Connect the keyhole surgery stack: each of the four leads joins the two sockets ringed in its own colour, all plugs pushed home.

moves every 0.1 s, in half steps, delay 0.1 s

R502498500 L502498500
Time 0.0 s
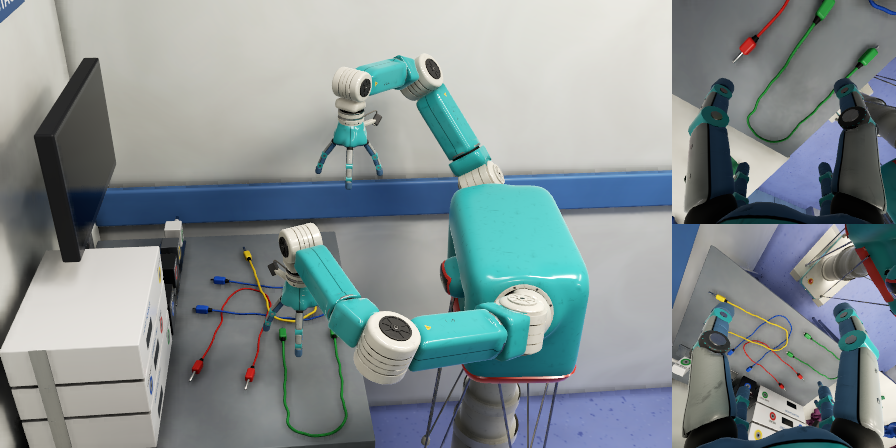C532 R511686613501600499497499400126t500427623i572500623m500572623r428500623e556647668 L486734527500600500504500600126t500573623i573500623m500427623r427500623e525693466

R502494500 L502494500
R502488500e498496502 L502488500e500496500
R504480498e496488504 L502478500e500490500
R504472500e496480504 L502470500e500480500
R504464500e496472504 L502464500e502472502
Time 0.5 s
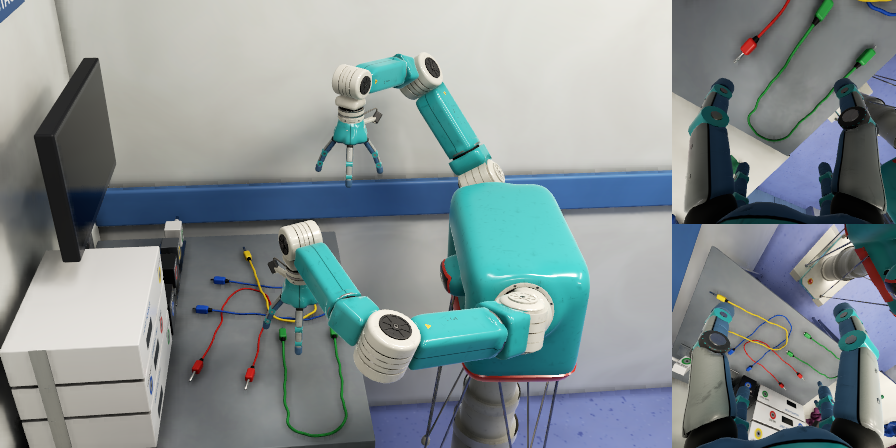C532 R511684613501600499497499400126t500427623i572500623m500572623r428500623e556645668 L486731527500600501504499600126t500573623i573500623m500427623r427500623e525691466

R502456500e498466502 L502456500e502466502
R502448500e498462500 L502450500e502460502
R502444500e498460498 L502444500e504458502
R502448498e498460498 L502446500e502458502
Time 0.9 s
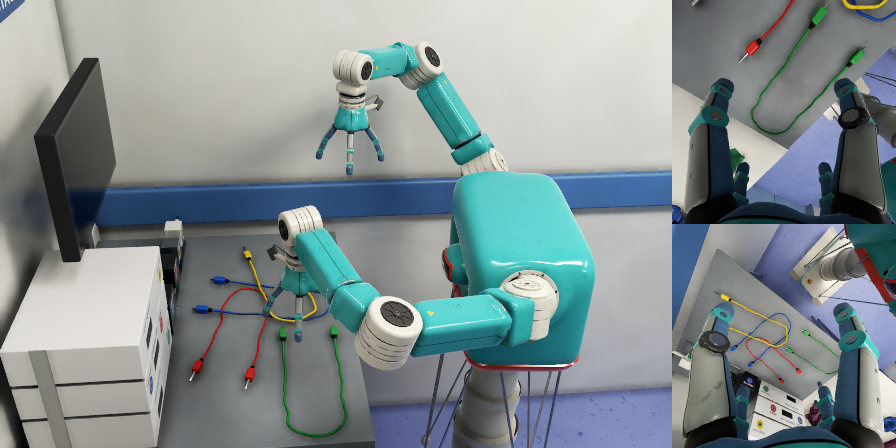C532 R512675613501600499497499400126t500427623i572500623m500572623r428500623e555638668 L486723527500600501504499600126t500573623i573500623m500427623r427500623e526684467

R502454498e498460500 L502454500e502460502
R502454500e500460500 L502454500e502458500
R502456500e500462502 L502456500e502460500
R502456500e500462502 L502456500e502462500
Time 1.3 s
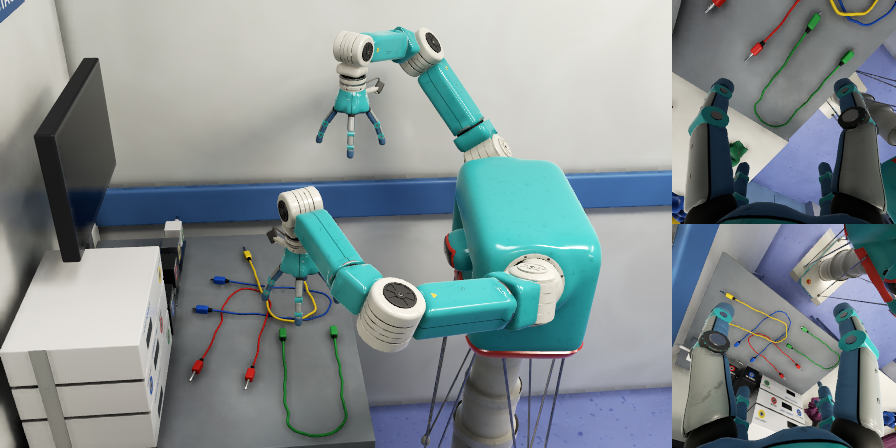C532 R512664613501600500497500400126t500427623i572500623m500572623r428500623e555629667 L486712527500600501504499600126t500573623i573500623m500427623r427500623e526675468

R502456500e500462500 L502456500e502462500
R502456500e500462500 L502456500e502462500
R502458500e498464502 L502458500e502462500
R502456500e498462502 L502456500e502460500
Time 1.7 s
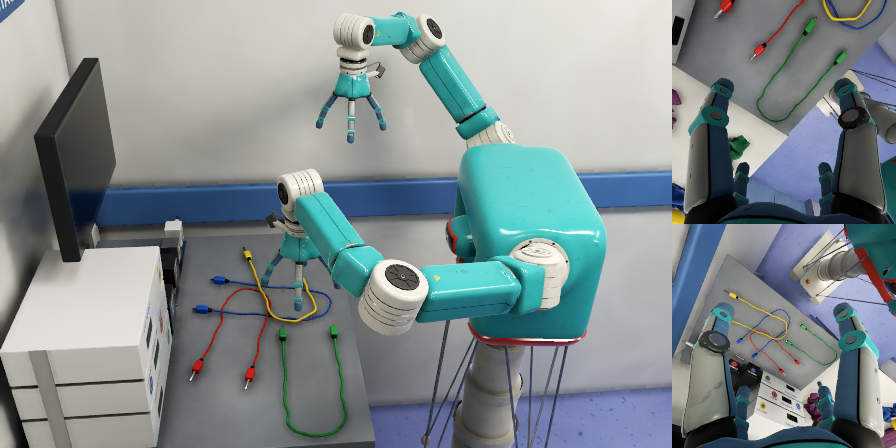C532 R512655613501600499497499400126t500427623i572500623m500572623r428500623e555621667 L487703527500600501504499600126t500573623i573500623m500427623r427500623e526666468

R502456500e498460502 L502458500e502460500
R502456500e498460502 L502454500e502460500
R502454500e498460500 L502452500e500460500
R502456500e498460500 L502456500e500460500
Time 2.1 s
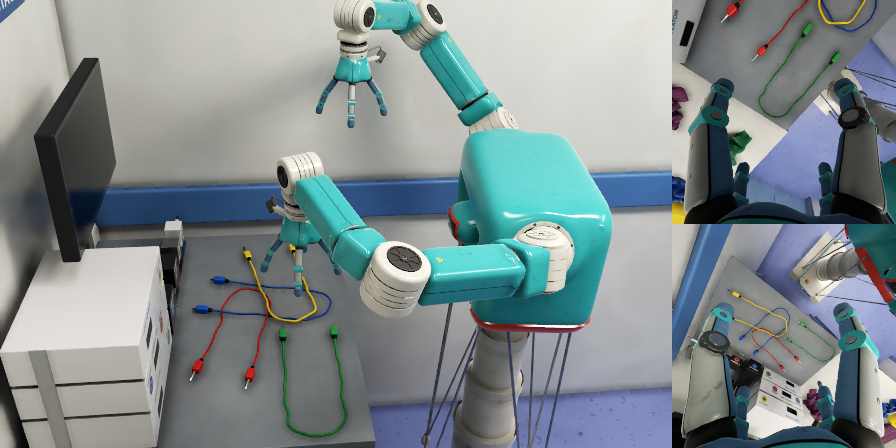C532 R511646613500600499497499400126t500427623i572500623m500572623r428500623e554613668 L487694527500600501504499600126t500573623i573500623m500427623r427500623e527657468

R502456498e498460500 L502456498e500460500
R502454498e498460500 L502456498e500460500
R502452500e498460502 L502454500e500460500
R502456500e498460502 L502454500e500460500
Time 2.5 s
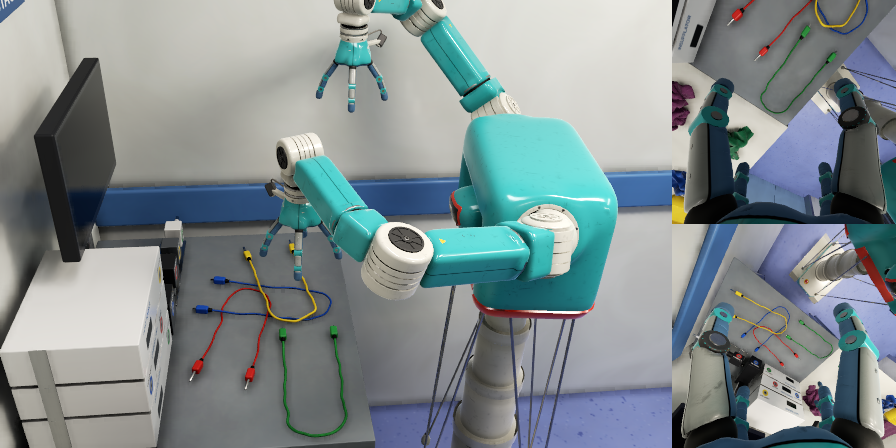C532 R511637613501600499497499400126t500427623i572500623m500572623r428500623e554604667 L487685527500600501504499600126t500573623i573500623m500427623r427500623e527649468

R502454500e498460502 L502452500e500458500
R502454500e498460502 L502454500e500458500
R502454500e498460502 L502454500e500458500
R502454500e498462502 L502454500e500460500
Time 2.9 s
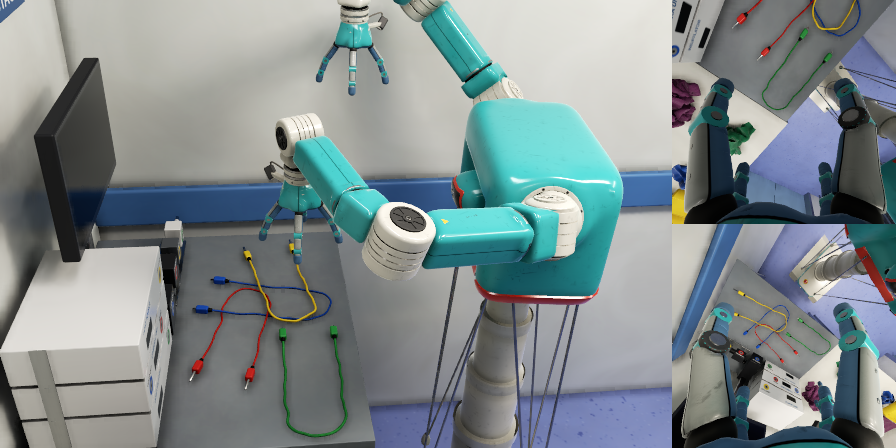C532 R511628613501600499496499400126t500427623i572500623m500572623r428500623e553595668 L486675527500600500504500600126t500573623i573500623m500427623r427500623e527640468

R502456500e496462502 L502456500e500462500
R504456500e496462502 L502456500e500460500
R504458500e496464502 L502458500e500462500
R502464500e496466504 L502464500e500466500
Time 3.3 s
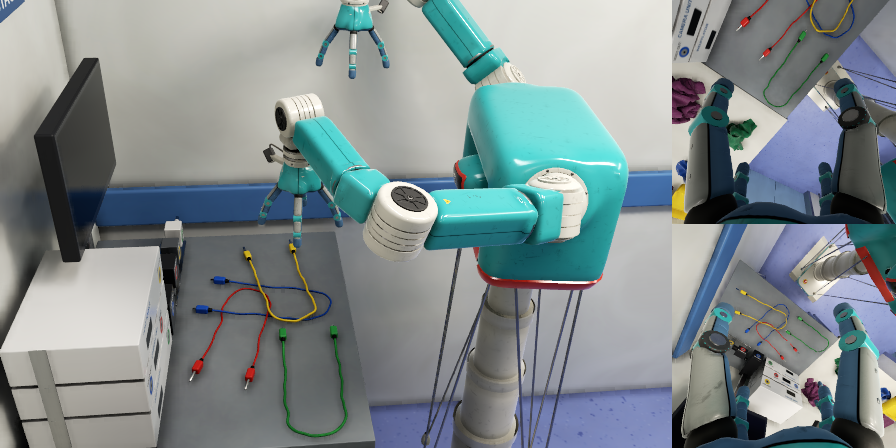C532 R511619613501600500497500400126t500427623i572500623m500572623r428500623e553587668 L486666527500600501504499600126t500573623i573500623m500427623r427500623e527631469

R502472500e493470505 L502472500e498472498
R502480500e493482505 L502480500
hold
hold
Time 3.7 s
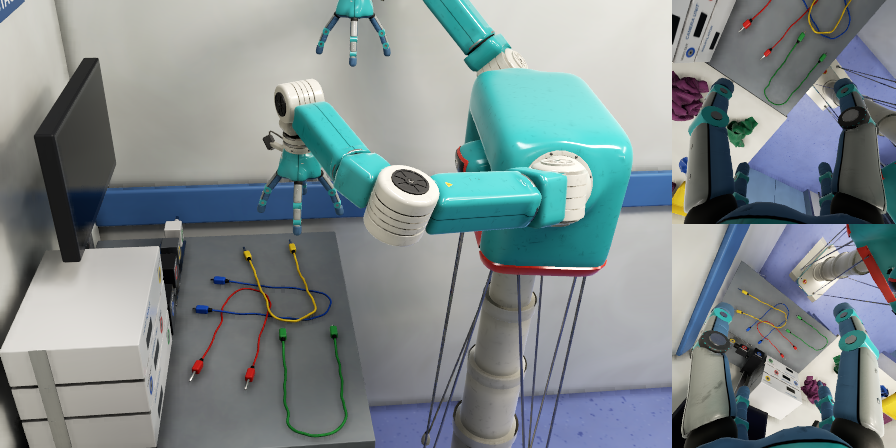C532 R511613613500600500497500400126t500427623i572500623m500572623r428500623e551581669 L486661527500600501504499600126t500573623i573500623m500427623r427500623e527625468

hold
hold
hold
hold
B500500504
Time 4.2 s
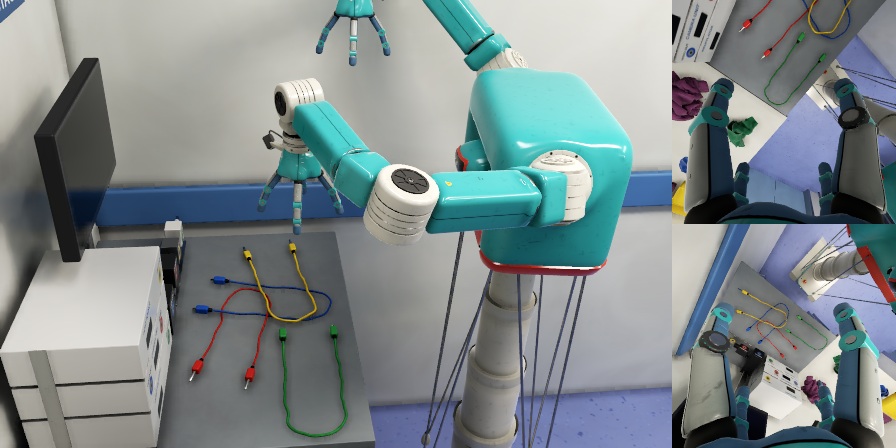C532 R511613613501600500497500400126t500427623i572500623m500572623r428500623e551581669 L486661527500600501504499600126t500573623i573500623m500427623r427500623e527625468

B500500512
B500500525
R504496496 L504496498 B500501536
L504496496 B500502545
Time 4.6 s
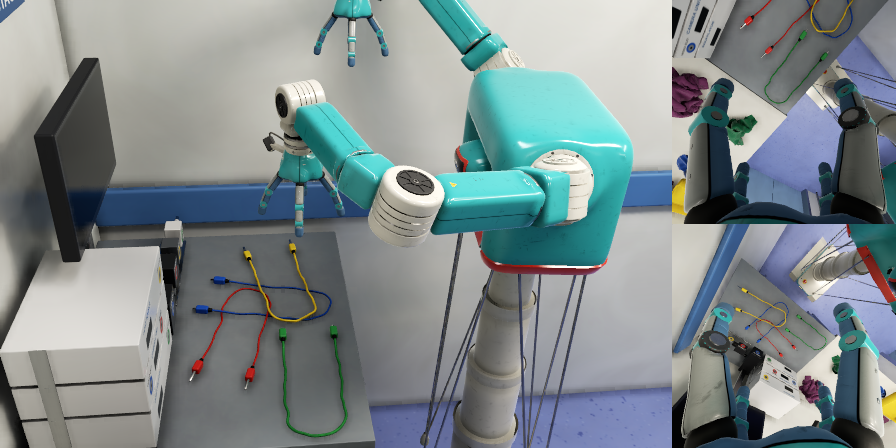C532 R509613609501600499501499400126t500427623i572500623m500572623r428500623e545581666 L488660522500600500499500600126t500573623i573500623m500427623r427500623e533625464

B500503552
B500505560
L500498500 B500507568
R500498498 L502498498 B500509572
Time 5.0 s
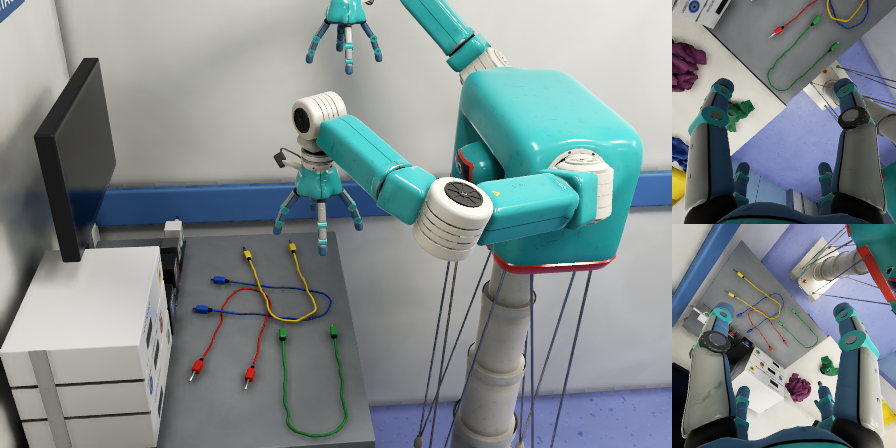C532 R505613597501600500515499401126t500427623i572500623m500572623r428500623e534581659 L497660507500600500485500599126t500573623i573500623m500427623r427500623e547625457

B500511574
B500514576
B501517577
B501519576
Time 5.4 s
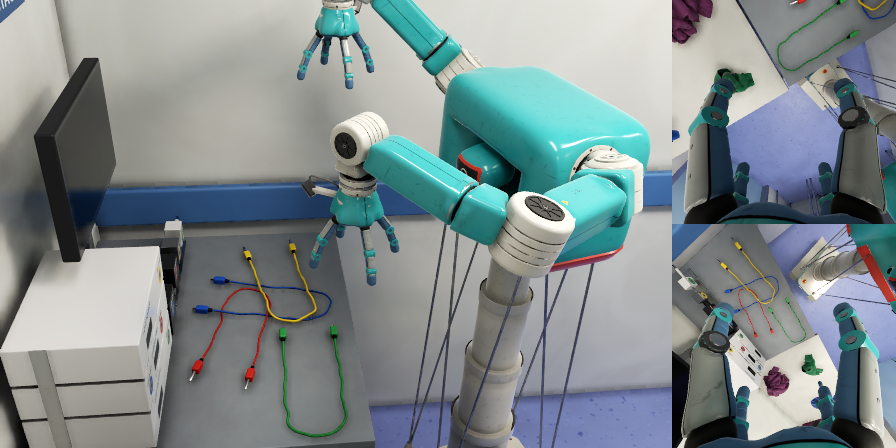C532 R502613575501600500537500407126t500427623i572500623m500572623r428500623e516581642 L513660486500600500464499593126t500573623i573500623m500427623r427500623e573625449

L500498498 B502522573
R502496500 B503524572
B504527566
R500498498 B504530554
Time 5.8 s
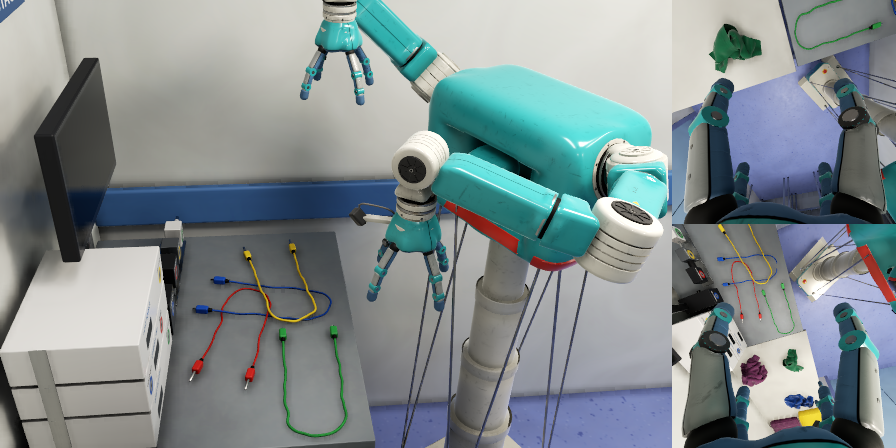C532 R503612551501600500559500419126t500427623i572500623m500572623r428500623e499581616 L538660468500600500441499581126t500573623i573500623m500427623r427500623e608625447

B504531546
B504533537
L500496502 B503535528
B503537517
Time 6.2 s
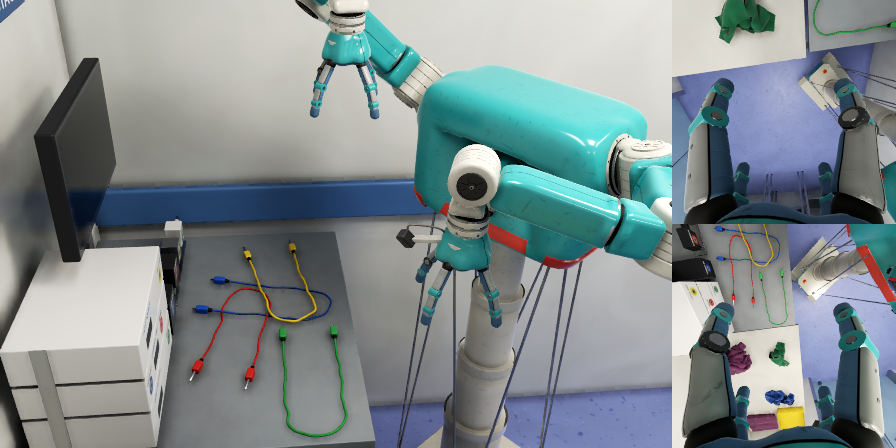C532 R506613537501600500570500428126t500427623i572500623m500572623r428500623e493581604 L551660460500600500430499572126t500573623i573500623m500427623r427500623e621625448

R500498504 B502537512
L502496504 B504538503
B513538495
B528539482
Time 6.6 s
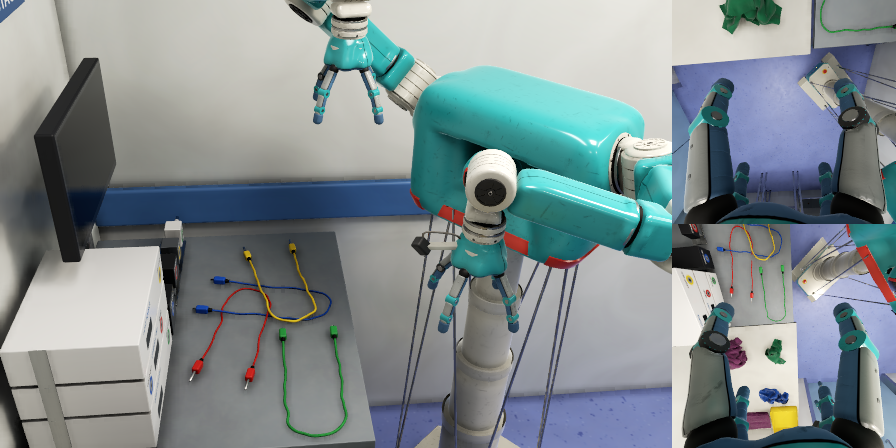C532 R507613532501600500574499432126t500427623i572500623m500572623r428500623e490581598 L556660457500600500427500568126t500573623i573500623m500427623r427500623e626625449

L493502491 B541537469
R483504488 B550536461
L492500497 B556534455
L502496504 B558532453
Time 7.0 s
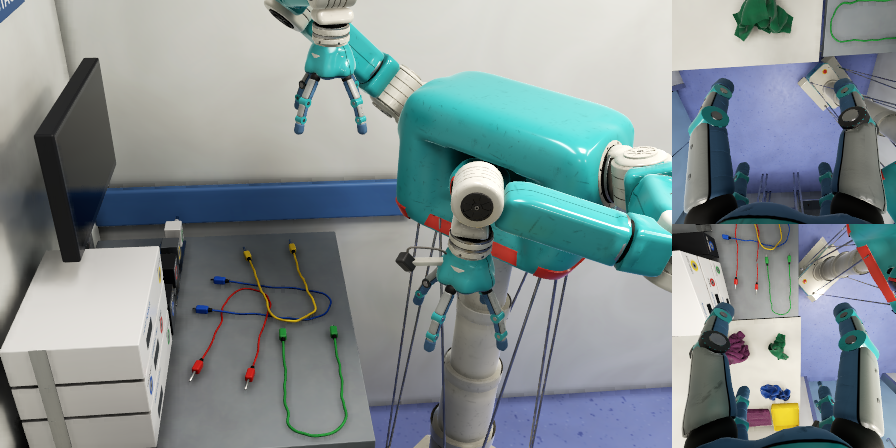C532 R496613520501600500573500432126t500427623i572500623m500572623r428500623e480581587 L545661444500600500427499568126t500573623i573500623m500427623r427500623e616625437

L505494507 B554531455
B546529458
R504496504 B534528462
B520528467
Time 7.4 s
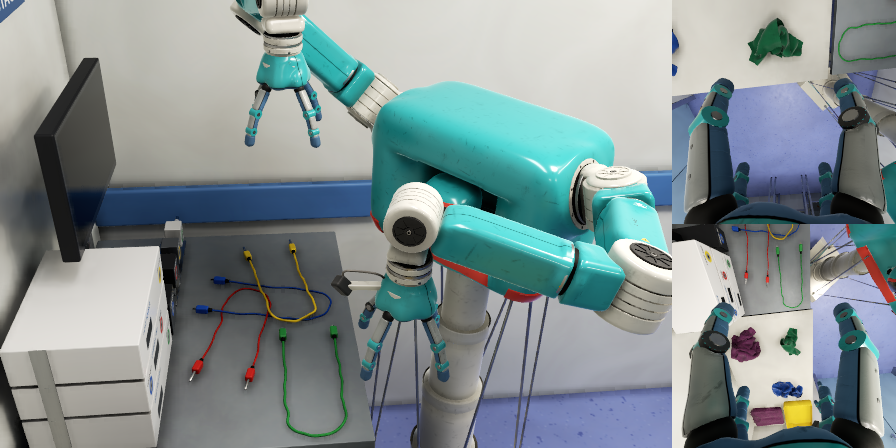C532 R479613508501600500570500428126t500427623i572500623m500572623r428500623e466581576 L524661431500600501430499572126t500573623i573500623m500427623r427500623e594625420

hold
hold
hold
L500500496
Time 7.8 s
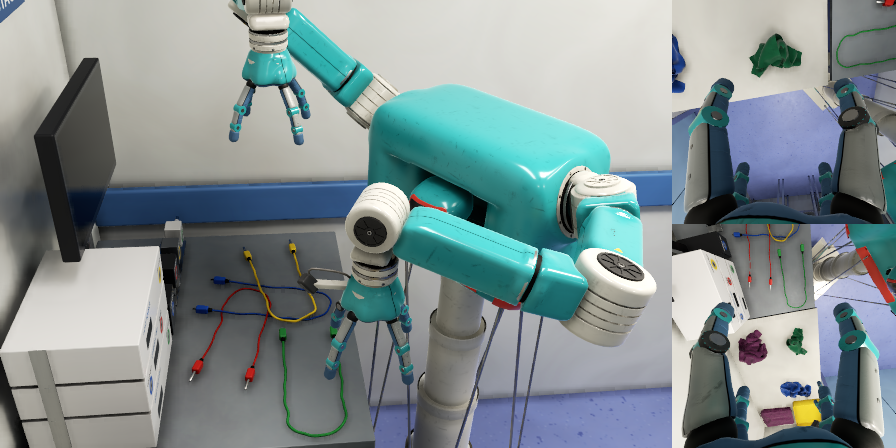C532 R475612512501600500565499424126t500427623i572500623m500572623r428500623e466581580 L515660432500600500435500576126t500573623i573500623m500427623r427500623e583625416

hold
R500498498
L504494504
hold
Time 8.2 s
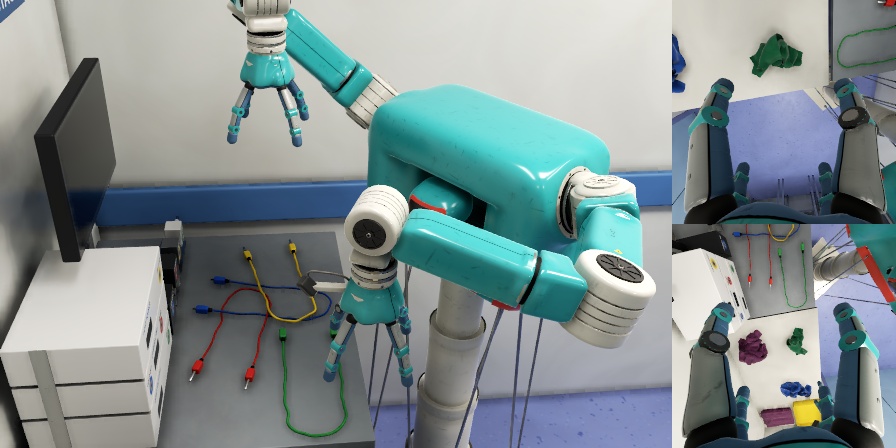C532 R474613511501600500565500424126t500427623i572500623m500572623r428500623e466581579 L514661430500600501435499576126t500573623i573500623m500427623r427500623e584625416

hold
B500500500
R500500500
R504502502498498498500
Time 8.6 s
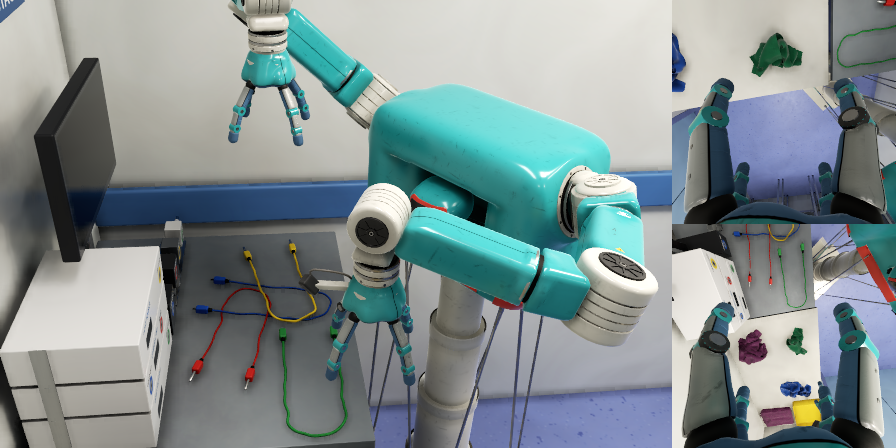C532 R474613511501600500566500424126t500427623i572500623m500572623r428500623e466581579 L515661431500600501435499576126t500573623i573500623m500427623r427500623e584625416

R504510498497498494500
R501522490495496488500 L500498502
R499532484491494483500e483518507
R502540480488494479500e479522510
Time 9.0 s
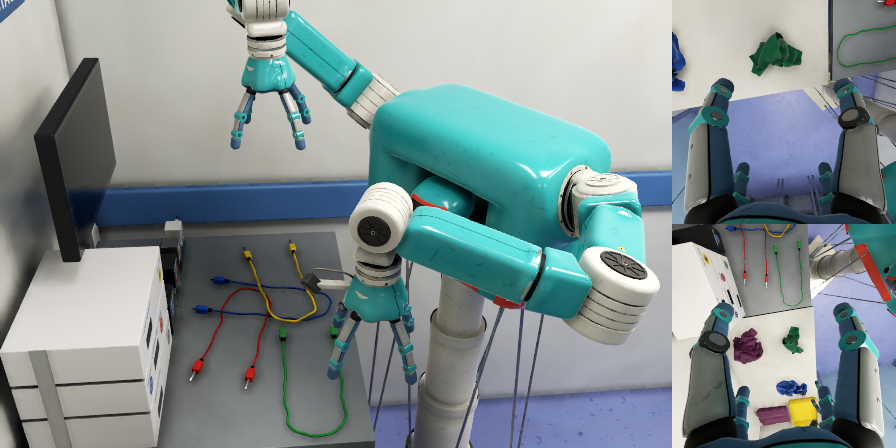C532 R475616510506600498567495426126t500427623i572500623m500572623r428500623e464583579 L516660431500600500434499576126t500573623i573500623m500427623r427500623e584625416

R506546480486494475500e475528510 L502496502
R508552477483494470500e471534511
R508558475479494468500e469540515
R506562472475498466500e466546517 L500498502
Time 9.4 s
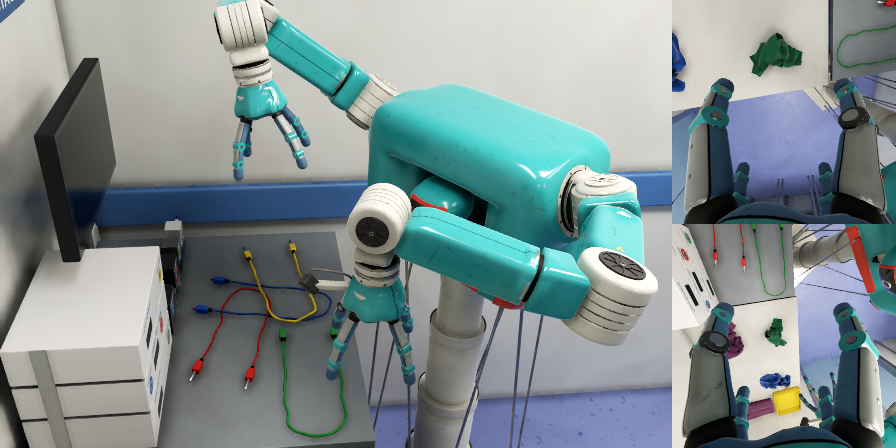C532 R476626504524596488567475431126t500427623i572500623m500572623r428500623e459588581 L515660431500600500434499576126t500573623i573500623m500427623r427500623e584625416

R507562470473502463500e466550521
R504560472471506461500e466554523
R502562472469510463500e467558527 L504496502
R494564473467518463500e471560532
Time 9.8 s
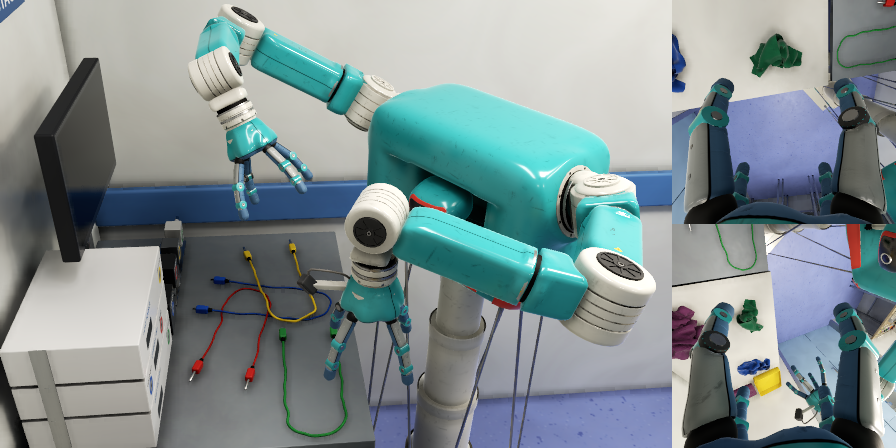C532 R477639497548583470556445438126t500427623i572500623m500572623r428500623e452599585 L515660431500600500435499576126t500573623i573500623m500427623r427500623e584624416

R484564475467526465500e473564536 L504498500
R474566480469532469500e476564540
R463570487472540473500e480564544
R452578496476548476500e485560551
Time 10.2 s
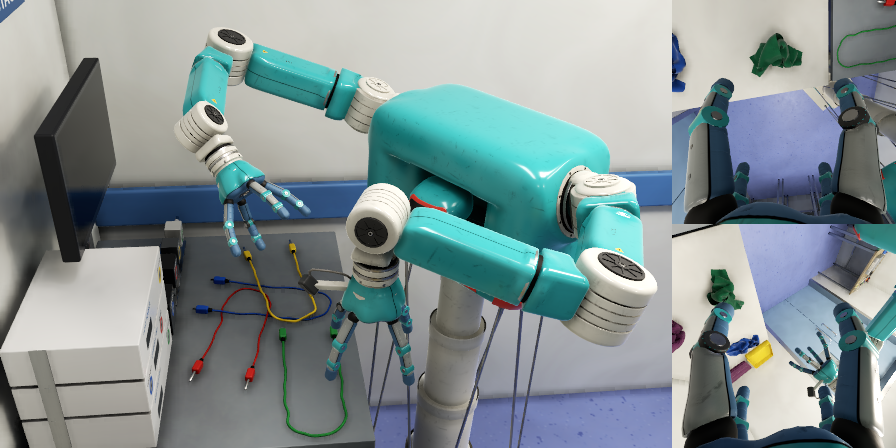C532 R474654491558559443529420447126t500427623i572500623m500572623r428500623e446612593 L515661431500600500435500576126t500573623i573500623m500427623r427500623e584625416

R443586507482552480500e490560549
R436596522489556487500e495556556
R430606538497560494500e499556554
R431614558506562497500e505548559
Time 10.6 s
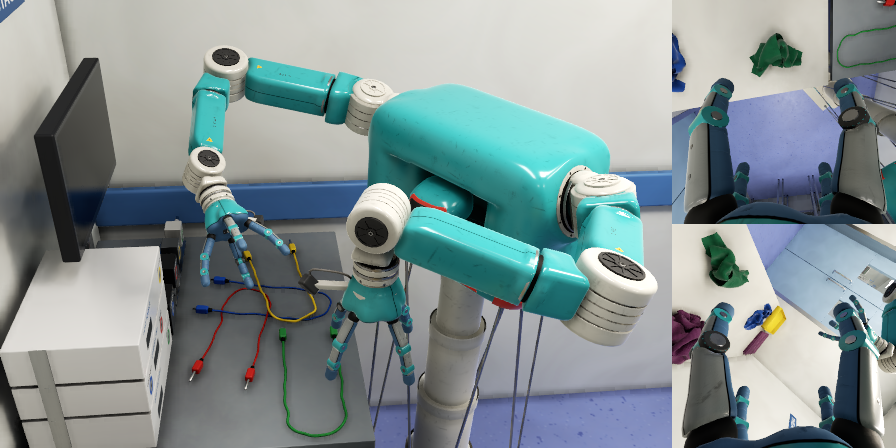C532 R460675493534542416494411454126t500427623i572500623m500572623r428500623e444628607 L515661431500600500435499576126t500573623i573500623m500427623r427500623e584625416

R435620577514560501500e507544553
R441624595524558504500e511538555
R450622610530554507500
R465624627538550505500
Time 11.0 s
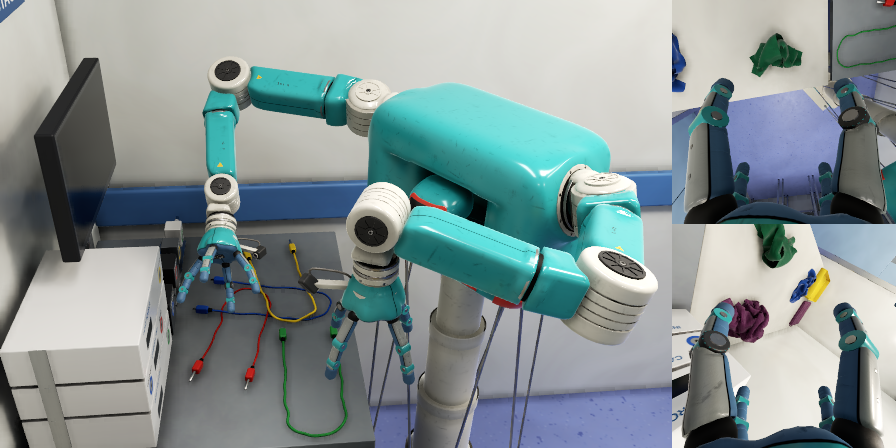C532 R447698508500550414476416451126t500427623i572500623m500572623r428500623e445635616 L515660431499600500435499576126t500573623i573500623m500427623r427500623e584624415

R478610637541546508500e516520548
R493602644546540506500e520520548
R505590645546532504500e519516540
R514574640546528504500e515508533
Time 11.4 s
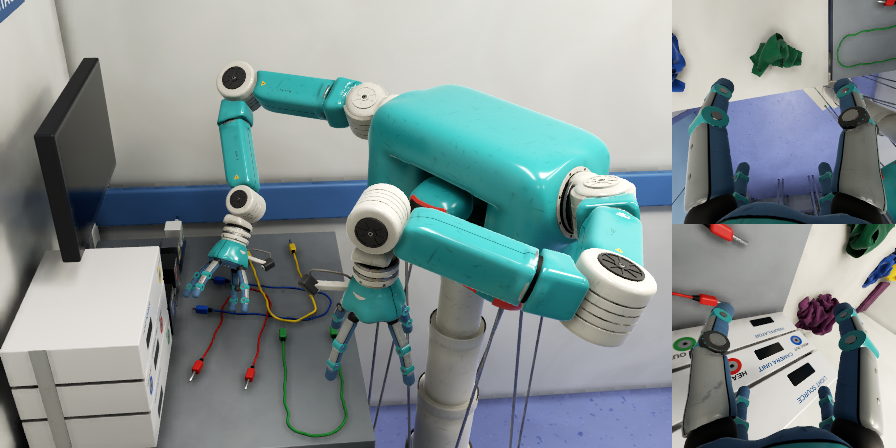C532 R441724538471573438461432438126t500427623i572500623m500572623r428500623e449640626 L515660431500600500435500576126t500573623i573500623m500427623r427500623e584625416

R520560632546524502500e515508531
R525546623544518500500e516508527
R526534611538514499500e514504523
R528524595532510499500e512504519
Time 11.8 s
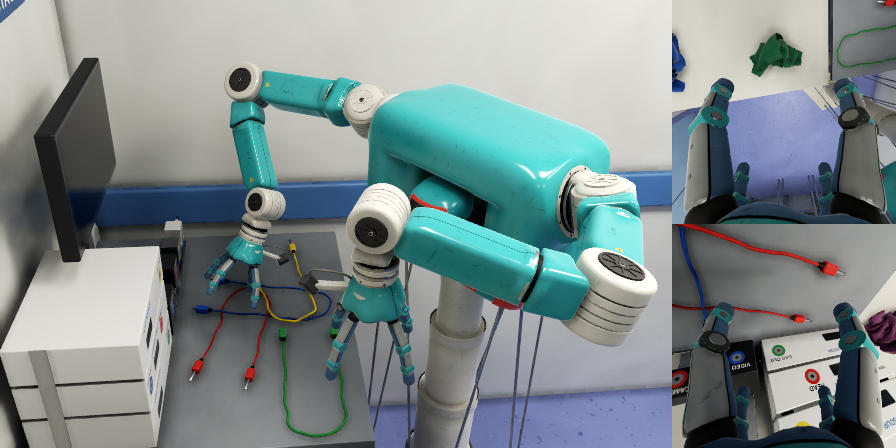C532 R445738567462588471450454427126t500427623i572500623m500572623r428500623e453642633 L515660431500600500435499576126t500573623i573500623m500427623r427500623e584624416

R525516577528508498500e509502517
R521508558522506500500
R513504537514504499500
R506500519506502499500
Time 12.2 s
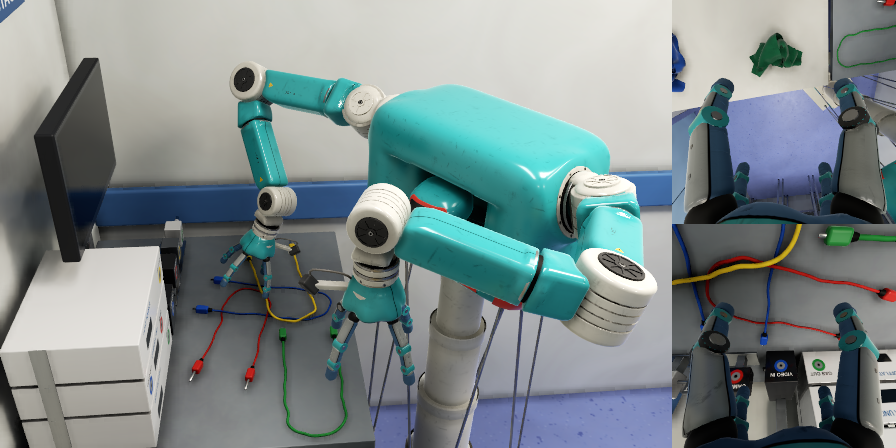C532 R451743585462592492445471422126t500427623i572500623m500572623r428500623e455642637 L515661431500600500435500576126t500573623i573500623m500427623r427500623e584625416

R503498506
hold
hold
hold
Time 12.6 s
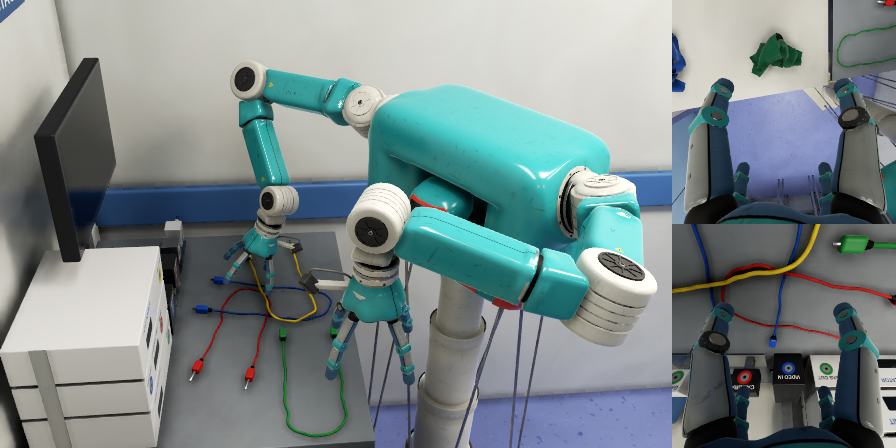C532 R451743587462593495444473422126t500427623i572500623m500572623r428500623e456642638 L515660431500600500435499576126t500573623i573500623m500427623r427500623e584625416

hold
hold
R502496500
hold
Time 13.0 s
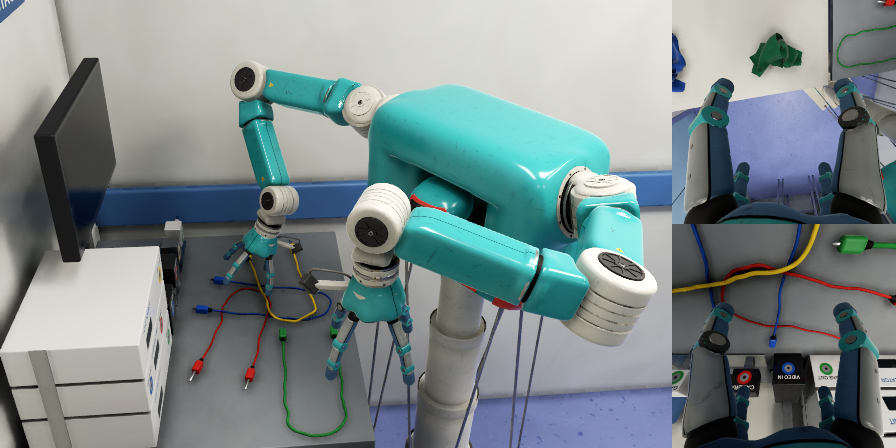C532 R451743587462593495444473422126t500427623i572500623m500572623r428500623e456642638 L515660431500600500435500576126t500573623i573500623m500427623r427500623e584625416

R500496502
hold
hold
R482506502500504500500t500507500i494500500m500494500r506500500
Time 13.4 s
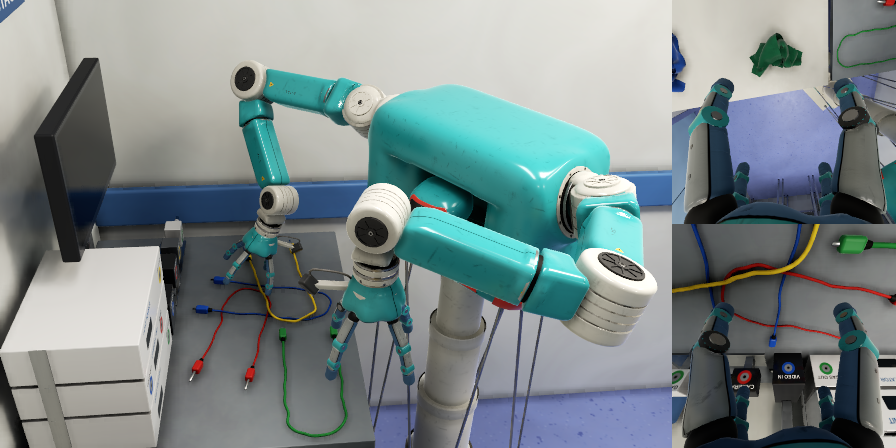C532 R451743587462593495444473422126t500427623i572500623m500572623r428500623e456642638 L515660431500600500435499576126t500573623i573500623m500427623r427500623e584625416

R464516503500508500500t500512500i488500500m500488500r512500500
R447524503500510498500t500511500
R437530505500512496500t500509499i490500499m500490499r510500499
R429534506500512496500t500506500i489500500m500489500r511500500
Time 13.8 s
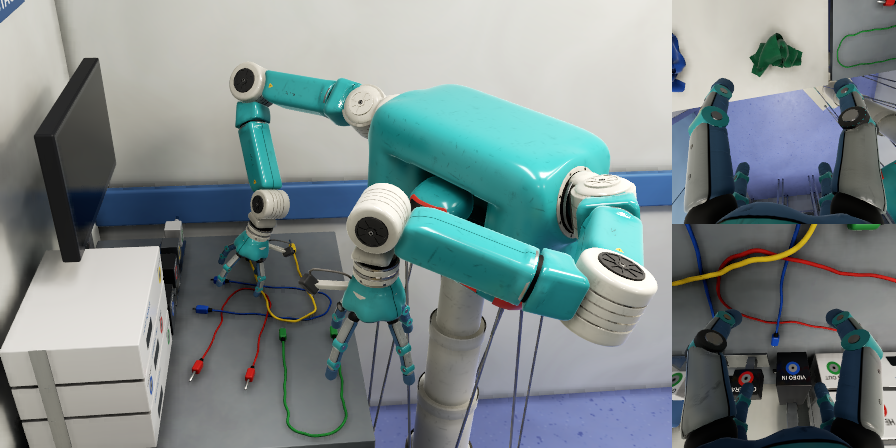C532 R443747588463593497439474425109t500439623i561500624m500561624r439500624e454643635 L515660431500600500435499576126t500573623i573500623m500427623r427500623e584625416

R427536508500514498500t500506500i489500500m500489500r511500500
R435534506500512498500t500505500i488500500m500488500r512500500
R447532503500510498500t500506500i489500500m500489500r511500500
R464528503500508498500t500507500i489500500m500489500r511500500
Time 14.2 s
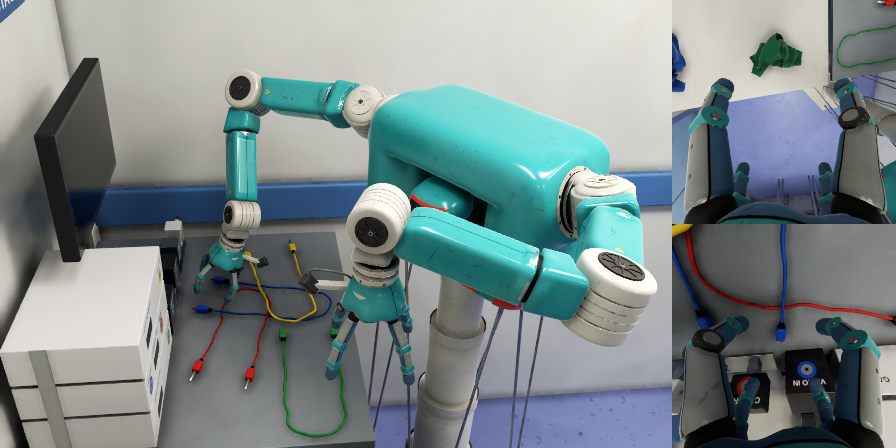C532 R429754589465594501432475431092t500445623i550500623m500550623r450500623e453647632 L515660431500600500435499576126t500573623i573500623m500427623r427500623e584625416

R478522504t500508500i488500500m500488500r512500500
R490514503t500509500i488500500m500488500r512500500
R498508502t500509500i488500500m500488500r512500500
Rt500510500i489500500m500489500r511500500
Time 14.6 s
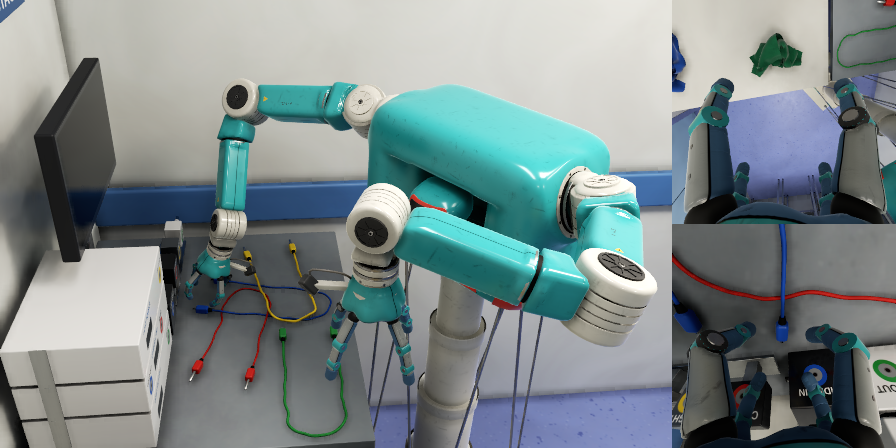C532 R423760590466594502430476433070t500454623i538500623m500538623r462500623e451650629 L515660431500600500435499576126t500573623i573500623m500427623r427500623e584625416

Rt500512500i494500500m500494500r506500500
Rt500512500i495500500m500495500r505500500
Rt500504499i494500498m500494498r506500498
Rt500514495i477500490m500477490r523500490
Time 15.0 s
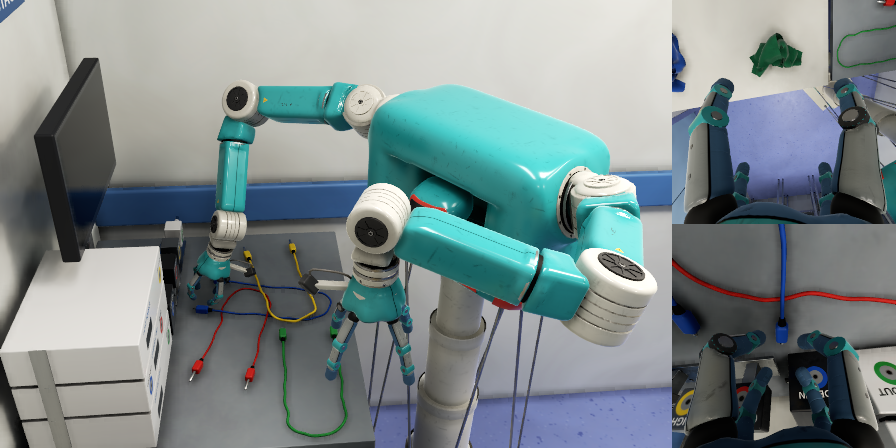C532 R424760590466594502430476433046t500469623i528500623m500528623r472500623e451651629 L515660431500600500435499576126t500573623i573500623m500427623r427500623e584625416

Rt500503499i496500499m500496499r504500499
R502504502500502500500t500516495i482500492m500482492r518500492
R502516502500504502500t500497502i508500504m500508504r492500504
R504526502t500497503i511500504m500511504r489500504
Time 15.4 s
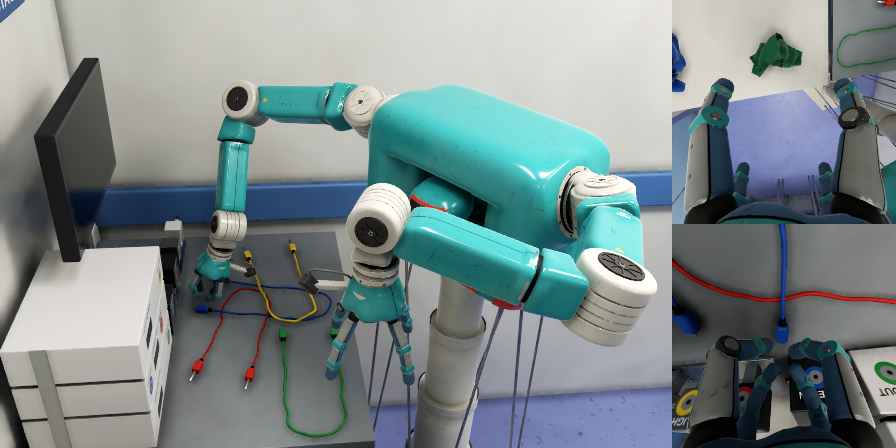C532 R424761590466594502429476433026t500476621i516500619m500516619r484500619e451651629 L515660431500600500435499576126t500573623i573500623m500427623r427500623e584625416

R504530504500502502500t500493503
R504530502500502502500
R502526502500502502500
R502522502
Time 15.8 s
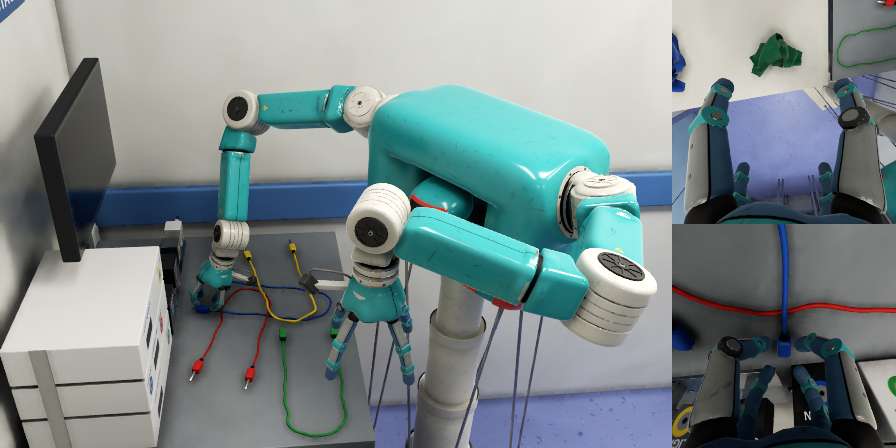C532 R424767590464593503429475435038t500473623i525500623m500525623r475500623e452657627 L515660431500600500435499576126t500573623i573500623m500427623r427500623e584625416

R500518502
R500514500t500501500i499500500m500499500r501500500
R502508500
R502506500t500507501i491500500m500491500r509500500e499504492
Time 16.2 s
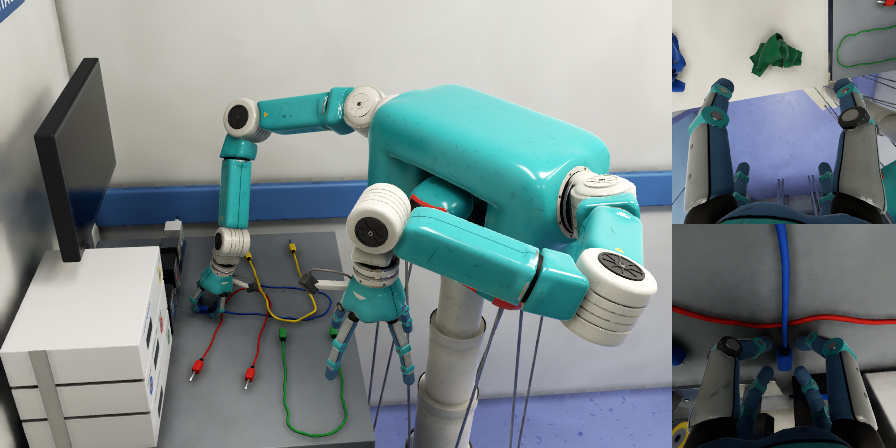C532 R424771591464593503428475435039t500474622i526500623m500526623r474500623e452660626 L515660431500600500435499576126t500573623i573500623m500427623r427500623e584625416

R502508500t500510501i489500500m500488500r512500500
R500508500t500509501
Rt500510495i482500491m500480490r520500490
R500506502t500519486i470500476m500465473r535500473
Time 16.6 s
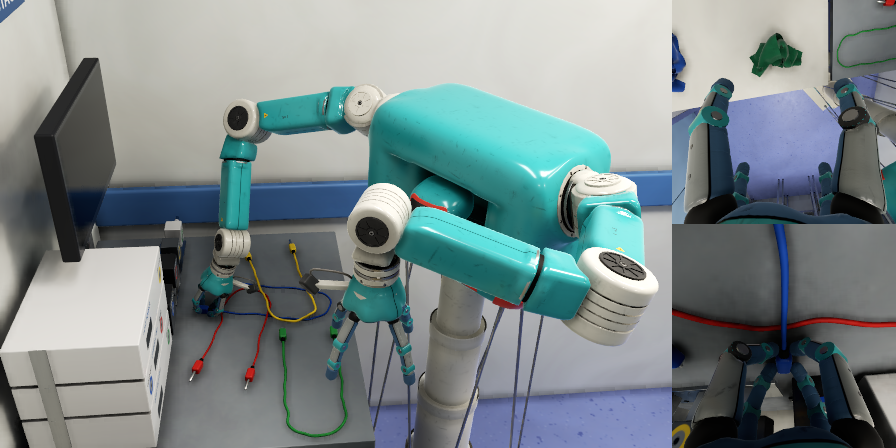C532 R424772591464593503428475435022t500485622i516500623m500520624r480500624e452661625 L515660431500600500435499576126t500573623i573500623m500427623r427500623e584624415

Rt500525478i463500464m500458459r542500459
Rt500524480i465500466
Rm500459460r542500460
Rt500521483i465500466
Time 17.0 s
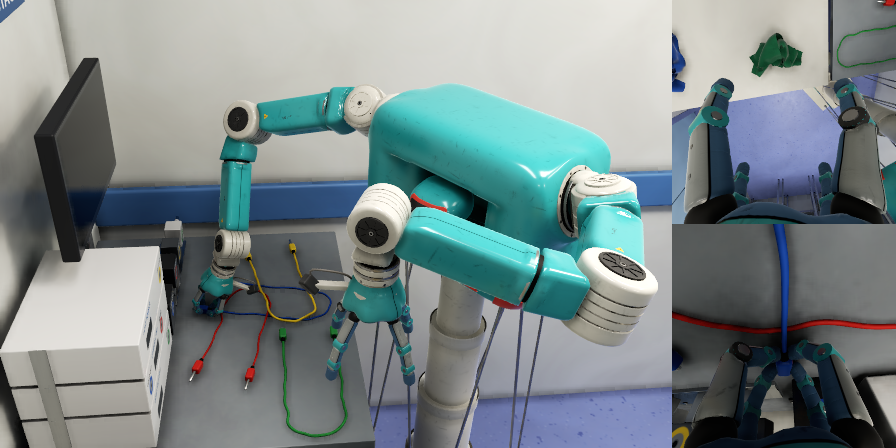C532 R424773591464593503428474435016t500488619i513500620m500518623r482500623e452661625 L515661431500600500435499576126t500573623i573500623m500427623r427500623e584625415

Rt500521484m500458459r542500459
hold
hold
hold
R502486502
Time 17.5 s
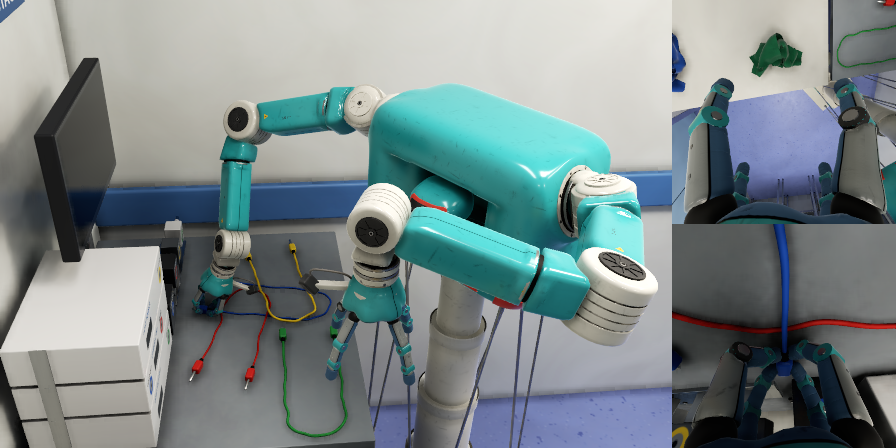C532 R424773590464593503428474435016t500489619i513500620m500518623r482500623e452661625 L515660431500600500435499576126t500573623i573500623m500427623r427500623e584624415

R502472500
R503462488500498500500t500522483i465500467m500459462r541500462
R506458474500494500500t500517489i470500476m500464472r536500472
R508458457500490500500t500516490i472500478m500465474r534500474
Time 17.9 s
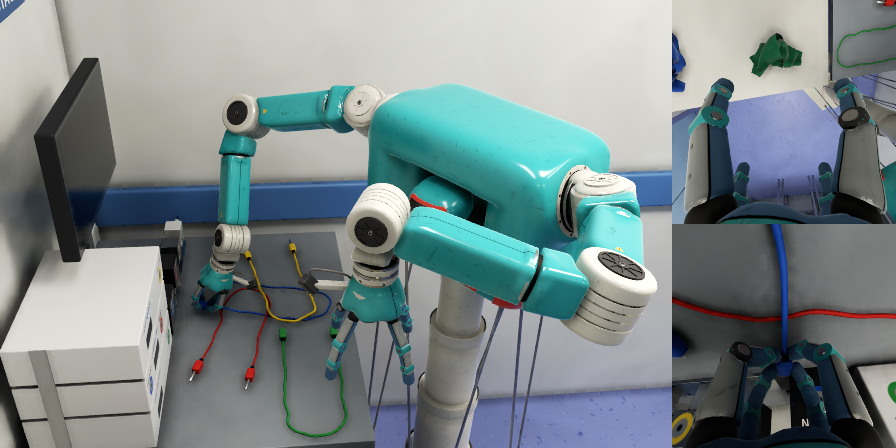C532 R424767589464593503429474434016t500489619i513500620m500518623r482500623e452658626 L515660431500600500435500576126t500573623i573500623m500427623r427500623e584625416

R509462439500488500500t500519487i468500474m500462469r538500469
R513470421500484500500t500522484i465500469m500459464r541500464
R516474405500480498500t500524480i463500463m500457458r543500458e481502446
R517478397500478498500t500524480
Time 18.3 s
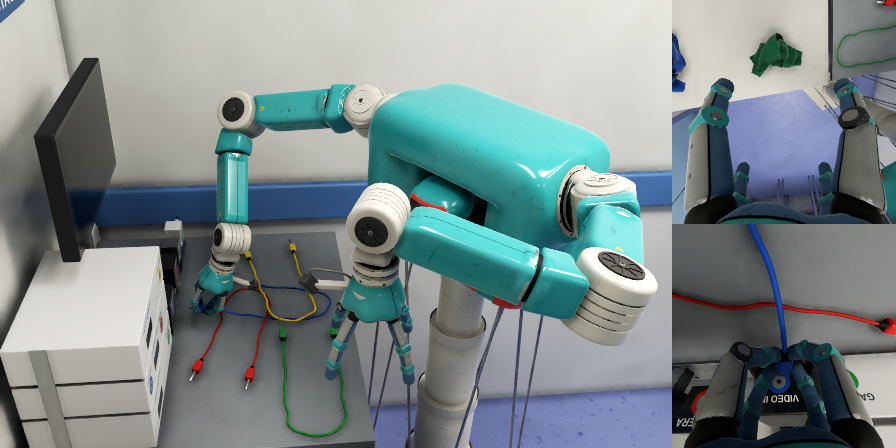C532 R426761574464593499436475427016t500489619i513500620m500518623r482500623e449655622 L515660431500600500435500576126t500573623i573500623m500427623r427500623e584624416

R519478395500478500500
R519480397500478500500t500524481
R517480397500480498500
R517478397500482498500e491504425
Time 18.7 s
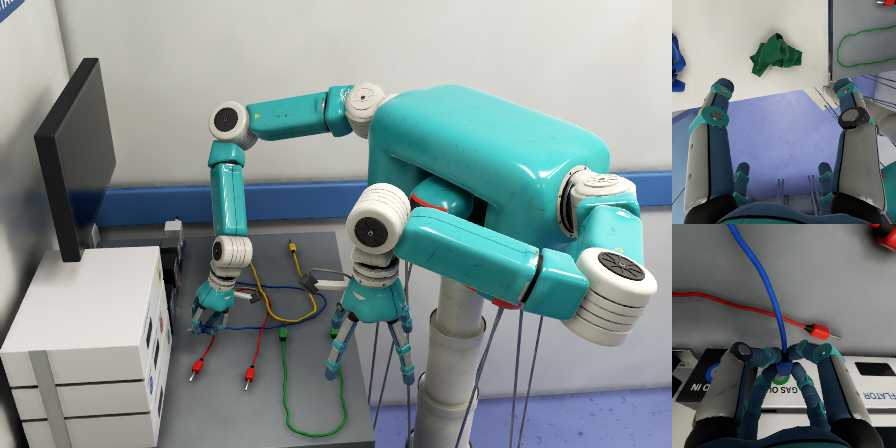C532 R430756549466594493450476417015t500489619i513500620m500518623r482500623e445657605 L515660431500600500435500576126t500573623i573500623m500427623r427500623e584625416

R517476397500484500500e495504425
R515474399e499504422
R513470399e503502418
R511468399500506500500
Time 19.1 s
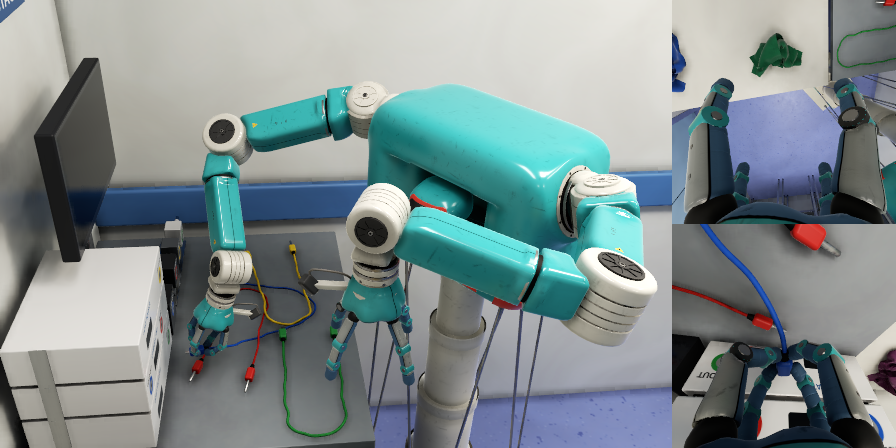C532 R433752529467594491456476413015t500489619i513500620m500518623r482500623e444658593 L515660431500600500435500576126t500573623i573500623m500427623r427500623e584625416

R511466399500512500500
R509466402500518500500
R504466406498518500500
R499468420498516500500
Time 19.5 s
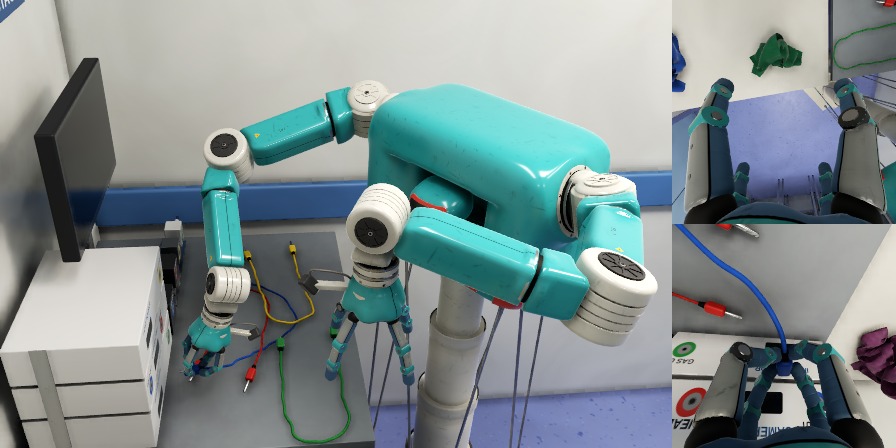C532 R434746507466594494448476418015t500489619i513500620m500518623r482500623e447659574 L515661431500600500435500576126t500573623i573500623m500427623r427500623e584624415

R494474437500512500500
R488482457500508500500
R486488473500506500500
R487492489
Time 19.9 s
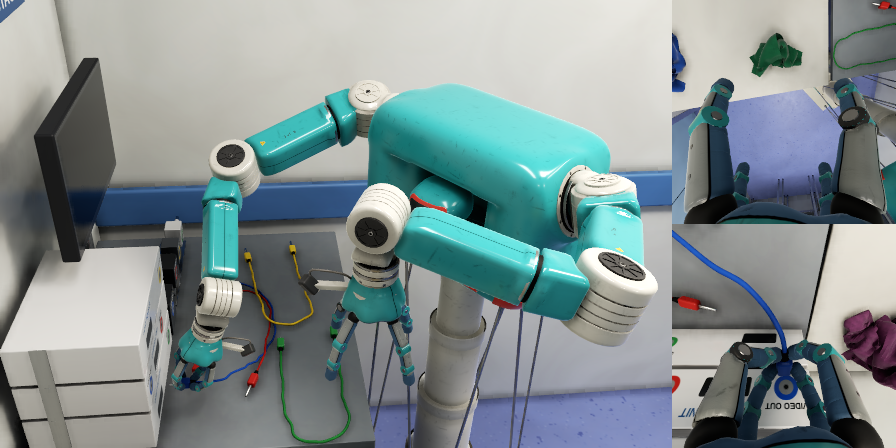C532 R432742495466594497441476423015t500489619i513500620m500518623r482500623e452659562 L515661431500600500435500576126t500573623i573500623m500427623r427500623e584624415

R490496497
hold
hold
hold
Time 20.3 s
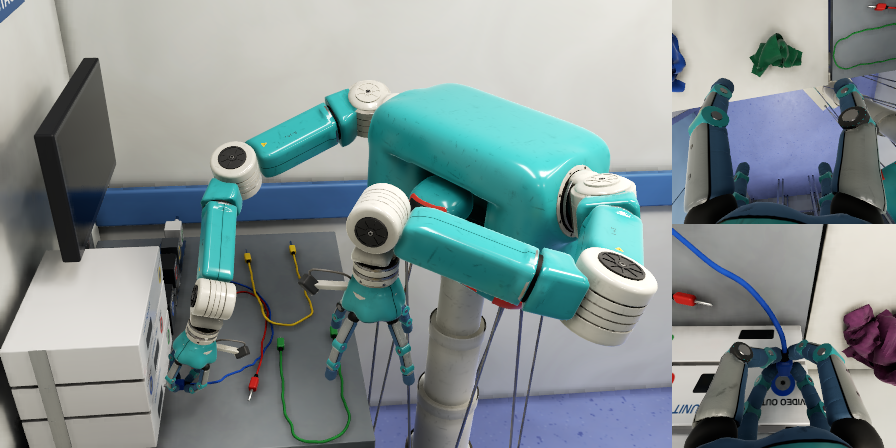C532 R430741494466594497441476423015t500489619i513500620m500518623r482500623e453660560 L515660431500600500435500576126t500573623i573500623m500427623r427500623e584624415

hold
hold
hold
R502496502
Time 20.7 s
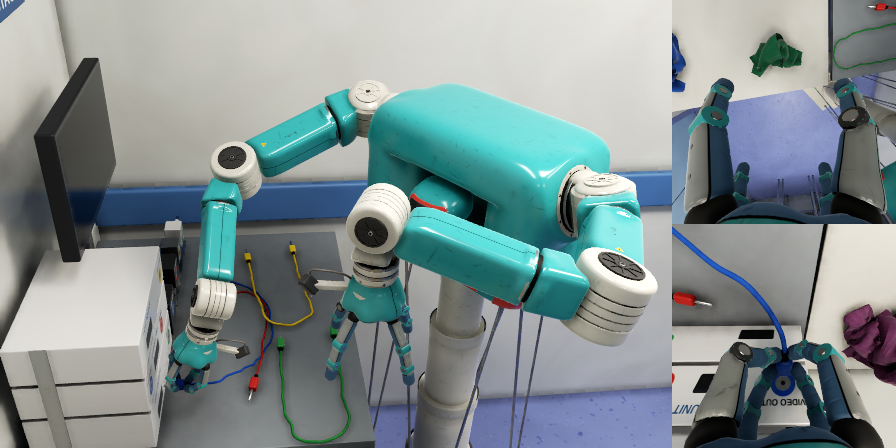C532 R430741494466594497441476423015t500489619i513500620m500518623r482500623e453660560 L515660431500600500435499576126t500573623i573500623m500427623r427500623e584624415

hold
hold
hold
hold
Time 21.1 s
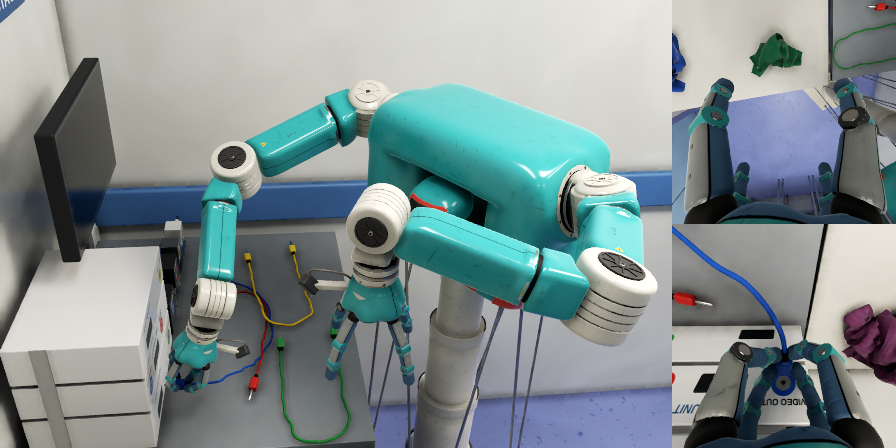C532 R430741494466594497441476423015t500489619i513500620m500518623r482500623e453660560 L515661431500600500435499576126t500573623i573500623m500427623r427500623e584624415

hold
hold
hold
hold
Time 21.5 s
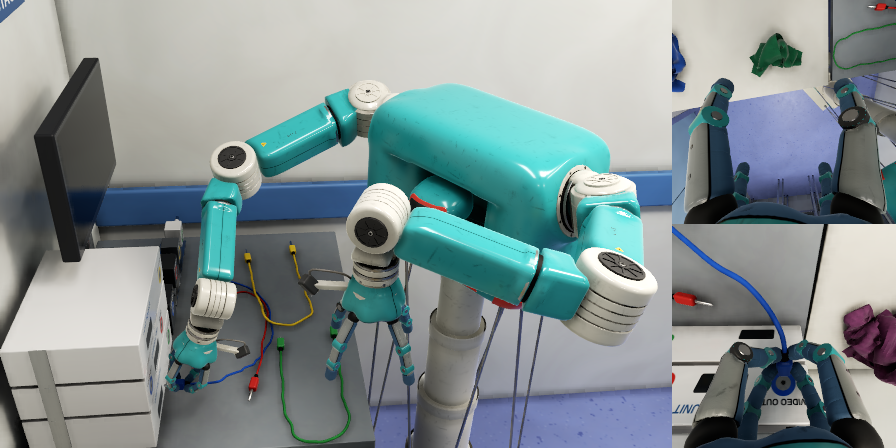C532 R430741494466594497441476423015t500489619i513500620m500518623r482500623e453660560 L515661431500600500435499576126t500573623i573500623m500427623r427500623e584624415

hold
hold
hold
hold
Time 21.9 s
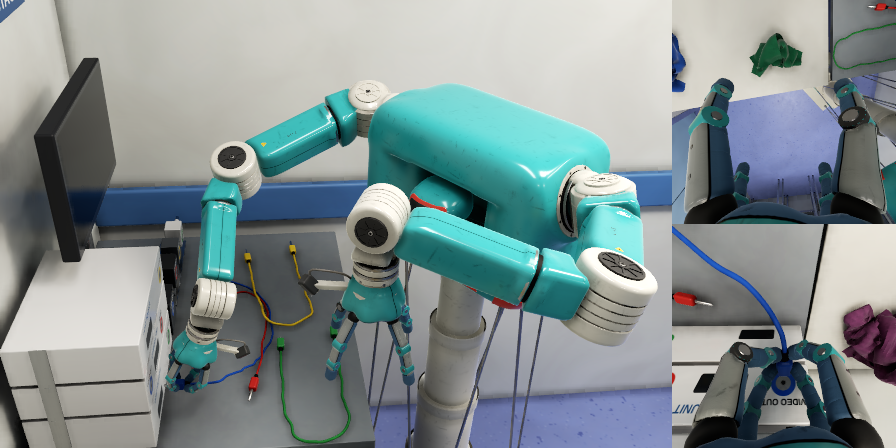C532 R430741494466594497441476423015t500489619i513500620m500518623r482500623e453660560 L515661431500600500435499576126t500573623i573500623m500427623r427500623e584624415

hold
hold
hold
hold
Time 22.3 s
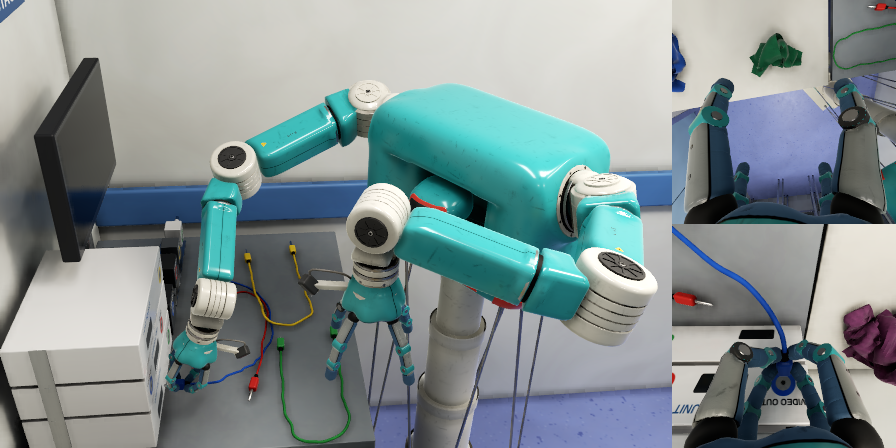C532 R430741494466594497441476423015t500489619i513500620m500518623r482500623e453660560 L515661431500600500435499576126t500573623i573500623m500427623r427500623e584624415

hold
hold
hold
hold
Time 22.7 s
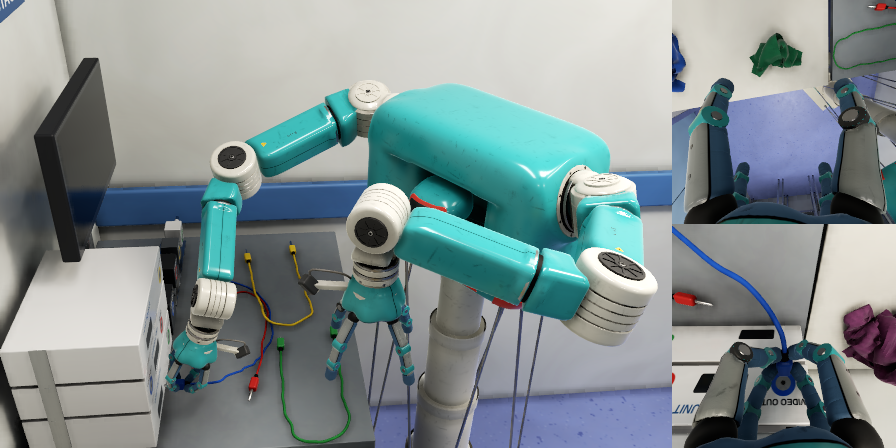C532 R430741494466594497441476423015t500489619i513500620m500518623r482500623e453660560 L515661431500600500435499576126t500573623i573500623m500427623r427500623e584624415

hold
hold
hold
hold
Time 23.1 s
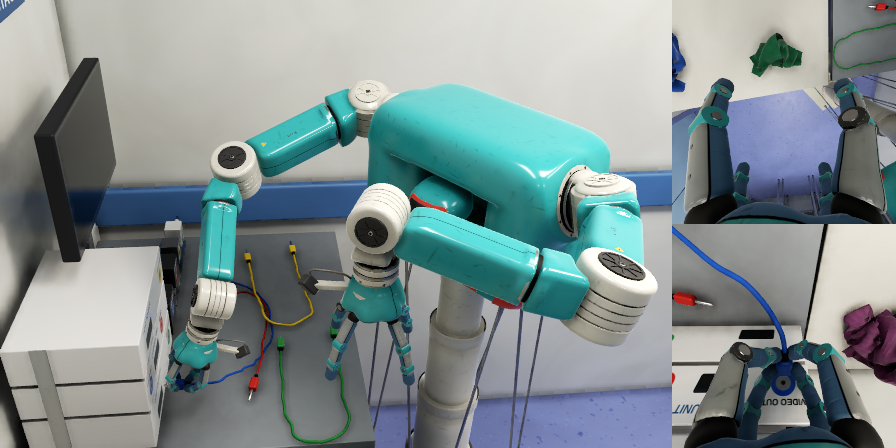C532 R430741494466594497441476423015t500489619i513500620m500518623r482500623e453660560 L515661431500600500435499576126t500573623i573500623m500427623r427500623e584624415

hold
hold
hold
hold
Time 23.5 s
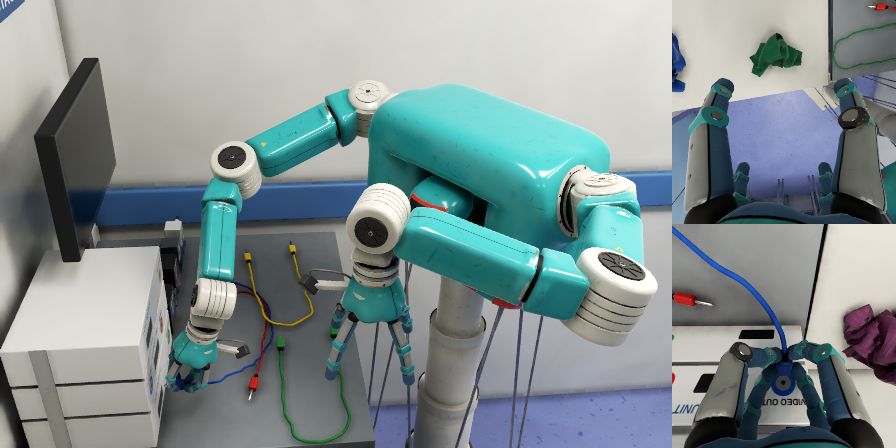C532 R430741494466594497441476423015t500489619i513500620m500518623r482500623e453660560 L515661431500600500435499576126t500573623i573500623m500427623r427500623e584624415

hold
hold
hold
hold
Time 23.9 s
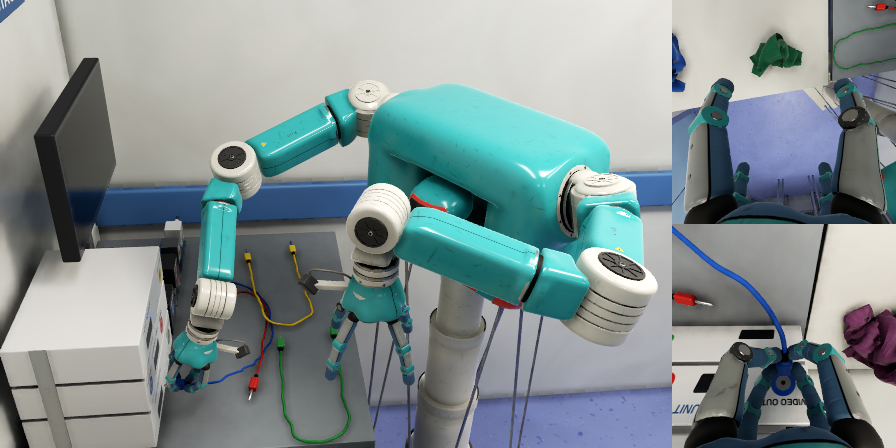C532 R430741494466594497441476423015t500489619i513500620m500518623r482500623e453660560 L515661431500600500435499576126t500573623i573500623m500427623r427500623e584624415

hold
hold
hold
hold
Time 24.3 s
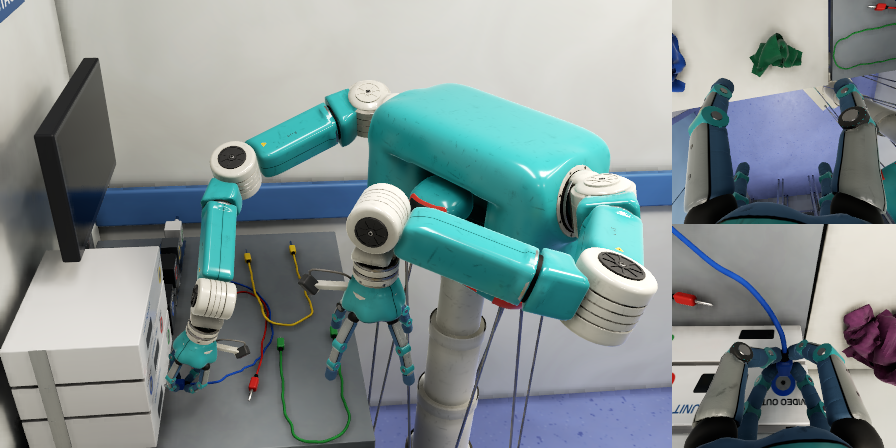C532 R430741494466594497441476423015t500489619i513500620m500518623r482500623e453660560 L515661431500600500435499576126t500573623i573500623m500427623r427500623e584624415

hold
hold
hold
R496496502500500502500
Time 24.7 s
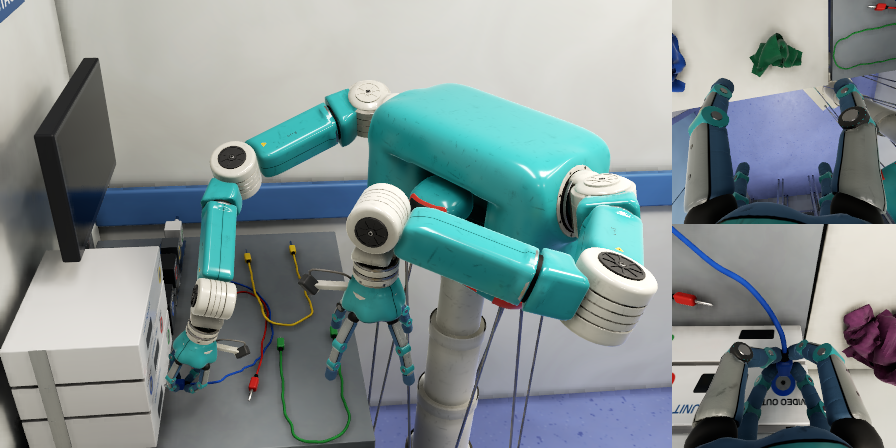C532 R430741494466594497441476423015t500489619i513500620m500518623r482500623e453660560 L515661431500600500435499576126t500573623i573500623m500427623r427500623e584624415

R490496501500498504500
R484496501500496504500
R482496500500496504500
R484496501500498504500
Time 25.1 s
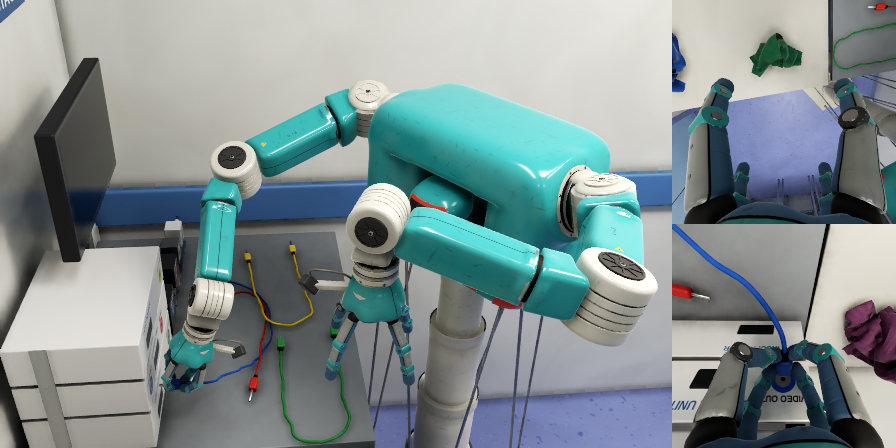C532 R427741494464593496443475422015t500489619i513500620m500518623r482500623e453659560 L515661431500600500435499576126t500573623i573500623m500427623r427500623e584624415

R488498501
R488498501e500494496
R490496501
R488496499
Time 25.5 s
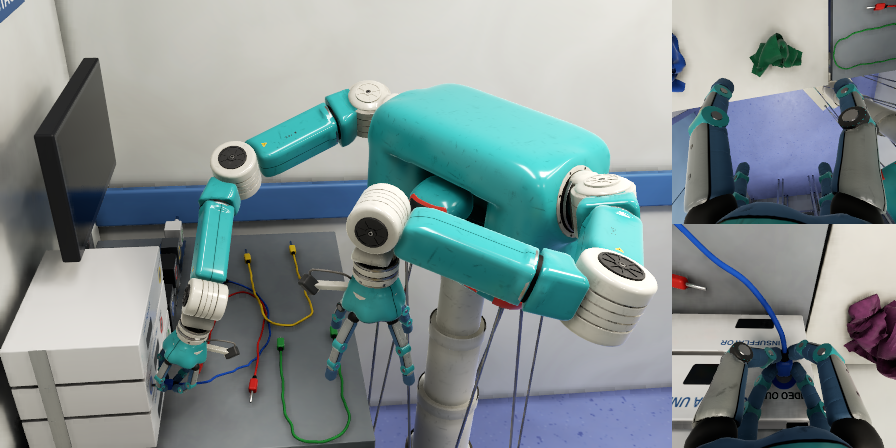C532 R424741494463593496444474422015t500489619i513500620m500518623r482500623e453659560 L515661431500600500435500576126t500573623i573500623m500427623r427500623e584625416

R484496499498500502500
R478496500
R472496498
R474496498
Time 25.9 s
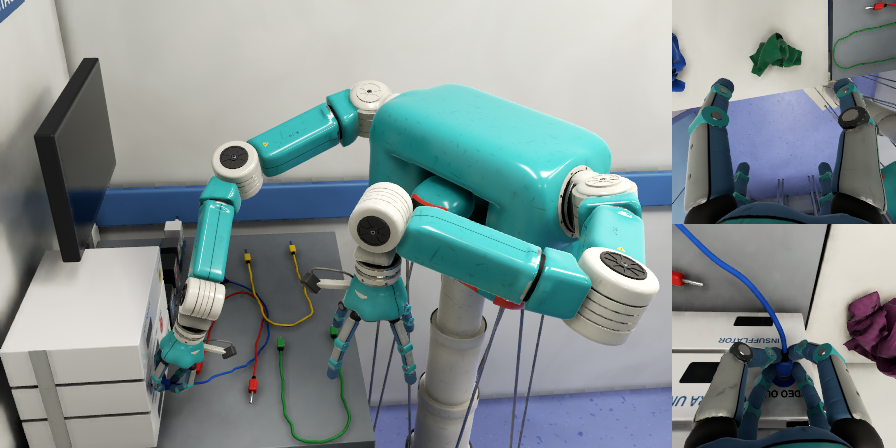C532 R423741493463593495444474422015t500489619i513500620m500518623r482500623e453659559 L516660431499600500435499576126t500573623i573500623m500427623r427500623e584625416

R472496498500500502500
hold
hold
R486498499
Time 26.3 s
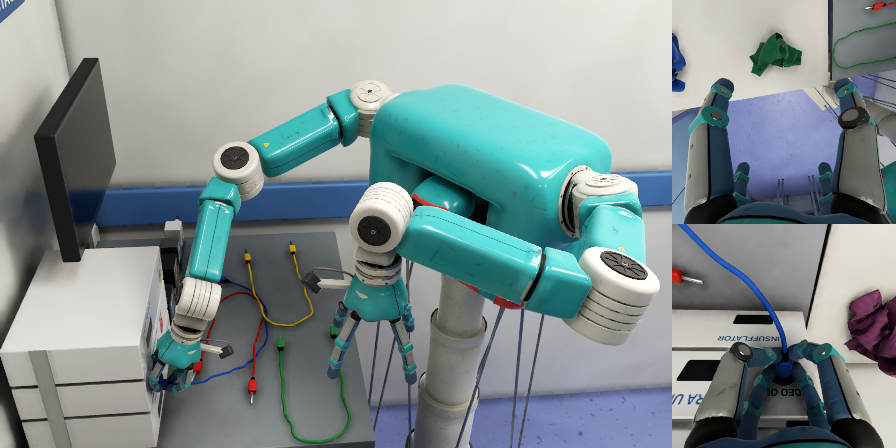C532 R422741493464593496444474422015t500489619i513500620m500518623r482500623e453659559 L516660431499600500435499576126t500573623i573500623m500427623r427500623e584625416

R492498499
R498496502
R502496502
hold
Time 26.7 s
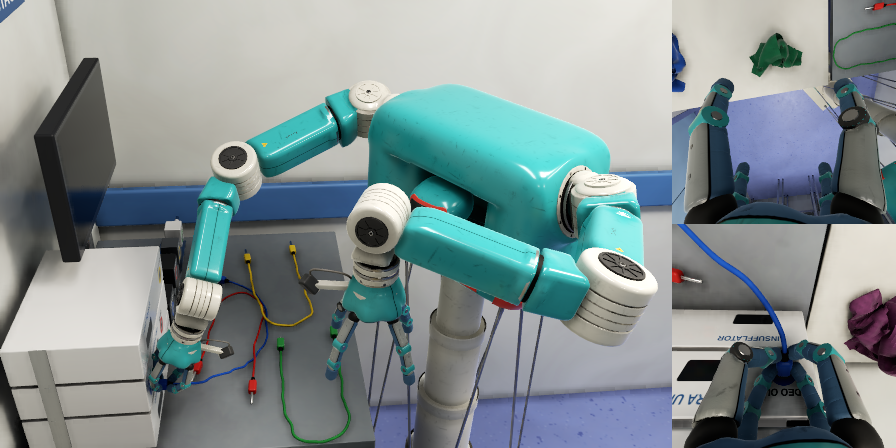C532 R422741493463593495444474422015t500489619i513500620m500518623r482500623e453659559 L515661431500600500435499576126t500573623i573500623m500427623r427500623e584625416

hold
Ri463500464m500457459r543500459
Rt500516489i470500477m500464472r536500472
Rt500501499i491500494m500485491r515500491
Rt500489504i508500502m500503500r497500500
Rt500487504i511500502m500506500r494500500
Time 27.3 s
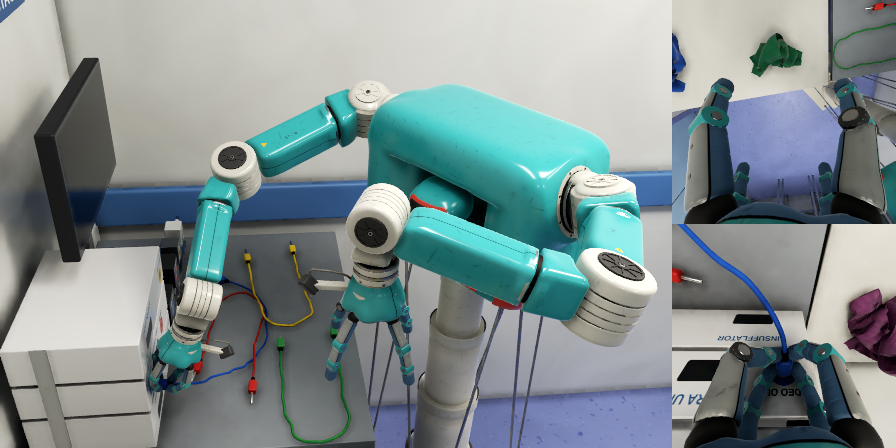C532 R422741493463593495444474422018t500487619i513500621m500518623r482500623e453659559 L515661431500600500435499576126t500573623i573500623m500427623r427500623e584625416

R504498500t500487504i513500503m500506500r493500500
Rt500494502i508500502m500505500r494500500
Rt500499500i503500501m500502500r497500500
Rr500500501
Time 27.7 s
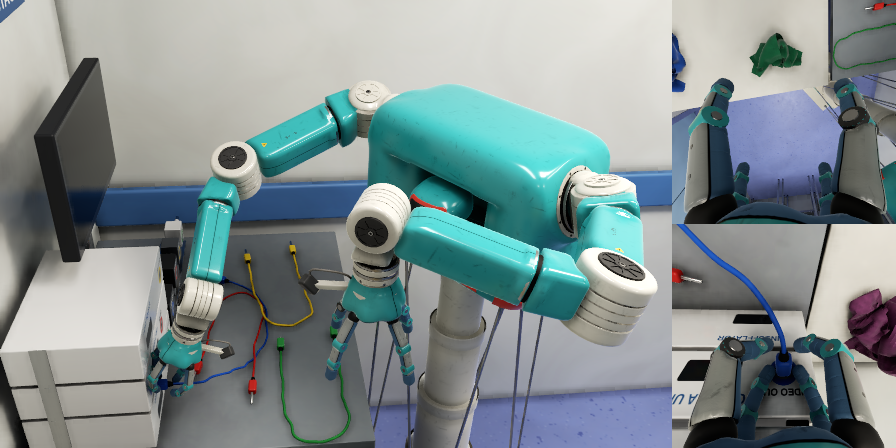C532 R422741493463593495444473422036t500475623i524500623m500524623r476500623e453659559 L515660431500600500435499576126t500573623i573500623m500427623r427500623e584625416

R502496502i499500500m500499500
Rt500501500
Rr501500500
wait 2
R508488503t500497500i503500500m500503500r498500499
R516478503r498500500
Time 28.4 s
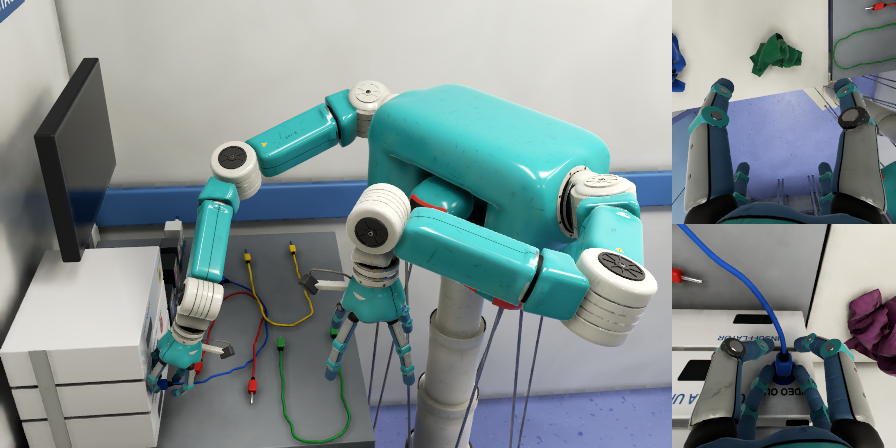C532 R422741493463593495444473422034t500476623i524500623m500524623r476500623e452659560 L515661431500600500435499576126t500573623i573500623m500427623r427500623e584625416

R525472508
R533472517500502500500i501500500
R535470533500504500500r499500500
R534472549500504498500
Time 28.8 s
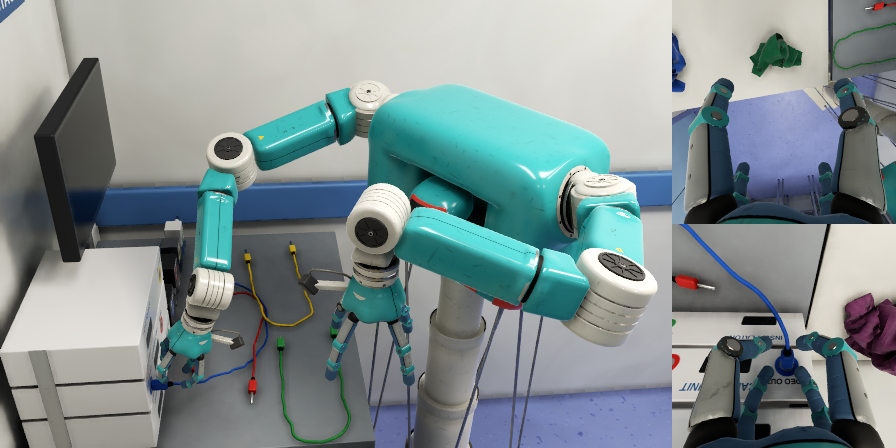C532 R427736496462593496443473422039t500474623i527500623m500527623r474500623e450656562 L515661431500600500435499576126t500573623i573500623m500427623r427500623e584625416

R526478569500506498500e475474556
R519486586500508498500
R510496595500508498500
R503504601500508498500
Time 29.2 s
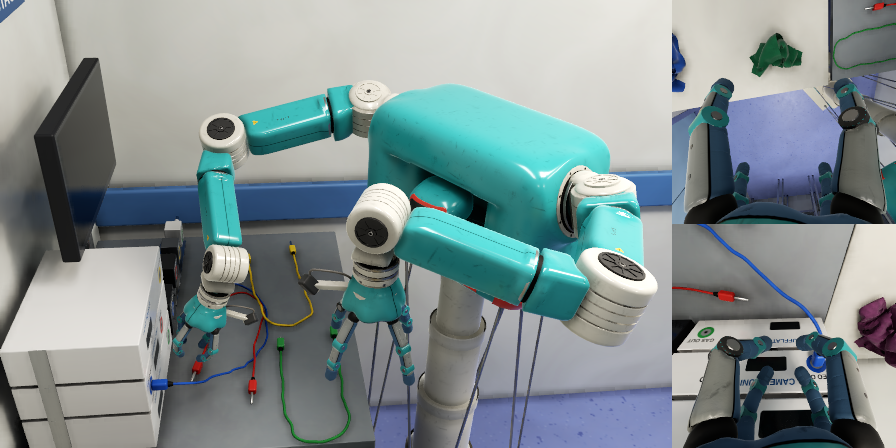C532 R433732511463593497439474425040t500474623i527500623m500527623r474500623e445651575 L515660431500600500435499576126t500573623i573500623m500427623r427500623e584625416

R501512604500506498500
R499520604500504498500
R499524602500504498500e499494578
R499524602500504498500e503492577
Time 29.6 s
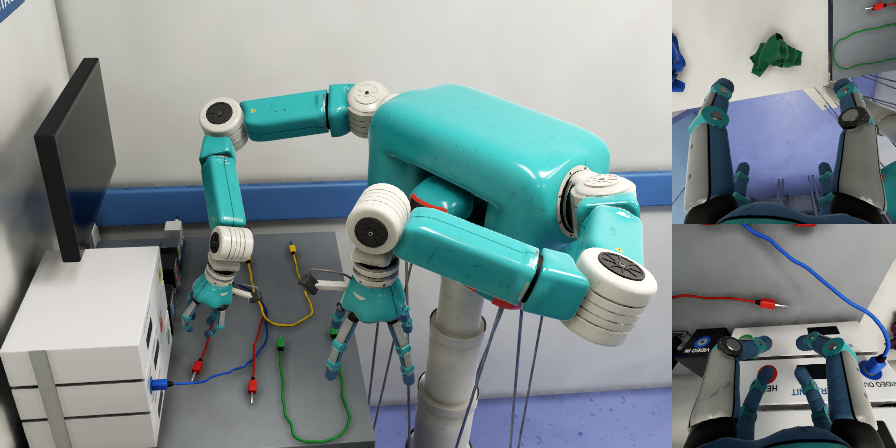C532 R433736536465593499436475428040t500474623i527500623m500527623r474500623e443649597 L515660431500600500435499576126t500573623i573500623m500427623r427500623e584625416

R497522602500504498500e507490577
R497524604e511490575
R497524604500504500500
R497524602
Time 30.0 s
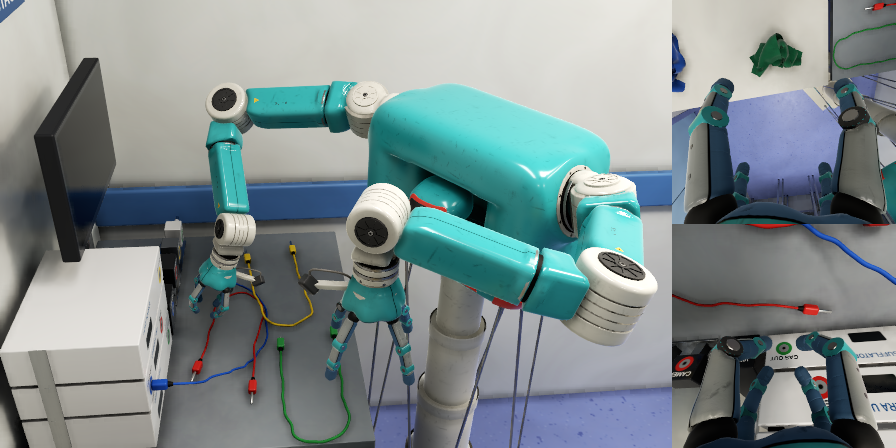C532 R432742558465594500434475430040t500474623i527500623m500527623r474500623e445646614 L515660431500600500435499576126t500573623i573500623m500427623r427500623e584624416

R497522602500504500500
R497522604
R497522602500504500500
R497524602500504500500
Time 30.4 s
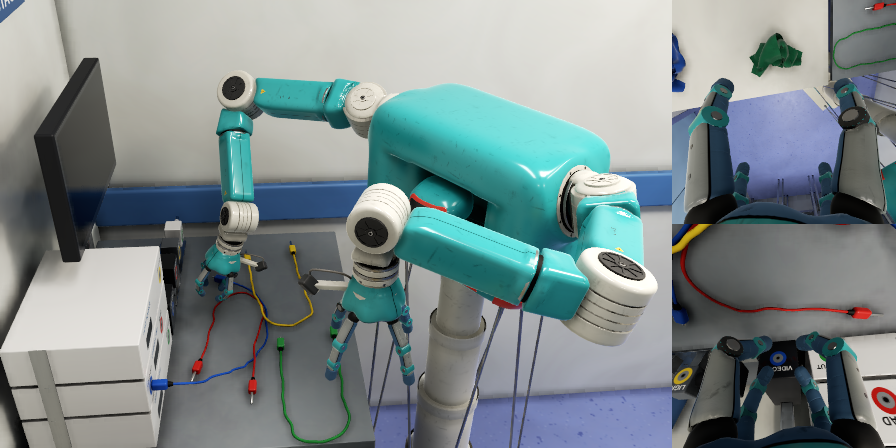C532 R432747580465594501432475431040t500474623i527500623m500527623r474500623e451644628 L515660431500600500435499576126t500573623i573500623m500427623r427500623e584625415

R497524604500504500500
R497522604500504500500
R497522602500504500500
R495524598500504500500
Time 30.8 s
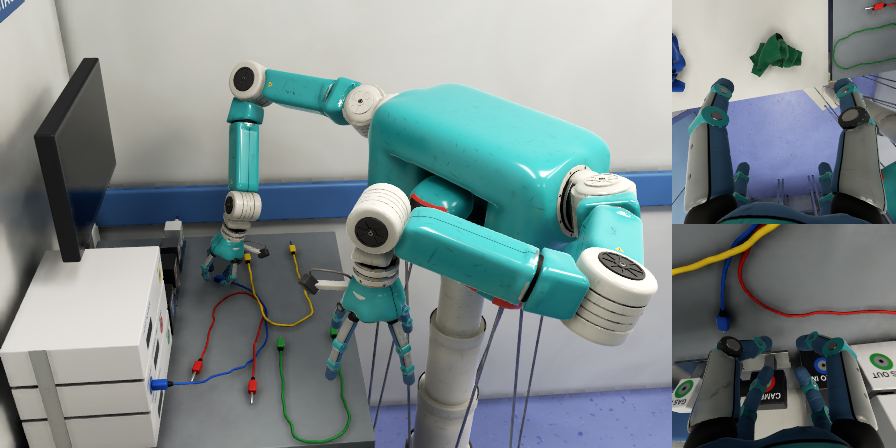C532 R431752600465594502430475433040t500474623i527500623m500527623r474500623e455642637 L515660431500600500435499576126t500573623i573500623m500427623r427500623e584625415

R496524588
R498524572500502500500e509502513
R499522554
R499520534500502500500
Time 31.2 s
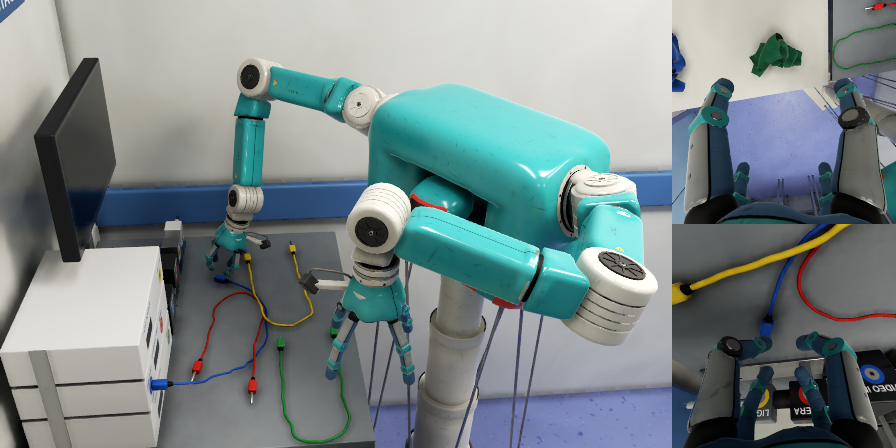C532 R431758618466594502429475434040t500474623i527500623m500527623r474500623e459641642 L515660431500600500435499576126t500573623i573500623m500427623r427500623e584625415

R500514518
R501508506
hold
hold
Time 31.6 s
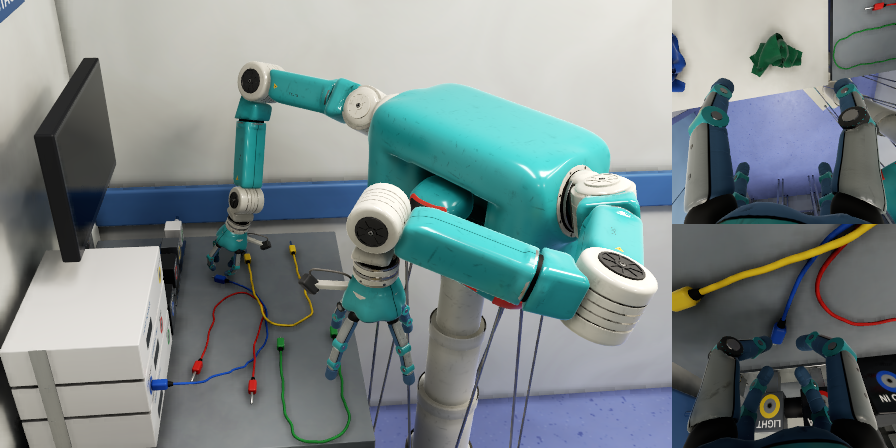C532 R431761621466594503428475435040t500474623i527500623m500527623r474500623e459643643 L515660431500600500435499576126t500573623i573500623m500427623r427500623e584625415

R500498500
hold
R502498500500502500500
R502502502500512500500
R502506502500524500500
R502510504502530500500
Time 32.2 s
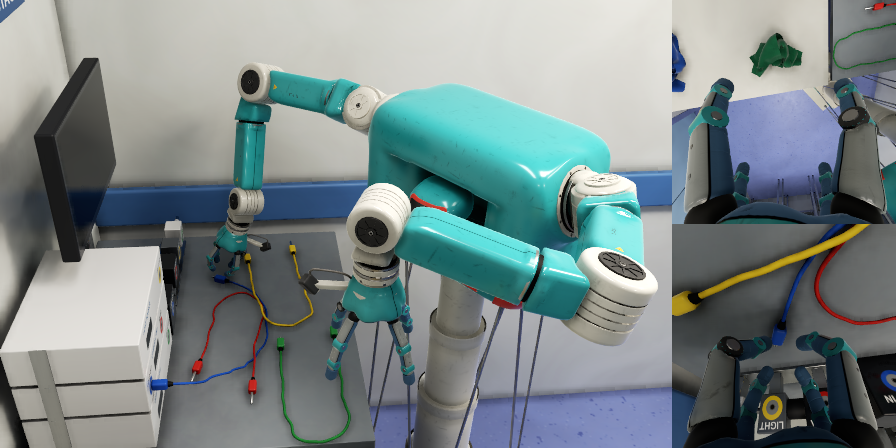C532 R431761621466594505424475439040t500474623i527500623m500527623r474500623e459644642 L515660431500600500435499576126t500573623i573500623m500427623r427500623e584625416

R504514504502532502500
R502518504500524502500
R502522502500514500500
R502524502
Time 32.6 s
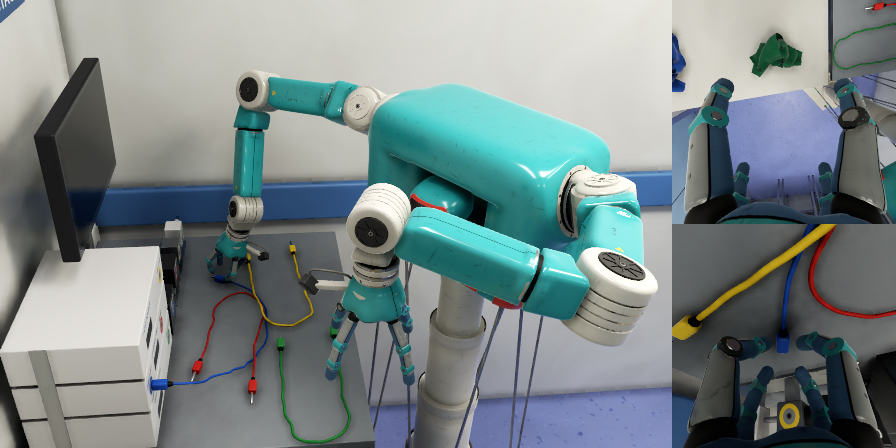C532 R431765622467593512414475455040t500474623i527500623m500527623r474500623e458648641 L515660431500600500435499576126t500573623i573500623m500427623r427500623e584625415

R502524500500502500500
R502520500
R502518500i499500500m500499500r501500500
R500512500t500504499i493500498m500493498r507500498
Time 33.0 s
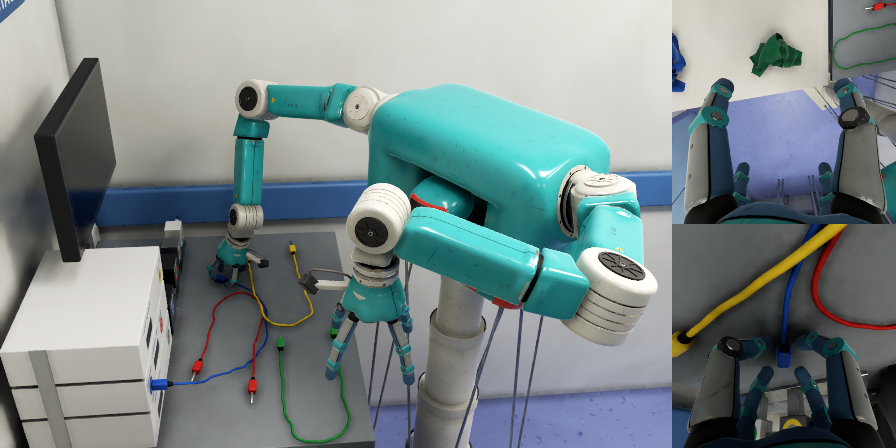C532 R431771622467594513413475456040t500474623i526500623m500527623r474500623e458654639 L515660431500600500435499576126t500573623i573500623m500427623r427500623e584625415

R500506500t500503500i497500500m500497500r504500500
R500506500t500510501i490500500m500490500r511500500
Rt500509501i491500501m500491501
R500504500t500511495i481500491m500481491r519500490
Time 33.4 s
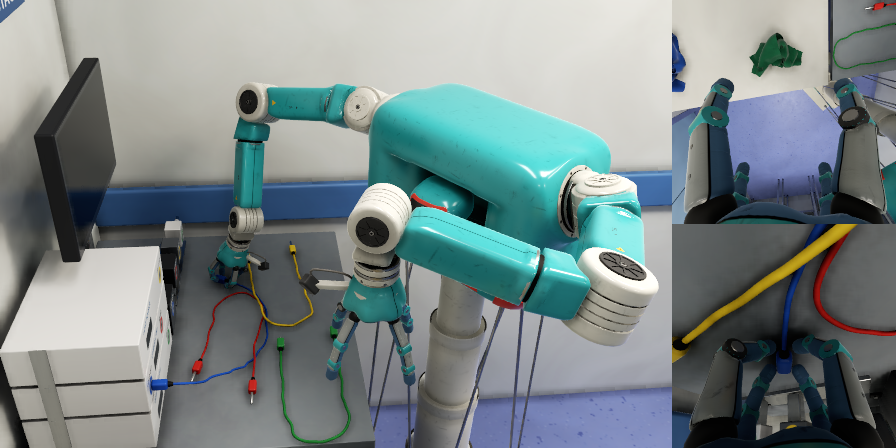C532 R431772622467594513413475456024t500483623i518500623m500520623r480500624e458654639 L515660431500600500435499576126t500573623i573500623m500427623r427500623e584625415

R500506500t500519486i469500476m500466475r534500474
R500504500t500525477i463500463m500459460r541500459
Rt500523481i466500467m500460463r541500462
Rt500523481i464500465m500459461r542500460
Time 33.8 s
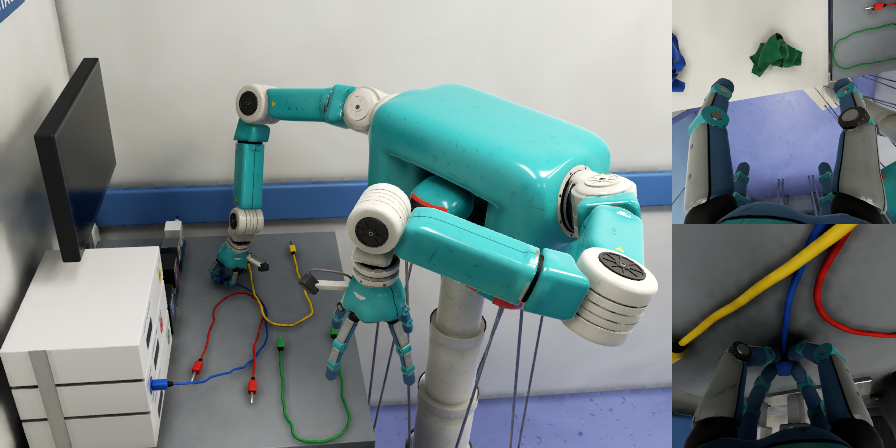C532 R431773622467593513414475456016t500489618i513500620m500518622r482500622e458655638 L515661431500600500435499576126t500573623i573500623m500427623r427500623e584625415

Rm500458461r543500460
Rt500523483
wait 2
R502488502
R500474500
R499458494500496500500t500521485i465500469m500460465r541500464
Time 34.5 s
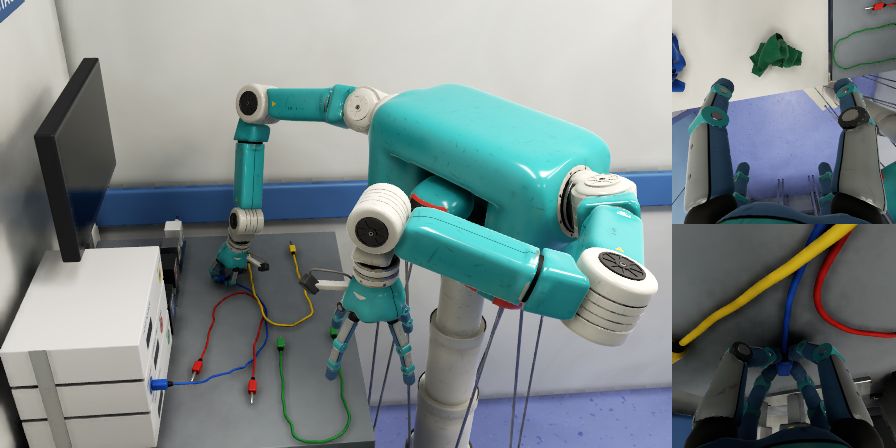C532 R431772622467594513413475456015t500489618i513500620m500518622r482500622e458655639 L515660431500600500435499576126t500573623i573500623m500427623r427500623e584625416

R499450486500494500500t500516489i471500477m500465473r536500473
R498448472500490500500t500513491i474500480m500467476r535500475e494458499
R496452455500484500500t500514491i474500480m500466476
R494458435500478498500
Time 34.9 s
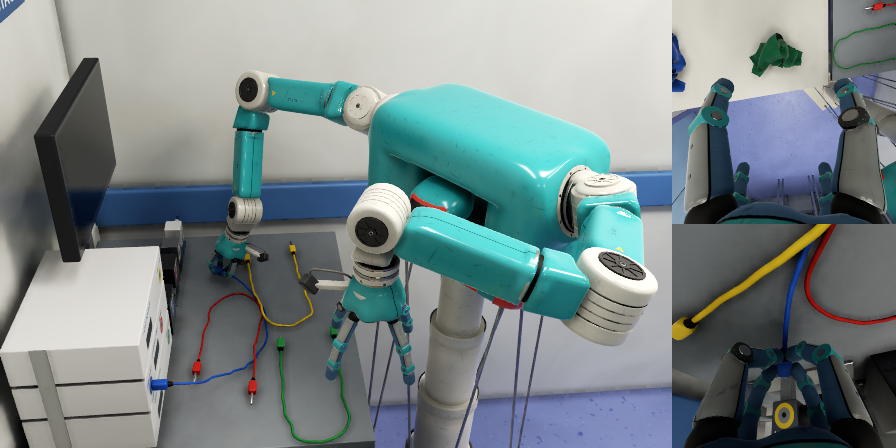C532 R430761617466594510416475451014t500490618i511500620m500518622r482500622e457645639 L515661431500600500435500576126t500573623i573500623m500427623r427500623e584625416

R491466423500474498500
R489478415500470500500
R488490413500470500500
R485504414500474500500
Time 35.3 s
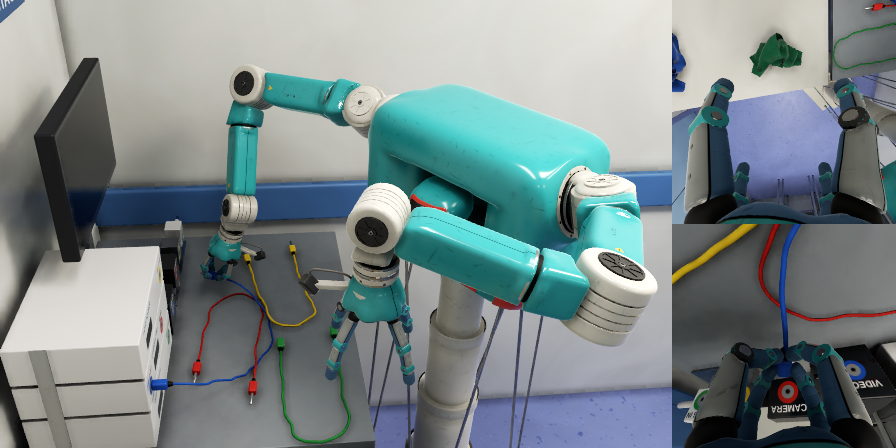C532 R428756602466594505426476438014t500491618i511500620m500518622r482500623e455644636 L515660431500600500435500576126t500573623i573500623m500427623r427500623e584625416

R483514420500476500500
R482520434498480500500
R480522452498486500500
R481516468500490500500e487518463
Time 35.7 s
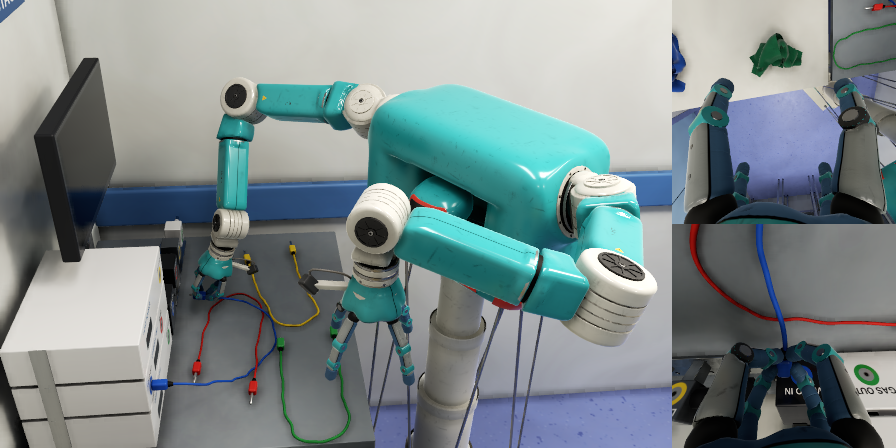C532 R424760584466594498439476425014t500491618i511500620m500518622r482500623e450651625 L515661431500600500435499576126t500573623i573500623m500427623r427500623e584625416

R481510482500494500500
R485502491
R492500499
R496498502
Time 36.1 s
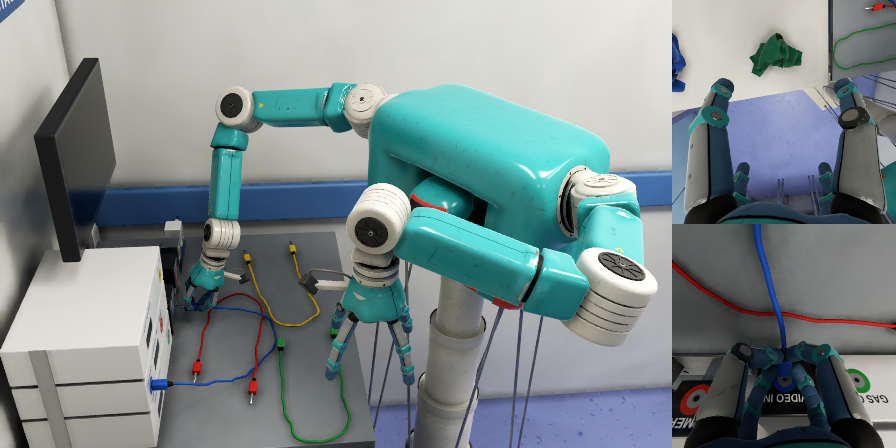C532 R420762580466594497442476422014t500491618i511500620m500518622r482500623e448652621 L515661431500600500435499576126t500573623i573500623m500427623r427500623e584625416

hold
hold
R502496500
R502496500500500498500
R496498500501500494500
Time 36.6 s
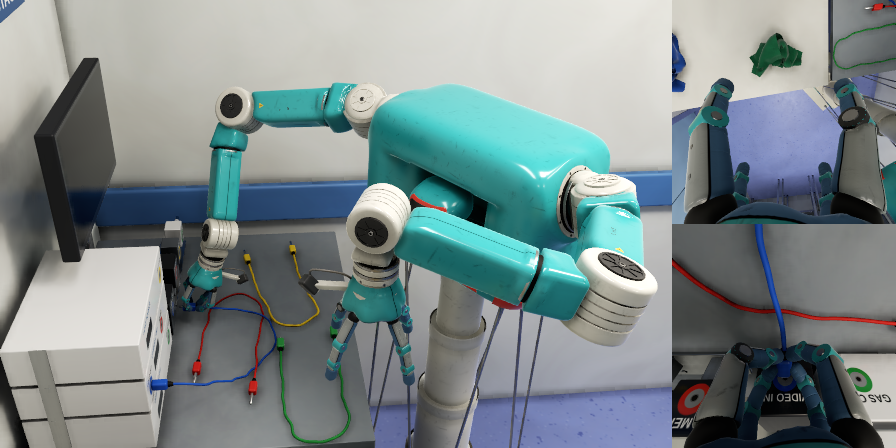C532 R420762580466594496442476422014t500491618i511500620m500518622r482500623e448652621 L515661431500600500435500576126t500573623i573500623m500427623r427500623e584625416

R488498497501500490500
R486498497503498490500
R486498497501498492500
R488498499500500496500
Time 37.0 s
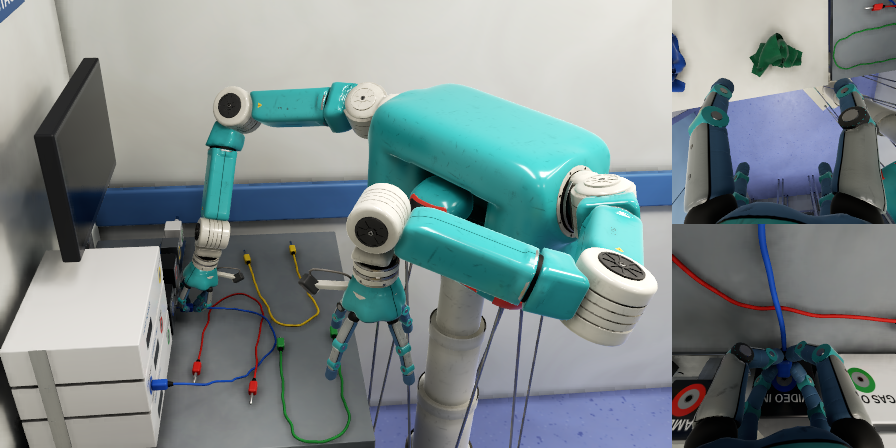C532 R417762580473596497441481422014t500491618i511500620m500518622r482500623e447651618 L515661431500600500435499576126t500573623i573500623m500427623r427500623e584625416

R488496499
R486496499
R482496498500500500500
R478496496t500517487i470500474m500463470r538500469
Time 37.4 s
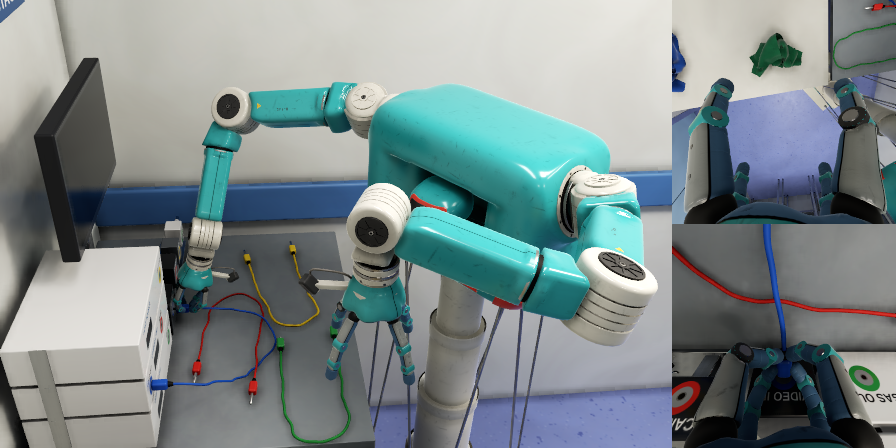C532 R415762580474597497440482422014t500490618i511500620m500518622r482500623e446651616 L515660431500600500435499576126t500573623i573500623m500427623r427500623e584625416

R474498496t500520485i467500470m500460465r541500464
R474498496t500522482i464500465m500457460r543500459
hold
R476498496
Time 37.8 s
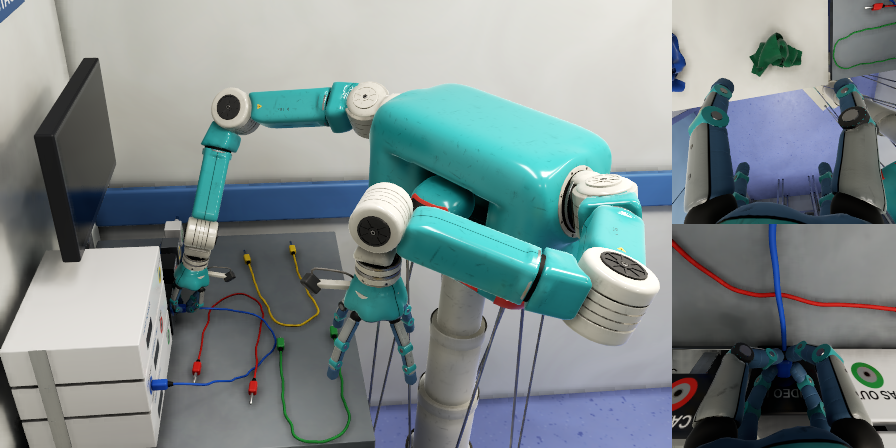C532 R414762579475597498440483422014t500491618i511500620m500518622r482500623e446651615 L516660431499600500435499576126t500573623i573500623m500427623r427500623e584625416

R478498498 L494498499
R484498499
R490498499
R494498499
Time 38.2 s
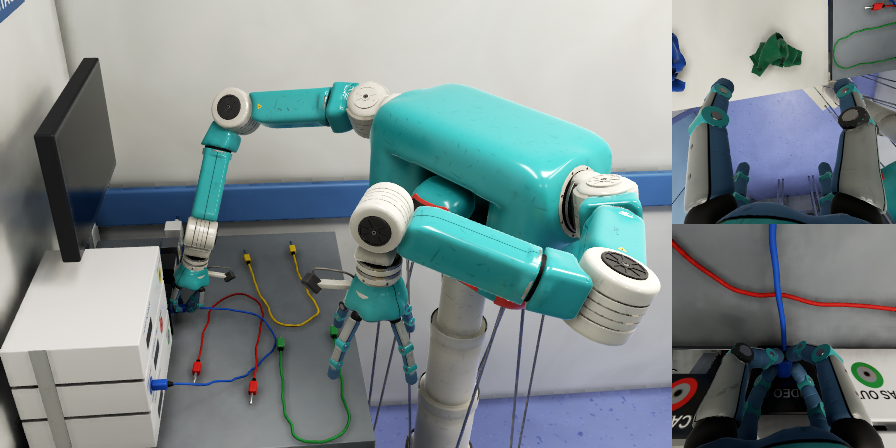C532 R414762579475597498440483422014t500491618i511500620m500518622r482500623e446651615 L516660431499600500435499576126t500573623i573500623m500427623r427500623e584625416

R498498500
R500498500
hold
hold
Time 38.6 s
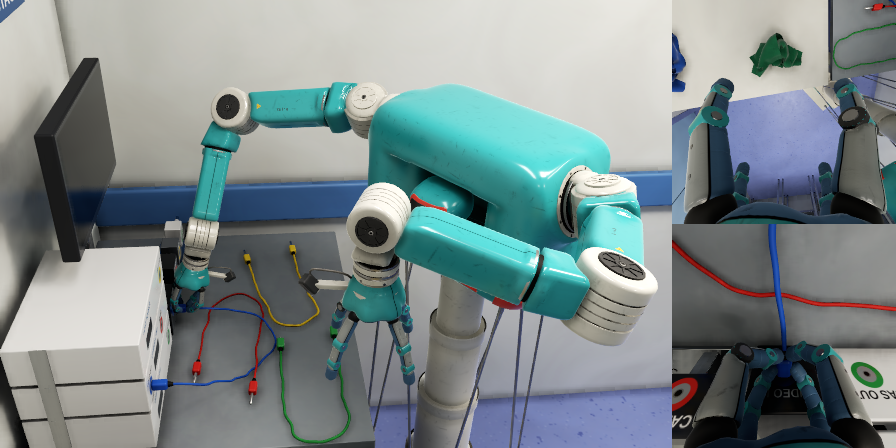C532 R414762579474597497440482422014t500491618i511500620m500518622r482500623e446651616 L515660431500600500435499576126t500573623i573500623m500427623r427500623e584625416

Ri465500465m500458460
Rt500515489i472500477m500465473r536500472
Rt500499500i493500495m500485492r515500492
Rt500487505i510500503m500503500r497500500
Rt500485505i513500503m500506500r494500500
Rt500484506i515500504m500507501r494500501
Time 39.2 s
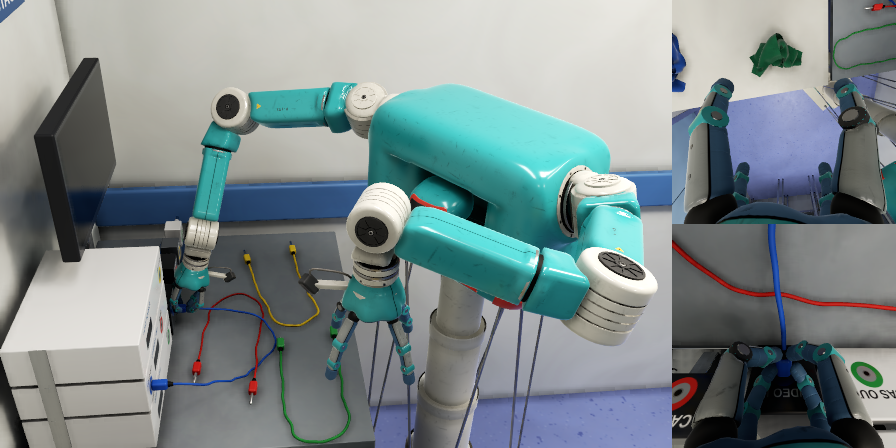C532 R414762579474597497440482422021t500485620i514500620m500519623r480500623e446651616 L515660431500600500435499576126t500573623i573500623m500427623r427500623e584625416

Rt500493502i510500502m500506501r495500500
Rt500499501i503500501m500503501r496500501
Rt500502499m500500501r496500500
Rm500499500
R500496502i499500500
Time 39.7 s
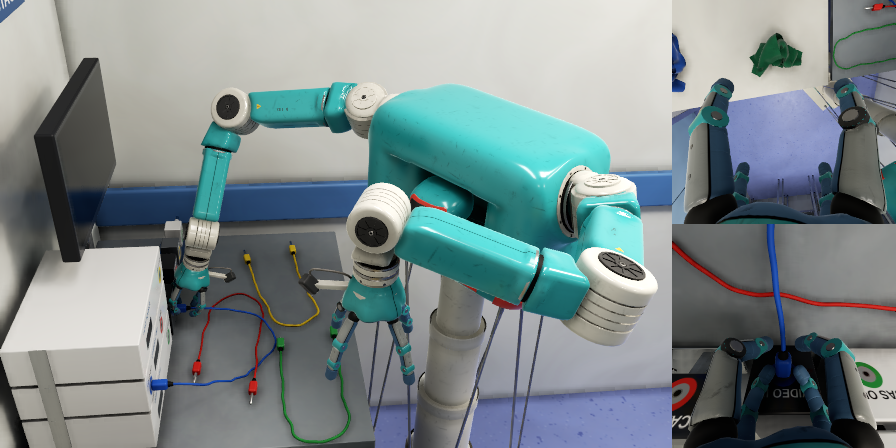C532 R414762579474597497440482422035t500476623i524500623m500524624r477500623e446651616 L515660431500600500435499576126t500573623i573500623m500427623r427500623e584625416

Rr497500501
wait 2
R506488503t500497500i503500500m500503500r494500501
R514480503
R526474502500496500500i502500500r496500500
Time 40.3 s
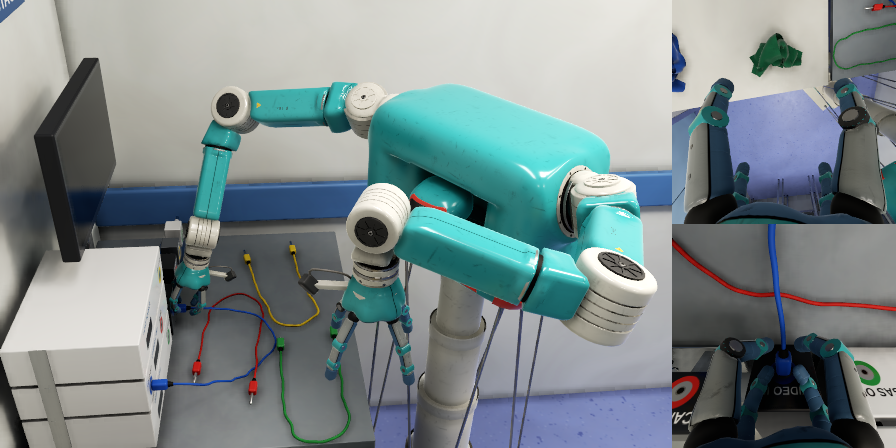C532 R414761579474596497440482422036t500475623i525500623m500524623r473500624e447650617 L515660431500600500435500576126t500573623i573500623m500427623r427500623e584625416

R534470501500494500500r501500500
R537470493500484500500r502500499
R537472485500474502500
R534476477500462502500e500478504
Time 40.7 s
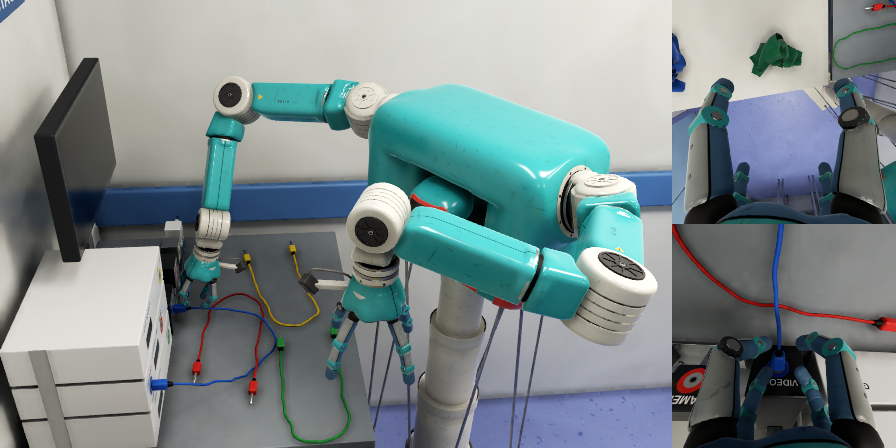C532 R422755578474596494450481416039t500474623i526500623m500526623r473500623e448645622 L515660431500600500435500576126t500573623i573500623m500427623r427500623e584625416

R529480470500450502500r501500500e497482494
R521486464498444502500e495490488
R516492459498440504500e493490483
R512498457498438504500
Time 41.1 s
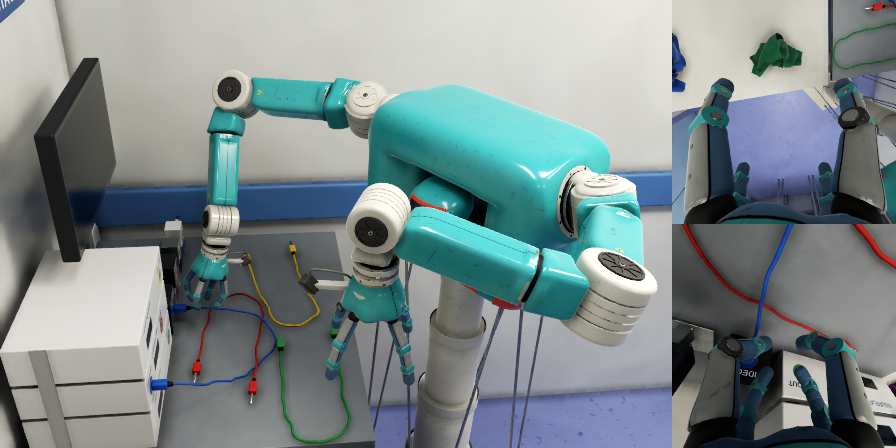C532 R427752571476596485481480404039t500474623i526500623m500527623r473500623e447642621 L515660431500600500435500576126t500573623i573500623m500427623r427500623e584625416

R510500457498438504500
R508504455496438504500
R504506450496438504500
R501510444496438502500
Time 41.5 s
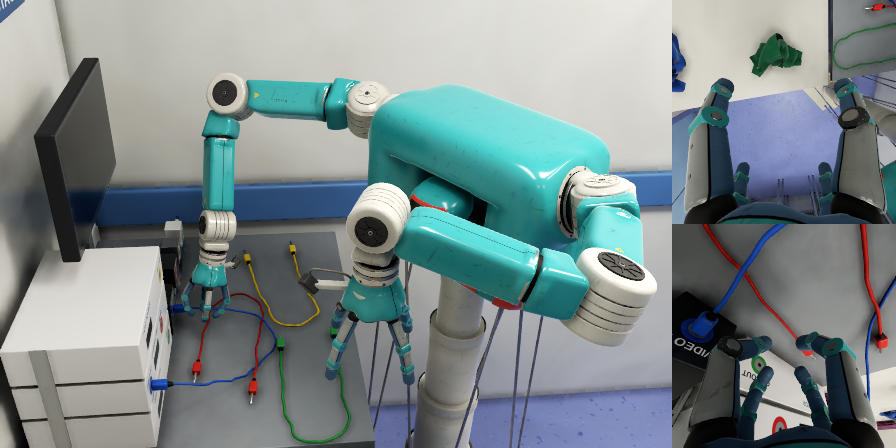C532 R429753561484595473527478406039t500474623i526500623m500527623r474500623e445641614 L515660431500600500435500576126t500573623i573500623m500427623r427500623e584625416

R497512438498442500500
R493510445498454502500
R490508457498468502500
R493510467500474500500e506508432 Le500498500
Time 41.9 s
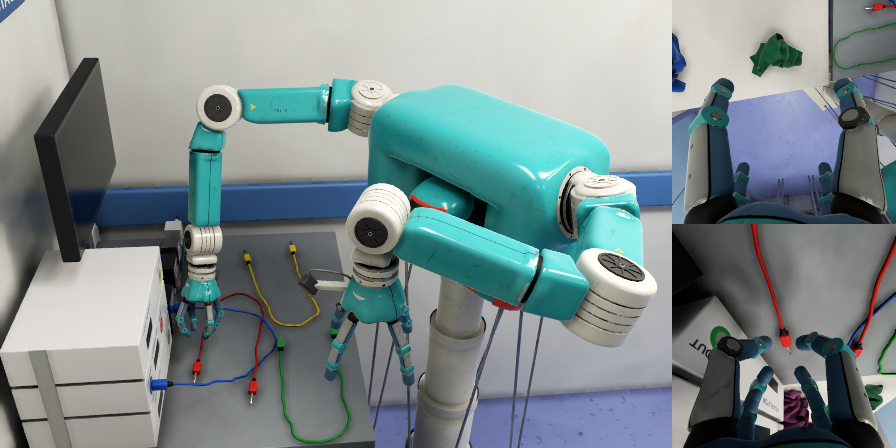C532 R427756548495594467560476424039t500474623i526500623m500527623r474500623e442638591 L515661430500600500435499576126t500573623i573500623m500427623r427500623e584625416

R495512469500476500500e506518456
R496516472500480500500e505528468
R498514480500486500500e504524480
R499508490e503514488
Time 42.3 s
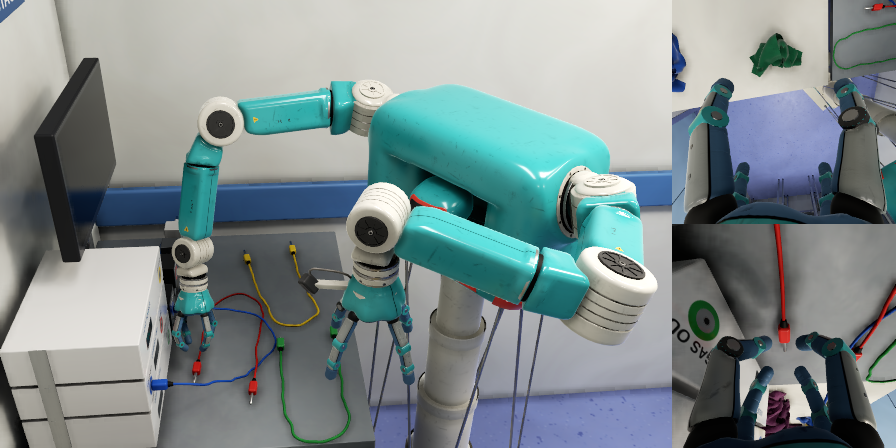C532 R426759542501594466572476434039t500474623i526500623m500527623r474500623e443641580 L515660431500600500435499576126t500573623i573500623m500427623r427500623e584624416

R500506500e502508496
Re500506500
hold
hold
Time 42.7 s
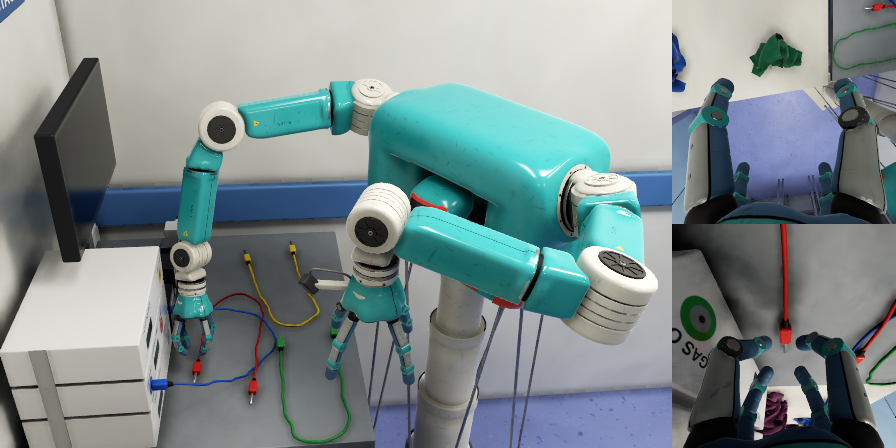C532 R426761541501594466572476435039t500474623i526500623m500527623r474500623e444643578 L515661431500600500435500576126t500573623i573500623m500427623r427500623e584624415

hold
hold
R504508502
R504520502
R504526502
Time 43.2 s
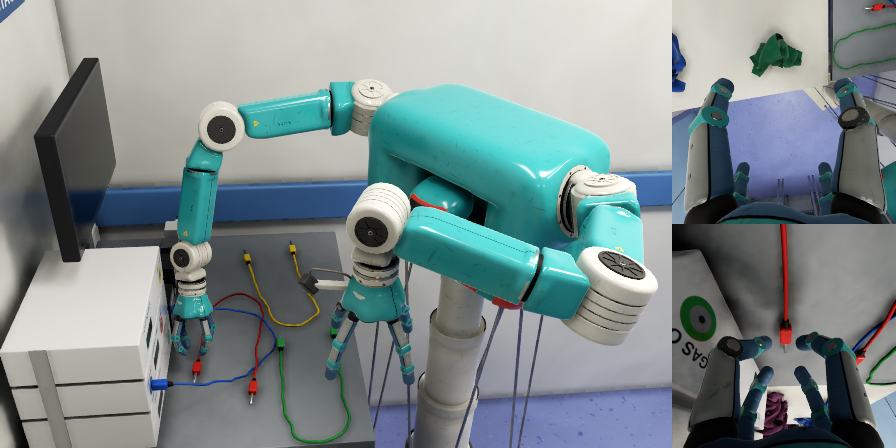C532 R426762541501594466572476435039t500474623i526500623m500527623r474500623e444644578 L515660431500600500435499576126t500573623i573500623m500427623r427500623e584624416

R504528502
R504526502
R502524502
R502520500
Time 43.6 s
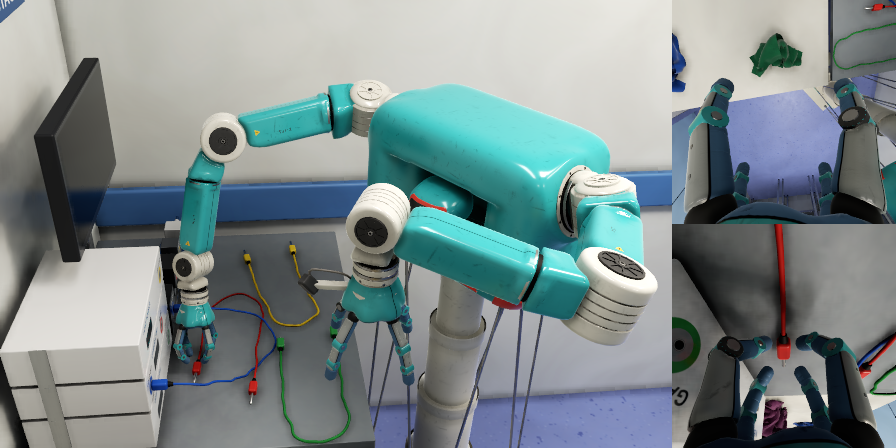C532 R426768541501594466572476435039t500474623i526500623m500527623r474500623e444650578 L515660431500600500435499576126t500573623i573500623m500427623r427500623e584624416

R502514500i498500500m500498500r501500500
R502510500t500501500i499500500m500499500
R502506500t500504500i495500500m500496500r504500500
Rt500511500i489500500m500488500r512500500
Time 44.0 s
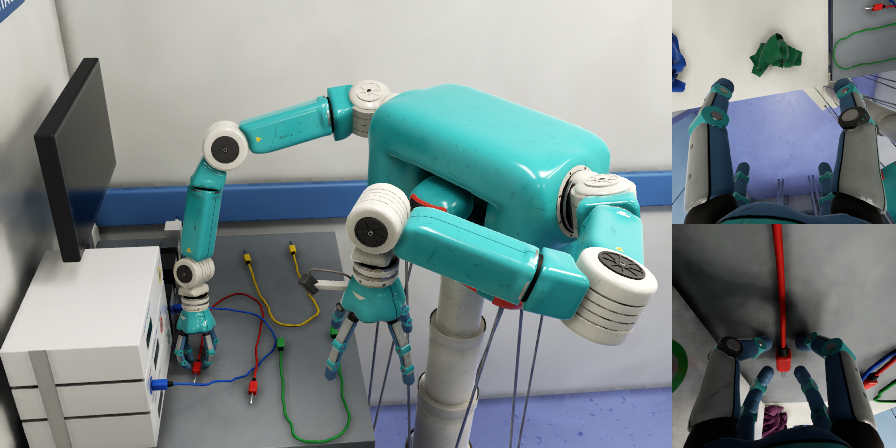C532 R426772541501594466572476435038t500474623i525500623m500526623r474500623e445654578 L515660431500600500435499576126t500573623i573500623m500427623r427500623e584624416

R500504502t500511501
R500504502t500513494i480500490m500479490r520500490
Rt500521485i467500475m500465473r534500474
R502502502t500526477i463500463m500458460r541500461
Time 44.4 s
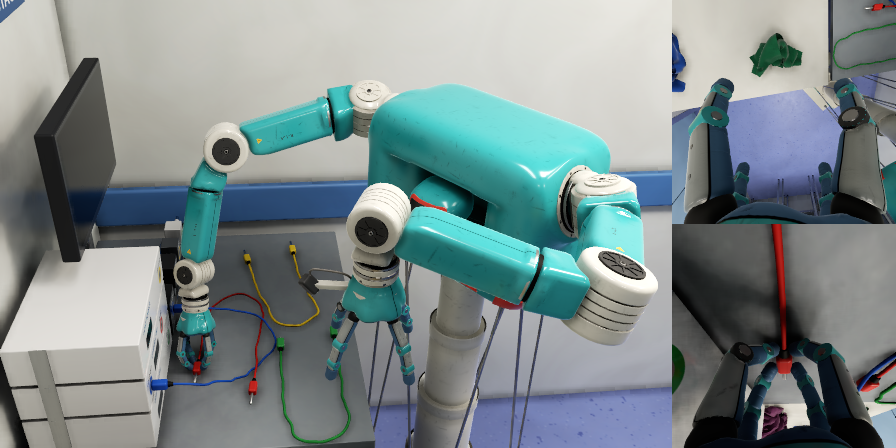C532 R426773541501594466572476435019t500486622i514500622m500518624r482500623e445655578 L515660431500600500435499576126t500573623i573500623m500427623r427500623e584624416

Rt500519486i470500476m500464472r535500472
Rt500516489i472500478m500466473r534500474
Rt500517489i470500477m500465473r535500474
Rt500516490i471500478m500465475r534500476
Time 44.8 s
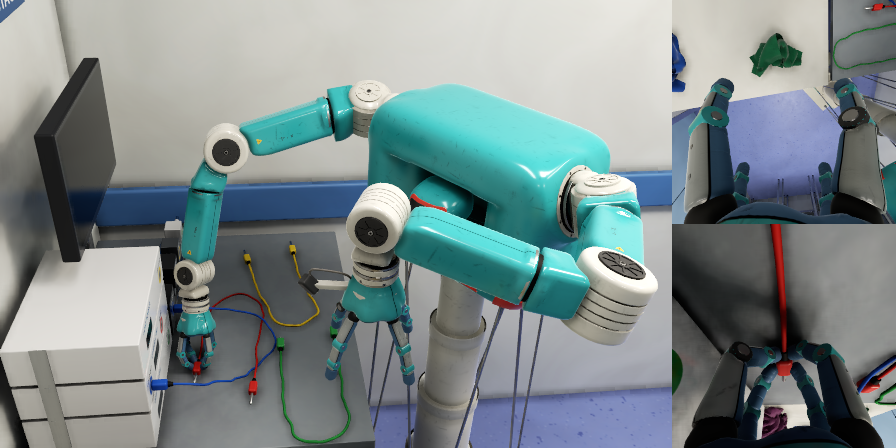C532 R426773541501594466572476435016t500488619i513500621m500518623r482500622e445655578 L515660431500600500435499576126t500573623i573500623m500427623r427500623e584624416

Rt500518488i469500476m500464472r535500473
Rt500517489i471500478m500465474r534500475
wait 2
R500484502
R502468504
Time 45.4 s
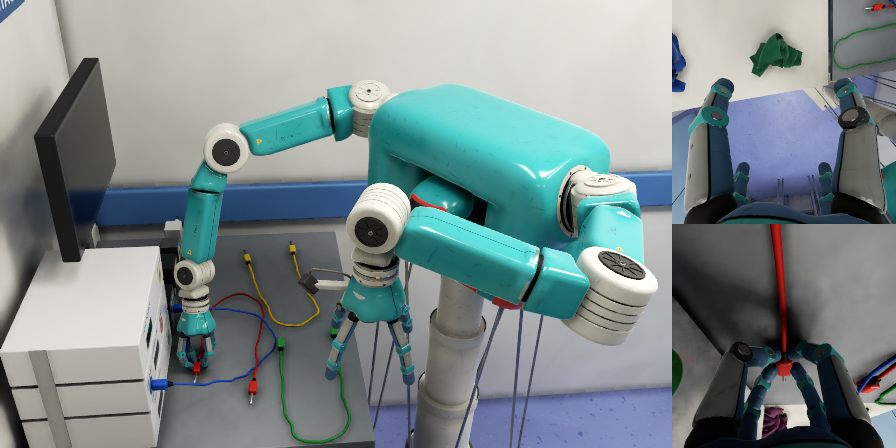C532 R426772542501594466572476435016t500488619i513500621m500518623r482500622e445654578 L515660431500600500435499576126t500573623i573500623m500427623r427500623e584624416

R503450508500508500500
R509440517500516500500
R511432531500526500500
R516426546500536500500
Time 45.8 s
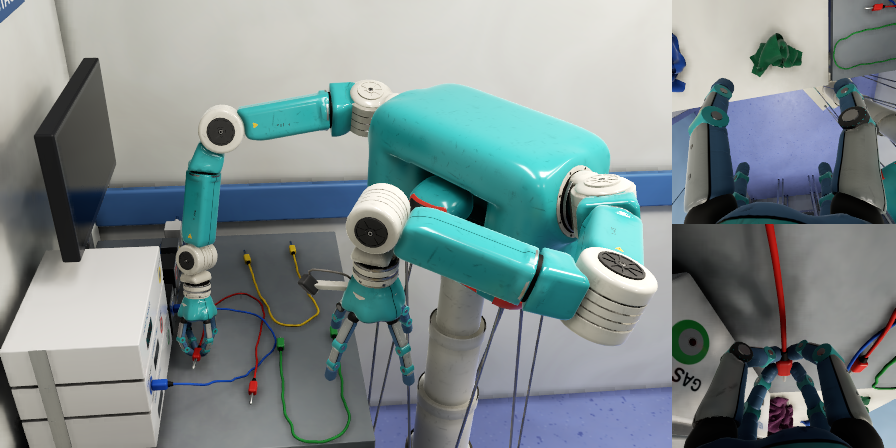C532 R427762544498594466567476430016t500488619i513500621m500518623r482500622e443646582 L515660431500600500435499576126t500573623i573500623m500427623r427500623e584624416

R519430560500548500500
R518438572500558500500
R515454586500562500500
R508468593498562500500
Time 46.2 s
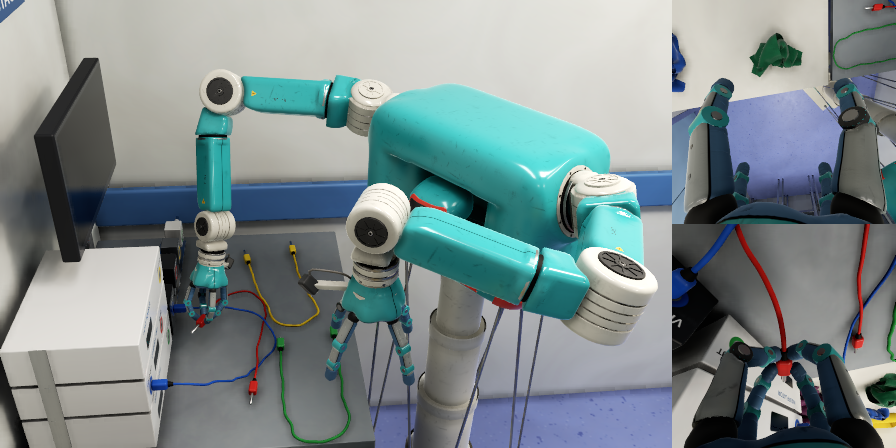C532 R431749557485594470536476410016t500488619i513500621m500518623r482500622e443634603 L515660431500600500435499576126t500573623i573500623m500427623r427500623e584624416

R501486600498562500500
R495500604500560498500
R493510606500560498500
R489516603500558500500e525506552
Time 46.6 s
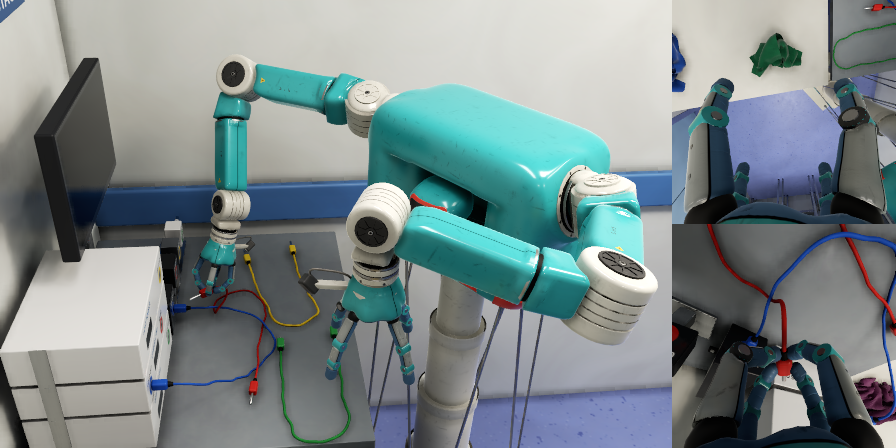C532 R430747582473594480487476404016t500488619i513500621m500518623r482500622e451635629 L515660431500600500435499576126t500573623i573500623m500427623r427500623e584624416

R487522603500556500500e521510538
R483524597500552500500e516512527
R481522581500544500500
R476518562500534500500
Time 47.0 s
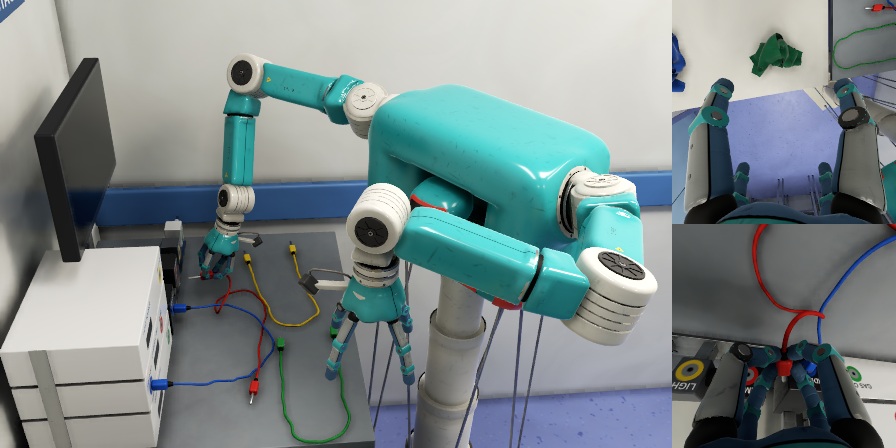C532 R427752601467594491455476414016t500488619i513500621m500518623r482500622e454636635 L515660431500600500435500576126t500573623i573500623m500427623r427500623e584625416

R478512542500524500500
R480506526500514500500
R485502513500506500500
R490498503500502500500
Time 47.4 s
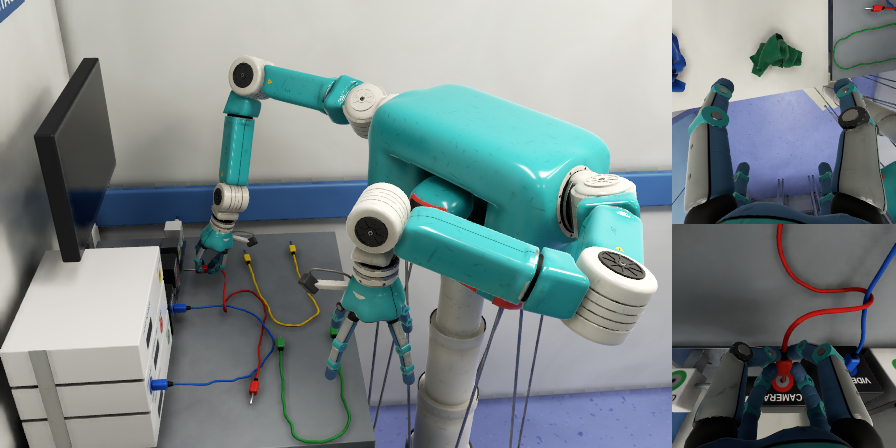C532 R422754609466594496442476422016t500488619i513500621m500518623r482500622e455638637 L515660431500600500435499576126t500573623i573500623m500427623r427500623e584624416

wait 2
R502498500
hold
R500498500
R496502500
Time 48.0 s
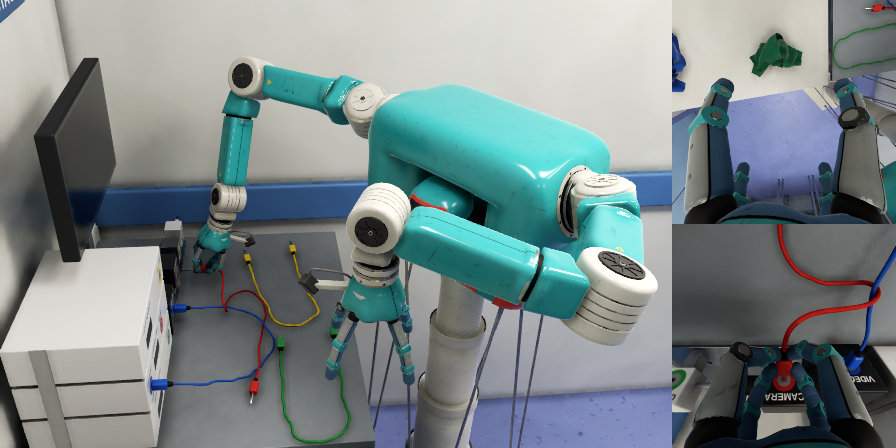C532 R421754609466594496442476423016t500488619i513500621m500518623r482500622e455638636 L515660431500600500435500576126t500573623i573500623m500427623r427500623e584624416

R492506499500498500500
R488508499
R486506499500498502500
R488502499
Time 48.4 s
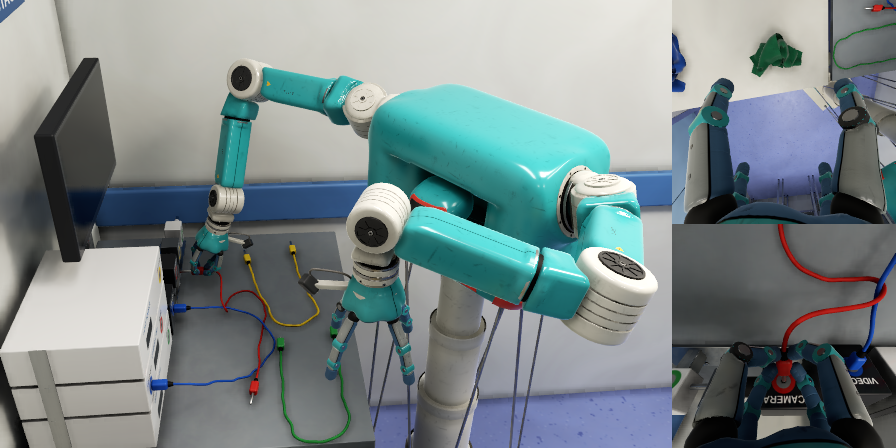C532 R420756609466594496442476422016t500488619i513500621m500518623r482500622e454639635 L515660431500600500435499576126t500573623i573500623m500427623r427500623e584624416

R488500499
R486498499
R482496496t500518488i469500476m500463472r536500473
R480498496t500521485i466500471m500460467r539500468
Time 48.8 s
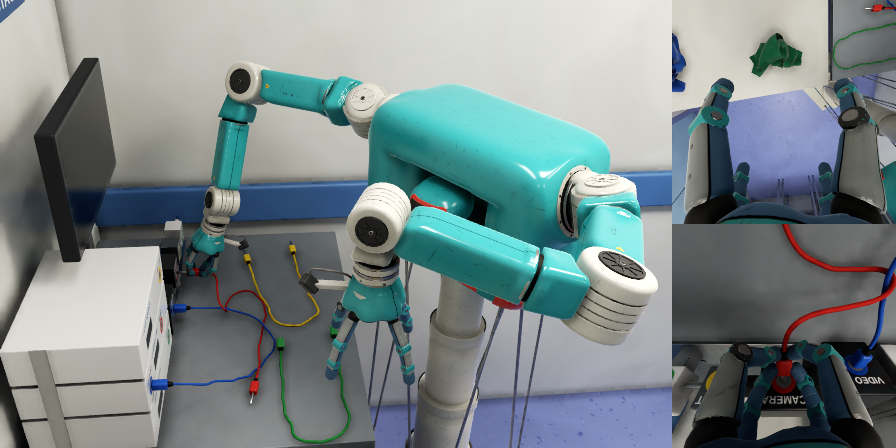C532 R417756609466594496443476422016t500488619i513500621m500518623r482500622e453640634 L515660431500600500435499576126t500573623i573500623m500427623r427500623e584624416

R478498496t500524481i463500465m500458461r541500462
R474496496t500525480i462500463m500457459r543500460
R472498496
R468498495i462500462
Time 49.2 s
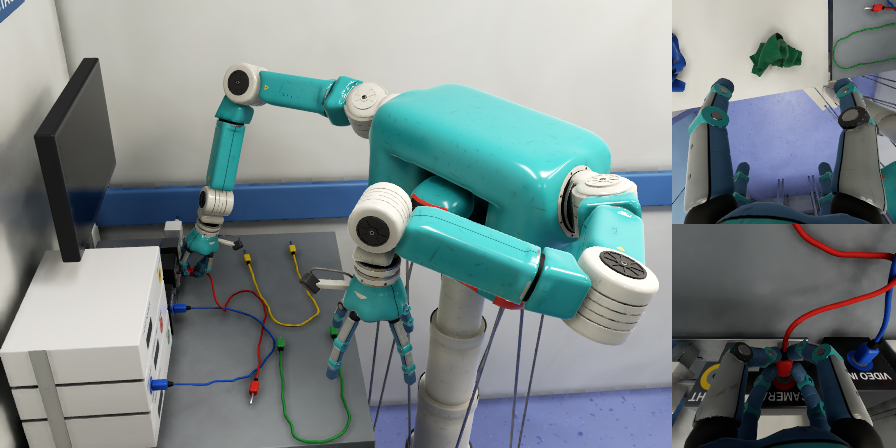C532 R414756608466594496442476422016t500489619i513500621m500518623r482500622e452640631 L515660431500600500435499576126t500573623i573500623m500427623r427500623e584624416

R462498495
R461498492
R468500495
hold
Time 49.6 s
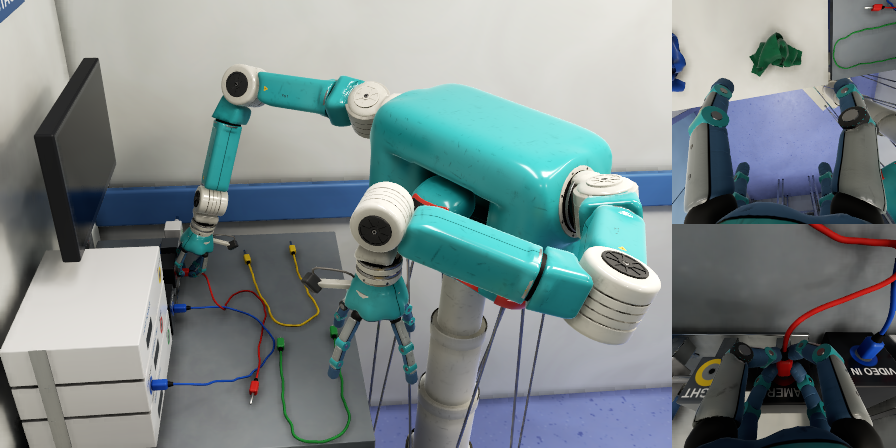C532 R411756608467594496442476422015t500489619i513500621m500518623r482500622e451640629 L516660431499600500435499576126t500573623i573500623m500427623r427500623e584624416

hold
R482500496
R488500497
R494500497
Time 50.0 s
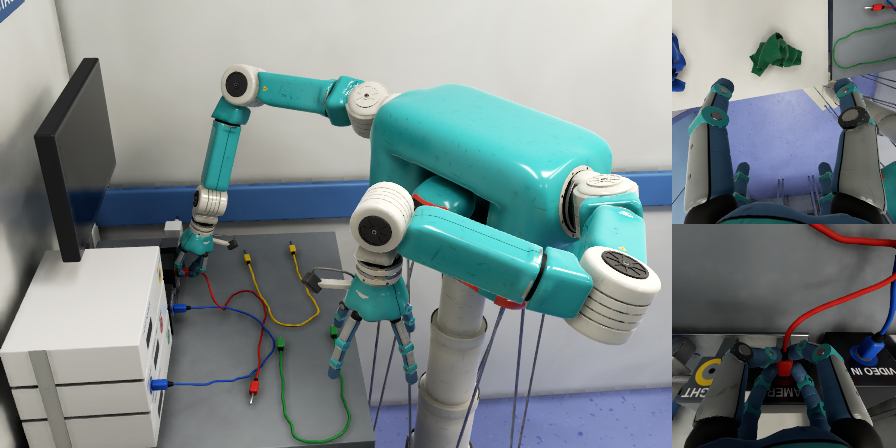C532 R411756608467594496442476422015t500489619i513500621m500518623r482500622e451640629 L516660431499600500435499576126t500573623i573500623m500427623r427500623e584624416

R498498498
R500498498
hold
hold
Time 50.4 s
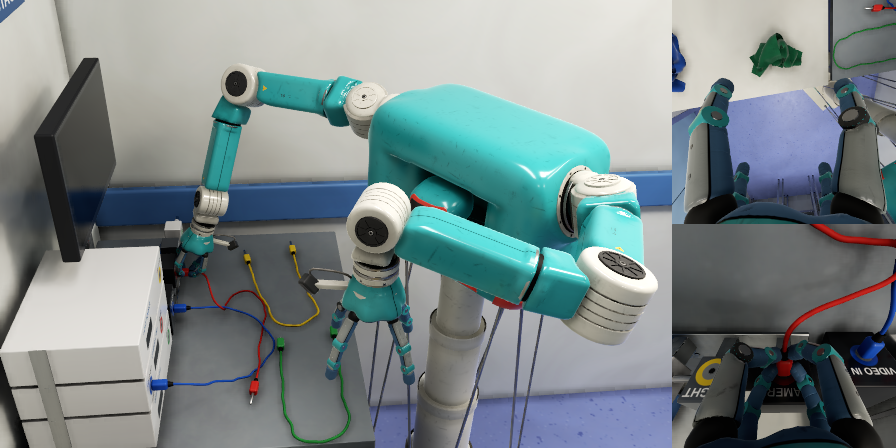C532 R411756608466594496442476422015t500489619i513500621m500518623r482500622e451640630 L515660431500600500435500576126t500573623i573500623m500427623r427500623e584624416

Rt500524481i462500463
Rt500517488i470500476m500464472r535500473
Rt500501499i491500494m500485492r515500492
Rt500489504i509500502m500503500r497500500
Rt500487504i512500502m500506500r494500500
Rt500487504i513500503m500506500r494500501
Rt500494502i508500502m500505500r494500501
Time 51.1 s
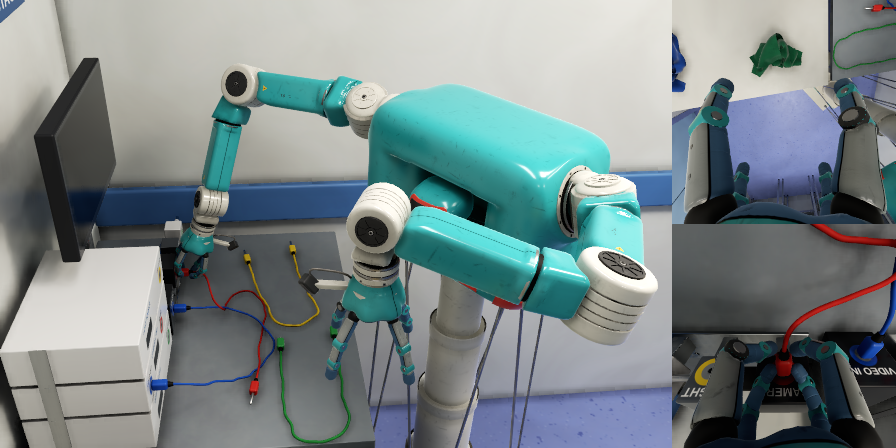C532 R411756608466594496443476422029t500479623i520500622m500521623r479500622e451640630 L515660431500600500435499576126t500573623i573500623m500427623r427500623e584624416

Rt500499500i502500501m500502500
R500498502
hold
R500496502t500501500m500499500
hold
Rr497500501
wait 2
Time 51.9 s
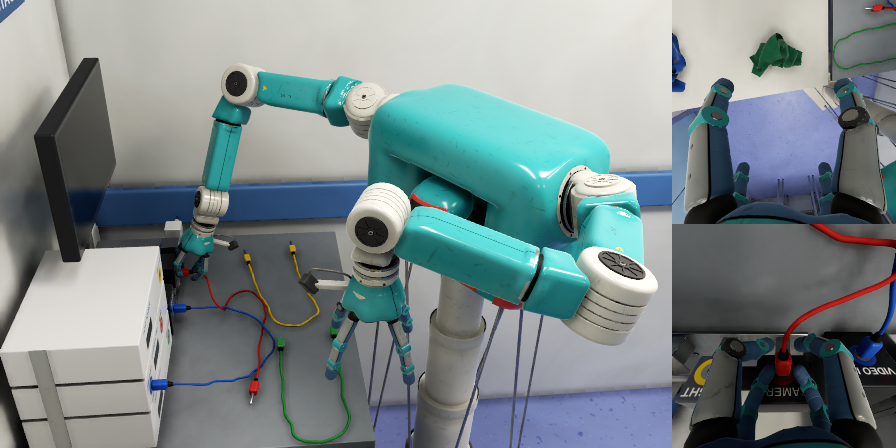C532 R411756608466594496443476422034t500477623i524500623m500524623r477500623e451640630 L515660431500600500435499576126t500573623i573500623m500427623r427500623e584624416

R506490503t500497500i503500500m500503500r493500501
R514482503
R526474502500502500500
R538472499500506500500r501500500
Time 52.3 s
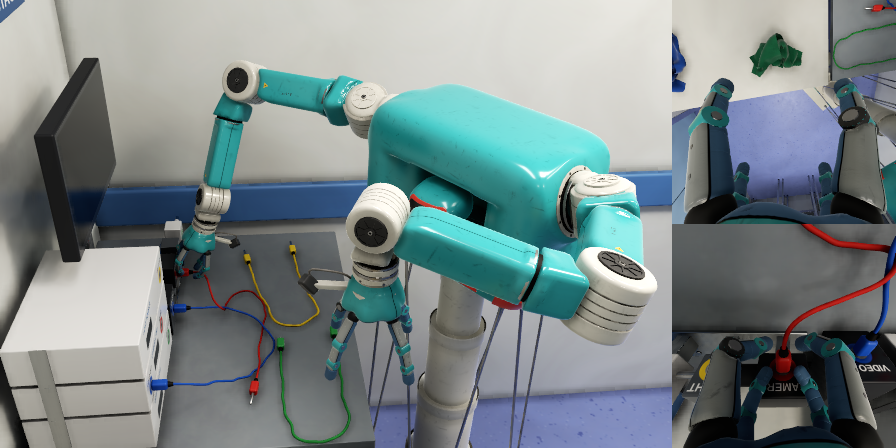C532 R413753608466594496442476422039t500474623i526500623m500526623r471500624e453638633 L515660431500600500435500576126t500573623i573500623m500427623r427500623e584624416

R551472488500514500500
R562474477500522500500r503500499
R569478464500534500500e500494500
R572482452500546498500e489508483
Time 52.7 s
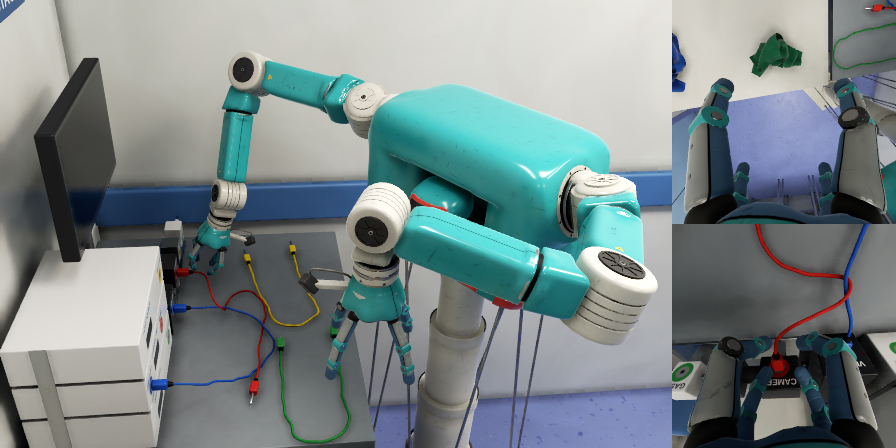C532 R424748604465594500433475430039t500474623i527500624m500526623r473500623e455635636 L515660431500600500435500576126t500573623i573500623m500427623r427500623e584624416

R574486440500554498500e481518470
R574492436500558498500e474532456
R570498434500560500500e471542441
R566506434500560500500e472548435
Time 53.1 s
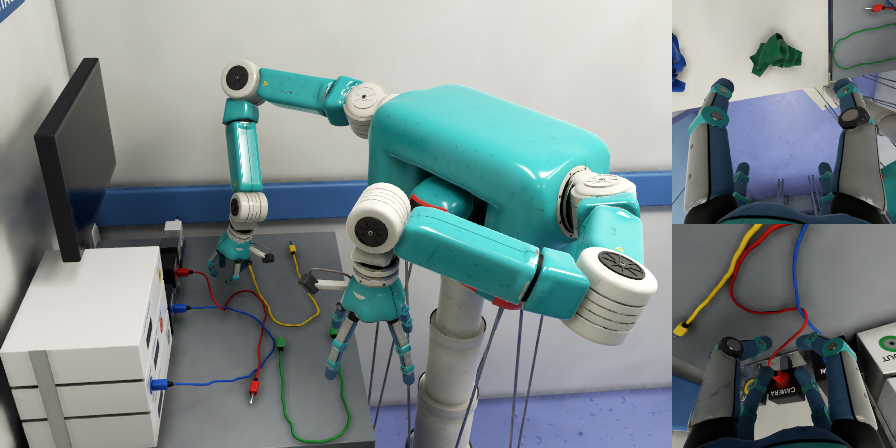C532 R439747592469594514411476462039t500474623i527500624m500526623r474500623e451639630 L515660431500600500435500576126t500573623i573500623m500427623r427500623e584624416

R564512431500560500500
R564516431500560500500
R562520431498560500500
R562522431498560500500
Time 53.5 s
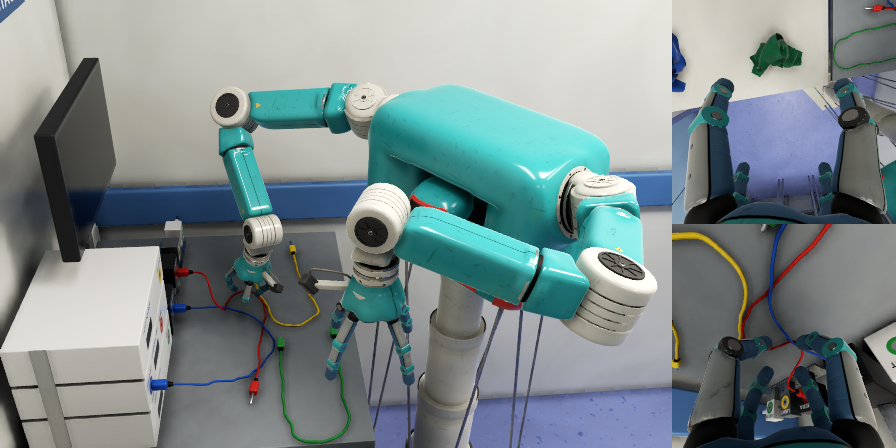C532 R453750577477594526403476504039t500474623i527500624m500526623r474500623e446651615 L515660431500600500435500576126t500573623i573500623m500427623r427500623e584624416

R562522431500560498500e501556426
R562520433500558498500e506552430
R553520440500550500500e511548443
R546524452500542500500
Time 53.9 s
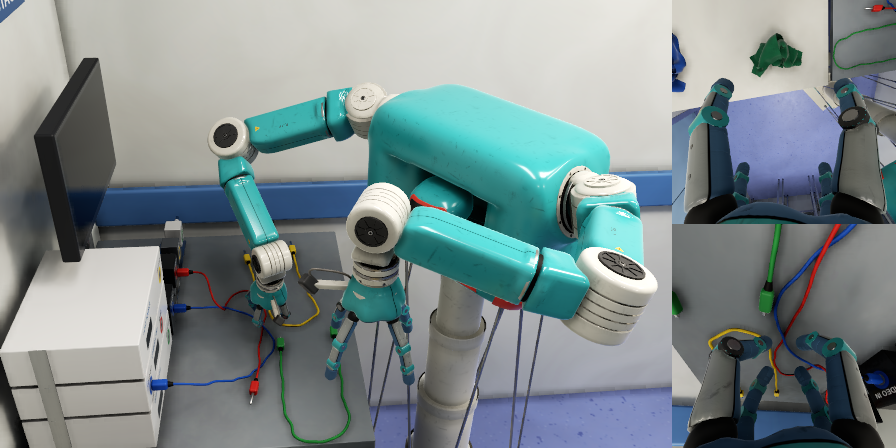C532 R466755562491594533413476544039t500474623i527500624m500526623r474500623e446663600 L515660431500600500435499576126t500573623i573500623m500427623r427500623e584624416

R533522465498530500500
R522518478498520500500
R513512489
R504508496
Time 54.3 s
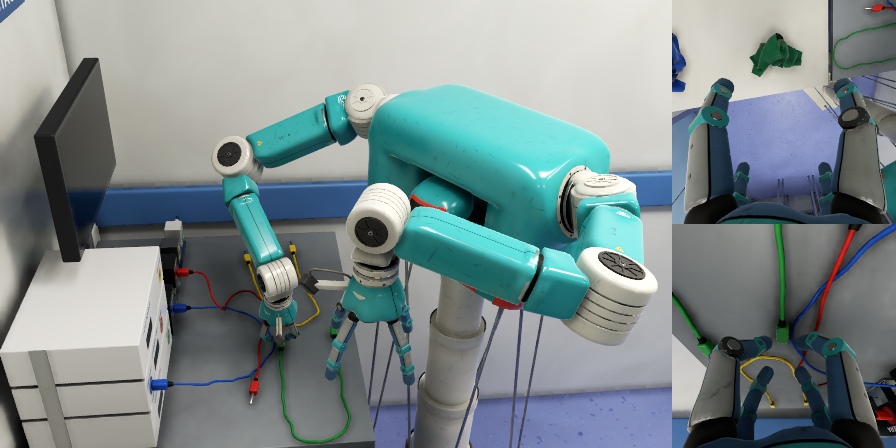C532 R472760555498594534424476561039t500474623i527500624m500526623r474500623e449671593 L515660431500600500435499576126t500573623i573500623m500427623r427500623e584624416

R502504500500500500500
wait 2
R500496502
R500498502
R500510504496500502500
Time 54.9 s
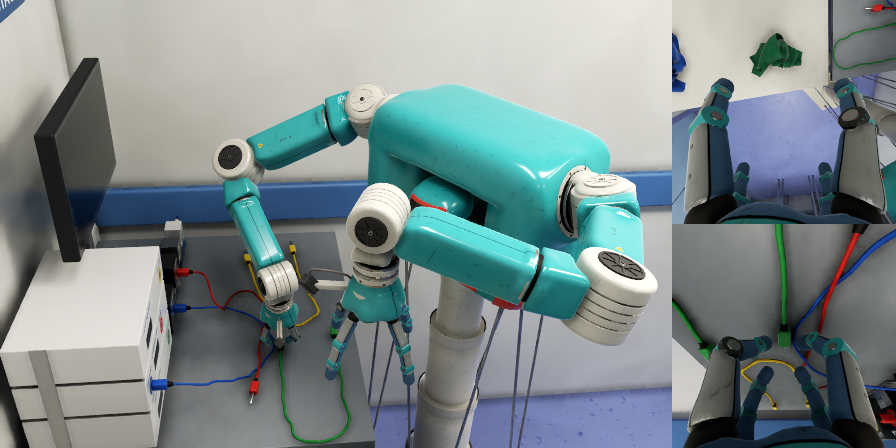C532 R473761555498594534424476561039t500474623i527500624m500526623r474500623e449672592 L515660431500600500435499576126t500573623i573500623m500427623r427500623e584624416

R501524506494498501500
R501532508494498501500
R502534504494498499500
R500530502
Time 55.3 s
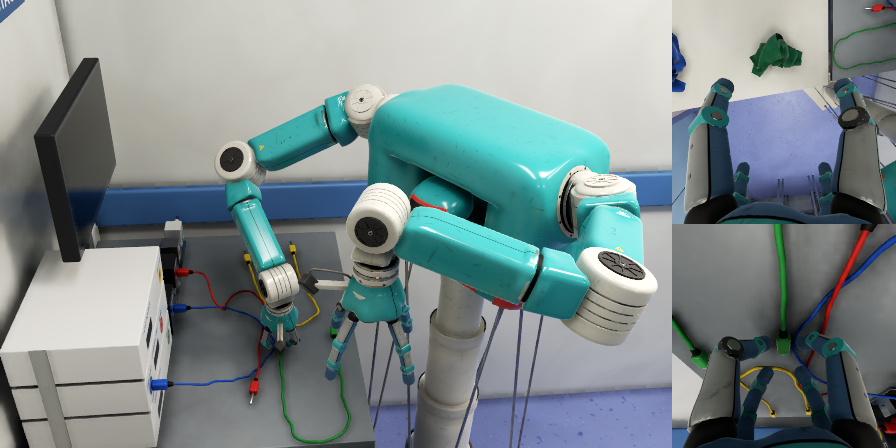C532 R472766556497595531424477561039t500474623i527500624m500526623r474500623e450674594 L515660431500600500435499576126t500573623i573500623m500427623r427500623e584624416

R500524502t500501500i498500499m500499500
R502516502i499500500r501500500
R502508500t500504500i495500500m500496500r504500500
R502504500t500512500i488500500m500489500r511500500
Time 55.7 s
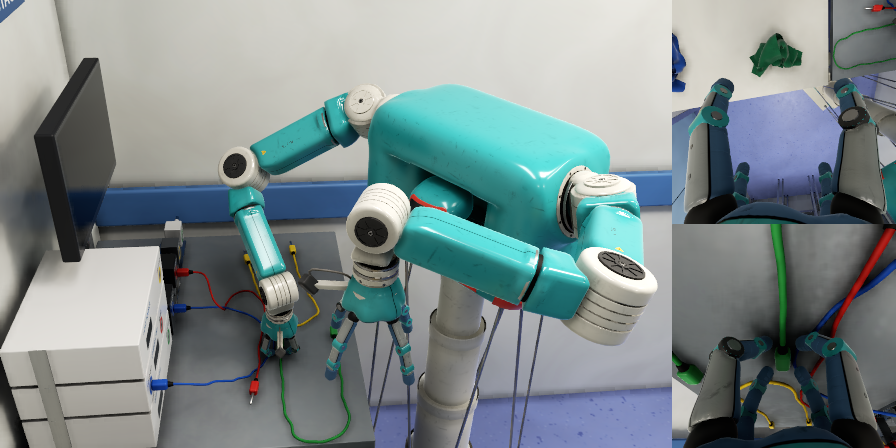C532 R472771556497595530424479561038t500474623i526500623m500526623r474500623e452678594 L515660431500600500435499576126t500573623i573500623m500427623r427500623e584624416

Rm500489500r511500500
R502502502t500505498i492500497m500493498r507500498
R500502502t500513491i479500487m500478487r522500487
Rt500522483i468500474m500465473r535500473
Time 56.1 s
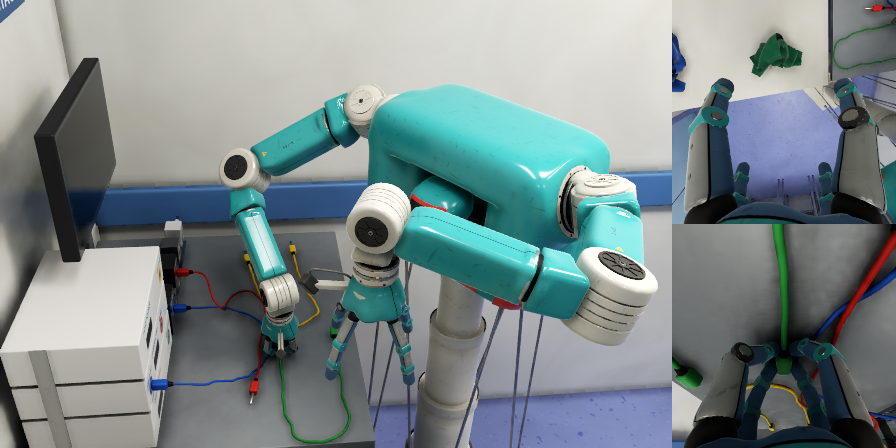C532 R472772556497595530424479561021t500484622i515500622m500519623r480500623e453678594 L515660431500600500435499576126t500573623i573500623m500427623r427500623e584624416

Rt500527479i464500466m500460464r541500464
Rt500526479i464500465m500459462r542500462
Ri464500465m500459461r542500461
Rt500525480m500458461
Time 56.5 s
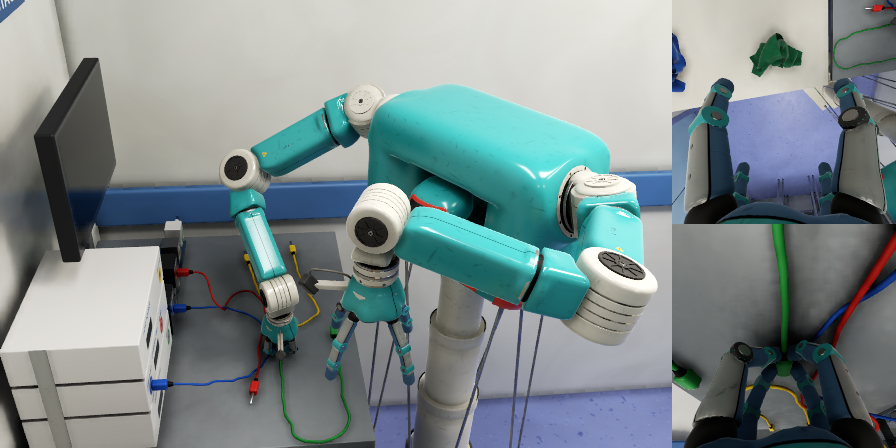C532 R472773556497595530424479561016t500489619i512500620m500518622r482500622e453679593 L515660431500600500435499576126t500573623i573500623m500427623r427500623e584624416

hold
hold
R502484502e494488499
R500468502e488478501
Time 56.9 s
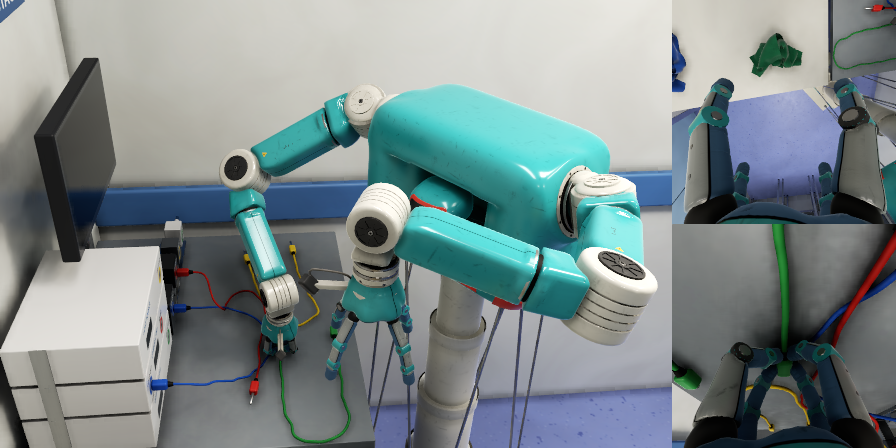C532 R472773556497595530424479561014t500490618i512500620m500518622r482500622e453679593 L515660431500600500435499576126t500573623i573500623m500427623r427500623e584624416

R492458501500492500500
R486456501500484500500
R474454500502472500500
R464454501502462502500
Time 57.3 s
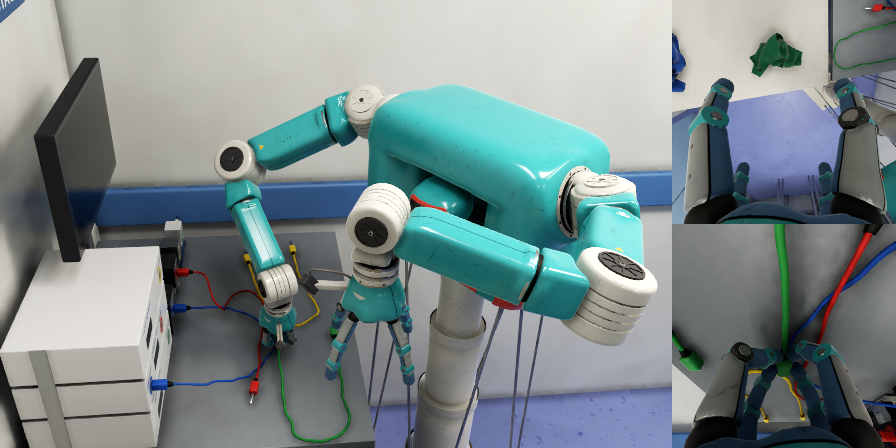C532 R470764556495595529419479554014t500490618i512500620m500518622r482500622e449671594 L515660431500600500435500576126t500573623i573500623m500427623r427500623e584624416

R452462502502450502500
R444472501502442502500
R440480499502438500500e488462501
R436484498502436502500e488460503
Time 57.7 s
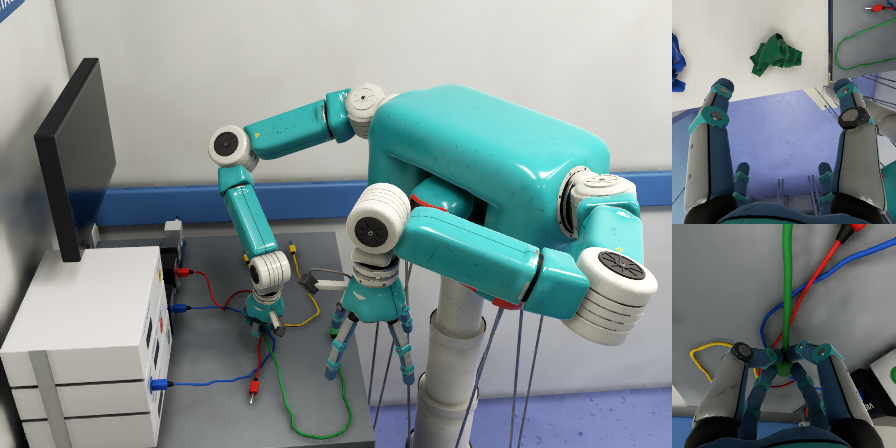C532 R460758556484595527406477525014t500490618i512500620m500518622r482500622e446665595 L515660431500600500435499576126t500573623i573500623m500427623r427500623e584624416

R434490498502436502500
R436498498500436502500
R438504499500436502500
R438508499500436502500
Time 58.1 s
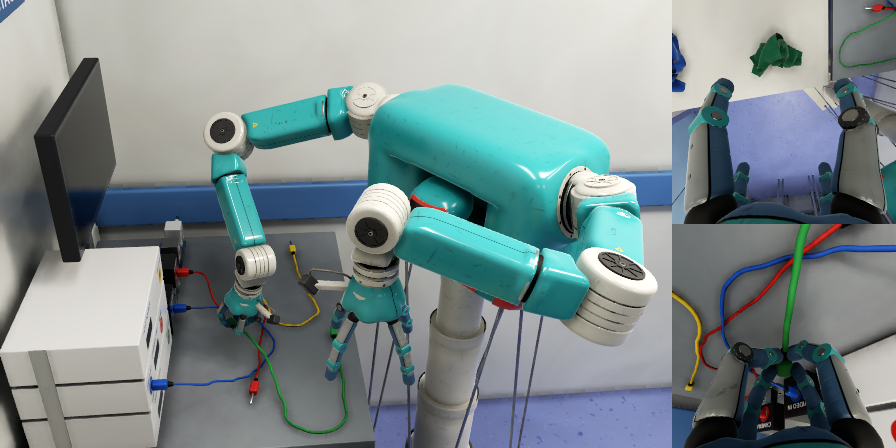C532 R446756555473595518405477479014t500490618i512500620m500518622r482500622e444658597 L515660431500600500435499576126t500573623i573500623m500427623r427500623e584624416

R442514497500438502500e497484506
R444518499502440502500
R448516499500448502500
R452514500500460502500
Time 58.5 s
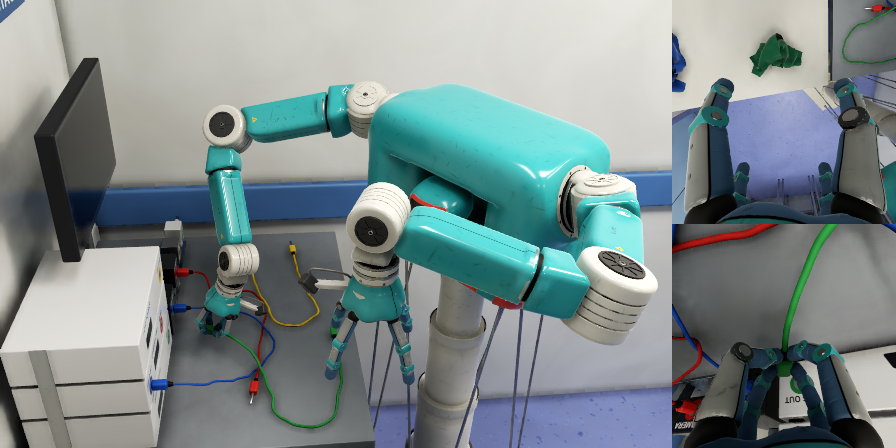C532 R433760555467594504424476439014t500490618i512500620m500518622r482500622e444654599 L515660431500600500435499576126t500573623i573500623m500427623r427500623e584624416

R462510499500472500500
R470504497500482500500
R480500498
R490498499
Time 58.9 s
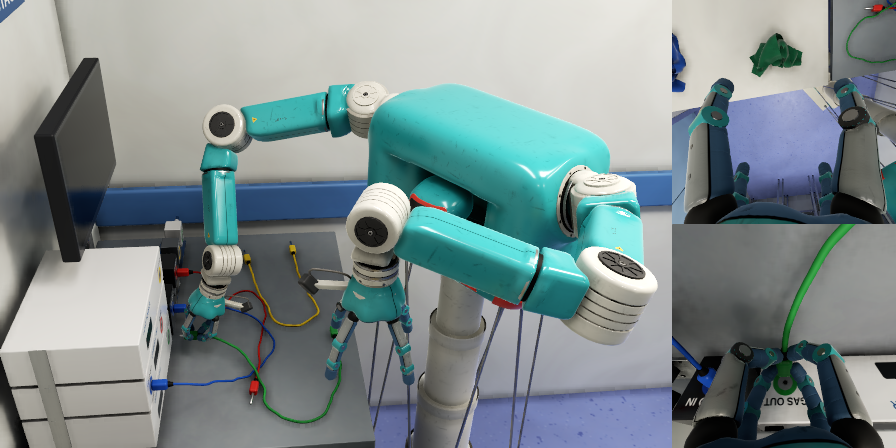C532 R423762554467594496441476423014t500490618i512500620m500518622r482500622e444654599 L515660431500600500435499576126t500573623i573500623m500427623r427500623e584624416

R496498502500500500500
hold
hold
hold
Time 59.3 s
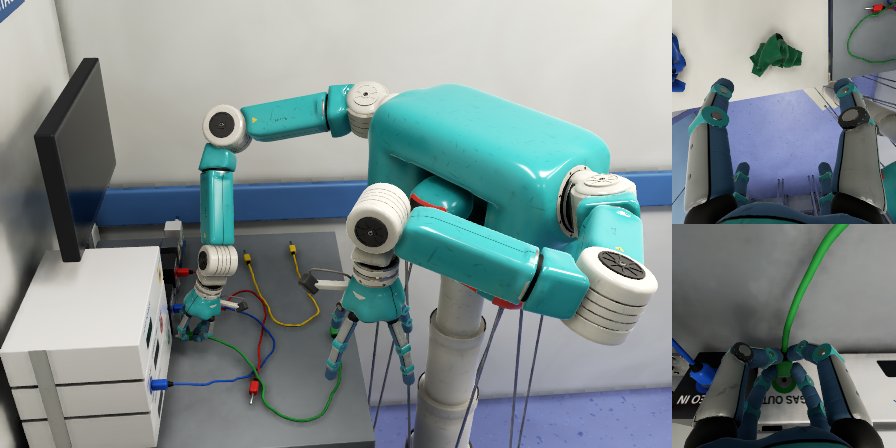C532 R422763554467594496441476423014t500490618i512500620m500518622r482500622e444654599 L515660431500600500435499576126t500573623i573500623m500427623r427500623e584624416

R496496500500498496500
R490494499501498494500
R486494499501498494500
R488496499501498494500
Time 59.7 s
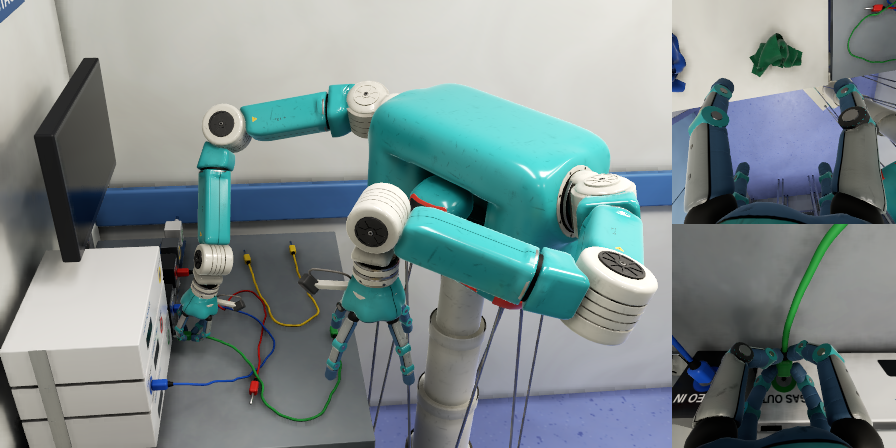C532 R421762554469595496441478422014t500490618i512500620m500518622r482500622e444653598 L515660431500600500435499576126t500573623i573500623m500427623r427500623e584624416

R488496499
R488496499
R486496501
R484496501
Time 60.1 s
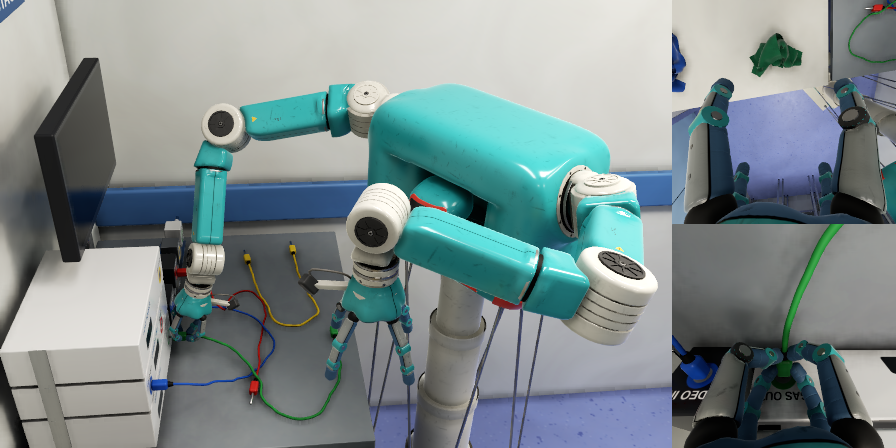C532 R418762553472596496441479422014t500490618i512500620m500518622r482500622e443653597 L515660431500600500435499576126t500573623i573500623m500427623r427500623e584624416

R480496498
R474496498
R474496498
R474496498
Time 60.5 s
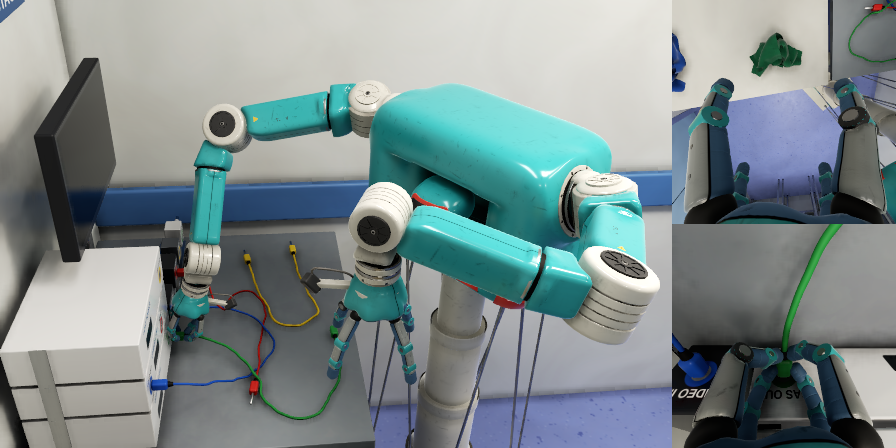C532 R417762553473596496441480422014t500490618i512500620m500518622r482500622e443653596 L516660431499600500435499576126t500573623i573500623m500427623r427500623e584624416

hold
hold
R488498499
R494498499
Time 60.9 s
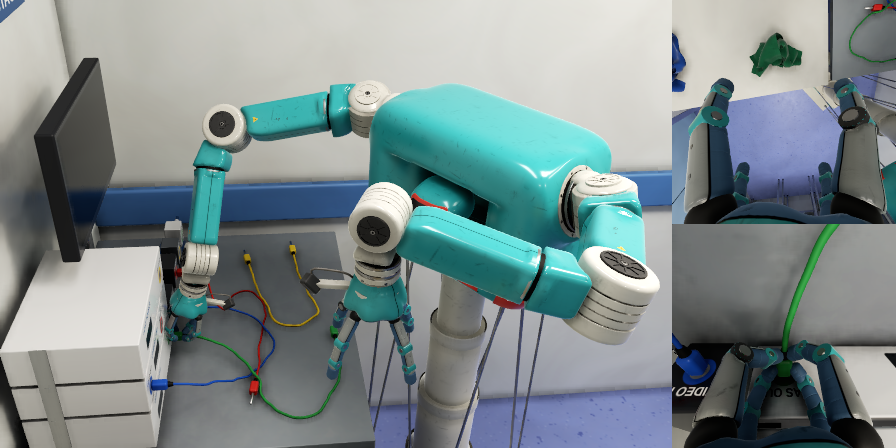C532 R416762553472596496441480422014t500490618i512500620m500518622r482500622e443653596 L516660431499600500435499576126t500573623i573500623m500427623r427500623e584624416

R500498500
R504498500e500496500
Re499496494
hold
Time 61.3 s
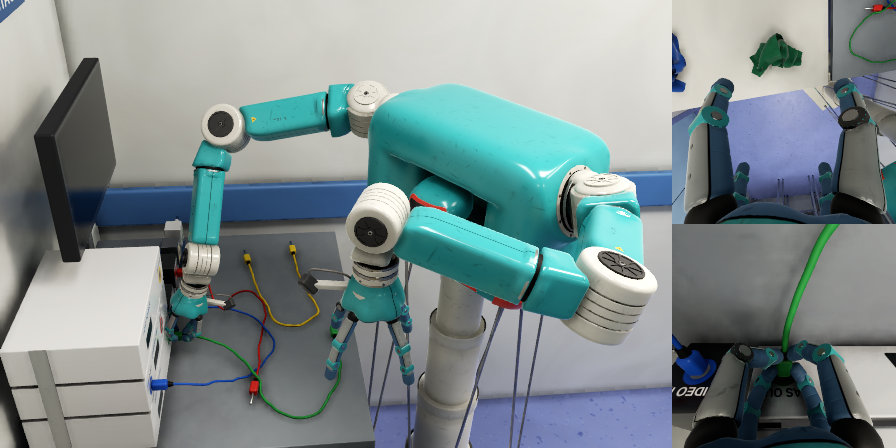C532 R416762553472596496441479422014t500490618i512500620m500518622r482500622e443653596 L515660431500600500435500576126t500573623i573500623m500427623r427500623e584624416

R504496500
hold
Rt500522482
Rt500516489i472500477m500466474r534500474
Rt500499500i492500495m500486492r514500492
Rt500488504i509500502m500503500r497500500
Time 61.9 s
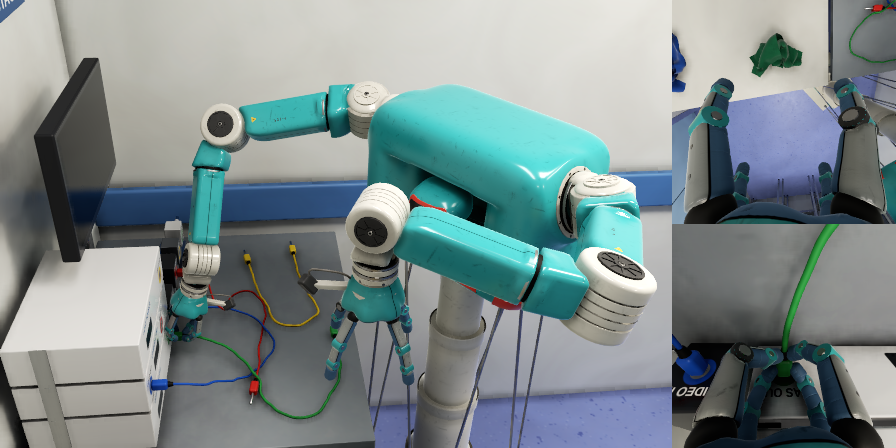C532 R416762553471596496441479422014t500490618i512500620m500518622r482500622e443652596 L515660431500600500435500576126t500573623i573500623m500427623r427500623e584624416

Rt500486505i512500503m500506501r494500501
Rt500485505i513500503m500506501r494500501
Rt500493502i509500502m500505501r495500501
Rt500499501i503500501m500502501r497500501
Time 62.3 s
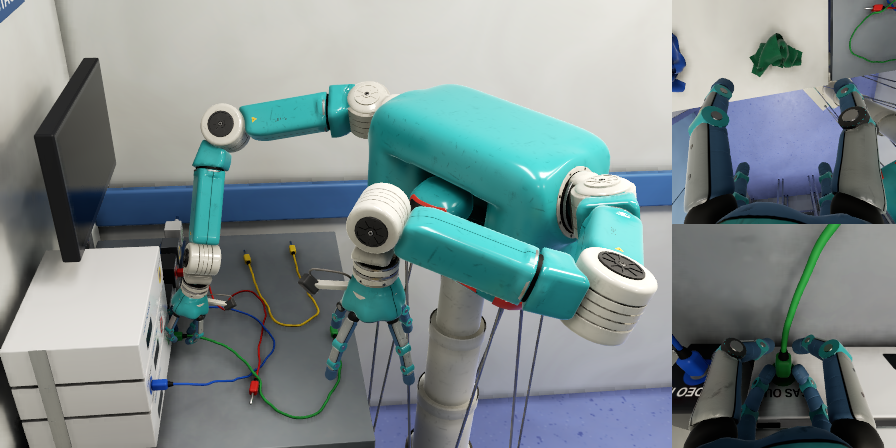C532 R417762553472596496441479422036t500474623i524500623m500524623r476500623e443652596 L515660431500600500435499576126t500573623i573500623m500427623r427500623e584624416

Rt500502500r500500501
Ri499500500m500499500r501500500
hold
Ri499500500
R502496502
hold
Rt500497500i503500500m500503500r497500500
R506490501i503500500
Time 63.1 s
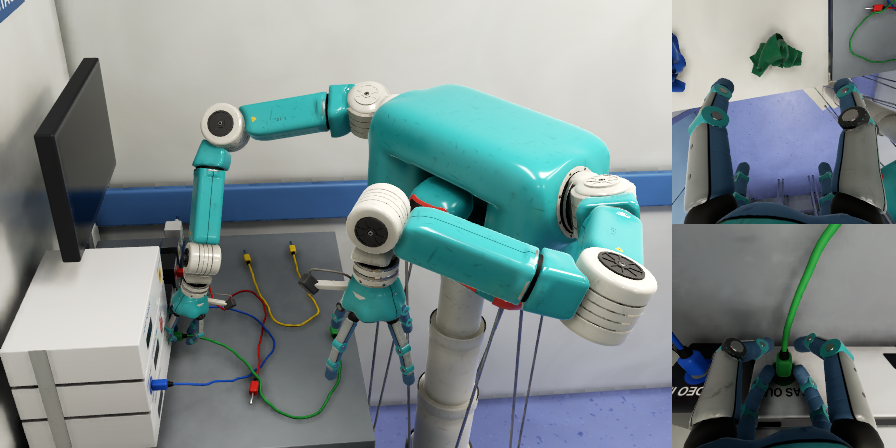C532 R416762553471596496441479422034t500476623i524500623m500524623r476500623e443652596 L515660431500600500435499576126t500573623i573500623m500427623r427500623e584624416

R514480503
R525474508500502500500i501500500r499500500
R535472513500504500500
R540470528500508500500
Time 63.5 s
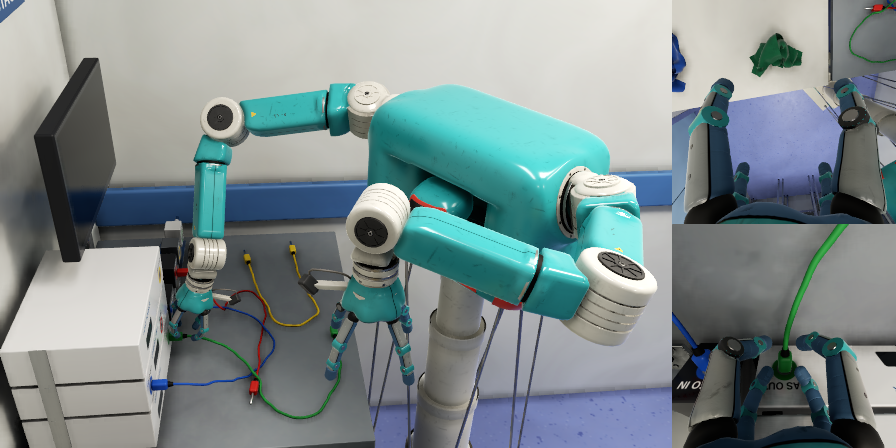C532 R420758554471596497440479422040t500473623i526500623m500527623r473500623e443650598 L515660431500600500435499576126t500573623i573500623m500427623r427500623e584624416

R540470544500512500500
R539474562500518502500
R537478578500522502500
R532480589500528500500
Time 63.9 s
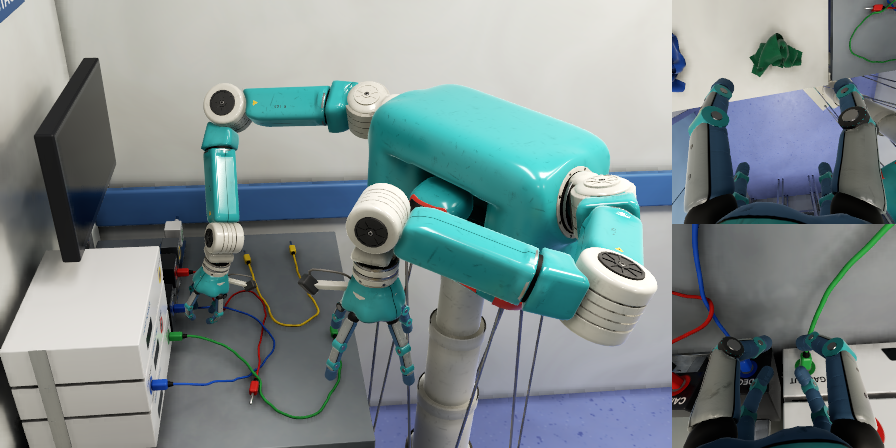C532 R428753565470595500433479429040t500473623i526500623m500527623r473500623e444645608 L515660431500600500435499576126t500573623i573500623m500427623r427500623e584624416

R528482595500532500500e517476562
R524486596500534502500
R524492596500536502500
R521498600502542500500
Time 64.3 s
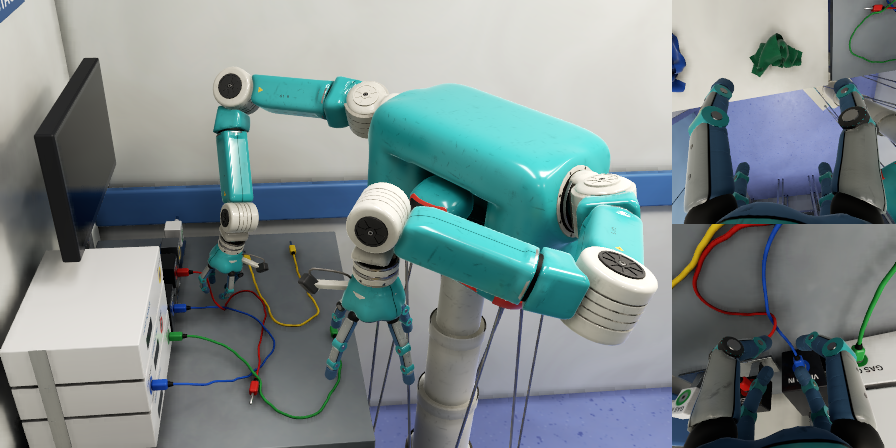C532 R435749587470595508416478450040t500473623i526500623m500527623r473500623e449640625 L515660431500600500435499576126t500573623i573500623m500427623r427500623e584624416

R519502600502546500500
R517508598500548502500
R515512598500550502500
R513514600502552500500
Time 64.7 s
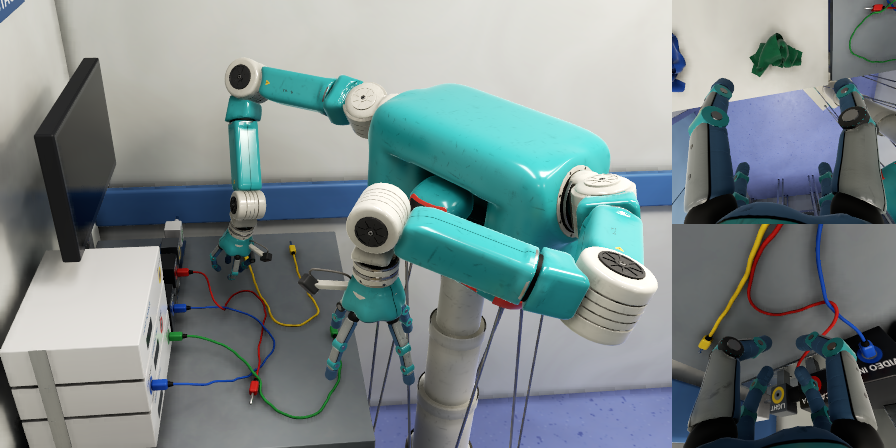C532 R439751606473595517405477478040t500473623i526500623m500527623r473500623e453639633 L515660431500600500435499576126t500573623i573500623m500427623r427500623e584624416

R513514600502554500500
R513514598502554500500
R512516595502552500500e511494515
R511518583502546500500
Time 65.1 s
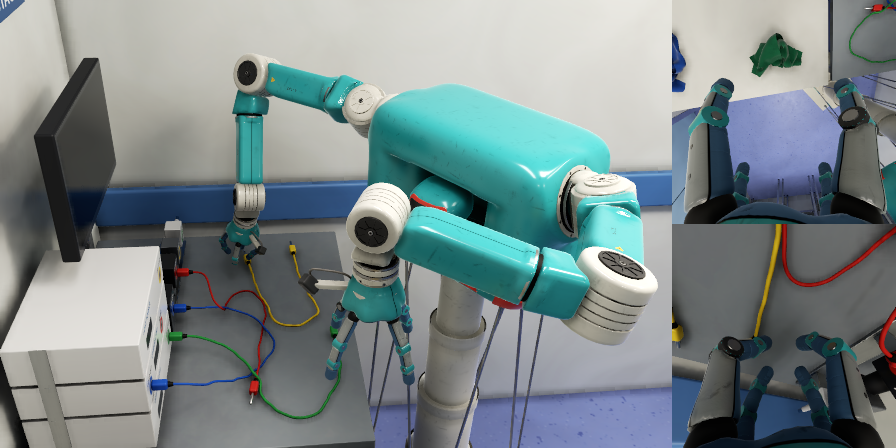C532 R442754627482594528404477516040t500473623i526500623m500527623r473500623e458638640 L515660431500600500435499576126t500573623i573500623m500427623r427500623e584624416

R508520569502540502500
R508520551502530500500
R505518533500520500500
R503512516500510500500
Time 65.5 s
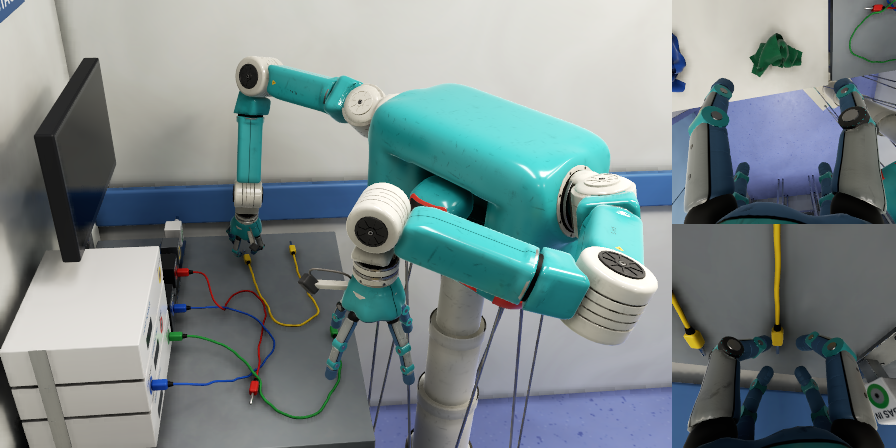C532 R444759642490594533413476542040t500473623i526500623m500527623r473500623e459640642 L515660431500600500435499576126t500573623i573500623m500427623r427500623e584624416

R501508506
R502504500500500500500
R502500500
hold
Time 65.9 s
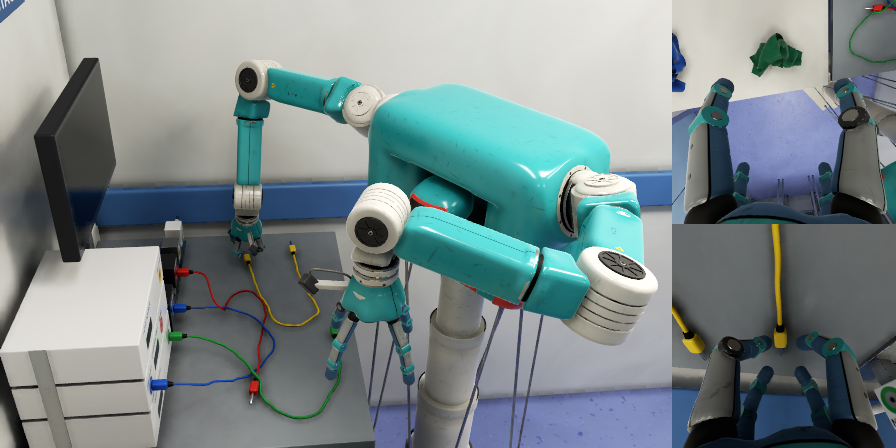C532 R444761642490594533413476543040t500473623i526500623m500527623r473500623e458641641 L515660431500600500435499576126t500573623i573500623m500427623r427500623e584624416

hold
R504510504
R505524507502498500500
R505534507
R503534506502498500500
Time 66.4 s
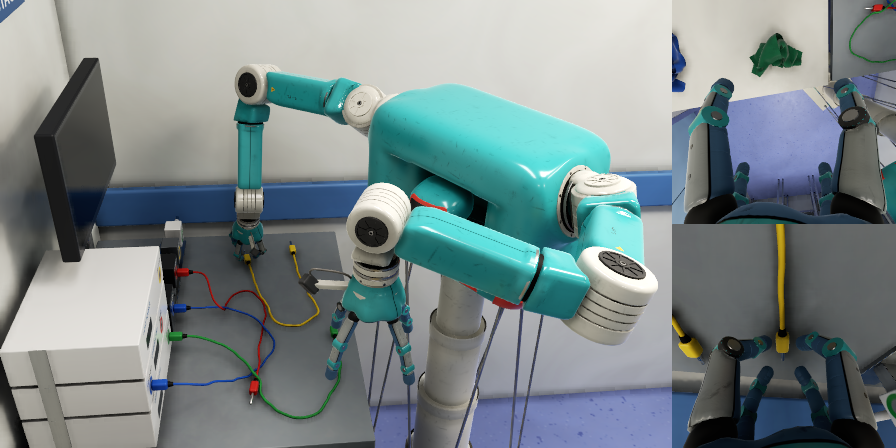C532 R444764643490594533413475542040t500473623i526500623m500527623r473500623e458643641 L515660431500600500435499576126t500573623i573500623m500427623r427500623e584624416

R504530504
R502524500t500501500i499500500m500499500r501500500
R500516500
R500508500t500505500i495500500m500495500r505500500
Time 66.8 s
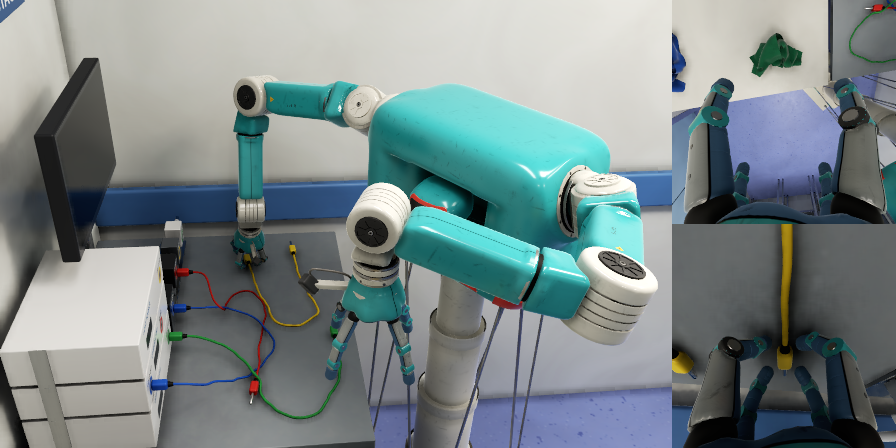C532 R445771644490593534412475541039t500474623i526500623m500527623r474500623e457650639 L515660431500600500435499576126t500573623i573500623m500427623r427500623e584624416

R502504500t500511500i488500500m500488500r512500500
R500504502t500513494i481500491m500480491r520500491
R500504502t500525485i464500476m500463475r537500475
Rt500530476i460500461m500457459r543500459
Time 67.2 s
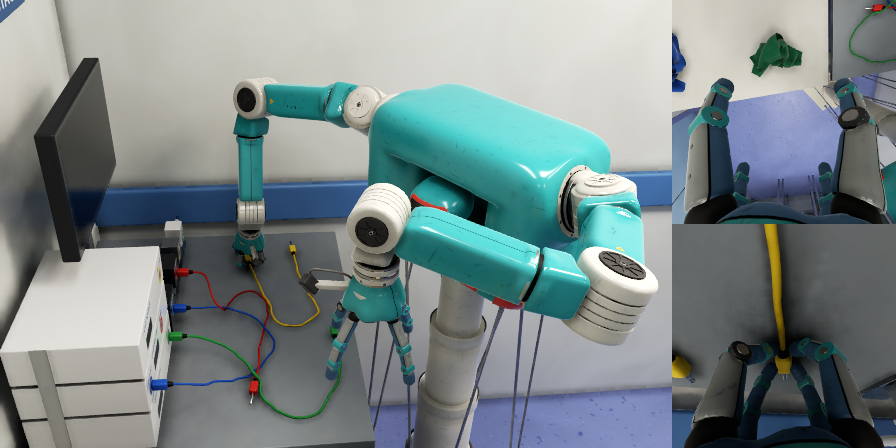C532 R445772644490593534412475542020t500485621i514500621m500519623r482500623e457651638 L515660431500600500435499576126t500573623i573500623m500427623r427500623e584624416

R502500500t500522484i468500474m500462469r538500469
Rt500516490i473500481m500467476r533500476
Rt500517488i470500476m500463471r536500471
Rt500519486i467500471m500460466r539500466
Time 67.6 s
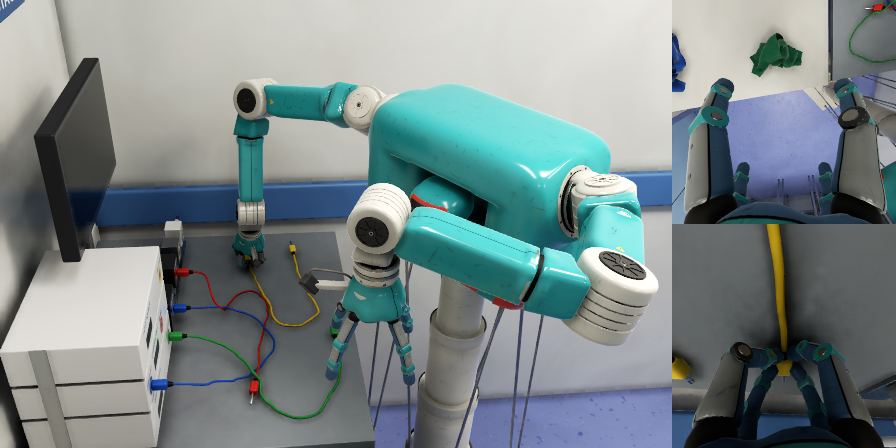C532 R445772643489593534413475541015t500490618i512500620m500518622r482500622e457651638 L515660431500600500435499576126t500573623i573500623m500427623r427500623e584624416

Rt500522483i465500466m500458461r542500461
hold
R500498502
R500486502
R500470500500498500500t500520484i466500469m500459464r540500464
R501456490500496500500t500516490i472500478m500465474r535500474
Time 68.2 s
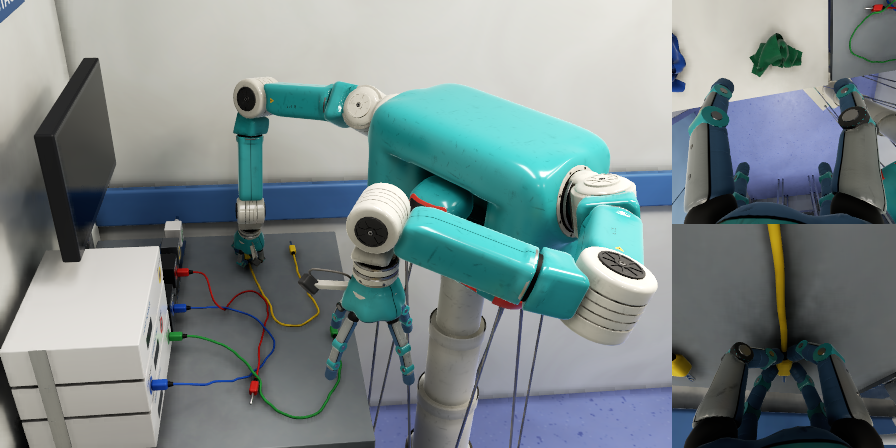C532 R445770644489593534412475541014t500490618i512500620m500518622r482500622e457650638 L515660431500600500435500576126t500573623i573500623m500427623r427500623e584624416

R498446478500492500500t500514491i473500480m500466476r533500476
R495438463500486500500e499450506
R492434449500480500500
R492432433500474500500
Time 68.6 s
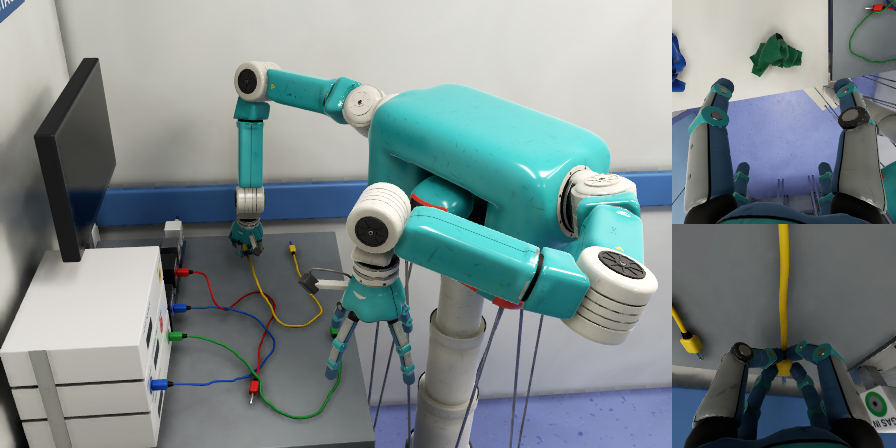C532 R444759637487594533409475534015t500490618i512500620m500518622r482500622e458641640 L515660431500600500435500576126t500573623i573500623m500427623r427500623e584624416

R491432421500470500500
R489434415500466500500
R490438411500464500500
R490442409500462500500
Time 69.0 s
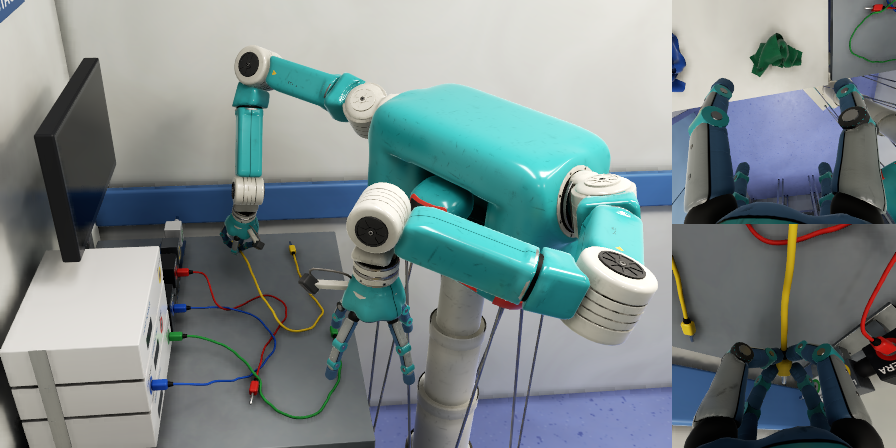C532 R441745620480594529404475512015t500490618i512500620m500518622r482500622e458633641 L515660431500600500435500576126t500573623i573500623m500427623r427500623e584624416

R488446405500458500500
R489450403500456500500
R489454403498454500500
R491456403498454500500e479492464
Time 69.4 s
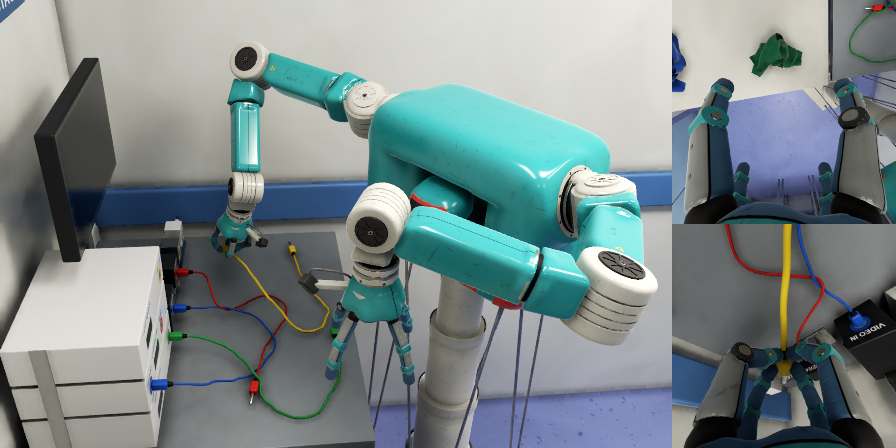C532 R438733596471594520406476478015t500490618i512500620m500518622r482500622e455631635 L515660431500600500435500576126t500573623i573500623m500427623r427500623e584624416

R491456401500452500500
R489454401500452500500
R489456401500454500500
R488456405500456500500
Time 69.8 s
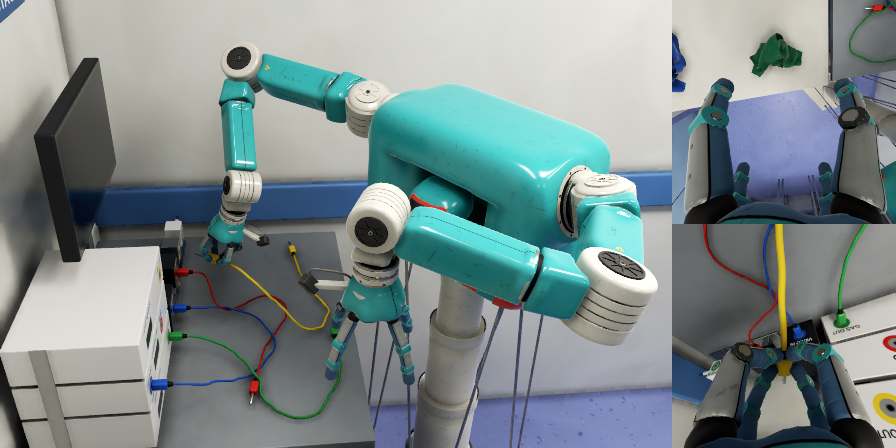C532 R435724574467594508419476446015t500490618i512500620m500518622r482500622e450629626 L515660431500600500435500576126t500573623i573500623m500427623r427500623e584624416

R488458409500458500500
R485464420500462500500
R482470436498470500500
R482478456498480500500
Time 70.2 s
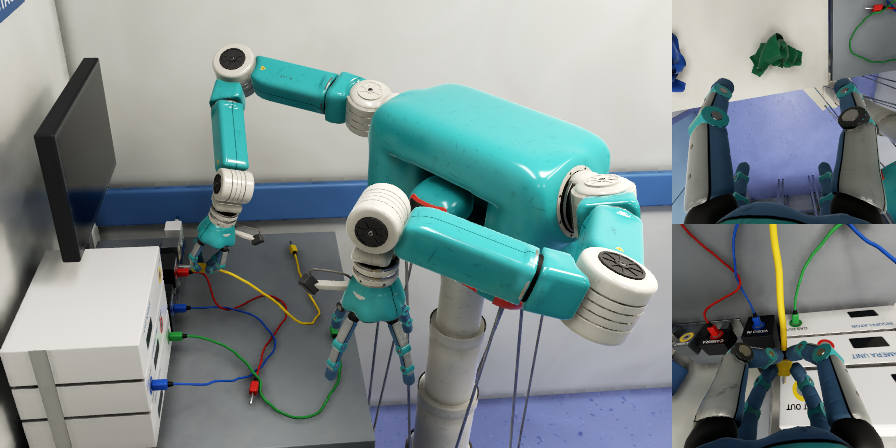C532 R431717557466594499437476426015t500490618i512500620m500518622r482500622e447628618 L515660431500600500435499576126t500573623i573500623m500427623r427500623e584624416

R482486472500488500500e495490484
R487492487500494500500e497492488
R490494495
R494496501
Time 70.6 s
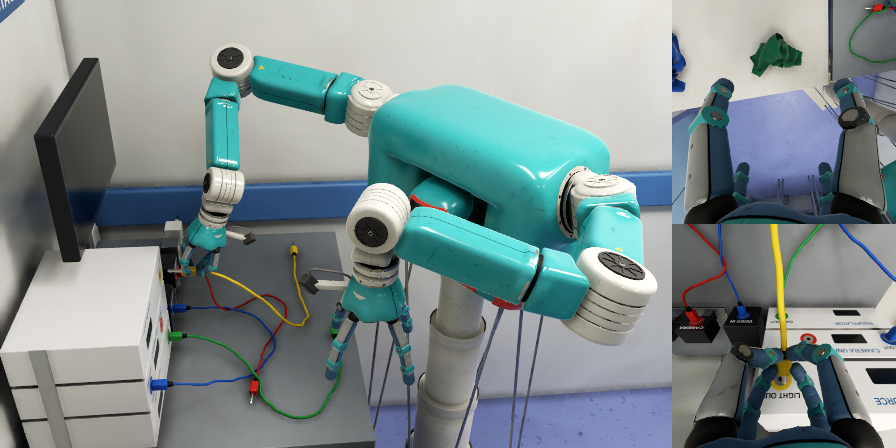C532 R428715553466594497441476423015t500490618i512500620m500518622r482500622e446627615 L515660431500600500435499576126t500573623i573500623m500427623r427500623e584624416

hold
hold
hold
hold
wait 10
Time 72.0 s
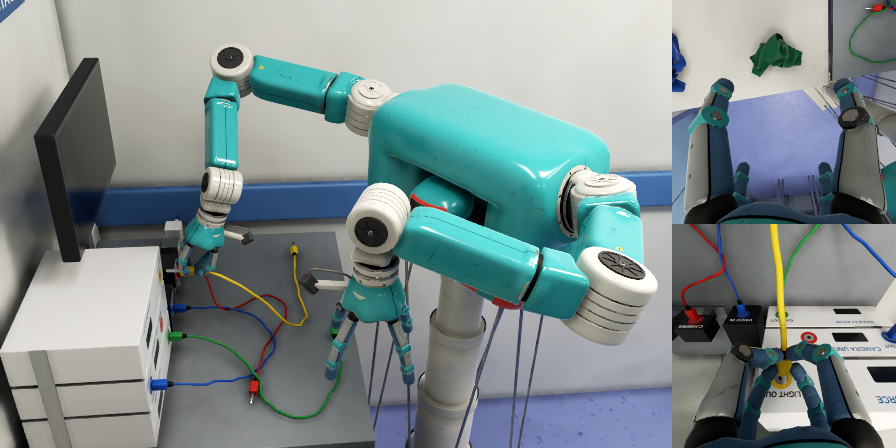C532 R427716553466594497441476423015t500490618i512500620m500518622r482500622e446626615 L515660431500600500435499576126t500573623i573500623m500427623r427500623e584624416

hold
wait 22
R496502502500500496500
R492506503501502492500
R488508505501502490500
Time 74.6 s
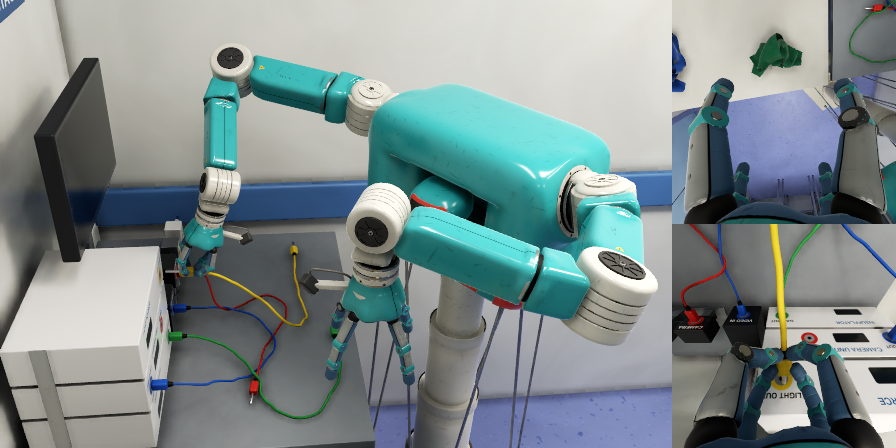C532 R427716553468595497441477423015t500490618i512500620m500518622r482500622e446627615 L515660431500600500435499576126t500573623i573500623m500427623r427500623e584624416

R486508503501502492500
R486504503501502494500
R488500501
R486498499
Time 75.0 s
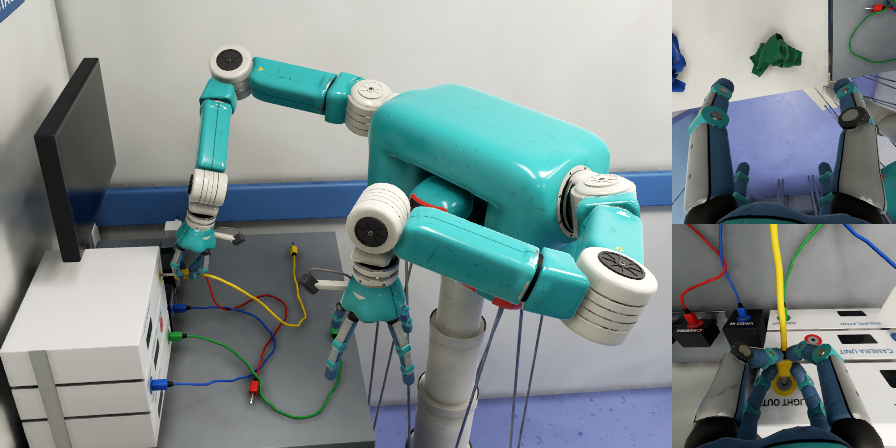C532 R424718554473596498438481424015t500490618i512500620m500518622r482500622e446627615 L515660431500600500435499576126t500573623i573500623m500427623r427500623e584624416

R484496499
R482496500
R480498500
R476496498t500517489i472500477m500464473r536500473
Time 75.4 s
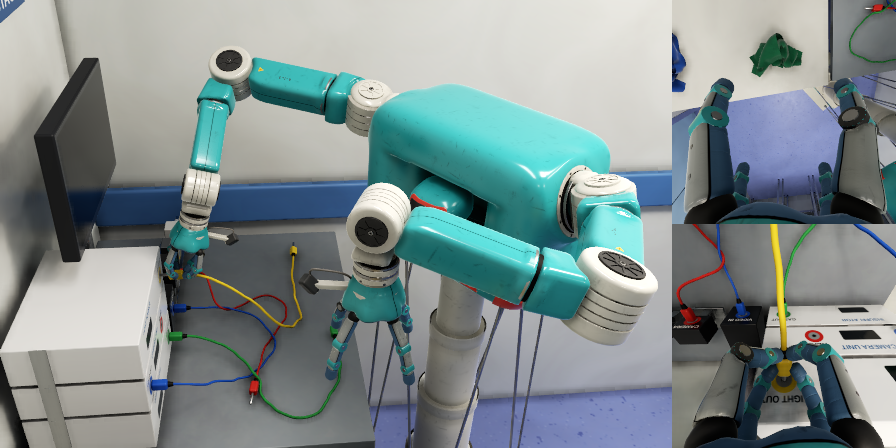C532 R421718553474597498438482424015t500490618i512500620m500518622r482500622e446628614 L515660431500600500435499576126t500573623i573500623m500427623r427500623e584624416

R472498498t500519486i468500472m500461468r539500468
R470496497t500522483i466500468m500459463r541500463
R466496497t500523481i464500465m500457460r543500460
R466498497
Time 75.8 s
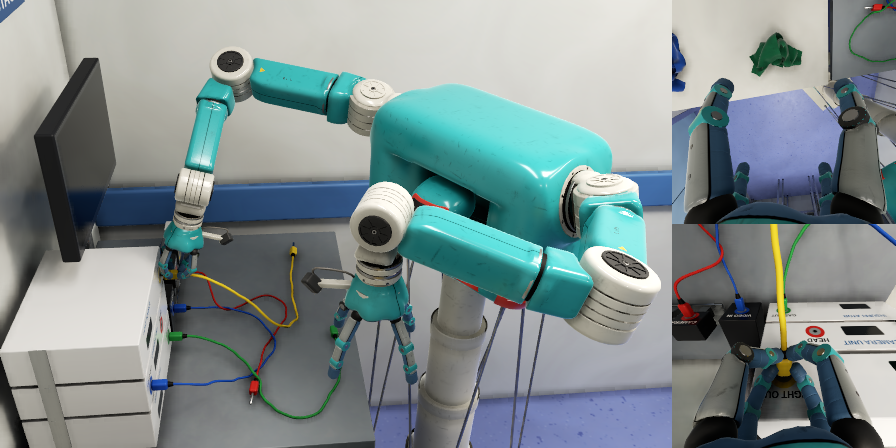C532 R417718553474597498438482424014t500490619i512500620m500518622r482500622e445628613 L516660431499600500435499576126t500573623i573500623m500427623r427500623e584624416

R476498498
hold
hold
R484500499
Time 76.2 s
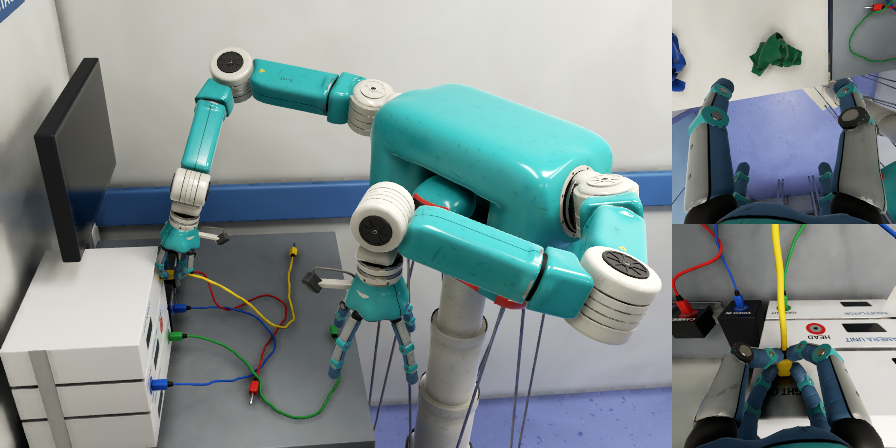C532 R416718553475597498438482423014t500490619i512500620m500518622r482500622e445628613 L516660431499600500435499576126t500573623i573500623m500427623r427500623e584624416

R490500499
R496500500
R500500500
R502498500
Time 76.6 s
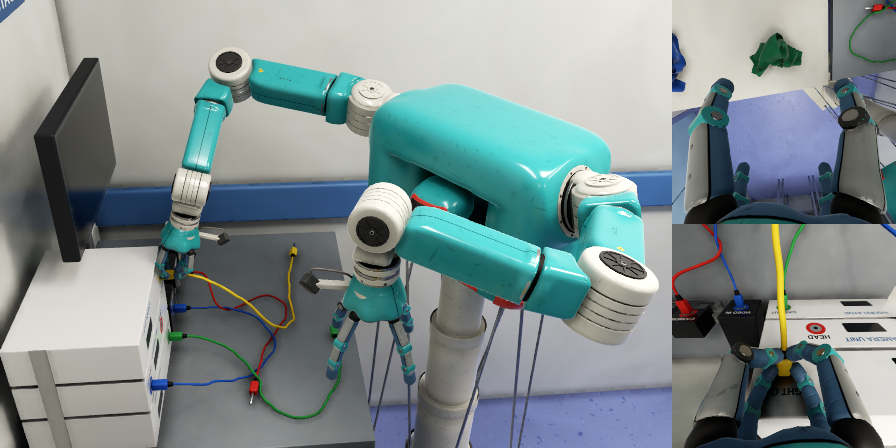C532 R416718553474596498438482423014t500490618i512500620m500518622r482500622e445628613 L515660431500600500435499576126t500573623i573500623m500427623r427500623e584624416

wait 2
Rr542500460
Rt500516489i472500477m500465473r535500473
Rt500500499i492500495m500485492r515500492
Rt500488504i510500502m500503500r497500500
Rt500485505i513500503m500506501r494500501
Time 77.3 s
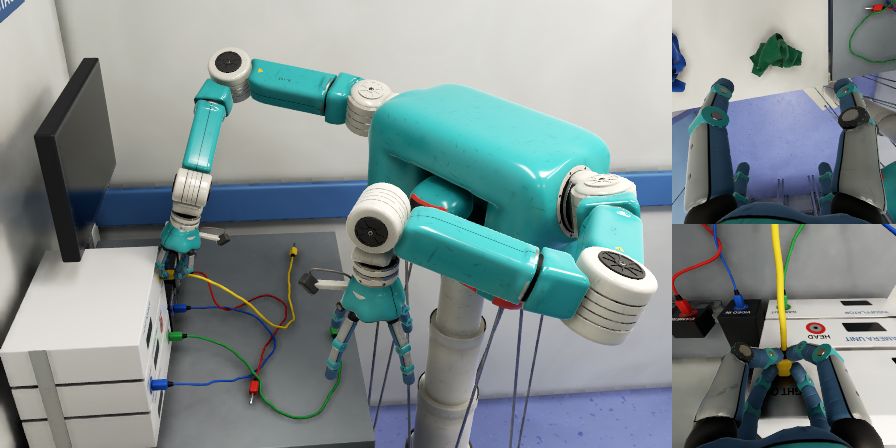C532 R416718553473596498438481424015t500489619i512500620m500518623r482500622e445628613 L515660431500600500435500576126t500573623i573500623m500427623r427500623e584624416

Rt500485505i515500504m500506501r494500501
Rt500493502i509500502m500505500r495500500
R500498502t500499500i503500501m500504500r497500500
Ri499500500m500504500r499500500
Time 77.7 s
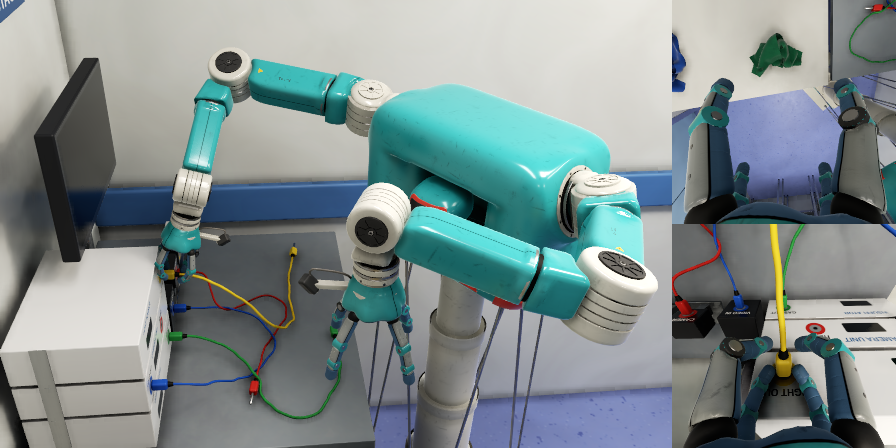C532 R417718553473596498438481424035t500475623i525500623m500524623r475500623e445628613 L515660431500600500435499576126t500573623i573500623m500427623r427500623e584624416

Rr501500500
Rt500501500
R498494500
hold
Rm500502501
hold
R500494502t500497500i503500500m500505501r497500500
R506488503
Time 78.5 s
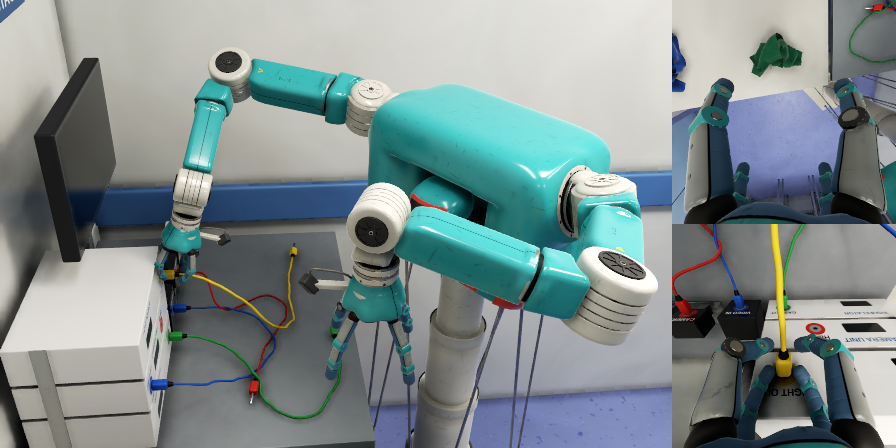C532 R417718553473596498438481424035t500476623i524500623m500525623r476500623e445628613 L515660431500600500435499576126t500573623i573500623m500427623r427500623e584624416

R514480503m500505500
R525476508500502500500m500502500
R537478515500506500500m500499499
R546484528500512500500m500498499
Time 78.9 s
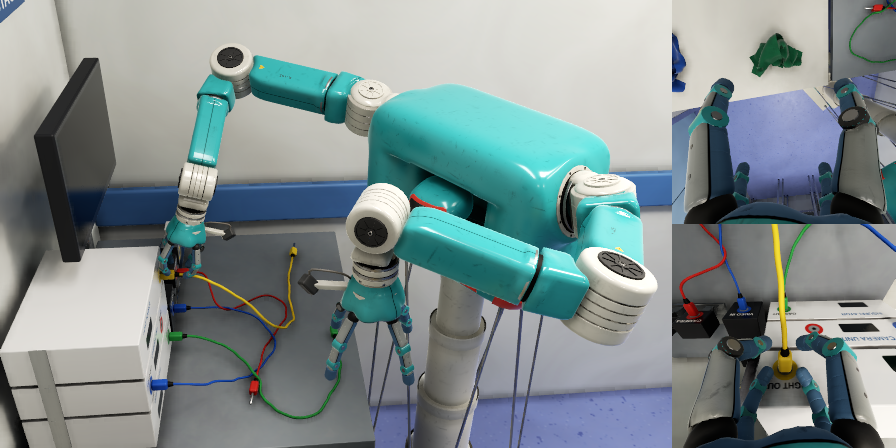C532 R420714554473596498438481424042t500473623i527500623m500529624r474500623e446626615 L515660431500600500435499576126t500573623i573500623m500427623r427500623e584624416

R552494543500518500500e513488531
R553510561500528502500m500498500e515492535
R552520573500536502500
R551530583500540500500
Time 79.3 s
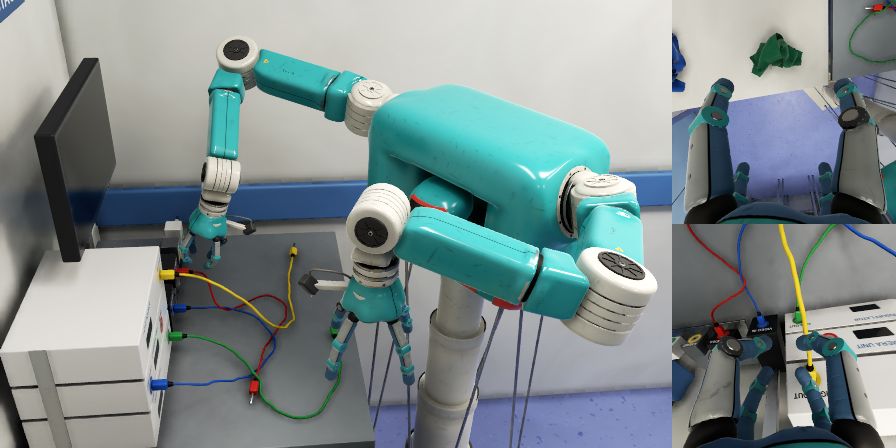C532 R432715566472596503424480439040t500473623i527500623m500527623r473500623e450624624 L515660431500600500435499576126t500573623i573500623m500427623r427500623e584624416

R549534587502542500500
R546536588502544502500
R544538588500544502500
R544538588500544502500
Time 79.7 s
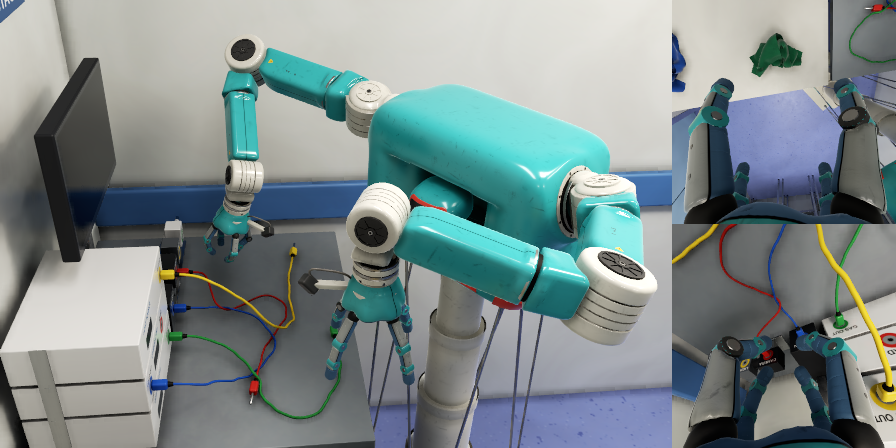C532 R443723585474596513409479465039t500473623i527500623m500526623r473500623e454627634 L515660431500600500435499576126t500573623i573500623m500427623r427500623e584624416

R542538588502546500500
R542540588502546500500
R540542588500546502500
R540542588500546502500
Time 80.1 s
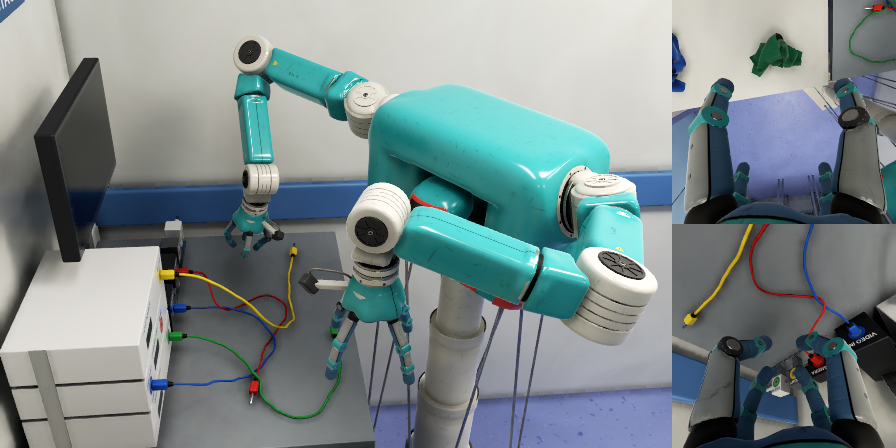C532 R452732604478595522402478498039t500473623i527500623m500526623r473500623e459628641 L515660431500600500435499576126t500573623i573500623m500427623r427500623e584624416

R540542588500546500500e513502517
R540542588502544500500
R540540588502542500500
R542542588502542500500
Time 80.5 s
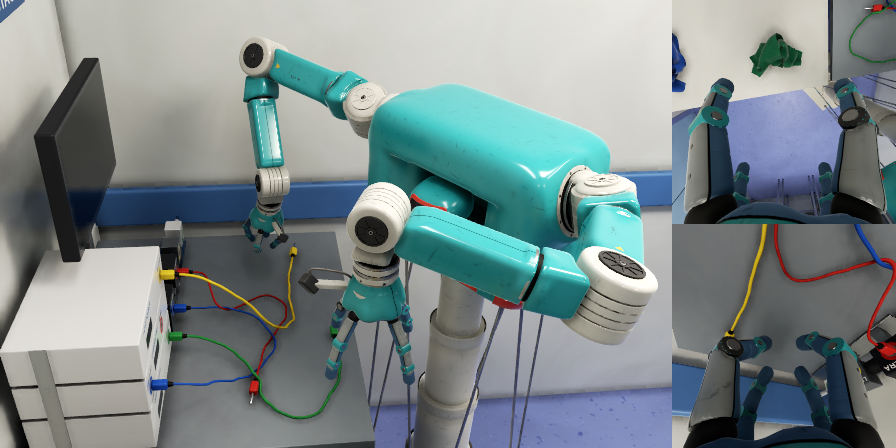C532 R460741620485595528406478526039t500473623i527500623m500526623r473500623e461629643 L515660431500600500435499576126t500573623i573500623m500427623r427500623e584624416

R540542588502542500500
R539542586502542500500
R539542584502540500500
R536542575502534500500
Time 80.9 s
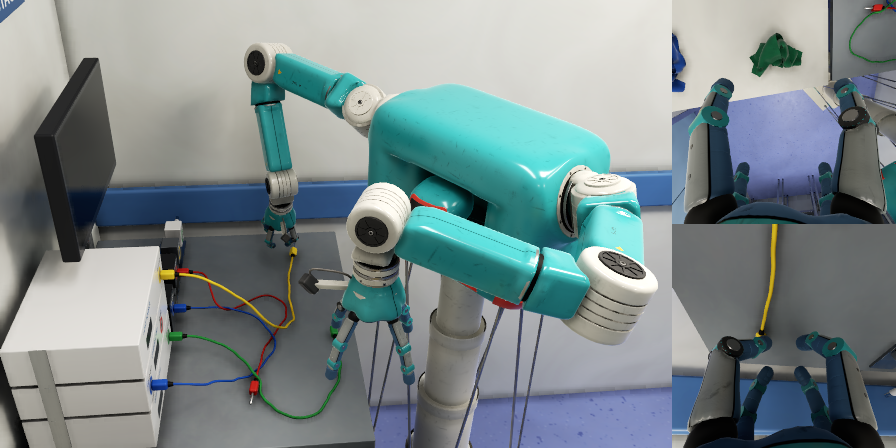C532 R468750639494594533419477553039t500473623i527500623m500526623r473500623e463632647 L515660431500600500435499576126t500573623i573500623m500427623r427500623e584624416

R529540563500528500500
R520534546500522500500
R515526529500516500500
R509516515
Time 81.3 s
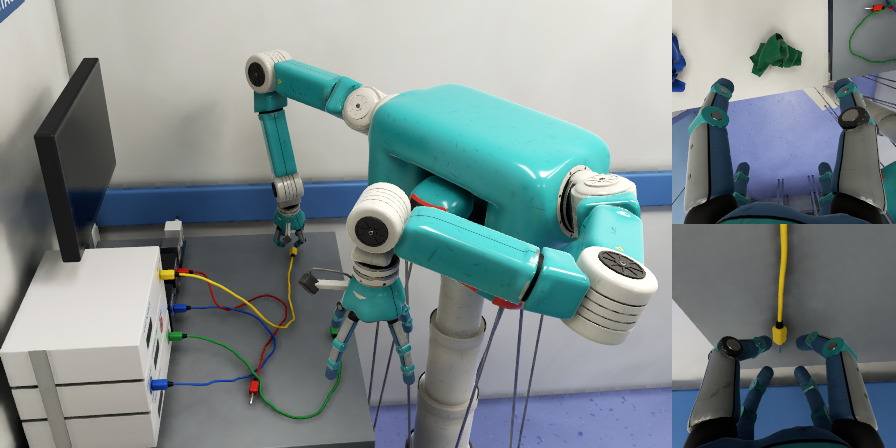C532 R474758651501594534430476568039t500473623i527500623m500526623r473500623e464638648 L515660431500600500435499576126t500573623i573500623m500427623r427500623e584624416

R503510506
hold
hold
hold
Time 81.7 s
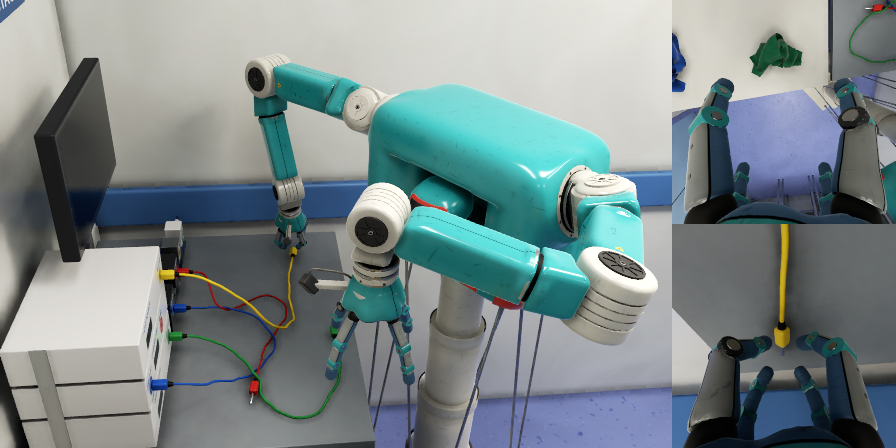C532 R475760653501594534432476569039t500473623i527500623m500526623r473500623e463640647 L515660431500600500435499576126t500573623i573500623m500427623r427500623e584624416

R504510498495496508500
R506524497490494517500e513526515 Le500500500
R506532497490494519500e518534520
R506532499491494515500e524538522
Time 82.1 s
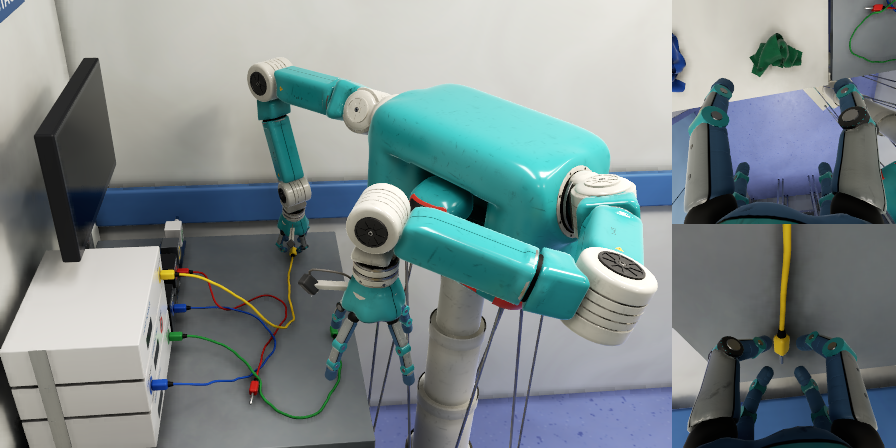C532 R475764652493595530431474568039t500473623i527500623m500526623r473500623e464643649 L515660431500600500435500576126t500573623i573500623m500427623r427500623e584624416

R504530498493496509500e519534516
R502524500t500501500i499500500m500499500r501500500e509526507
R498514500t500505499i492500498m500493498r507500498e508518505
R500508500t500503500i496500500m500497500r503500500
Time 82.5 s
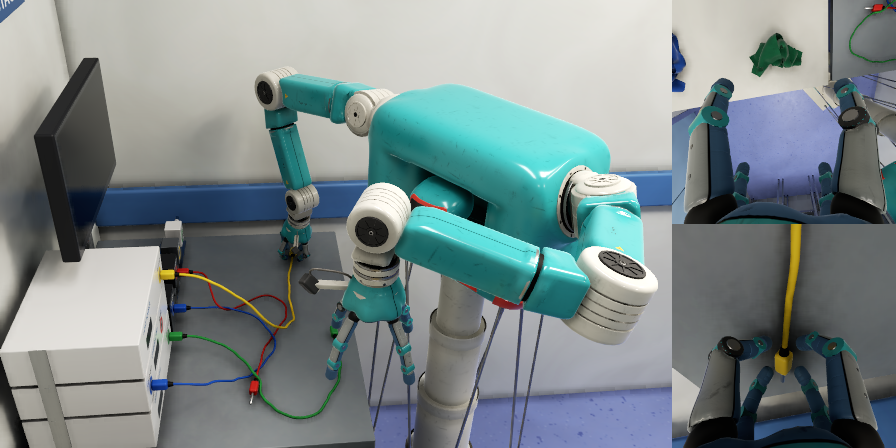C532 R475771651487596526431472567037t500475623i525500623m500525623r475500623e468650652 L515660431500600500435500576126t500573623i573500623m500427623r427500623e584624416

R502504500t500511500i489500500m500489500r510500500
R502502500t500511501i490500501m500490501r510500501
R502504502t500504498i493500497m500493497r507500497e506506505
Rm500493495e509510507
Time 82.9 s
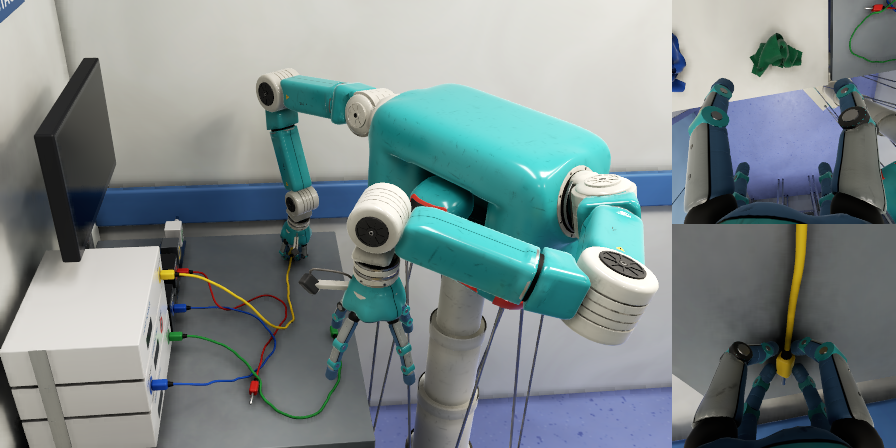C532 R475771651486595527431472567024t500485623i518500624m500522625r479500624e469651652 L515660431500600500435499576126t500573623i573500623m500427623r427500623e584624416

Rt500506496i488500494m500484493r515500494
Rt500508498i488500496m500484494r515500495
Rt500508498i487500496m500483494r516500495
R500498500t500507497i487500494m500481492r517500493
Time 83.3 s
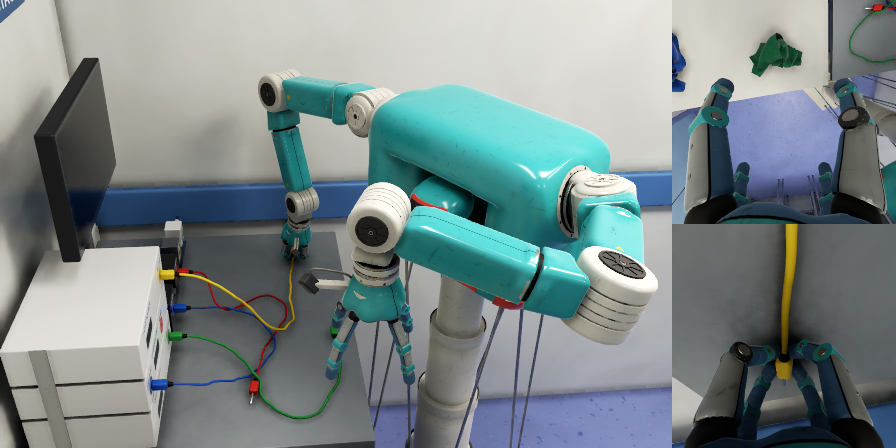C532 R476772652487596526431472567019t500487621i514500622m500520624r481500623e470652653 L515660431500600500435499576126t500573623i573500623m500427623r427500623e584624416

Rt500508497i486500493m500480491r518500492
Rt500509496i485500492m500479490r519500491
R502496500i483500491m500478489r520500490
R500484500t500510495i482500490m500476488r522500489
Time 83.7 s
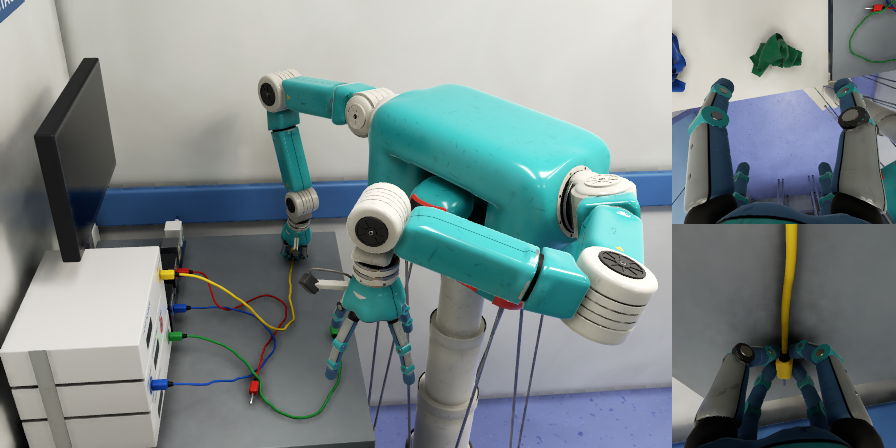C532 R475772652487596526431472567018t500488622i513500622m500519624r482500623e470652653 L515660431500600500435499576126t500573623i573500623m500427623r427500623e584624416

R500472502t500511494i482500489m500475486r523500488e507474511
R496460500500494500500t500512493i481500488m500474485r524500487e505466508
R492454497502488498500e503460506
R481452490502476498500t500513492i479500487m500473484r526500485e496458500
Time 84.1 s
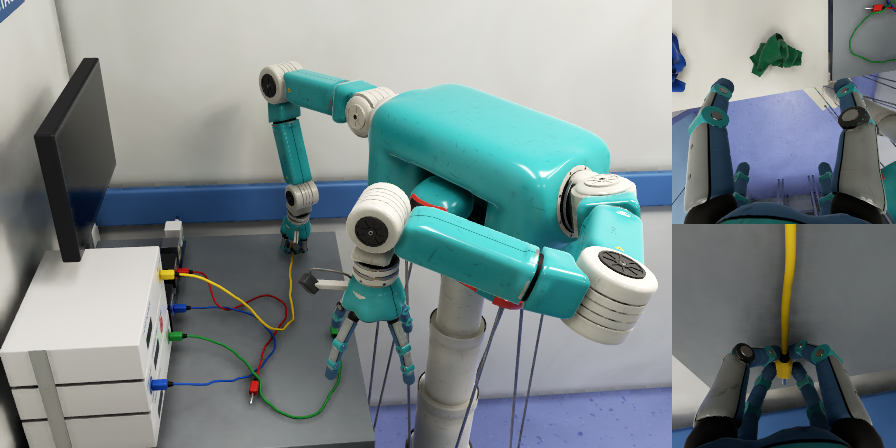C532 R475766651486596526429472565017t500488621i513500622m500519624r482500623e471647655 L515660431500600500435500576126t500573623i573500623m500427623r427500623e584624416

R473454488502466496500t500514492i478500486m500471483r527500484
R460462478502456496500i477500485m500470482r528500483
R450470476504448496500t500515491i476500484m500469481r529500482
R440480473504444496500t500516490i475500483m500468480r530500481
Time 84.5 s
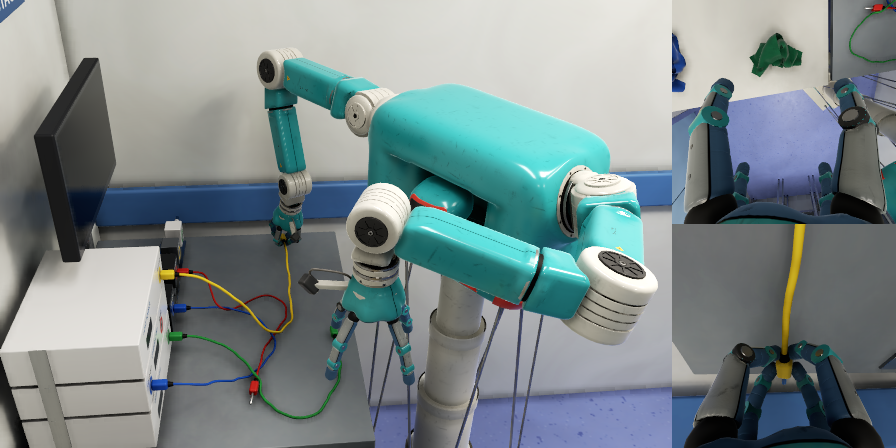C532 R468757648482595524414473543017t500488621i512500622m500519624r482500623e470638654 L515660431500600500435500576126t500573623i573500623m500427623r427500623e584624416

R434486472506442499500i474500482m500467479r531500480
R428492470506440501500t500517489i473500481m500467477r532500479
R429494468504440500500t500518489i472500480m500466476r533500478
R428496470504440500500t500518488i472500479m500465475r533500477
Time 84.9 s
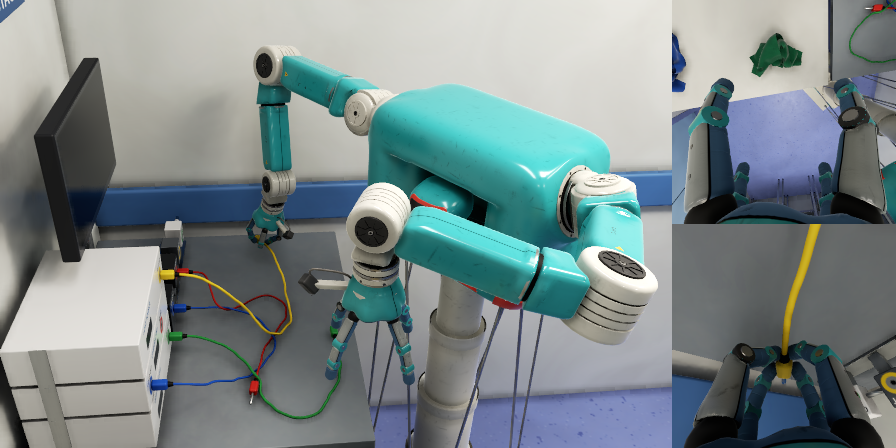C532 R453755641474595519404473501016t500489621i512500622m500518624r482500623e468635652 L515660431500600500435499576126t500573623i573500623m500427623r427500623e584624416

R430496472506440501500t500519488i471500478m500464474r534500476
R434496476506440501500t500520487i470500477m500463473r535500475
R438494478504440500500t500520486i469500475m500462471r536500473
R439494481504442502500
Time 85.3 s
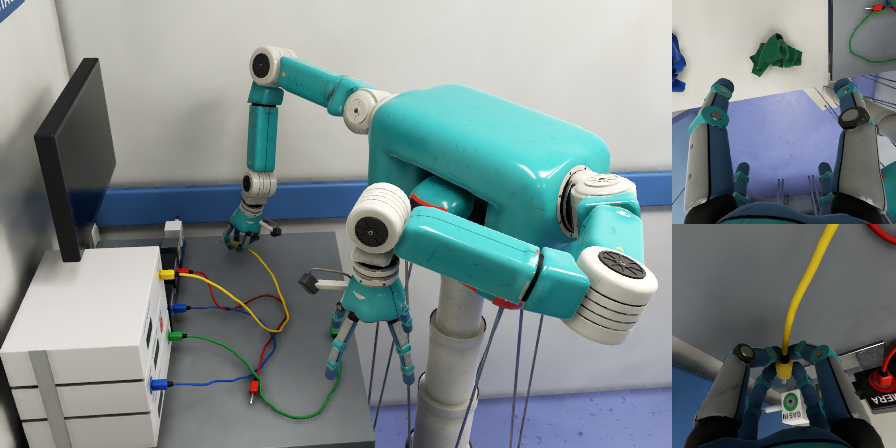C532 R438755635468594509413475459016t500489621i512500622m500518624r482500623e466636650 L515660431500600500435499576126t500573623i573500623m500427623r427500623e584624416

R443494483504446502500t500521484i468500473m500461469r537500471
R447496487504454502500t500522484i467500472m500460468r538500470
R451496490504464502500i466500471m500459467r539500469
R461496492502474500500t500523483i466500470m500459465r539500468
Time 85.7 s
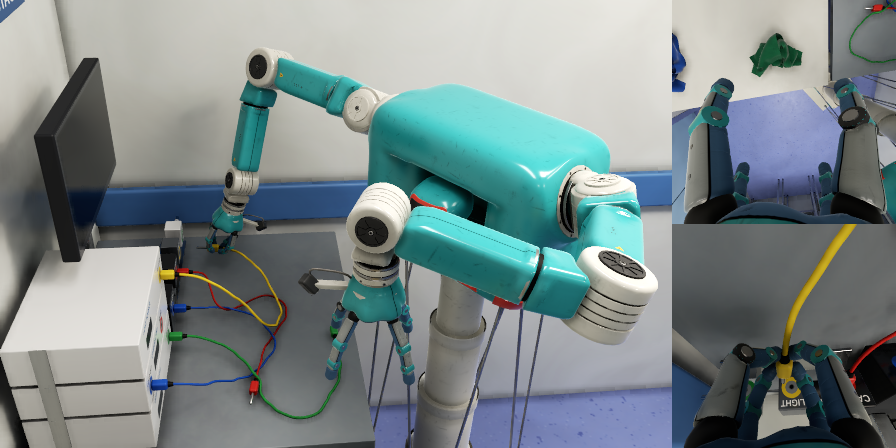C532 R426754632466594499434475429016t500489621i512500622m500518624r483500623e464636648 L515660431500600500435499576126t500573623i573500623m500427623r427500623e584624416

R470496493500484500500t500523482i465500468m500458463r540500466
R480496496
R490498499t500524481i464500466m500457461r541500464
R496498502t500525481i464500465m500456460r542500463
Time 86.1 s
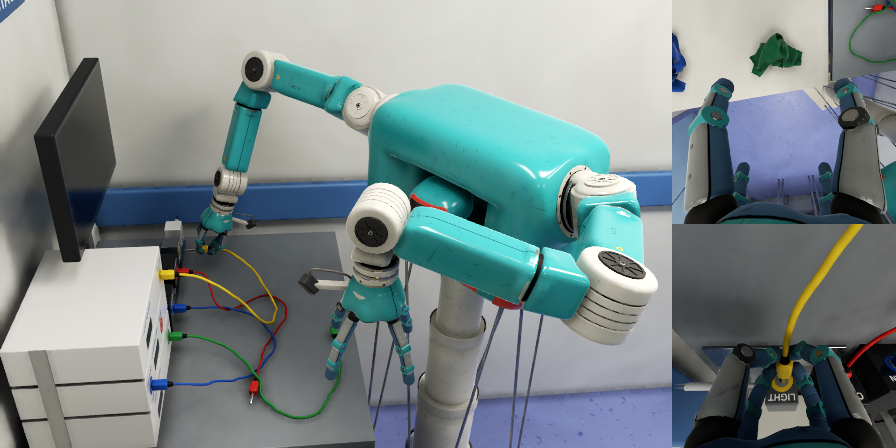C532 R420754630466594496441476423011t500494618i506500619m500518624r483500623e462637645 L515660431500600500435499576126t500573623i573500623m500427623r427500623e584624416

R500498502t500518485i472500472m500456458r542500461
Rm500455457r542500460
Rt500519484i470500471m500455456r543500459
Rt500520483i470500469m500454455r543500458
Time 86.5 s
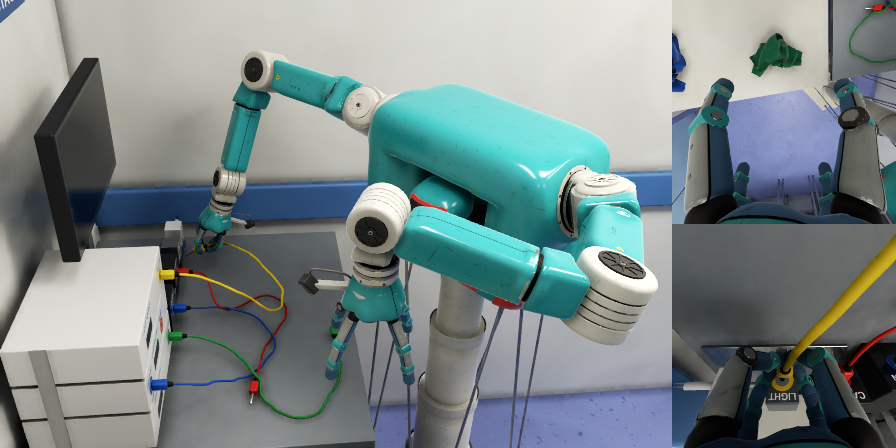C532 R419754631466594496441476423010t500495617i504500617m500519624r483500623e461637645 L515660431500600500435500576126t500573623i573500623m500427623r427500623e584624416

Rm500454454r543500457
hold
hold
hold
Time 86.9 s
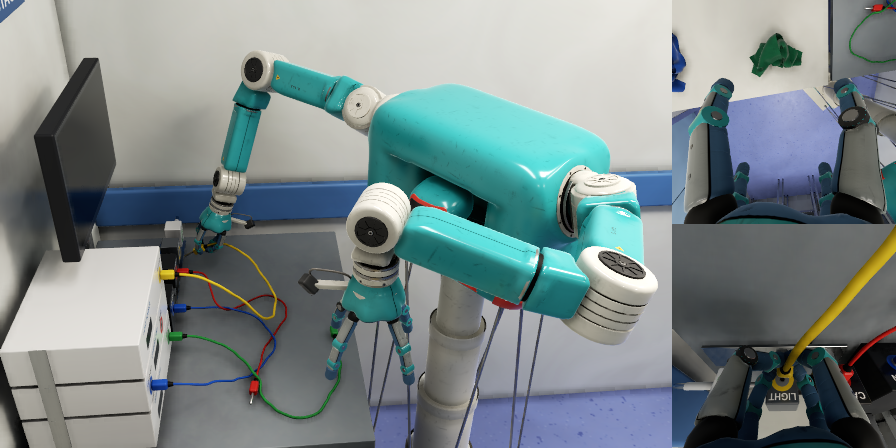C532 R419754631466594496441476423010t500495617i505500617m500519624r484500623e461637645 L515660431500600500435500576126t500573623i573500623m500427623r427500623e584624416

hold
hold
R502504502501498512500
R502508504500498524500e518526524
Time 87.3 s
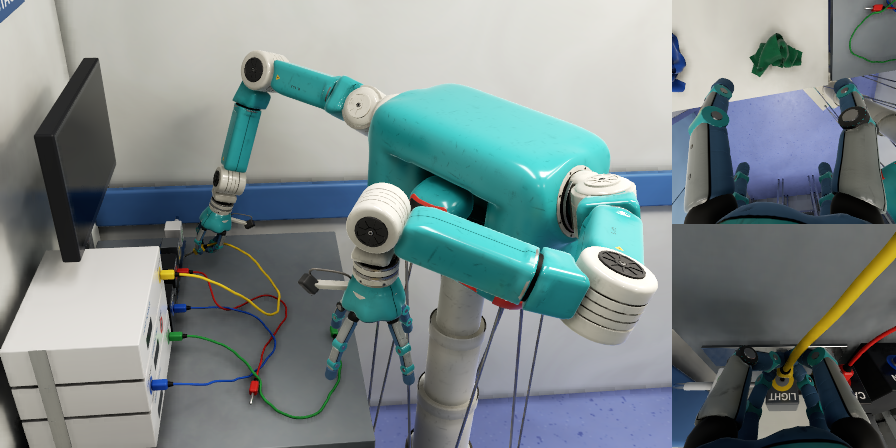C532 R419754630465594496441475423010t500495617i505500617m500519624r484500623e461637645 L515660431500600500435499576126t500573623i573500623m500427623r427500623e584624416

R503512506497500530500m500454455r543500458
R500514504494498540500t500515488i474500478m500458465r538500468
R500516504494498546500t500512491i478500482m500462471r535500473
R500512502494498540500t500514490i476500480m500460468r537500471
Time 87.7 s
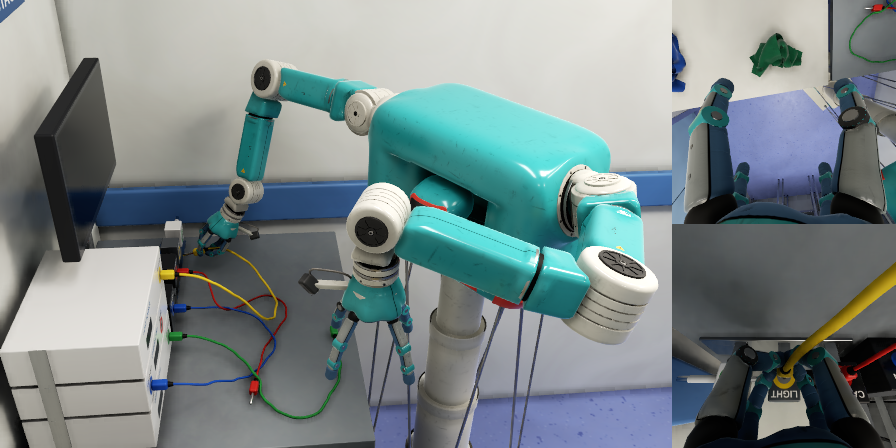C532 R419757631443582494451460422010t500495617i505500618m500519624r484500623e466644651 L515660431500600500435499576126t500573623i573500623m500427623r427500623e584624416

R500506502496498528500t500513491i477500482m500462471r535500473
R500502502499498514500
hold
R502498500500500502500
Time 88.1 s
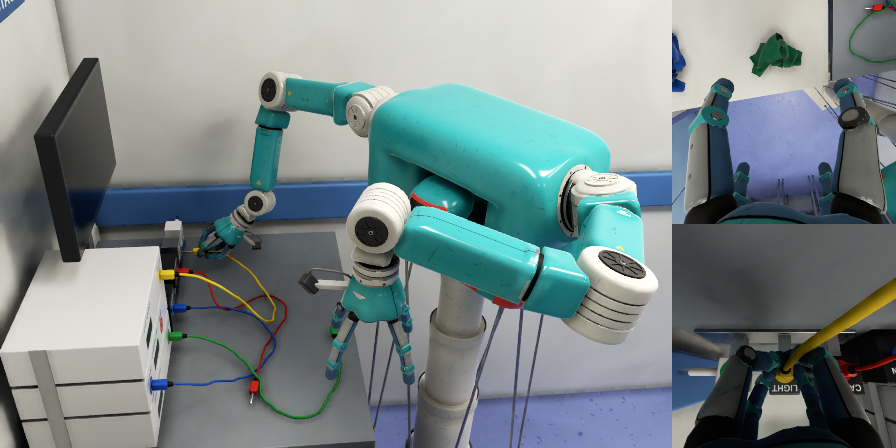C532 R418759631430571492459451423010t500495618i505500618m500519624r484500623e470653653 L515660431500600500435499576126t500573623i573500623m500427623r427500623e584624416

Rr535500474
Ri478500482m500462472
R500498500i478500483r534500475
R498500500t500512491
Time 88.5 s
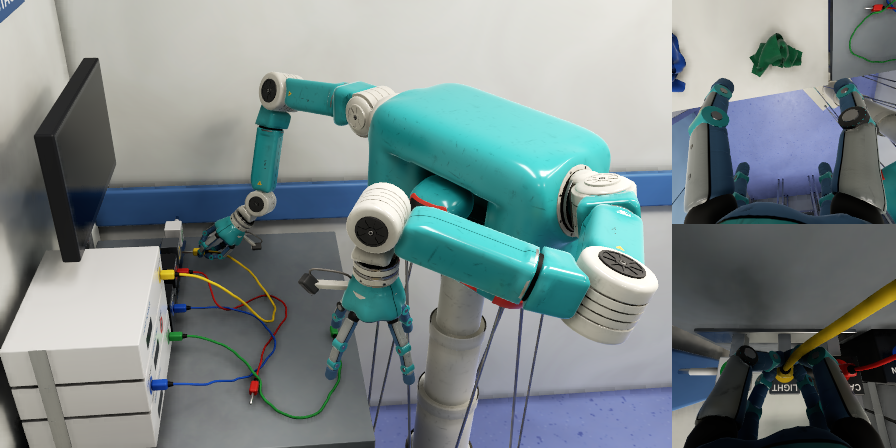C532 R418759631429570492460451423011t500495618i505500618m500519624r484500623e470653653 L515660431500600500435499576126t500573623i573500623m500427623r427500623e584624416

R494500499m500463473
R492500499
R490500501t500512492r533500476
R486498501i479500484
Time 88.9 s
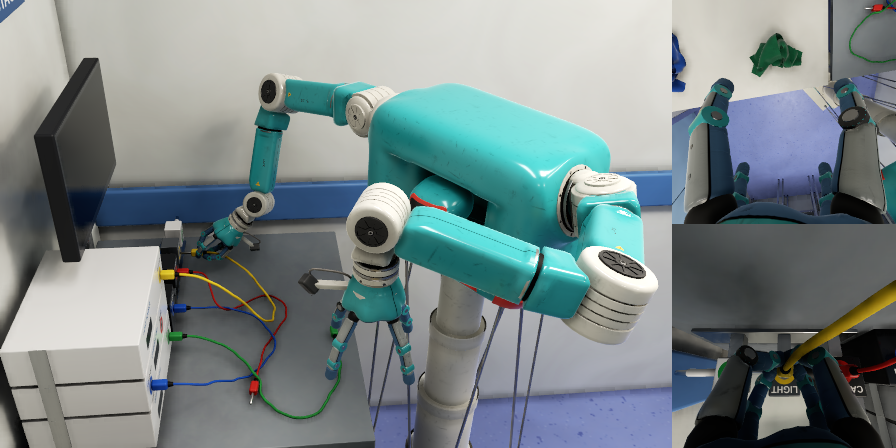C532 R417759631430571492460451423011t500495618i505500618m500519624r484500623e470654653 L515660431500600500435499576126t500573623i573500623m500427623r427500623e584624416

R480496498500500500500t500513490i477500481m500461471r535500473
R470496497t500516488i474500478m500459467r538500470
R464496499t500518486i472500474m500457463r540500466
R474498500t500518485i471500472m500456461r540500464
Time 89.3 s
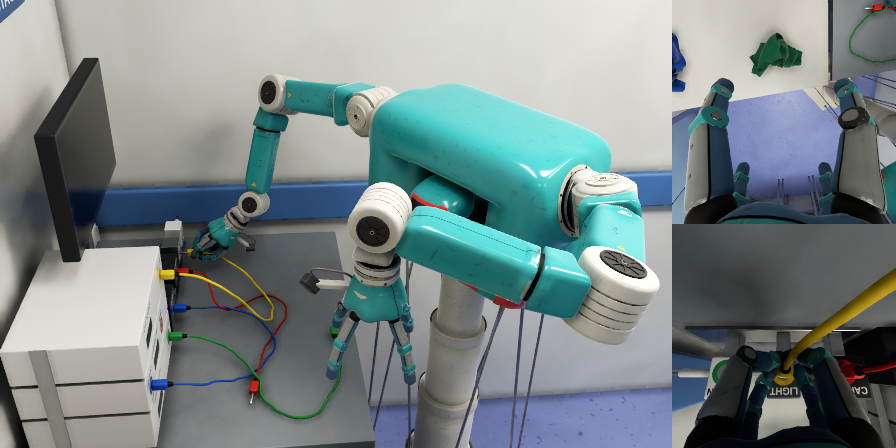C532 R414760631430571491460451423011t500495618i506500618m500519624r484500623e470654652 L515660431500600500435499576126t500573623i573500623m500427623r427500623e584624416

R466494499i471500473m500456462r540500465
R458496498t500517486i472500474m500457463r540500466
R462500499r539500466
R460498498i471500474m500456462r540500465
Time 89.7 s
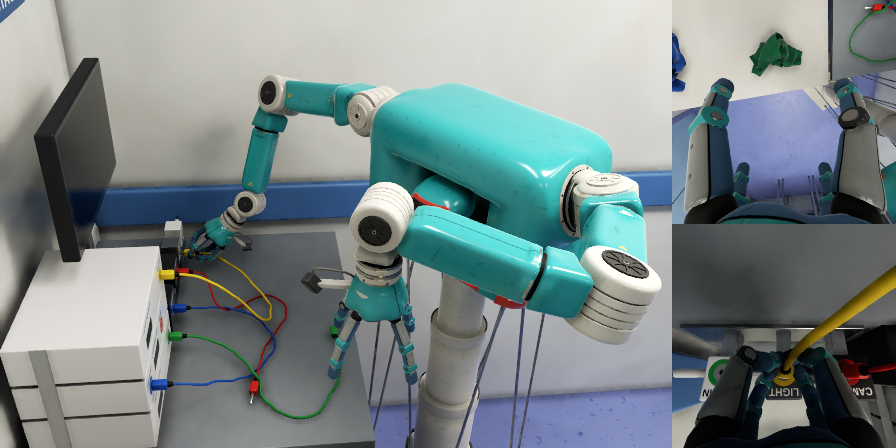C532 R412759630430571491460451423010t500495618i505500618m500519624r484500623e469655652 L516660431499600500435499576126t500573623i573500623m500427623r427500623e584624416

R458498498t500518485i471500473m500456461
Rr540500464
hold
R464498499
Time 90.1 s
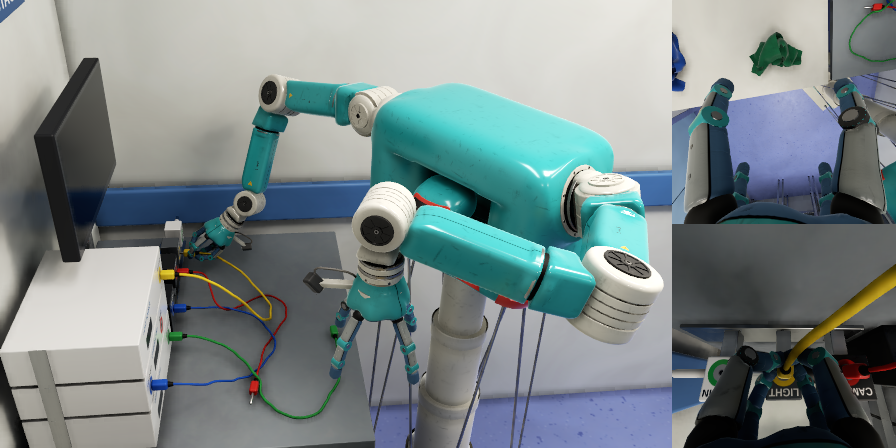C532 R412759630431572491460451423010t500495618i505500618m500519624r484500623e469655652 L516660431499600500435499576126t500573623i573500623m500427623r427500623e584624416

R470498499
R476498500
R480498500
hold
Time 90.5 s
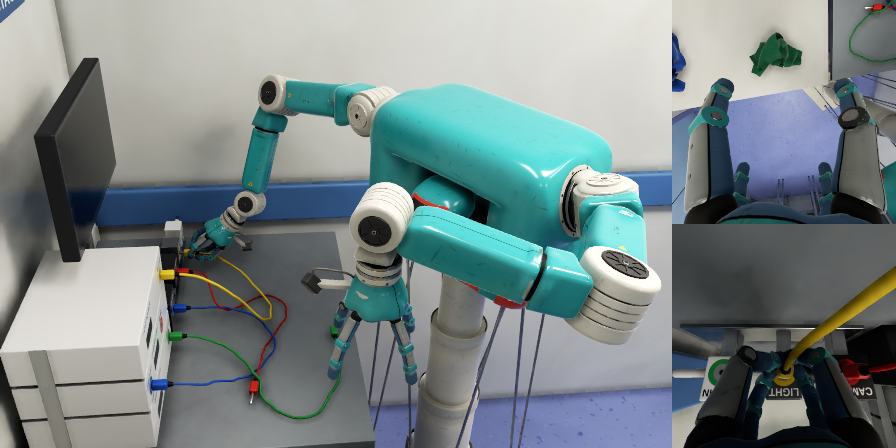C532 R412759630430571491460451423010t500496618i505500618m500519624r484500623e469655652 L516660431499600500435499576126t500573623i573500623m500427623r427500623e584624416

hold
R484500501
R488502499
hold
R484502499
R482504498
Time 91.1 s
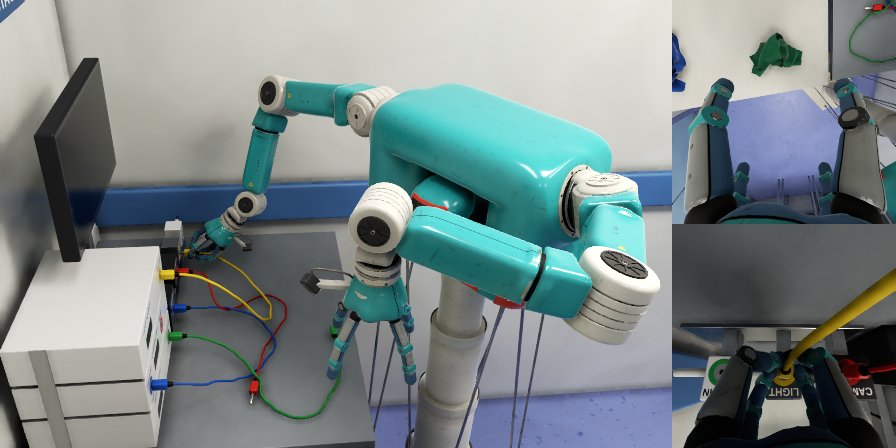C532 R412759630430571491460451423010t500496618i505500618m500519624r484500623e469655652 L516660431499600500435499576126t500573623i573500623m500427623r427500623e584624416

R480504498
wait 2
R478504498
R476502498
R474502498
Rr541500464
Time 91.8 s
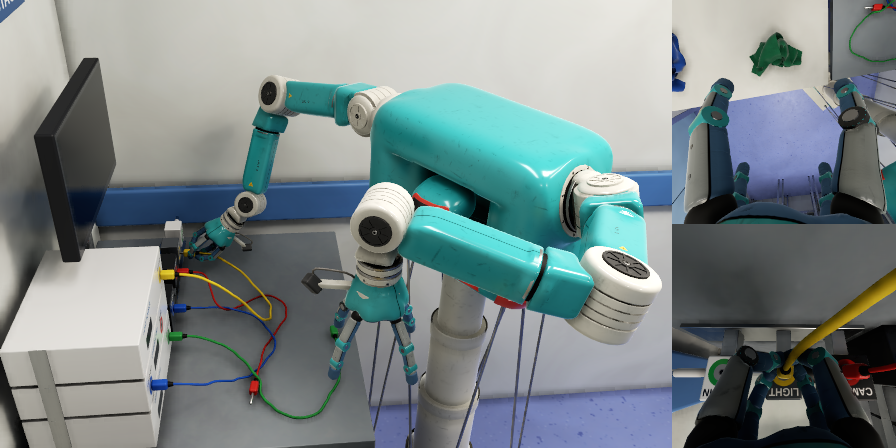C532 R412759630430571491460451423010t500496617i505500618m500519624r484500623e469655652 L516660431499600500435499576126t500573623i573500623m500427623r427500623e584624416

R472502498
R472500498
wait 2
R486498499500500500500
R496496502500500498500
R500494502501500494500
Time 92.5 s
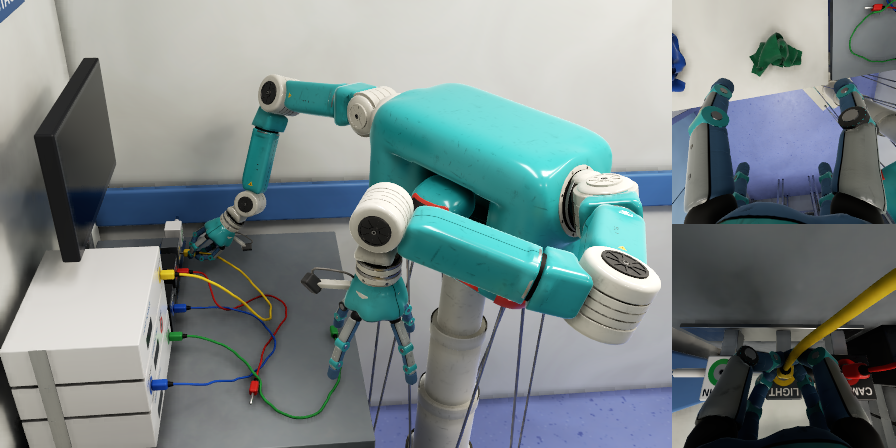C532 R412759630430571491460451423010t500496618i505500618m500519624r484500623e469655652 L515660431500600500435499576126t500573623i573500623m500427623r427500623e584624416

R500494502503498494500
R494494501r540500464
R488496501500500498500t500517486
R482496498i471500474m500456462r540500465
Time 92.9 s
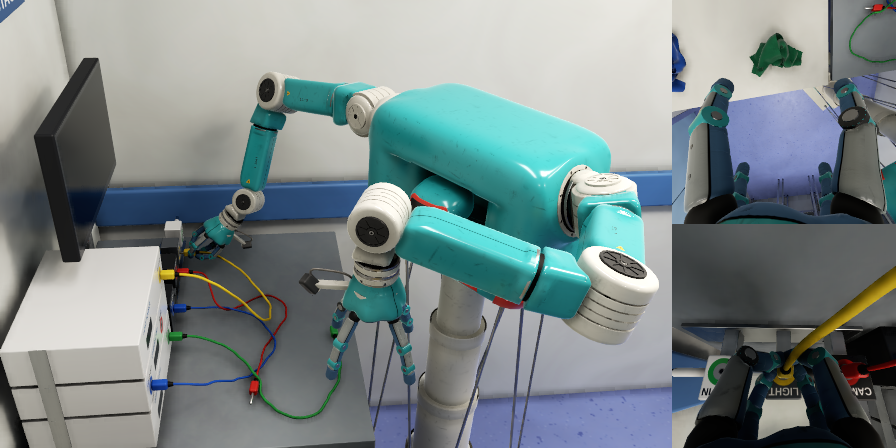C532 R412759631433573491459453422010t500496618i505500618m500519624r484500623e469653652 L515660431500600500435499576126t500573623i573500623m500427623r427500623e584624416

R476496498
R474496498
hold
Ri472500474
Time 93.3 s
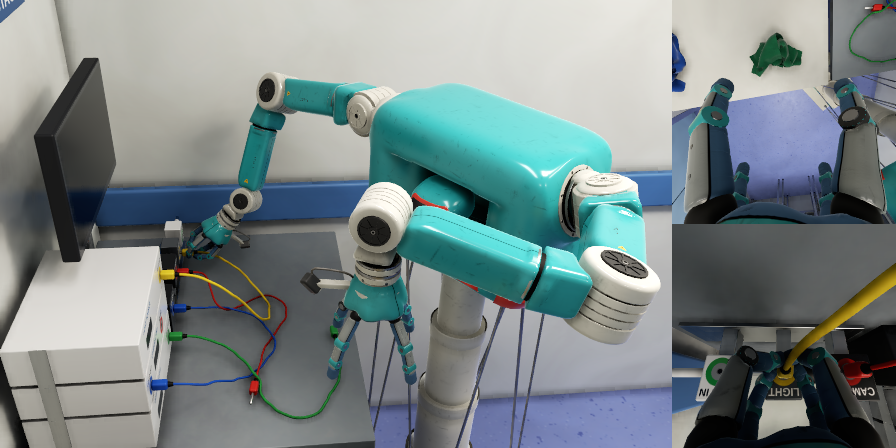C532 R410759630433574491459453422010t500495618i505500618m500519624r484500623e468653651 L515660431500600500435499576126t500573623i573500623m500427623r427500623e584624416

Rm500457463r540500466
hold
Rr539500466
R488496501
R480496498
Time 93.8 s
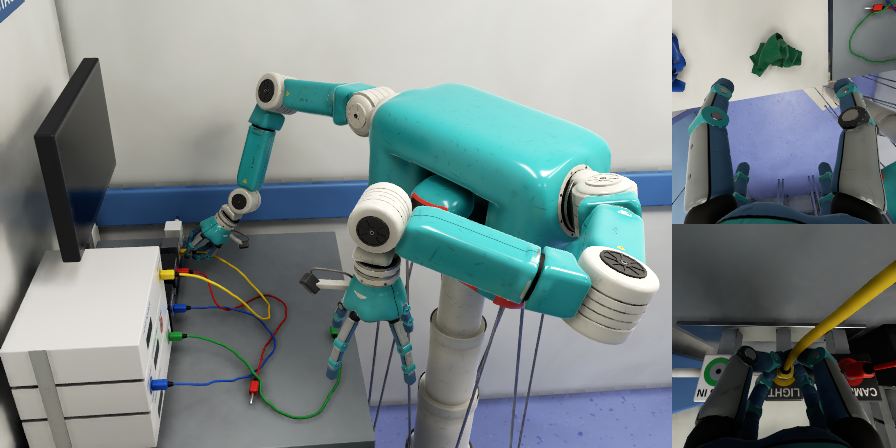C532 R410759630433574491459453422010t500495618i505500618m500519624r484500623e468653651 L515660431500600500435499576126t500573623i573500623m500427623r427500623e584624416

R472496498498500502500
R472496498e489504489
R468496497e489504489
Rr540500466
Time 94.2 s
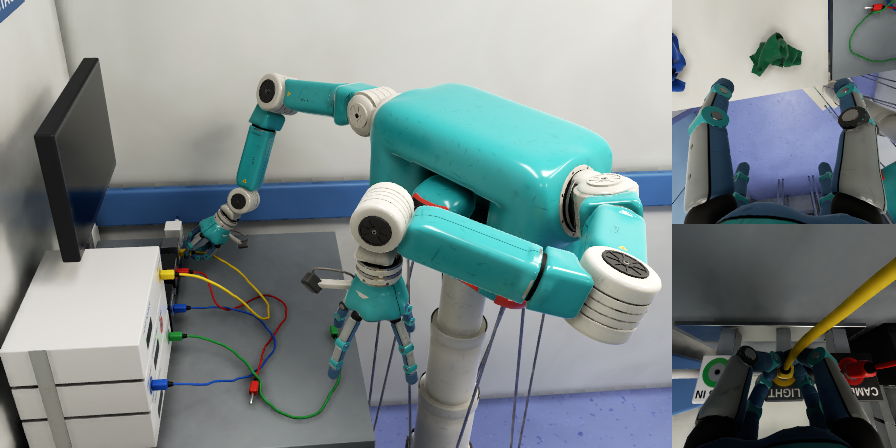C532 R409759630433574490459452422010t500495618i505500618m500519624r484500623e468654651 L516660431499600500435499576126t500573623i573500623m500427623r427500623e584624416

hold
R474496498r540500465
R480496498
R486496499
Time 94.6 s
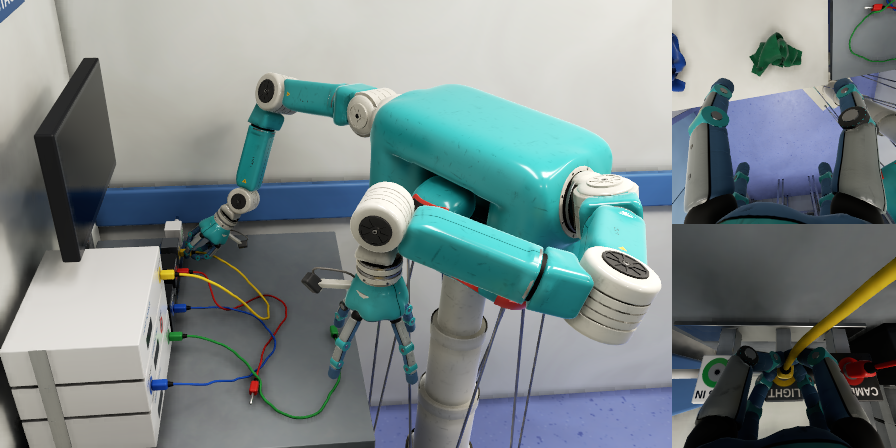C532 R409759630433574490459452422010t500495618i505500618m500519624r484500623e468653651 L516660431499600500435499576126t500573623i573500623m500427623r427500623e584624416

R490496499
R490496499500502502500
hold
Rr540500466
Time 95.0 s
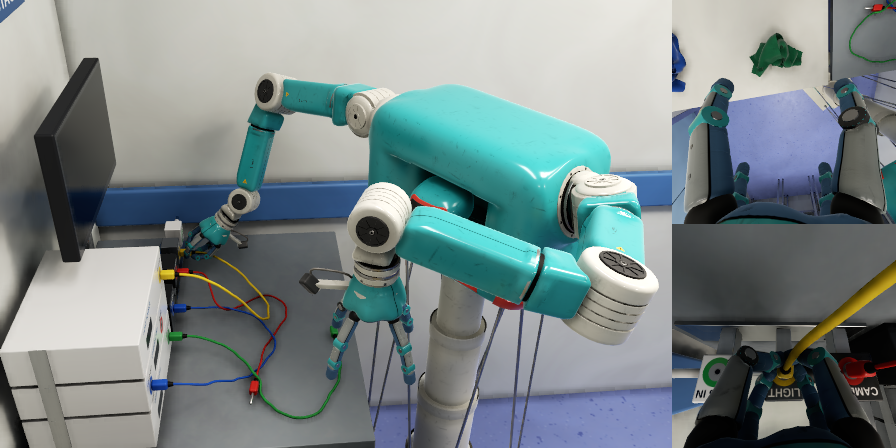C532 R409759630433573490459452422010t500495618i505500618m500519624r484500623e468653651 L515660431500600500435499576126t500573623i573500623m500427623r427500623e584624416

hold
R492496499t500517487i472500475r539500467
R496498502t500509493i481500485m500465475r531500477
R500498502t500493502i501500499m500486492r511500493
R502496502t500482505i517500504m500503498r494500499
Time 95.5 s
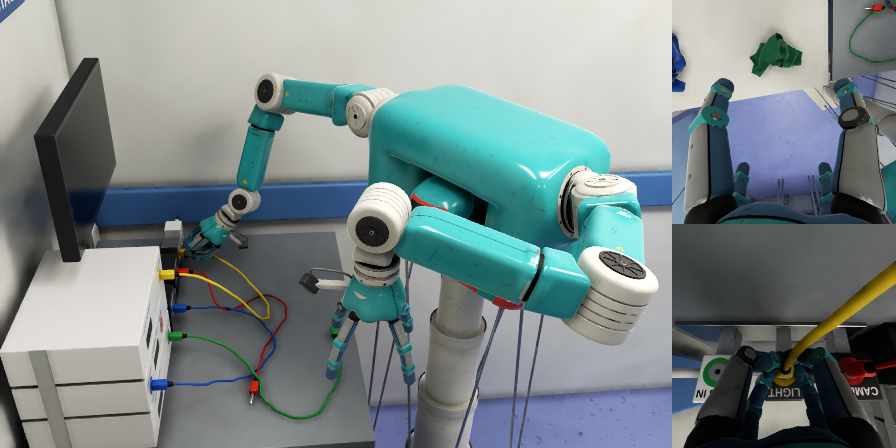C532 R409759630432573490459452423011t500495618i505500618m500519624r484500623e468653651 L515660431500600500435499576126t500573623i573500623m500427623r427500623e584624416

Rt500481505i519500505m500506499r491500500
Rt500486504i517500505m500506499r491500501
Ri509500502r492500501
Rr497500501
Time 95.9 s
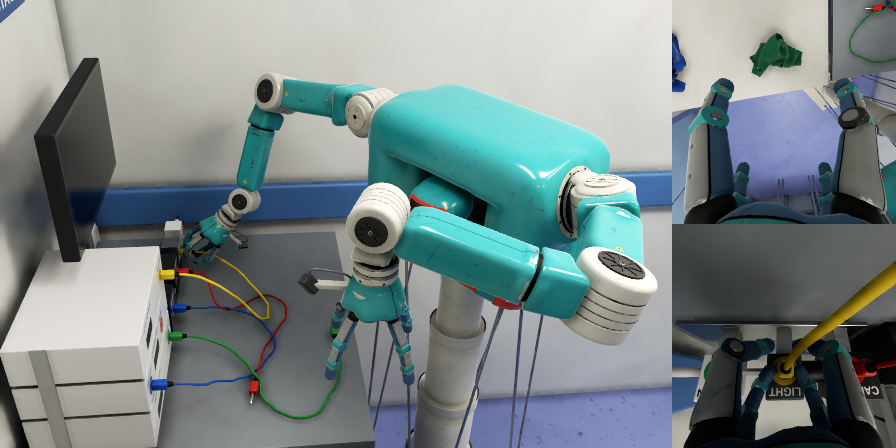C532 R409759630432573491459452423035t500476623i523500623m500525623r476500623e468653651 L515660431500600500435499576126t500573623i573500623m500427623r427500623e584624416

Rm500500501r501500500
Rm500499500r502500500
hold
R502492500500500496500t500498500i502500500m500501500r499500500
R502486500503500490500r498500500
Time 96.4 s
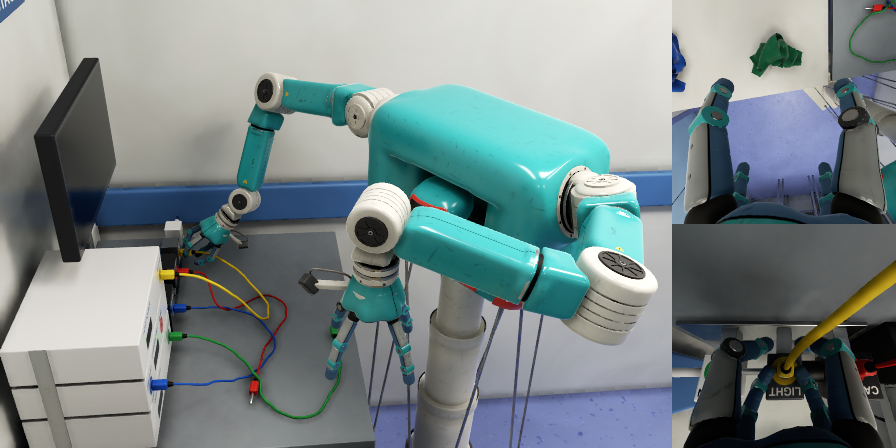C532 R409759630433573491459452423036t500476623i525500623m500525623r475500623e468653651 L515660431500600500435499576126t500573623i573500623m500427623r427500623e584624416

R504476500503500484500
R510468501504500478500
R518464500502500474500
R526460498502502474500
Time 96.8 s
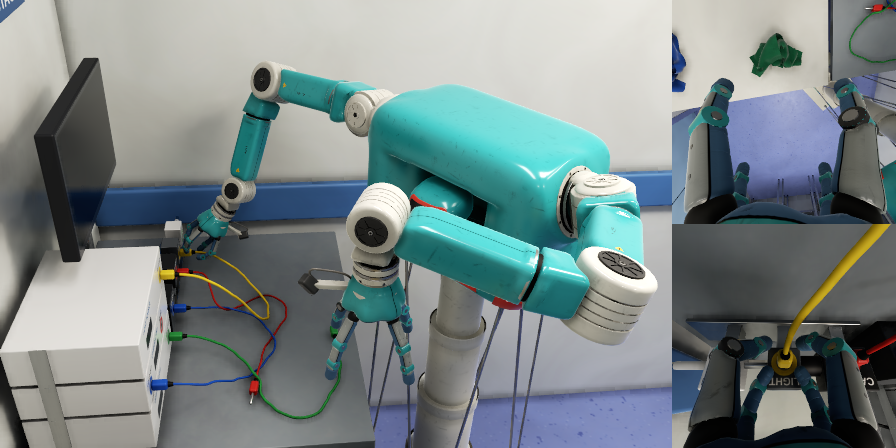C532 R411754631443582493452460422039t500474623i526500623m500526623r474500623e466646650 L515660431500600500435500576126t500573623i573500623m500427623r427500623e584624416

R541462492502510476500
R558468481502520480500
R571476470501532484500
R582484459501542488500
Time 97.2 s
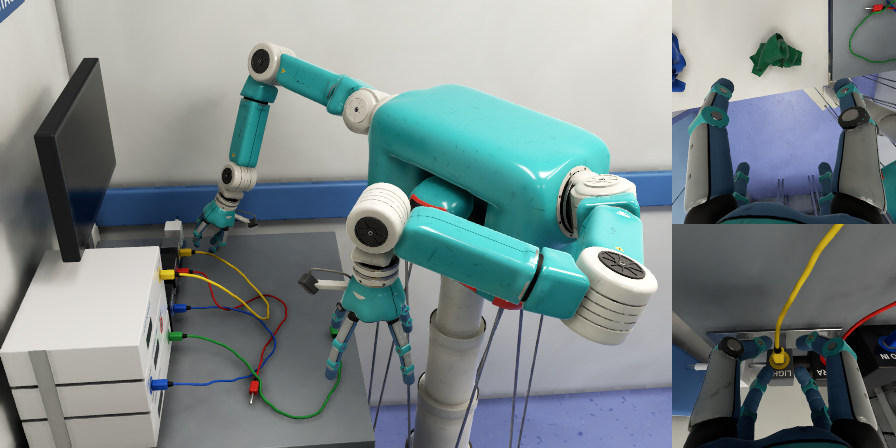C532 R421747628456590499439469427039t500474623i526500623m500526623r473500623e465634649 L515660431500600500435500576126t500573623i573500623m500427623r427500623e584624416

R587492449499550492500
R589496442498556496500
R591498442498558496500
R592496440498556498500
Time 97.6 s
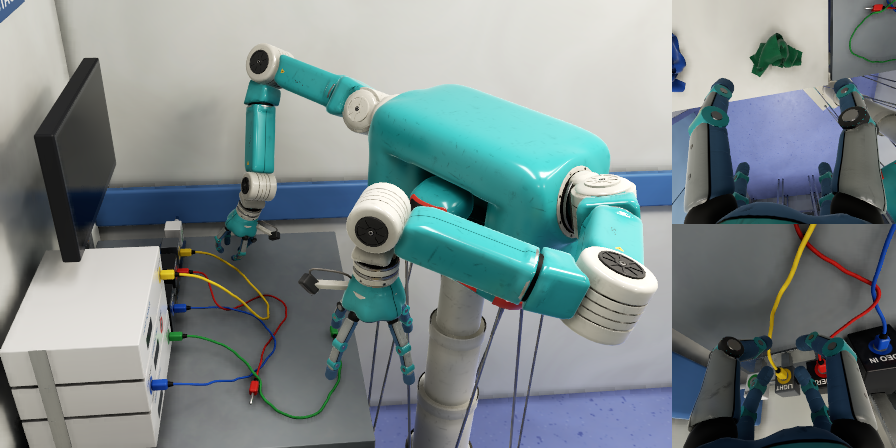C532 R440746616463592514414473456039t500474623i526500623m500526623r473500623e464635648 L515660431500600500435500576126t500573623i573500623m500427623r427500623e584624416

R591496442500554498500e473554467
R591494444500552498500
R589494444500550500500
R589496444498548498500
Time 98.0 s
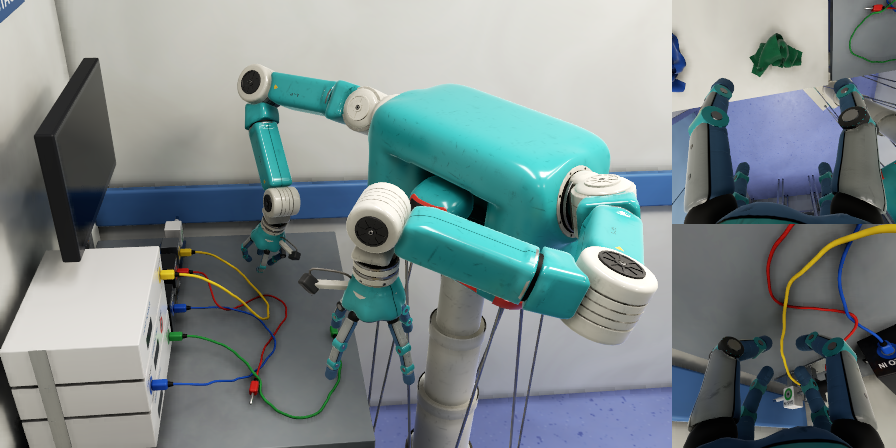C532 R462745602474593527404473497039t500474623i526500623m500526623r473500623e458650640 L515660431500600500435499576126t500573623i573500623m500427623r427500623e584624416

R587502441498544498500
R586508439498540500500
R584514435498536500500e498594434
R580522433498534498500
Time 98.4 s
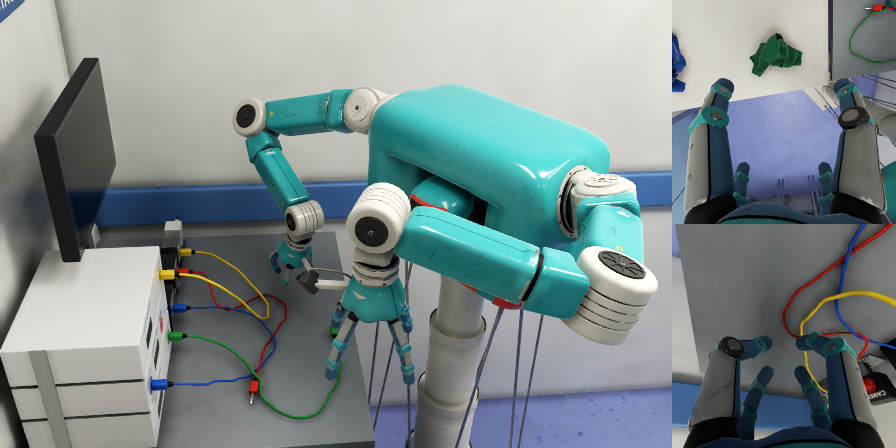C532 R479746591482593532406474523039t500474623i526500623m500526623r473500623e456664632 L515660431500600500435500576126t500573623i573500623m500427623r427500623e584624416

R578526433498532498500
R578528433498530500500
R572528438498526500500
R561528445498524500500
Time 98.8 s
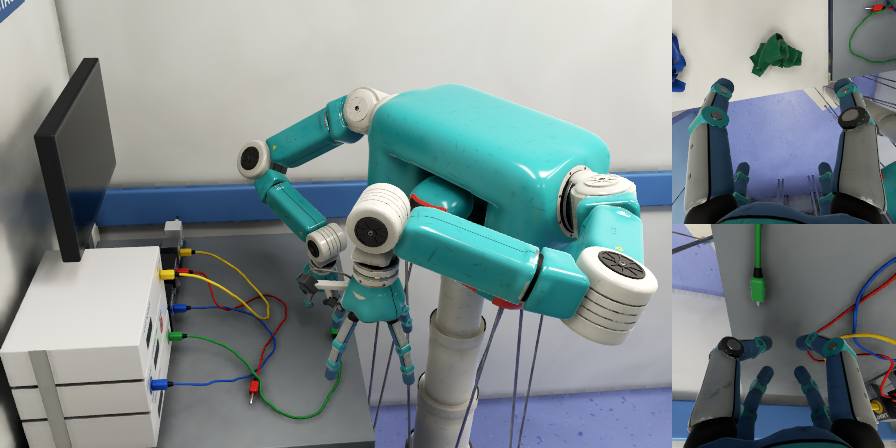C532 R495753576490594534414475544039t500474623i526500623m500526623r473500623e460684617 L515660431500600500435500576126t500573623i573500623m500427623r427500623e584624416

R548528458498518500500e528548456
R535524471498512500500e521532468
R522518482498508500500
R511512493
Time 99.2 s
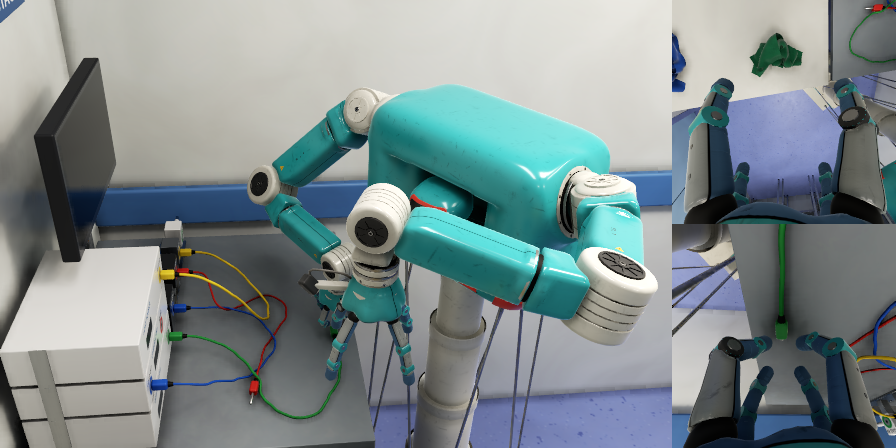C532 R504759568494594534420475554039t500474623i526500623m500526623r473500623e466695608 L515660431500600500435500576126t500573623i573500623m500427623r427500623e584624416

R502506498
R500502502500500500500
hold
hold
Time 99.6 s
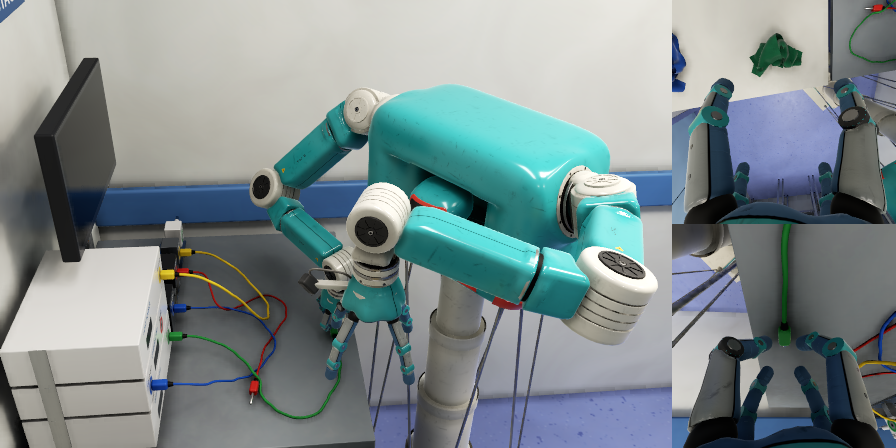C532 R505760567495594534420475555039t500474623i526500623m500526623r473500623e468697607 L515660431500600500435499576126t500573623i573500623m500427623r427500623e584624416

hold
R500508502
R500520504502498500500
R502528504
R502530504500498500500
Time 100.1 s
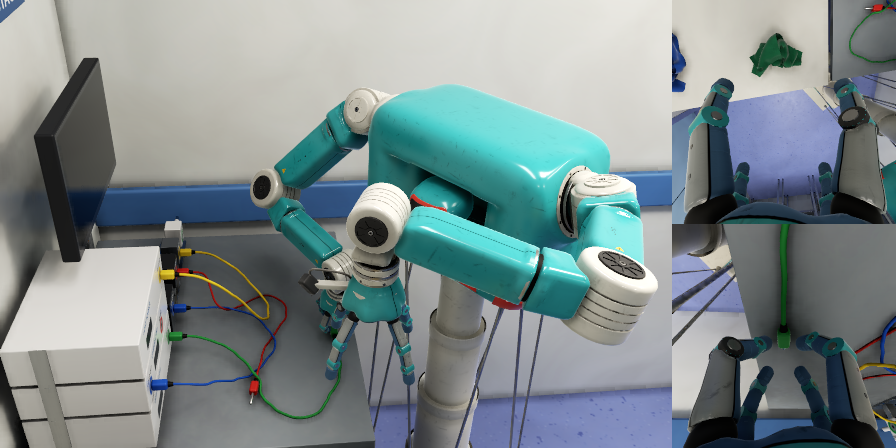C532 R505763567494594535420475555039t500474623i526500623m500526623r473500623e469698607 L515660431500600500435499576126t500573623i573500623m500427623r427500623e584624416

R500528504500498500500
R500524502
R500520500
R502516500t500501500i499500500m500499500r501500500
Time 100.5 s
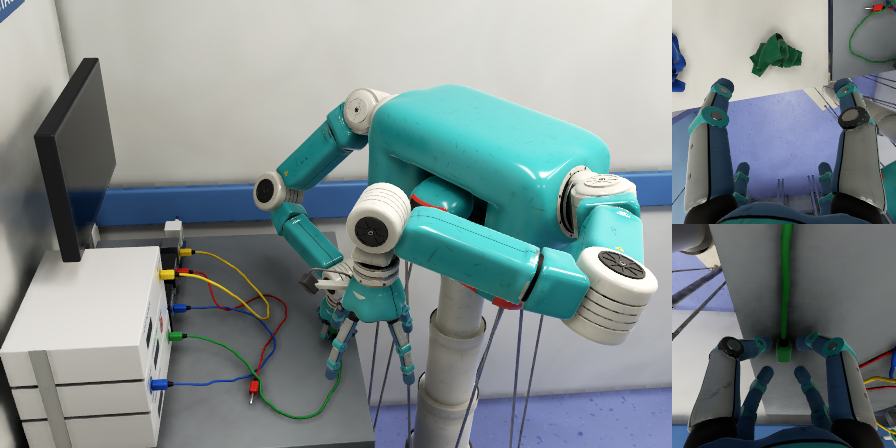C532 R505769568494593535419475554039t500474623i526500623m500526623r473500623e470699607 L515660431500600500435499576126t500573623i573500623m500427623r427500623e584624416

R502510500
R500506500t500505500i496500500m500496500r504500500
R500504500t500512500i488500500m500488500r512500500
R500504502t500504499i493500498m500493498r507500498
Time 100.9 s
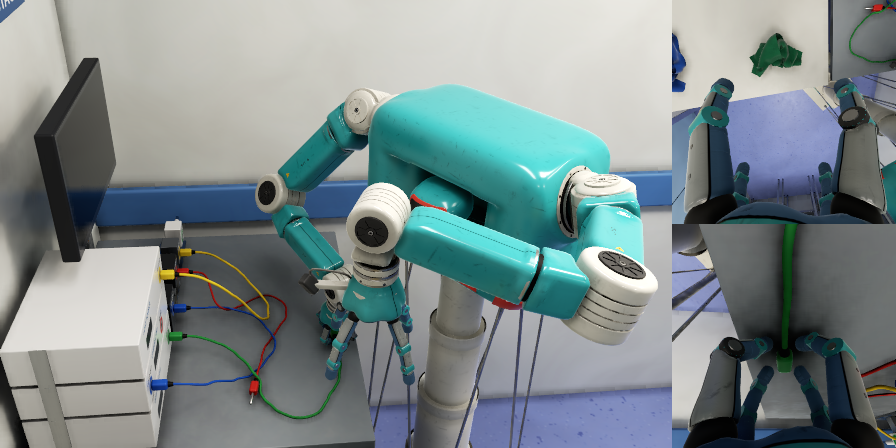C532 R505772568494594535419475554036t500476623i525500623m500525623r475500623e471700607 L515660431500600500435499576126t500573623i573500623m500427623r427500623e584624416

R500504502t500517491i474500486m500473485r527500485
R500504502t500526481i463500470m500461468r539500468
Rt500529477i463500465m500458461r542500461
Rt500523483i468500472m500461467r539500467
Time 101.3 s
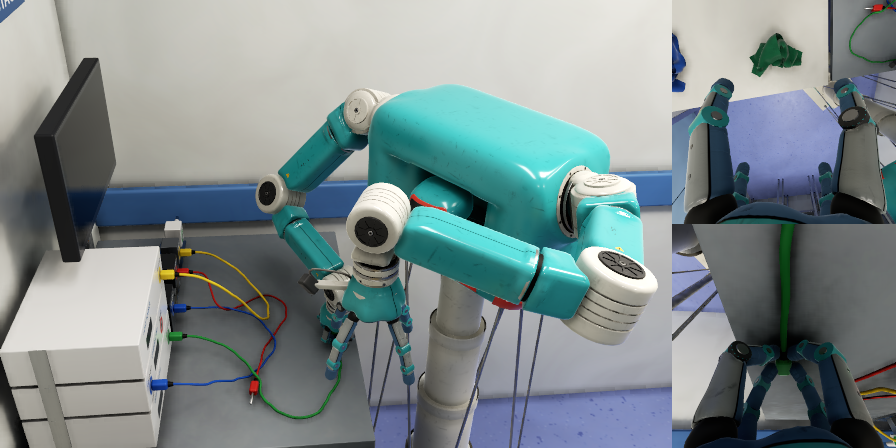C532 R505773568494594535419475554017t500487620i513500619m500518622r481500622e471700607 L515660431500600500435500576126t500573623i573500623m500427623r427500623e584624416

Rt500524480i465500467m500458461r542500461
Rm500458462
hold
hold
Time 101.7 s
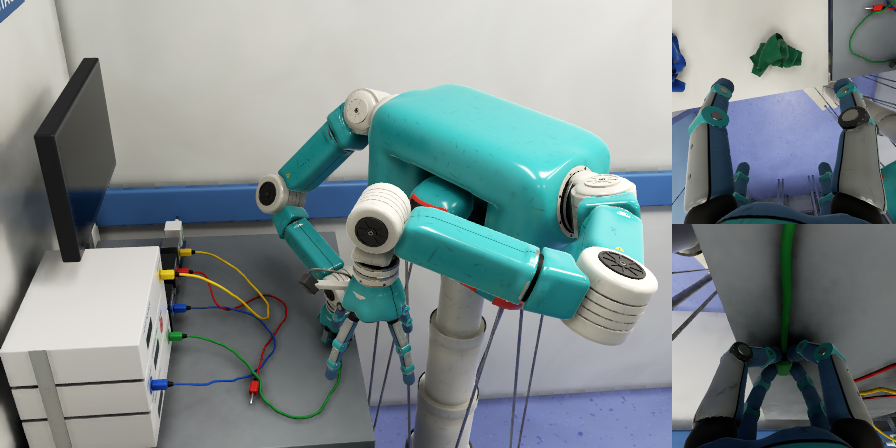C532 R505773568494593535420475554016t500489619i512500619m500518622r481500622e471700607 L515660431500600500435499576126t500573623i573500623m500427623r427500623e584624416

R502486502
R500472504500498498500e488488501
R493458507500494500500t500520485i467500470m500460464r540500465e480480502
R487448513500490500500t500515490i473500479m500465473r535500474e475474508
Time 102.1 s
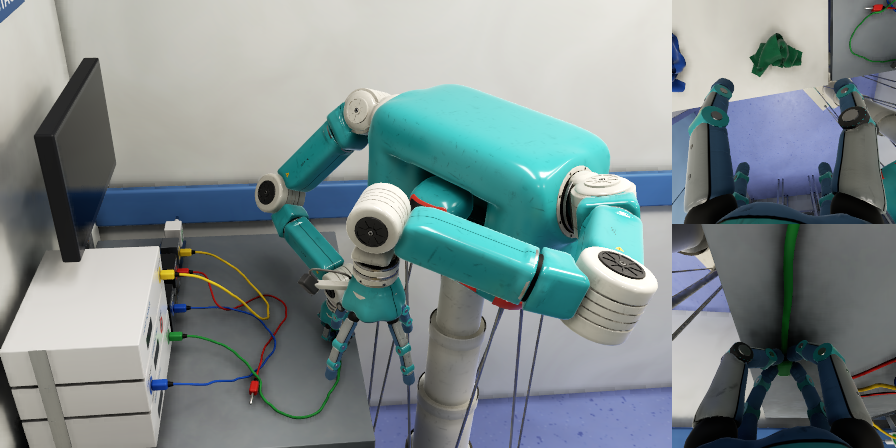C532 R505770568494594535419475553014t500491617i512500619m500518622r482500622e470699607 L515660431500600500435500576126t500573623i573500623m500427623r427500623e584624416

R476440522500484500500t500514492i475500482m500467476r533500477
R465438533500476500500
R454440544500468500500t500514491i474500481m500466476r533500476
R445444553500464500500
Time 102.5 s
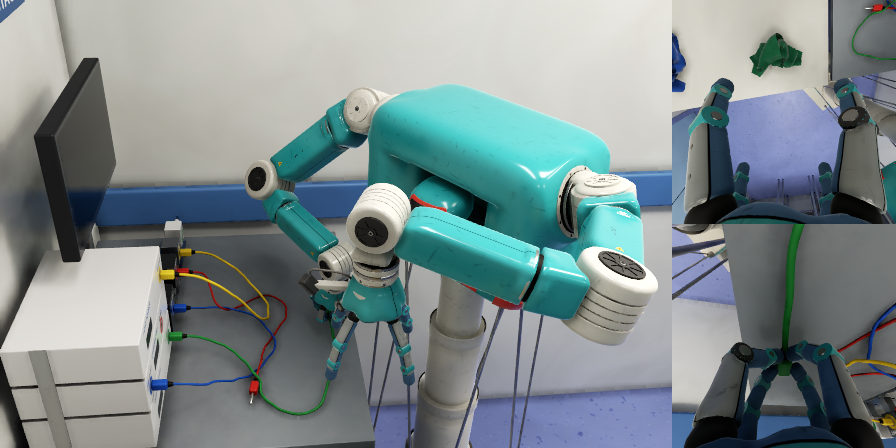C532 R499758572490594534413475543014t500490618i512500620m500518622r482500622e464691611 L515660431500600500435499576126t500573623i573500623m500427623r427500623e584624416

R440454561500464502500e463416557
R438464567500466502500
R435476573500470500500
R435486577500474500500
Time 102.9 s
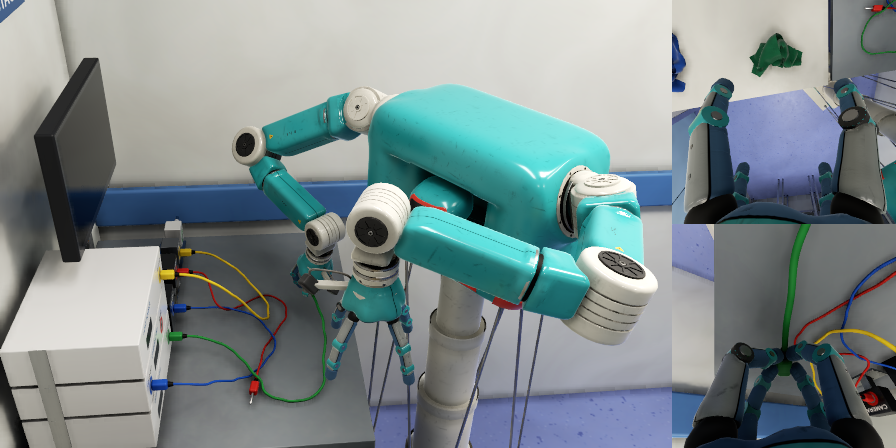C532 R487749585481594530405475519014t500490618i512500620m500518622r482500622e456674623 L515660431500600500435499576126t500573623i573500623m500427623r427500623e584624416

R435492581500476500500
R437494581500478500500
R435496581500478500500
R435496581500478500500
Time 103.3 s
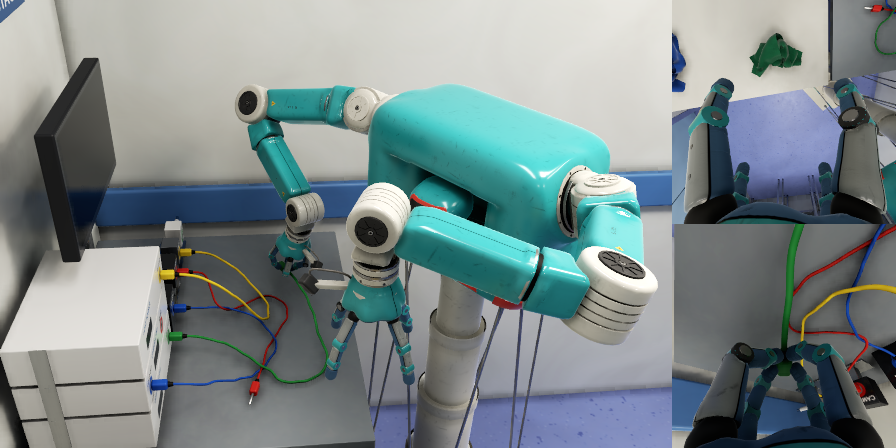C532 R473747602477594526403476502014t500490618i512500620m500518622r482500622e458654639 L515660431500600500435499576126t500573623i573500623m500427623r427500623e584624416

R433494580500478500500
R435496581500478500500
R433498576500474502500
R431502574500472500500
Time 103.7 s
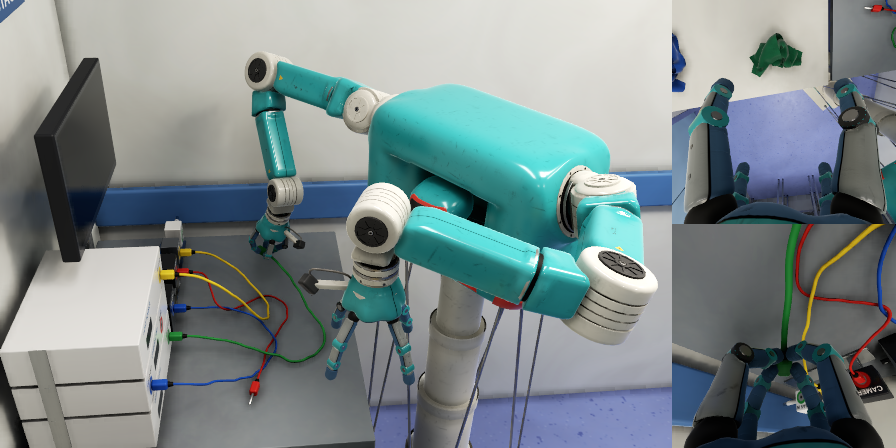C532 R458746619473594522404476486014t500490618i512500620m500518622r482500622e464637648 L515660431500600500435499576126t500573623i573500623m500427623r427500623e584624416

R428506570500466500500
R424512568500462500500
R422518563500456500500
R420522559498452500500
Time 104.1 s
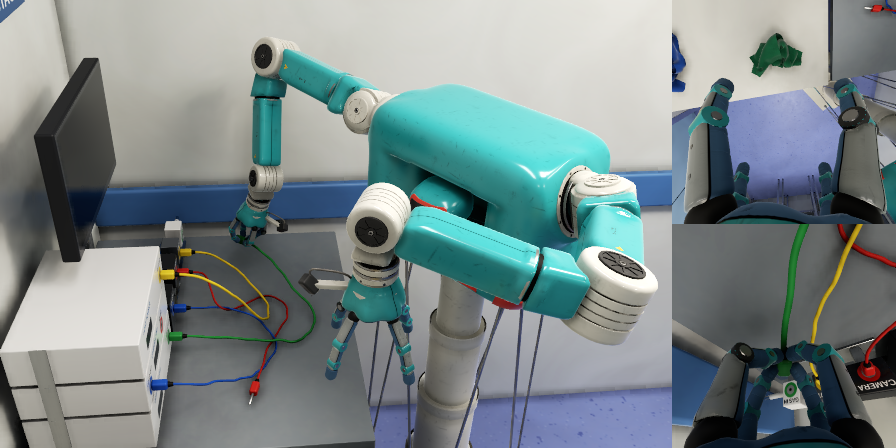C532 R442748634469594515410476463014t500490618i512500620m500518622r482500622e467630651 L515660431500600500435499576126t500573623i573500623m500427623r427500623e584624416

R421522555498452500500
R423522551500454500500
R428518542500462500500
R437512533500470500500
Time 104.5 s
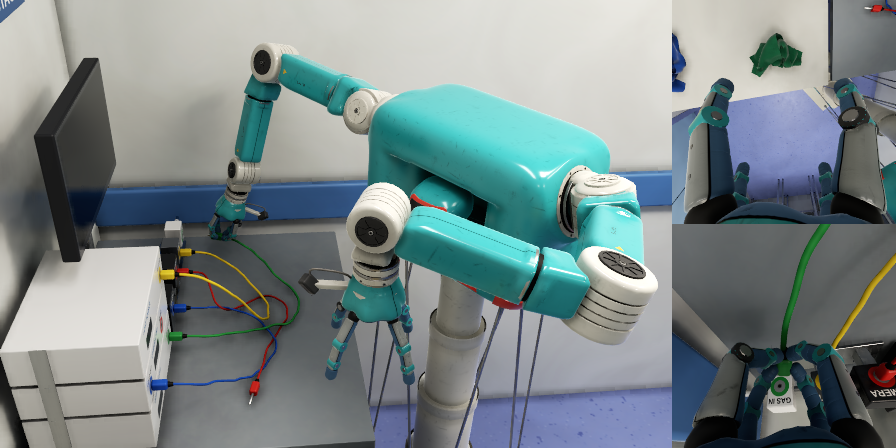C532 R424754648466594501431476431014t500490618i512500620m500518622r482500622e465637650 L515660431500600500435499576126t500573623i573500623m500427623r427500623e584624416

R448506520500478502500
R463504511500488502500
R477502506500494500500
R488498503
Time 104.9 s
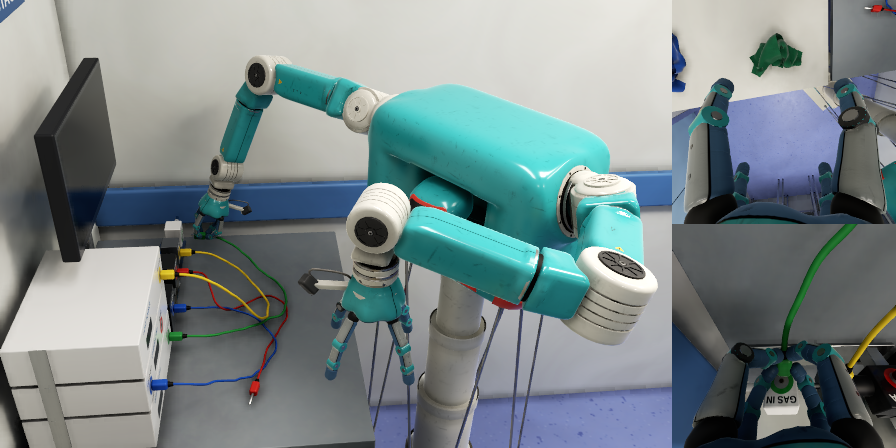C532 R414756651466594497441476423014t500490618i512500620m500518622r482500622e463640647 L515660431500600500435499576126t500573623i573500623m500427623r427500623e584624416

hold
R500498500
hold
hold
R496498500500502496500
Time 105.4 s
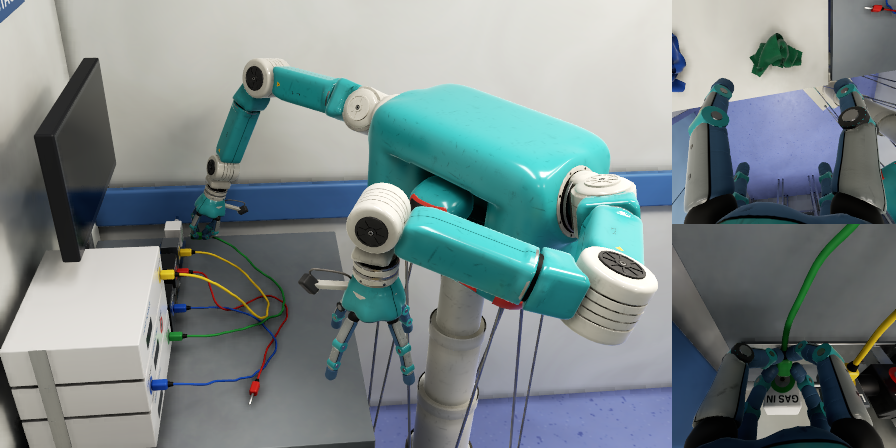C532 R412756651466594496442476422014t500490618i512500620m500518622r482500622e462641646 L515660431500600500435499576126t500573623i573500623m500427623r427500623e584624416

R488496501501502492500
R482494498501502492500
R484494501503500494500
R486494501502500496500
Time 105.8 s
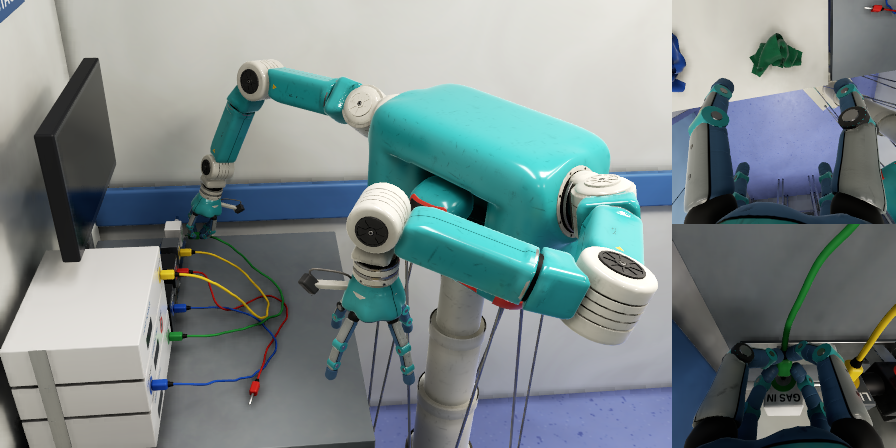C532 R410756651470595497440479423014t500490618i512500620m500518622r482500622e459641642 L515660431500600500435499576126t500573623i573500623m500427623r427500623e584624416

R488496501
R486498499
R482498498t500518487i470500475m500462470r537500471
R476496498t500521484i467500470m500460465r540500466
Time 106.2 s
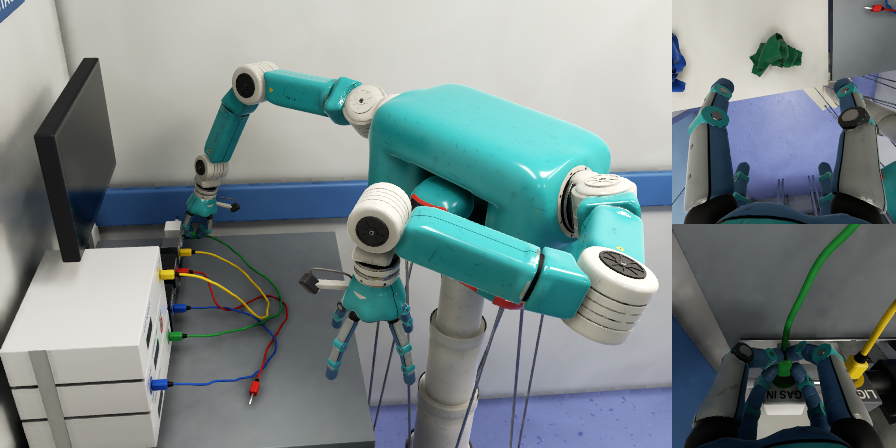C532 R408755651473596498439481423014t500490618i512500620m500518622r482500622e456642638 L515660431500600500435499576126t500573623i573500623m500427623r427500623e584624416

R472496496t500523481i465500465m500457459r542500460
R470498495
R476498496m500457460
hold
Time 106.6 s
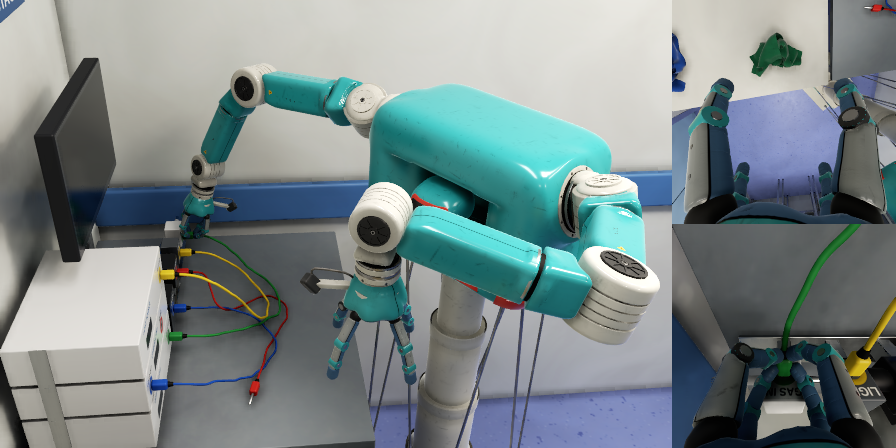C532 R407755651474596498439482423014t500490618i512500620m500518622r482500622e455643637 L516660431499600500435499576126t500573623i573500623m500427623r427500623e584624416

hold
R482498496
R488498499
R492498499
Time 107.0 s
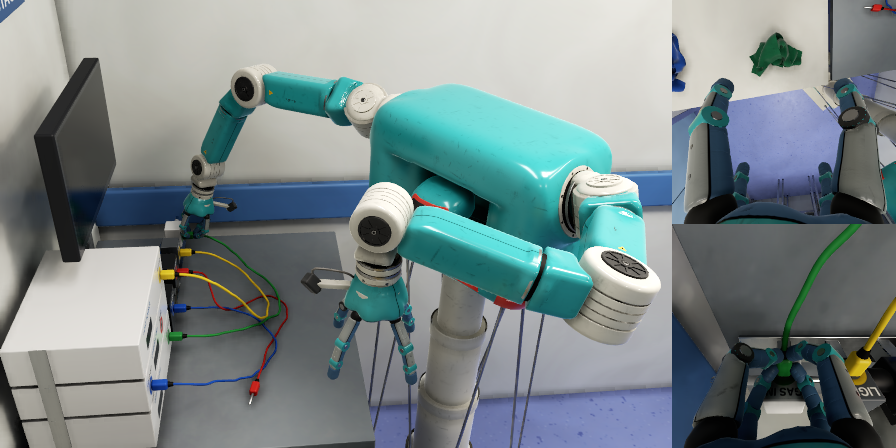C532 R407755651473596498439482423014t500491618i512500620m500518622r482500622e455643637 L516660431499600500435499576126t500573623i573500623m500427623r427500623e584624416

R496498500
R498498500
hold
hold
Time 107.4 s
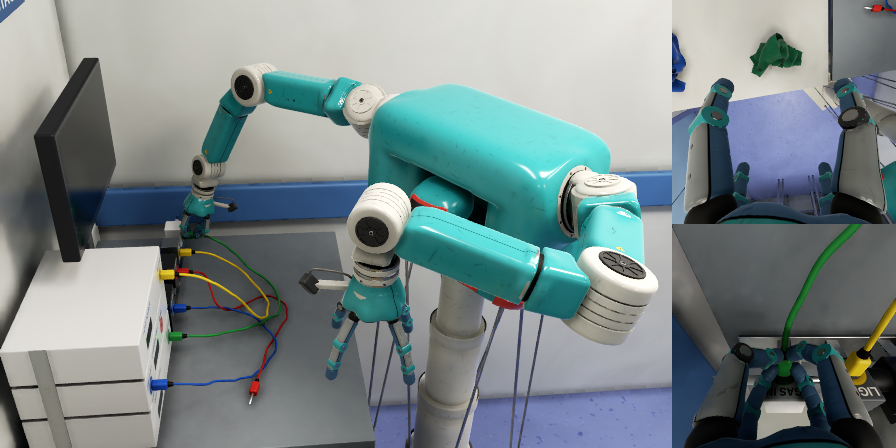C532 R407755651473596498439481423014t500491618i512500620m500518622r482500622e456642638 L515660431500600500435499576126t500573623i573500623m500427623r427500623e584624416

R494498499
R488498499
R482498498
R476498496
R474498496
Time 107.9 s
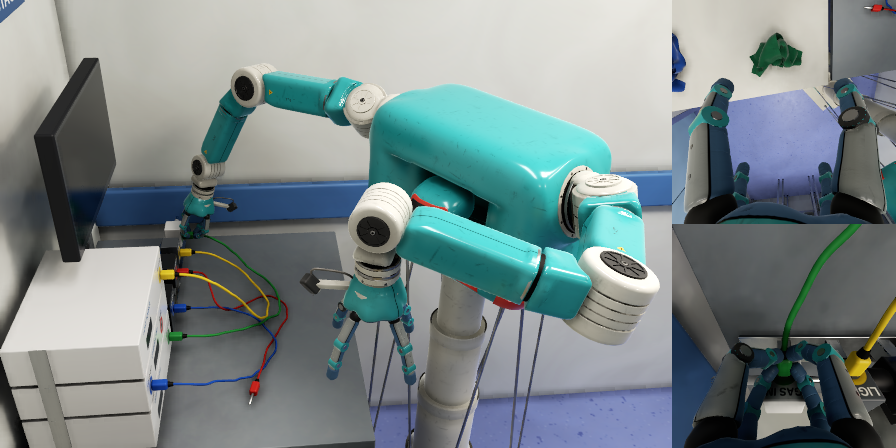C532 R407755651473596498439481423014t500491618i512500620m500518622r482500622e455643637 L516660431499600500435499576126t500573623i573500623m500427623r427500623e584624416

R472498496
hold
hold
R480498496
R486498497
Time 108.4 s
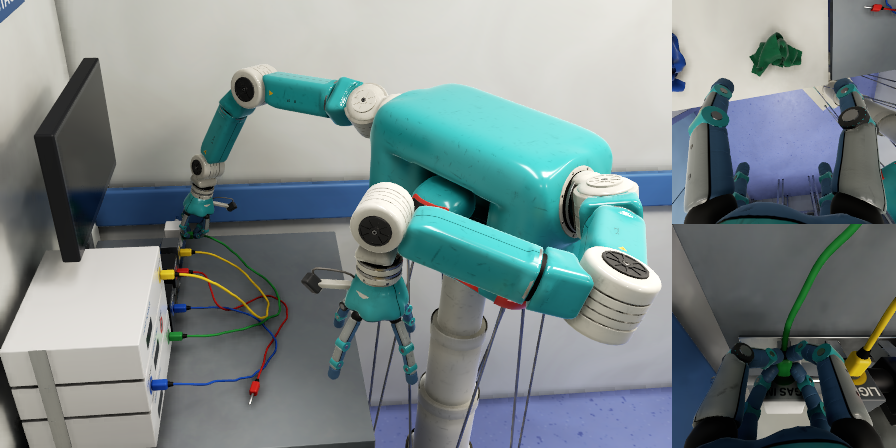C532 R406755651474596498439482423014t500490618i512500620m500518622r482500622e455643637 L516660431499600500435499576126t500573623i573500623m500427623r427500623e584624416

R492498499
R498498500
hold
R498498500
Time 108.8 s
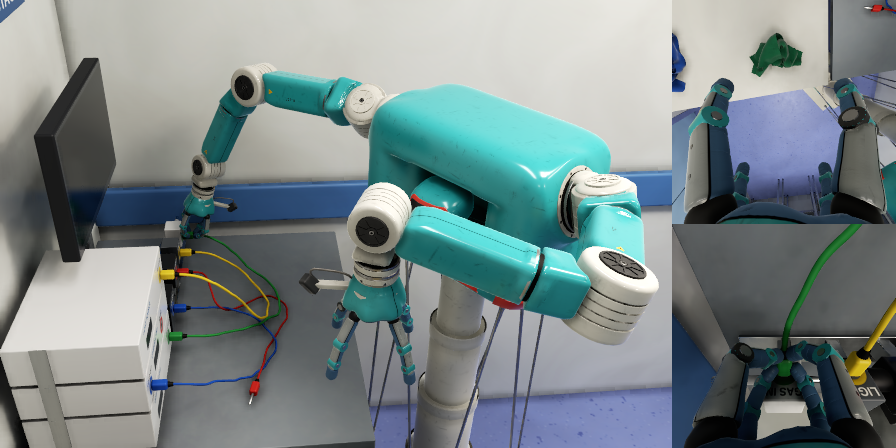C532 R407755651472596498440481423014t500491618i512500620m500518622r482500622e456642638 L515660431500600500435499576126t500573623i573500623m500427623r427500623e584624416

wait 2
Rt500520484i467500470m500460464r540500465
Rt500508495i481500487m500474483r526500484
Rt500492503i503500501m500496498r504500498
Rt500486505i512500503m500505501r494500501
Rt500484505i514500504m500506501r493500501
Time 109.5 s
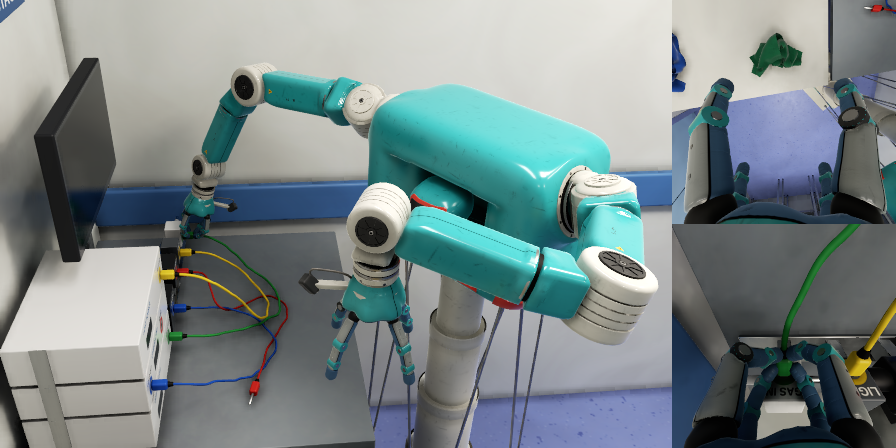C532 R406755651472596498439481423021t500485620i514500621m500519623r481500623e456642638 L515660431500600500435499576126t500573623i573500623m500427623r427500623e584624416

R500498500t500487504i514500503m500506501r494500501
Rt500496501i506500501m500505500r495500500
Rt500501500i501500500
hold
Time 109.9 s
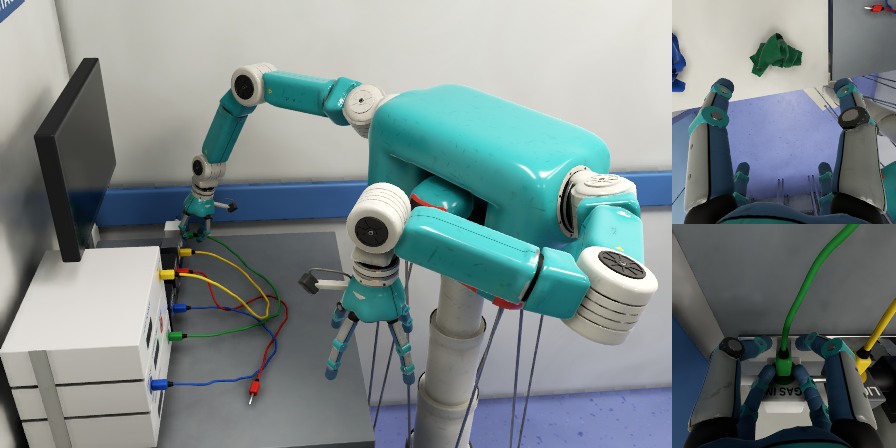C532 R406755651472596498439481423036t500474624i526500623m500524623r476500623e456642638 L515660431500600500435499576126t500573623i573500623m500427623r427500623e584624416

Ri498500500r498500501
R500496500
hold
Rm500501501
Rm500500501r500500501
Rr501500500
R502492502t500497500i503500500m500503500r497500500
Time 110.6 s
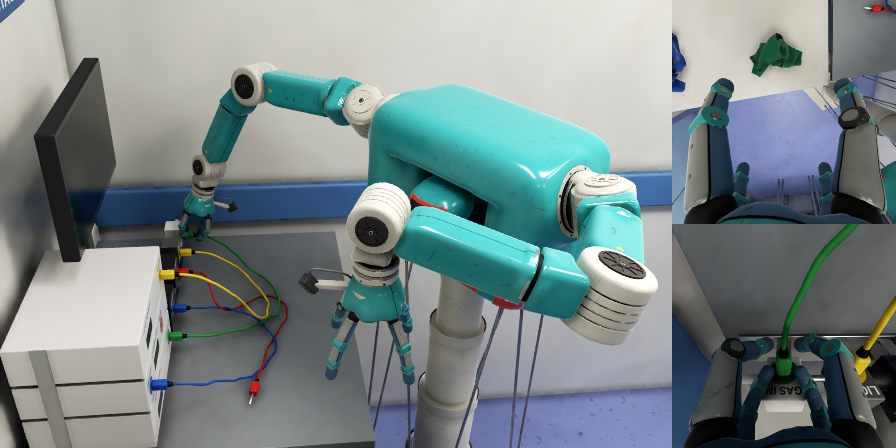C532 R406755651472596498439481423036t500476623i524500623m500525624r475500624e456642638 L515660431500600500435499576126t500573623i573500623m500427623r427500623e584624416

R510486503
R520478500t500498500
R532472497m500501500r500500499
R537468487m500499500
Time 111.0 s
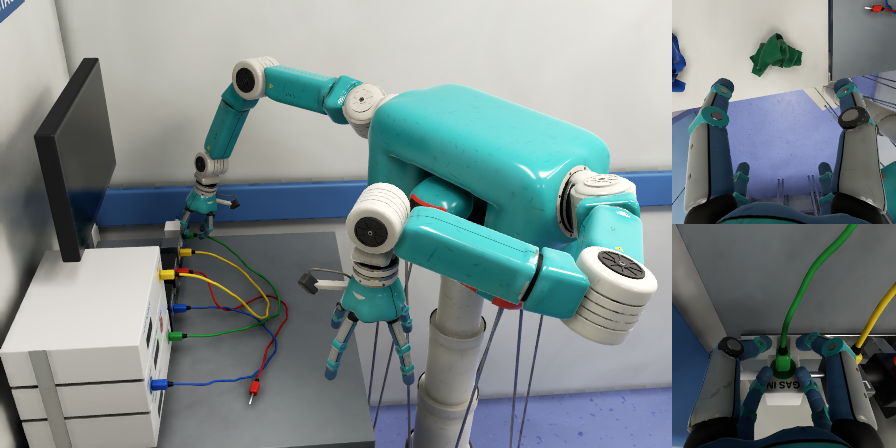C532 R409752651472596498439480423041t500473623i526500623m500528623r472500624e457639639 L515660431500600500435500576126t500573623i573500623m500427623r427500623e584624416

R541468469
R533474463500498500500
R521484470
R510490477
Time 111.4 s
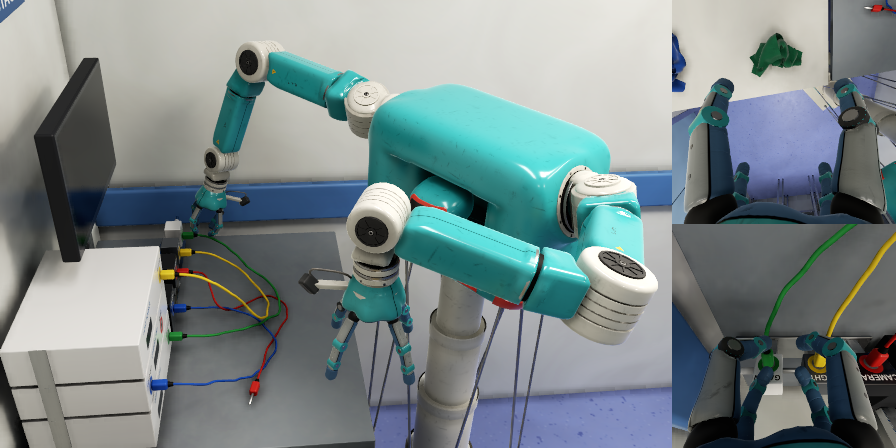C532 R417746644472596498440480423040t500473624i527500623m500527623r473500623e459628641 L515660431500600500435499576126t500573623i573500623m500427623r427500623e584624416

R508492479500500502500
R508492479
R510492481
R510492479
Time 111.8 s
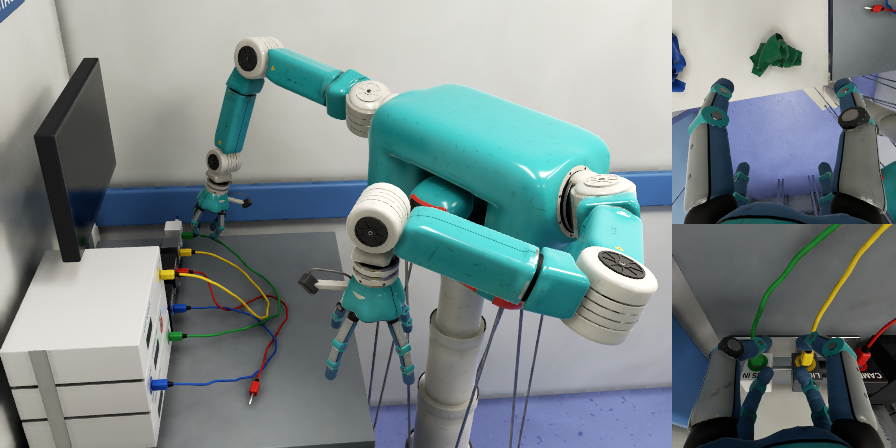C532 R418746640471596497440480423040t500473623i527500623m500527623r473500623e459627640 L515660431500600500435500576126t500573623i573500623m500427623r427500623e584624416

R510492481500500498500e506492505
R512488457e513498515
R521480426500498498500e517492518
R527472396500496500500e513494515
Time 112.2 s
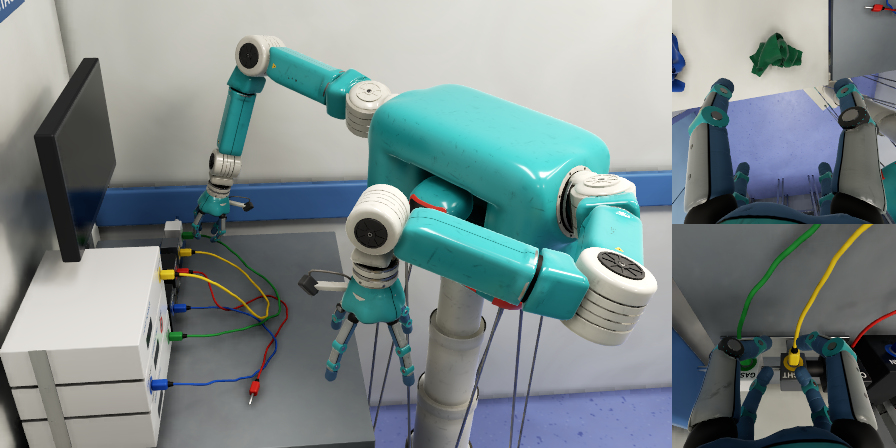C532 R420744633471596498440480423040t500473623i527500623m500527623r473500623e459626640 L515660431500600500435500576126t500573623i573500623m500427623r427500623e584624416

R531478394500494500500e505504508
R531478402498490500500e500506502
R535478405498486500500
R540474407500480502500
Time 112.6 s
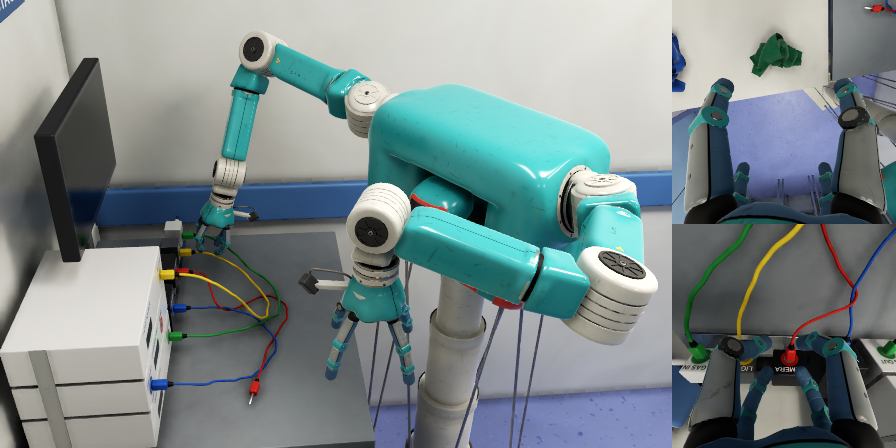C532 R426740611472596496444480419040t500473623i527500623m500527623r473500623e461625643 L515660431500600500435500576126t500573623i573500623m500427623r427500623e584624416

R546472408500472502500
R550472410498468502500
R554474412498464502500
R556472415500462502500
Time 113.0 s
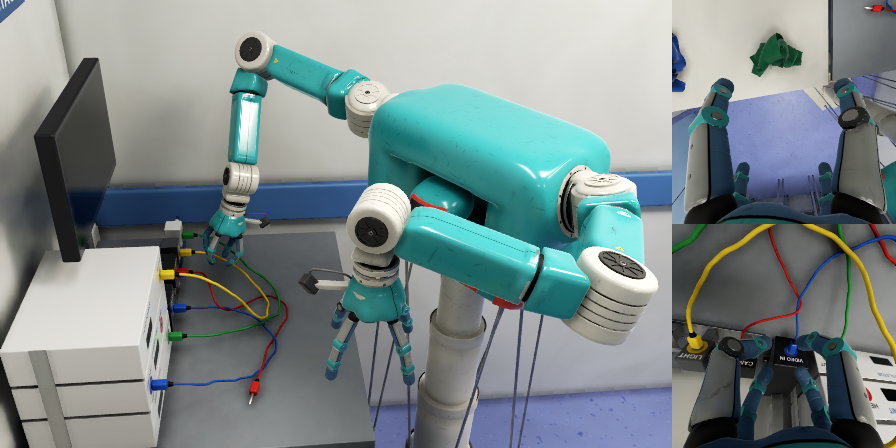C532 R436734590472595489462479410040t500473623i527500623m500527623r473500623e459626640 L515660431500600500435500576126t500573623i573500623m500427623r427500623e584624416

R556472413500462502500
R556472413498462500500e474504458
R554472412498462500500e470502449
R552478416498462502500e469504443
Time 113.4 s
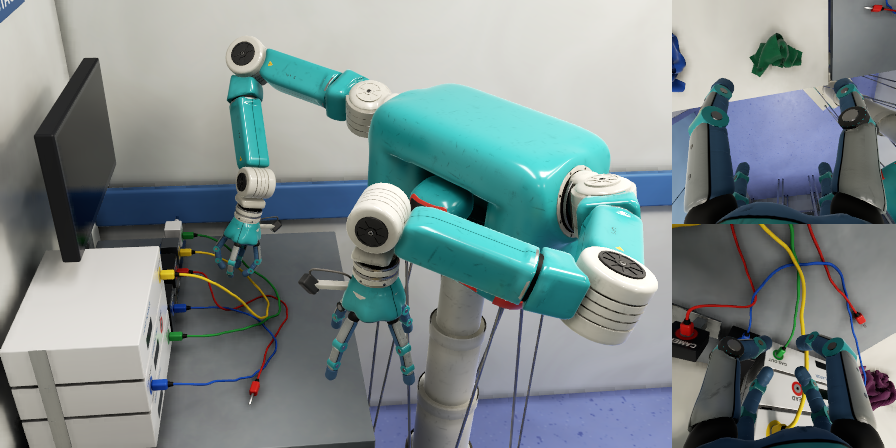C532 R447729571475595481490478403040t500473623i527500623m500527623r473500623e454627633 L515660431500600500435500576126t500573623i573500623m500427623r427500623e584624416

R549486418498462502500e469512437
R543502419500464500500
R535520423500464500500
R524542428498464502500
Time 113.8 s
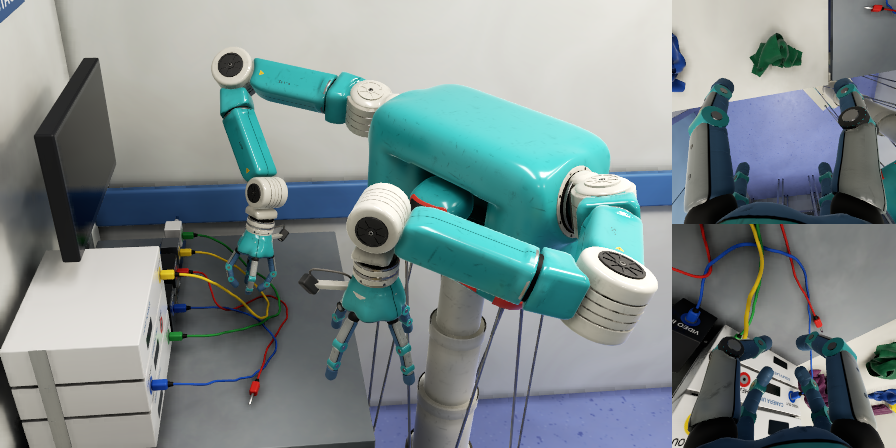C532 R457728553481595475517478404040t500473623i527500623m500527623r473500623e447629619 L515660431500600500435500576126t500573623i573500623m500427623r427500623e584624416

R516562431498464500500
R510572435498464500500
R508576436498466500500
R507576442498470500500e498552428
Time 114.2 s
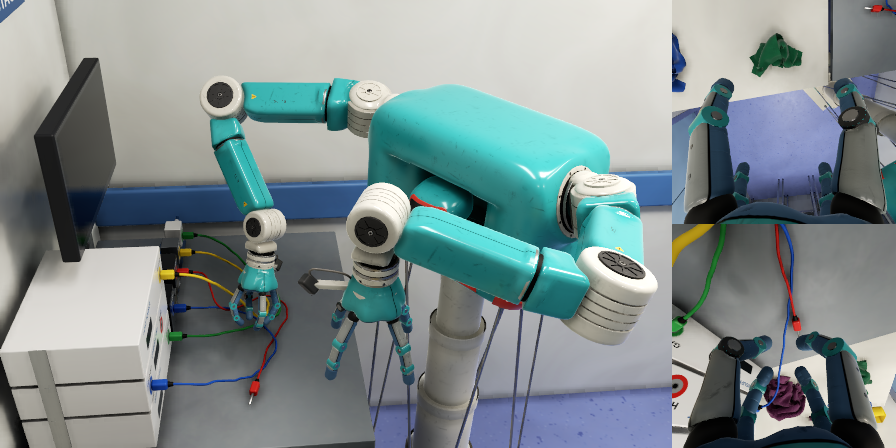C532 R460742538489594469542477412040t500473623i527500623m500527623r473500623e443639602 L515660431500600500435500576126t500573623i573500623m500427623r427500623e584624416

R506570450498474502500e504548434
R505558462498478502500e506540450
R504544474498484500500e507530462
R503528484498492500500e506522478
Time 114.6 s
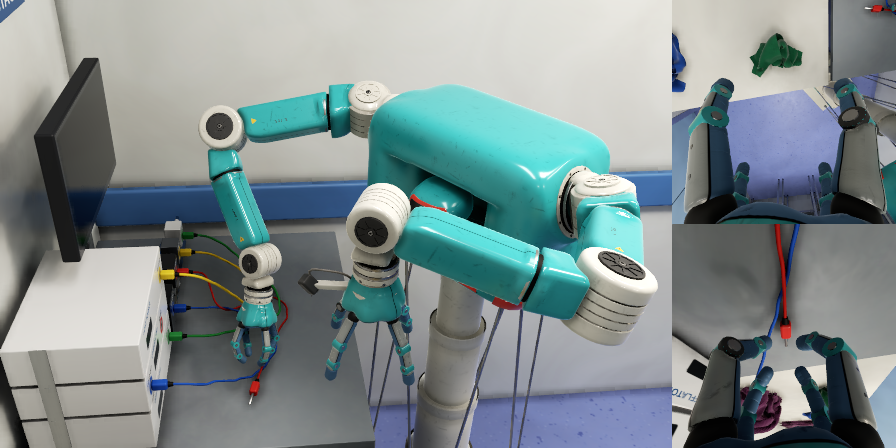C532 R461758527495594466558476423040t500473623i527500623m500527623r473500623e443651586 L515660431500600500435499576126t500573623i573500623m500427623r427500623e584624416

R503516494
R500506500
R500500500500500500500
hold
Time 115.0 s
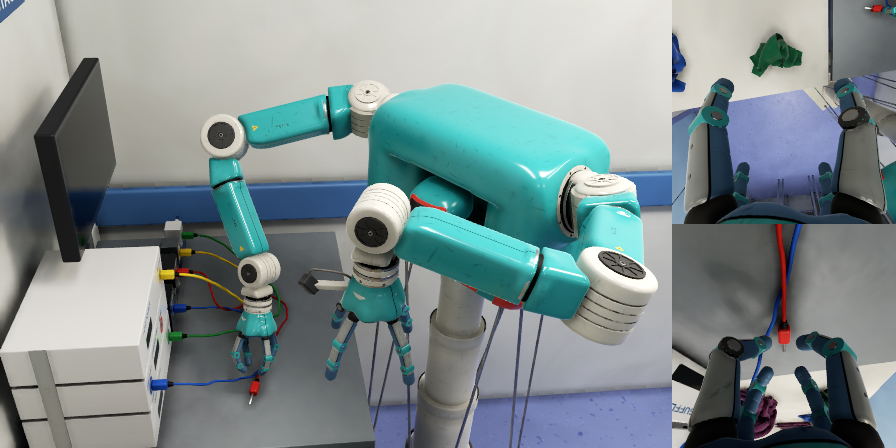C532 R461760526495594466559475423040t500473623i527500623m500527623r473500623e444653585 L515660431500600500435500576126t500573623i573500623m500427623r427500623e584624416

hold
R502496500
R499498488504500500500
R498502474508500501500
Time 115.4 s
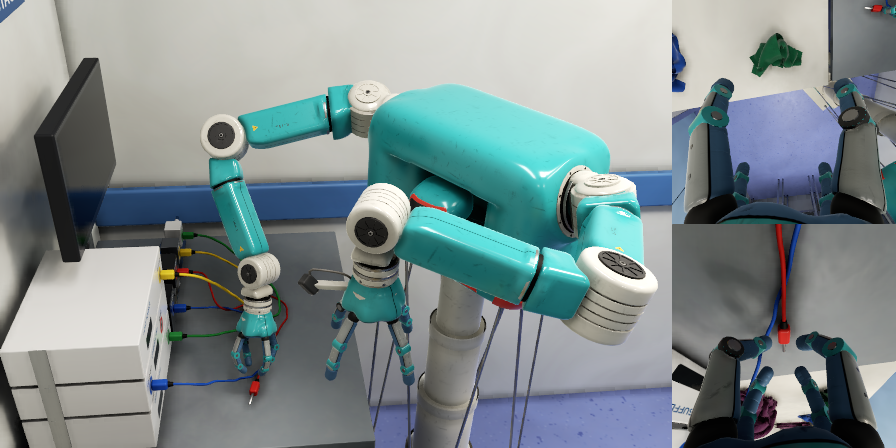C532 R461760526495594466559476423040t500473623i527500623m500527623r473500623e444653584 L515660431500600500435500576126t500573623i573500623m500427623r427500623e584624416

R497510464510498499500
R495514461512498499500
R495518467510500499500
R498524478506500501500
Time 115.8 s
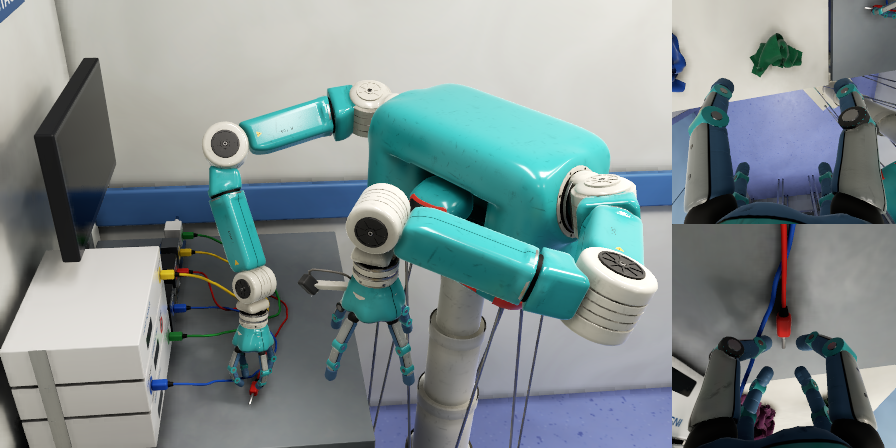C532 R460763518496596474560481422040t500473623i527500623m500527623r473500623e446652572 L515660431500600500435500576126t500573623i573500623m500427623r427500623e584624416

R501528494504500500500
R503528506
R503522514
R504514520
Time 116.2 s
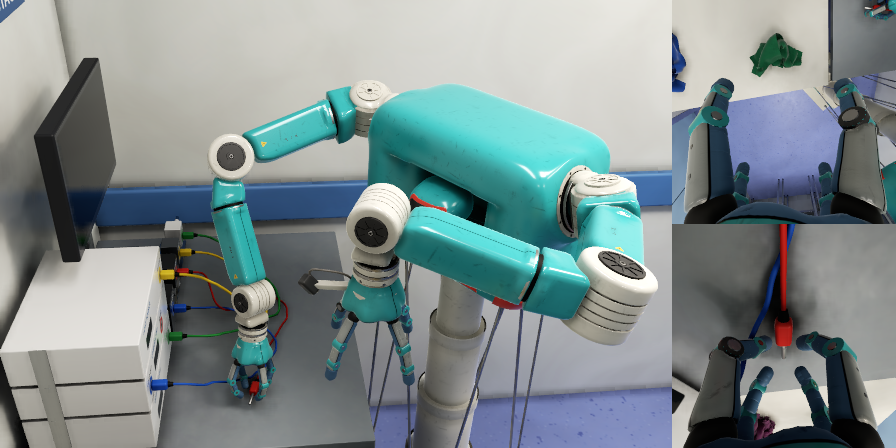C532 R460770517496597476560483422040t500473623i527500623m500527623r473500623e449655565 L515660431500600500435499576126t500573623i573500623m500427623r427500623e584624416

R504506526
R506502529
R505500531
R504500526t500501500i499500500m500499500r501500501
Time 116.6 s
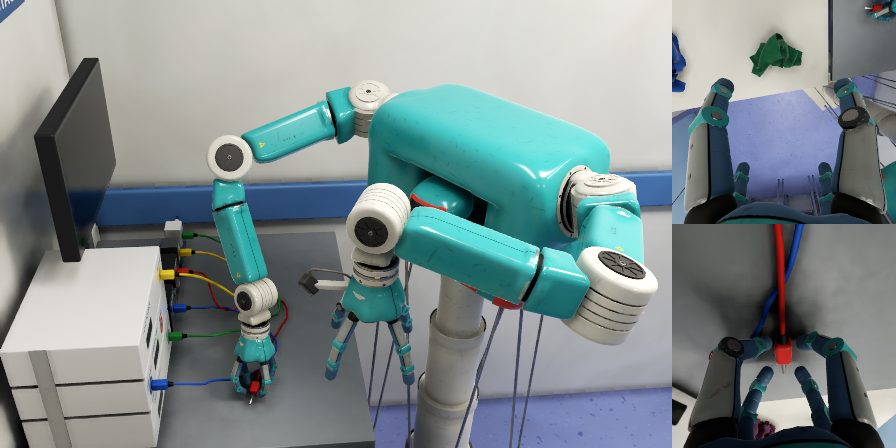C532 R460772523496597476560483422040t500474623i527500623m500527623r473500623e448658570 L515660431500600500435499576126t500573623i573500623m500427623r427500623e584624416

R502500518
R503500510t500505500i495500500m500495500r503500501
R501498506t500512500i488500500m500488500r511500500
R502500502t500505498i492500497m500492497r508500497
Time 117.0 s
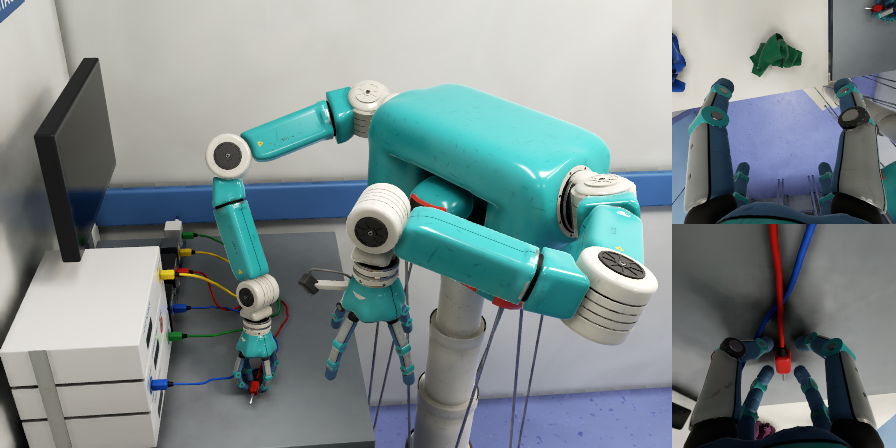C532 R461772526496597476560483422034t500477623i524500623m500525624r475500624e447659574 L515660431500600500435499576126t500573623i573500623m500427623r427500623e584624416

Rt500517492i476500488m500476488r525500488
R502500500t500503500i495500500m500499500r501500500
Rt500513494i483500492m500480490r520500490
Rt500522486i471500479m500465476r535500476
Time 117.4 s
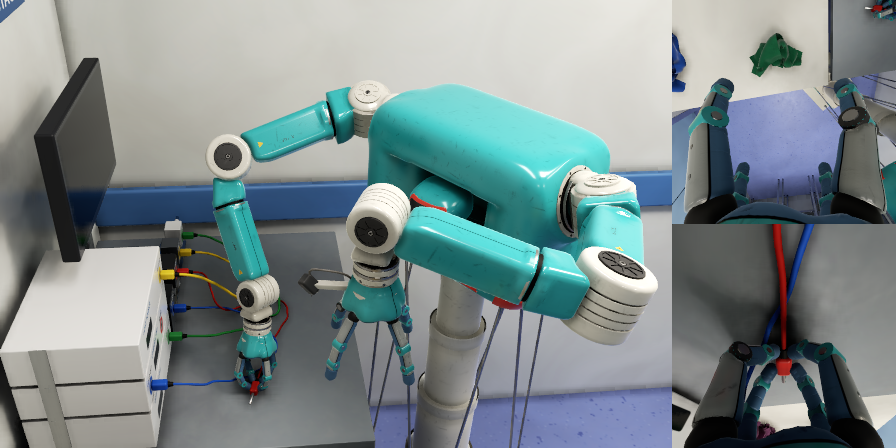C532 R461772526496597476560483422020t500485622i514500622m500519623r480500623e447659574 L515660431500600500435499576126t500573623i573500623m500427623r427500623e584624416

Rt500524482i468500473m500462471r538500471
Rt500521485i471500477m500465474r535500474
Rr535500475
Rt500519488i472500478
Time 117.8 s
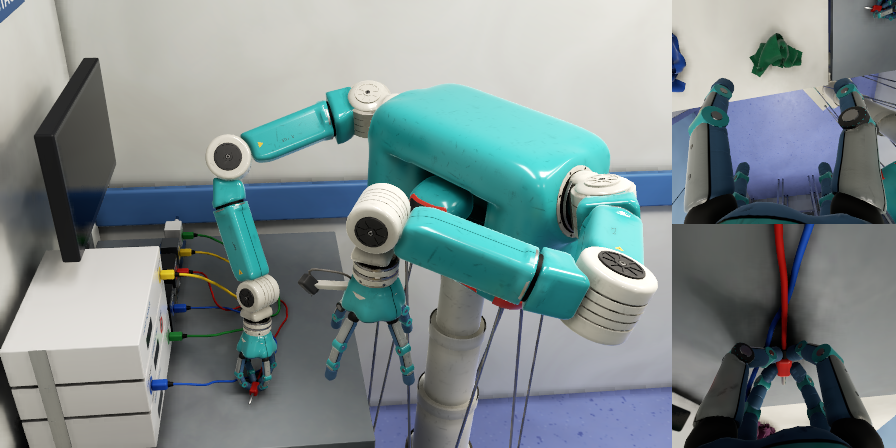C532 R461772526496597476560483422015t500489620i512500621m500518623r482500623e447659574 L515660431500600500435499576126t500573623i573500623m500427623r427500623e584624416

hold
R500484502
R500468502498502500500
R497452506498508500500
R495444510496514502500
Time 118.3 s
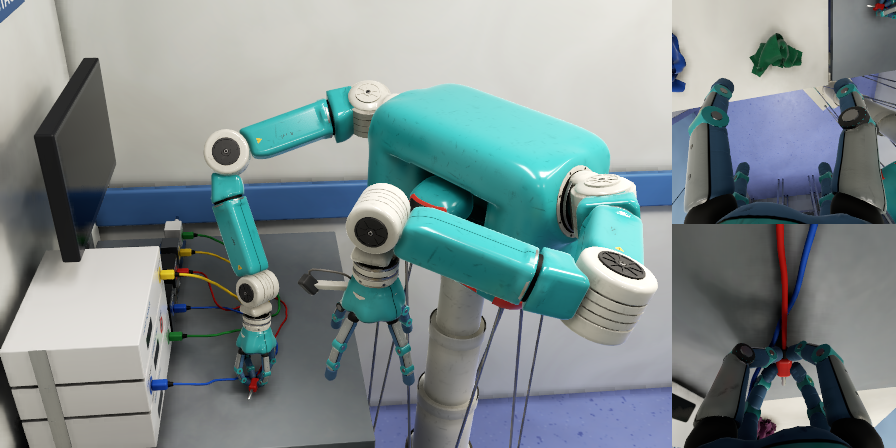C532 R461768526496597476559483421015t500489620i512500620m500518623r482500623e447657575 L515660431500600500435499576126t500573623i573500623m500427623r427500623e584624416

R489434515494526501500
R484428521492536501500e485464561
R480432522492548503500e488472563
R476442522492556503500e495488556
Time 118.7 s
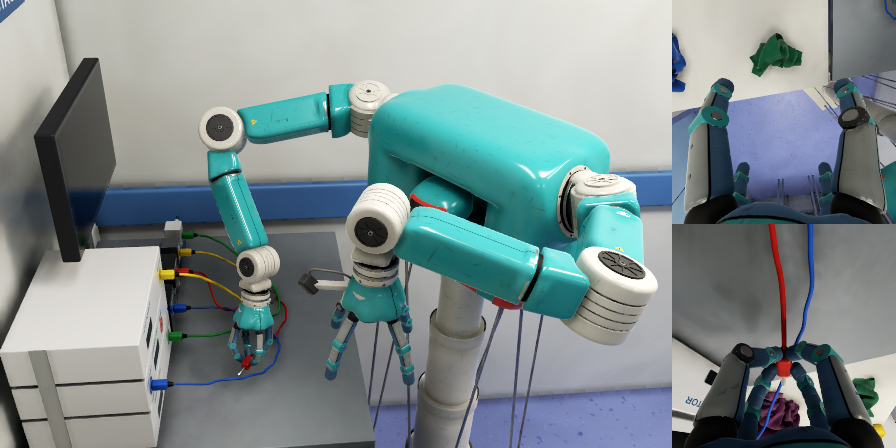C532 R457754529489596473541479411015t500489620i512500620m500518623r482500623e443650585 L515660431500600500435500576126t500573623i573500623m500427623r427500623e584624416

R472456522494560503500e498496544
R468466517496562502500e500498528
R462474517498562502500e501500514
R454476516500562500500
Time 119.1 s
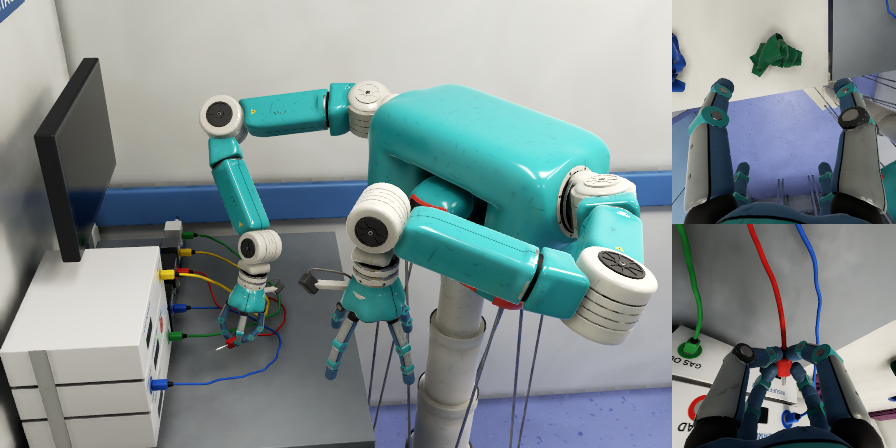C532 R451746534475594477498476403015t500489620i512500620m500518623r482500623e443648595 L515660431500600500435500576126t500573623i573500623m500427623r427500623e584624416

R446476519500562500500
R442476519500560500500
R442478517500550500500
R447482513500540500500
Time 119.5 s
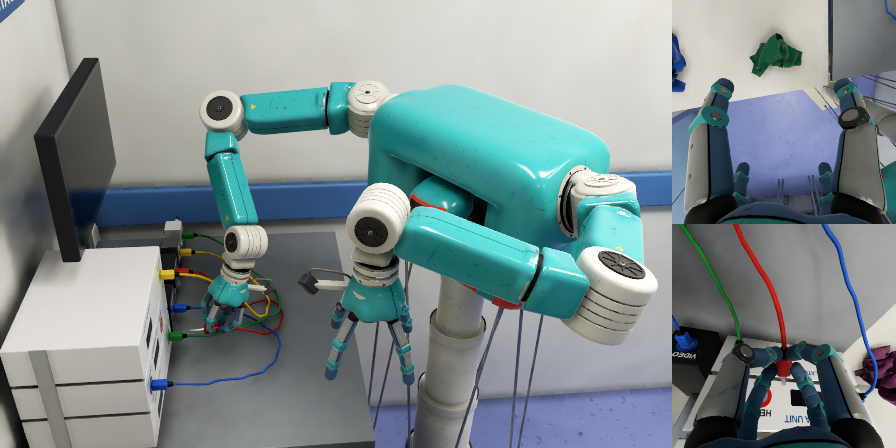C532 R439741538468594490456476413015t500489620i512500620m500518623r482500623e443646597 L515660431500600500435500576126t500573623i573500623m500427623r427500623e584624416

R455486508500526500500
R465490505500516500500
R480494502
R490496501
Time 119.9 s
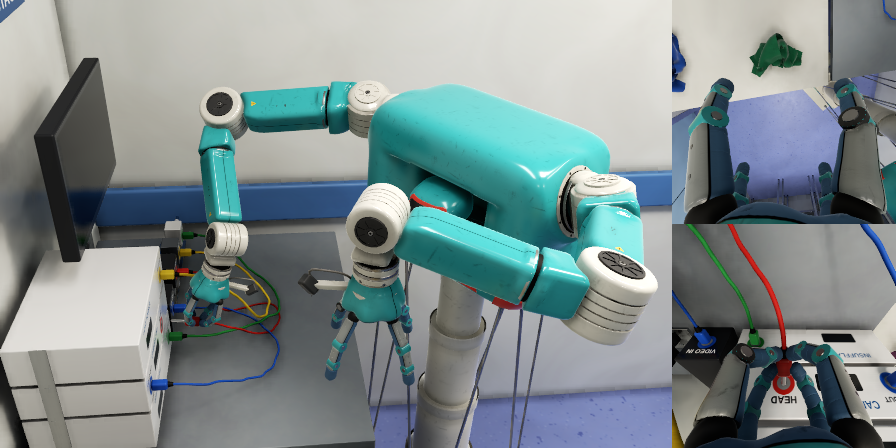C532 R430739540467594497442476422015t500489620i512500620m500518623r482500623e443645598 L515660431500600500435499576126t500573623i573500623m500427623r427500623e584624416

R496496500
hold
hold
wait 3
R496500500501500492500
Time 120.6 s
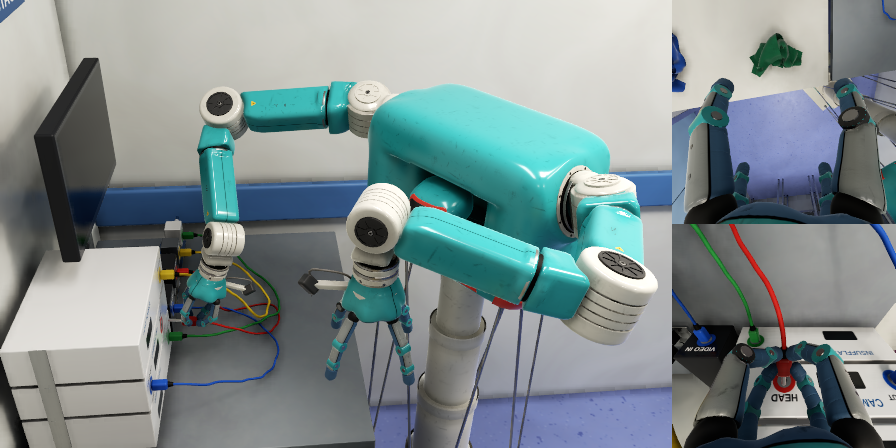C532 R429739540466594497442476422015t500489620i512500620m500518623r482500623e442645598 L515660431500600500435499576126t500573623i573500623m500427623r427500623e584624416

R488502499501502486500
R484502497501502484500
R484500497501500486500e499494490
R486498497
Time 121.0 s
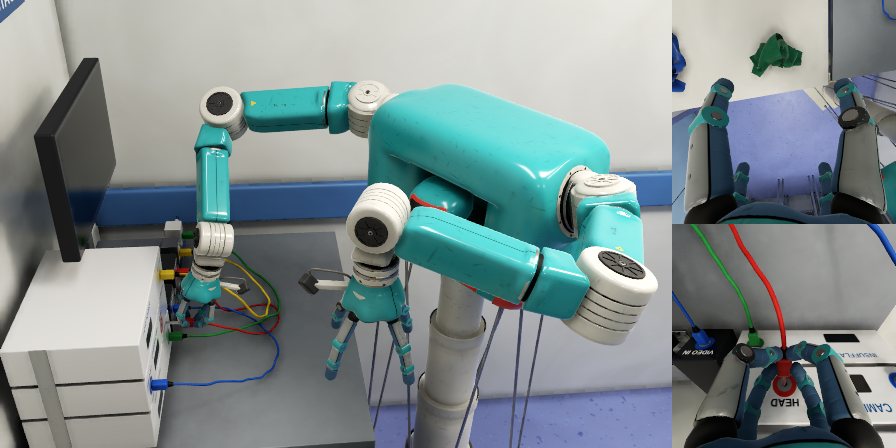C532 R426740539476597498439483423015t500489620i512500620m500518623r482500623e442644597 L515660431500600500435500576126t500573623i573500623m500427623r427500623e584624416

R488496499
R488498501
R482498500
R482498498
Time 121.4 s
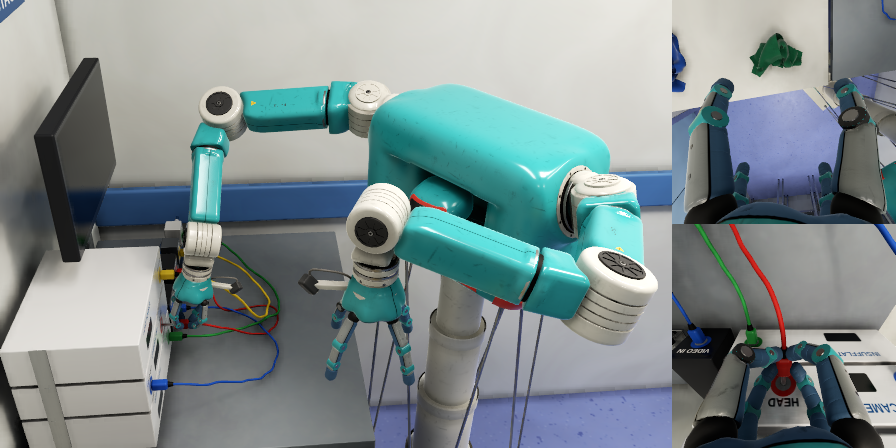C532 R424740539477597498439484422015t500489620i512500620m500518623r482500623e442644596 L515660431500600500435499576126t500573623i573500623m500427623r427500623e584624416

R480496498
R474496498500500502500t500522483i469500473m500462469r538500469
R474498498t500524480i466500468m500459464r541500464
R472496498t500527477i463500463m500457459r543500459
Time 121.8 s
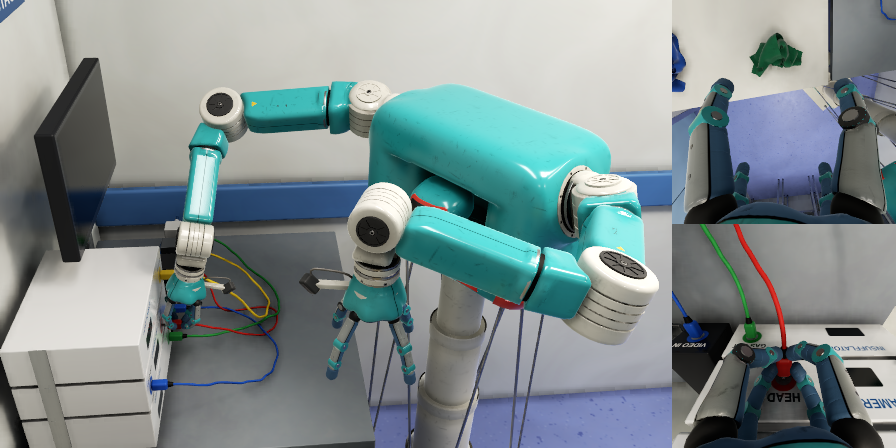C532 R420740538478598498439485422015t500489620i512500621m500518622r482500623e442645596 L515660431500600500435499576126t500573623i573500623m500427623r427500623e584624416

R466496497t500526478
R468498497
R478498498500500504500
hold
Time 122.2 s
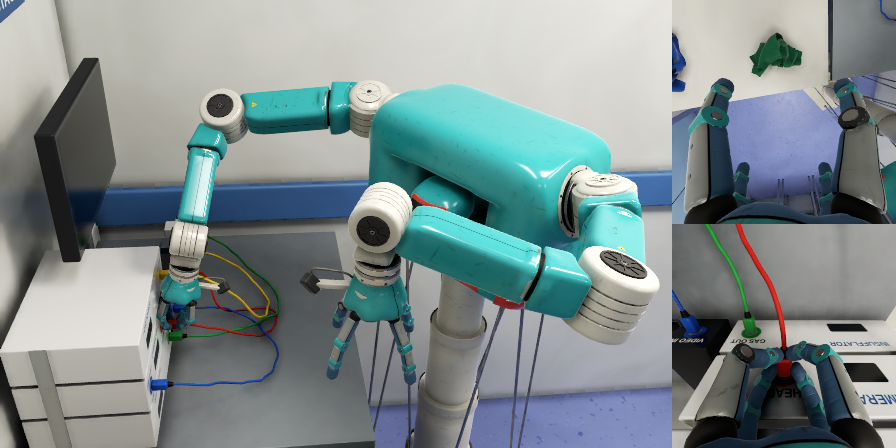C532 R418740538478597498439485422014t500490619i512500621m500518623r482500623e442645595 L515660431499600500435499576126t500573623i573500623m500427623r427500623e584624416

hold
R484496499
R490496499
R496498500
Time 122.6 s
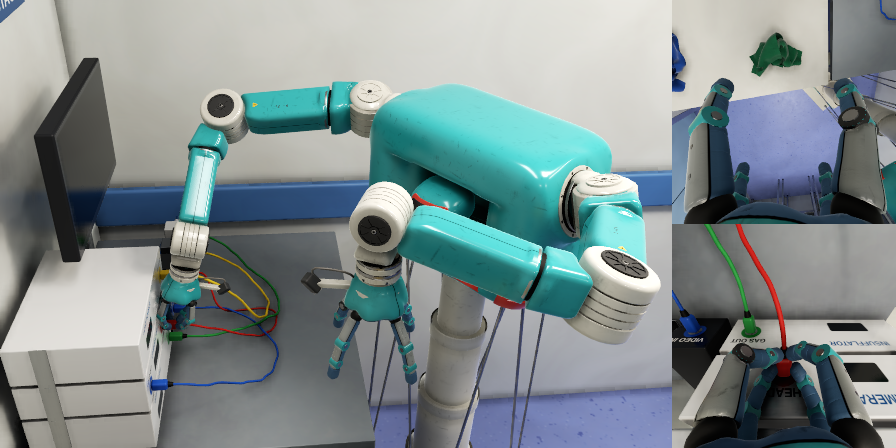C532 R418740538477597498439484422014t500490619i512500620m500518623r482500623e442645595 L515660431500600500435499576126t500573623i573500623m500427623r427500623e584624416

R500496500
hold
R502496500
hold
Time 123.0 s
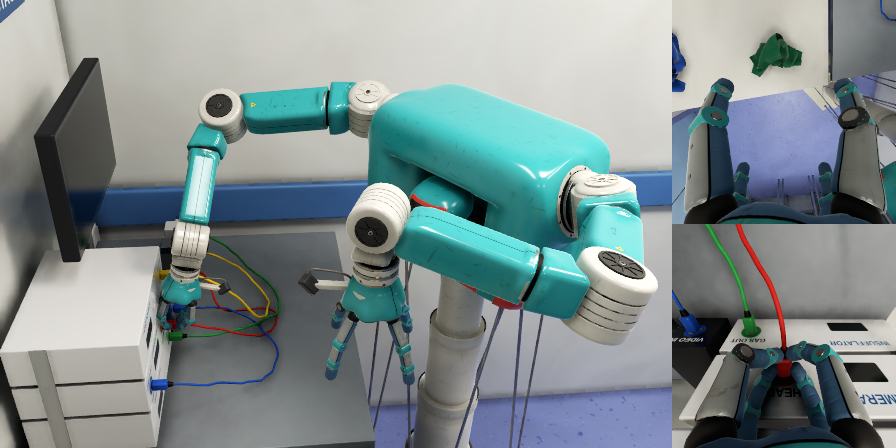C532 R418740538476597498439484422014t500490619i511500620m500518623r482500623e442645595 L515660431500600500435500576126t500573623i573500623m500427623r427500623e584624416

hold
Rt500514491i478500485m500473484r527500484
Rt500499500i499500500m500499500r501500500
Rt500498500i501500500m500501500r499500500
Rt500498500i503500500m500503500r497500500
Rt500497499i504500499m500503499r497500499
Rt500497500i504500500m500503499r497500499
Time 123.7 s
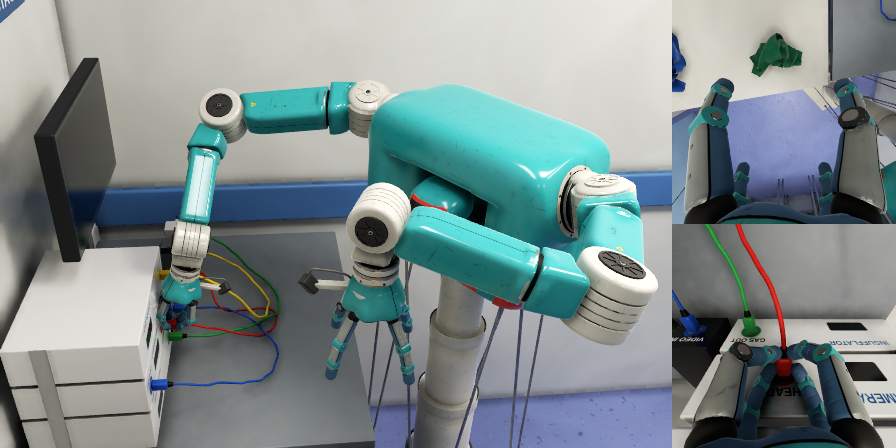C532 R418740538476597498439483422020t500487620i513500621m500521623r479500623e442645595 L515660431500600500435499576126t500573623i573500623m500427623r427500623e584624416

Rt500497500i504500500m500503499r497500499
Ri502500501m500502500r497500500
Rr497500500
R498496502
Rr497500500
Rt500501500
Rm500499500
Rr497500501
hold
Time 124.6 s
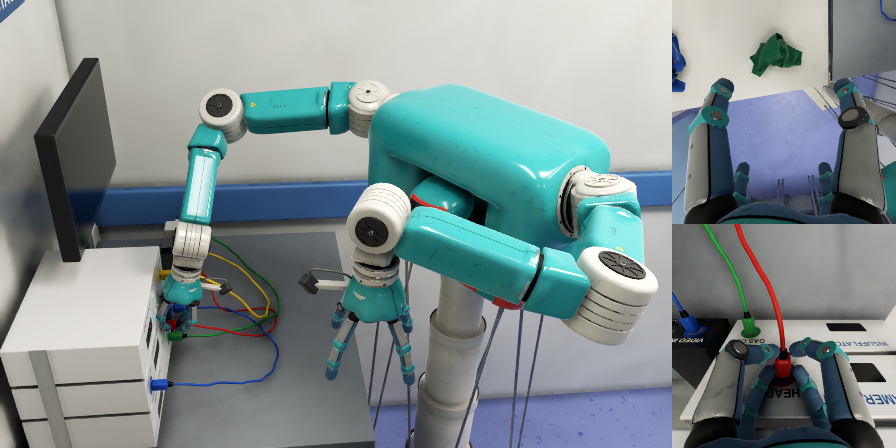C532 R418740538476597498439483422024t500485620i517500621m500523623r477500622e442645595 L515660431500600500435499576126t500573623i573500623m500427623r427500623e584624416

R500492502t500493502i506500501m500503500r493500501
R506484505t500491503i508500502r493500501
R520476504t500491503r493500501
R534472503t500494502i505500501m500502501r496500500
R546470498t500490501i510500501m500508501r494500500
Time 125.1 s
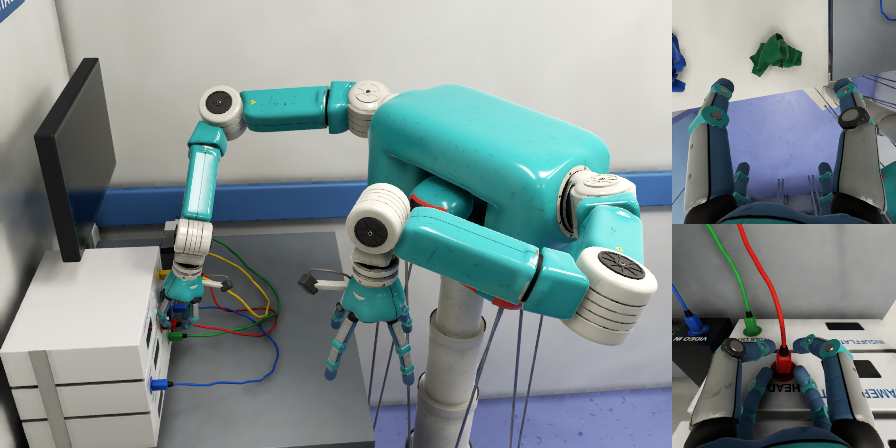C532 R420738538476597498439483422034t500477622i523500623m500525623r470500624e442643597 L515660431500600500435500576126t500573623i573500623m500427623r427500623e584624416

R561468489t500490500i510500500m500509500r496500499e499476494
R574470478t500492500e499484486
R581472469500500500500t500488500i513500500m500513500r491500500e500492474 Le500496500
R586474461498500502500t500490500r491500500
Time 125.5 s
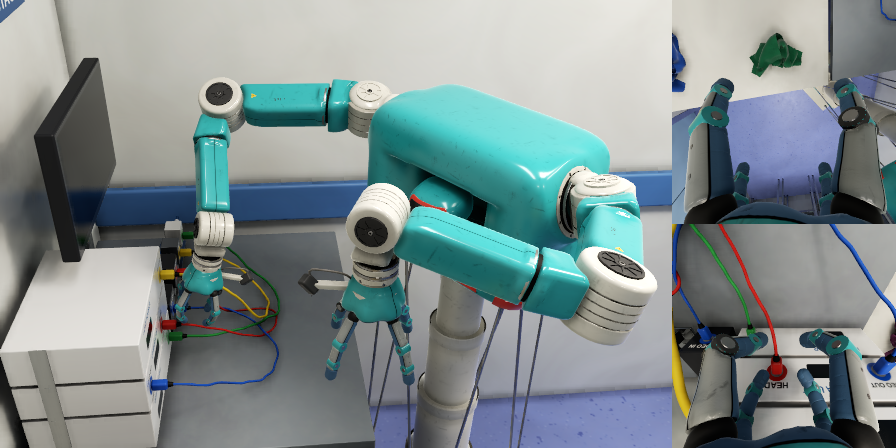C532 R432732535476597498439483422052t500467623i532500623m500532623r466500623e442639596 L515660431500600500435500576126t500573623i573500623m500427623r427500623e584624416

R586476457
R578476459
R567482466
R550486474
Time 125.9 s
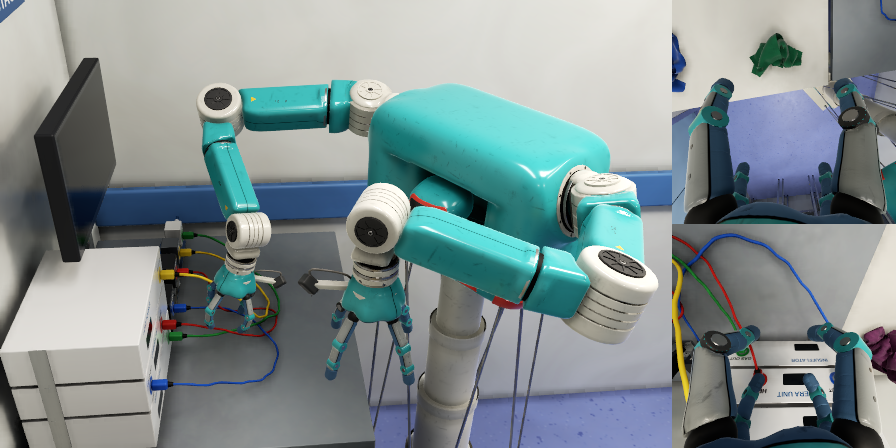C532 R451727525475597497440482422072t500457623i542500623m500542623r457500623e442640585 L515660431500600500435500576126t500573623i573500623m500427623r427500623e584624416

R531490485500500502500
R519494494
R508496497
hold
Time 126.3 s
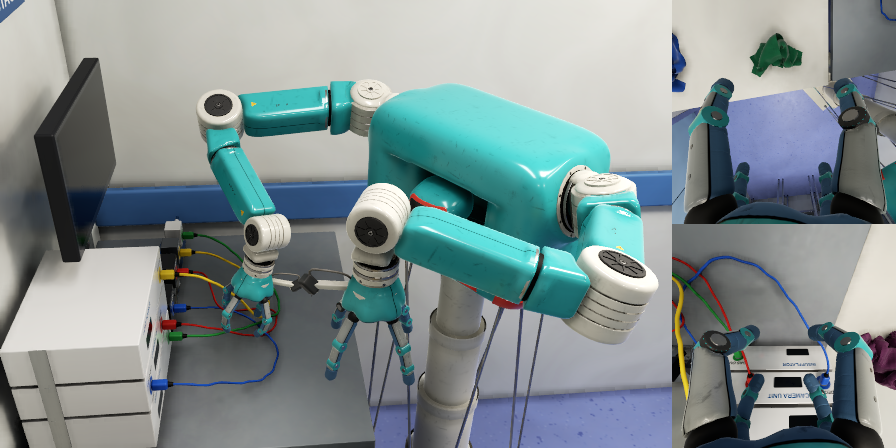C532 R457725522474597497440481422072t500457623i543500623m500543623r457500623e443640581 L515660431500600500435499576126t500573623i573500623m500427623r427500623e584624416

hold
hold
hold
hold
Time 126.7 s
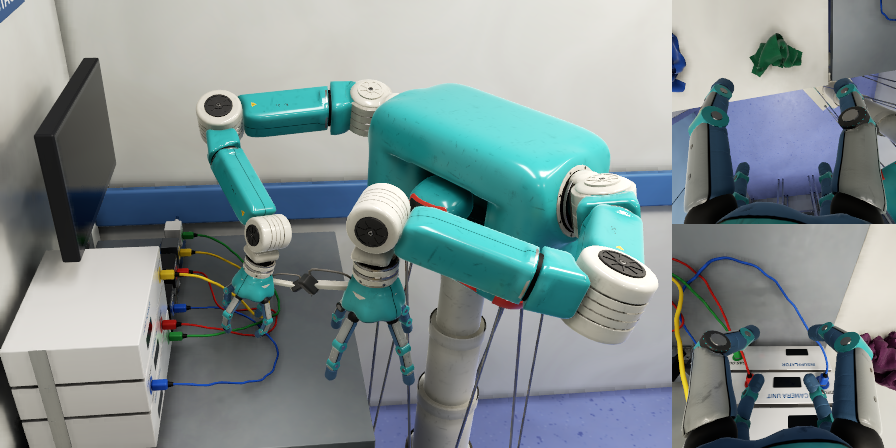C532 R457725522474597497440481422072t500457623i543500623m500543623r457500623e443640581 L515660431500600500435499576126t500573623i573500623m500427623r427500623e584624416

hold
hold
hold
hold
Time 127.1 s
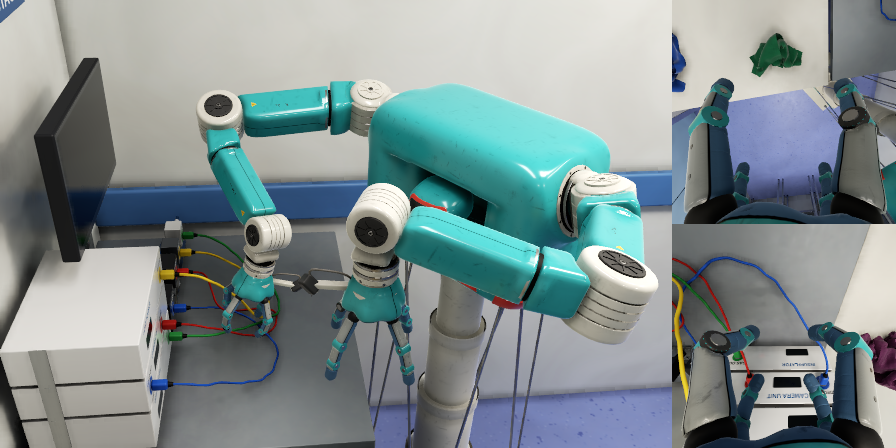C532 R457725522474597497440481422072t500457623i543500623m500543623r457500623e443640581 L515660431500600500435499576126t500573623i573500623m500427623r427500623e584624416

done
